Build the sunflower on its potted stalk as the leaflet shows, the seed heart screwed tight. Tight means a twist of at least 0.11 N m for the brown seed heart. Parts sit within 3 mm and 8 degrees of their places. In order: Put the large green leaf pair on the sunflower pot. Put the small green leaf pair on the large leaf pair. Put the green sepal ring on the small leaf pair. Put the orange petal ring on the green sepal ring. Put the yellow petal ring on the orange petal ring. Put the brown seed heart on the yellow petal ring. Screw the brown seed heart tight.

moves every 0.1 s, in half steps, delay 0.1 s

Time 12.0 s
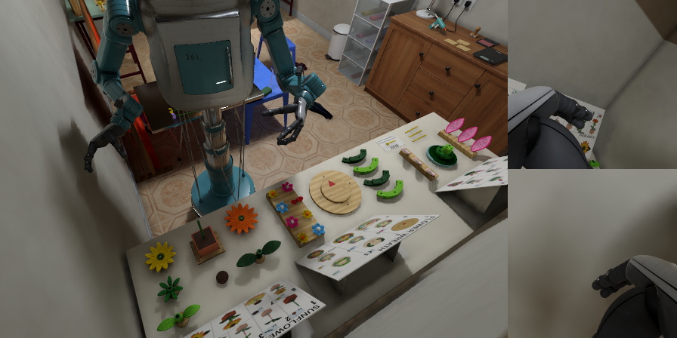C552 R384663383534523409406518469096t515488623i521606624m504606625e350653492 L518636396409519464463496593096t515512623i521394624m504394625e542662499

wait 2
R500494500497500500500
R500486497490500498500
R502476496485500497500
R503468495480500496500
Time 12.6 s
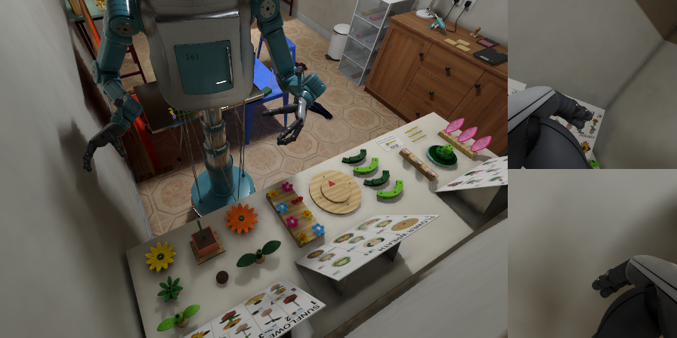C552 R384661382534518408407517469096t515488623i521606624m504606625e351653492 L518636396409519464463496593096t515512623i521394624m504394625e542662499

R506458495475500495500
R509450495469498495500
R513444500465494493500
R517442504464492494500
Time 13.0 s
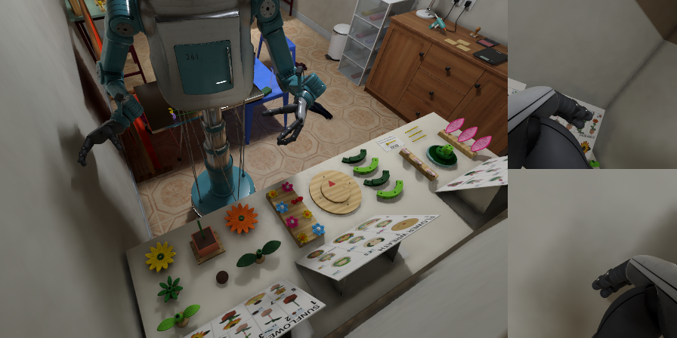C552 R386651381536500407407514465096t515488623i521606624m504606625e353655494 L518636396409519464463496593096t515512623i521394624m504394625e542662499

R524440506461488497500
R532442509462482499500e525512513
R546448513464476502500e526512515
R558458518468472506500e525510513
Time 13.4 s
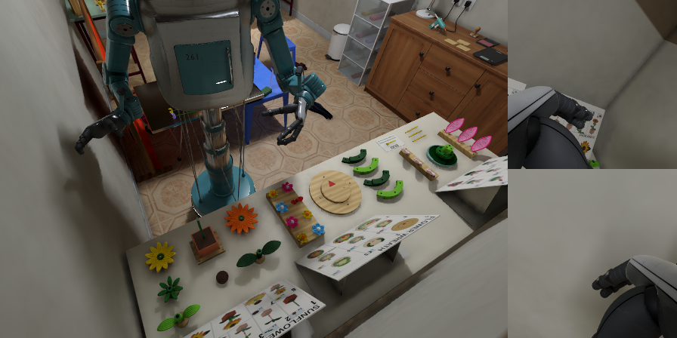C552 R392638383545475414412505453096t515488623i521606624m504606625e357657496 L518636396409519464463496593096t515512623i521394624m504394625e542662499

R571470518474466509500e522508510
R582490519482460513500e519508507
R594512520493454519500e515506505
R600538522504452526500e510504502
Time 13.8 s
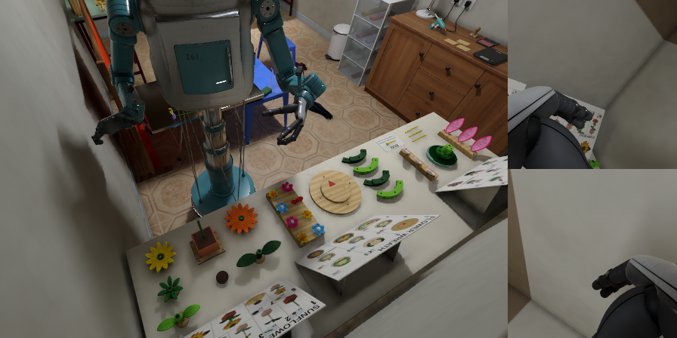C552 R408633388567466433427490432096t515488623i521606624m504606625e363659498 L518636396409519464463496593096t515512623i521394624m504394625e542662499

R600564522515454529500e506504500
R595590521524456534500e503502497
R582610522533462538500
R562626520541470541500e500500497
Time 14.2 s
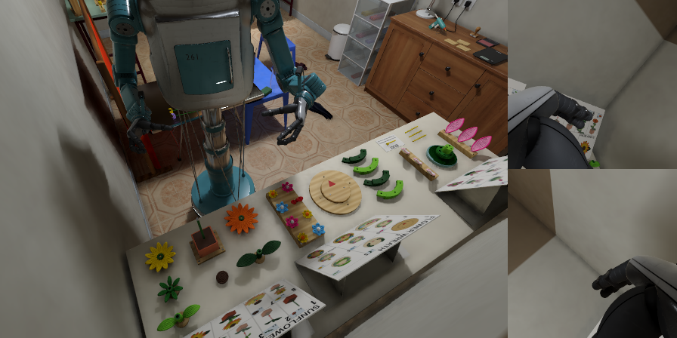C552 R429648393589490456455487412096t515488623i521606624m504606625e365660499 L518636396409519464463496593096t515512623i521394624m504394625e542662499

R542634522547480542500e502502499
R517636520548492543500e503502497
R493632514545504543500e503502497
R472622511542512543500e503502497
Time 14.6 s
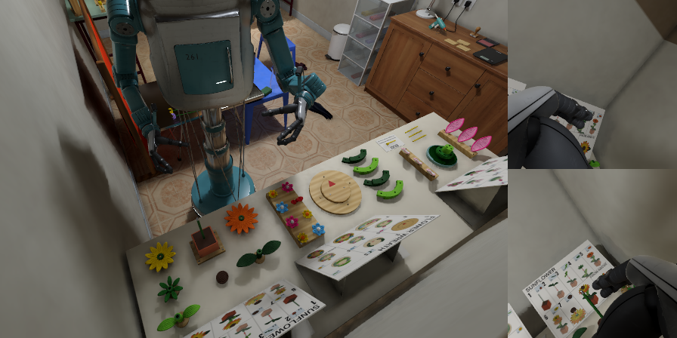C552 R436677398591529470467506406096t515488623i521606624m504606625e366660498 L518636396409519464463496593096t515512623i521394624m504394625e542662499

R457610508537520542500e503504497
R443596507532526541500e504504499
R436580505525530539500e506502498
R432562503519532534500e506502498
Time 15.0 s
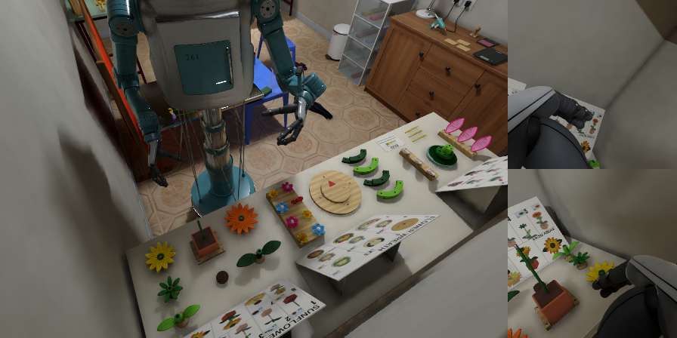C552 R426701399573561469449517415096t515488623i521606624m504606625e366661498 L518636396409519464463496593096t515512623i521394624m504394625e542662499

R433546502512532532500e503502497
R436534502509530529500e503502497
R442522500504528526500e504502499
R448514500501526520500e504502499
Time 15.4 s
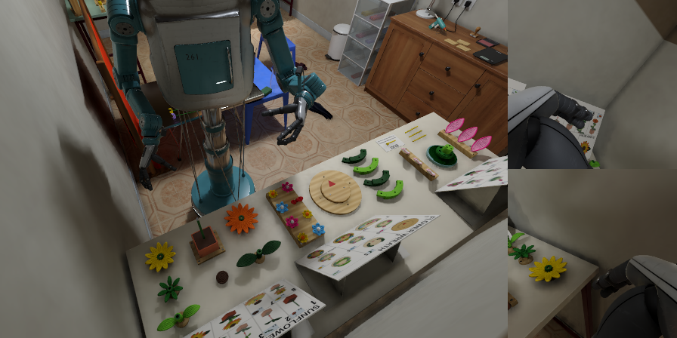C552 R411710399550577461429510430096t515488623i521606624m504606625e367661498 L518636396409519464463496593096t515512623i521394624m504394625e542662499

R459508501499520517500e503502500
R469504501498516513500e502502499
R479502500499512508500e502502499
R489500499500506506500
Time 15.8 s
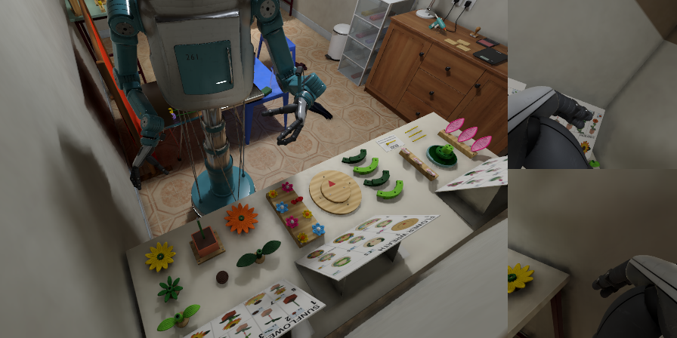C552 R403712399535581454419501441096t515488623i521606624m504606625e367661497 L518636396409519464463496593096t515512623i521394624m504394625e542662499

hold
hold
R500500500
B501501504
B504503514
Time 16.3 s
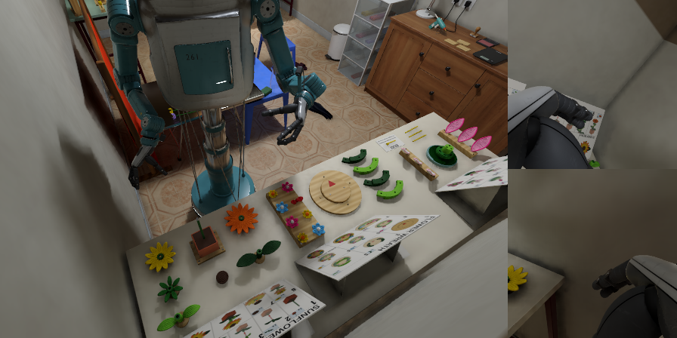C552 R402712399533582453418500442096t515488623i521606624m504606625e368662497 L518636396409519464463496593096t515512623i521394624m504394625e542662499

B508505527
B512508540
R502500499 B516510551
B518512560
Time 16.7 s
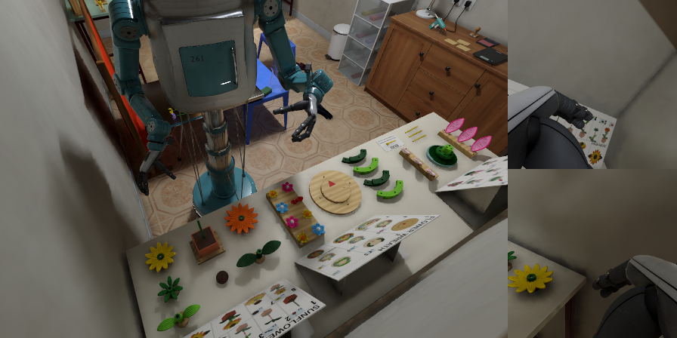C552 R415712392537582457424500435096t515488623i521606624m504606625e371662488 L531636400412519456454496589096t515512623i521394624m504394625e545662503

B520514567
B521515572
B522516575
B522516576
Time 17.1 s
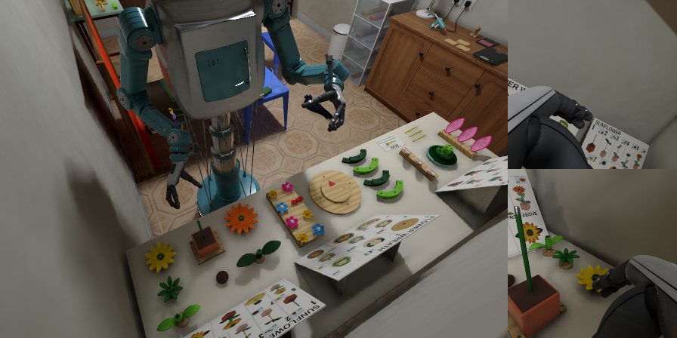C552 R446712379545582465439500420096t515488623i521606624m504606625e383662466 L559636411423519439437496578096t515512623i521394624m504394625e550662515

B522515574
B521514570
B519513564
B516511556
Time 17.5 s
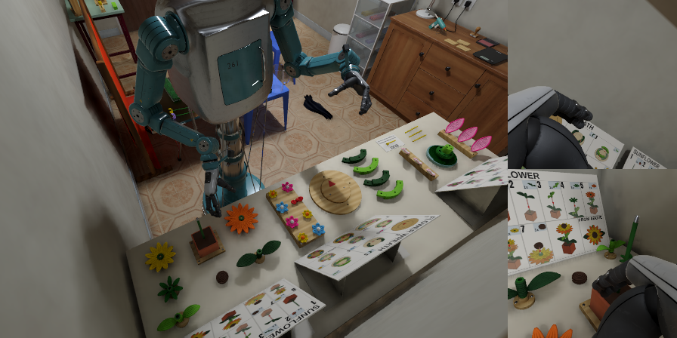C552 R482712373552582476458500409096t515488623i521606624m504606625e401662444 L585636429439519423422496562096t515512623i521394624m504394625e554662529

B513509546
B510507534
B507505522
B503502510
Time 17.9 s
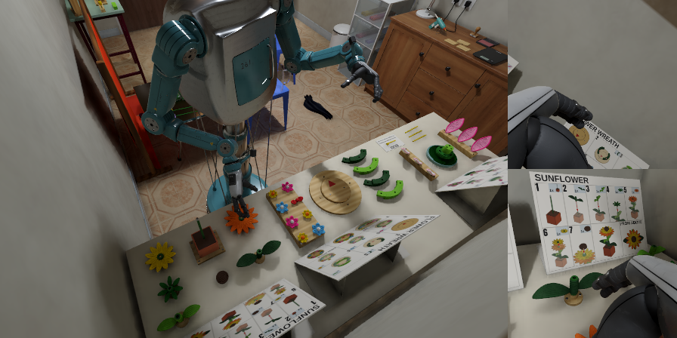C552 R503712374554582483470500405096t515488623i521606624m504606625e416662432 L598636443449519416414496551096t515512623i521394624m504394625e554662538

hold
hold
hold
hold
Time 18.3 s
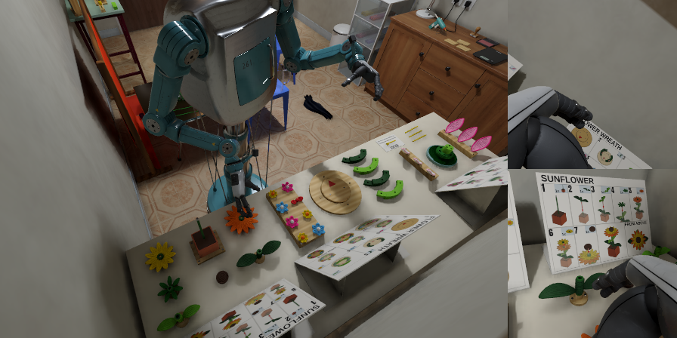C552 R504712374555582483471500404096t515488623i521606624m504606625e417662431 L598636444450519416414496551096t515512623i521394624m504394625e554662539

hold
hold
hold
Rm500499500
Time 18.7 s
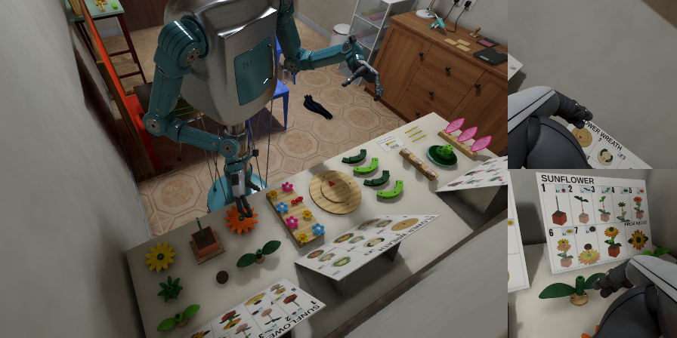C552 R504712374555582483471500404096t515488623i521606624m504606625e417662431 L598636444450519416414496551096t515512623i521394624m504394625e554662539

Ri498500500m500488501
Ri496500500m500457488
Ri495500500m501442464
Rm502455454
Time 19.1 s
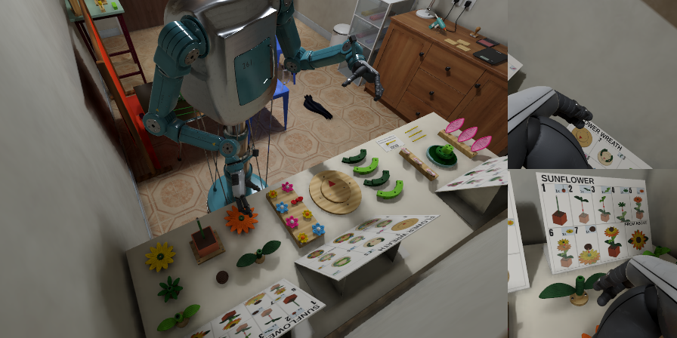C552 R504712374555582483471500404089t515488623i518605624m504578621e417662431 L598636444450519416414496551096t515512623i521394624m504394625e554662539

Ri498500500m502478464
Rm501495484
Rm500498493
Rm500500495
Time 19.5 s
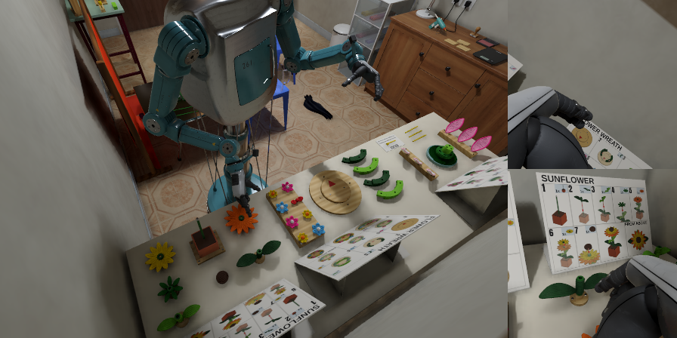C552 R504712374555582483471500404072t515488623i516605624m506544579e417662431 L598636444450519416414496551096t515512623i521394624m504394625e554662539

R499502493t500505501i499495501
R498506476t500510501i499489501
R494510453t500512501i500489501
R489514433t500513500i500488500
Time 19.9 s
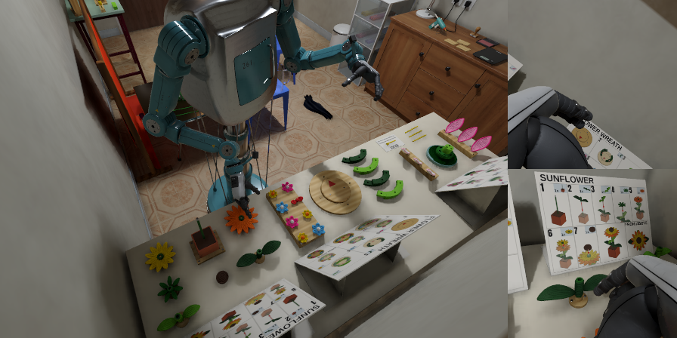C552 R504713371555582483471500404061t515495624i515597625m506544574e418662430 L598636444450519416414496551096t515512623i521394624m504394625e554662539

R486518417t500512500i500487500
R487520405t500513500i500487500e509492437
R487520403t500514500i500487500e512490434
R486518407500502500500t500512500i500488500e516490442
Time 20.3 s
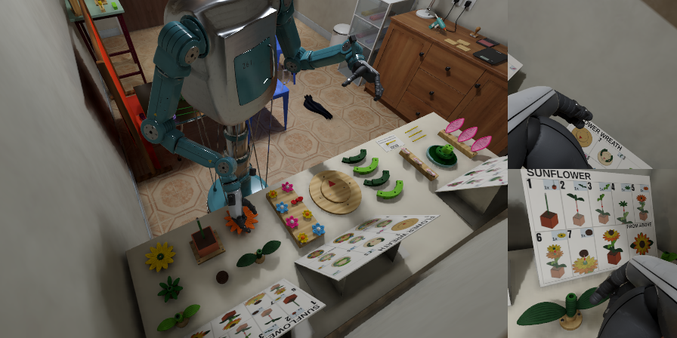C552 R502717353555582483471500404038t515510624i515582625m506544574e419661420 L598636444450519416414496551096t515512623i521394624m504394625e554662539

R487516421t500510500i500493500e515492453
R490512440t500507500i500495500
R493510461t500502500i500497500
R497504481t500502500i500497500
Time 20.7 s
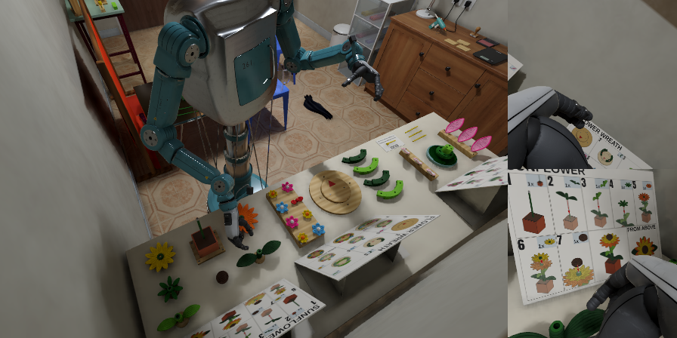C552 R499720338555582483471500404022t515521624i515573625m506544574e422659409 L598636444450519416414496551096t515512623i521394624m504394625e554662539

Rt500504499i500495499
Rt500501500i500499500
Rt500504499i500495499
Rt501511498i501490498m500500497
Rt500501500i500499500m500499500
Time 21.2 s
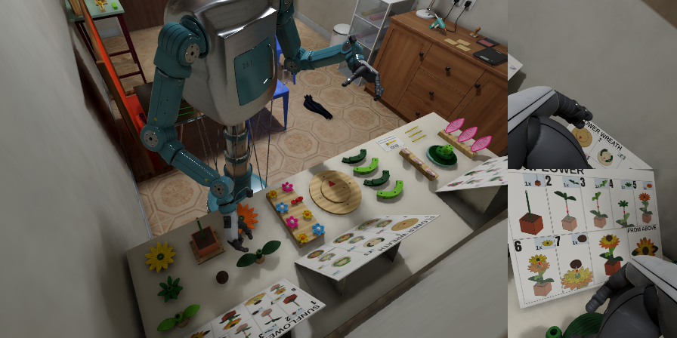C552 R499720337555582483471500404018t515524624i515569625m506544574e423659408 L598636444450519416414496551096t515512623i521394624m504394625e554662539

R503506500t499497501i499504501m500500501
R511516498
R523528493t500496501
R532538491500498500500
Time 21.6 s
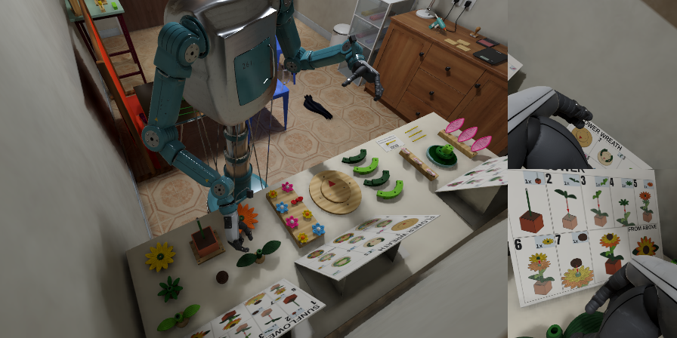C552 R500722337555582483471500404016t515525624i515569625m506544574e424659408 L598636444450519416414496551096t515512623i521394624m504394625e554662539

R533542490i500501500
R529540491
R523534493
R517528496
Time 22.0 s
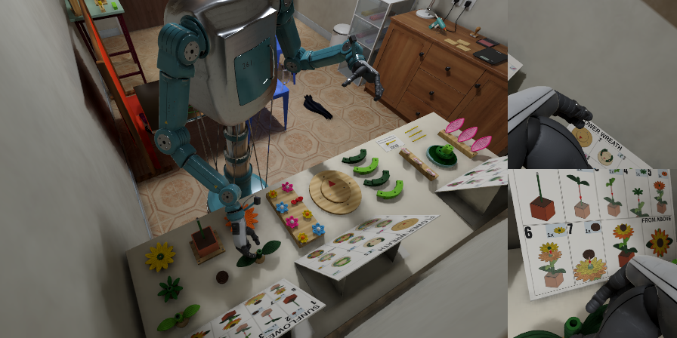C552 R507730335555582484471500404019t515523625i515570625m506544574e435662408 L598636444450519416414496551096t515512623i521394624m504394625e554662539

R513520497
hold
hold
hold
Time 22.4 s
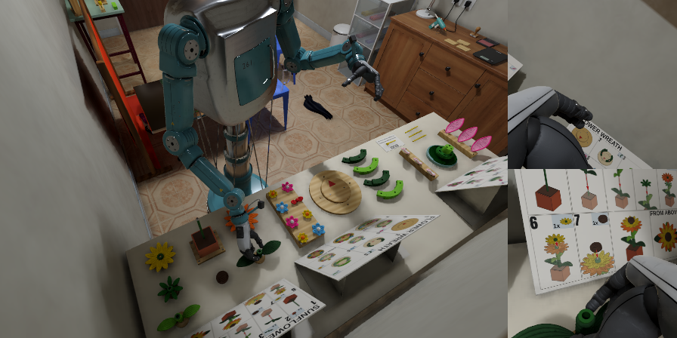C552 R509734334555582484471500404019t515523625i515570625m506544574e440663408 L598636444450519416414496551096t515512623i521394624m504394625e554662539

hold
Rt500503500i500498500
Rt500506500i500495500
Rt500506500
Rt500506500i500495500
Ri500495500
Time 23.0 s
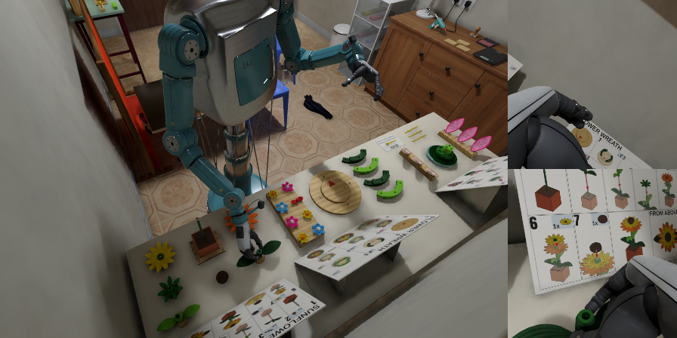C552 R509734334555582484471500404012t515528625i515566625m506544574e440663408 L598636444450519416414496551096t515512623i521394624m504394625e554662539

Rt500501500i500499500m500500499
Rt500501499
hold
Rt500503499i500498499m500500499
R500488500
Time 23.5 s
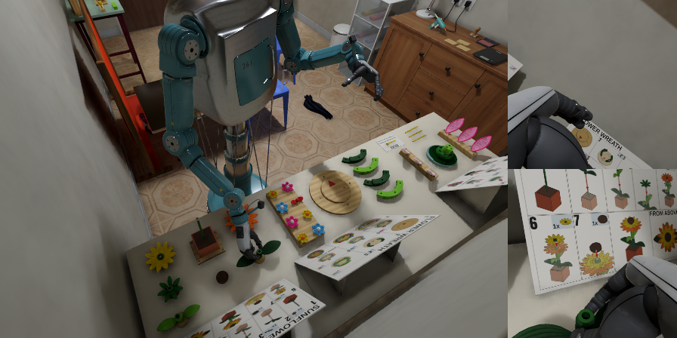C552 R509734334555582484471500404010t516530624i515565626m506544574e440663408 L598636444450519416414496551096t515512623i521394624m504394625e554662539

R500474500t500502500
R498456501i500498500e468490488
R494444502
R480428507
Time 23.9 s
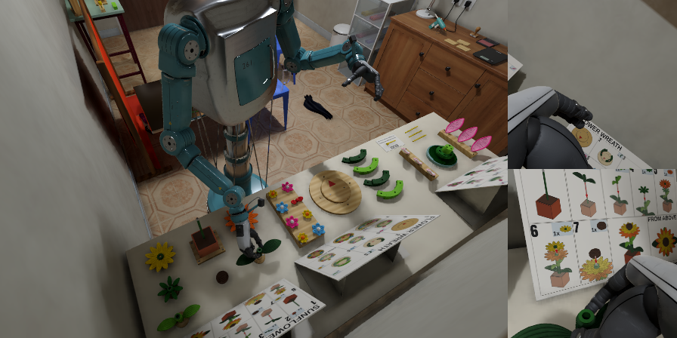C552 R509729334555582483471500404009t515530624i515564625m506544573e437662407 L598636444450519416414496551096t515512623i521394624m504394625e554662539

R465414514
R456406519e417466492
R452406521502498499500
R449406520
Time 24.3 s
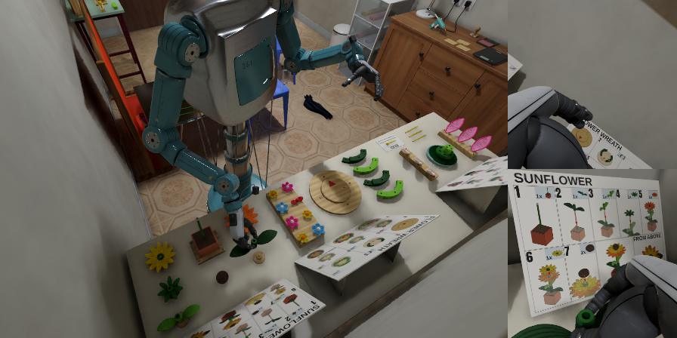C552 R503712337555582483471500404009t515530624i515564625m506544573e423658406 L598636444450519416414496551096t515512623i521394624m504394625e554662539

R445408521500498500500
R437414525e419440498
R431420528
R424430531
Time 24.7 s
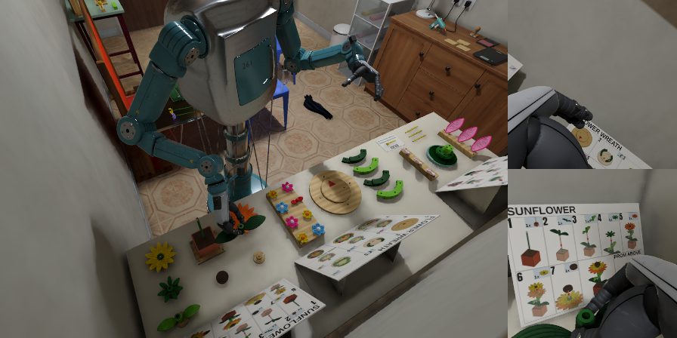C552 R491693342555582484472500404009t515530624i515564625m506544573e406647405 L598636444450519416414496551096t515512623i521394624m504394625e554662539

R417440535500498500500
R408454537e421426558
R404464538e431436583
R399474539e448456614
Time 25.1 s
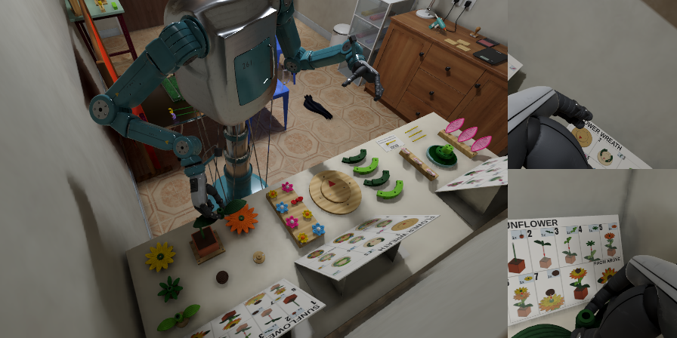C552 R474681349555582485473500404009t515530624i515564625m506544573e389633412 L598636444450519416414496551096t515512623i521394624m504394625e554662539

R399482539e463468632
R404488538e479470629
R411492537e501484626
R427498529e516504610
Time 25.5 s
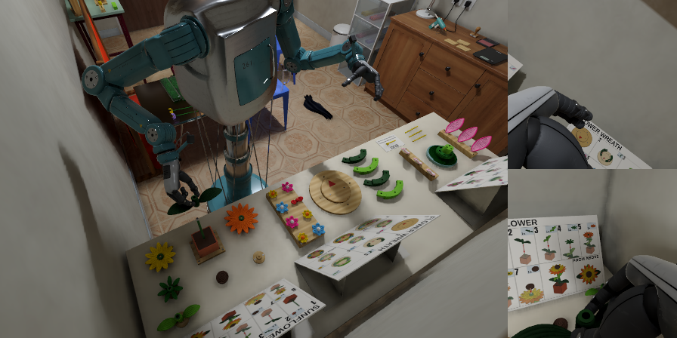C552 R454676357555582485473500404009t515530624i515564625m506544573e381624437 L598636444450519416414496551096t515512623i521394624m504394625e554662539

R446500520e521510582
R471500512500498500500e514506544
hold
hold
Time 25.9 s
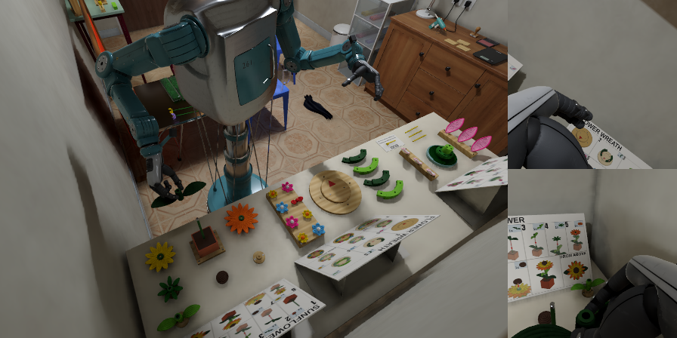C552 R442676362555582485474500404009t515530624i515564625m506544573e384625454 L598636444450519416414496551096t515512623i521394624m504394625e554662539

hold
R512502487e509526492
R526502475e525556483
R540504460498502501500e542580472
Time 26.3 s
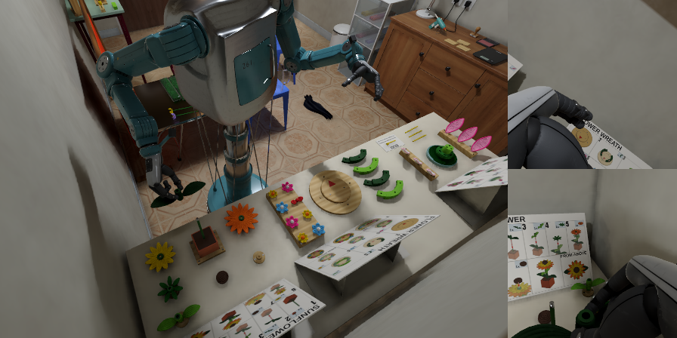C552 R443676361555582485474500403009t515530624i515564625m506544573e384627454 L598636444450519416414496551096t515512623i521394624m504394625e554662539

R548506451e544580459
R551504448496500501500
R547504454
R535508464
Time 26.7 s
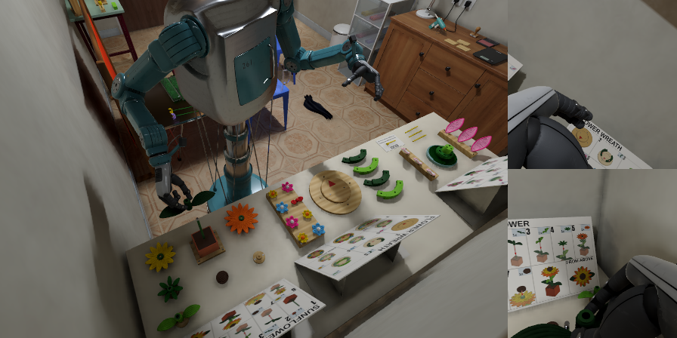C552 R452677352555582484474498404009t515530624i515564625m506544573e393642446 L598636444450519416414496551096t515512623i521394624m504394625e554662539

R523514478
R512512490
R503508495
R500506497
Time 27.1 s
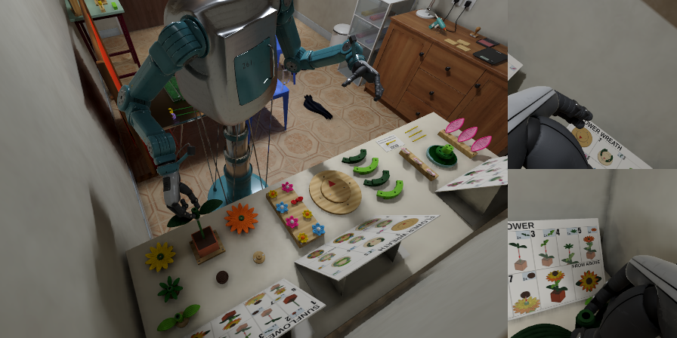C552 R458679347555582483474498404009t515530624i515564625m506544573e397647439 L598636444450519416414496551096t515512623i521394624m504394625e554662539

R502508496
R502508499
R500508500
hold
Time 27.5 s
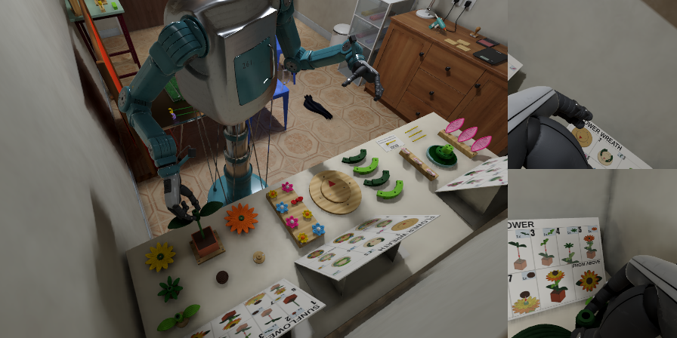C552 R458681346555582483474498404009t515530624i515564625m506544573e397648439 L598636444450519416414496551096t515512623i521394624m504394625e554662539

hold
hold
R500506500
R500514500
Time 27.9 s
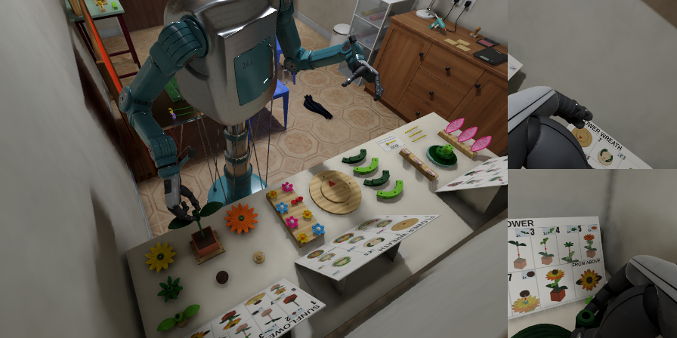C552 R458681346555582483474498404009t515530624i515564625m506544573e397648439 L598636444450519416414496551096t515512623i521394624m504394625e554662539

R500518500
R500518500
R500528500
R500538500
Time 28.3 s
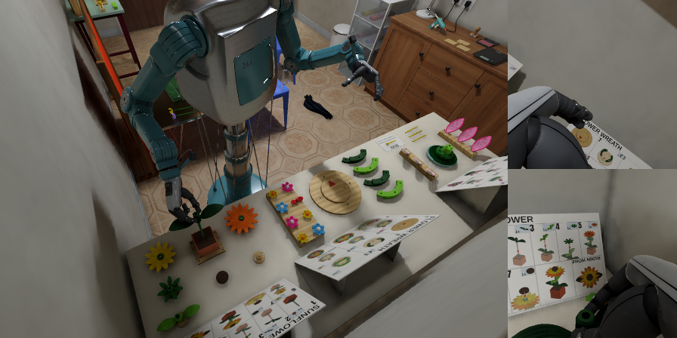C552 R458685346555582483474498404009t516530624i515564625m506544573e398649440 L598636444450519416414496551096t515512623i521394624m504394625e554662539

R498554501
R500566500
R501574502
R501578502
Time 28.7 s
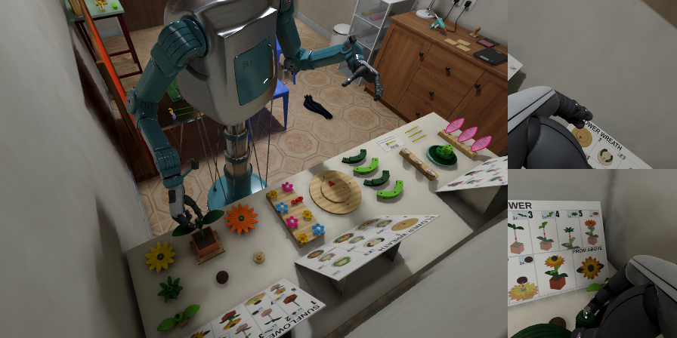C552 R458697346555582483474498404008t516531624i515564625m506544573e402651441 L598636444450519416414496551096t515512623i521394624m504394625e554662539

R500578500e520518499
R500576500e519516494
R500566500e519514494
R498556501e519512494
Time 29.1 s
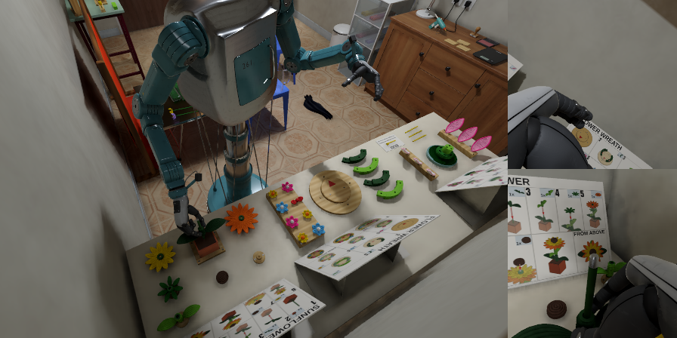C552 R458713346555582483474498404008t515531624i515564625m506544573e406655441 L598636444450519416414496551096t515512623i521394624m504394625e554662539

R500542500e515510495
R500528500e510508497
Re504504499
hold
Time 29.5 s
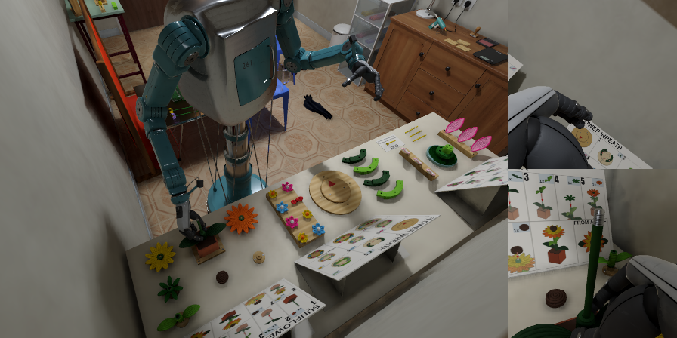C552 R458721346555582483474498404008t515531624i515564625m506544573e409657440 L598636444450519416414496551096t515512623i521394624m504394625e554662539

hold
R500502500500494500500
R500502500500488500500
R499500498500490500500
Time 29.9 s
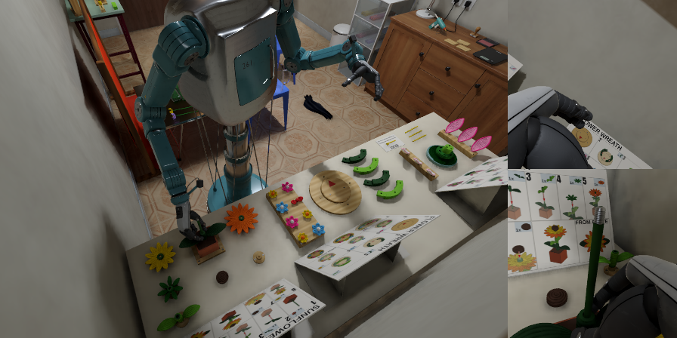C552 R458721346555582484476497403008t515531624i515564625m506544573e408657439 L598636444450519416414496551096t515512623i521394624m504394625e554662539

hold
R500500500500498500500
hold
hold
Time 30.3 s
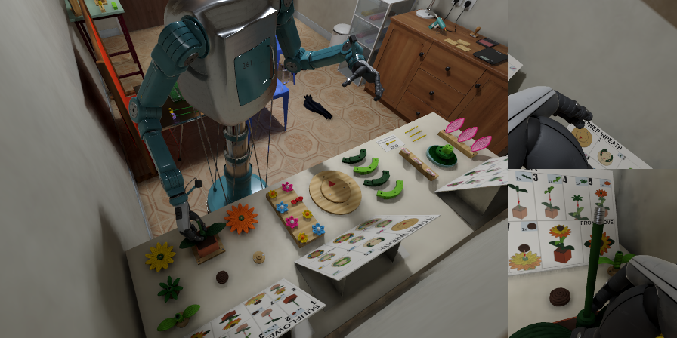C552 R458721346556582486480497402008t516531624i515564625m506544573e405655436 L598636444450519416414496551096t515512623i521394624m504394625e554662539

Ri500499500
Rt499500500i500501500
Rt500499500
Rt500498500i500502500
Rt500497500i500503500
R500500500t500497500i500503500
Rt500494500i500504500m500500501
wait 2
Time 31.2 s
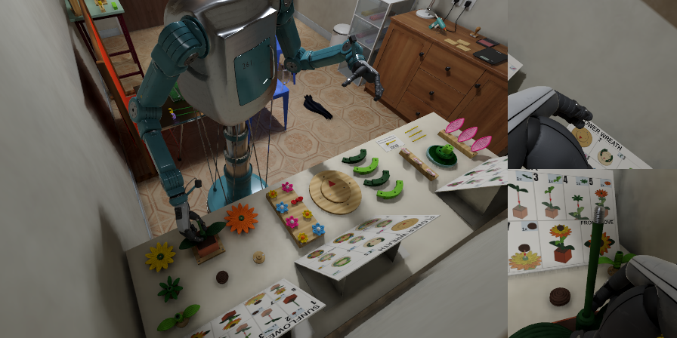C552 R458721346556582486480497402014t515527624i515568626m506544573e405654436 L598636444450519416414496551096t515512623i521394624m504394625e554662539

hold
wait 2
R500494500
R500484500
R494478502
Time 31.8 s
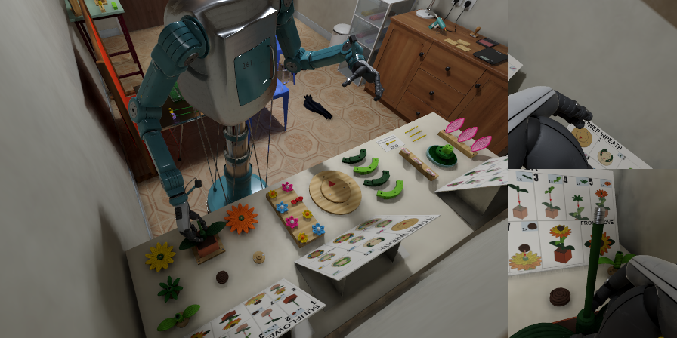C552 R458720346556582486480497402018t515524624i515570626m506544574e405654436 L598636444450519416414496551096t515512623i521394624m504394625e554662539

R484474503
R467472507
R448466510
R441472506500506500500
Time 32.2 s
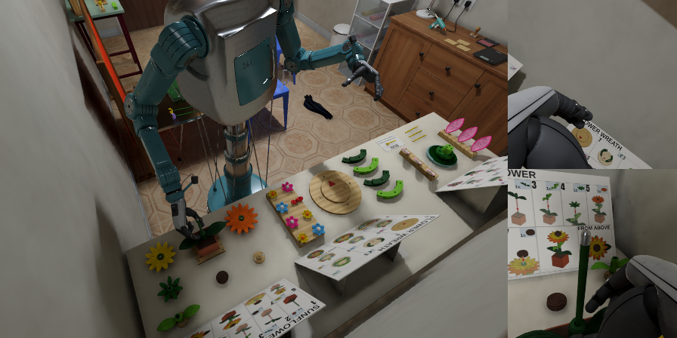C552 R454715347556582486480497402018t515523624i515570626m506544574e401651437 L598636444450519416414496551096t515512623i521394624m504394625e554662539

R452484491500518500500
R473500481500526500500
R491510474500530500500
R499514477502526499500
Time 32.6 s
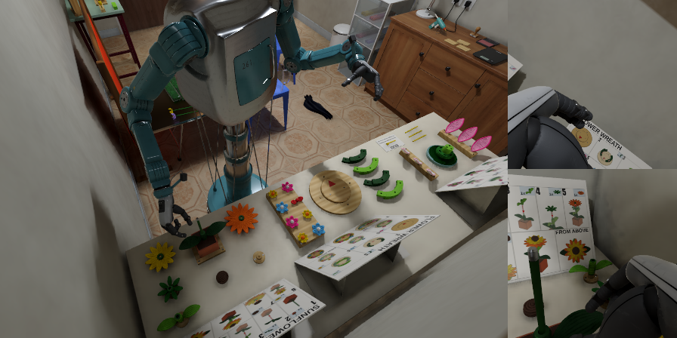C552 R445711345554582481470497405018t515523624i515570626m506544574e399650441 L598636444450519416414496551096t515512623i521394624m504394625e554662539

hold
hold
hold
R500500500
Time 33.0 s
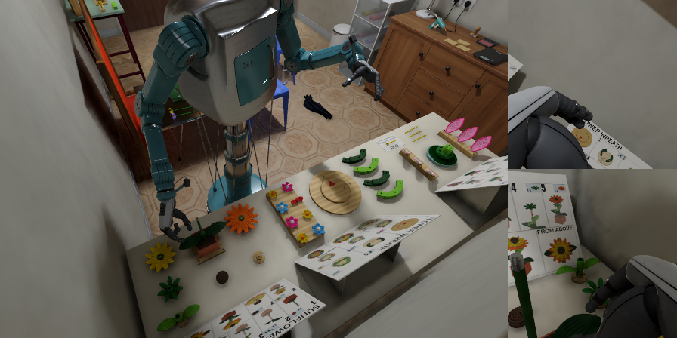C552 R444713342552582475459498409018t515523624i515570626m506544574e407655443 L598636444450519416414496551096t515512623i521394624m504394625e554662539

hold
B505492500
B512479500
B520466500
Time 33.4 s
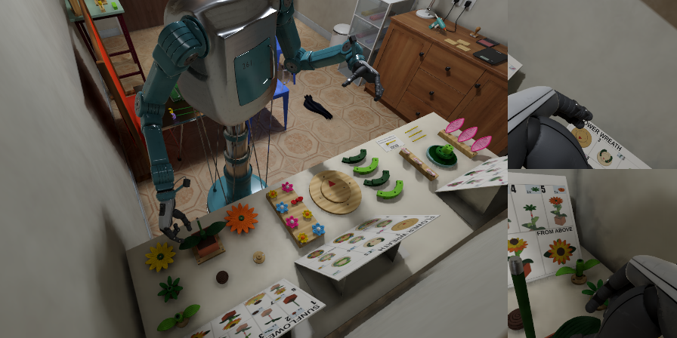C552 R444712341552582475459498409018t515523624i515570626m506544574e407655442 L598636443450519416414497551096t515512623i521394624m504394625e554662538

B525457500
B526454500
B524459501
B519468501
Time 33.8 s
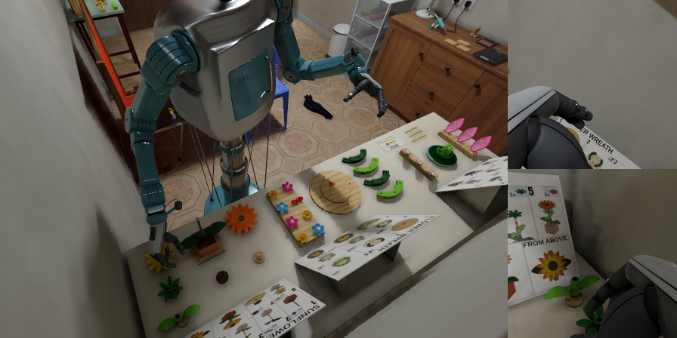C552 R441713318552582475459498409018t515523624i515570626m506544574e404655423 L595636420450519416414496551096t515512623i521394624m504394625e551662519

R501498504 B511482500
hold
hold
hold
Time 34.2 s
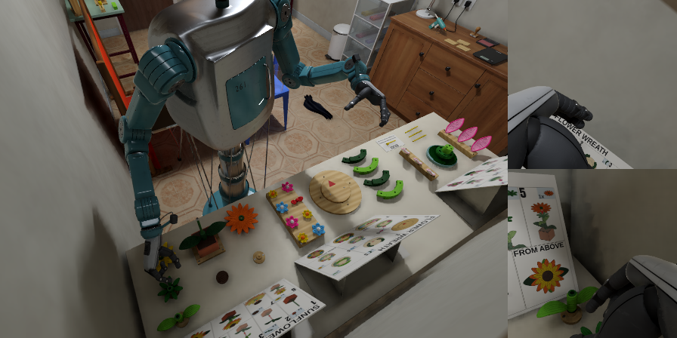C552 R440713310552582475459499409018t515523624i515570626m506544574e402655412 L594636412450519416414496551096t515512623i521394624m504394625e549662508

hold
hold
hold
hold
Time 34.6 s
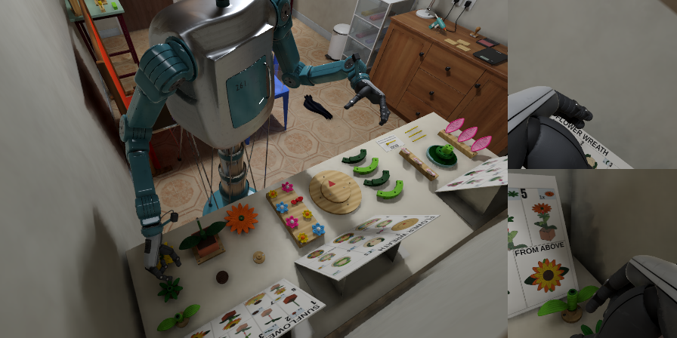C552 R440713311552582475459498409018t515523624i515570626m506544574e403655412 L594636413450519416414496551096t515512623i521394624m504394625e549662509

hold
Re481488490
Re462474477
Re455468470
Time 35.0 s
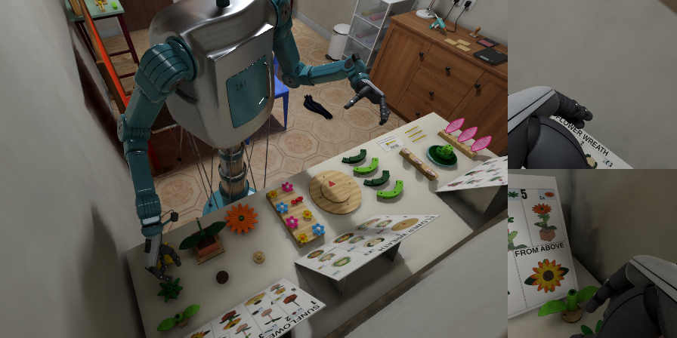C552 R440713311552582475459498409018t515523624i515570626m506544574e401655412 L594636413450519416414496551096t515512623i521394624m504394625e549662508

Re457466466
Re459466464
Re463464463
Re468464459
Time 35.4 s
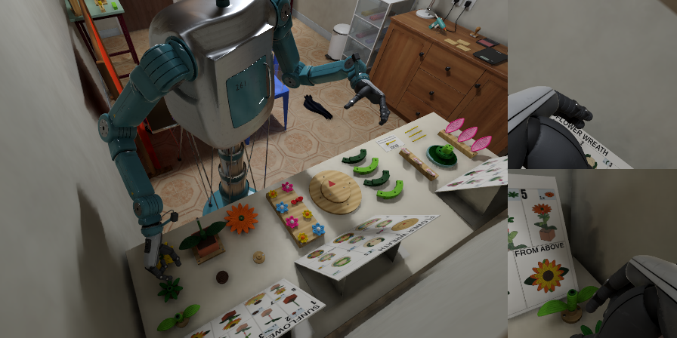C552 R440713311552582475459498409018t515523624i515570626m506544574e392648405 L594636413450519416414496551096t515512623i521394624m504394625e549662508

Re471462457
Re474464454
Re475460450
Re478460447
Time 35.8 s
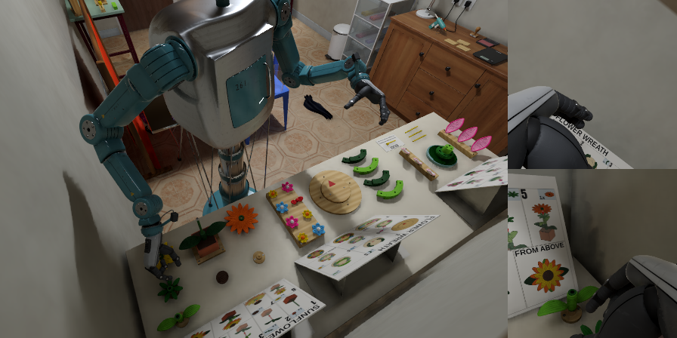C552 R440713311552582475459498409018t515523624i515570626m506544574e386640396 L594636413450519416414496551096t515512623i521394624m504394625e549662508

Re485466455
hold
hold
hold
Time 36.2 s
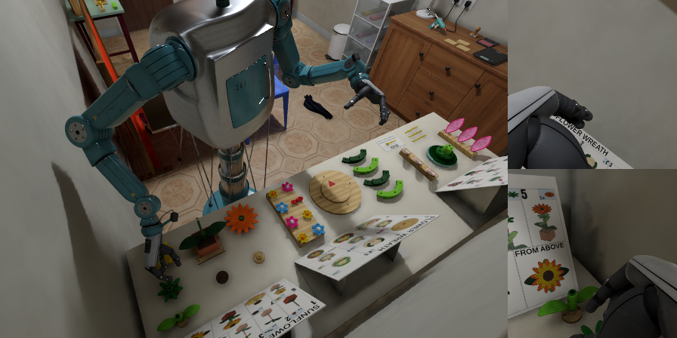C552 R440713311552582475459498409018t515523624i515570626m506544574e383634388 L594636413450519416414496551096t515512623i521394624m504394625e549662508

R500508487500512500500
R501514473500526500500
R503520466502536499500e535542488
R503520463502540499500
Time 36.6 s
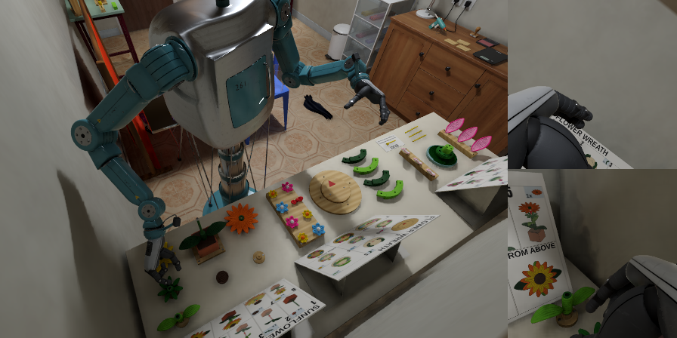C552 R440715308549582469449498414018t515523624i515570626m506544574e385637388 L594636413450519416414496551096t515512623i521394624m504394625e549662508

R501522462501540502500
R503522461501540502500
R503522461500540500500
R503522461500540500500
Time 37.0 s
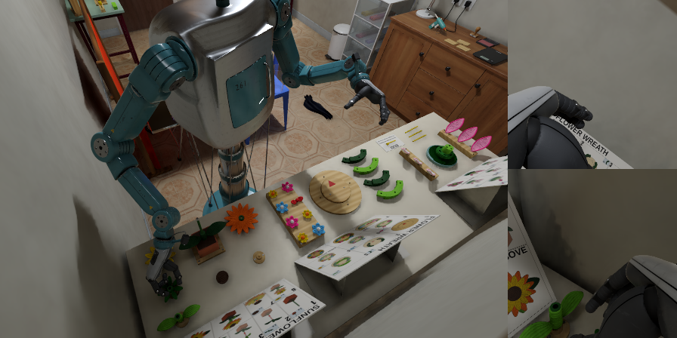C552 R440720299539582457426499432019t515523624i515570626m506544574e395648386 L594636413450519416414496550096t515512623i521394624m504394625e549662508

R503520463500536500500e561536476
R502518469500532500500
R500512482500520500500
R500504494
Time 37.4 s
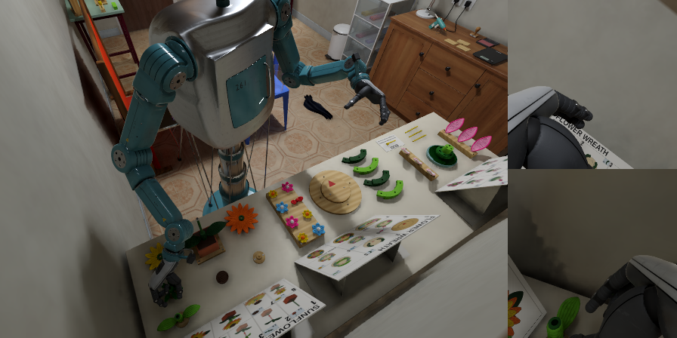C552 R440724292527582449412500452019t515523624i515570626m506544574e408656382 L594636413450519416414496550096t515512623i521394624m504394625e549662508

hold
hold
hold
R507510486
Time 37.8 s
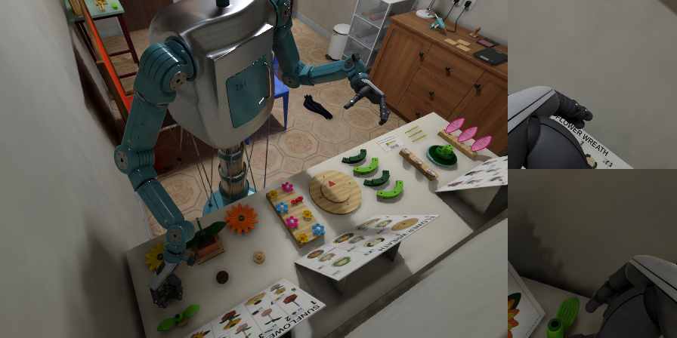C552 R440724291527582449411500453018t515523624i515570626m506544574e410656381 L594636413450519416414496551096t515512623i521394624m504394625e549662508

R513522473
R517532464500498500500
R517536464
R513534473
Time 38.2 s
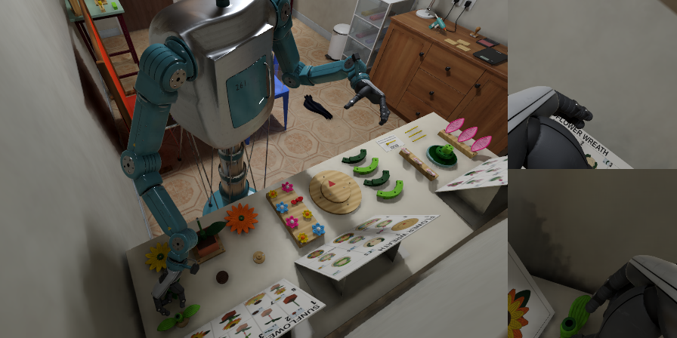C552 R442729286527582449412500453018t515523624i515570626m506544574e415658378 L594636413450519416414496550096t515512623i521394624m504394625e549662508

R510528481
R505516490
hold
R500500500
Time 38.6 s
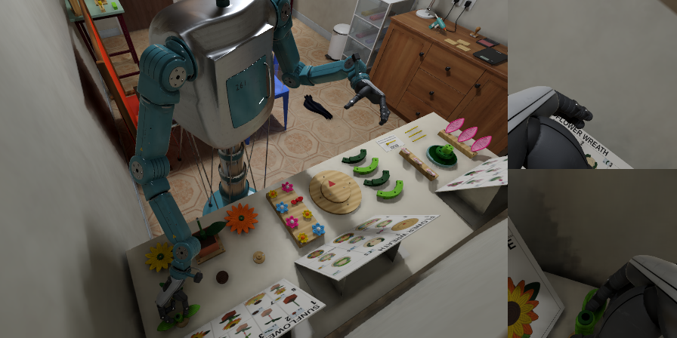C552 R444734282527582449412500453018t515523624i515570626m506544574e423659374 L594636413450519416414496551096t515512623i521394624m504394625e549662508

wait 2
Rt500506500i500495500
hold
Ri500494500
Rt500505500i500495500
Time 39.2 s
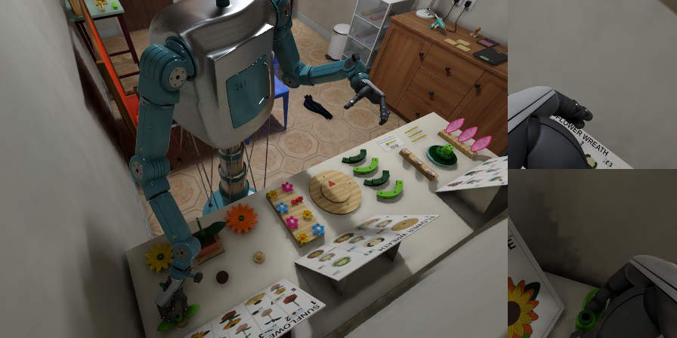C552 R444734282527582449412500453012t515528624i516566626m506544574e423659374 L594636413450519416414496551096t515512623i521394624m504394625e549662508

Rt500501500i500498500
Ri500498499m500500499
hold
Rt500501499
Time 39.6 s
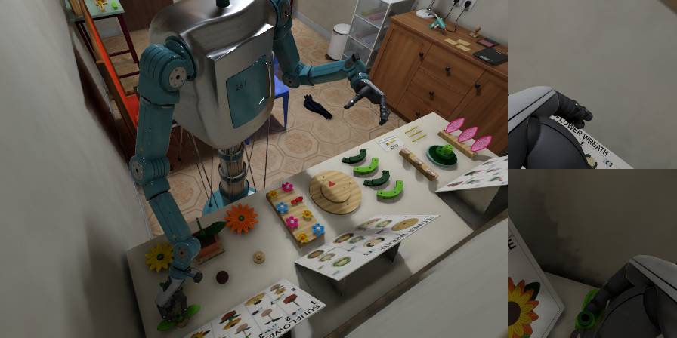C552 R444734282527582449412500453010t515529625i516564625m506544573e423659374 L594636413450519416414496551096t515512623i521394624m504394625e549662508

R500492500
R500480500
R498462501
R498444501500496500500e456484504
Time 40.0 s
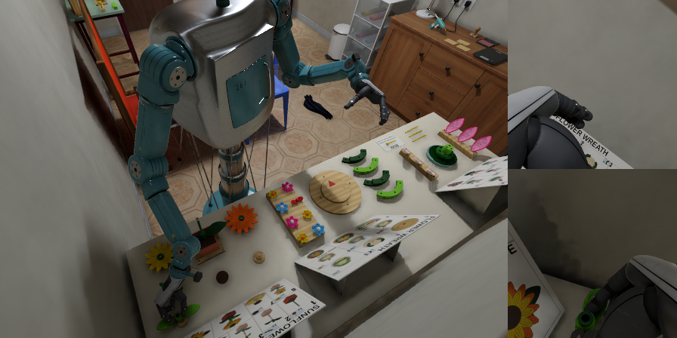C552 R444731282527582449412500453010t515529624i516563625m506544573e422659374 L594636413450519416414496551096t515512623i521394624m504394625e549662508

R491424505500490500500e432470503
R485408510500478500500
R482396518502470499500
R480390520502466499500
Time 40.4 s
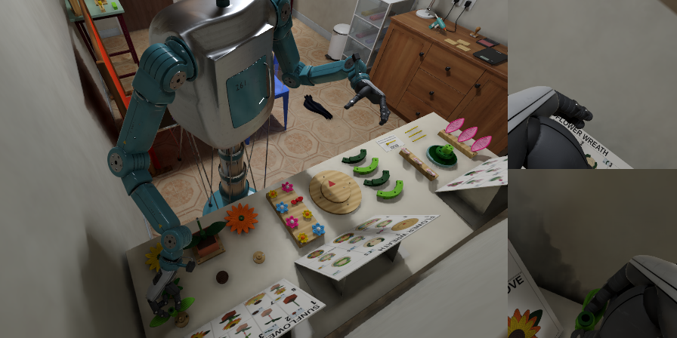C552 R442714284532582452417499444010t515529624i516563625m506544573e408653375 L594636413450519416414496551096t515512623i521394624m504394625e549662508

R481388521500464500500e399406502
R481388521500464500500e409396502
R481390521500464500500
R480390520500464500500e438418529
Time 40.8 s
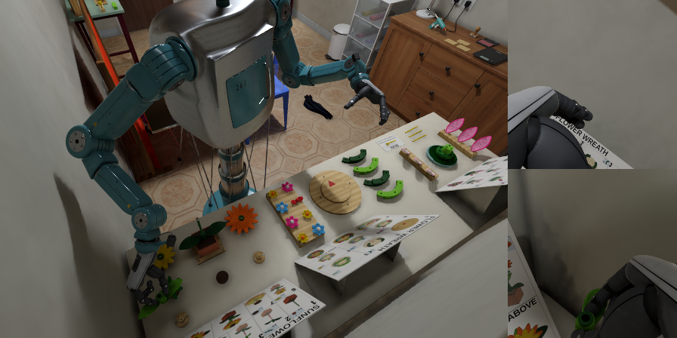C552 R438691289543582462434500425010t515529624i516563625m506544573e388635377 L594636413450519416414496551096t515512623i521394624m504394625e549663508

R482388518500464500500e453440543
R480388520500464500500e464452550
R480388520500464500500e470456547
R480390520500464500500e476464542
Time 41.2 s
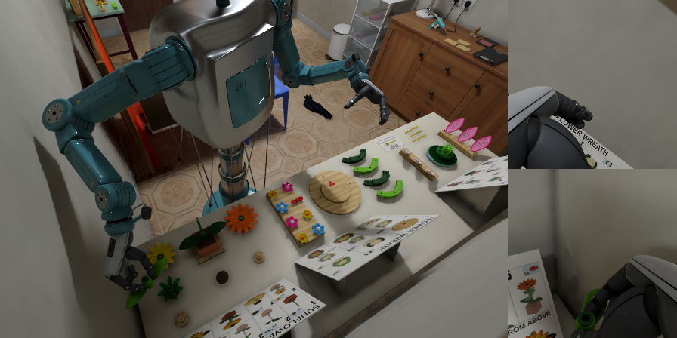C552 R435668294551582474455500411010t515529624i516563625m506544573e377621384 L594636413450519416414496551096t515512623i521394624m504394625e549662508

R482390526500462500500e484480540
R485394531500462500500e492494536
R491408545500462497500t500502500e500514534
R500428561500460497500e509538532
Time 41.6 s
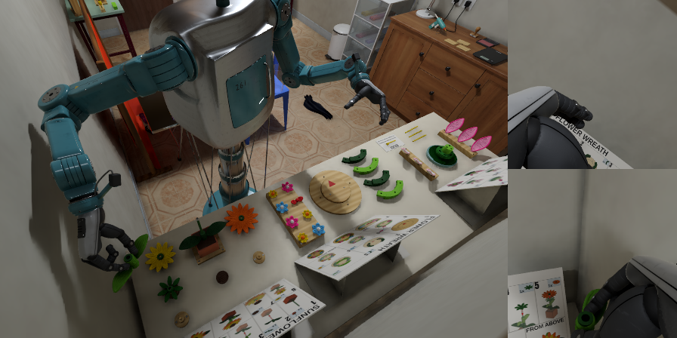C552 R431646300555582488480499402010t515529624i516563625m506544573e374616393 L594636413450519416414496551096t515512623i521394624m504394625e549662508

R511464575502460499500e520564533
R525508581500460500500e536584535
R540546574502460499500t500501500e546590529
R551574559503460500500e541570520
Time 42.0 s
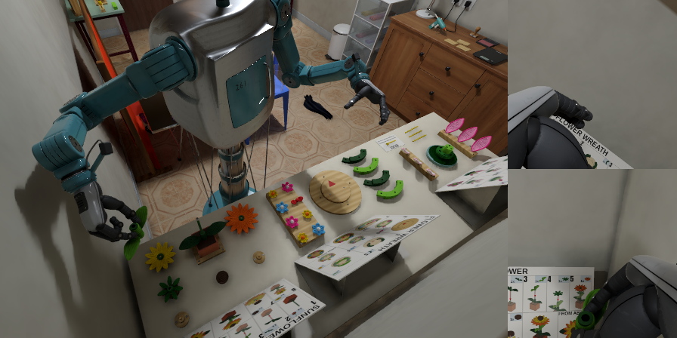C552 R435641316557582503508499400009t515529624i516563625m506544573e377627400 L594636413450519416414496551096t515512623i521394624m504394625e550662508

R556590544503460500500
R556596534502462499500
R552596529500464500500
R551590525500466500500
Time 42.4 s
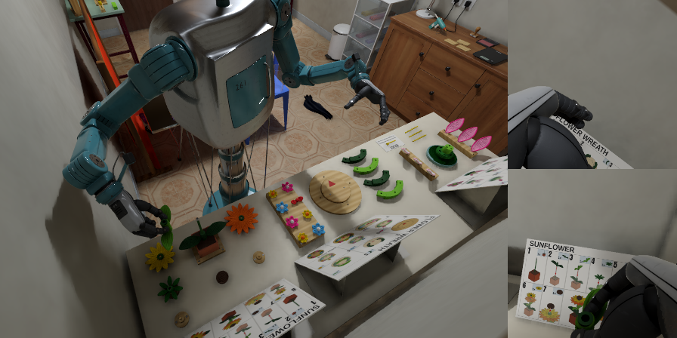C552 R446659326554582520535500406010t515529624i516563625m506544573e384639404 L594636413450519416414496551096t515512623i521394624m504394625e549662508

R542578522501472502500
R533560514500480500500
R519538510500486500500
R510516505
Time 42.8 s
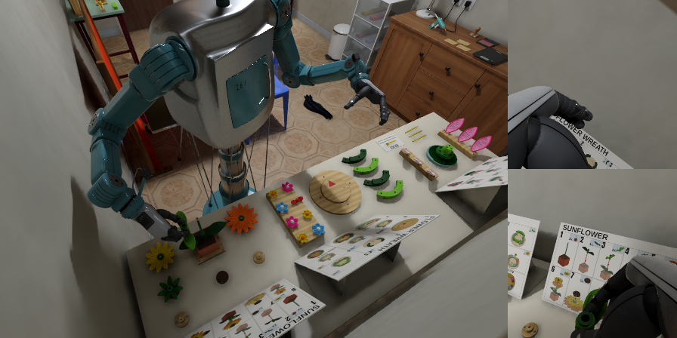C552 R454674330550582529551500414010t515529624i516563625m506544573e388643402 L594636413450519416414496551096t515512623i521394624m504394625e549662508

hold
R500500500
hold
R500500503
R503502519501500502500
R507504536501498502500
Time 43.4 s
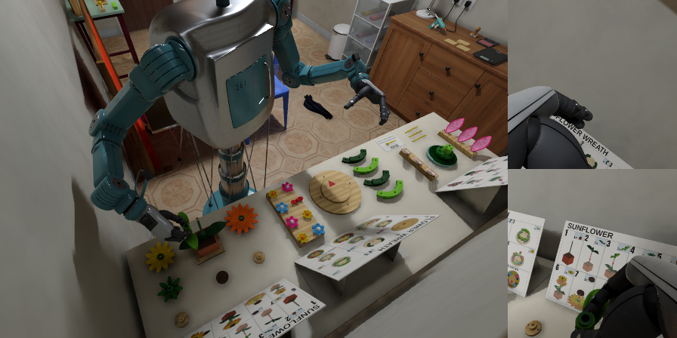C552 R454675331549582530553500415010t515529624i516563625m506544573e388644402 L594636413450519416414496551096t515512623i521394624m504394625e549662508

R510504555501498502500
R512506563503496503500
R512512553
R507514533503498500500
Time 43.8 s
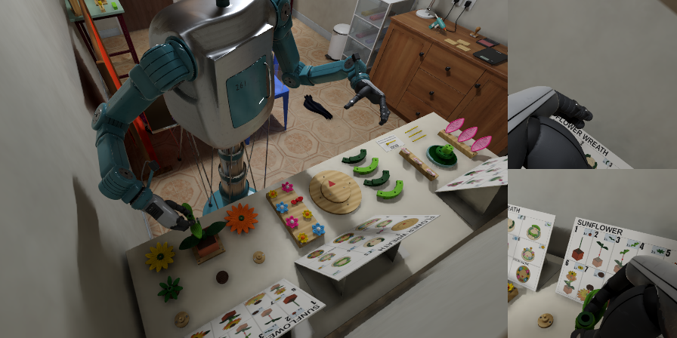C552 R456676341547582532554502416010t515529624i516563625m506544573e388643410 L594636413450519416414496551096t515512623i521394624m504394625e549662508

R505512515
R504510505
R503508500
R503506500
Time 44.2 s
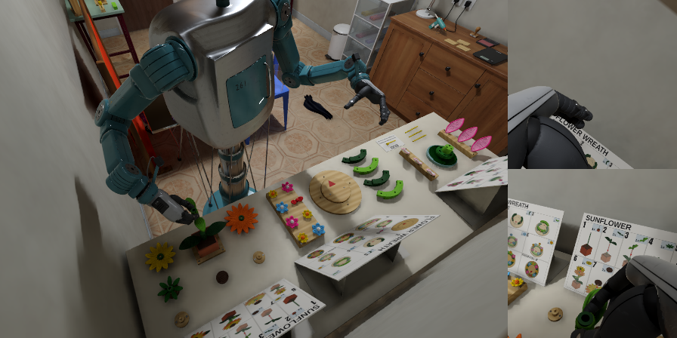C552 R457679345547582533555503416010t515529624i516563625m506544573e389643413 L594636413450519416414496551096t515512623i521394624m504394625e549662508

R503506500
R502508499
hold
hold
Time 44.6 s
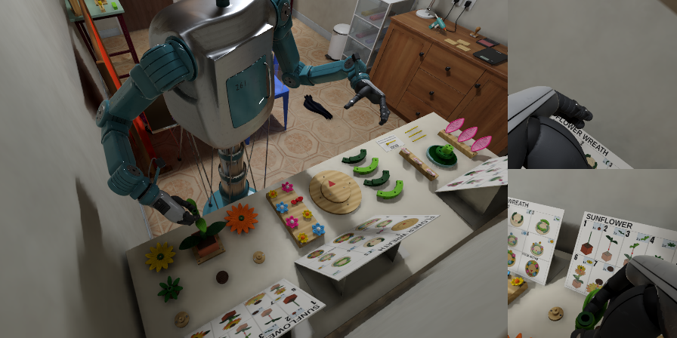C552 R458680345547582533555503416010t515529624i516563625m506544573e389644413 L594636413450519416414496551096t515512623i521394624m504394625e549662508

hold
R498508501
R498514501
R500518500
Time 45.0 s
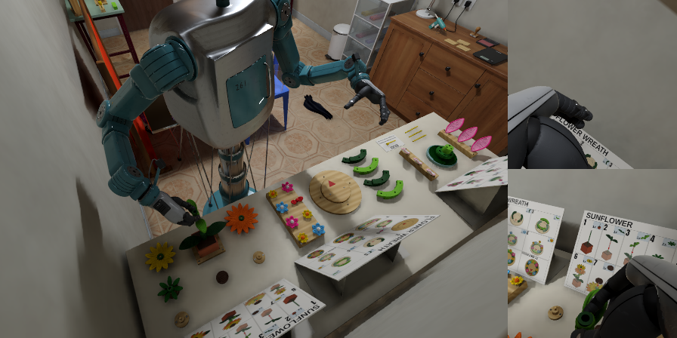C552 R458681346547582533555503416010t515529624i516563625m506544573e389644413 L594636413450519416414496551096t515512623i521394624m504394625e549662508

R500522500
R500534500
R500548500
R500564500
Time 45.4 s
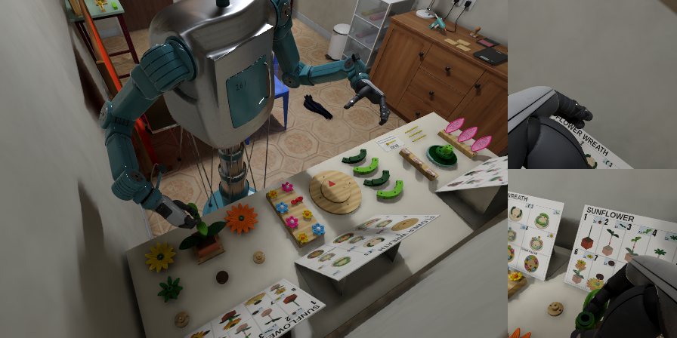C552 R458687345547582533555503416010t515529624i516563625m506544573e391645414 L594636413450519416414496551096t515512623i521394624m504394625e549662508

R500574500
R498574501
R500564500
R500548500
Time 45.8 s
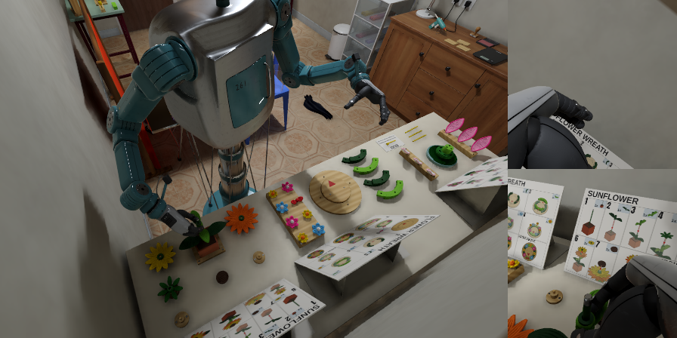C552 R458702345547582533555503416009t515529624i516563625m506544573e395649414 L594636413450519416414496551096t515512623i521394624m504394625e549662508

R500532500
hold
R500504500
hold
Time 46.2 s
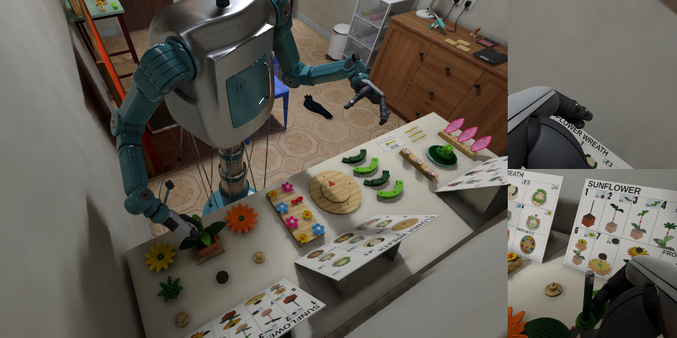C552 R458708345547582533555503416009t515529624i516563625m506544573e397651414 L594636413450519416414496551096t515512623i521394624m504394625e549662508

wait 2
Rt501500500i500501500
Rt500499500
Rt500498500i500502500
Rt500497500i500503500
Rt500497500
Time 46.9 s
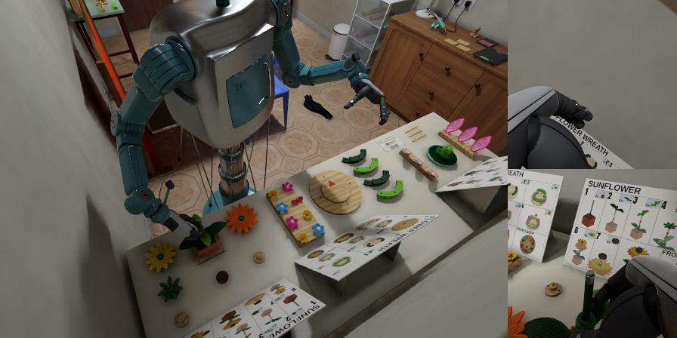C552 R458708345547582533555503416011t516529624i516564625m506544573e397651414 L594636413450519416414496551096t515512623i521394624m504394625e549662508

Rm500500501
Ri500502500
hold
R500498500
Ri499501500
hold
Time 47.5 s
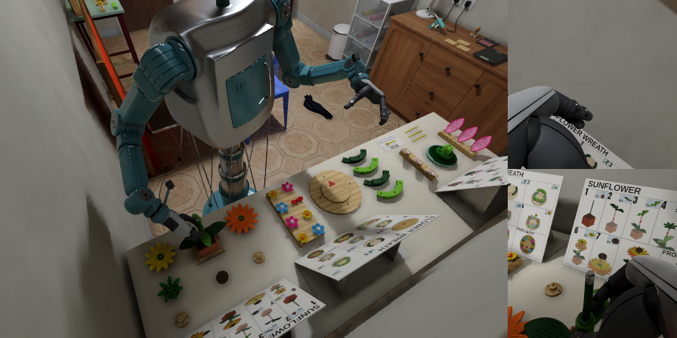C552 R458707345547582533555503416015t516526624i516568625m506544574e397651414 L594636413450519416414496551096t515512623i521394624m504394625e549662508

R500496500
R500488500t500499500
R497482500
R496478498
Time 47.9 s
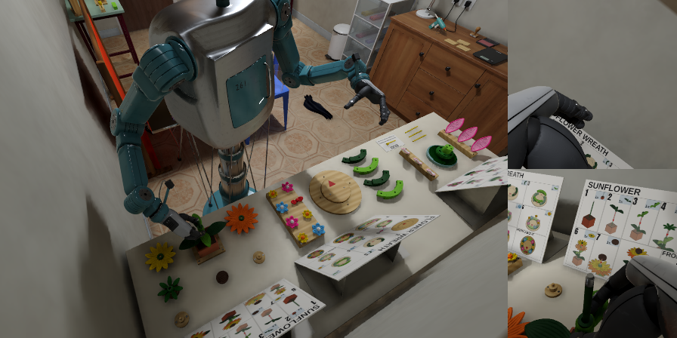C552 R458706345547582533555503416016t515526624i515568625m506544574e397651414 L594636413450519416414496551096t515512623i521394624m504394625e549662508

R487476490
R473474481
R465476478
R466478479
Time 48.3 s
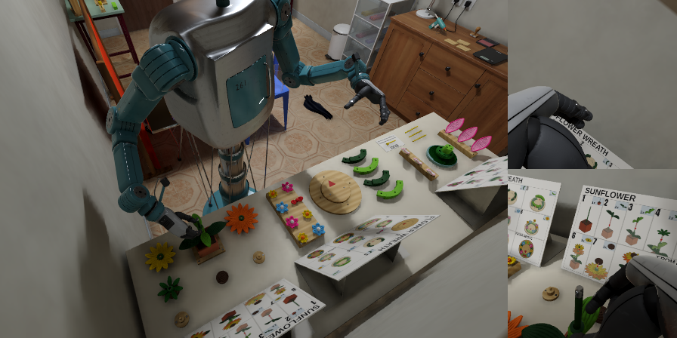C552 R455701344547582533555503416016t515525624i515568625m506544574e394649413 L594636413450519416414496551096t515512623i521394624m504394625e549662508

R476484484
hold
hold
hold
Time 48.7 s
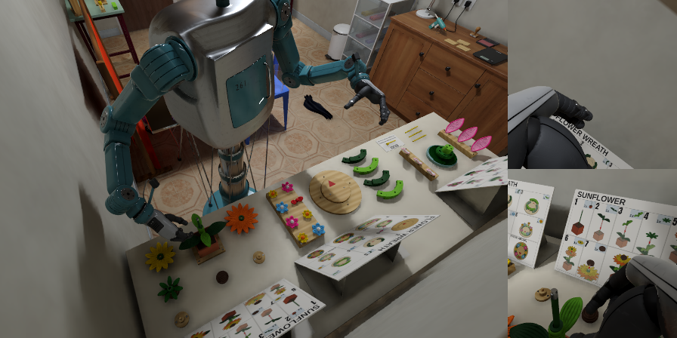C552 R450698340547582533555503416016t515525624i515568625m506544574e392647410 L594636413450519416414496551096t515512623i521394624m504394625e549662508

R500500500
R497500497500502500500t500497500i500503500
R487500485500510500500t500491500i500509500
R475502471498520501500t500486500i500514500
R466506458498528501500t500486500i500514500
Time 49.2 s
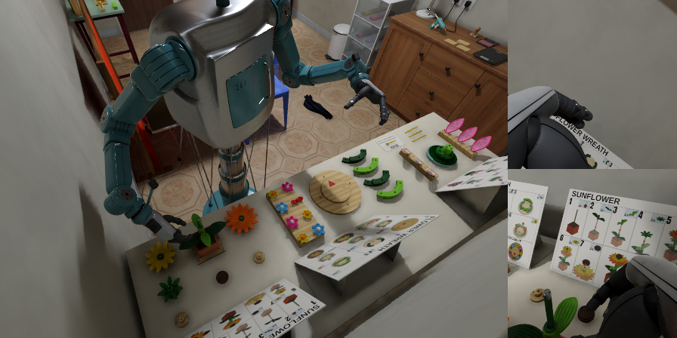C552 R448698338548582531551503414024t515520624i515574625m506544574e392647411 L594636413450519416414496551096t515512623i521394624m504394625e549662508

R460512450498534501500
R458518449498538501500
R458526449497538503500
R462534453497538503500
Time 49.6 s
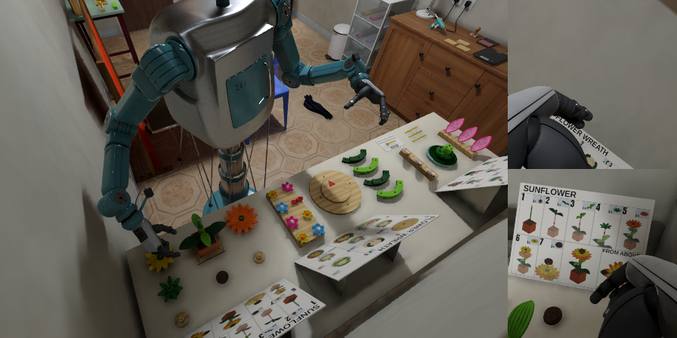C552 R440701327553583518528502404041t515509624i515585625m506544574e394648411 L594636413450519416414496551096t515512623i521394624m504394625e549662508

R465542456498538501500
R469548461498538501500
R471554464498538504500
R475558468498538504500e531524497
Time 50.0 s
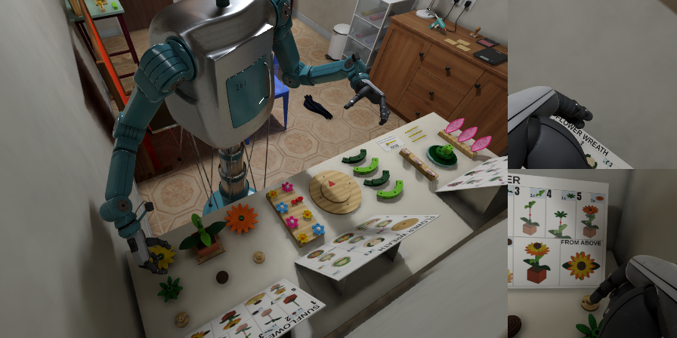C552 R433710318555583502502501400041t515508624i515585625m506544574e399653411 L594636413450519416414496551096t515512623i521394624m504394625e549662508

R477558470498538504500e529520494
R475562471500538503500e528518489
R478560471500538503500e538524486
R482554476498532504500
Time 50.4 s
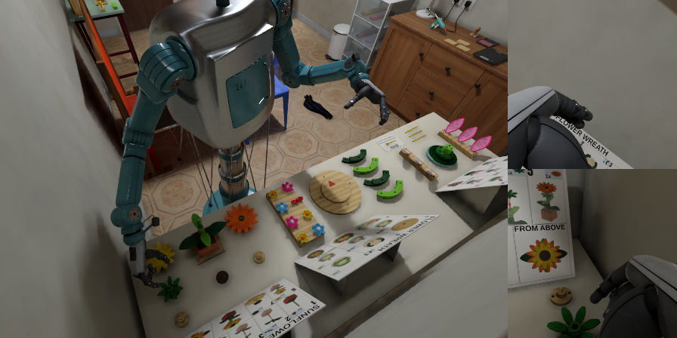C552 R428722311552584487475501403041t515508624i515585625m506544574e405657409 L594636413450519416414496551096t515512623i521394624m504394625e549662508

R487544482498526504500
R492526491498516501500
hold
hold
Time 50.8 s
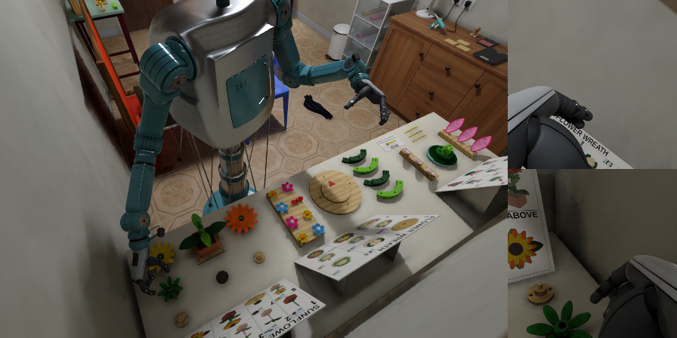C552 R425730307549585478460500408041t515508624i515585625m506544574e413662407 L594636413450519416414496551096t515512623i521394624m504394625e549662508

R500500500
hold
R506506498
R512514492
R518524487500498500500
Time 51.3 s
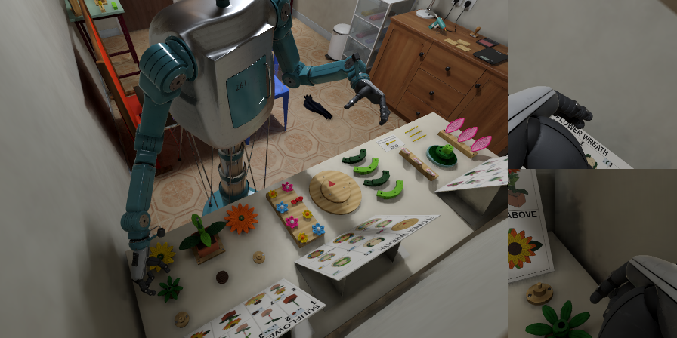C552 R426730307549585478460500408041t515508624i515585625m506544574e414662406 L594636413450519416414496551096t515512623i521394624m504394625e549662508

R521530487
R519532489
R515530495
R509520498
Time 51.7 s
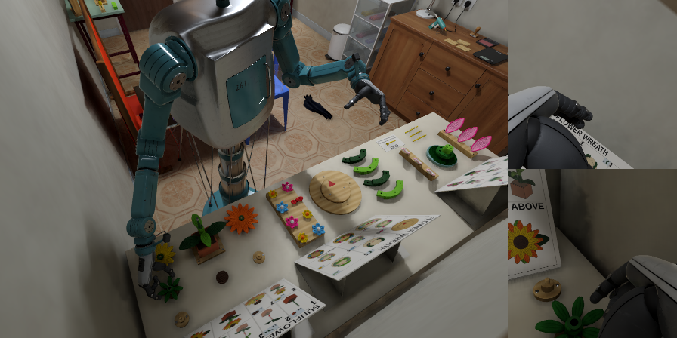C552 R430736305549585479461500408041t515508624i515585625m506544574e416663402 L594636413450519416414496551096t515512623i521394624m504394625e549662508

hold
R500504500
hold
hold
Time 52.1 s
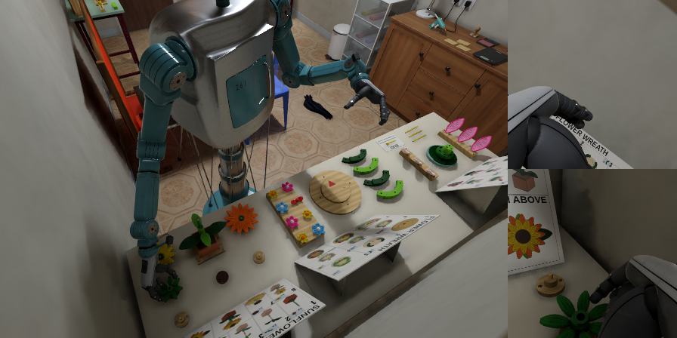C552 R431739305549585479461500408041t515508624i515585625m506544574e416663400 L594636413450519416414496551096t515512623i521394624m504394625e549662508

Rt500504500i500496500
Rt500509500i500491500
Rt500513500i500488500
Rt500511500i500488500
Rt500498500i500498500
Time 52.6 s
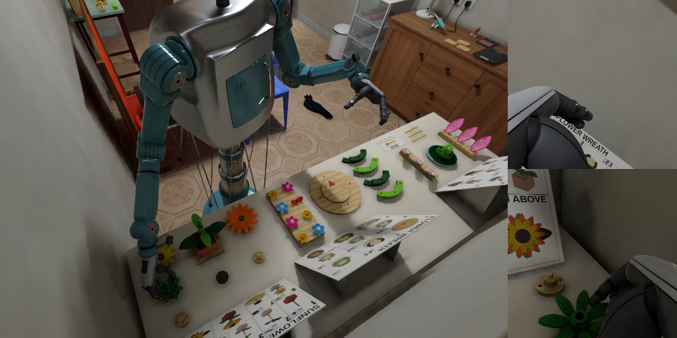C552 R431739304549585479461500408031t515515624i515578625m506544574e416663400 L594636413450519416414496551096t515512623i521394624m504394625e549662508

Rt501500500i501497500m500499499
Rm500500497
Rt501505499i501495499
R502498499t500505499m500500497
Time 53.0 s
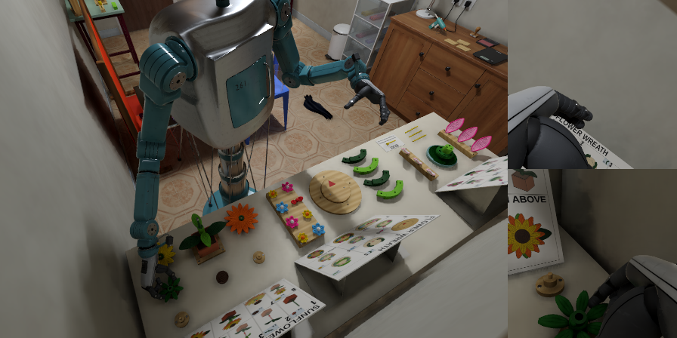C552 R430739304549585479460500408030t515515625i515577626m506544573e416663400 L594636413450519416414496551096t515512623i521394624m504394625e549662508

R502486499m500500497
R500472500
R500454503i500496500
R500438506
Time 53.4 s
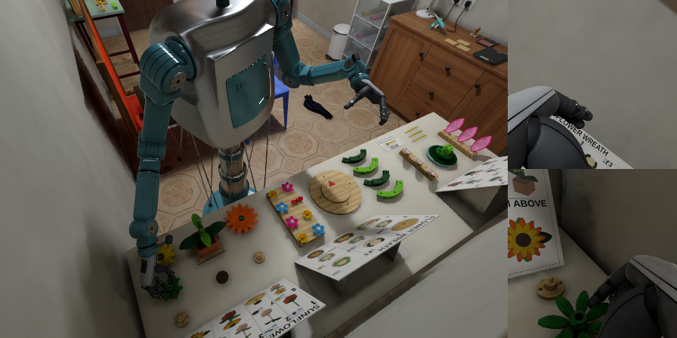C552 R431736304549585479461500408029t515516624i515576625m506544569e417664401 L594636413450519416414496551096t515512623i521394624m504394625e549662508

R500418513500496500500
R501404520500494500500
R500396524500492500500
R499394527500492500500
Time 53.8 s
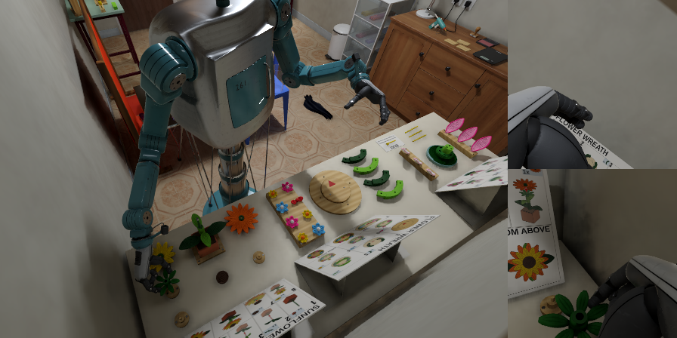C552 R431720307549585480462499407029t515516624i515576625m506544569e416663410 L594636413450519416414496551096t515512623i521394624m504394625e549662508

R501392528502492499500
R501394528502492499500e443464526
R501398526500492500500e419448517
R500408524500492500500e428450512
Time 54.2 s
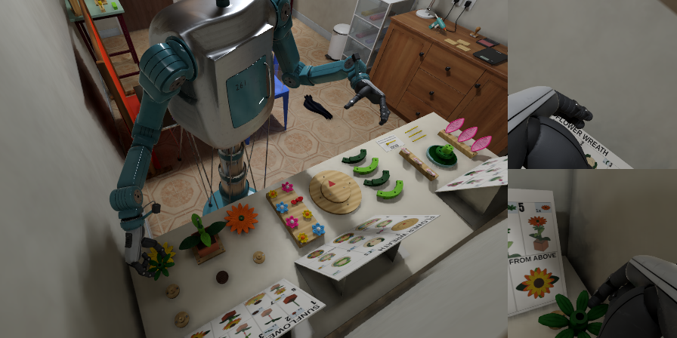C552 R431698313550585482467500406029t515516624i515576625m506544569e408658417 L594636413450519416414496551096t515512623i521394624m504394625e549662508

R501426520e457466508
R503446513500496497500
R504470507
R500490503
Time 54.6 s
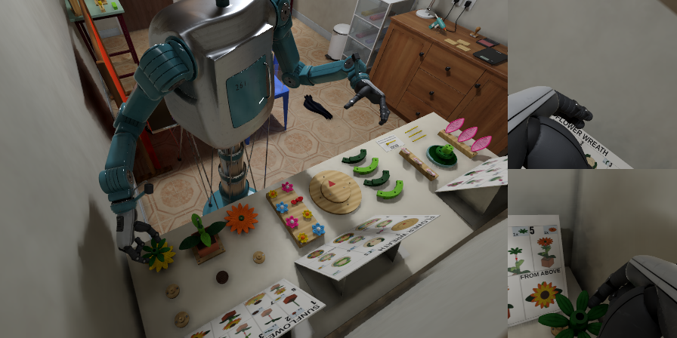C552 R431682317550585484471500404029t515516624i515576625m506544569e398650419 L594636413450519416414496551096t515512623i521394624m504394625e549662508

hold
hold
hold
B501504500
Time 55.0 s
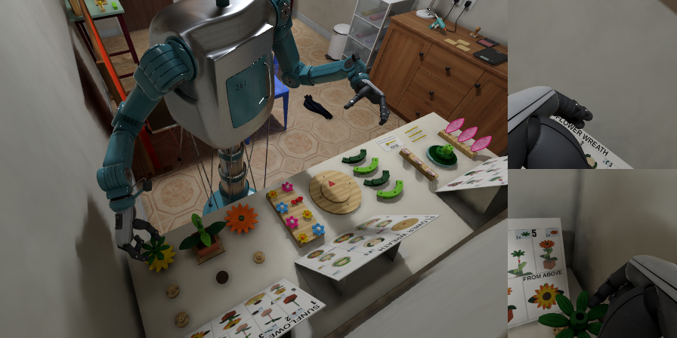C552 R431680318551585485471500404029t515516624i515576625m506544569e397650419 L594636413450519416414496551096t515512623i521394624m504394625e549662508

B503516499
B506532499
B509544498
B511550498
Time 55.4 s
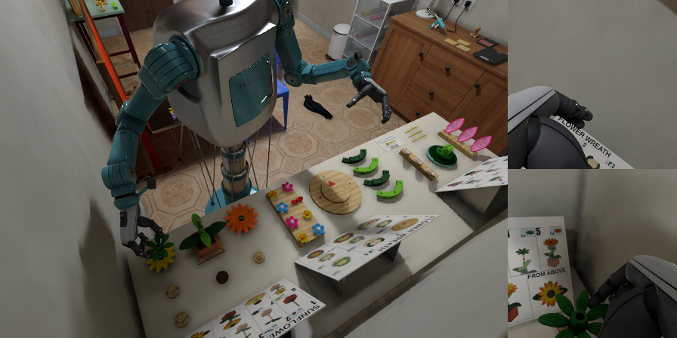C552 R435681321551584485471500404029t515516624i515576625m506544569e402650424 L598635416450520416414497551096t515512623i521394624m504394625e555662513

B510548498
B508540498
B505526499
Rt501503500 B502510500
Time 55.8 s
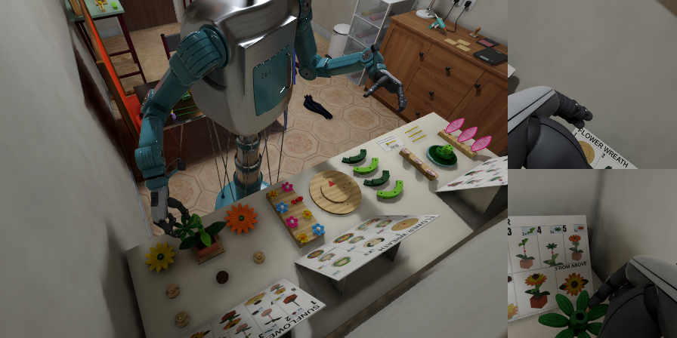C552 R451680336551585484470500405029t515516624i515576625m506544569e418650437 L615636430449519416414496551096t515512623i521394624m504394625e571662525

hold
hold
hold
hold
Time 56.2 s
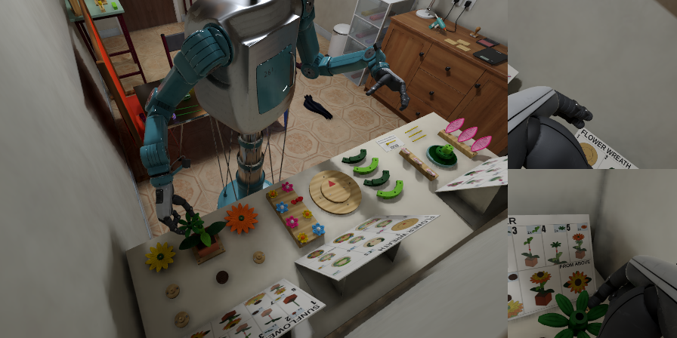C552 R453681337551585484470500405029t515516624i515576625m506544569e420650439 L616636431449519416414496551096t515512623i521394624m504394625e573662527

hold
hold
hold
hold
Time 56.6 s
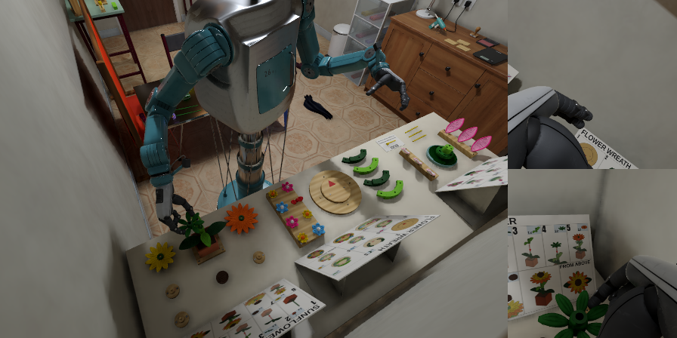C552 R453680337551585484470500405029t515516624i515576625m506544569e420650439 L617636431449519416414496551096t515512623i521394624m504394625e573662527

hold
R505500515500500503500
R508502528
R513504539500500506500
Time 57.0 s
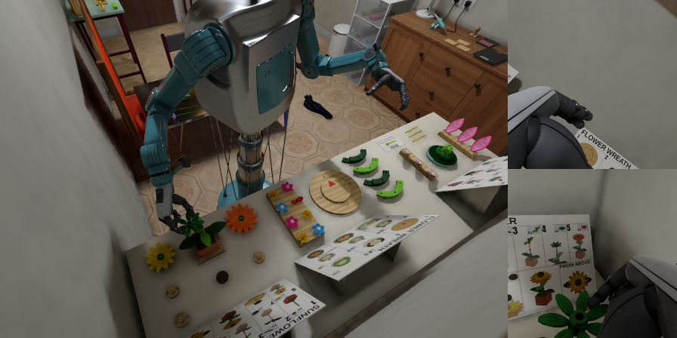C552 R453680338550585484470500404029t515516624i515576625m506544569e420650440 L617636431449519416414496551096t515512623i521394624m504394625e573662527

R514506544501498507500
R513510536500498506500
R508514522
R504512507
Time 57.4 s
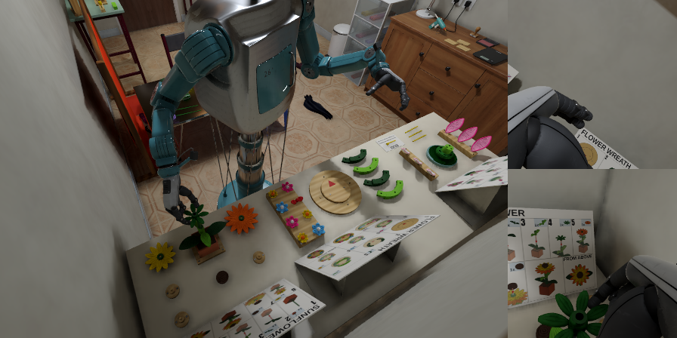C552 R456682346547587484471498404029t515516624i515576625m506544569e423649448 L617636431449519416414496551096t515512623i521394624m504394625e573662527

R500510500501500502500
R500508497
R502508499
R502506499
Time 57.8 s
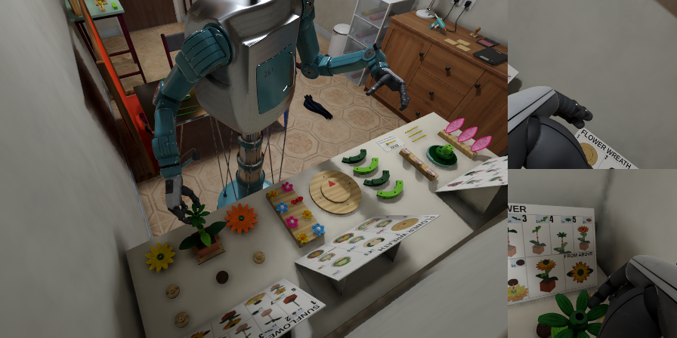C552 R456684347546587484471498404029t515516624i515576625m506544569e424650449 L617636431449519416414496551096t515512623i521394624m504394625e573662527

R500506500
R500506500
hold
hold
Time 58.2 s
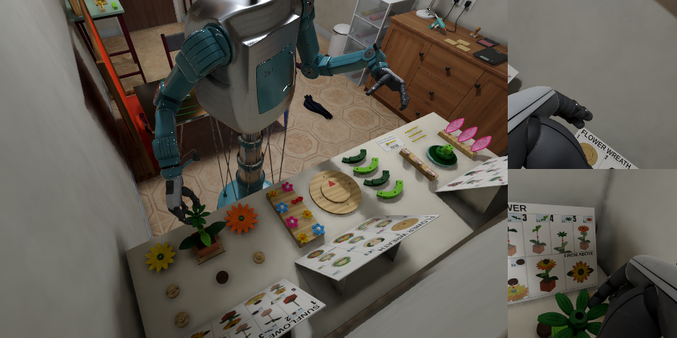C552 R456685347546587484471498404029t516516624i515575625m506544569e425650449 L617636431449519416414496551096t515512623i521394624m504394625e573662527

hold
hold
R499490498
R498478494
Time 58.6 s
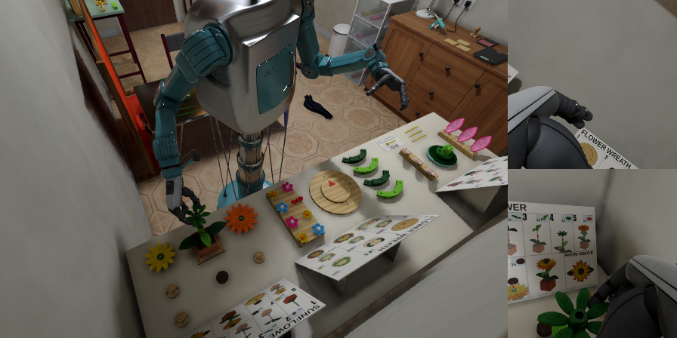C552 R456685347546587484471498404029t516516624i515575625m506544569e425650449 L617636431449519416414496551096t515512623i521394624m504394625e573662527

R492474475
R489482459
R486488454t499504500i500496500
R487492461
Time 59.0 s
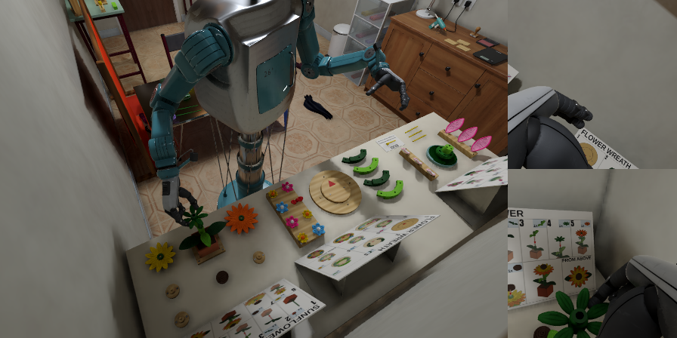C552 R455681342546587484471498404029t516516624i515575625m506544569e422650444 L617636431449519416414496551096t515512623i521394624m504394625e573662527

R490494477
R496498493
hold
hold
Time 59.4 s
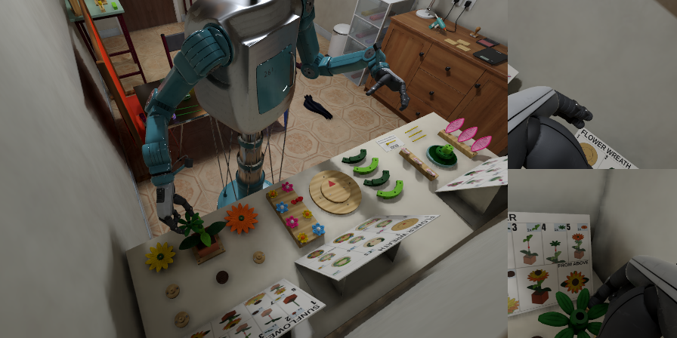C552 R453680337546587485471498404029t515516625i515575626m506544569e420650438 L617636431449519416414496551096t515512623i521394624m504394625e573662527

hold
R505502512503500500500
R509506526507500502500
R511508538508500503500
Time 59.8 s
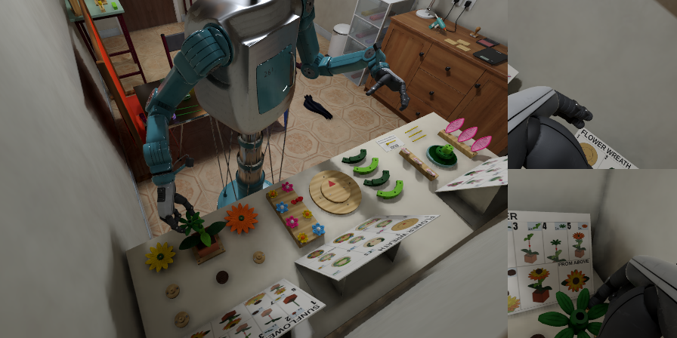C552 R453680339546588486471499404029t515516625i515575626m506544569e420650439 L616636431449519416414496551096t515512623i521394624m504394625e573662527

R514510541508500503500
R512512532507500502500
R506516519506500500500
R502514506
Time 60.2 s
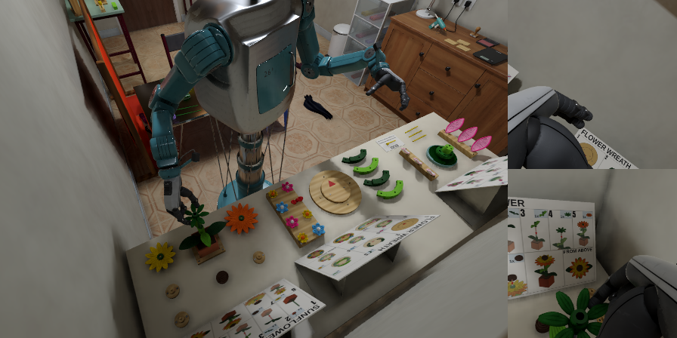C552 R456683346544589490471504404029t515516625i515575626m506544569e422650444 L617636431449519416414496551096t515512623i521394624m504394625e573662527

R501510502
R502508499
R500508497
R499506498
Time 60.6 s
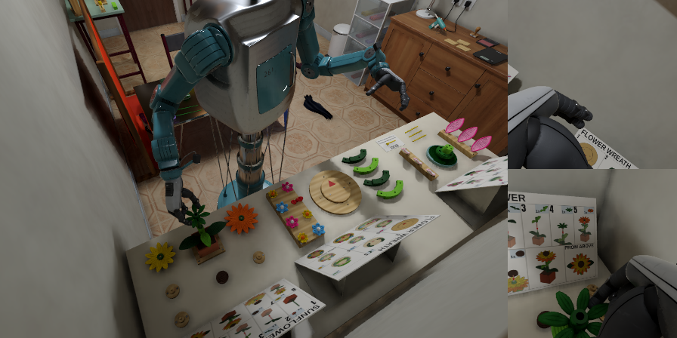C552 R456685346544589491471505404029t515516625i515575626m506544569e423650444 L617636431449519416414496551096t515512623i521394624m504394625e573662527

R499506498
R500504500
hold
hold
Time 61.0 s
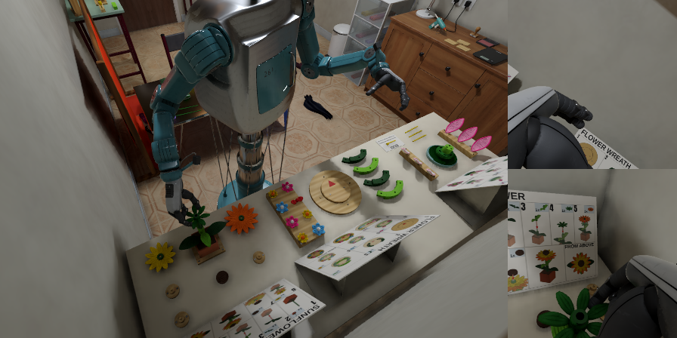C552 R456686346544589491471505404029t515516625i515575626m506544569e423650444 L617636431449519416414496551096t515512623i521394624m504394625e573662527

R500504500
R500508500
R500510500
R500510500
R500512500
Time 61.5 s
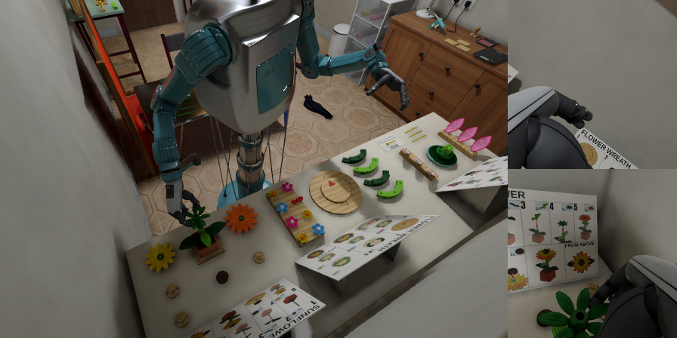C552 R456687346544589491471505404029t515516625i515575626m506544569e423651444 L617636431449519416414496551096t515512623i521394624m504394625e573662527

R500512500
hold
hold
R500500500
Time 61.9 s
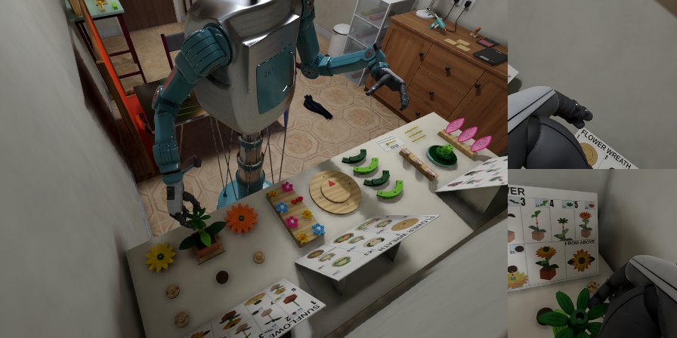C552 R456689346544589491471505404029t515516625i515575626m506544569e424651445 L617636431449519416414496551096t515512623i521394624m504394625e573662527

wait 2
R500516500
R500534500e494496500
R500544500e487490498
R500544500e493494498
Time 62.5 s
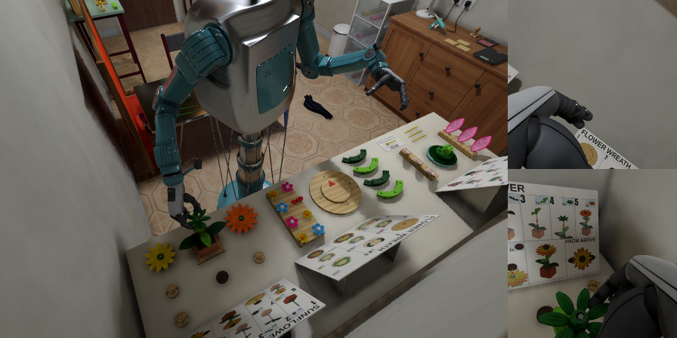C552 R456693346544589491471505404029t515516625i515575626m506544569e424651445 L617636431449519416414496551096t515512623i521394624m504394625e573662527

R498536501
R501526502
R501514502
R500504500
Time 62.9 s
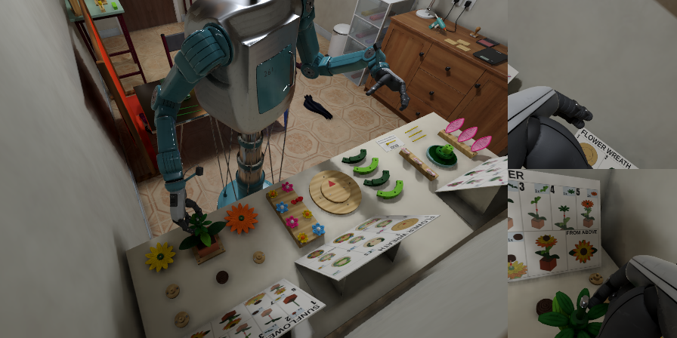C552 R456700346544589491471505404029t515516625i515575626m506544569e423651445 L617636431449519416414496551096t515512623i521394624m504394625e573662527

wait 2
Rt500502500i500498500
Rt500501500i500499500
Rt500499500i500501500
Rt500498500i500502500
Rt500497500i500503500
Rt500496500i500503500
Rt500492500i500511500m500500502
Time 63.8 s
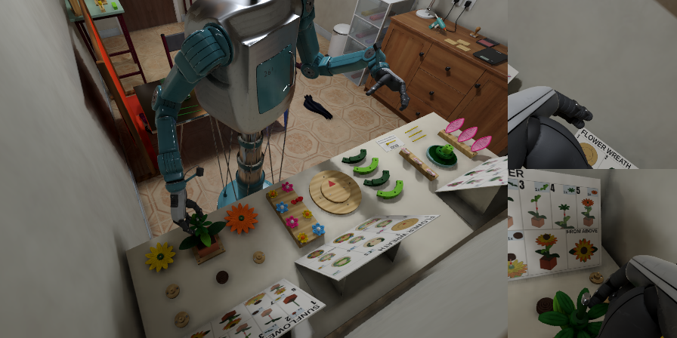C552 R456701346544589491471505404031t515514625i515577626m506544569e424651445 L617636431449519416414496551096t515512623i521394624m504394625e573662527

Rt500495500i500512500m500500504
Ri500507500m500500504
Ri500500499m500500503
Rm500500502
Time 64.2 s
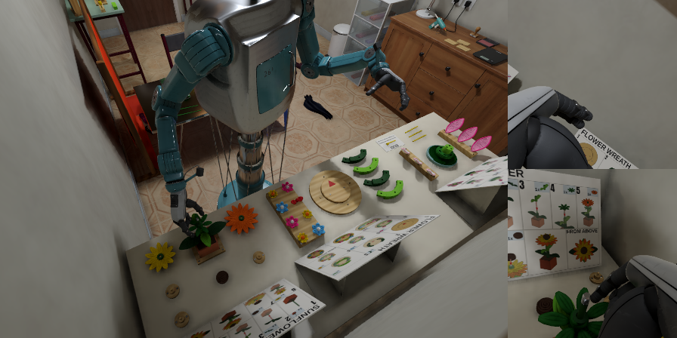C552 R456701346544589491471505404043t515508625i515588626m506544572e424651445 L617636431449519416414496551096t515512623i521394624m504394625e573662527

R500498500
hold
hold
R497492500
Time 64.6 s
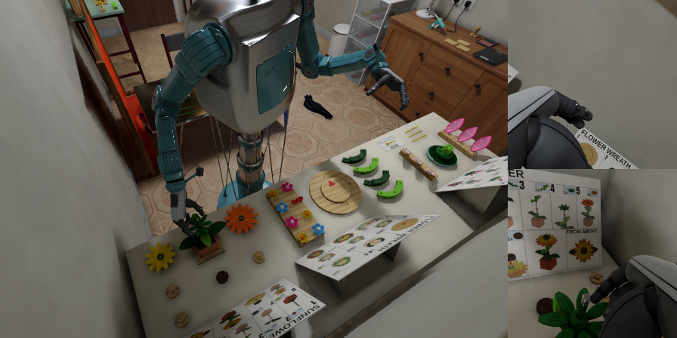C552 R456700346544589491471505404042t515508625i515585625m506544574e424651445 L617636431449519416414496551096t515512623i521394624m504394625e573662527

R491476502
R475464508
R455458515
R471460506500494503500
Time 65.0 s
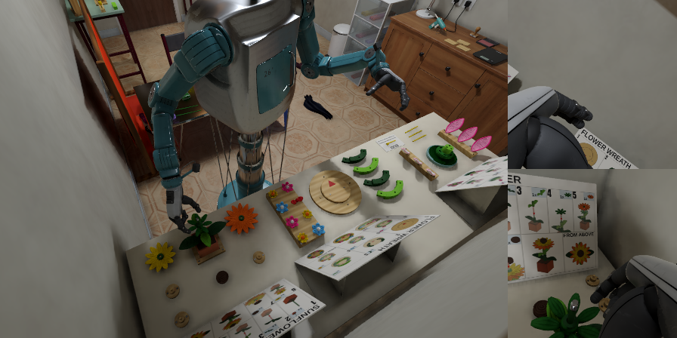C552 R452695347544589491471505404042t515508625i515585625m506544574e421648445 L617636431449519416414496551096t515512623i521394624m504394625e573662527

R518472484499484508500
R568488468500478513500
R596502467502474514500
R606516482502474514500
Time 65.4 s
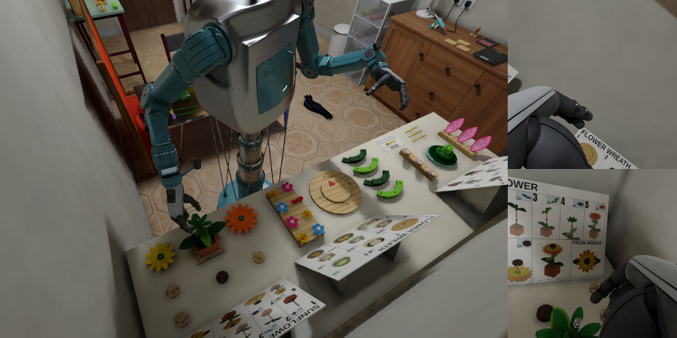C552 R458691344539592496482503402042t515508625i515585625m506544574e417646440 L617636431449519416414496551096t515512623i521394624m504394625e573662527

R606528504500474516500
R595544524497472515500
R581558541497472515500
R563572551498472513500
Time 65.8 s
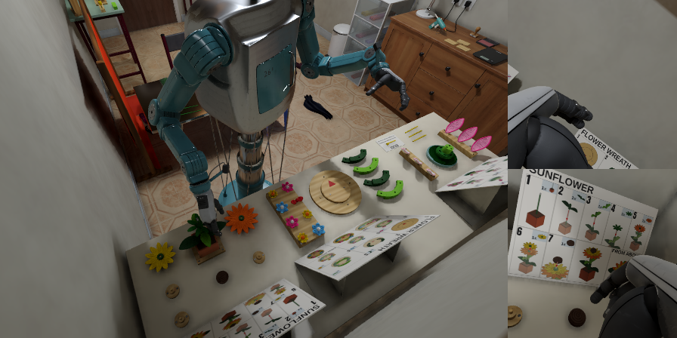C552 R479698346529596502501502400042t515508625i515585625m506544574e423654431 L617636431449519416414496551096t515512623i521394624m504394625e573662527

R548580556496474514500e503502513
R535588559496474514500e492496509
R527590562495474512500e496496511
R523588560496474511500e498498504
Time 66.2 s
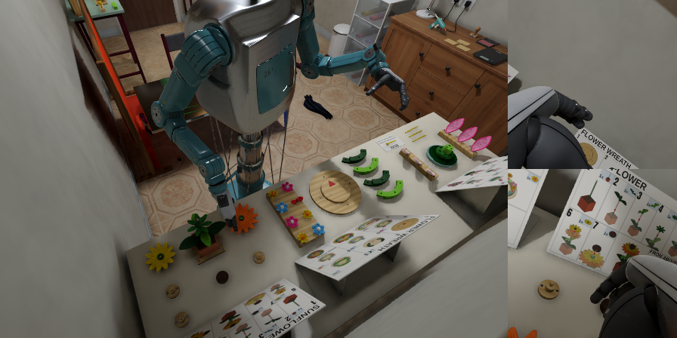C552 R488715358518598504520500402042t515508625i515585625m506544574e426655433 L616636431449519416414496551096t515512623i521394624m504394625e573662527

R520582557496476511500e504502502
R514572546498480510500
R512556535498486507500
R508534522498490504500e506504500
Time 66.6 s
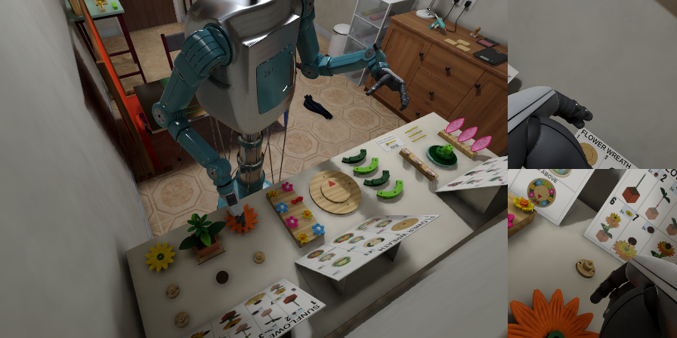C552 R491731369510599504535500406042t515508625i515585625m506544574e427656435 L617636431449519416414496551096t515512623i521394624m504394625e573662527

R505514512e498500494
Re496498495
hold
hold
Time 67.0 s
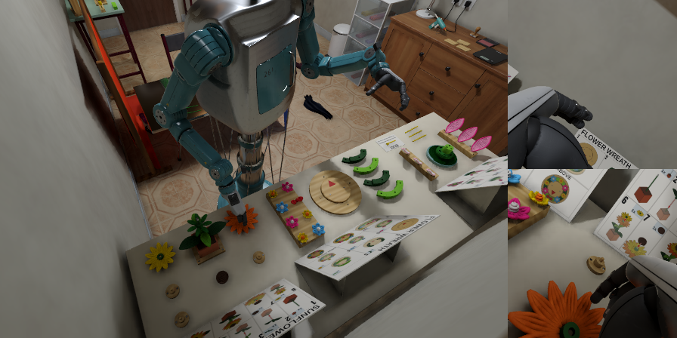C552 R492734371508600503538500408042t515508625i515585625m506544574e428656435 L616636431449519416414496551096t515512623i521394624m504394625e573662527

hold
Rt500495500i501507499m500501505
Rt500480498i502522495m499510522
Rt500467491i504535488m497545540
Rt498465485i505535485m498577531
Rt499474484i504521488m501576511
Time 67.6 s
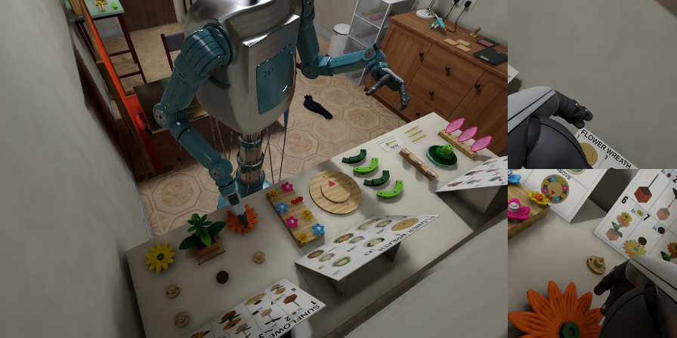C552 R492734371508600503538500408074t515490623i517605621m505554597e428656435 L617636431449519416414496551096t515512623i521394624m504394625e573662527

Ri503512492m499549494
Rt502494494
hold
R500502500t501503503i500497502m500497502
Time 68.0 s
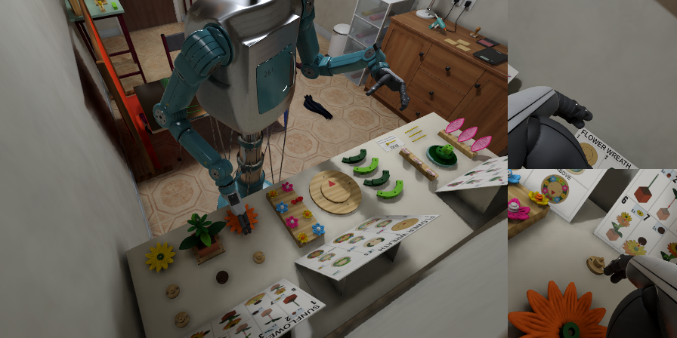C552 R492734371508600503538500408096t514465607i521629608m504629609e427656435 L617636431449519416414496551096t515512623i521394624m504394625e573662527

R504512502t500509507i500491507m500491507e505504496
R507522505t500507507i500498501m500499500e506506492
R507530505t500506504i500496503m500498501e508506488
R505532503t500500501i500498502m500497503e511508491
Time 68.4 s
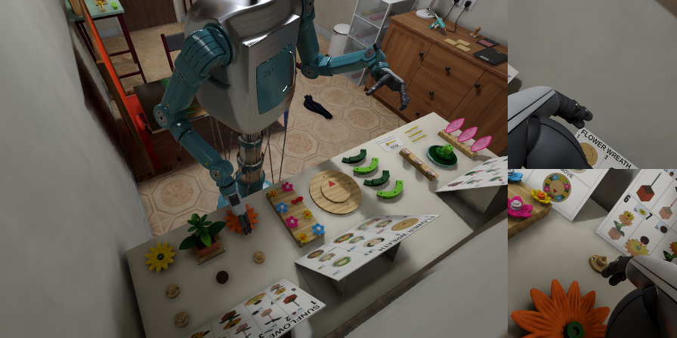C552 R493737371508600504538500408096t515471613i521624612m504624613e428657434 L617636431449519416414496551096t515512623i521394624m504394625e573662527

R504530502t500501500m500496504
R500524500i500497503m500496504
R500512500t500502501i500496503m500497503
hold
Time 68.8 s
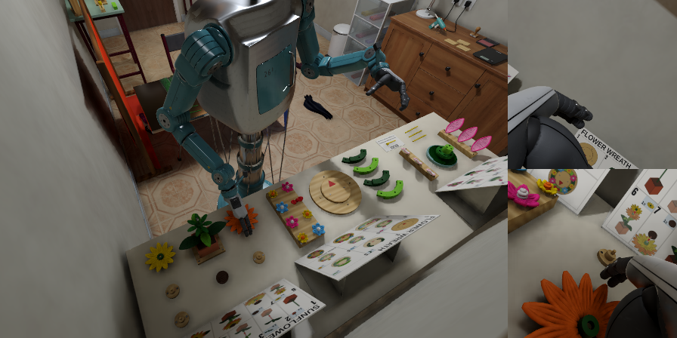C552 R493743372508600503538500408096t515472614i521622614m504622615e431659432 L617636431449519416414496551096t515512623i521394624m504394625e573662527

R500500500m500498501
Rt500502501i500496502m500497501
Rt500510505i500491504m500494502
R499502498t500500499i500499500m500499500
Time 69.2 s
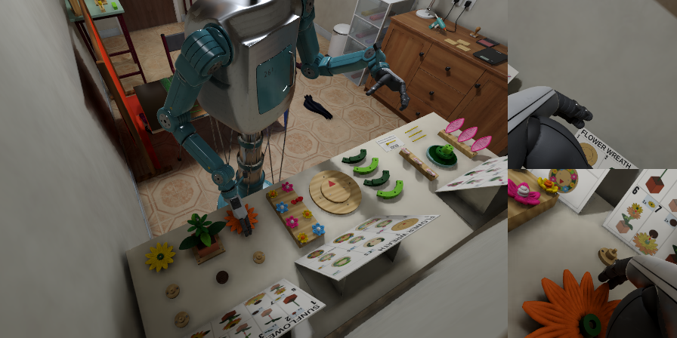C552 R493743372508600503538500408096t515475616i521617617m504619618e431659432 L617636431449519416414496551096t515512623i521394624m504394625e573662527

R497502497t500498499i500504498m500502499
hold
Ri500503499
hold
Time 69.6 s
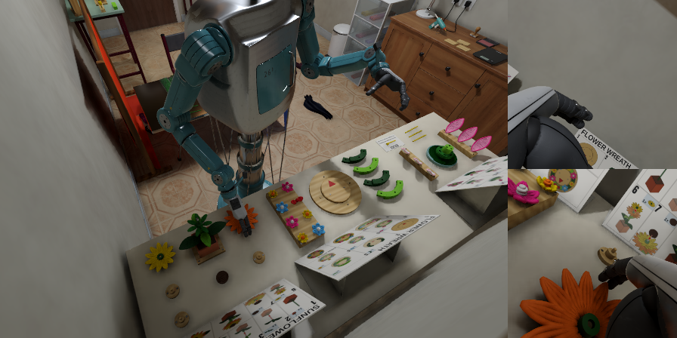C552 R493743371508600503538500408096t515475615i521619616m504620617e431659432 L617636431449519416414496551096t515512623i521394624m504394625e573662527

hold
Rt500504502i500495503m500495503
Rt500505503
Ri500495503m500495503
Ri500496503m500496503
Rt500498499i500496503m500496503
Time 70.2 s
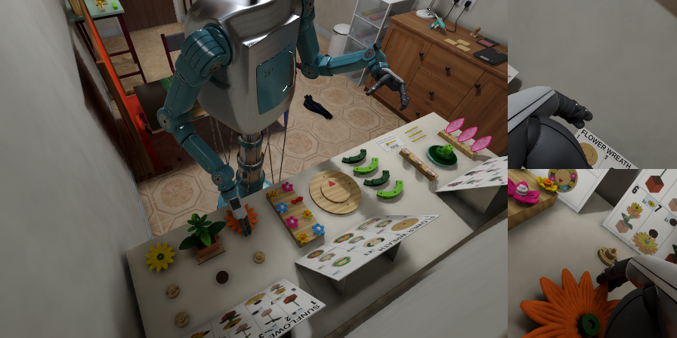C552 R493743371508600503538500408096t515478618i521614619m504615620e431659432 L617636431449519416414496551096t515512623i521394624m504394625e573662527

Rt500497498i500495503m500495503
Ri500493504m500494503
Ri500493504m500494503
R498502501i499492503m500494502
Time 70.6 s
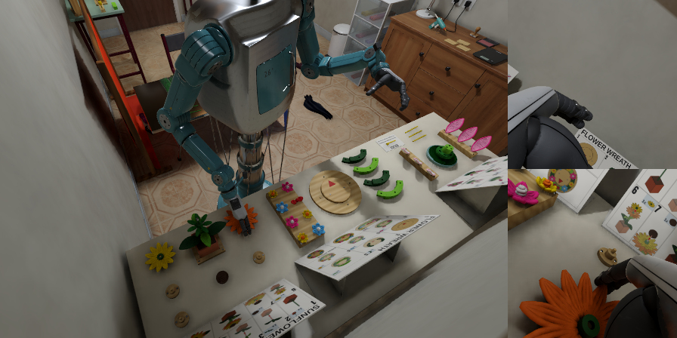C552 R493743371508600503538500408096t515476616i522611622m504611623e431659432 L617636431449519416414496551096t515512623i521394624m504394625e573662527

Ri499492503m501493502
Rm501493501
hold
Ri499494502
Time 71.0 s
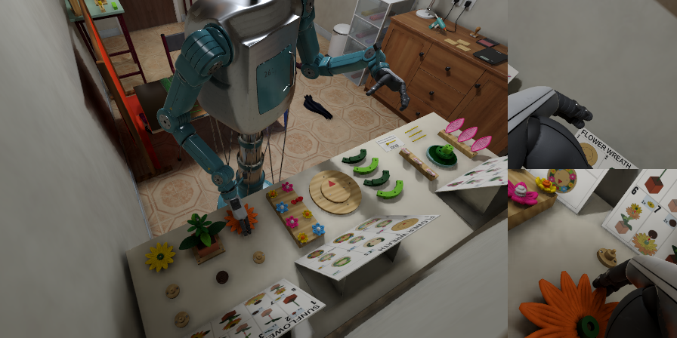C552 R493743371509600503538499408096t515475616i522607624m503608624e431659432 L617636431449519416414496551096t515512623i521394624m504394625e573662527

Ri499494502
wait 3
Rm501500500
Ri499499500
Rt500504502i499496501m501498500
Rt500508503i499493502m501496501
Rt500509504i499491503m500495501
Rt500508503
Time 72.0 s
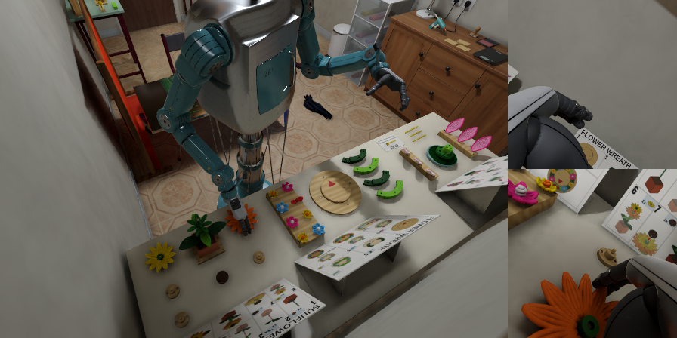C552 R493743371509600503538500408096t515478617i522607623m504609624e431659432 L617636431449519416414496551096t515512623i521394624m504394625e573662527

Rt500507503m501494502
Ri499491503
Rt500507503m501493502
Rt499508502i498490503m501492501
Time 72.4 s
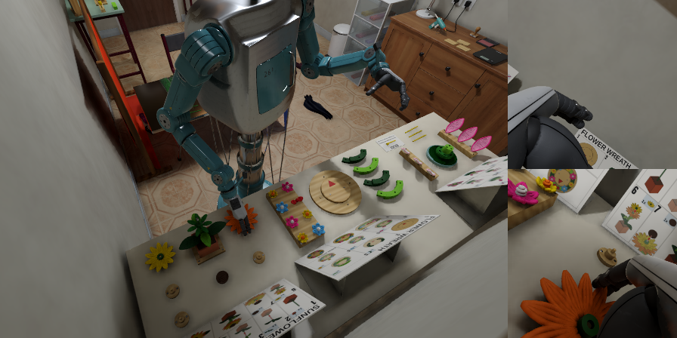C552 R493743371509600503538500408096t516481619i523607624m503609625e431659432 L617636431449519416414496551096t515512623i521394624m504394625e573662527

hold
R500496500t499509502i498489503m502491501
R500484500
R502466499
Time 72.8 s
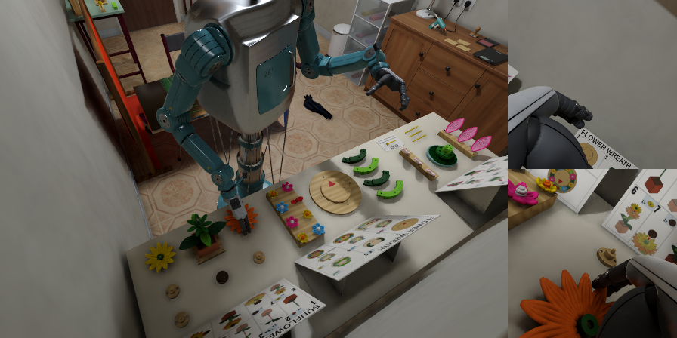C552 R493743371508600503538500408096t516482619i523606624m502609625e430659432 L617636431449519416414496551096t515512623i521394624m504394625e573662527

R502448499
R508430491500498500500
R517414477500496500500
R524404466500494500500
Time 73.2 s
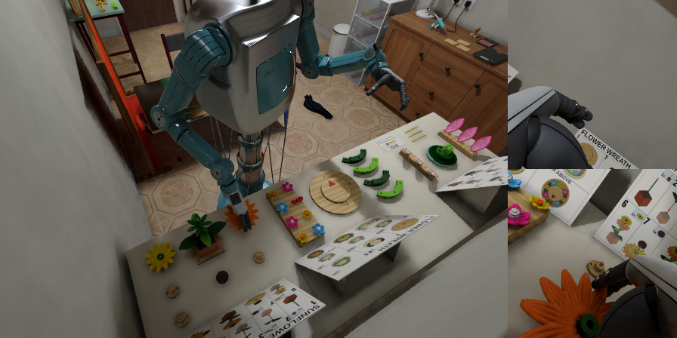C552 R494730370508600503539500408096t516482619i523606624m502609625e426656432 L616636431449519416414496551096t515512623i521394624m504394625e573662527

R527402464
R526400459500494500500e486490438
R520402453500494500500e487486427
R510406444500494500500
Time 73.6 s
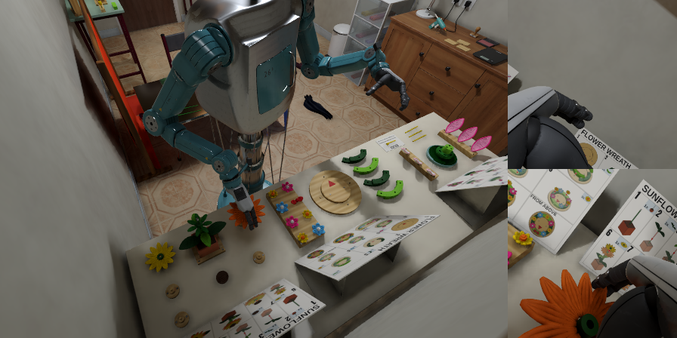C552 R499710362508600503542500409096t516482619i523606624m502609625e422654422 L617636431449519416414496551096t515512623i521394624m504394625e573662527

R495414436500494500500
R479426426500494500500
R462440419500494500500
R447456417500494500500
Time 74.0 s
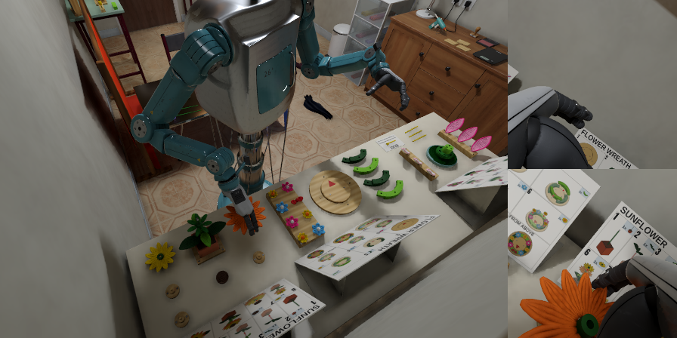C552 R497693348508600504546500411096t516482619i523606624m502609625e419648406 L617636431449519416414496551096t515512623i521394624m504394625e573662527

R434466417500494500500
R422474428500496500500
R411480440500496500500
R406486455500496500500
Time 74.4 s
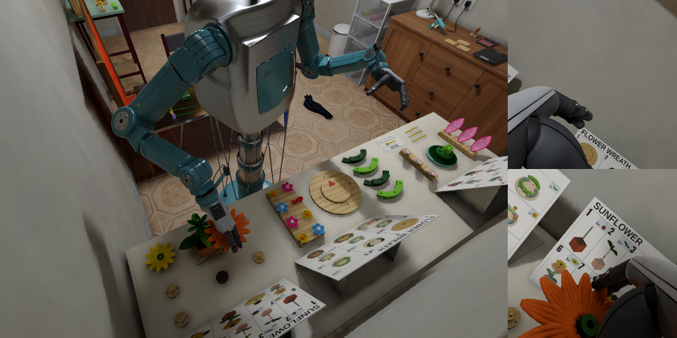C552 R483686332508600505550500413096t516482619i523606624m502609625e411637397 L617636431449519416414496551096t515512623i521394624m504394625e573662527

R406490467498494501500
R416496480e477476525
R433498489500498500500e489500530
R456500495500498500500e498512523
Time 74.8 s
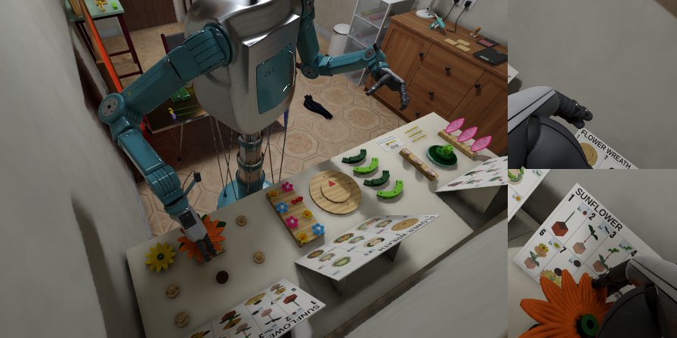C552 R464684326507600504553500415096t516482619i523606624m502609625e405628401 L616636431449519416414496551096t515512623i521394624m504394625e573662527

hold
hold
R500500500
hold
R500500503
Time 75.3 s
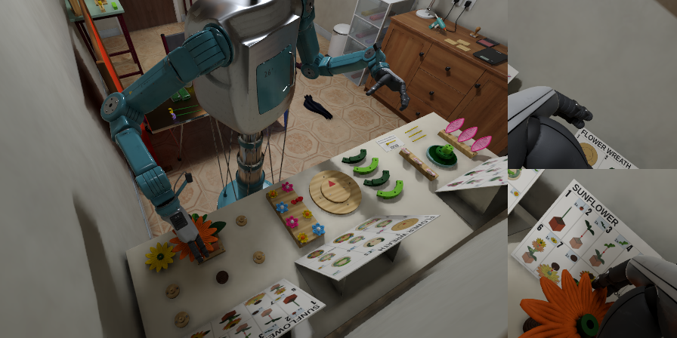C552 R460684326507600504553500415096t516482619i523606624m502609625e404630404 L617636431449519416414496551096t515512623i521394624m504394625e573662527

R499502517
R499504533499500498500e501518538
R498504549497498500500e505530561
R497504561496498498500e505526573
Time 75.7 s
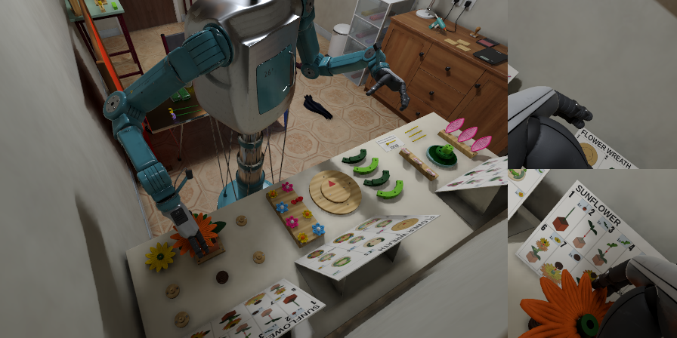C552 R460685330508600504553499416096t516482619i523606624m502609625e404631407 L617636431449519416414496551096t515512623i521394624m504394625e573662527

R495506565496498498500e510528579
R496508559e510524573
R498510544e508514552
R498514525500500500500
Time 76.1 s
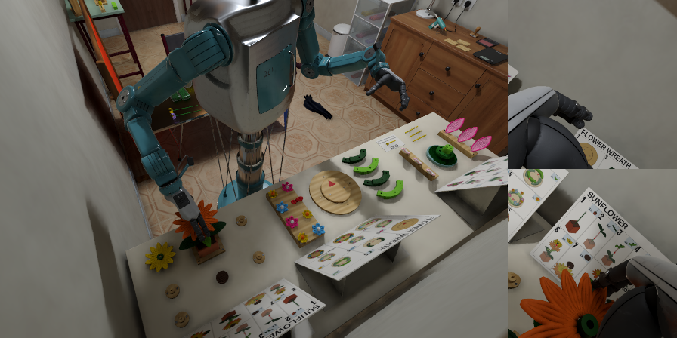C552 R459686343508600501554496416096t516482619i523606624m502609625e406637423 L616636431449519416414496551096t515512623i521394624m504394625e573662527

R499512511
R500510503
R500508500
R500508497
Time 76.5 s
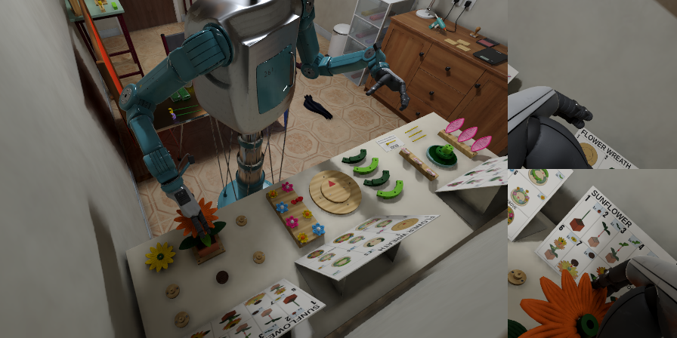C552 R459688345509600501554496416096t516482619i523606624m502609625e407638427 L617636431449519416414496551096t515512623i521394624m504394625e573662527

R502506499
R502504499
R500504500
hold
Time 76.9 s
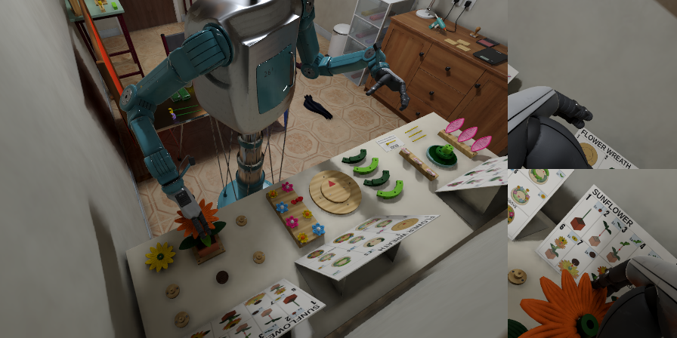C552 R459690345509600501554496416096t516482619i523606624m502609625e407638427 L617636431449519416414496551096t515512623i521394624m504394625e573662527

hold
hold
R500504500
R500508500
R500512500
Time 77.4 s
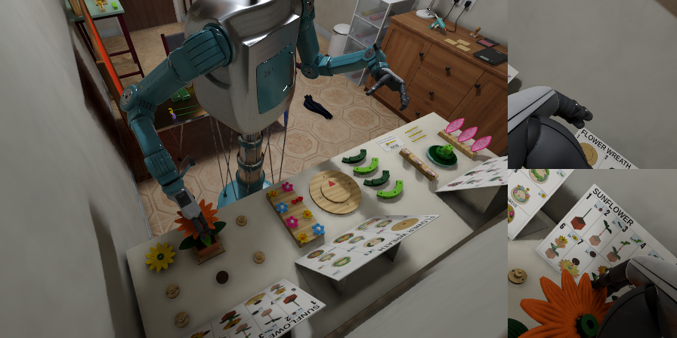C552 R459690345509600501554496416096t516482619i523606624m502609625e407638427 L617636431449519416414496551096t515512623i521394624m504394625e573662527

R500512500
R500514500
R500516500
R500518500
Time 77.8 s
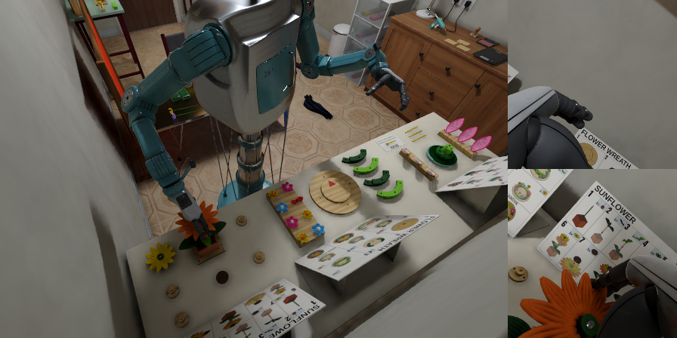C552 R459693345509600501554496416096t516482619i523606624m502609625e408639427 L617636431449519416414496551096t515512623i521394624m504394625e573662527

R500520500
R500520500
R500518500
hold
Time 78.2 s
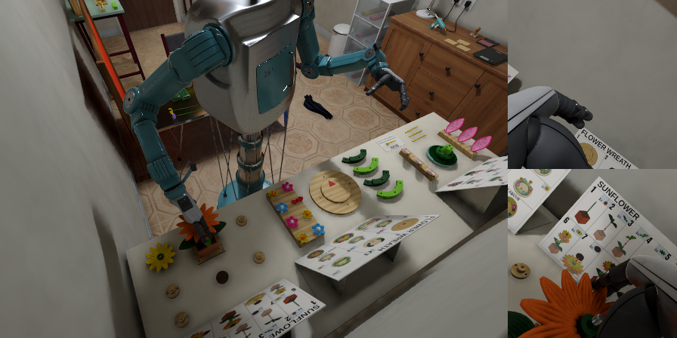C552 R459697344509600501554496416096t516482619i523606624m502609625e409640427 L617636431449519416414496551096t515512623i521394624m504394625e573662527

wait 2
Ri498490503m502492501
Rt498504501i498496501m502497500
Rt503497499i498506496m502505496
Rt502494497i498512493m502509494
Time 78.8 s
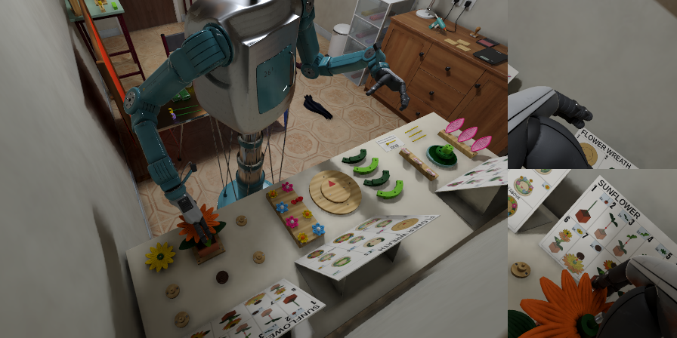C552 R459698345509600501554496416096t516481619i523607624m502609624e409641427 L617636431449519416414496551096t515512623i521394624m504394625e573662527

Rt500494496i498512493m502510493
Rt497495496i499512491m502510494
R500500500t497498498i499512490m502507496
Ri500507494m500502499
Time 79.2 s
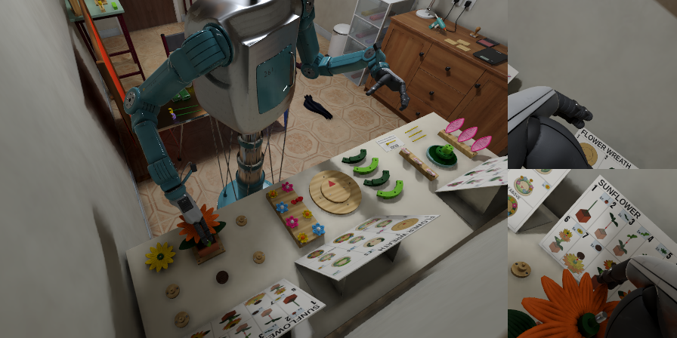C552 R459698345509600501554496416096t516474615i521618618m504620617e409641427 L617636431449519416414496551096t515512623i521394624m504394625e573662527

Ri500499500m500499501
Rm499498501
Rm500498501
R500498500
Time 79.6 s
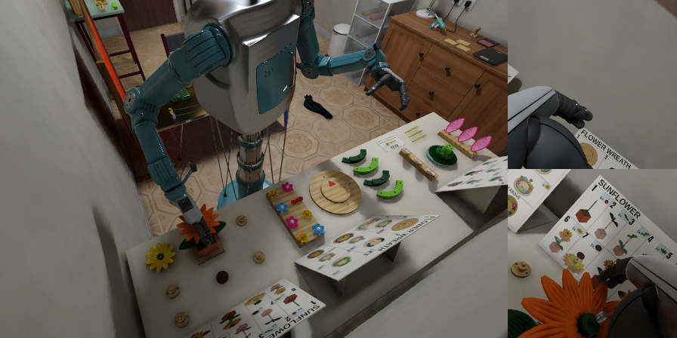C552 R459698345509600501554496416096t515474615i521620615m504620617e409641427 L617636431449519416414496551096t515512623i521394624m504394625e573662527

R500496500
R500480500
R500462500
R500446500
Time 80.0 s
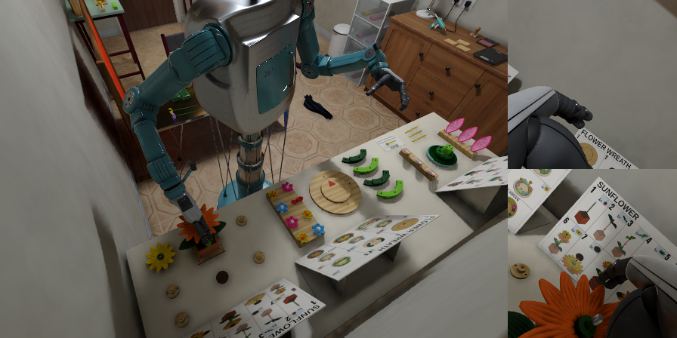C552 R459695345509600501554496416096t515474615i521619616m504620617e409640427 L617636431449519416414496551096t515512623i521394624m504394625e573662527

R495442497e489486499
R464454489500506500500e501500510
R432476479500514500500e502502514
R410504472500520500500e499498511
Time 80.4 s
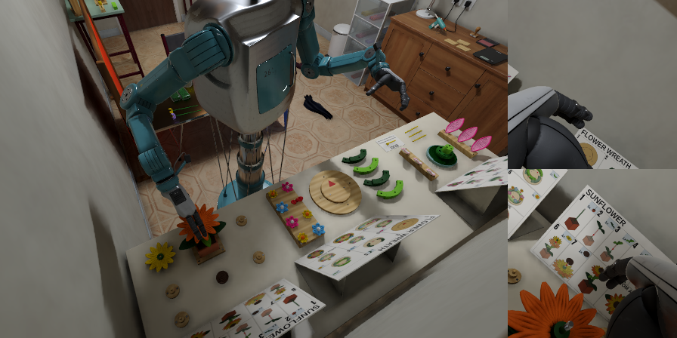C552 R454685343509600501552496415096t515474615i521619616m504620617e407638427 L617636431449519416414496551096t515512623i521394624m504394625e573662527

R400528470503522500500e498496504
R404552472503522500500
R414568474501522502500
R429586479501524502500
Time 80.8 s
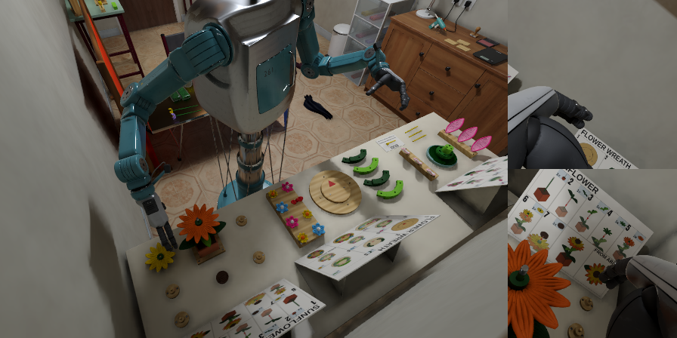C552 R435692337509600501538497408096t515474615i521619616m504620617e407638429 L616636431449519416414496551096t515512623i521394624m504394625e573662527

R443596483501524502500
R453604485501524502500
R458606488501522502500
R464604489501520502500
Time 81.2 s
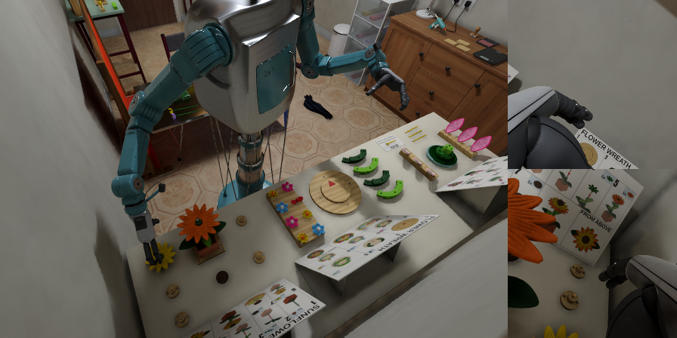C552 R423712334509600501522499402096t515474615i521619616m504620617e412644426 L617636431449519416414496551096t515512623i521394624m504394625e573662527

R468596491501520502500
R475576492501516502500
R483556496500510503500
R492530497500506503500
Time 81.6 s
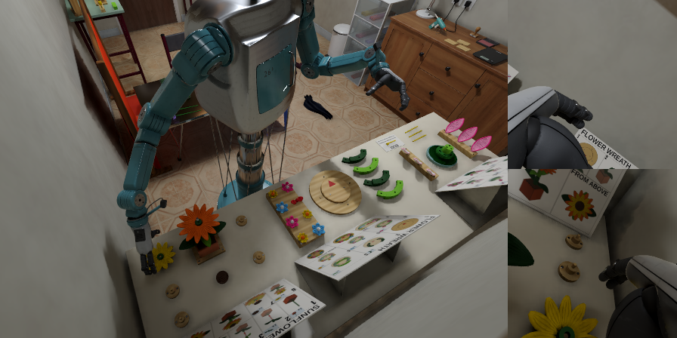C552 R417730332510600501510500400096t515474615i521619616m504620617e419650419 L617636431449519416414496551096t515512623i521394624m504394625e573662527

hold
hold
hold
R504512502t500503502i500494504m500495504
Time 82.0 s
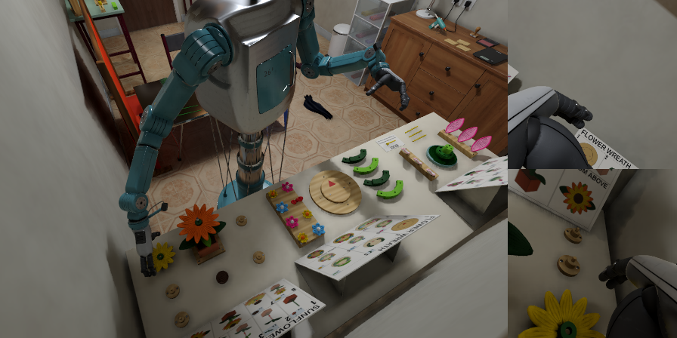C552 R416732331509600501508500400096t515474615i521619616m504620617e420652417 L617636431449519416414496551096t515512623i521394624m504394625e573662527

R508524501500498500500t501510506i500489507m500489507
R510532499t501510506i500488507m500488507
R507532499t500509505i500494503m500494503
R503530500t500505503i500495502m500496502
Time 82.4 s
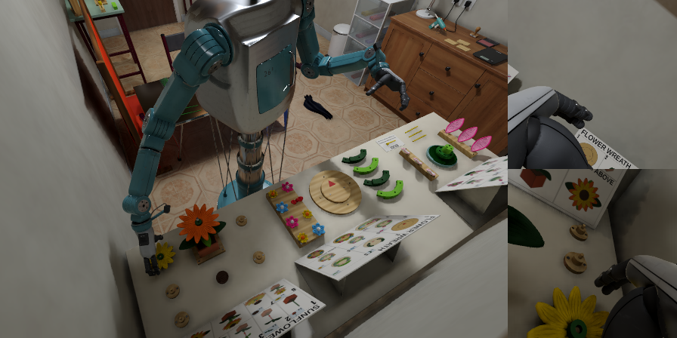C552 R418738332509600501509500400096t515483620i521609623m504609624e422653415 L617636431449519416414496551096t515512623i521394624m504394625e573662527

R502524499t500500501i500499500m499500500
R500514500t500506501i500491504m500494502
Rt500502501i500499501m500499501
Rt500508502i500499500m500498500
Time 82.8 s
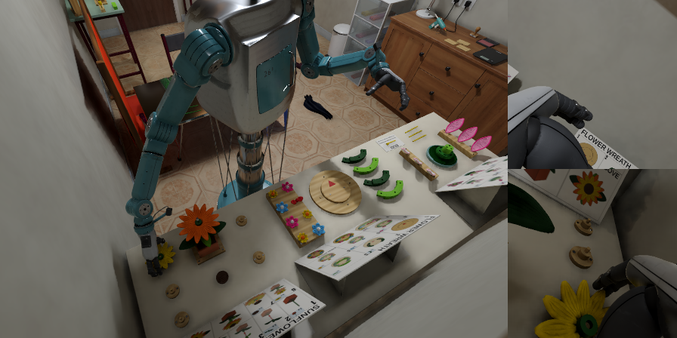C552 R418742332509600501509500400096t515488623i521604625m504606625e425655412 L617636431449519416414496551096t515512623i521394624m504394625e573662527

Rt500499500i500503499m500501500
Rm500501500
hold
hold
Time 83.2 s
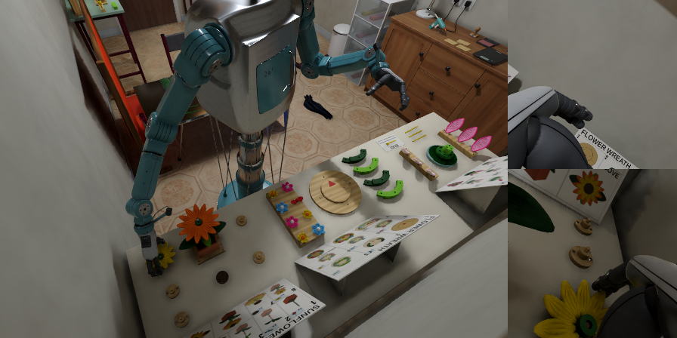C552 R418742332509600501509500400096t515489623i521605624m504606625e425655412 L617636431449519416414496551096t515512623i521394624m504394625e573662527

hold
Rt500509501i500496501m500495500
Rt500510501i500495501
Rt500509501m500495500
Rt500501500i500495500m500501500
Ri500494500
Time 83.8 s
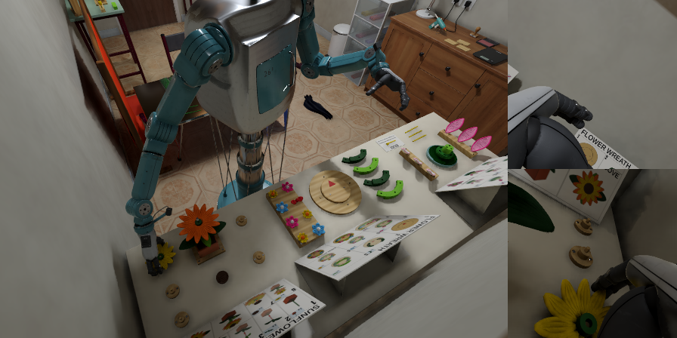C552 R418742332509600501509500400092t515495624i521602625m504603625e425654412 L617636431449519416414496551096t515512623i521394624m504394625e573662527

Rt500506501i500498501m500498500
Rt500511501i500498501m500496500
Rt500515502i500496502m500495501
Ri500493502
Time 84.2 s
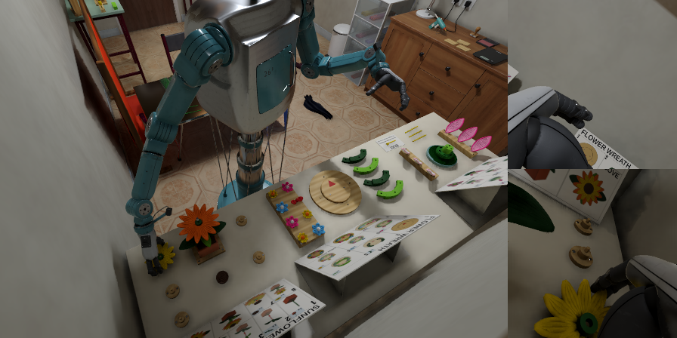C552 R418742332509600501509500400090t516497624i521600625m504604625e425655412 L617636431449519416414496551096t515512623i521394624m504394625e573662527

Rt500513501m501494501
R502496499i499494501
R502484499
R502466499
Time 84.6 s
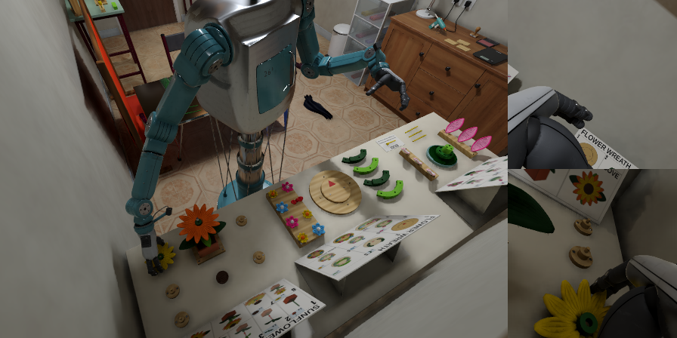C552 R418741332509600501509500400088t515498624i522597626m504603625e425654413 L617636431449519416414496551096t515512623i521394624m504394625e573662527

R502448499
R504434502
R510416502
R515400503e474480543
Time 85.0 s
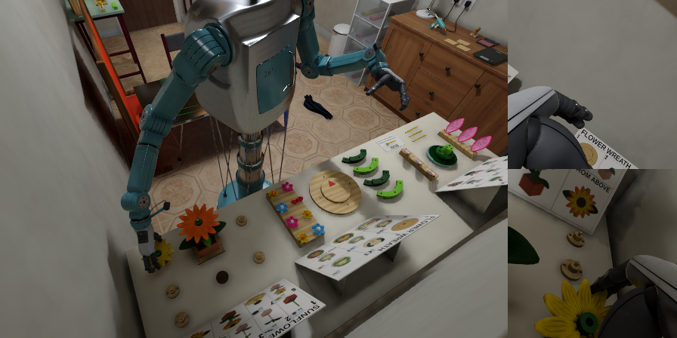C552 R419729332508600501509500400087t515498624i522598626m503603625e420652418 L617636431449519416414496551096t515512623i521394624m504394625e573662527

R520392504
R524392506
R528394505
R539398506502502499500
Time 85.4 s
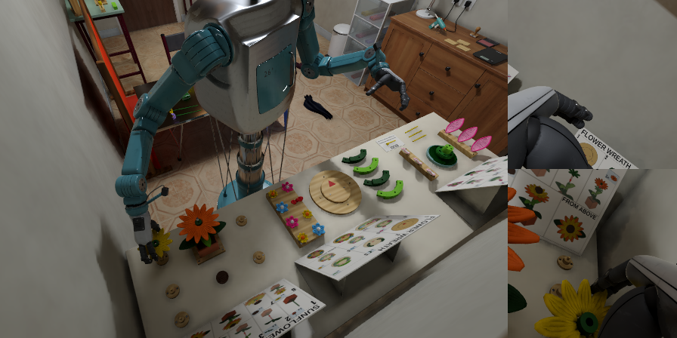C552 R423707333508600501509500400087t515498624i522598626m503603625e415647426 L617636431449519416414496551096t515512623i521394624m504394625e573662527

R553406510
R567420513
R577438513499500498500
R577456513
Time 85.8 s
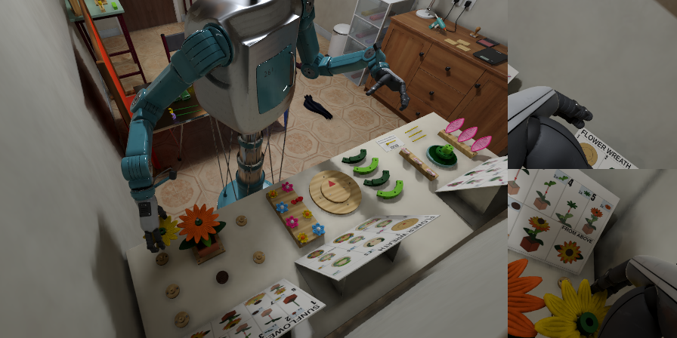C552 R435688335508600501507500400087t515498624i522598626m503603625e412645429 L617636431449519416414496551096t515512623i521394624m504394625e573662527

R564472510
R543484507
R522494504
hold
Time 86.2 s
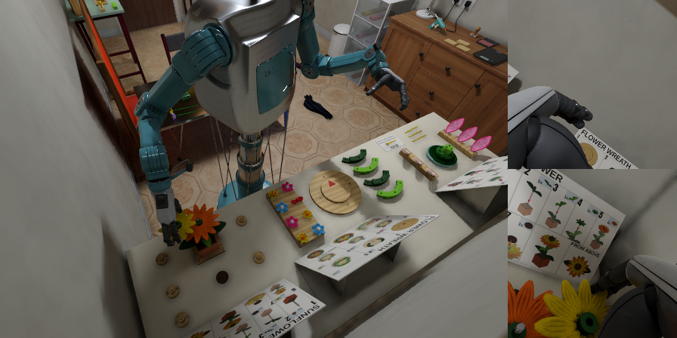C552 R446683337509600500507500400087t515498624i522598626m503603625e415647428 L617636431449519416414496551096t515512623i521394624m504394625e573662527

hold
hold
R515502511502500499500i498496500
R531504524502498496500
R546506535501496492500
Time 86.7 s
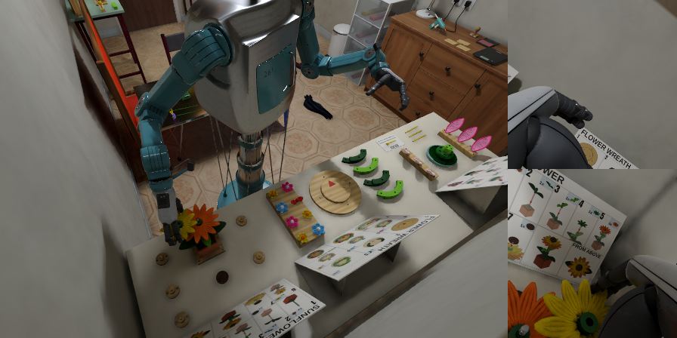C552 R448683338509600501507500400087t515498624i522598626m503603625e415648428 L616636431449519416414496551096t515512623i521394624m504394625e573662527

R550508539502494490500t500513501m502493501
R542512533502496493500
R528516521500498494500
R512514508500498497500
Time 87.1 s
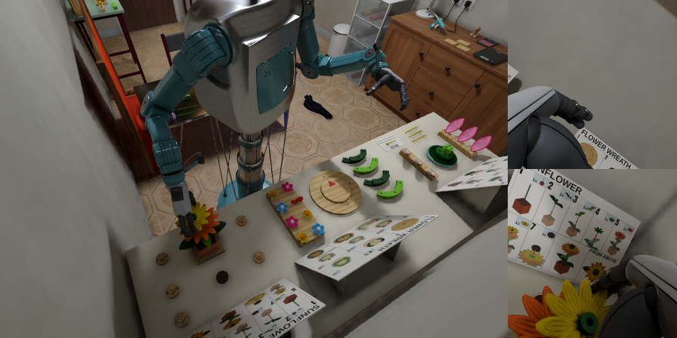C552 R457685345514599502511501401087t515499624i521598626m504603625e418650434 L617636431449519416414496551096t515512623i521394624m504394625e573662527

R503510500
R500506497
R500506497
R500506497
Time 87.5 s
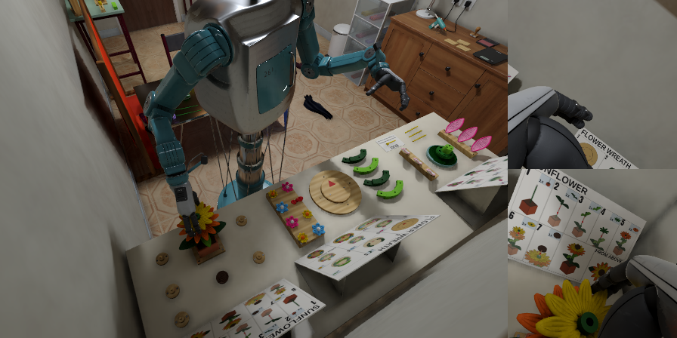C552 R459687346516599502511500401087t515499624i521598626m504603625e419650435 L616636431449519416414496551096t515512623i521394624m504394625e573662527

R500506500
hold
R500502500
hold
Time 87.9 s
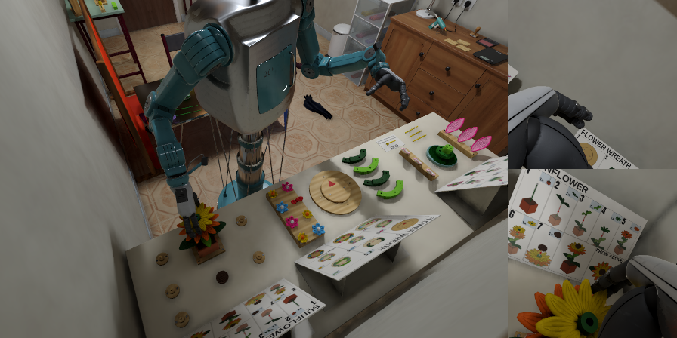C552 R459688346516599502511500401087t515499624i521598626m504603625e420651435 L617636431449519416414496551096t515512623i521394624m504394625e573662527

hold
hold
R500504500
R500510500
R500514500
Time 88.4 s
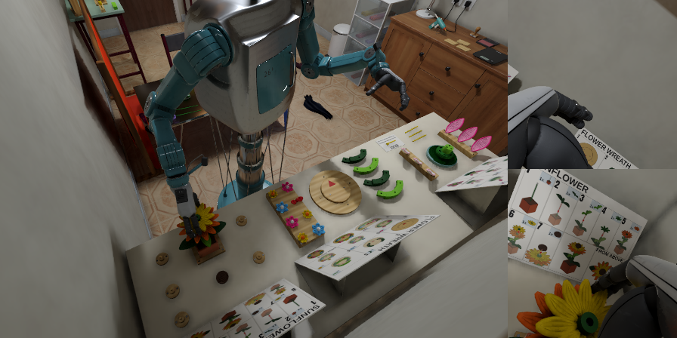C552 R459689346516599502511500401087t515499624i521598626m504603625e420651435 L617636431449519416414496551096t515512623i521394624m504394625e573662527

R500514500e493494501
R500518503e489490499
R498524501e489492499
Ri498495501e494496500
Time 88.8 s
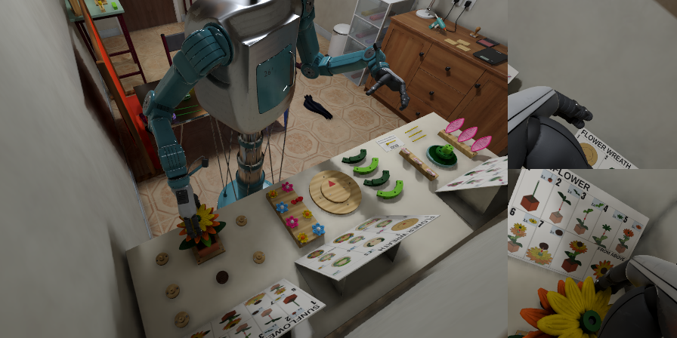C552 R459691346516599502511500401085t515499624i521597626m504601626e419650435 L617636431449519416414496551096t515512623i521394624m504394625e573662527

R499516498
hold
hold
R497508500
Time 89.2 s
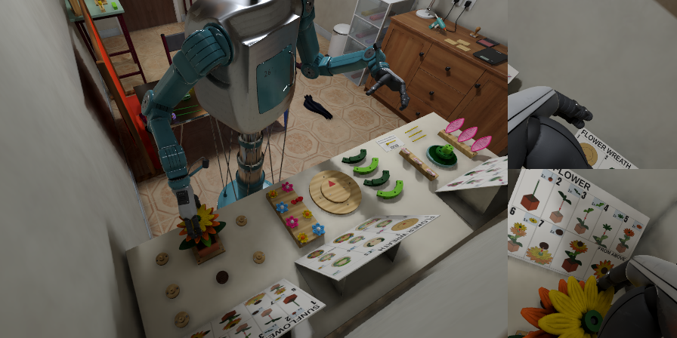C552 R459692346516599502511500401084t516499624i520596626m505601626e418649435 L617636431449519416414496551096t515512623i521394624m504394625e573662527

R497504500
R497500500
R499496498
R499496498
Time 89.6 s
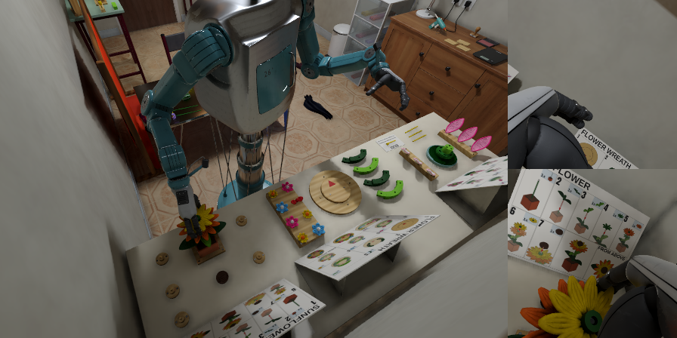C552 R459691346516599502511501401083t516500624i520596626m505601626e418649435 L617636431449519416414496551096t515512623i521394624m504394625e573662527

hold
hold
R502500499504500505500
R502500499509500508500
R500500497511500509500i500497500
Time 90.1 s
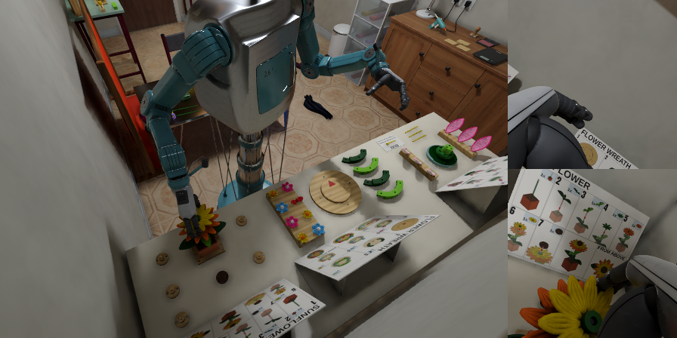C552 R459691346515599503511502401083t516500624i520596626m505601626e417649434 L617636431449519416414496551096t515512623i521394624m504394625e573662527

R500500497508500509500
R502502499505500506500
R500504500
R500506500
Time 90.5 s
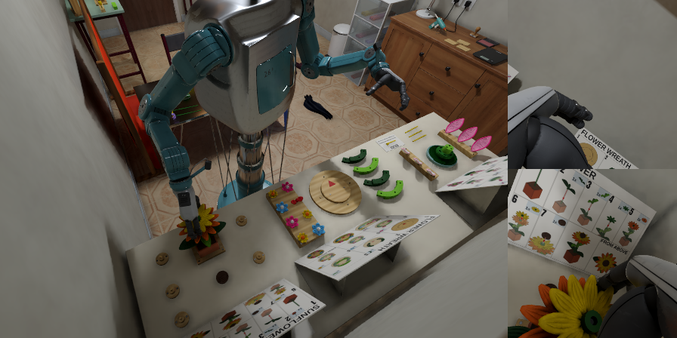C552 R459691346509599509511508401083t516500624i520595626m505601626e417649429 L617636431449519416414496551096t515512623i521394624m504394625e573662527

R500508500
hold
hold
R499502498
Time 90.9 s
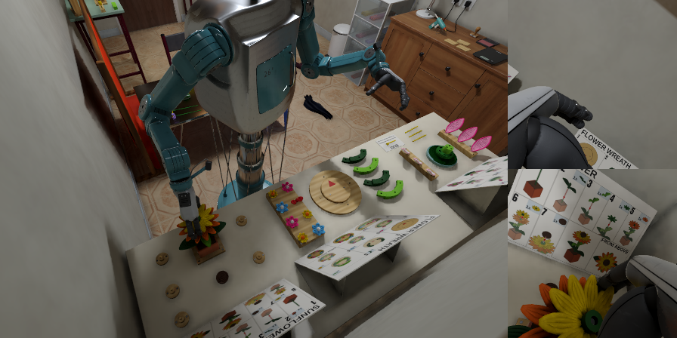C552 R459692346509599509511508401083t516500624i521595626m505601626e417649429 L617636431449519416414496551096t515512623i521394624m504394625e573662527

R499500498t499512500m500495500
R499498498
hold
Rt499513501i500496501m500494501
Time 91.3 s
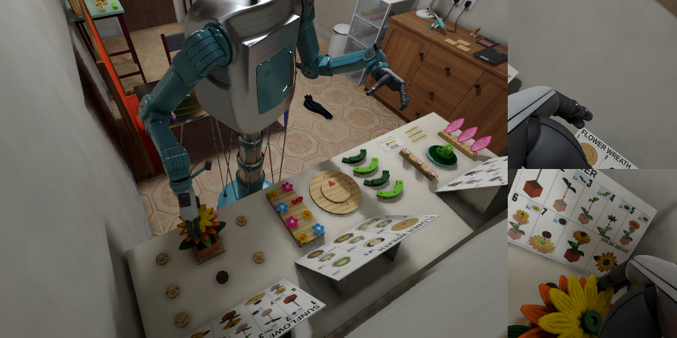C552 R459691346509599510511509401082t516501624i520595626m504600625e417649429 L617636431449519416414496551096t515512623i521394624m504394625e573662527

R499502498
R499504498
R500506500
R500508500
R499510498
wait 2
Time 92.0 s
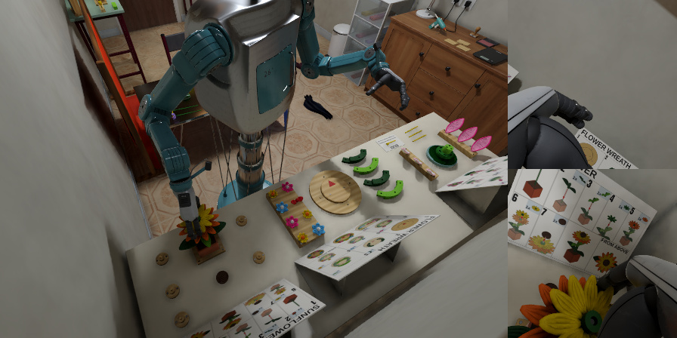C552 R459692345509599509511508401082t516500624i521594626m504599626e417649429 L617636431449519416414496551096t515512623i521394624m504394625e573662527

R498504501
R500502503
R500502503
hold
R501504504
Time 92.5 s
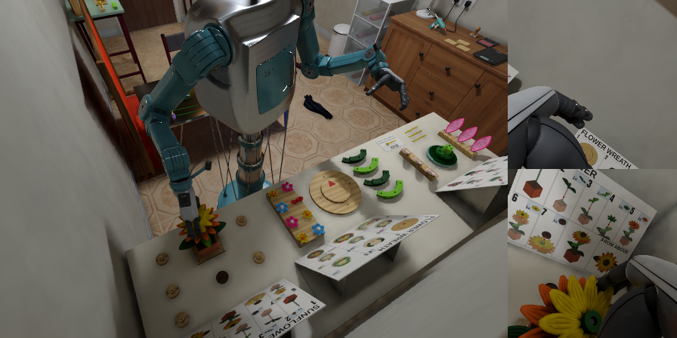C552 R459691346509599509511508401082t515500624i521595626m504600626e417649429 L617636431449519416414496551096t515512623i521394624m504394625e573662527

hold
R501506502
R500506500
hold
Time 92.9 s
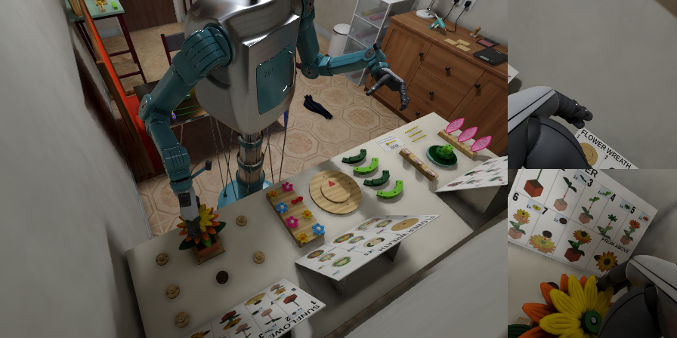C552 R459692346509599510511509401082t515501625i521595626m504600626e417649429 L617636431449519416414496551096t515512623i521394624m504394625e573662527

R500502500
R500502500
hold
hold
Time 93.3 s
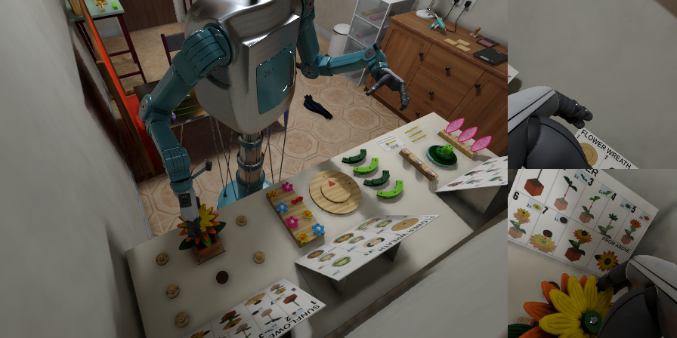C552 R459693346509599510511509401082t515501625i521595626m504600626e417649429 L617636431449519416414496551096t515512623i521394624m504394625e573662527

hold
Rt500510500i500497500m501496500
Rt500503500i500499500m500499500
Rt500499500i500501500m500501500
Rt500499500i500502500
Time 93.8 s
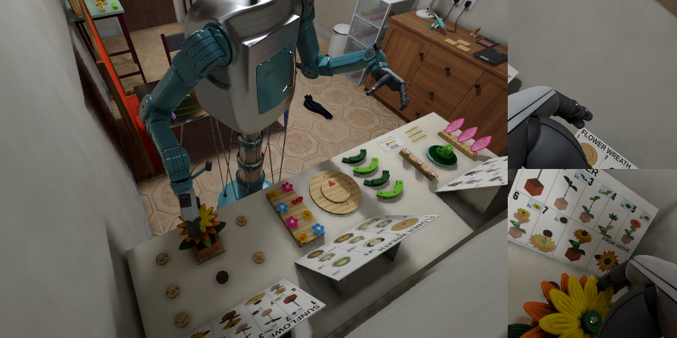C552 R459693346509599510511509401082t515500624i521595626m504600625e417649429 L617636431449519416414496551096t515512623i521394624m504394625e573662527

Rt500498500i500502500m500502500
Rt500498500i500502500m500502500
Rt500492500i500505500m500506500
Rt500488498i500510498m500509497
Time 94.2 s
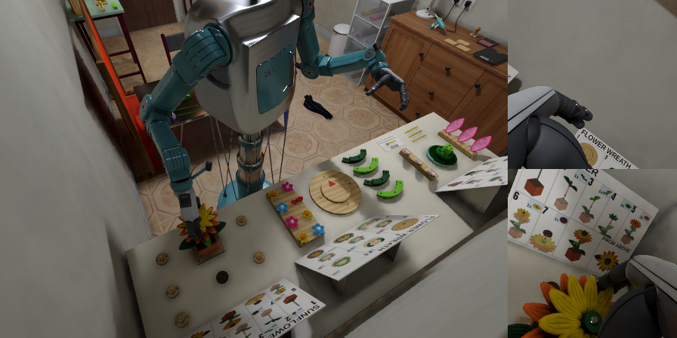C552 R459693346509599509511509401087t515498624i521598626m504603625e417649429 L617636431449519416414496551096t515512623i521394624m504394625e573662527

Rt500488497i500510497
Rt500496499m500504498
Ri500501500
Ri500499501m500498501
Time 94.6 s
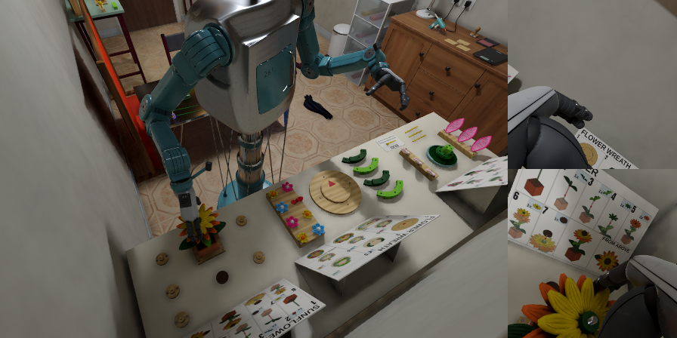C552 R459693346509599509511508401096t515486622i521607624m504611623e417649429 L617636431449519416414496551096t515512623i521394624m504394625e573662527

Rm500497502
R500498500t500501500m500496502
R500496500m500496502
R500480500
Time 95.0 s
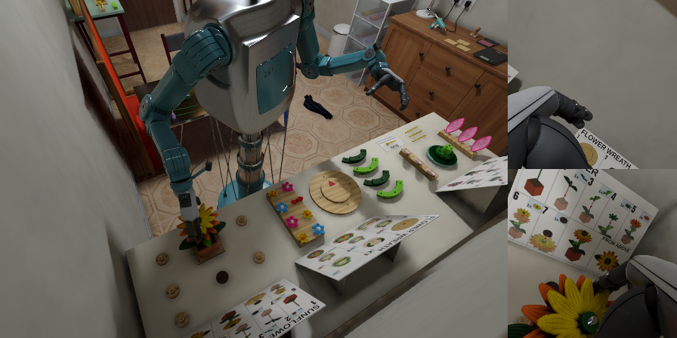C552 R459693346509599509511508401096t515487623i521605625m504609624e417649429 L617636431449519416414496551096t515512623i521394624m504394625e573662527

R503462500
R517452501500506500500
R534454500498512501500
R565472499500524503500
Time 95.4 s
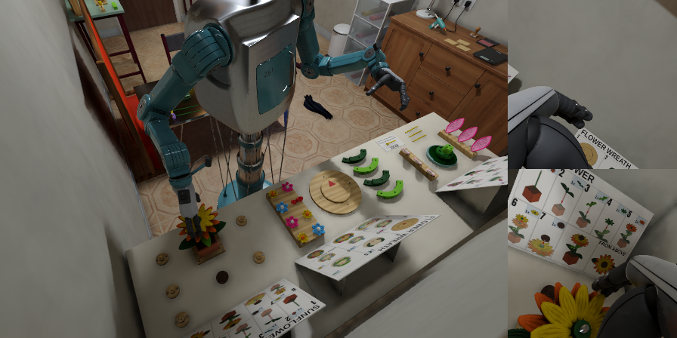C552 R460686346509599509510508401096t515488623i521604625m504607625e417649427 L616636431449519416414496551096t515512623i521394624m504394625e573662527

R588494495498534504500
R592512481495538504500
R580526468495538504500
R557546453498538504500
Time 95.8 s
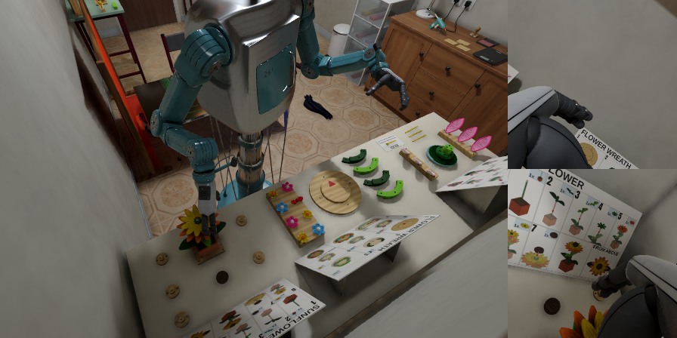C552 R476684344508599506488507401096t515488623i521604625m504606626e429658419 L617636431449519416414496551096t515512623i521394624m504394625e573662527

R535564443498540504500
R515578444498540504500e563518472
R502586451498538504500
R491592455498538504500
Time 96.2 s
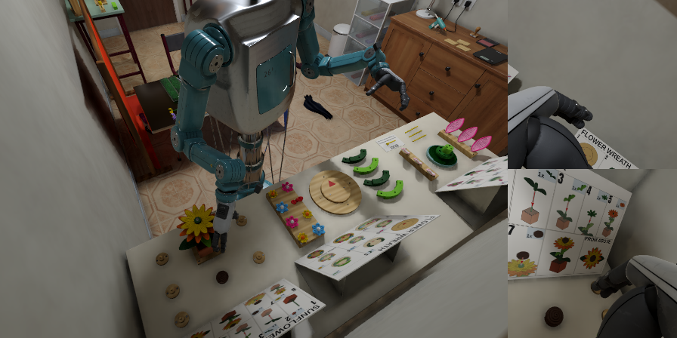C552 R484696334507600502460505408096t515488623i521604625m504606626e446665410 L617636431449519416414496551096t515512623i521394624m504394625e573662527

R485596458498538504500
R480598459500538506500
R477600461500538506500
R479598463498538504500
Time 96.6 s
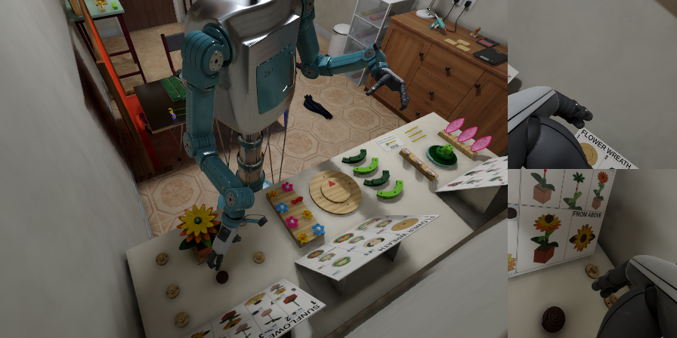C552 R482715324503600501436503423096t515488623i521604625m504606626e457666406 L617636431449519416414496551096t515512623i521394624m504394625e573662527

R478592466500536503500
R482576473500530503500
R485556479500522503500
R491530489498512501500
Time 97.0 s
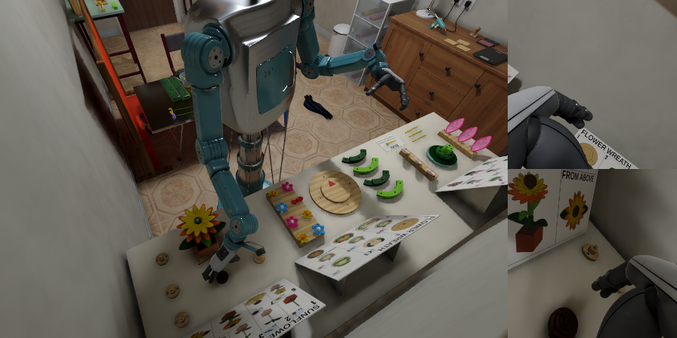C552 R478733317501600501419501441096t515488623i521604625m504606626e469664396 L617636431449519416414496551096t515512623i521394624m504394625e573662527

hold
R498502501
hold
hold
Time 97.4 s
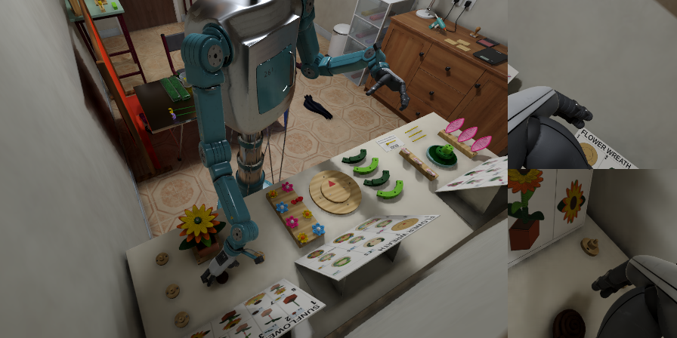C552 R477737316500600500416500445096t515488623i521604625m504606626e471663393 L616636431449519416414496551096t515512623i521394624m504394625e573662527

hold
hold
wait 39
R499512498t500509502i500497501m500497500
R497524497t500515502i500491501m500491500
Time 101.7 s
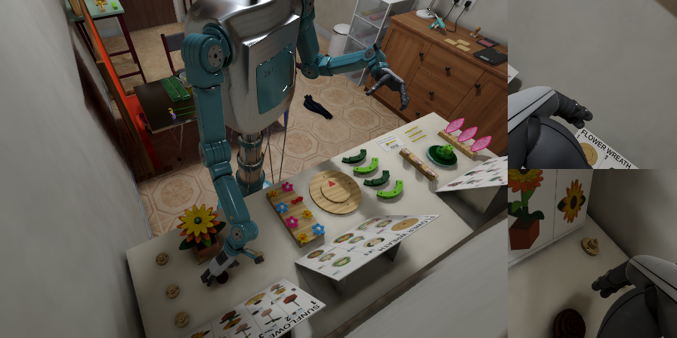C552 R477737316500600500416500445096t515488623i521604625m504606626e471663393 L617636431449519416414496551096t515512623i521394624m504394625e573662527

R496530495t500517501i500489500m500489499
R497530497t500512500m500489499
R499528498t500510500i500496498m500488500
R500524497t500506500i500494499m500487500
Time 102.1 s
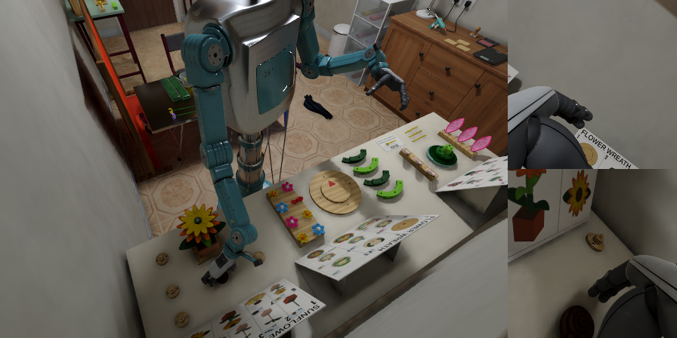C552 R476743315500600500416500445074t515505624i521592626m504595625e473661390 L617636431449519416414496551096t515512623i521394624m504394625e573662527

R502514499t500505500i500499500m500500501
R500506500t500510499i500495500m500501500
Rt500501500i500498500m500498500
Ri500495500
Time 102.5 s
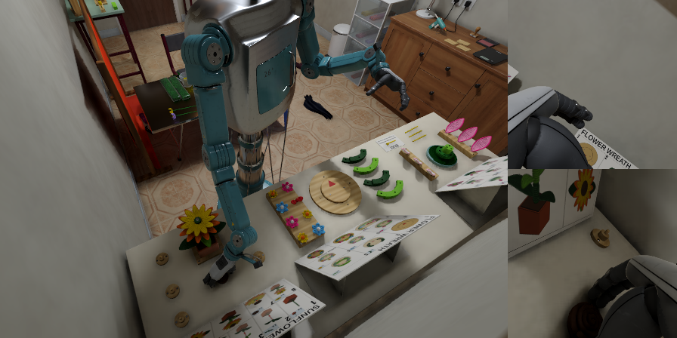C552 R476746315500600500416500445061t515512624i521589625m504588625e475659387 L617636431449519416414496551096t515512623i521394624m504394625e573662527

Ri500495500m500495500
Rt500503500i500495500m500495500
Ri500495500m500495500
Ri500495500m500495500
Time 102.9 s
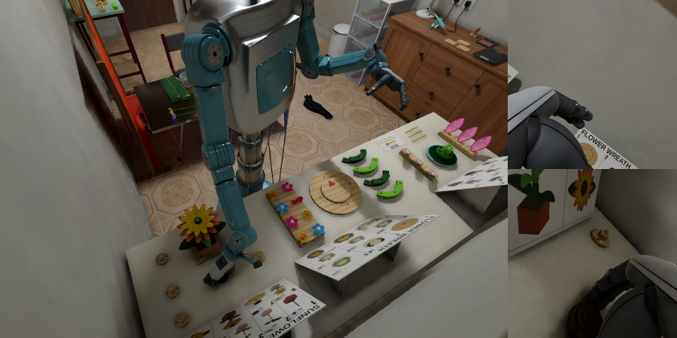C552 R476746315500600500416500445056t515513624i521583625m504583625e475659387 L617636431449519416414496551096t515512623i521394624m504394625e573662527

Rt500504500i500495500m500495500
Ri500495500m500495500
Rt500504500i500495500m500495500
Rt500504500i500495500m500495500
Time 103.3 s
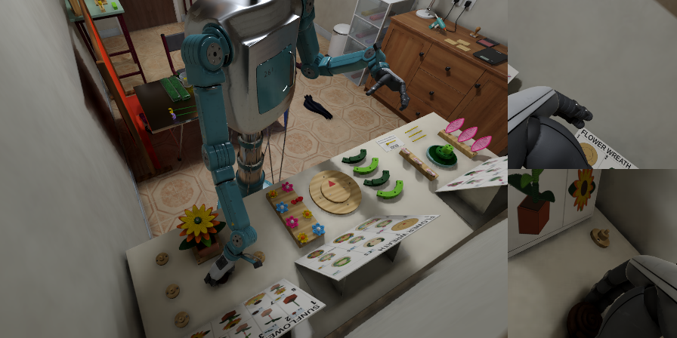C552 R476746315500600500416500445045t515517624i521577625m504577625e475659387 L617636431449519416414496551096t515512623i521394624m504394625e573662527

Rt500504500i500495500m500495500
Rt500501500i500499500m500499500
Rt500507499i500496499m500499499
Rt501512498i500493499m500498499
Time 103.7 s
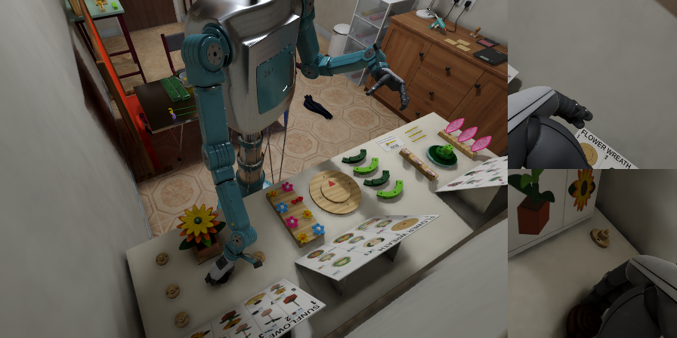C552 R476746315500600500416500445041t515518625i521574626m504573625e475659387 L617636431449519416414496551096t515512623i521394624m504394625e573662527

Rt501514498m500497499
Rt501514497i500491498m500495499
Rm500494499
R500494500t500508499i500493499m500495500
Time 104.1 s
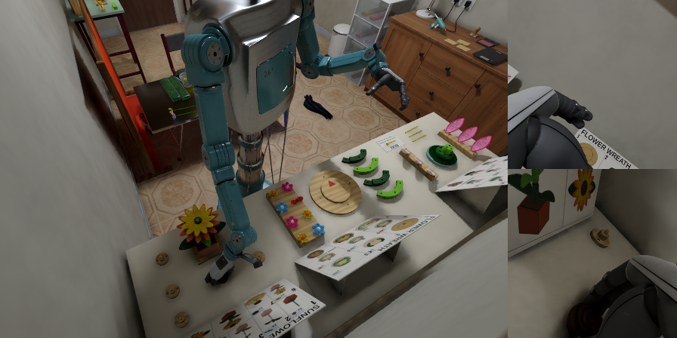C552 R476746315500600500416500445037t515521624i521573625m504573625e475660387 L617636431449519416414496551096t515512623i521394624m504394625e573662527

R500482500
R500466500m500497499
R500450500500498500500i500495499
R497436503500492500500e461516534
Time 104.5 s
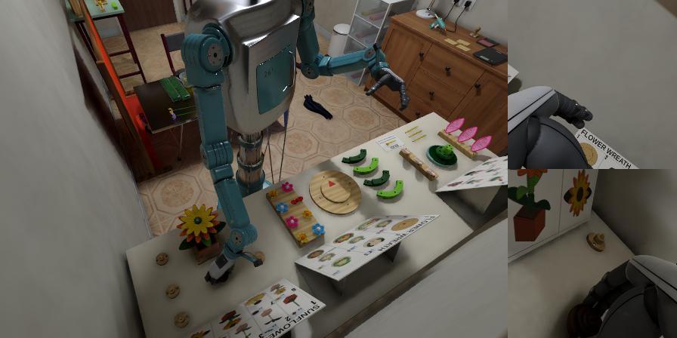C552 R476741315500600500416500445036t515520624i521572625m504572625e473661390 L617636431449519416414496551096t515512623i521394624m504394625e573662527

R494422508500480500500t501510498i500494499
R492412512500470500500t501512498m501497499
R492410515500464500500t501513497i499493498m501496499
R492410512500464500500
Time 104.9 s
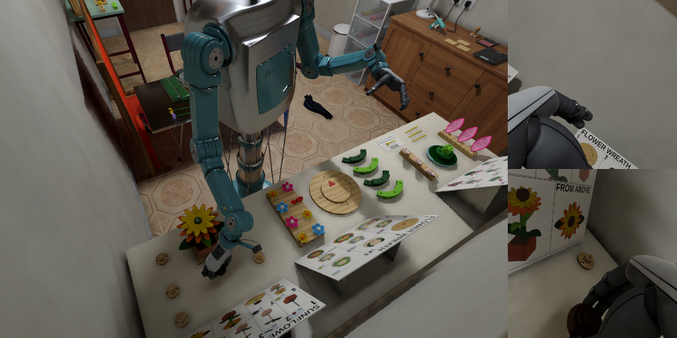C552 R475725317500600499426500433036t515521624i521572625m504572625e463665398 L616636431449519416414496551096t515512623i521394624m504394625e573662527

R492410512501464502500t501513497i499491498m500495499
R492412512501464502500
R490414513500464500500e439486505
R492424512502470499500e445484500
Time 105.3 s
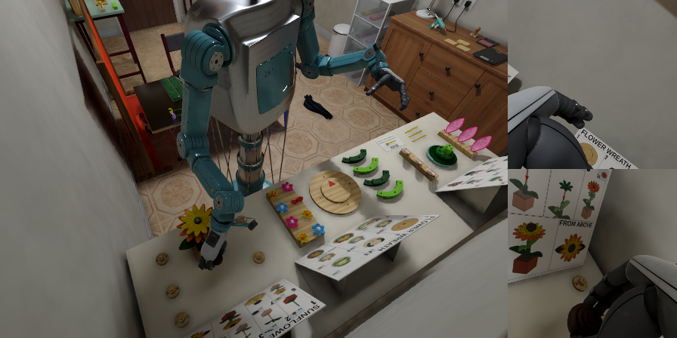C552 R474706320500600499446499416034t515522624i521571625m504571625e451664404 L617636431449519416414496551096t515512623i521394624m504394625e573662527

R495440510502476499500
R497462505500484500500
hold
R500496500
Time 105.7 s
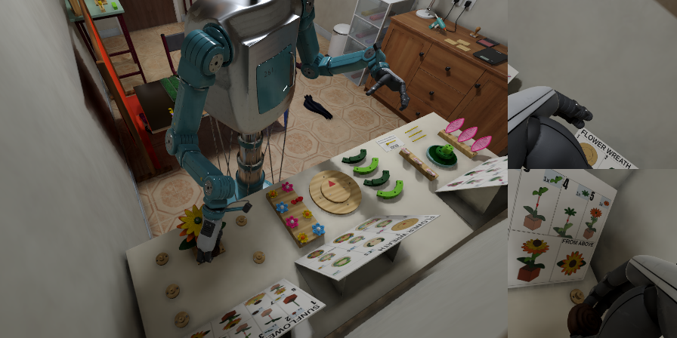C552 R473695322500600499460499409034t515522624i521571625m504571625e442662404 L617636431449519416414496551096t515512623i521394624m504394625e573662527

hold
hold
hold
R500494500e510498502 L500492500e504490507
R500482500e521490509 L500480500e508476512
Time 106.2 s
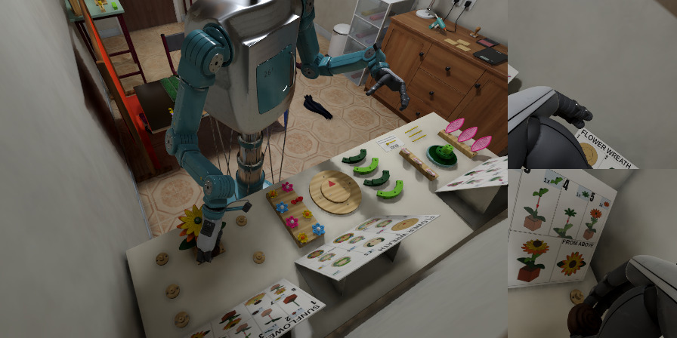C552 R473695321500600499460500409034t515522624i521571625m504571625e442662404 L617636431449519416414496551096t515512623i521394624m504394625e573662527

R500468500e526480512 L500468500e509460516
R500458500e528470511 L500458500e510452515
R500448500e526466509 L500448500e513446515
R498448501e522464507 L500448500e510448512
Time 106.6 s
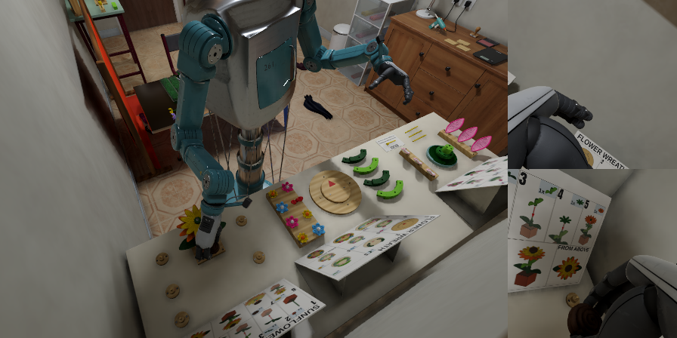C552 R473687321500600500459500409034t515522624i521571625m504571625e446658406 L617628431449519416414496551096t515512623i521394624m504394625e575655530

R500454500e518462506 L500454500e506452510
R500458500e517462504 L500458500e504454507
R500458500e515462505 L500458500e504454507
R500456500e514462504 L500456500e504452507
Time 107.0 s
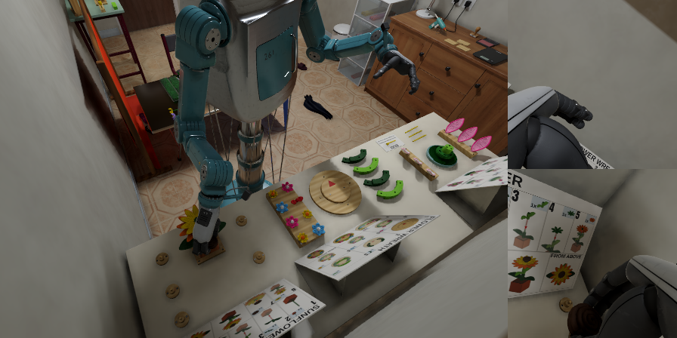C552 R473678321500600500459500409034t515522624i521571625m504571625e450650407 L616618431449519416414496551096t515512623i521394624m504394625e577645532

R500456500e514460504 L500456500e504452507
R500458500e515460505 L500458500e504452507
R500458500e517460504 L500458500e504452507
R500456500e517460504 L500456500e504452507
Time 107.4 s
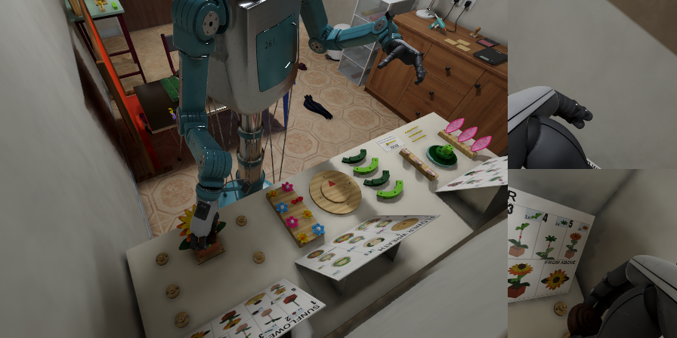C552 R473669321500600500459500409034t515522624i521571625m504571625e453642408 L616609431449519416414496551096t515512623i521394624m504394625e578635533

R500458500e517460504 L500458500e504452507
R500458500e518460506 L500458500e505452509
R500460500e521460506 L500462500e503452510
R500468500e522460507 L500468500e501452510
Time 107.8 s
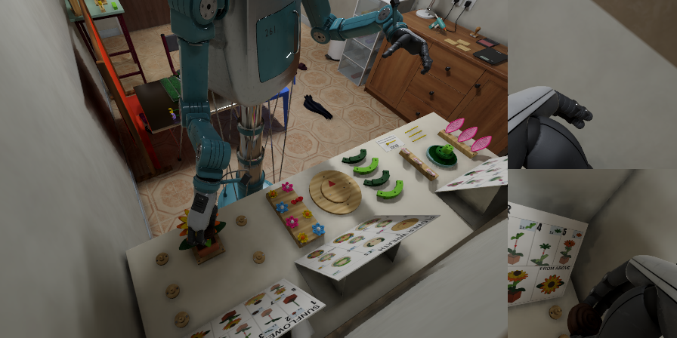C552 R473660321500600499459500409034t515522624i521571625m504571625e457634409 L616600431449519416414496551096t515512623i521394624m504394625e579625535

R500480500e522472507 L501480502e501466510
Re518490506 Le502484509
hold
R500500500
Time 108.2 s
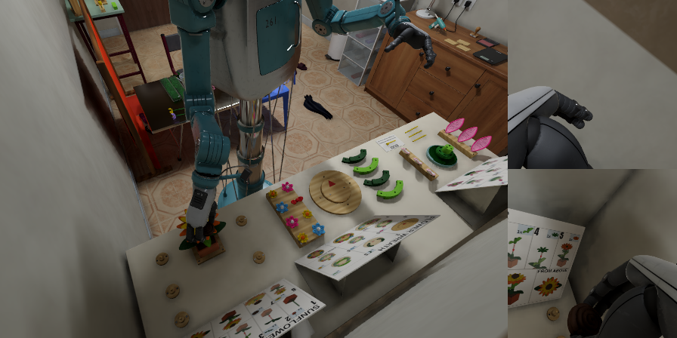C552 R473656321500600500459500409034t515522624i521571625m504571625e461628411 L617597431449519416414496551096t515512623i521394624m504394625e579617537

hold
hold
R497506505500488500500e470498505
R495512510500474500500e438492508
R490516513500466500500e420488511
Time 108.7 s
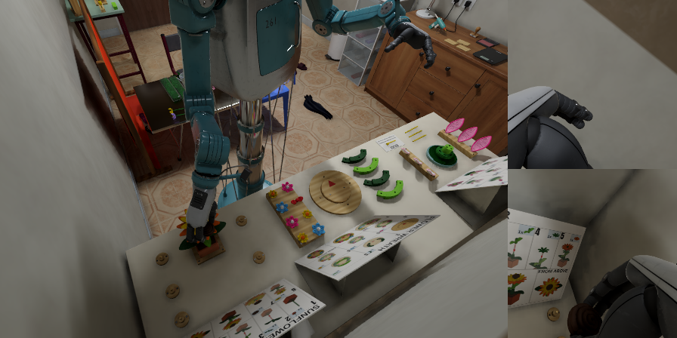C552 R473657322500600500462500407034t515522624i521571625m504571625e459628412 L617597431449519416414496551096t515512623i521394624m504394625e579618537

R490518516500464500500e428486515
R492520515502462499500
R493520514502462499500
R492520515500462500500
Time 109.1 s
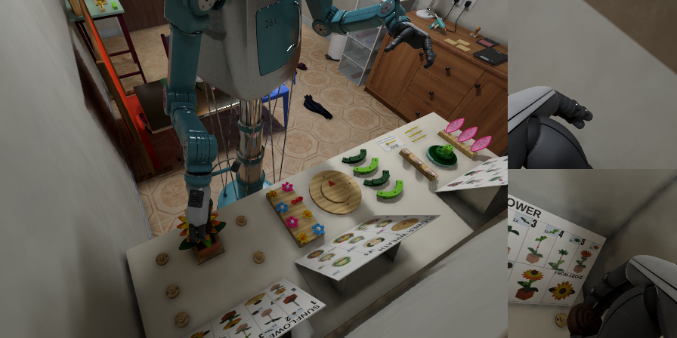C552 R471660325500600500487500401034t516522624i521571625m504571625e445626414 L616597431449519416414496551096t515512623i521394624m504394625e579617537

R490520516500462500500
R489520515500462500500t500512498i500492499m500495499
R490520513500464500500
R490520513500464500500
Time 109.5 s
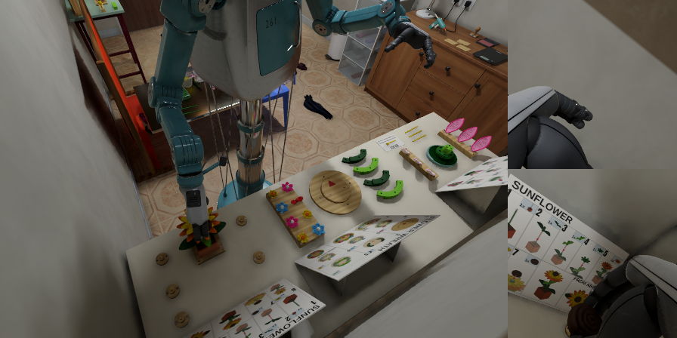C552 R469665328499600500514500401034t515522624i521571625m504571625e434622417 L617597431449519416414496551096t515512623i521394624m504394625e579617537

R492520515502462499500
R490520516502462499500
R490520513499462498500
R492520515500462500500
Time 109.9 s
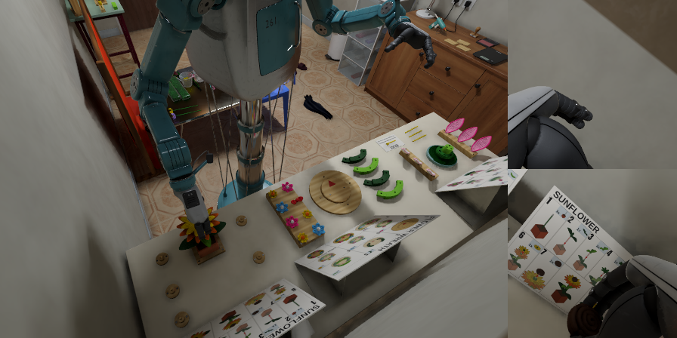C552 R467669331499600500540500409034t515522624i521571625m504571625e424616416 L617597431449519416414496551096t515512623i521394624m504394625e579617537

R492520515500462500500
R492520515502462499500
R492520515502462499500
R490520513500462500500
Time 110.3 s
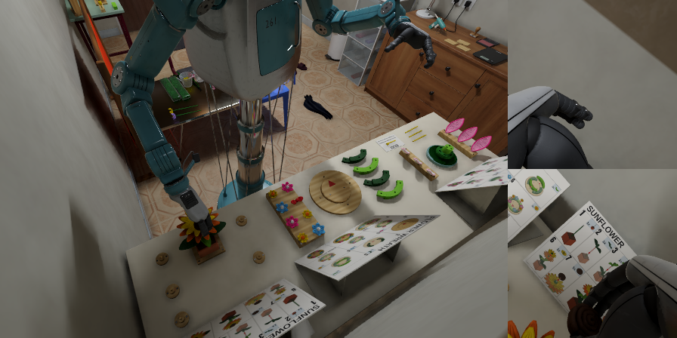C552 R466673334500600500564500423034t515522624i521571625m504571625e415608412 L617597431449519416414496551096t515512623i521394624m504394625e579617537

R492520515500462500500
R492520515500464500500
R489520515500464500500
R490520516500462500500
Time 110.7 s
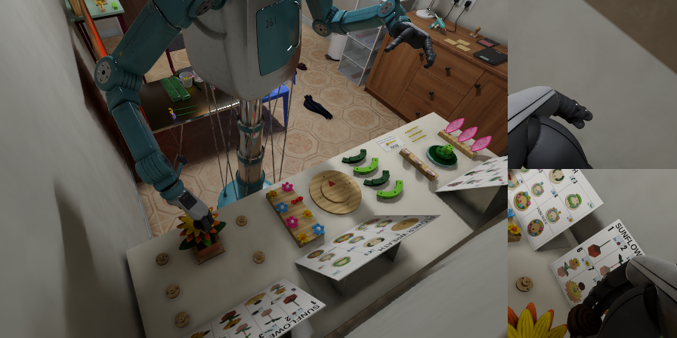C552 R464677337499600500582500443034t515522624i521571625m504571625e411602406 L617597431449519416414496551096t515512623i521394624m504394625e579617537

R492518515500462500500
R495518512502464499500
R494516511502470499500
R495510507500482500500
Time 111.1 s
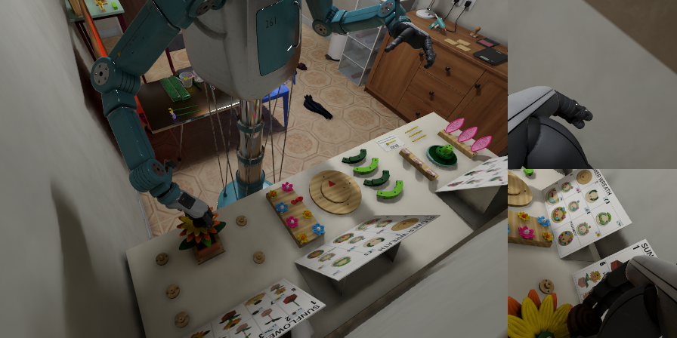C552 R462682340500600500594500467034t515522624i521571625m504571625e411601403 L617597431449519416414496551096t515512623i521394624m504394625e579617537

hold
hold
hold
R490504513
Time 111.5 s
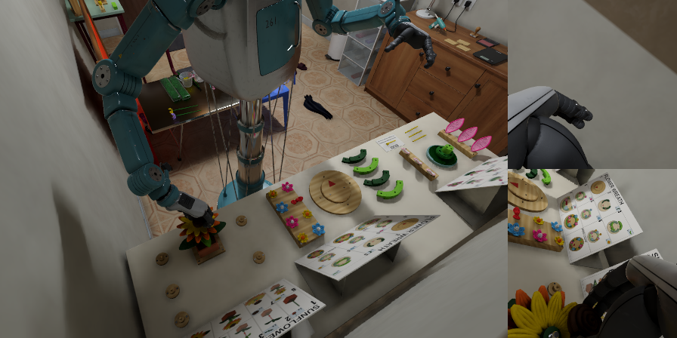C552 R461683341500600500597500474034t515522624i521571625m504571625e412602402 L617597431449519416414496551096t515512623i521394624m504394625e579617537

R482508526
R482514528
R487516519
R494516508
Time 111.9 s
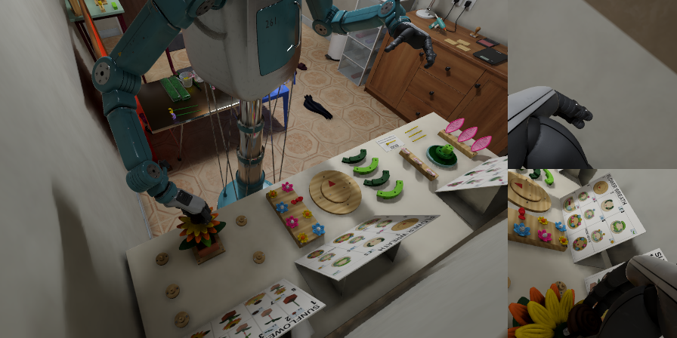C552 R459684345500600500597500474034t515522624i521571625m504571625e411602405 L617597431449519416414496551096t515512623i521394624m504394625e579617537

R502512499
R503508497
R502506499500492500500
R500504500500460500500
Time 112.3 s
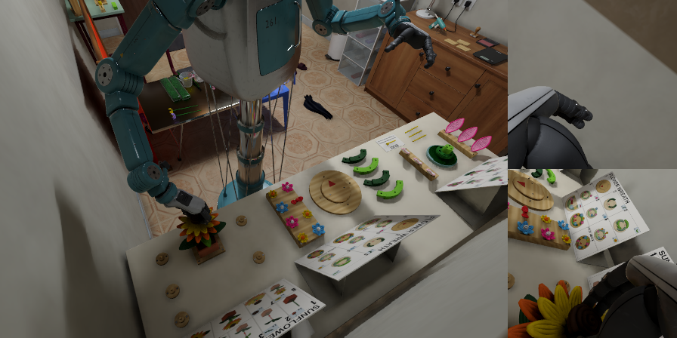C552 R458687346500600500597500474034t515522624i521571625m504571625e412603406 L617597431449519416414496551096t515512623i521394624m504394625e579617537

R500502500500426500500
R500500497500408500500
R500498497500404500500
R500498500501402502500
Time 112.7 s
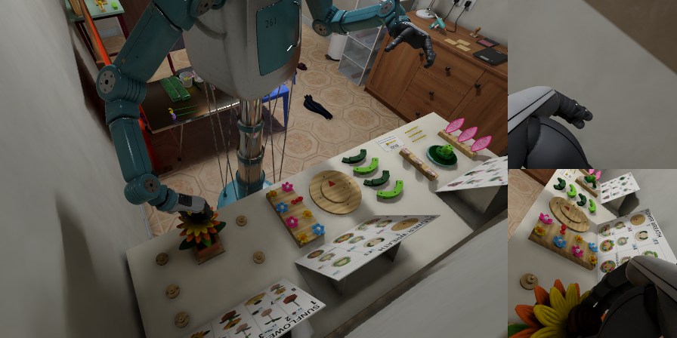C552 R458688346500600499598500518034t515522624i521571625m504571625e417603395 L617597431449519416414496551096t515512623i521394624m504394625e579617537

R500498500501402502500
R500498500501402502500
R500498500500402500500
R502500499500402500500
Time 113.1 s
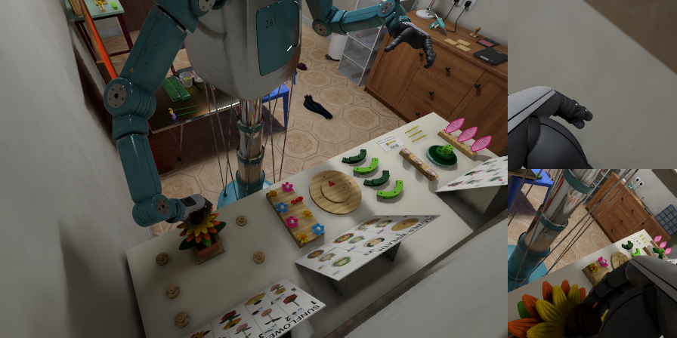C552 R458688346500600500564500577034t515522624i521571625m504571625e427602381 L617597431449519416414496551096t515512623i521394624m504394625e579617537

R502500499501410502500
R502500499500442503500
hold
R500500500500496500500
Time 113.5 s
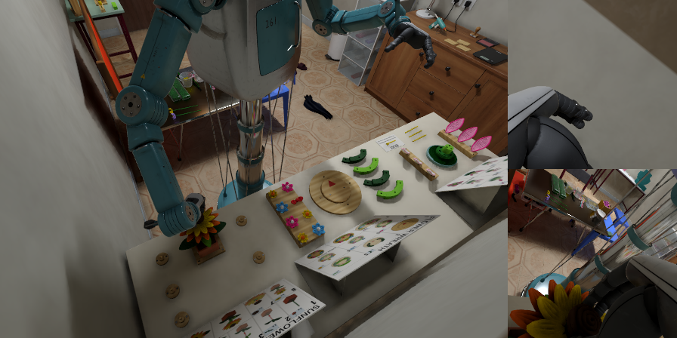C552 R458688346500600500510500599034t515522624i521571625m504571625e436602374 L617597431449519416414496551096t515512623i521394624m504394625e579617537

hold
hold
R502504499
R500506500498506501500
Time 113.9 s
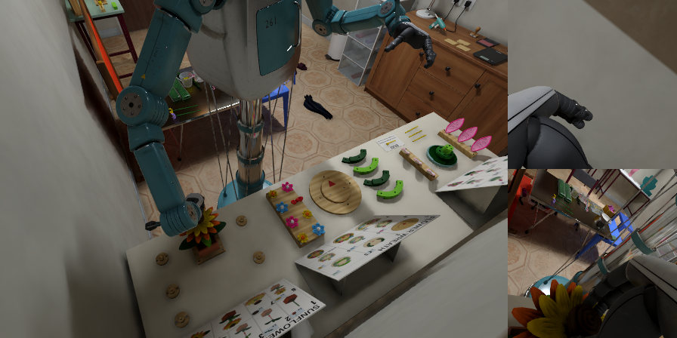C552 R458687346500600500508500600034t515522624i521571625m504571625e436602374 L617597431449519416414496551096t515512623i521394624m504394625e579617537

R500506500498542501500
R501504502500582500500
R501502502500604500500
R501502502500608500500
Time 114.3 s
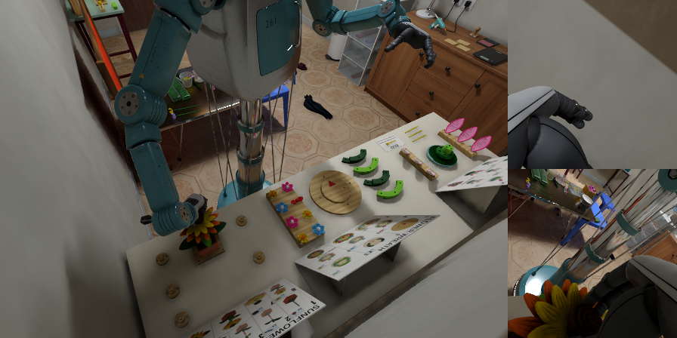C552 R458688346500600500536500593034t515522624i521571625m504571625e433603377 L617597431449519416414496551096t515512623i521394624m504394625e579617537

R501502502499608498500e434498562
R500502500499608498500
R500502500500608500500
R500502500500608500500
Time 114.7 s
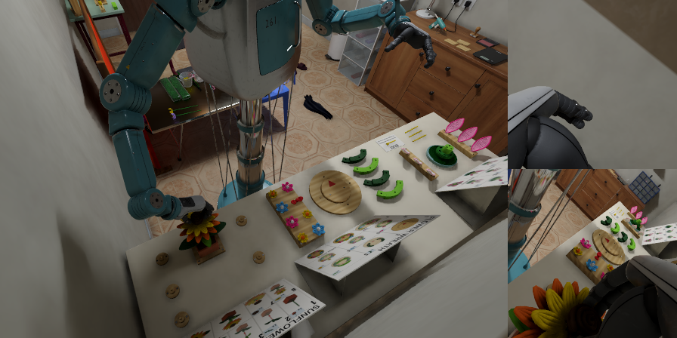C552 R458688346499600500591501542034t515522624i521571625m504570625e421602389 L617597431449519416414496551096t515512623i521394624m504394625e579617537

R500502500500608500500t502513497
R500502500499608498500
R501502502499604498500e493526599
R501502502497600500500e524552611
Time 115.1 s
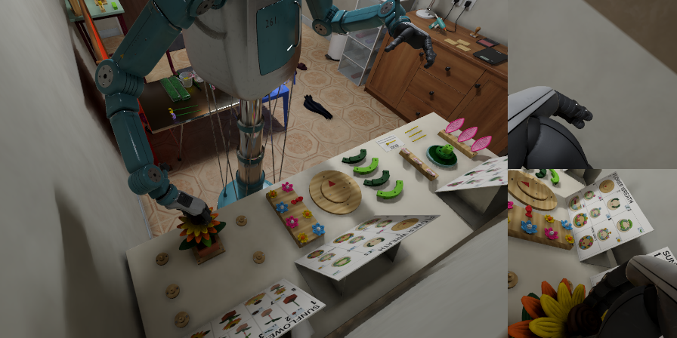C552 R458688346499600501594501467034t516522624i521571625m504570625e412603406 L617597431449519416414496551096t515512623i521394624m504394625e579617537

R501502502498600501500e565572618
R501502502500600500500e597576609
R500502500500602500500e610568590
R500502500500604503500e611556565
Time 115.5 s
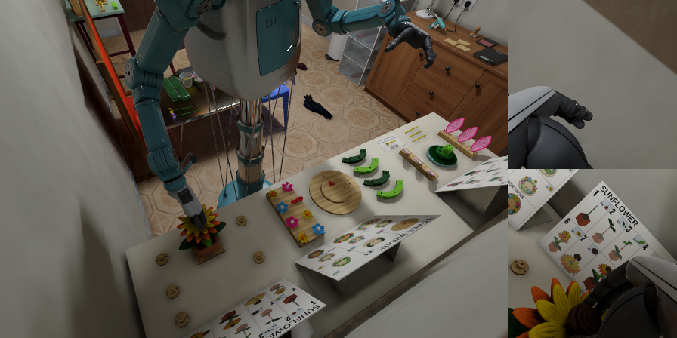C552 R458688345500600501550500413033t516522624i521571625m504570625e423615429 L617597431449519416414496551096t515512623i521394624m504394625e579617537

R501502502500608503500e609546541
R501504502501610502500e598536516
R501504502501610502500e579528487
R501502502501608502500e560522462
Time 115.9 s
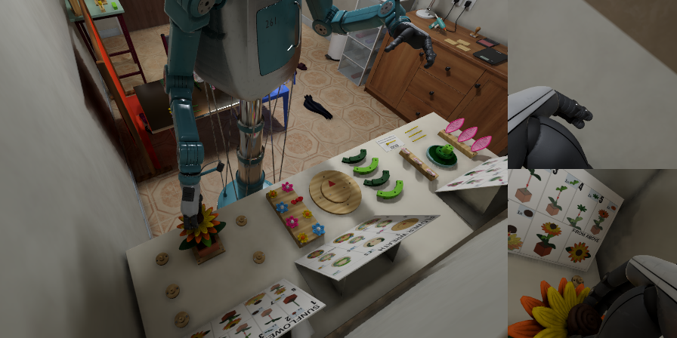C552 R458688345501600501477501403033t516522624i521571625m504570625e443625437 L617597431449519416414496551096t515512623i521394624m504394625e579618537

R501502502500608503500e541516441
R503502500500608503500t500511498e531512420
R501502502501610502500e525506407
R500502500501610502500e542502408
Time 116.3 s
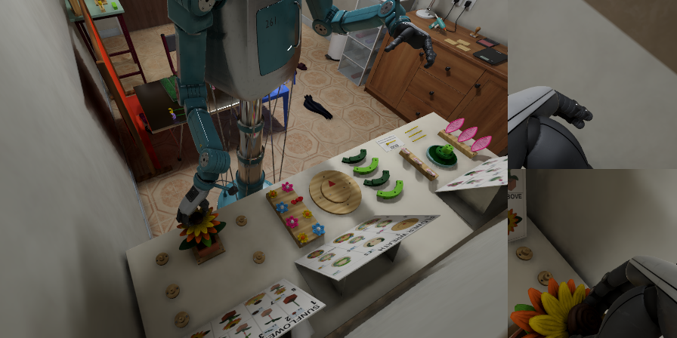C552 R458689345501600500416501446033t516522624i521571625m504571625e453628427 L617597431449519416414496551096t515512623i521394624m504394625e580617537

R500502500501608502500
R500500500501608502500
R501502502503582500500
R503502500503540500500
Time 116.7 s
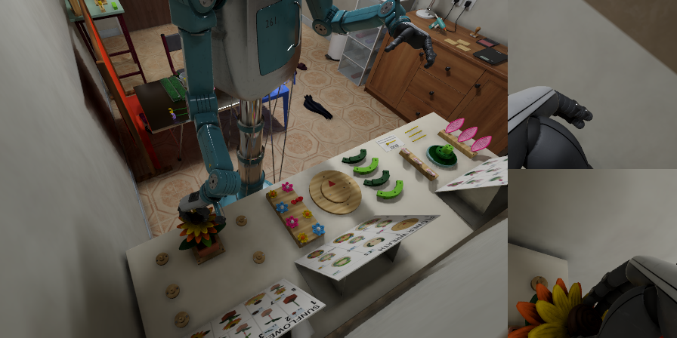C552 R458689345500600499402501521034t515522624i521570625m504570625e465628410 L617597431449519416414496551096t515512623i521394624m504394625e579617537

hold
hold
hold
Rt501509499i500495499m500497499
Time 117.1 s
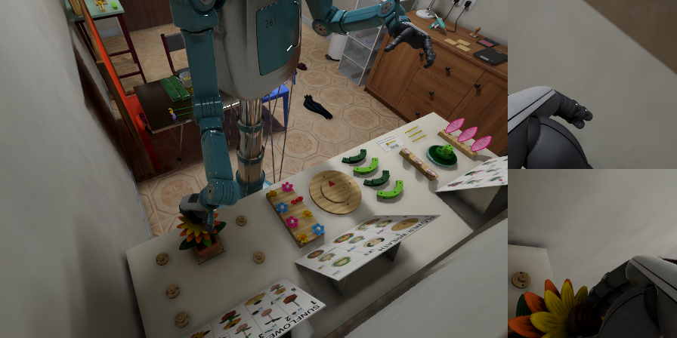C552 R458689345500600500408500538034t515522624i521570625m504570625e469628406 L616597431449519416414496551096t515512623i521394624m504394625e579617537

Rt500502500i500498500m500499500
R501500502t500499500i500501500m500501500
Rt500498500i500501500m500501500
Rt500498500i500502500m500502500
Rt500498500i500502500m500502500
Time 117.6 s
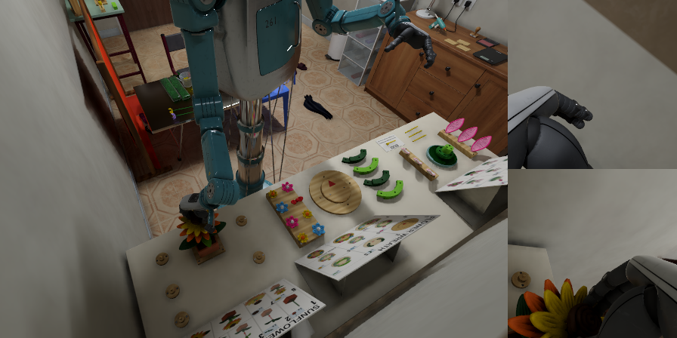C552 R458688345500600500407500538038t515520624i521573626m504572625e469628406 L617597431449519416414496551096t515512623i521394624m504394625e579617537

Rt500494500i500506500m500507500
Rt500493500i499509500m500508500
Rt500495500m500506500
Ri500503500
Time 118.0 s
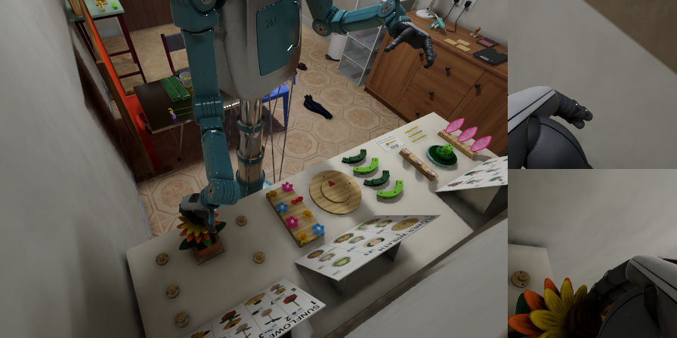C552 R458689346500600500407500538051t515514624i521580626m504580625e469628406 L617597431449519416414496551096t515512623i521394624m504394625e579617537

hold
hold
Ri500499500
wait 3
R499498498500490500500
R499498498500454500500e462508533
R499500498500416500500
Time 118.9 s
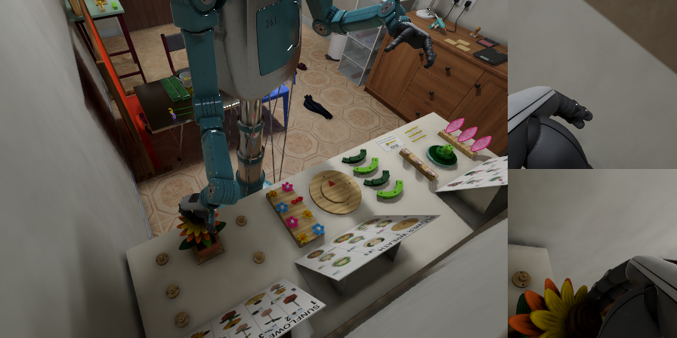C552 R458688345500600500407500536053t515513624i521581626m504581625e468628407 L617597431449519416414496551096t515512623i521394624m504394625e579617537

R500500500500396500500e403500562
R502500499499392498500e371482543
R501502502499392498500e362466529
R501502502502394499500
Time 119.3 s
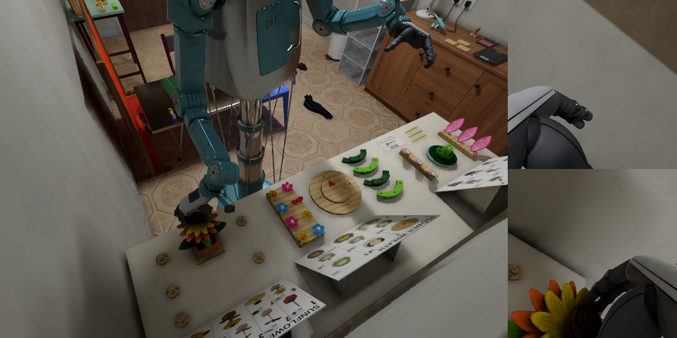C552 R458688345499600500405499470053t515513624i521581626m504581625e449627417 L617597431449519416414496551096t515512623i521394624m504394625e580617537

R503500500502394499500
R502500499500392497500e383432496
R502500499500392497500
R500498500500392497500e399408453
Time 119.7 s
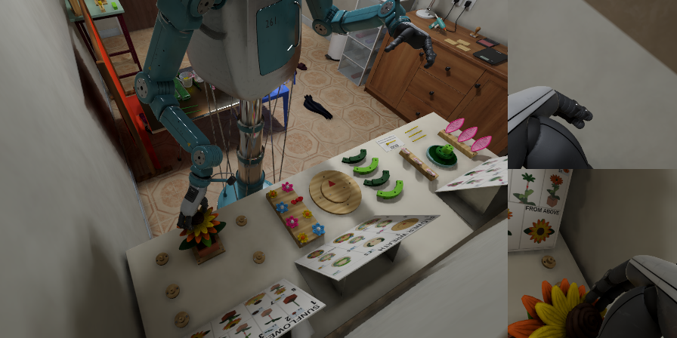C552 R459689345499600500453500412053t515513624i521581626m504581625e425617419 L617597431449519416414496551096t515512623i521394624m504394625e579617537

R502498499500394497500
R502500499500394497500
R500500497500392497500
R500498497500392500500
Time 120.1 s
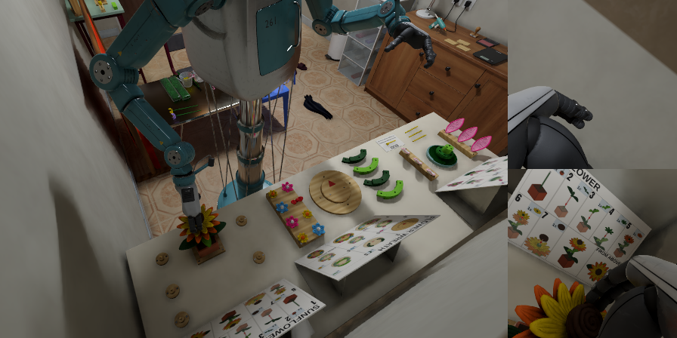C552 R459689345499600500527500404053t515513624i521581626m504581625e407598407 L616597431449519416414496551096t515512623i521394624m504394625e579617537

R500498497500392500500
R503498497502394499500
R502498496502394499500e551460403
R498496494502394499500
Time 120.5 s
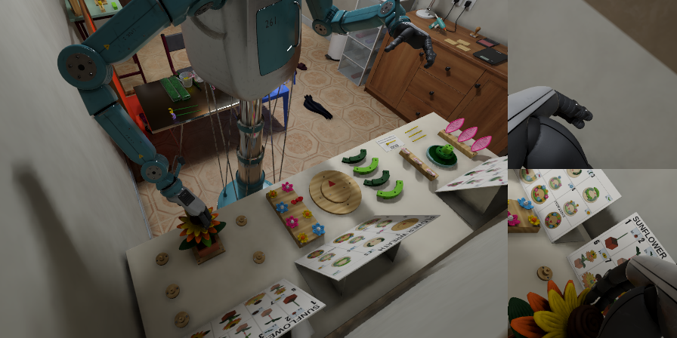C552 R460689346499600500587500450053t515513624i521581626m504581625e409581383 L617597431449519416414496551096t515512623i521394624m504394625e579617537

R495496497500392500500
R496496495500392500500
R497498497501392502500
R497498497500392503500
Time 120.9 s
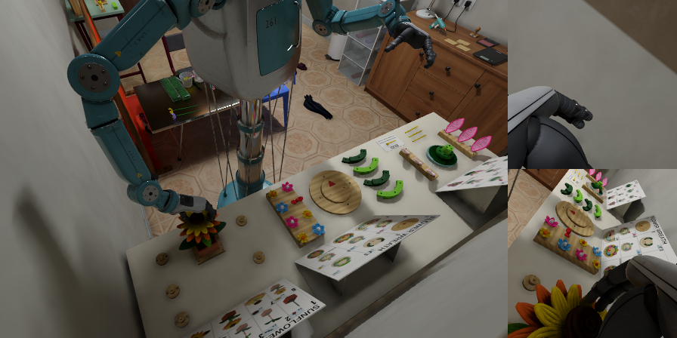C552 R459689346501600499597499525054t515512624i521581626m504581625e419582372 L617597431449519416414496551096t515512623i521394624m504394625e580617537

R497498497500394503500
R500500497500394503500
R502500496501392502500
R500498494500402500500
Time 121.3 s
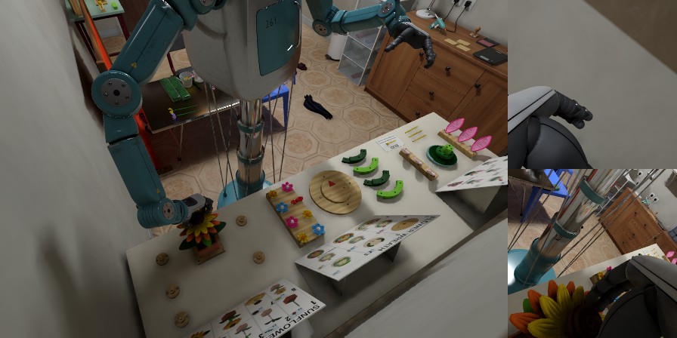C552 R458689346501600499553500585054t515512624i521581626m504581625e430589367 L617597431449519416414496551096t515512623i521394624m504394625e580617537

R502498493498440501500
R502500496498478501500
hold
hold
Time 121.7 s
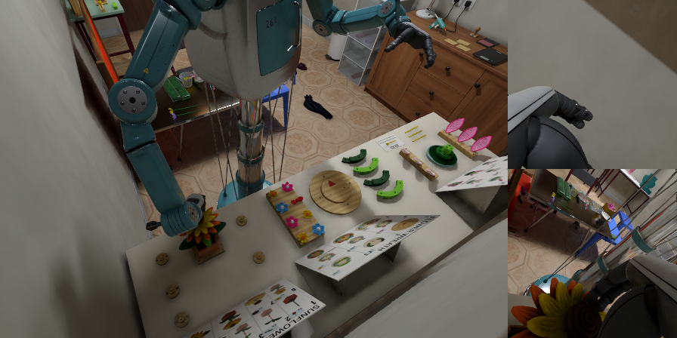C552 R458688346500600500509500600054t515512624i521581626m504581625e437591365 L617597431449519416414496551096t515512623i521394624m504394625e580617537

hold
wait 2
R502500499
hold
hold
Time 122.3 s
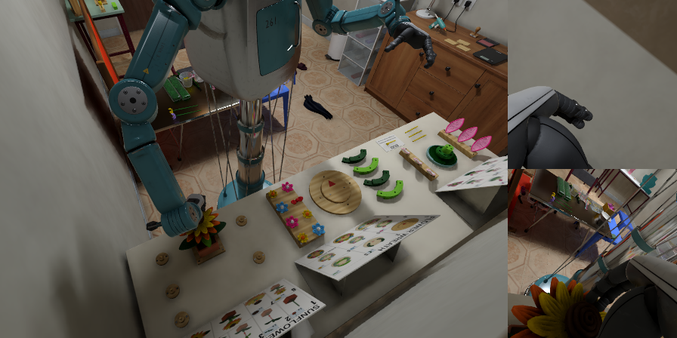C552 R459689345500600500509500600054t515512624i521581626m504581625e437592365 L617597431449519416414496551096t515512623i521394624m504394625e580617537

Rm500499500
R498500501t500505500i500495500m500495500
hold
R498502501t500505500i500495500m500495500
Rt500504500i500494500m500495500
Rt500504500i500494500m500495500
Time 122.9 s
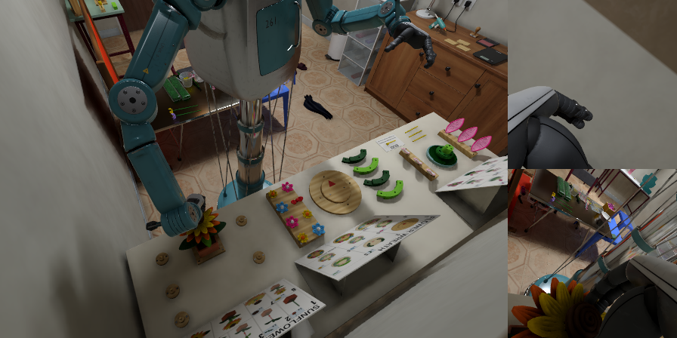C552 R458689346500600499509500600045t515517625i521576626m504576625e437592365 L617597431449519416414496551096t515512623i521394624m504394625e580617537

R500500503500506500500t500499500i500494500m500495500
R500500503500542500500i500499500m500495500
R500500500500582500500t500502500i500497500m500499500
R502500499500604500500t501509499i500496499m500500499
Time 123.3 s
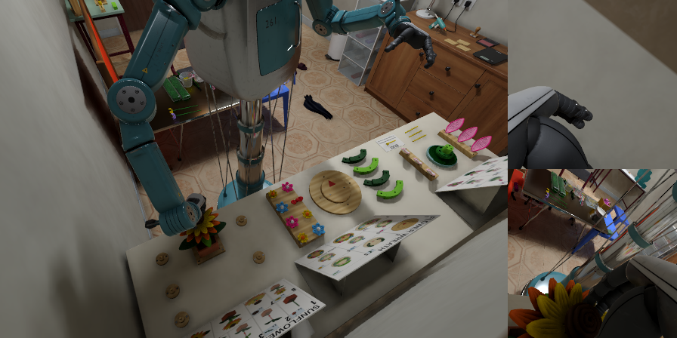C552 R458689346500600499521501598041t515515625i521572626m504571626e436591366 L617597431449519416414496551096t515512623i521394624m504394625e580617537

R500500497500608500500t501514498i500492498m500499499
R500500500502608499500t501516497i500491497m500496498
R500500500500608497500i499491498
R502498499499608498500t502515498i499491498m500495499
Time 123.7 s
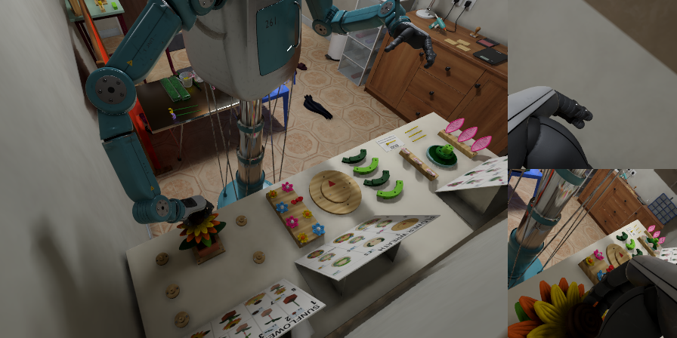C552 R459689346500600500582501557038t514518624i522571625m504571625e425586369 L617597431449519416414496551096t515512623i521394624m504394625e579617537

R503498500500608500500
R503500500502608499500
R502500499499608498500t502513498i500491498
R500500500500608500500
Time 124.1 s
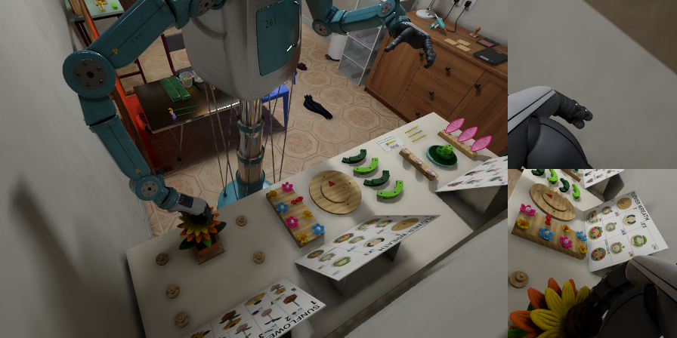C552 R459689346500600500599500484035t515520624i521570625m504569625e415579375 L617597431449519416414496551096t515512623i521394624m504394625e579617537

R497500500500608500500e452554610
R499500498499608498500
R499498498497608500500
R500498500498608501500
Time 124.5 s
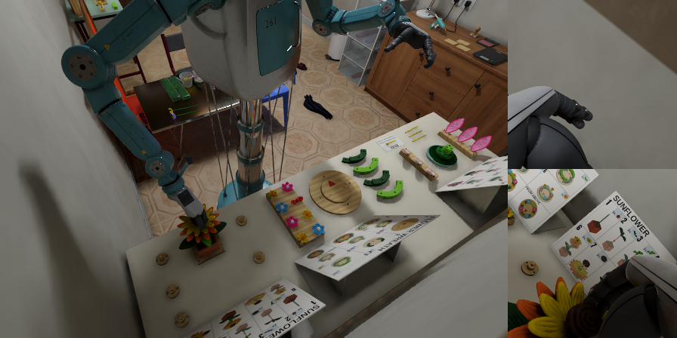C552 R459689345500600501559501420034t515520624i521569625m504569625e406588395 L616597431449519416414496551096t515512623i521394624m504394625e579617537

R502498499498608501500e558610611
R502500499497608500500
R502500499497608500500e600596561
R502498499498608501500
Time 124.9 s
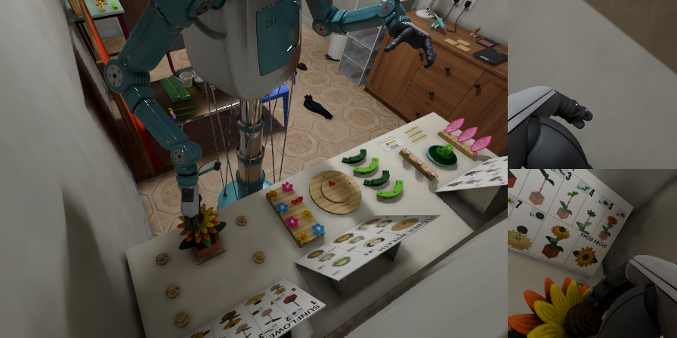C552 R458689345500600501486501401034t515520624i521569625m504569625e415609417 L617597431449519416414496551096t515512623i521394624m504394625e579617537

R502498499498608501500
R502500499498608501500e617556489
R503500500500608503500e599538459
R502498499500608503500
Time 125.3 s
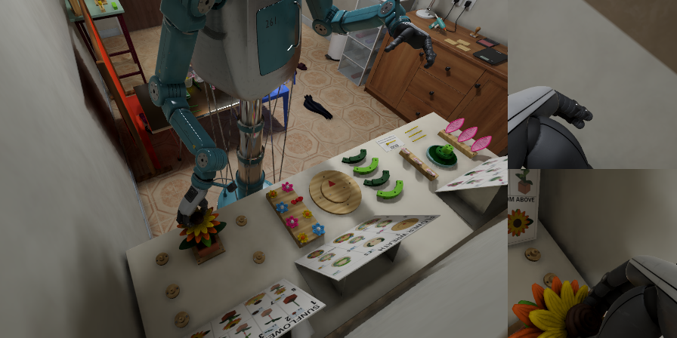C552 R458689345501600500421501438034t515520624i521569625m504569625e438624421 L617597431449519416414496551096t515512623i521394624m504394625e579617537

R502498499501608502500 L499500498
R502500499500608500500e595506439
R503500500500600503500
R503498500500564503500
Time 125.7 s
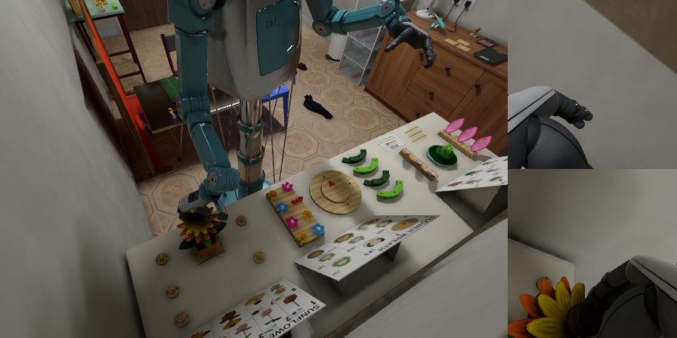C552 R458689346501600500401501511034t515520624i521569625m504569625e458628411 L617597431449519416414496551096t515512623i521394624m504394625e580618537

R502498499501526502500
R502498499
hold
hold
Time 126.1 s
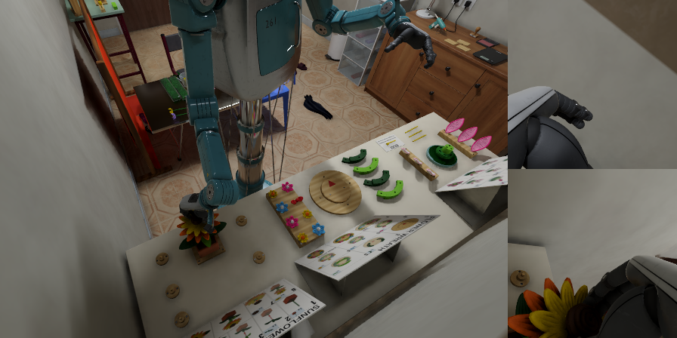C552 R458689346501600501408500539034t515520624i521569625m504569625e464627405 L616597431449519416414496551096t515512623i521394624m504394625e579617537

hold
hold
R499498498
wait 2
Rt501506499i500496499m500498499
Rt501500500i500499500m500499500
R499496498t500499500i500501500m500501500
Rt500499500i500502500m500502500
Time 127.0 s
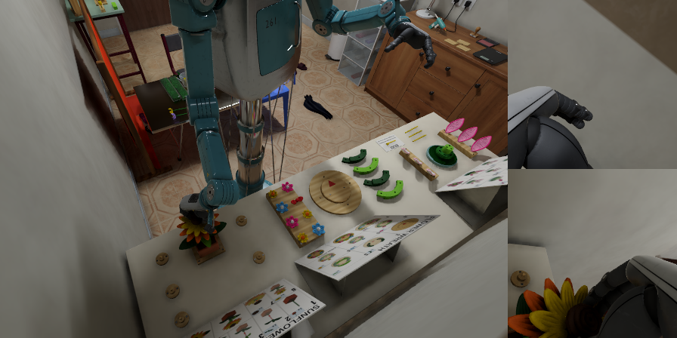C552 R458689346501600501408500539035t515520624i521570625m504569625e464627405 L617597431449519416414496551096t515512623i521394624m504394625e579617537

Rt500499500i500502500m500503500
Rt500498500i500503500m500503500
Rt501492500i500508500m500510500
Rt501492500i500508500
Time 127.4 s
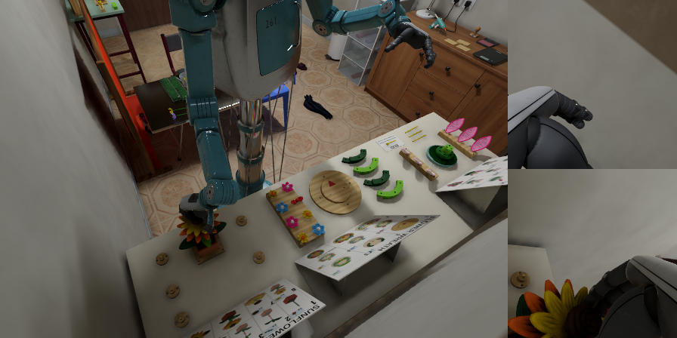C552 R458688345500600500408500539042t514517625i521573625m504573625e464627405 L617597431449519416414496551096t515512623i521394624m504394625e579617537

Rt501495500m500506500
Rt500501500
Rt500502500
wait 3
R500500500500478500500
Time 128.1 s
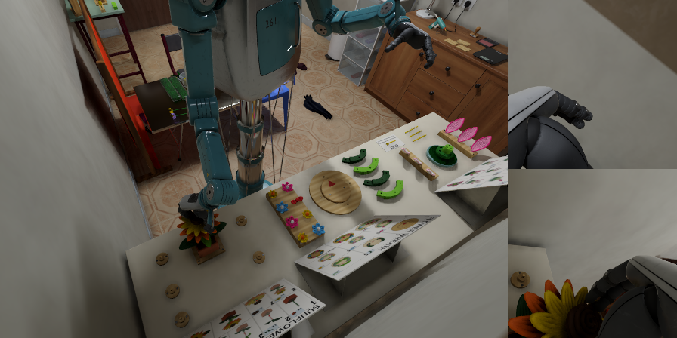C552 R458688345500600500408500539053t515512625i521580625m504581625e464627405 L617597431449519416414496551096t515512623i521394624m504394625e579617537

R500500500500436500500
R500500500500404500500
R500500500499394498500e402492558
R502500499499392498500
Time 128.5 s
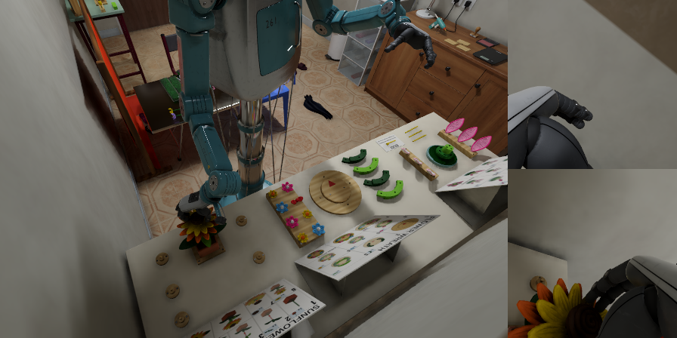C552 R458689345500600501400500501053t515512625i521580625m504581625e456628412 L617597431449519416414496551096t515512623i521394624m504394625e579617537

R502500499500392500500
R502500499500392500500e382454522
R502500499500392497500
R500500500500392497500
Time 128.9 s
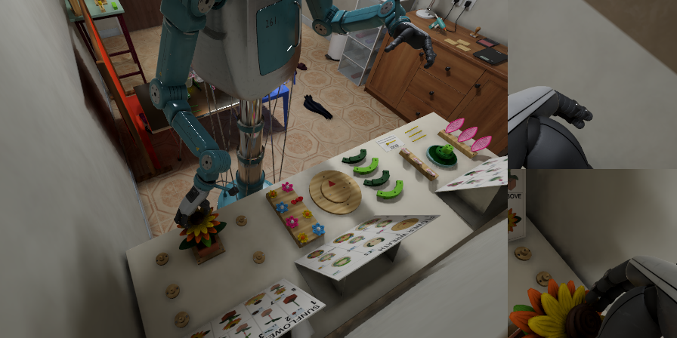C552 R458688345499600500428499431053t515512625i521581625m504581625e434622419 L617597431449519416414496551096t515512623i521394624m504394625e579617537

R500498500500394497500e393416468
R502498499500394497500
R502500499500392497500e424398421
R502500499500392500500
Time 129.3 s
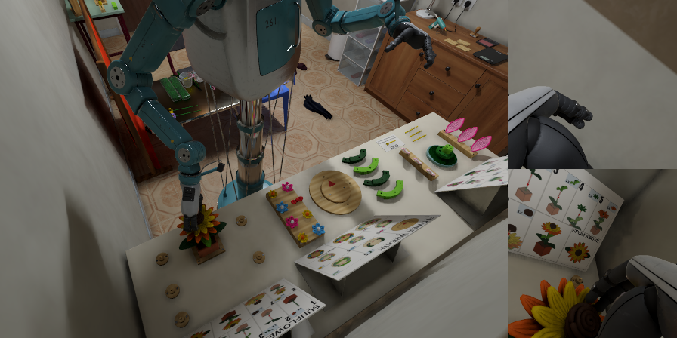C552 R458688345499600500496500400053t515512625i521581625m504581625e412606414 L616597431449519416414496551096t515512623i521394624m504394625e580618537

R502498499500392500500
R500498497500394497500
R500500497502394499500
R500500497502392499500
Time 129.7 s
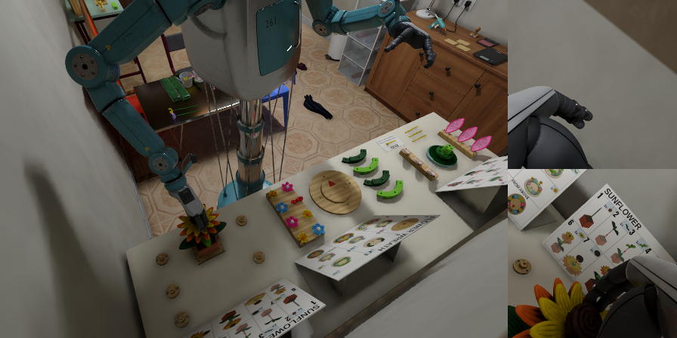C552 R459689346499600499567500426053t515512625i521581625m504581625e406586393 L616597431449519416414496551096t515512623i521394624m504394625e580618537

R500496494502392499500e555470410
R498494494500394500500
R495496497501394502500
R495498497501392502500
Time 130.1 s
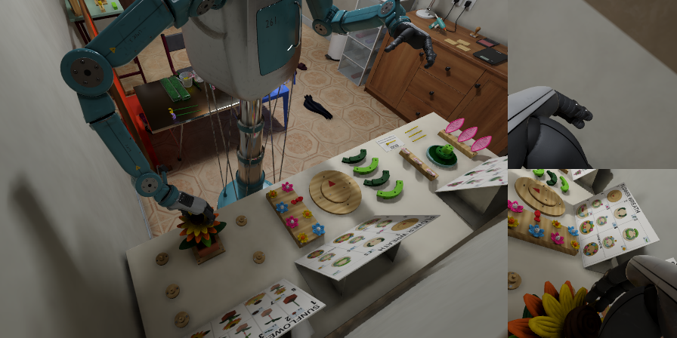C552 R459689346500600499600500494053t515512625i521581625m504581625e415580375 L617597431449519416414496551096t515512623i521394624m504394625e579617537

R497500497501392502500
R497500497500392503500
R499498496500394503500
R499498496498394501500
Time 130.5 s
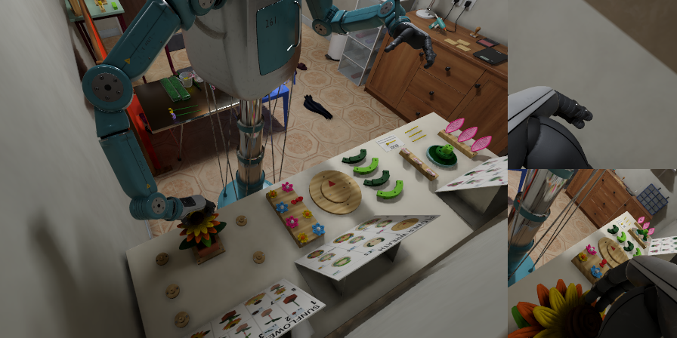C552 R458689346501600500576500565053t515512625i521581625m504581625e426587369 L616597431449519416414496551096t515512623i521394624m504394625e579617537

R500498494500392500500
R500498494500416503500
R502498493500456503500
R502500496
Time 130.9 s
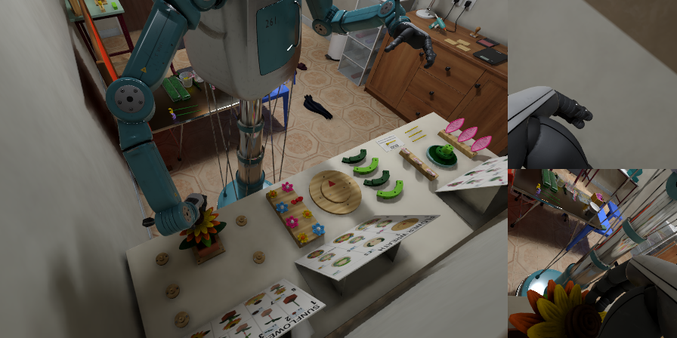C552 R458688346501600500515500599053t515512625i521581625m504581625e437591365 L617597431449519416414496551096t515512623i521394624m504394625e579617537

hold
hold
hold
hold
R501500502
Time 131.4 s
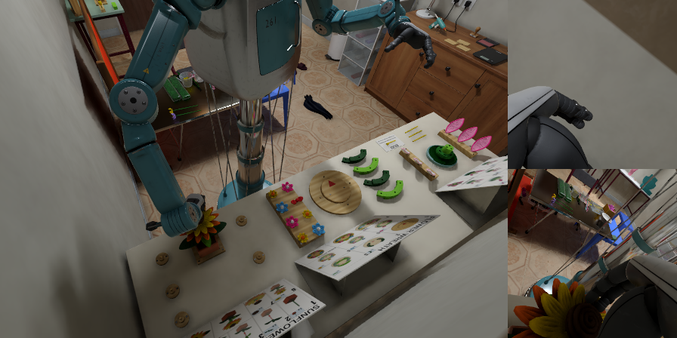C552 R458688346500600500509500600053t515512625i521581625m504581625e438592365 L617597431449519416414496551096t515512623i521394624m504394625e579617537

R501502502
hold
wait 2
Rt500505500i500495500m500495500
R500502500
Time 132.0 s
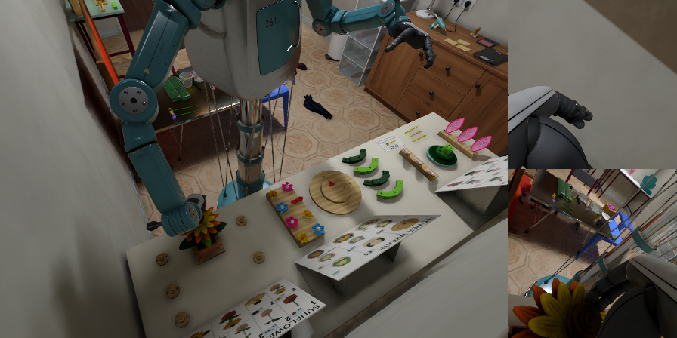C552 R458689346500600500509500600053t515512625i521581625m504581625e438592365 L617597431449519416414496551096t515512623i521394624m504394625e579617537

Ri500495500m500495500
Rt500504500i500495500m500495500
Rt500504500i500495500m500495500
R500500500500508500500t500499500i500495500m500495500
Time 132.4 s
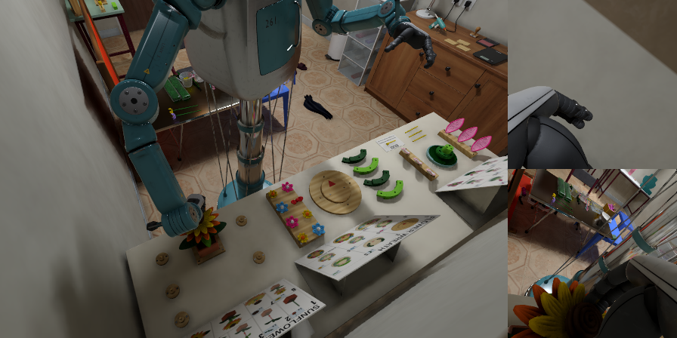C552 R458689346500600500509500600043t515517625i521575625m504575625e438592365 L617597431449519416414496551096t515512623i521394624m504394625e579617537

R501500502500544500500t500501500i500499500m501500500
R500500500500582500500t500507499i499497499m500499499
R500500500500602500500t500513498i499494499m500499499
R502500499499606498500t501515497i499492498m500496498
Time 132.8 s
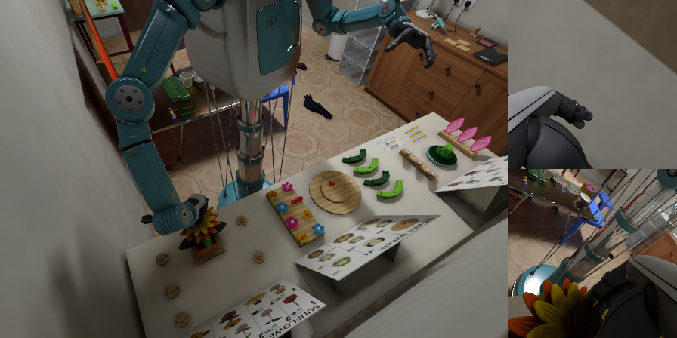C552 R458689346500600500538500593041t515517625i521573626m504572625e434591367 L617597431449519416414496551096t515512623i521394624m504394625e579617537

R503500500499608498500m500496499
R503500500499608498500i500491498m500495499
R502498499502608499500t501513498
R502498499500608497500
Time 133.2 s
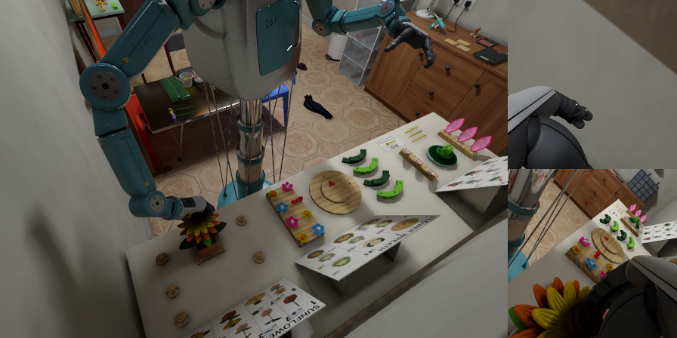C552 R459689346499600499591501541037t515520624i521572625m504571625e422584371 L616597431449519416414496551096t515512623i521394624m504394625e579617537

R502500499499608498500
R503500500500606500500
R501500502500606500500
R499500498500606500500
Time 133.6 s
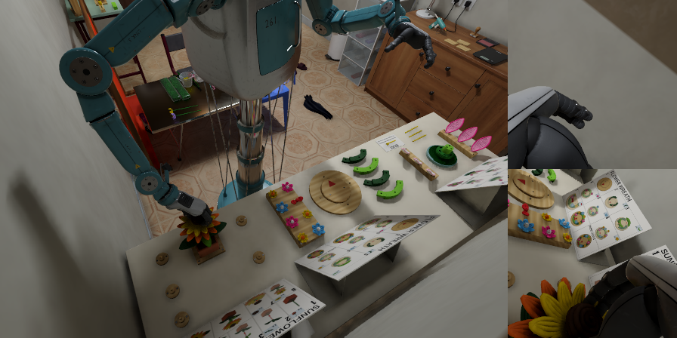C552 R459689346500600500594500465036t515520624i521571625m504570625e412580378 L616597431449519416414496551096t515512623i521394624m504394625e579617537

R497500497497608500500e468572622
R499498498497608500500
R502498499497608500500
R502498499497606500500
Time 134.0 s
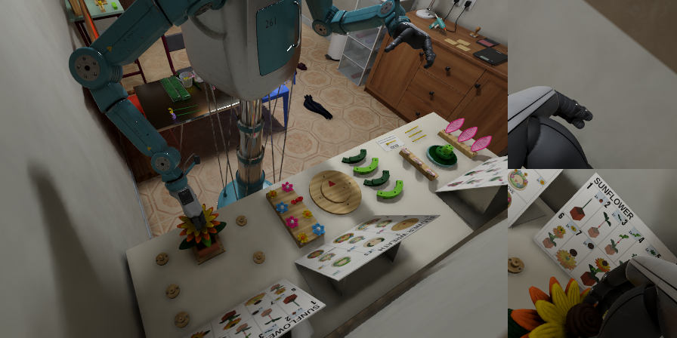C552 R458689345500600501543501410035t515521624i521571625m504570625e406593401 L616597431449519416414496551096t515512623i521394624m504394625e579618537

R502498499498606501500
R502500499498608501500e599598563
R502500499498608501500
R502498499498608501500
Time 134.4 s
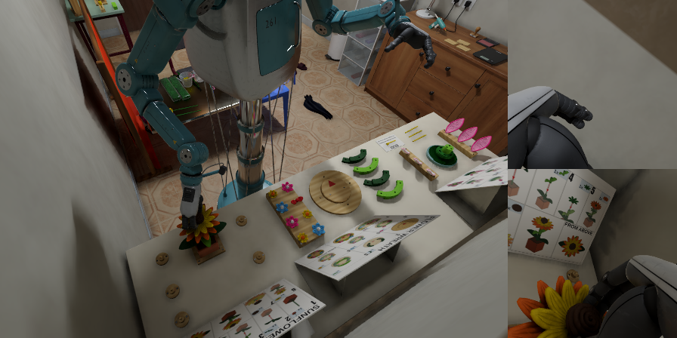C552 R458689345500600501468501405035t515521624i522571625m504570625e420614419 L617597431449519416414496551096t515512623i521394624m504394625e580618537

R503500500498608501500e620558492
R503500500498606501500e602538462
R502498499500606503500e595524447
R502498499501606502500
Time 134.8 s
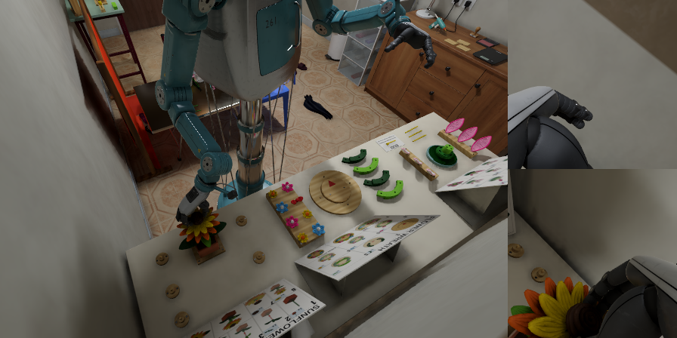C552 R458689346501600500411501455034t515521624i522571625m504570625e443626419 L617597431449519416414496551096t515512623i521394624m504394625e580617537

R503500500501608502500
R503500500501600502500
R503498500501564502500
hold
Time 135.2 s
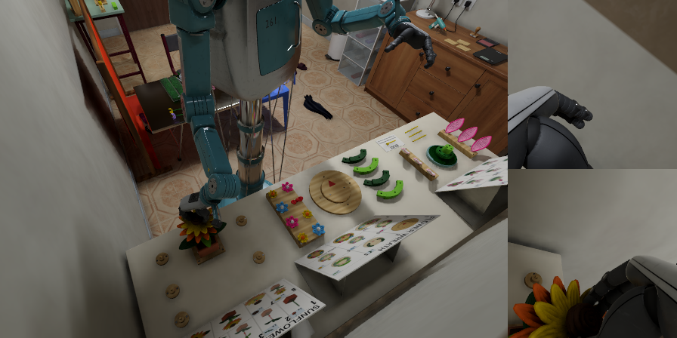C552 R458689346501600500404501529034t515521624i522571625m504570625e462628407 L617597431449519416414496551096t515512623i521394624m504394625e579617537

hold
hold
hold
hold
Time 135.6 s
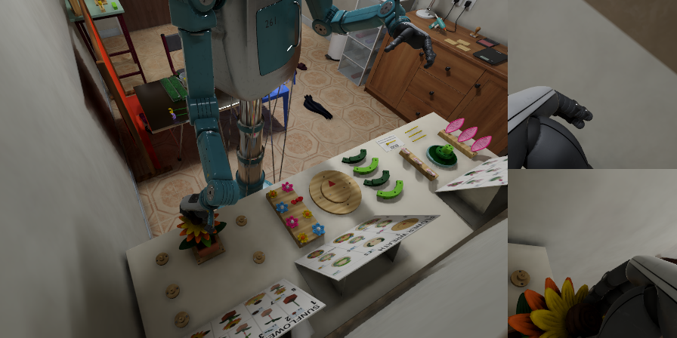C552 R458689346500600501408500539034t515521624i522571625m504570625e465627405 L616597431449519416414496551096t515512623i521394624m504394625e579617537

hold
R497498500t503511498
hold
hold
hold
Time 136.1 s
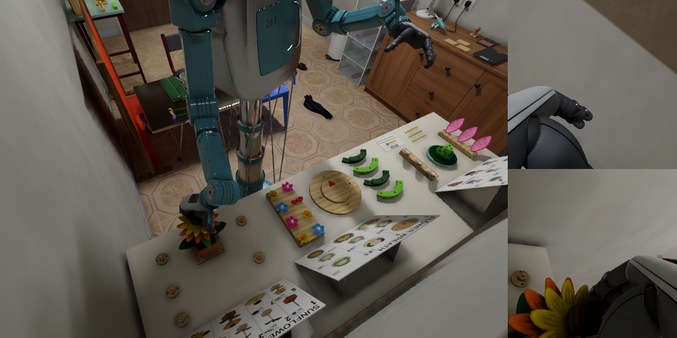C552 R458689346500600501408500538034t516521624i522571625m504570625e464627405 L617597431449519416414496551096t515512623i521394624m504394625e579617537

Rt501506499i499496499m500499500
Rt499500500i500499500m500499500
Rt500499500i500501500m500501500
R500498500t500499500i500502500m500502500
Rt501499500i500503500m500503500
Rt501498500i500503500m500503500
Rt500493500i500507500m500508500
Rm500508500
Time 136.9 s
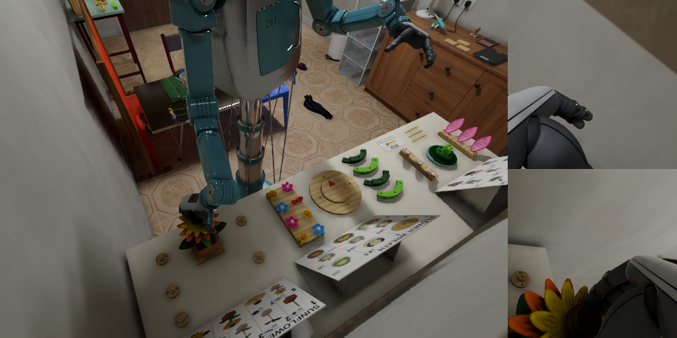C552 R458689346500600500408500538041t515517625i521574625m503573625e464627405 L617597431449519416414496551096t515512623i521394624m504394625e579617537

Rt500496500
Rt500499500
Rt500501500m501501500
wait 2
R500498500
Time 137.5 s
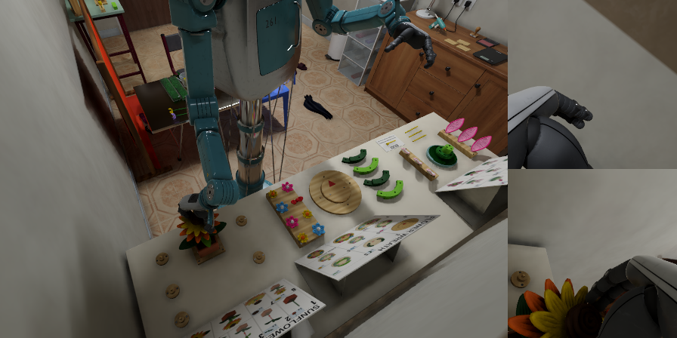C552 R458689346500600501408500538053t515513625i521580625m504581625e464627405 L617597431449519416414496551096t515512623i521394624m504394625e579617537

hold
hold
R500500500500478500500e478502514
R499500498500436500500
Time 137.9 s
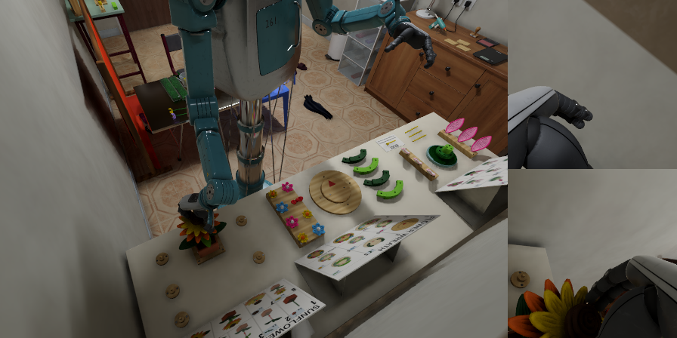C552 R458689346500600501407500537053t515513625i521580625m504581625e464627405 L617597431449519416414496551096t515512623i521394624m504394625e579617537

R499500498500406500500
R500500500499394498500e404492557
R501500502499392498500
R502500499500392500500
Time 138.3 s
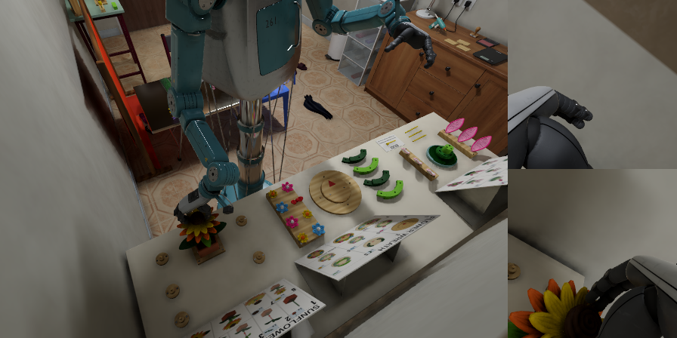C552 R458689345500600500404500472053t515513625i521580625m504581625e450627414 L617597431449519416414496551096t515512623i521394624m504394625e579617537

R502500499500394500500e384454521
R502500499500394497500
R502500499500392497500
R502498499500392497500e395412467
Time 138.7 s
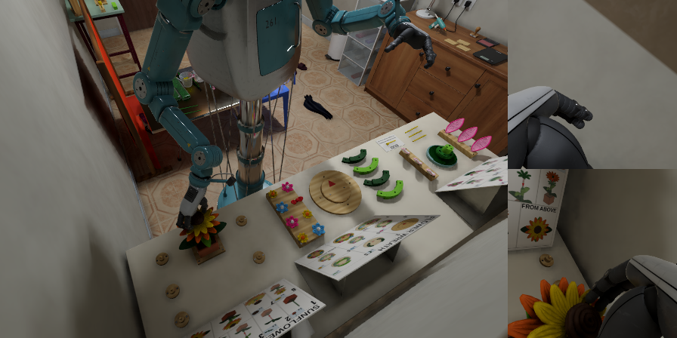C552 R458689345499600501450500413053t515513625i521580625m504581625e427619419 L617597431449519416414496551096t515512623i521394624m504394625e580618537

R502498499500392497500
R502500499500392497500
R499500498499392498500e449398404
R500498500500394500500
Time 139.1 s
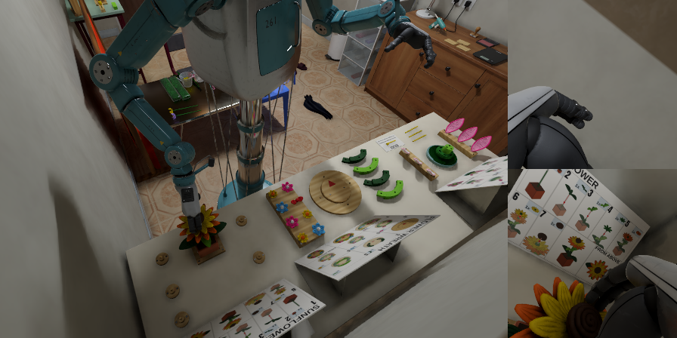C552 R459689346499600500525500403053t515513625i521580625m504581625e408600409 L616597431449519416414496551096t515512623i521394624m504394625e579617537

R502498499502394499500
R502500496502394499500
R500500497502392499500
R499498496502392499500
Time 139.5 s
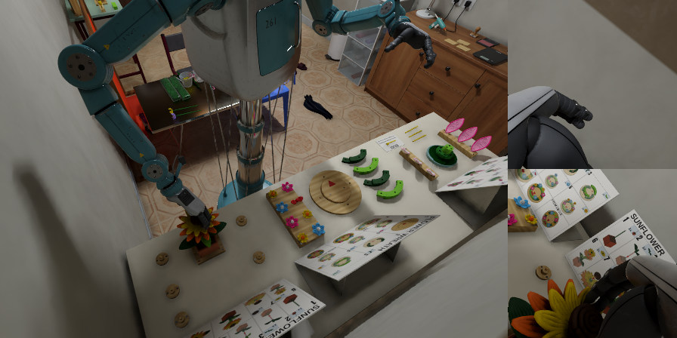C552 R459689346499600500585500448053t515513625i521580625m504581625e407583387 L617597431449519416414496551096t515512623i521394624m504394625e580618537

R498496494500392500500
R496494495500392500500e547516460
R495496497501394502500
R496500498501394502500
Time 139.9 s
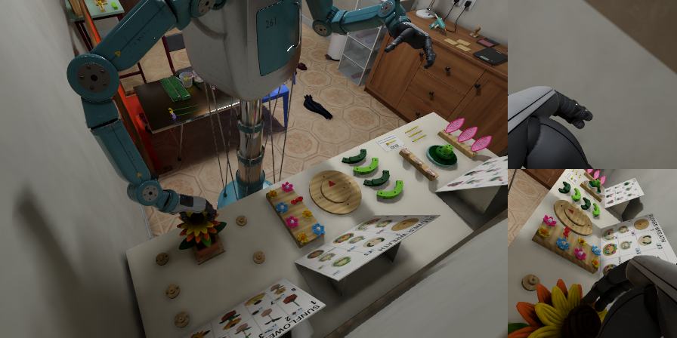C552 R459689346501600499597500523053t515513625i521580625m504581625e418581373 L617597431449519416414496551096t515512623i521394624m504394625e580618537

R499500496498392501500
R499500496498392501500
R500498494500394503500
R500498494500394503500
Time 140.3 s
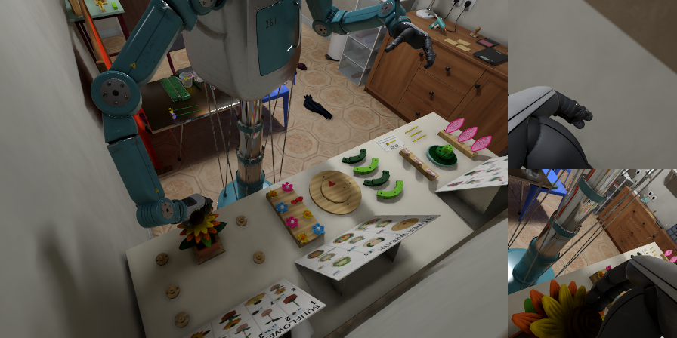C552 R458689346501600499554500584053t515513625i521580625m504581625e428589369 L617597431449519416414496551096t515512623i521394624m504394625e580618537

R500498494500416503500
R500498494498456501500
hold
hold
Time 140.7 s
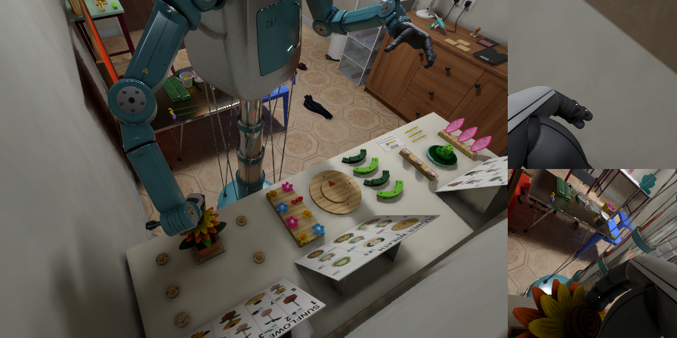C552 R458689346500600500509500600053t515513625i521580625m504581625e437592366 L617597431449519416414496551096t515512623i521394624m504394625e580618537

hold
hold
hold
R503502500
hold
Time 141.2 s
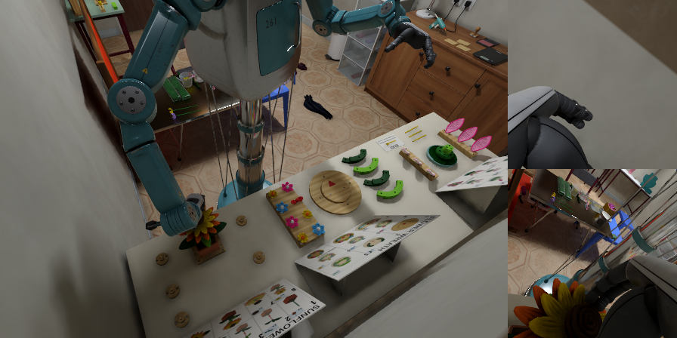C552 R458689346500600499509501600053t515513625i521580625m504581625e437592365 L617597431449519416414496551096t515512623i521394624m504394625e580618537

hold
R500500500
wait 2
Rt500503500i500497500m500498500
R500502500t500505500i500495500m500495500
hold
Rt500505500i500495500m500495500
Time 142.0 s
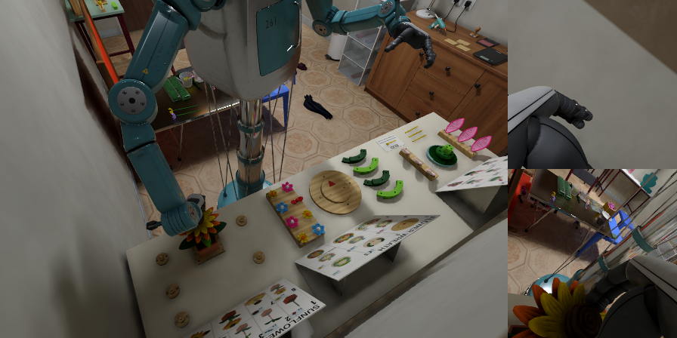C552 R458689346500600499509501600047t515516625i521577625m504578625e437592366 L617597431449519416414496551096t515512623i521394624m504394625e580618537

Rt500499500i500496500m500496500
R500500500501506502500i500496500m500496500
R500500500500542500500i500501500m500496500
R500500500500582500500m500496500
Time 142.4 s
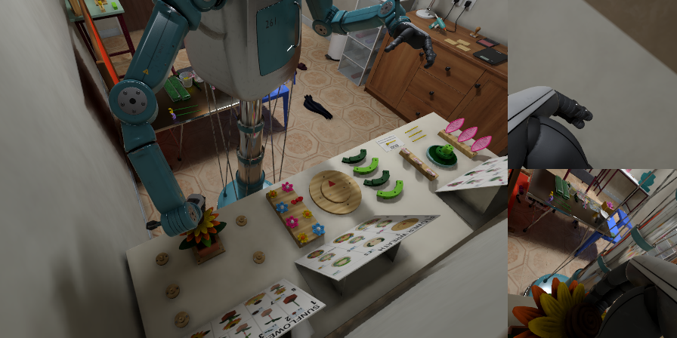C552 R458689346500600500514500599043t515515625i521573625m504573625e437592366 L617597431449519416414496551096t515512623i521394624m504394625e580618537

R500500500500604500500m500496500
R500500500500608497500t500507499i500496500m500499500
R502500499499608498500t501517497i499489498m500496498
R500500497500608500500t502526494i499484496m500493497
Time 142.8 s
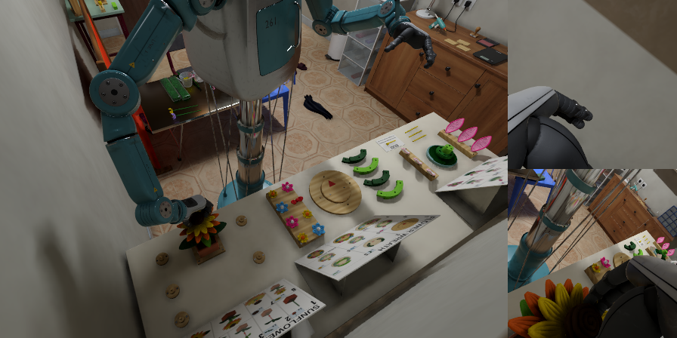C552 R459689346500600499576500565041t515516624i521573625m504572625e428589369 L616597431449519416414496551096t515512623i521394624m504394625e580618537

R502500499502608499500t502526494i499485496m500491497
R503498497499608498500t502526494i500484497m500490498
R503498497499608498500
R502500499500608500500t502525494
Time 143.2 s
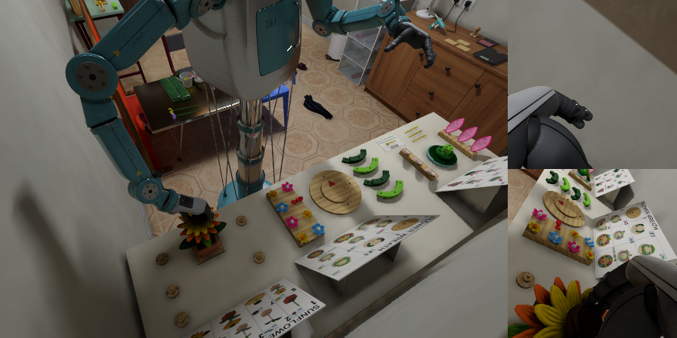C552 R459689346499600500600501493034t515520624i521569625m504569625e417581374 L616597431449519416414496551096t515512623i521394624m504394625e580618537

R500500500500608500500i499486496m500492497
R497500500500606500500
R497500500497606500500e471568617
R499500498497608500500
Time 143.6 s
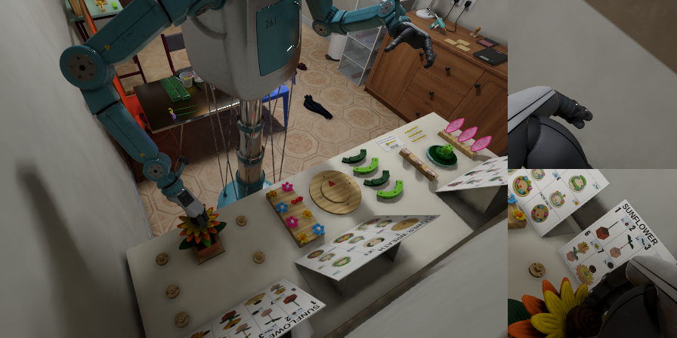C552 R459690345500600501567501426031t515522624i521568625m504568625e407584388 L617597431449519416414496551096t515512623i521394624m504394625e580618537

R500498497497608500500
R499498498498608501500
R500500500498606501500e575604584
R503500500498606501500
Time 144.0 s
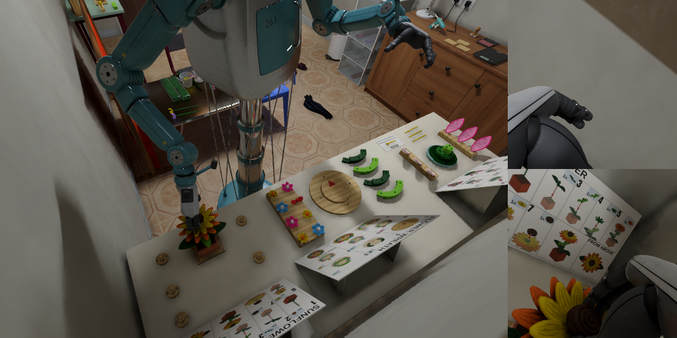C552 R458689345500600501496501400031t515522624i521568625m504568625e410603412 L616597431449519416414496551096t515512623i521394624m504394625e579617537

R502500499498608501500
R500500500498608501500e615572514
R500500500498608501500
R500500500501606502500e610544471
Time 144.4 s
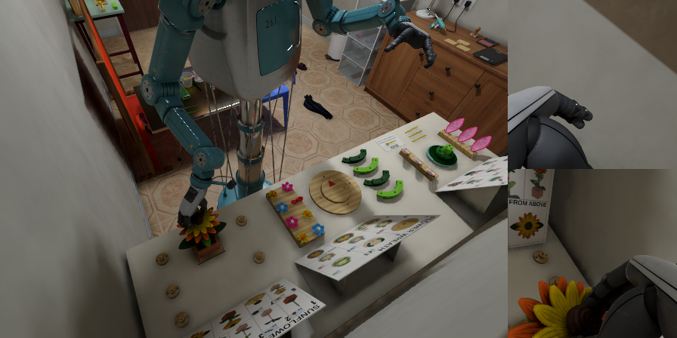C552 R458690345501600500427501431031t515522624i521568625m504568625e431621421 L617597431449519416414496551096t515512623i521394624m504394625e580617537

R501500502501606502500e593528449
R500498500501606502500
R500498500501608502500
R501500502501600502500
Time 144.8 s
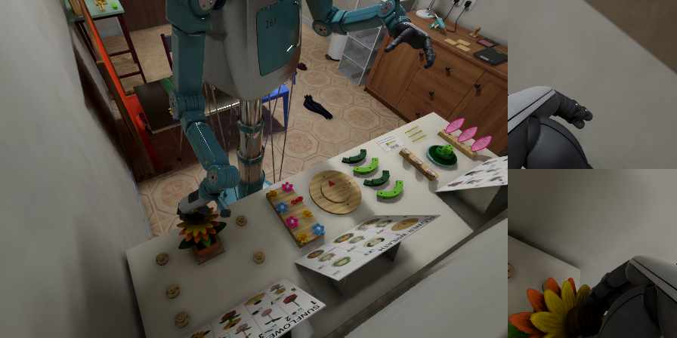C552 R458690345501600500400501501031t515522624i521568625m504568624e452628413 L616597431449519416414496551096t515512623i521394624m504394625e580618537

R504500502501564502500
hold
R500498500
Rt503515496i500491497m500495498
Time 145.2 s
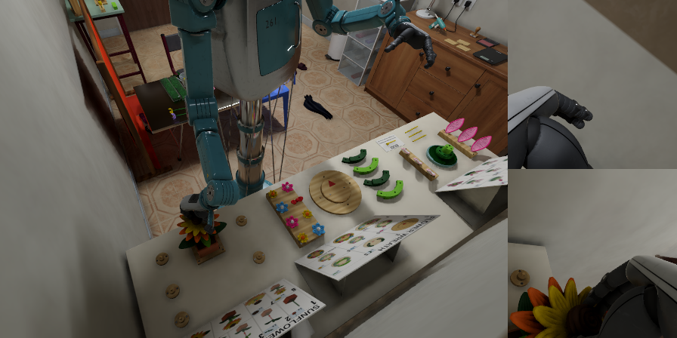C552 R458690346501600500408500539031t515522624i521568625m504568625e464627405 L617597431449519416414496551096t515512623i521394624m504394625e580618537

Rt503515497m500495499
Rt501508499i500496499m500498500
Rt499500500i500499500m500499500
Rt499499500i499500500m500500499
Rt499499500i500501500m500501499
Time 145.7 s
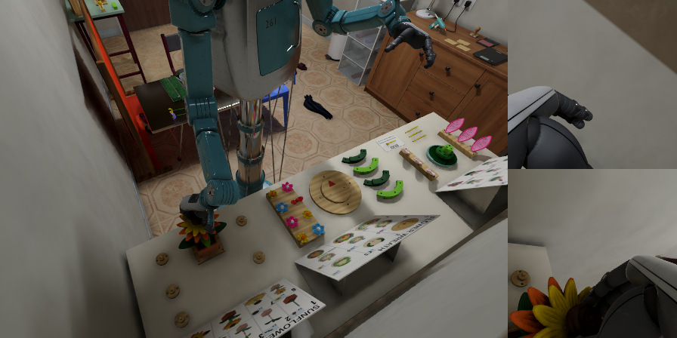C552 R458689346501600500408500538034t515520624i521570625m504569625e464627405 L616597431449519416414496551096t515512623i521394624m504394625e580618537

Rt499499500i500501500m500502500
Rt499499500i500502500m500502500
Rt500493500i500508500m500509500
Rt500492500i500510500m500511500
R500500500i500509500
Rt500498500i500503500m500503500
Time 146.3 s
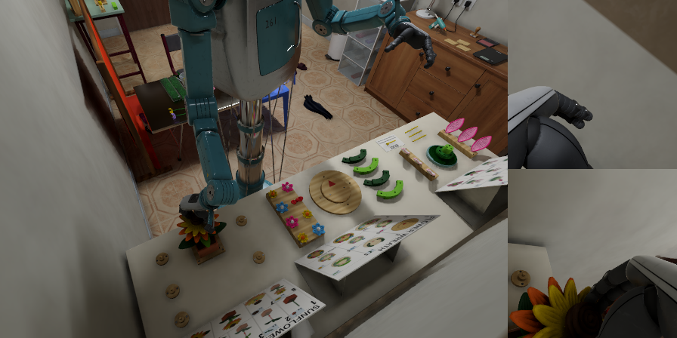C552 R458689346501600500408500538050t515514625i521578625m504578625e464627405 L617597431449519416414496551096t515512623i521394624m504394625e580618537

Rt500501500
Rm500499500
Ri500499500e493498498
hold
hold
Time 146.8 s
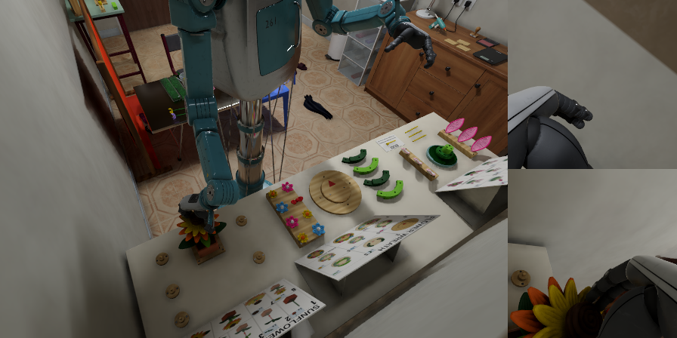C552 R458689346501600500408500538054t515512625i521581625m504581625e463627405 L617597431449519416414496551096t515512623i521394624m504394625e580617537

hold
R500498500500478500500
R499498498498436501500
R499500498498406501500
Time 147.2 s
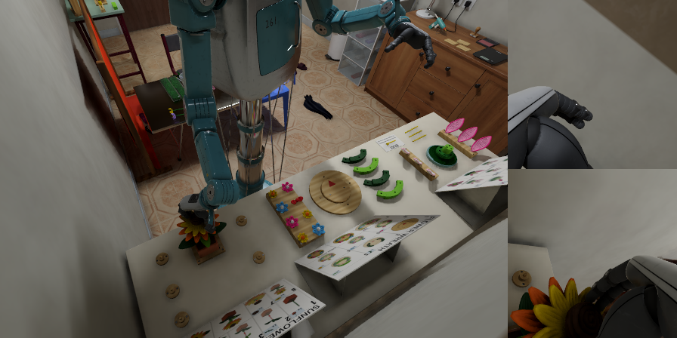C552 R458689345501600500406500533054t515512625i521581625m504581625e462627405 L617597431449519416414496551096t515512623i521394624m504394625e579617537

R500500500500394500500e403490552
R500500500502392499500
R502500499502392499500
R502500499500392497500e384452521
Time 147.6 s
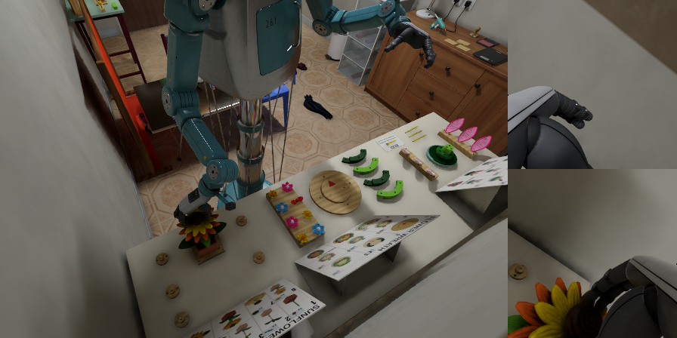C552 R458689345499600500407500463054t515512625i521581625m504581625e444626415 L617597431449519416414496551096t515512623i521394624m504394625e579617537

R503500500499392498500
R501500502499392498500e388424486
R502500499500392497500
R502500499502392499500
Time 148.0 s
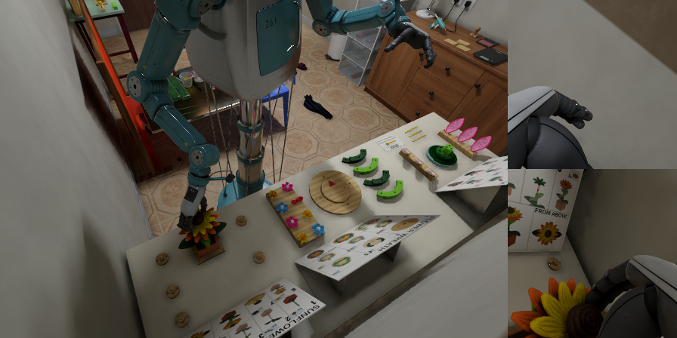C552 R458689345499600500459500409054t515512625i521581625m504581625e421614417 L617597431449519416414496551096t515512623i521394624m504394625e580618537

R502498499502392499500e431400423
R502498499500392497500
R502498499500394497500
R502500499502394499500
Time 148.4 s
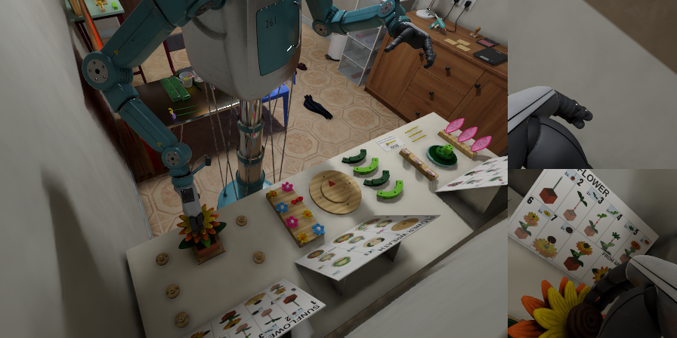C552 R459689346499600500535500406054t515512625i521581625m504581625e406595403 L617597431449519416414496551096t515512623i521394624m504394625e580618537

R500500497502392499500
R500498497502392499500
R499496496502392499500e548476421
R498496494500392500500
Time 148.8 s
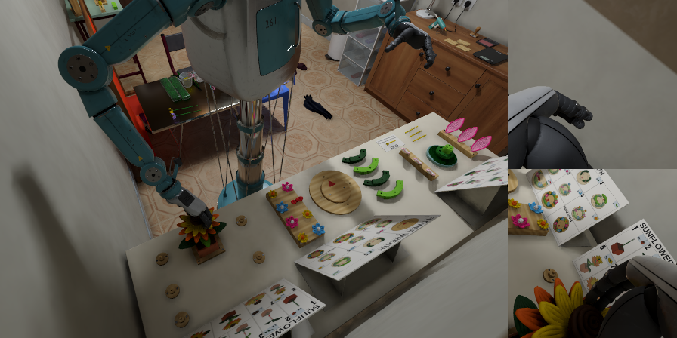C552 R459690346500600500590500457054t515512625i521581625m504581625e410581382 L617597431449519416414496551096t515512623i521394624m504394625e580618537

R496498498501394502500
R496498498501394502500
R497498497501392502500
R499498496500392500500
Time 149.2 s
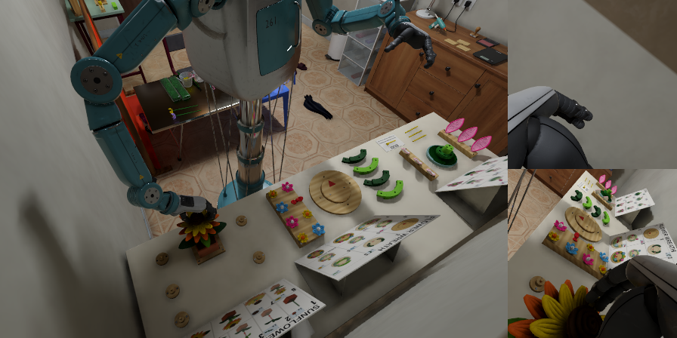C552 R459689347500600500595500532054t515512625i521581625m504581625e420584372 L616597431449519416414496551096t515512623i521394624m504394625e579617537

R499498496498392501500
R499498496500392503500
R500498494500392503500
R500498494500416500500
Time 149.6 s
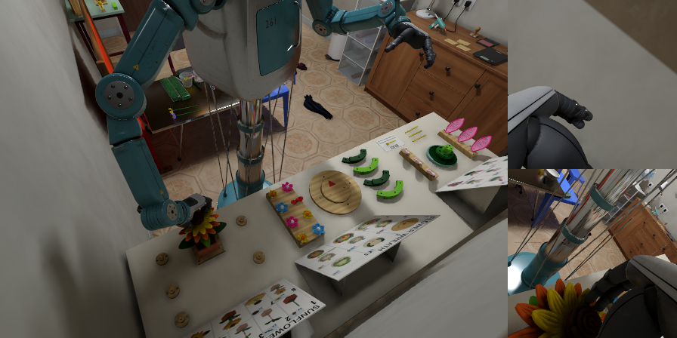C552 R458689347501600500545500589054t515512625i521581625m504581625e432591368 L617597431449519416414496551096t515512623i521394624m504394625e580617537

R502498496498458501500
R500500497498488501500
R500500497
hold
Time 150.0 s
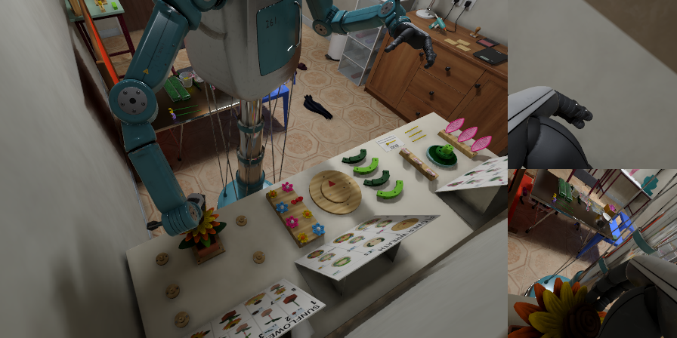C552 R458689346500600500508500600054t515512625i521581625m504581625e437592366 L617597431449519416414496551096t515512623i521394624m504394625e580617537

Rt500503500i500497500m500497500
R503500497t500505500i500495500m500495500
R502502499i500495500
Rt500505500i500495500m500495500
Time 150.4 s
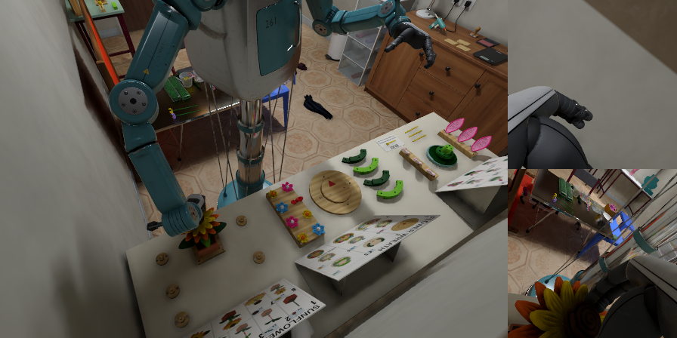C552 R458689346500600499508501600047t515515625i521578625m504578625e437592366 L617597431449519416414496551096t515512623i521394624m504394625e580617537

R500502500t500504500i500495500m500495500
Rt500504500i500495500m500495500
R500500500500506500500t500499500i500501500m500495500
R500500500500536500500i500501500m500495500
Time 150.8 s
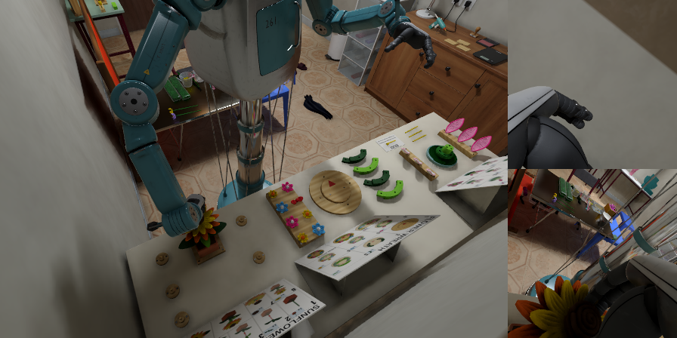C552 R458689346500600499509501600041t515518625i521574626m504573625e438593366 L617597431449519416414496551096t515512623i521394624m504394625e579617537

R502500499500570500500t500507499i500496499m500499500
R499500498500586500500t501518497i499488498m500497499
R500500500500590500500t503528493i499483496m500495497
R500500500502592499500t504527493i499483496m500492497
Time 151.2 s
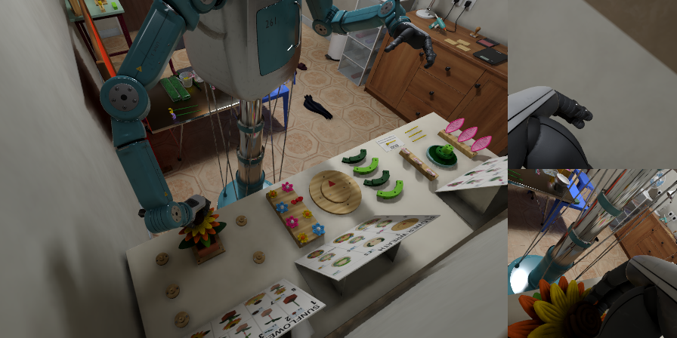C552 R458690346500600499554501584038t514519624i521573625m504571625e432591368 L617597431449519416414496551096t515512623i521394624m504394625e579617537

R503500500502586499500t505528493i499483496m500491498
R500498500500556500500t505526493
R501498502m500492498
Ri500484496
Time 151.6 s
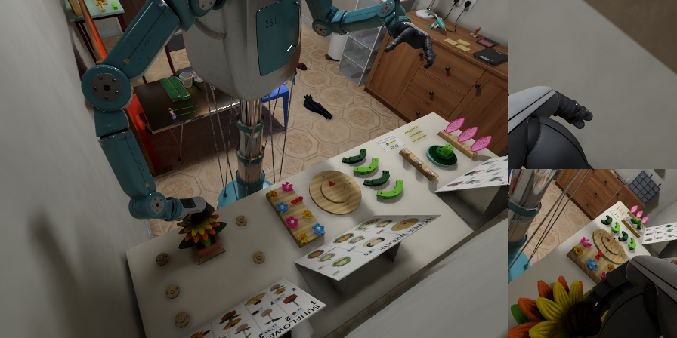C552 R458690346499600500587501549032t514523624i520570625m504569625e424586371 L616597431449519416414496551096t515512623i521394624m504394625e580617537

hold
hold
hold
R501498502499544498500
R502498499500582500500
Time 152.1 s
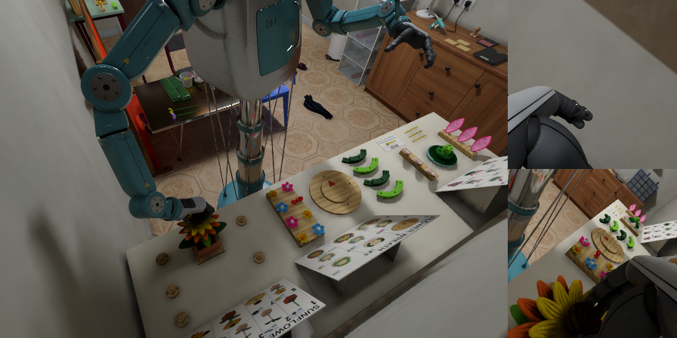C552 R459690346499600500587501549030t515524624i521570625m504568625e423586371 L616597431449519416414496551096t515512623i521394624m504394625e580617537

R497498500500566500500
R500498500500528500500
hold
hold
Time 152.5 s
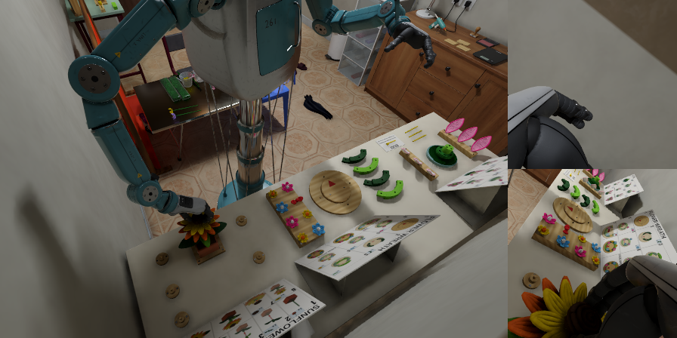C552 R458690346500600500599500511030t515524624i521569625m504568625e418582373 L616597431449519416414496551096t515512623i521394624m504394625e579617537

hold
hold
hold
hold
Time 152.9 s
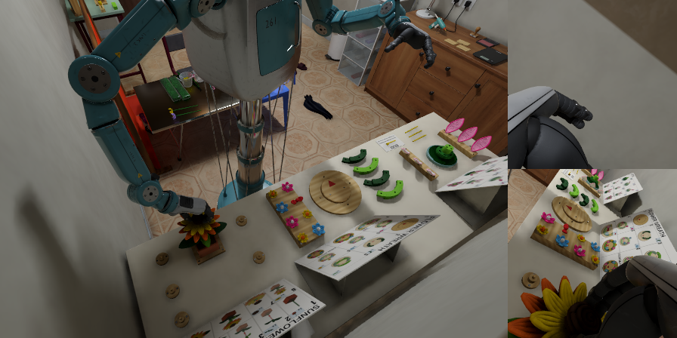C552 R459690346499600500599501511030t515524624i521569625m504568625e418582373 L616597431449519416414496551096t515512623i521394624m504394625e580617537

hold
R503498500499544498500
R503498500499582498500
R497498503501566502500
R497498500
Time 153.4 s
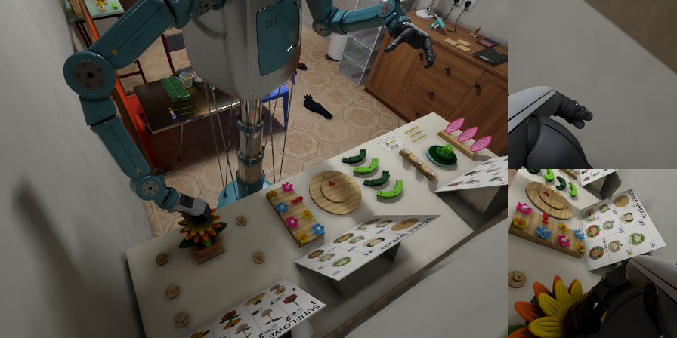C552 R459690345500600500598500483030t515524624i521569625m504568625e414580376 L617597431449519416414496551096t515512623i521394624m504394625e580617537

hold
hold
hold
hold
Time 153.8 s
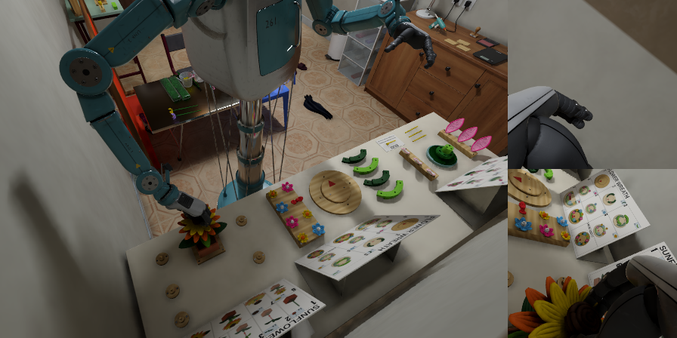C552 R459690345499600500596501471030t515524624i521569625m504568625e413580378 L617597431449519416414496551096t515512623i521394624m504394625e580617537

R503498500499546498500
R502498499500582500500
R494498502501566502500
R497498500500528500500
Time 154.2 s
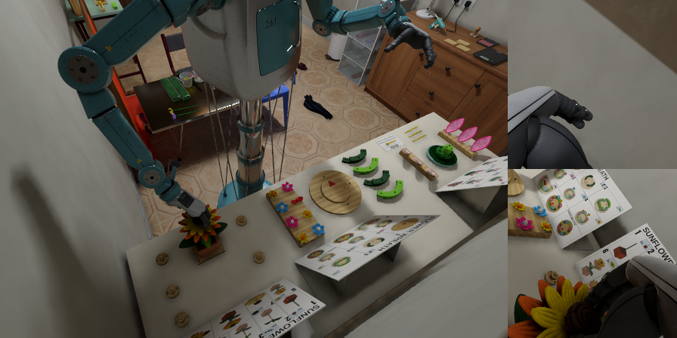C552 R459690345500600500584500446030t515524624i521569625m504568625e409582384 L617597431449519416414496551096t515512623i521394624m504394625e580617537

hold
hold
hold
hold
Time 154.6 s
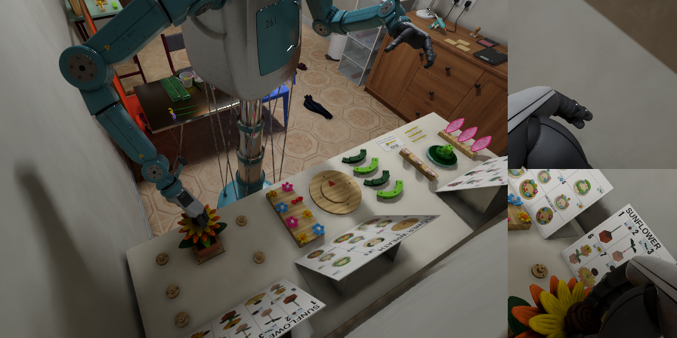C552 R459690345500600501577501436030t515524624i521569625m504568625e407584387 L617597431449519416414496551096t515512623i521394624m504394625e580617537

R501498502500544500500e488526545
R502498499500582500500
R498498501498566501500
R498498501498528501500
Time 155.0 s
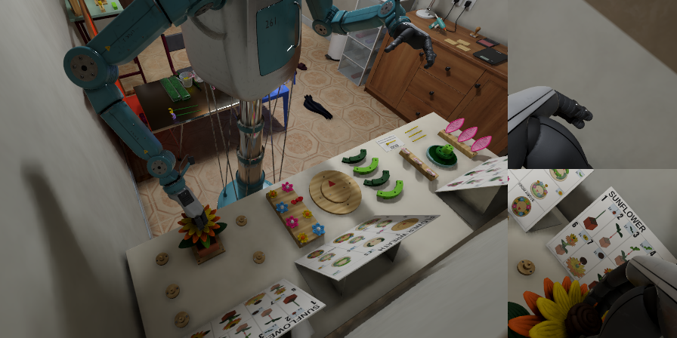C552 R459690345500600501557501418030t510524624i522569625m504569625e406589396 L616597431449519416414496551096t515512623i521394624m504394625e580618537

Rt513522494m500490496
hold
R500496500t515522494
hold
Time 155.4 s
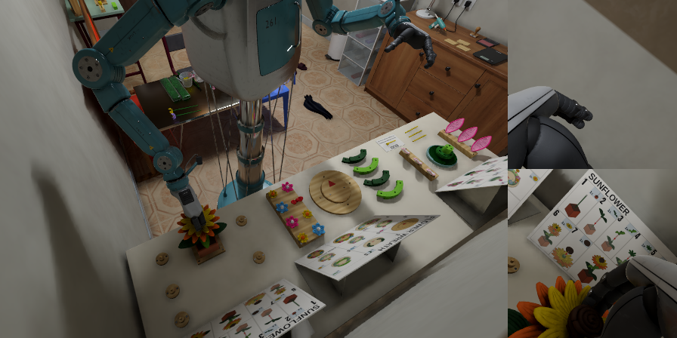C552 R459690345500600500547500412029t508524623i522568625m504570625e406592400 L617597431449519416414496551096t515512623i521394624m504394625e580617537

Rt508512498i499493498m500495498
Rt499500500i499500500m500500501
Rt499499500i500501500m500501500
Rt500499500i500502500m500502500
R500498500t501500500i500502500m500502500
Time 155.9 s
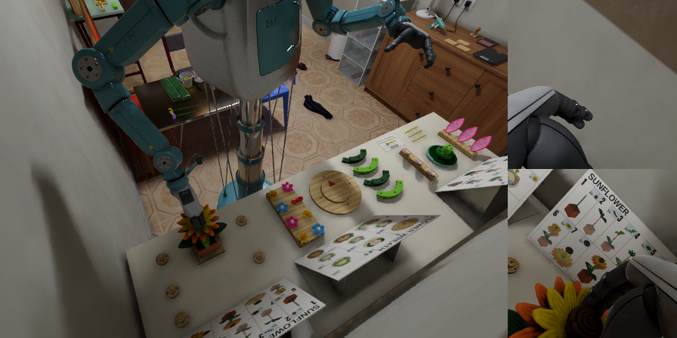C552 R459689345500600500547500412034t506521624i522569625m504571625e406592400 L617597431449519416414496551096t515512623i521394624m504394625e580617537

R500498500500502500500t501499500i500502500m500503500
Rt505493500i499509500m500508500
Rt508486500i499517500m500513500
Rt510480500i499519500m500517500
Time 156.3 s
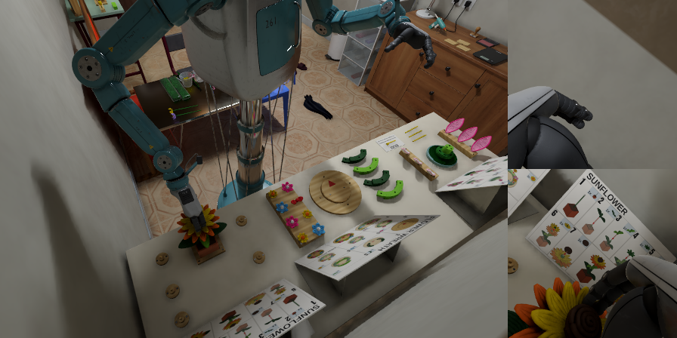C552 R459689345500600500546500411045t508516624i522575625m504577625e406592400 L616597431449519416414496551096t515512623i521394624m504394625e580617537

Rt507482500i499516500m500516500
Rt502491500m500510500
Rm500504500
Rt499501500
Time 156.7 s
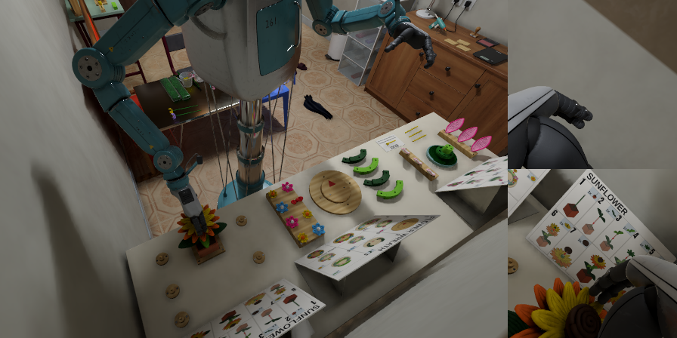C552 R459689345500600500546500411081t515498624i521594625m504594625e406592400 L617597431449519416414496551096t515512623i521394624m504394625e580618537

hold
R500492500
R500474500e491476489
R508458503e485464486
R522448513
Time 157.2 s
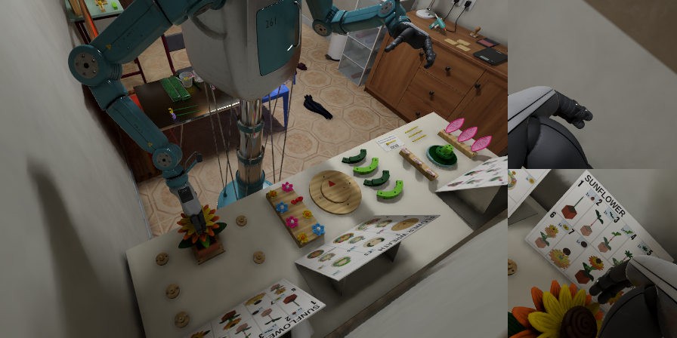C552 R459686345499600500546500411080t515499624i521594625m504594625e405590399 L617597431449519416414496551096t515512623i521394624m504394625e580617537

R534446524
R546446532
R549454532
R540464529
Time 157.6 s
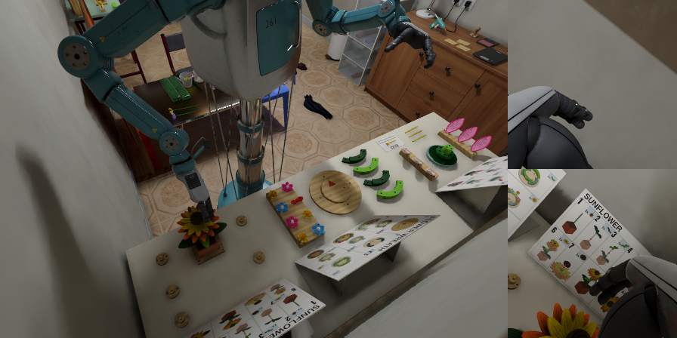C552 R466674351500600500546500411080t515499624i521595625m504594625e402584399 L617597431449519416414496551096t515512623i521394624m504394625e579617537

R526478518
R512490508
hold
hold
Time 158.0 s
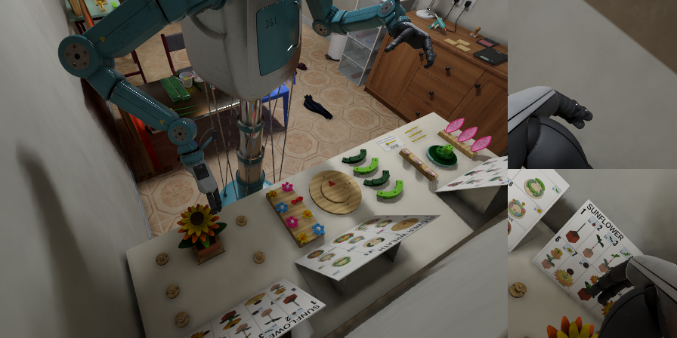C552 R471670354499600500546500411080t515499624i521595625m504594625e402584399 L617597431449519416414496551096t515512623i521394624m504394625e580617537

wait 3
R499502498
hold
R500502500
hold
hold
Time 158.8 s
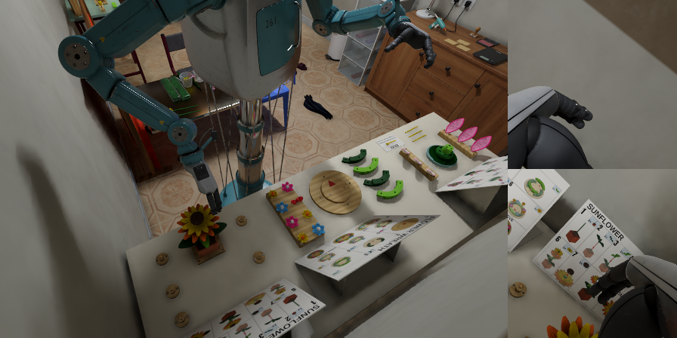C552 R471671354500600500546500411080t515499624i521595625m504594625e402585399 L617597431449519416414496551096t515512623i521394624m504394625e580617537

hold
hold
hold
hold
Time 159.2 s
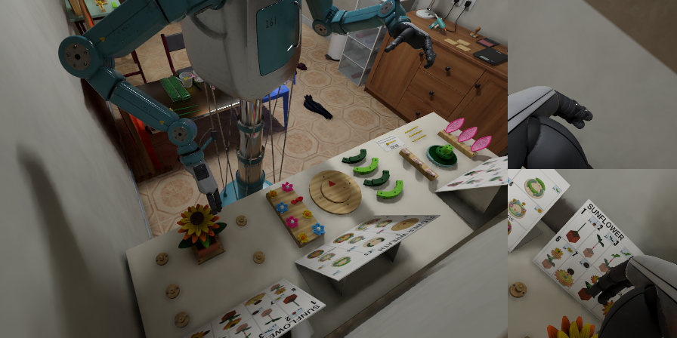C552 R471671354500600500546500411080t515499624i521595625m504594625e402585399 L617597431449519416414496551096t515512623i521394624m504394625e579617537

hold
hold
hold
hold
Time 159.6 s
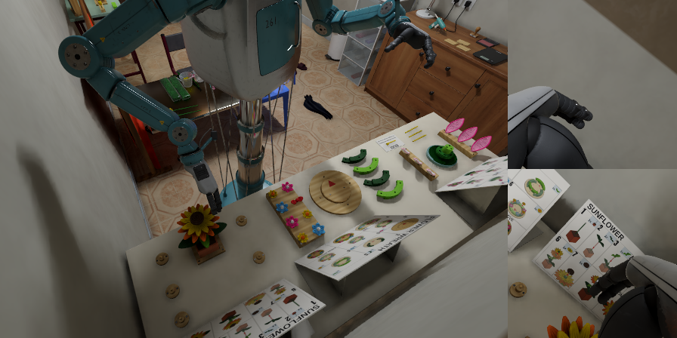C552 R471671354500600500546500411080t515499624i521595625m504594625e402585399 L617597431449519416414496551096t515512623i521394624m504394625e579617537

done
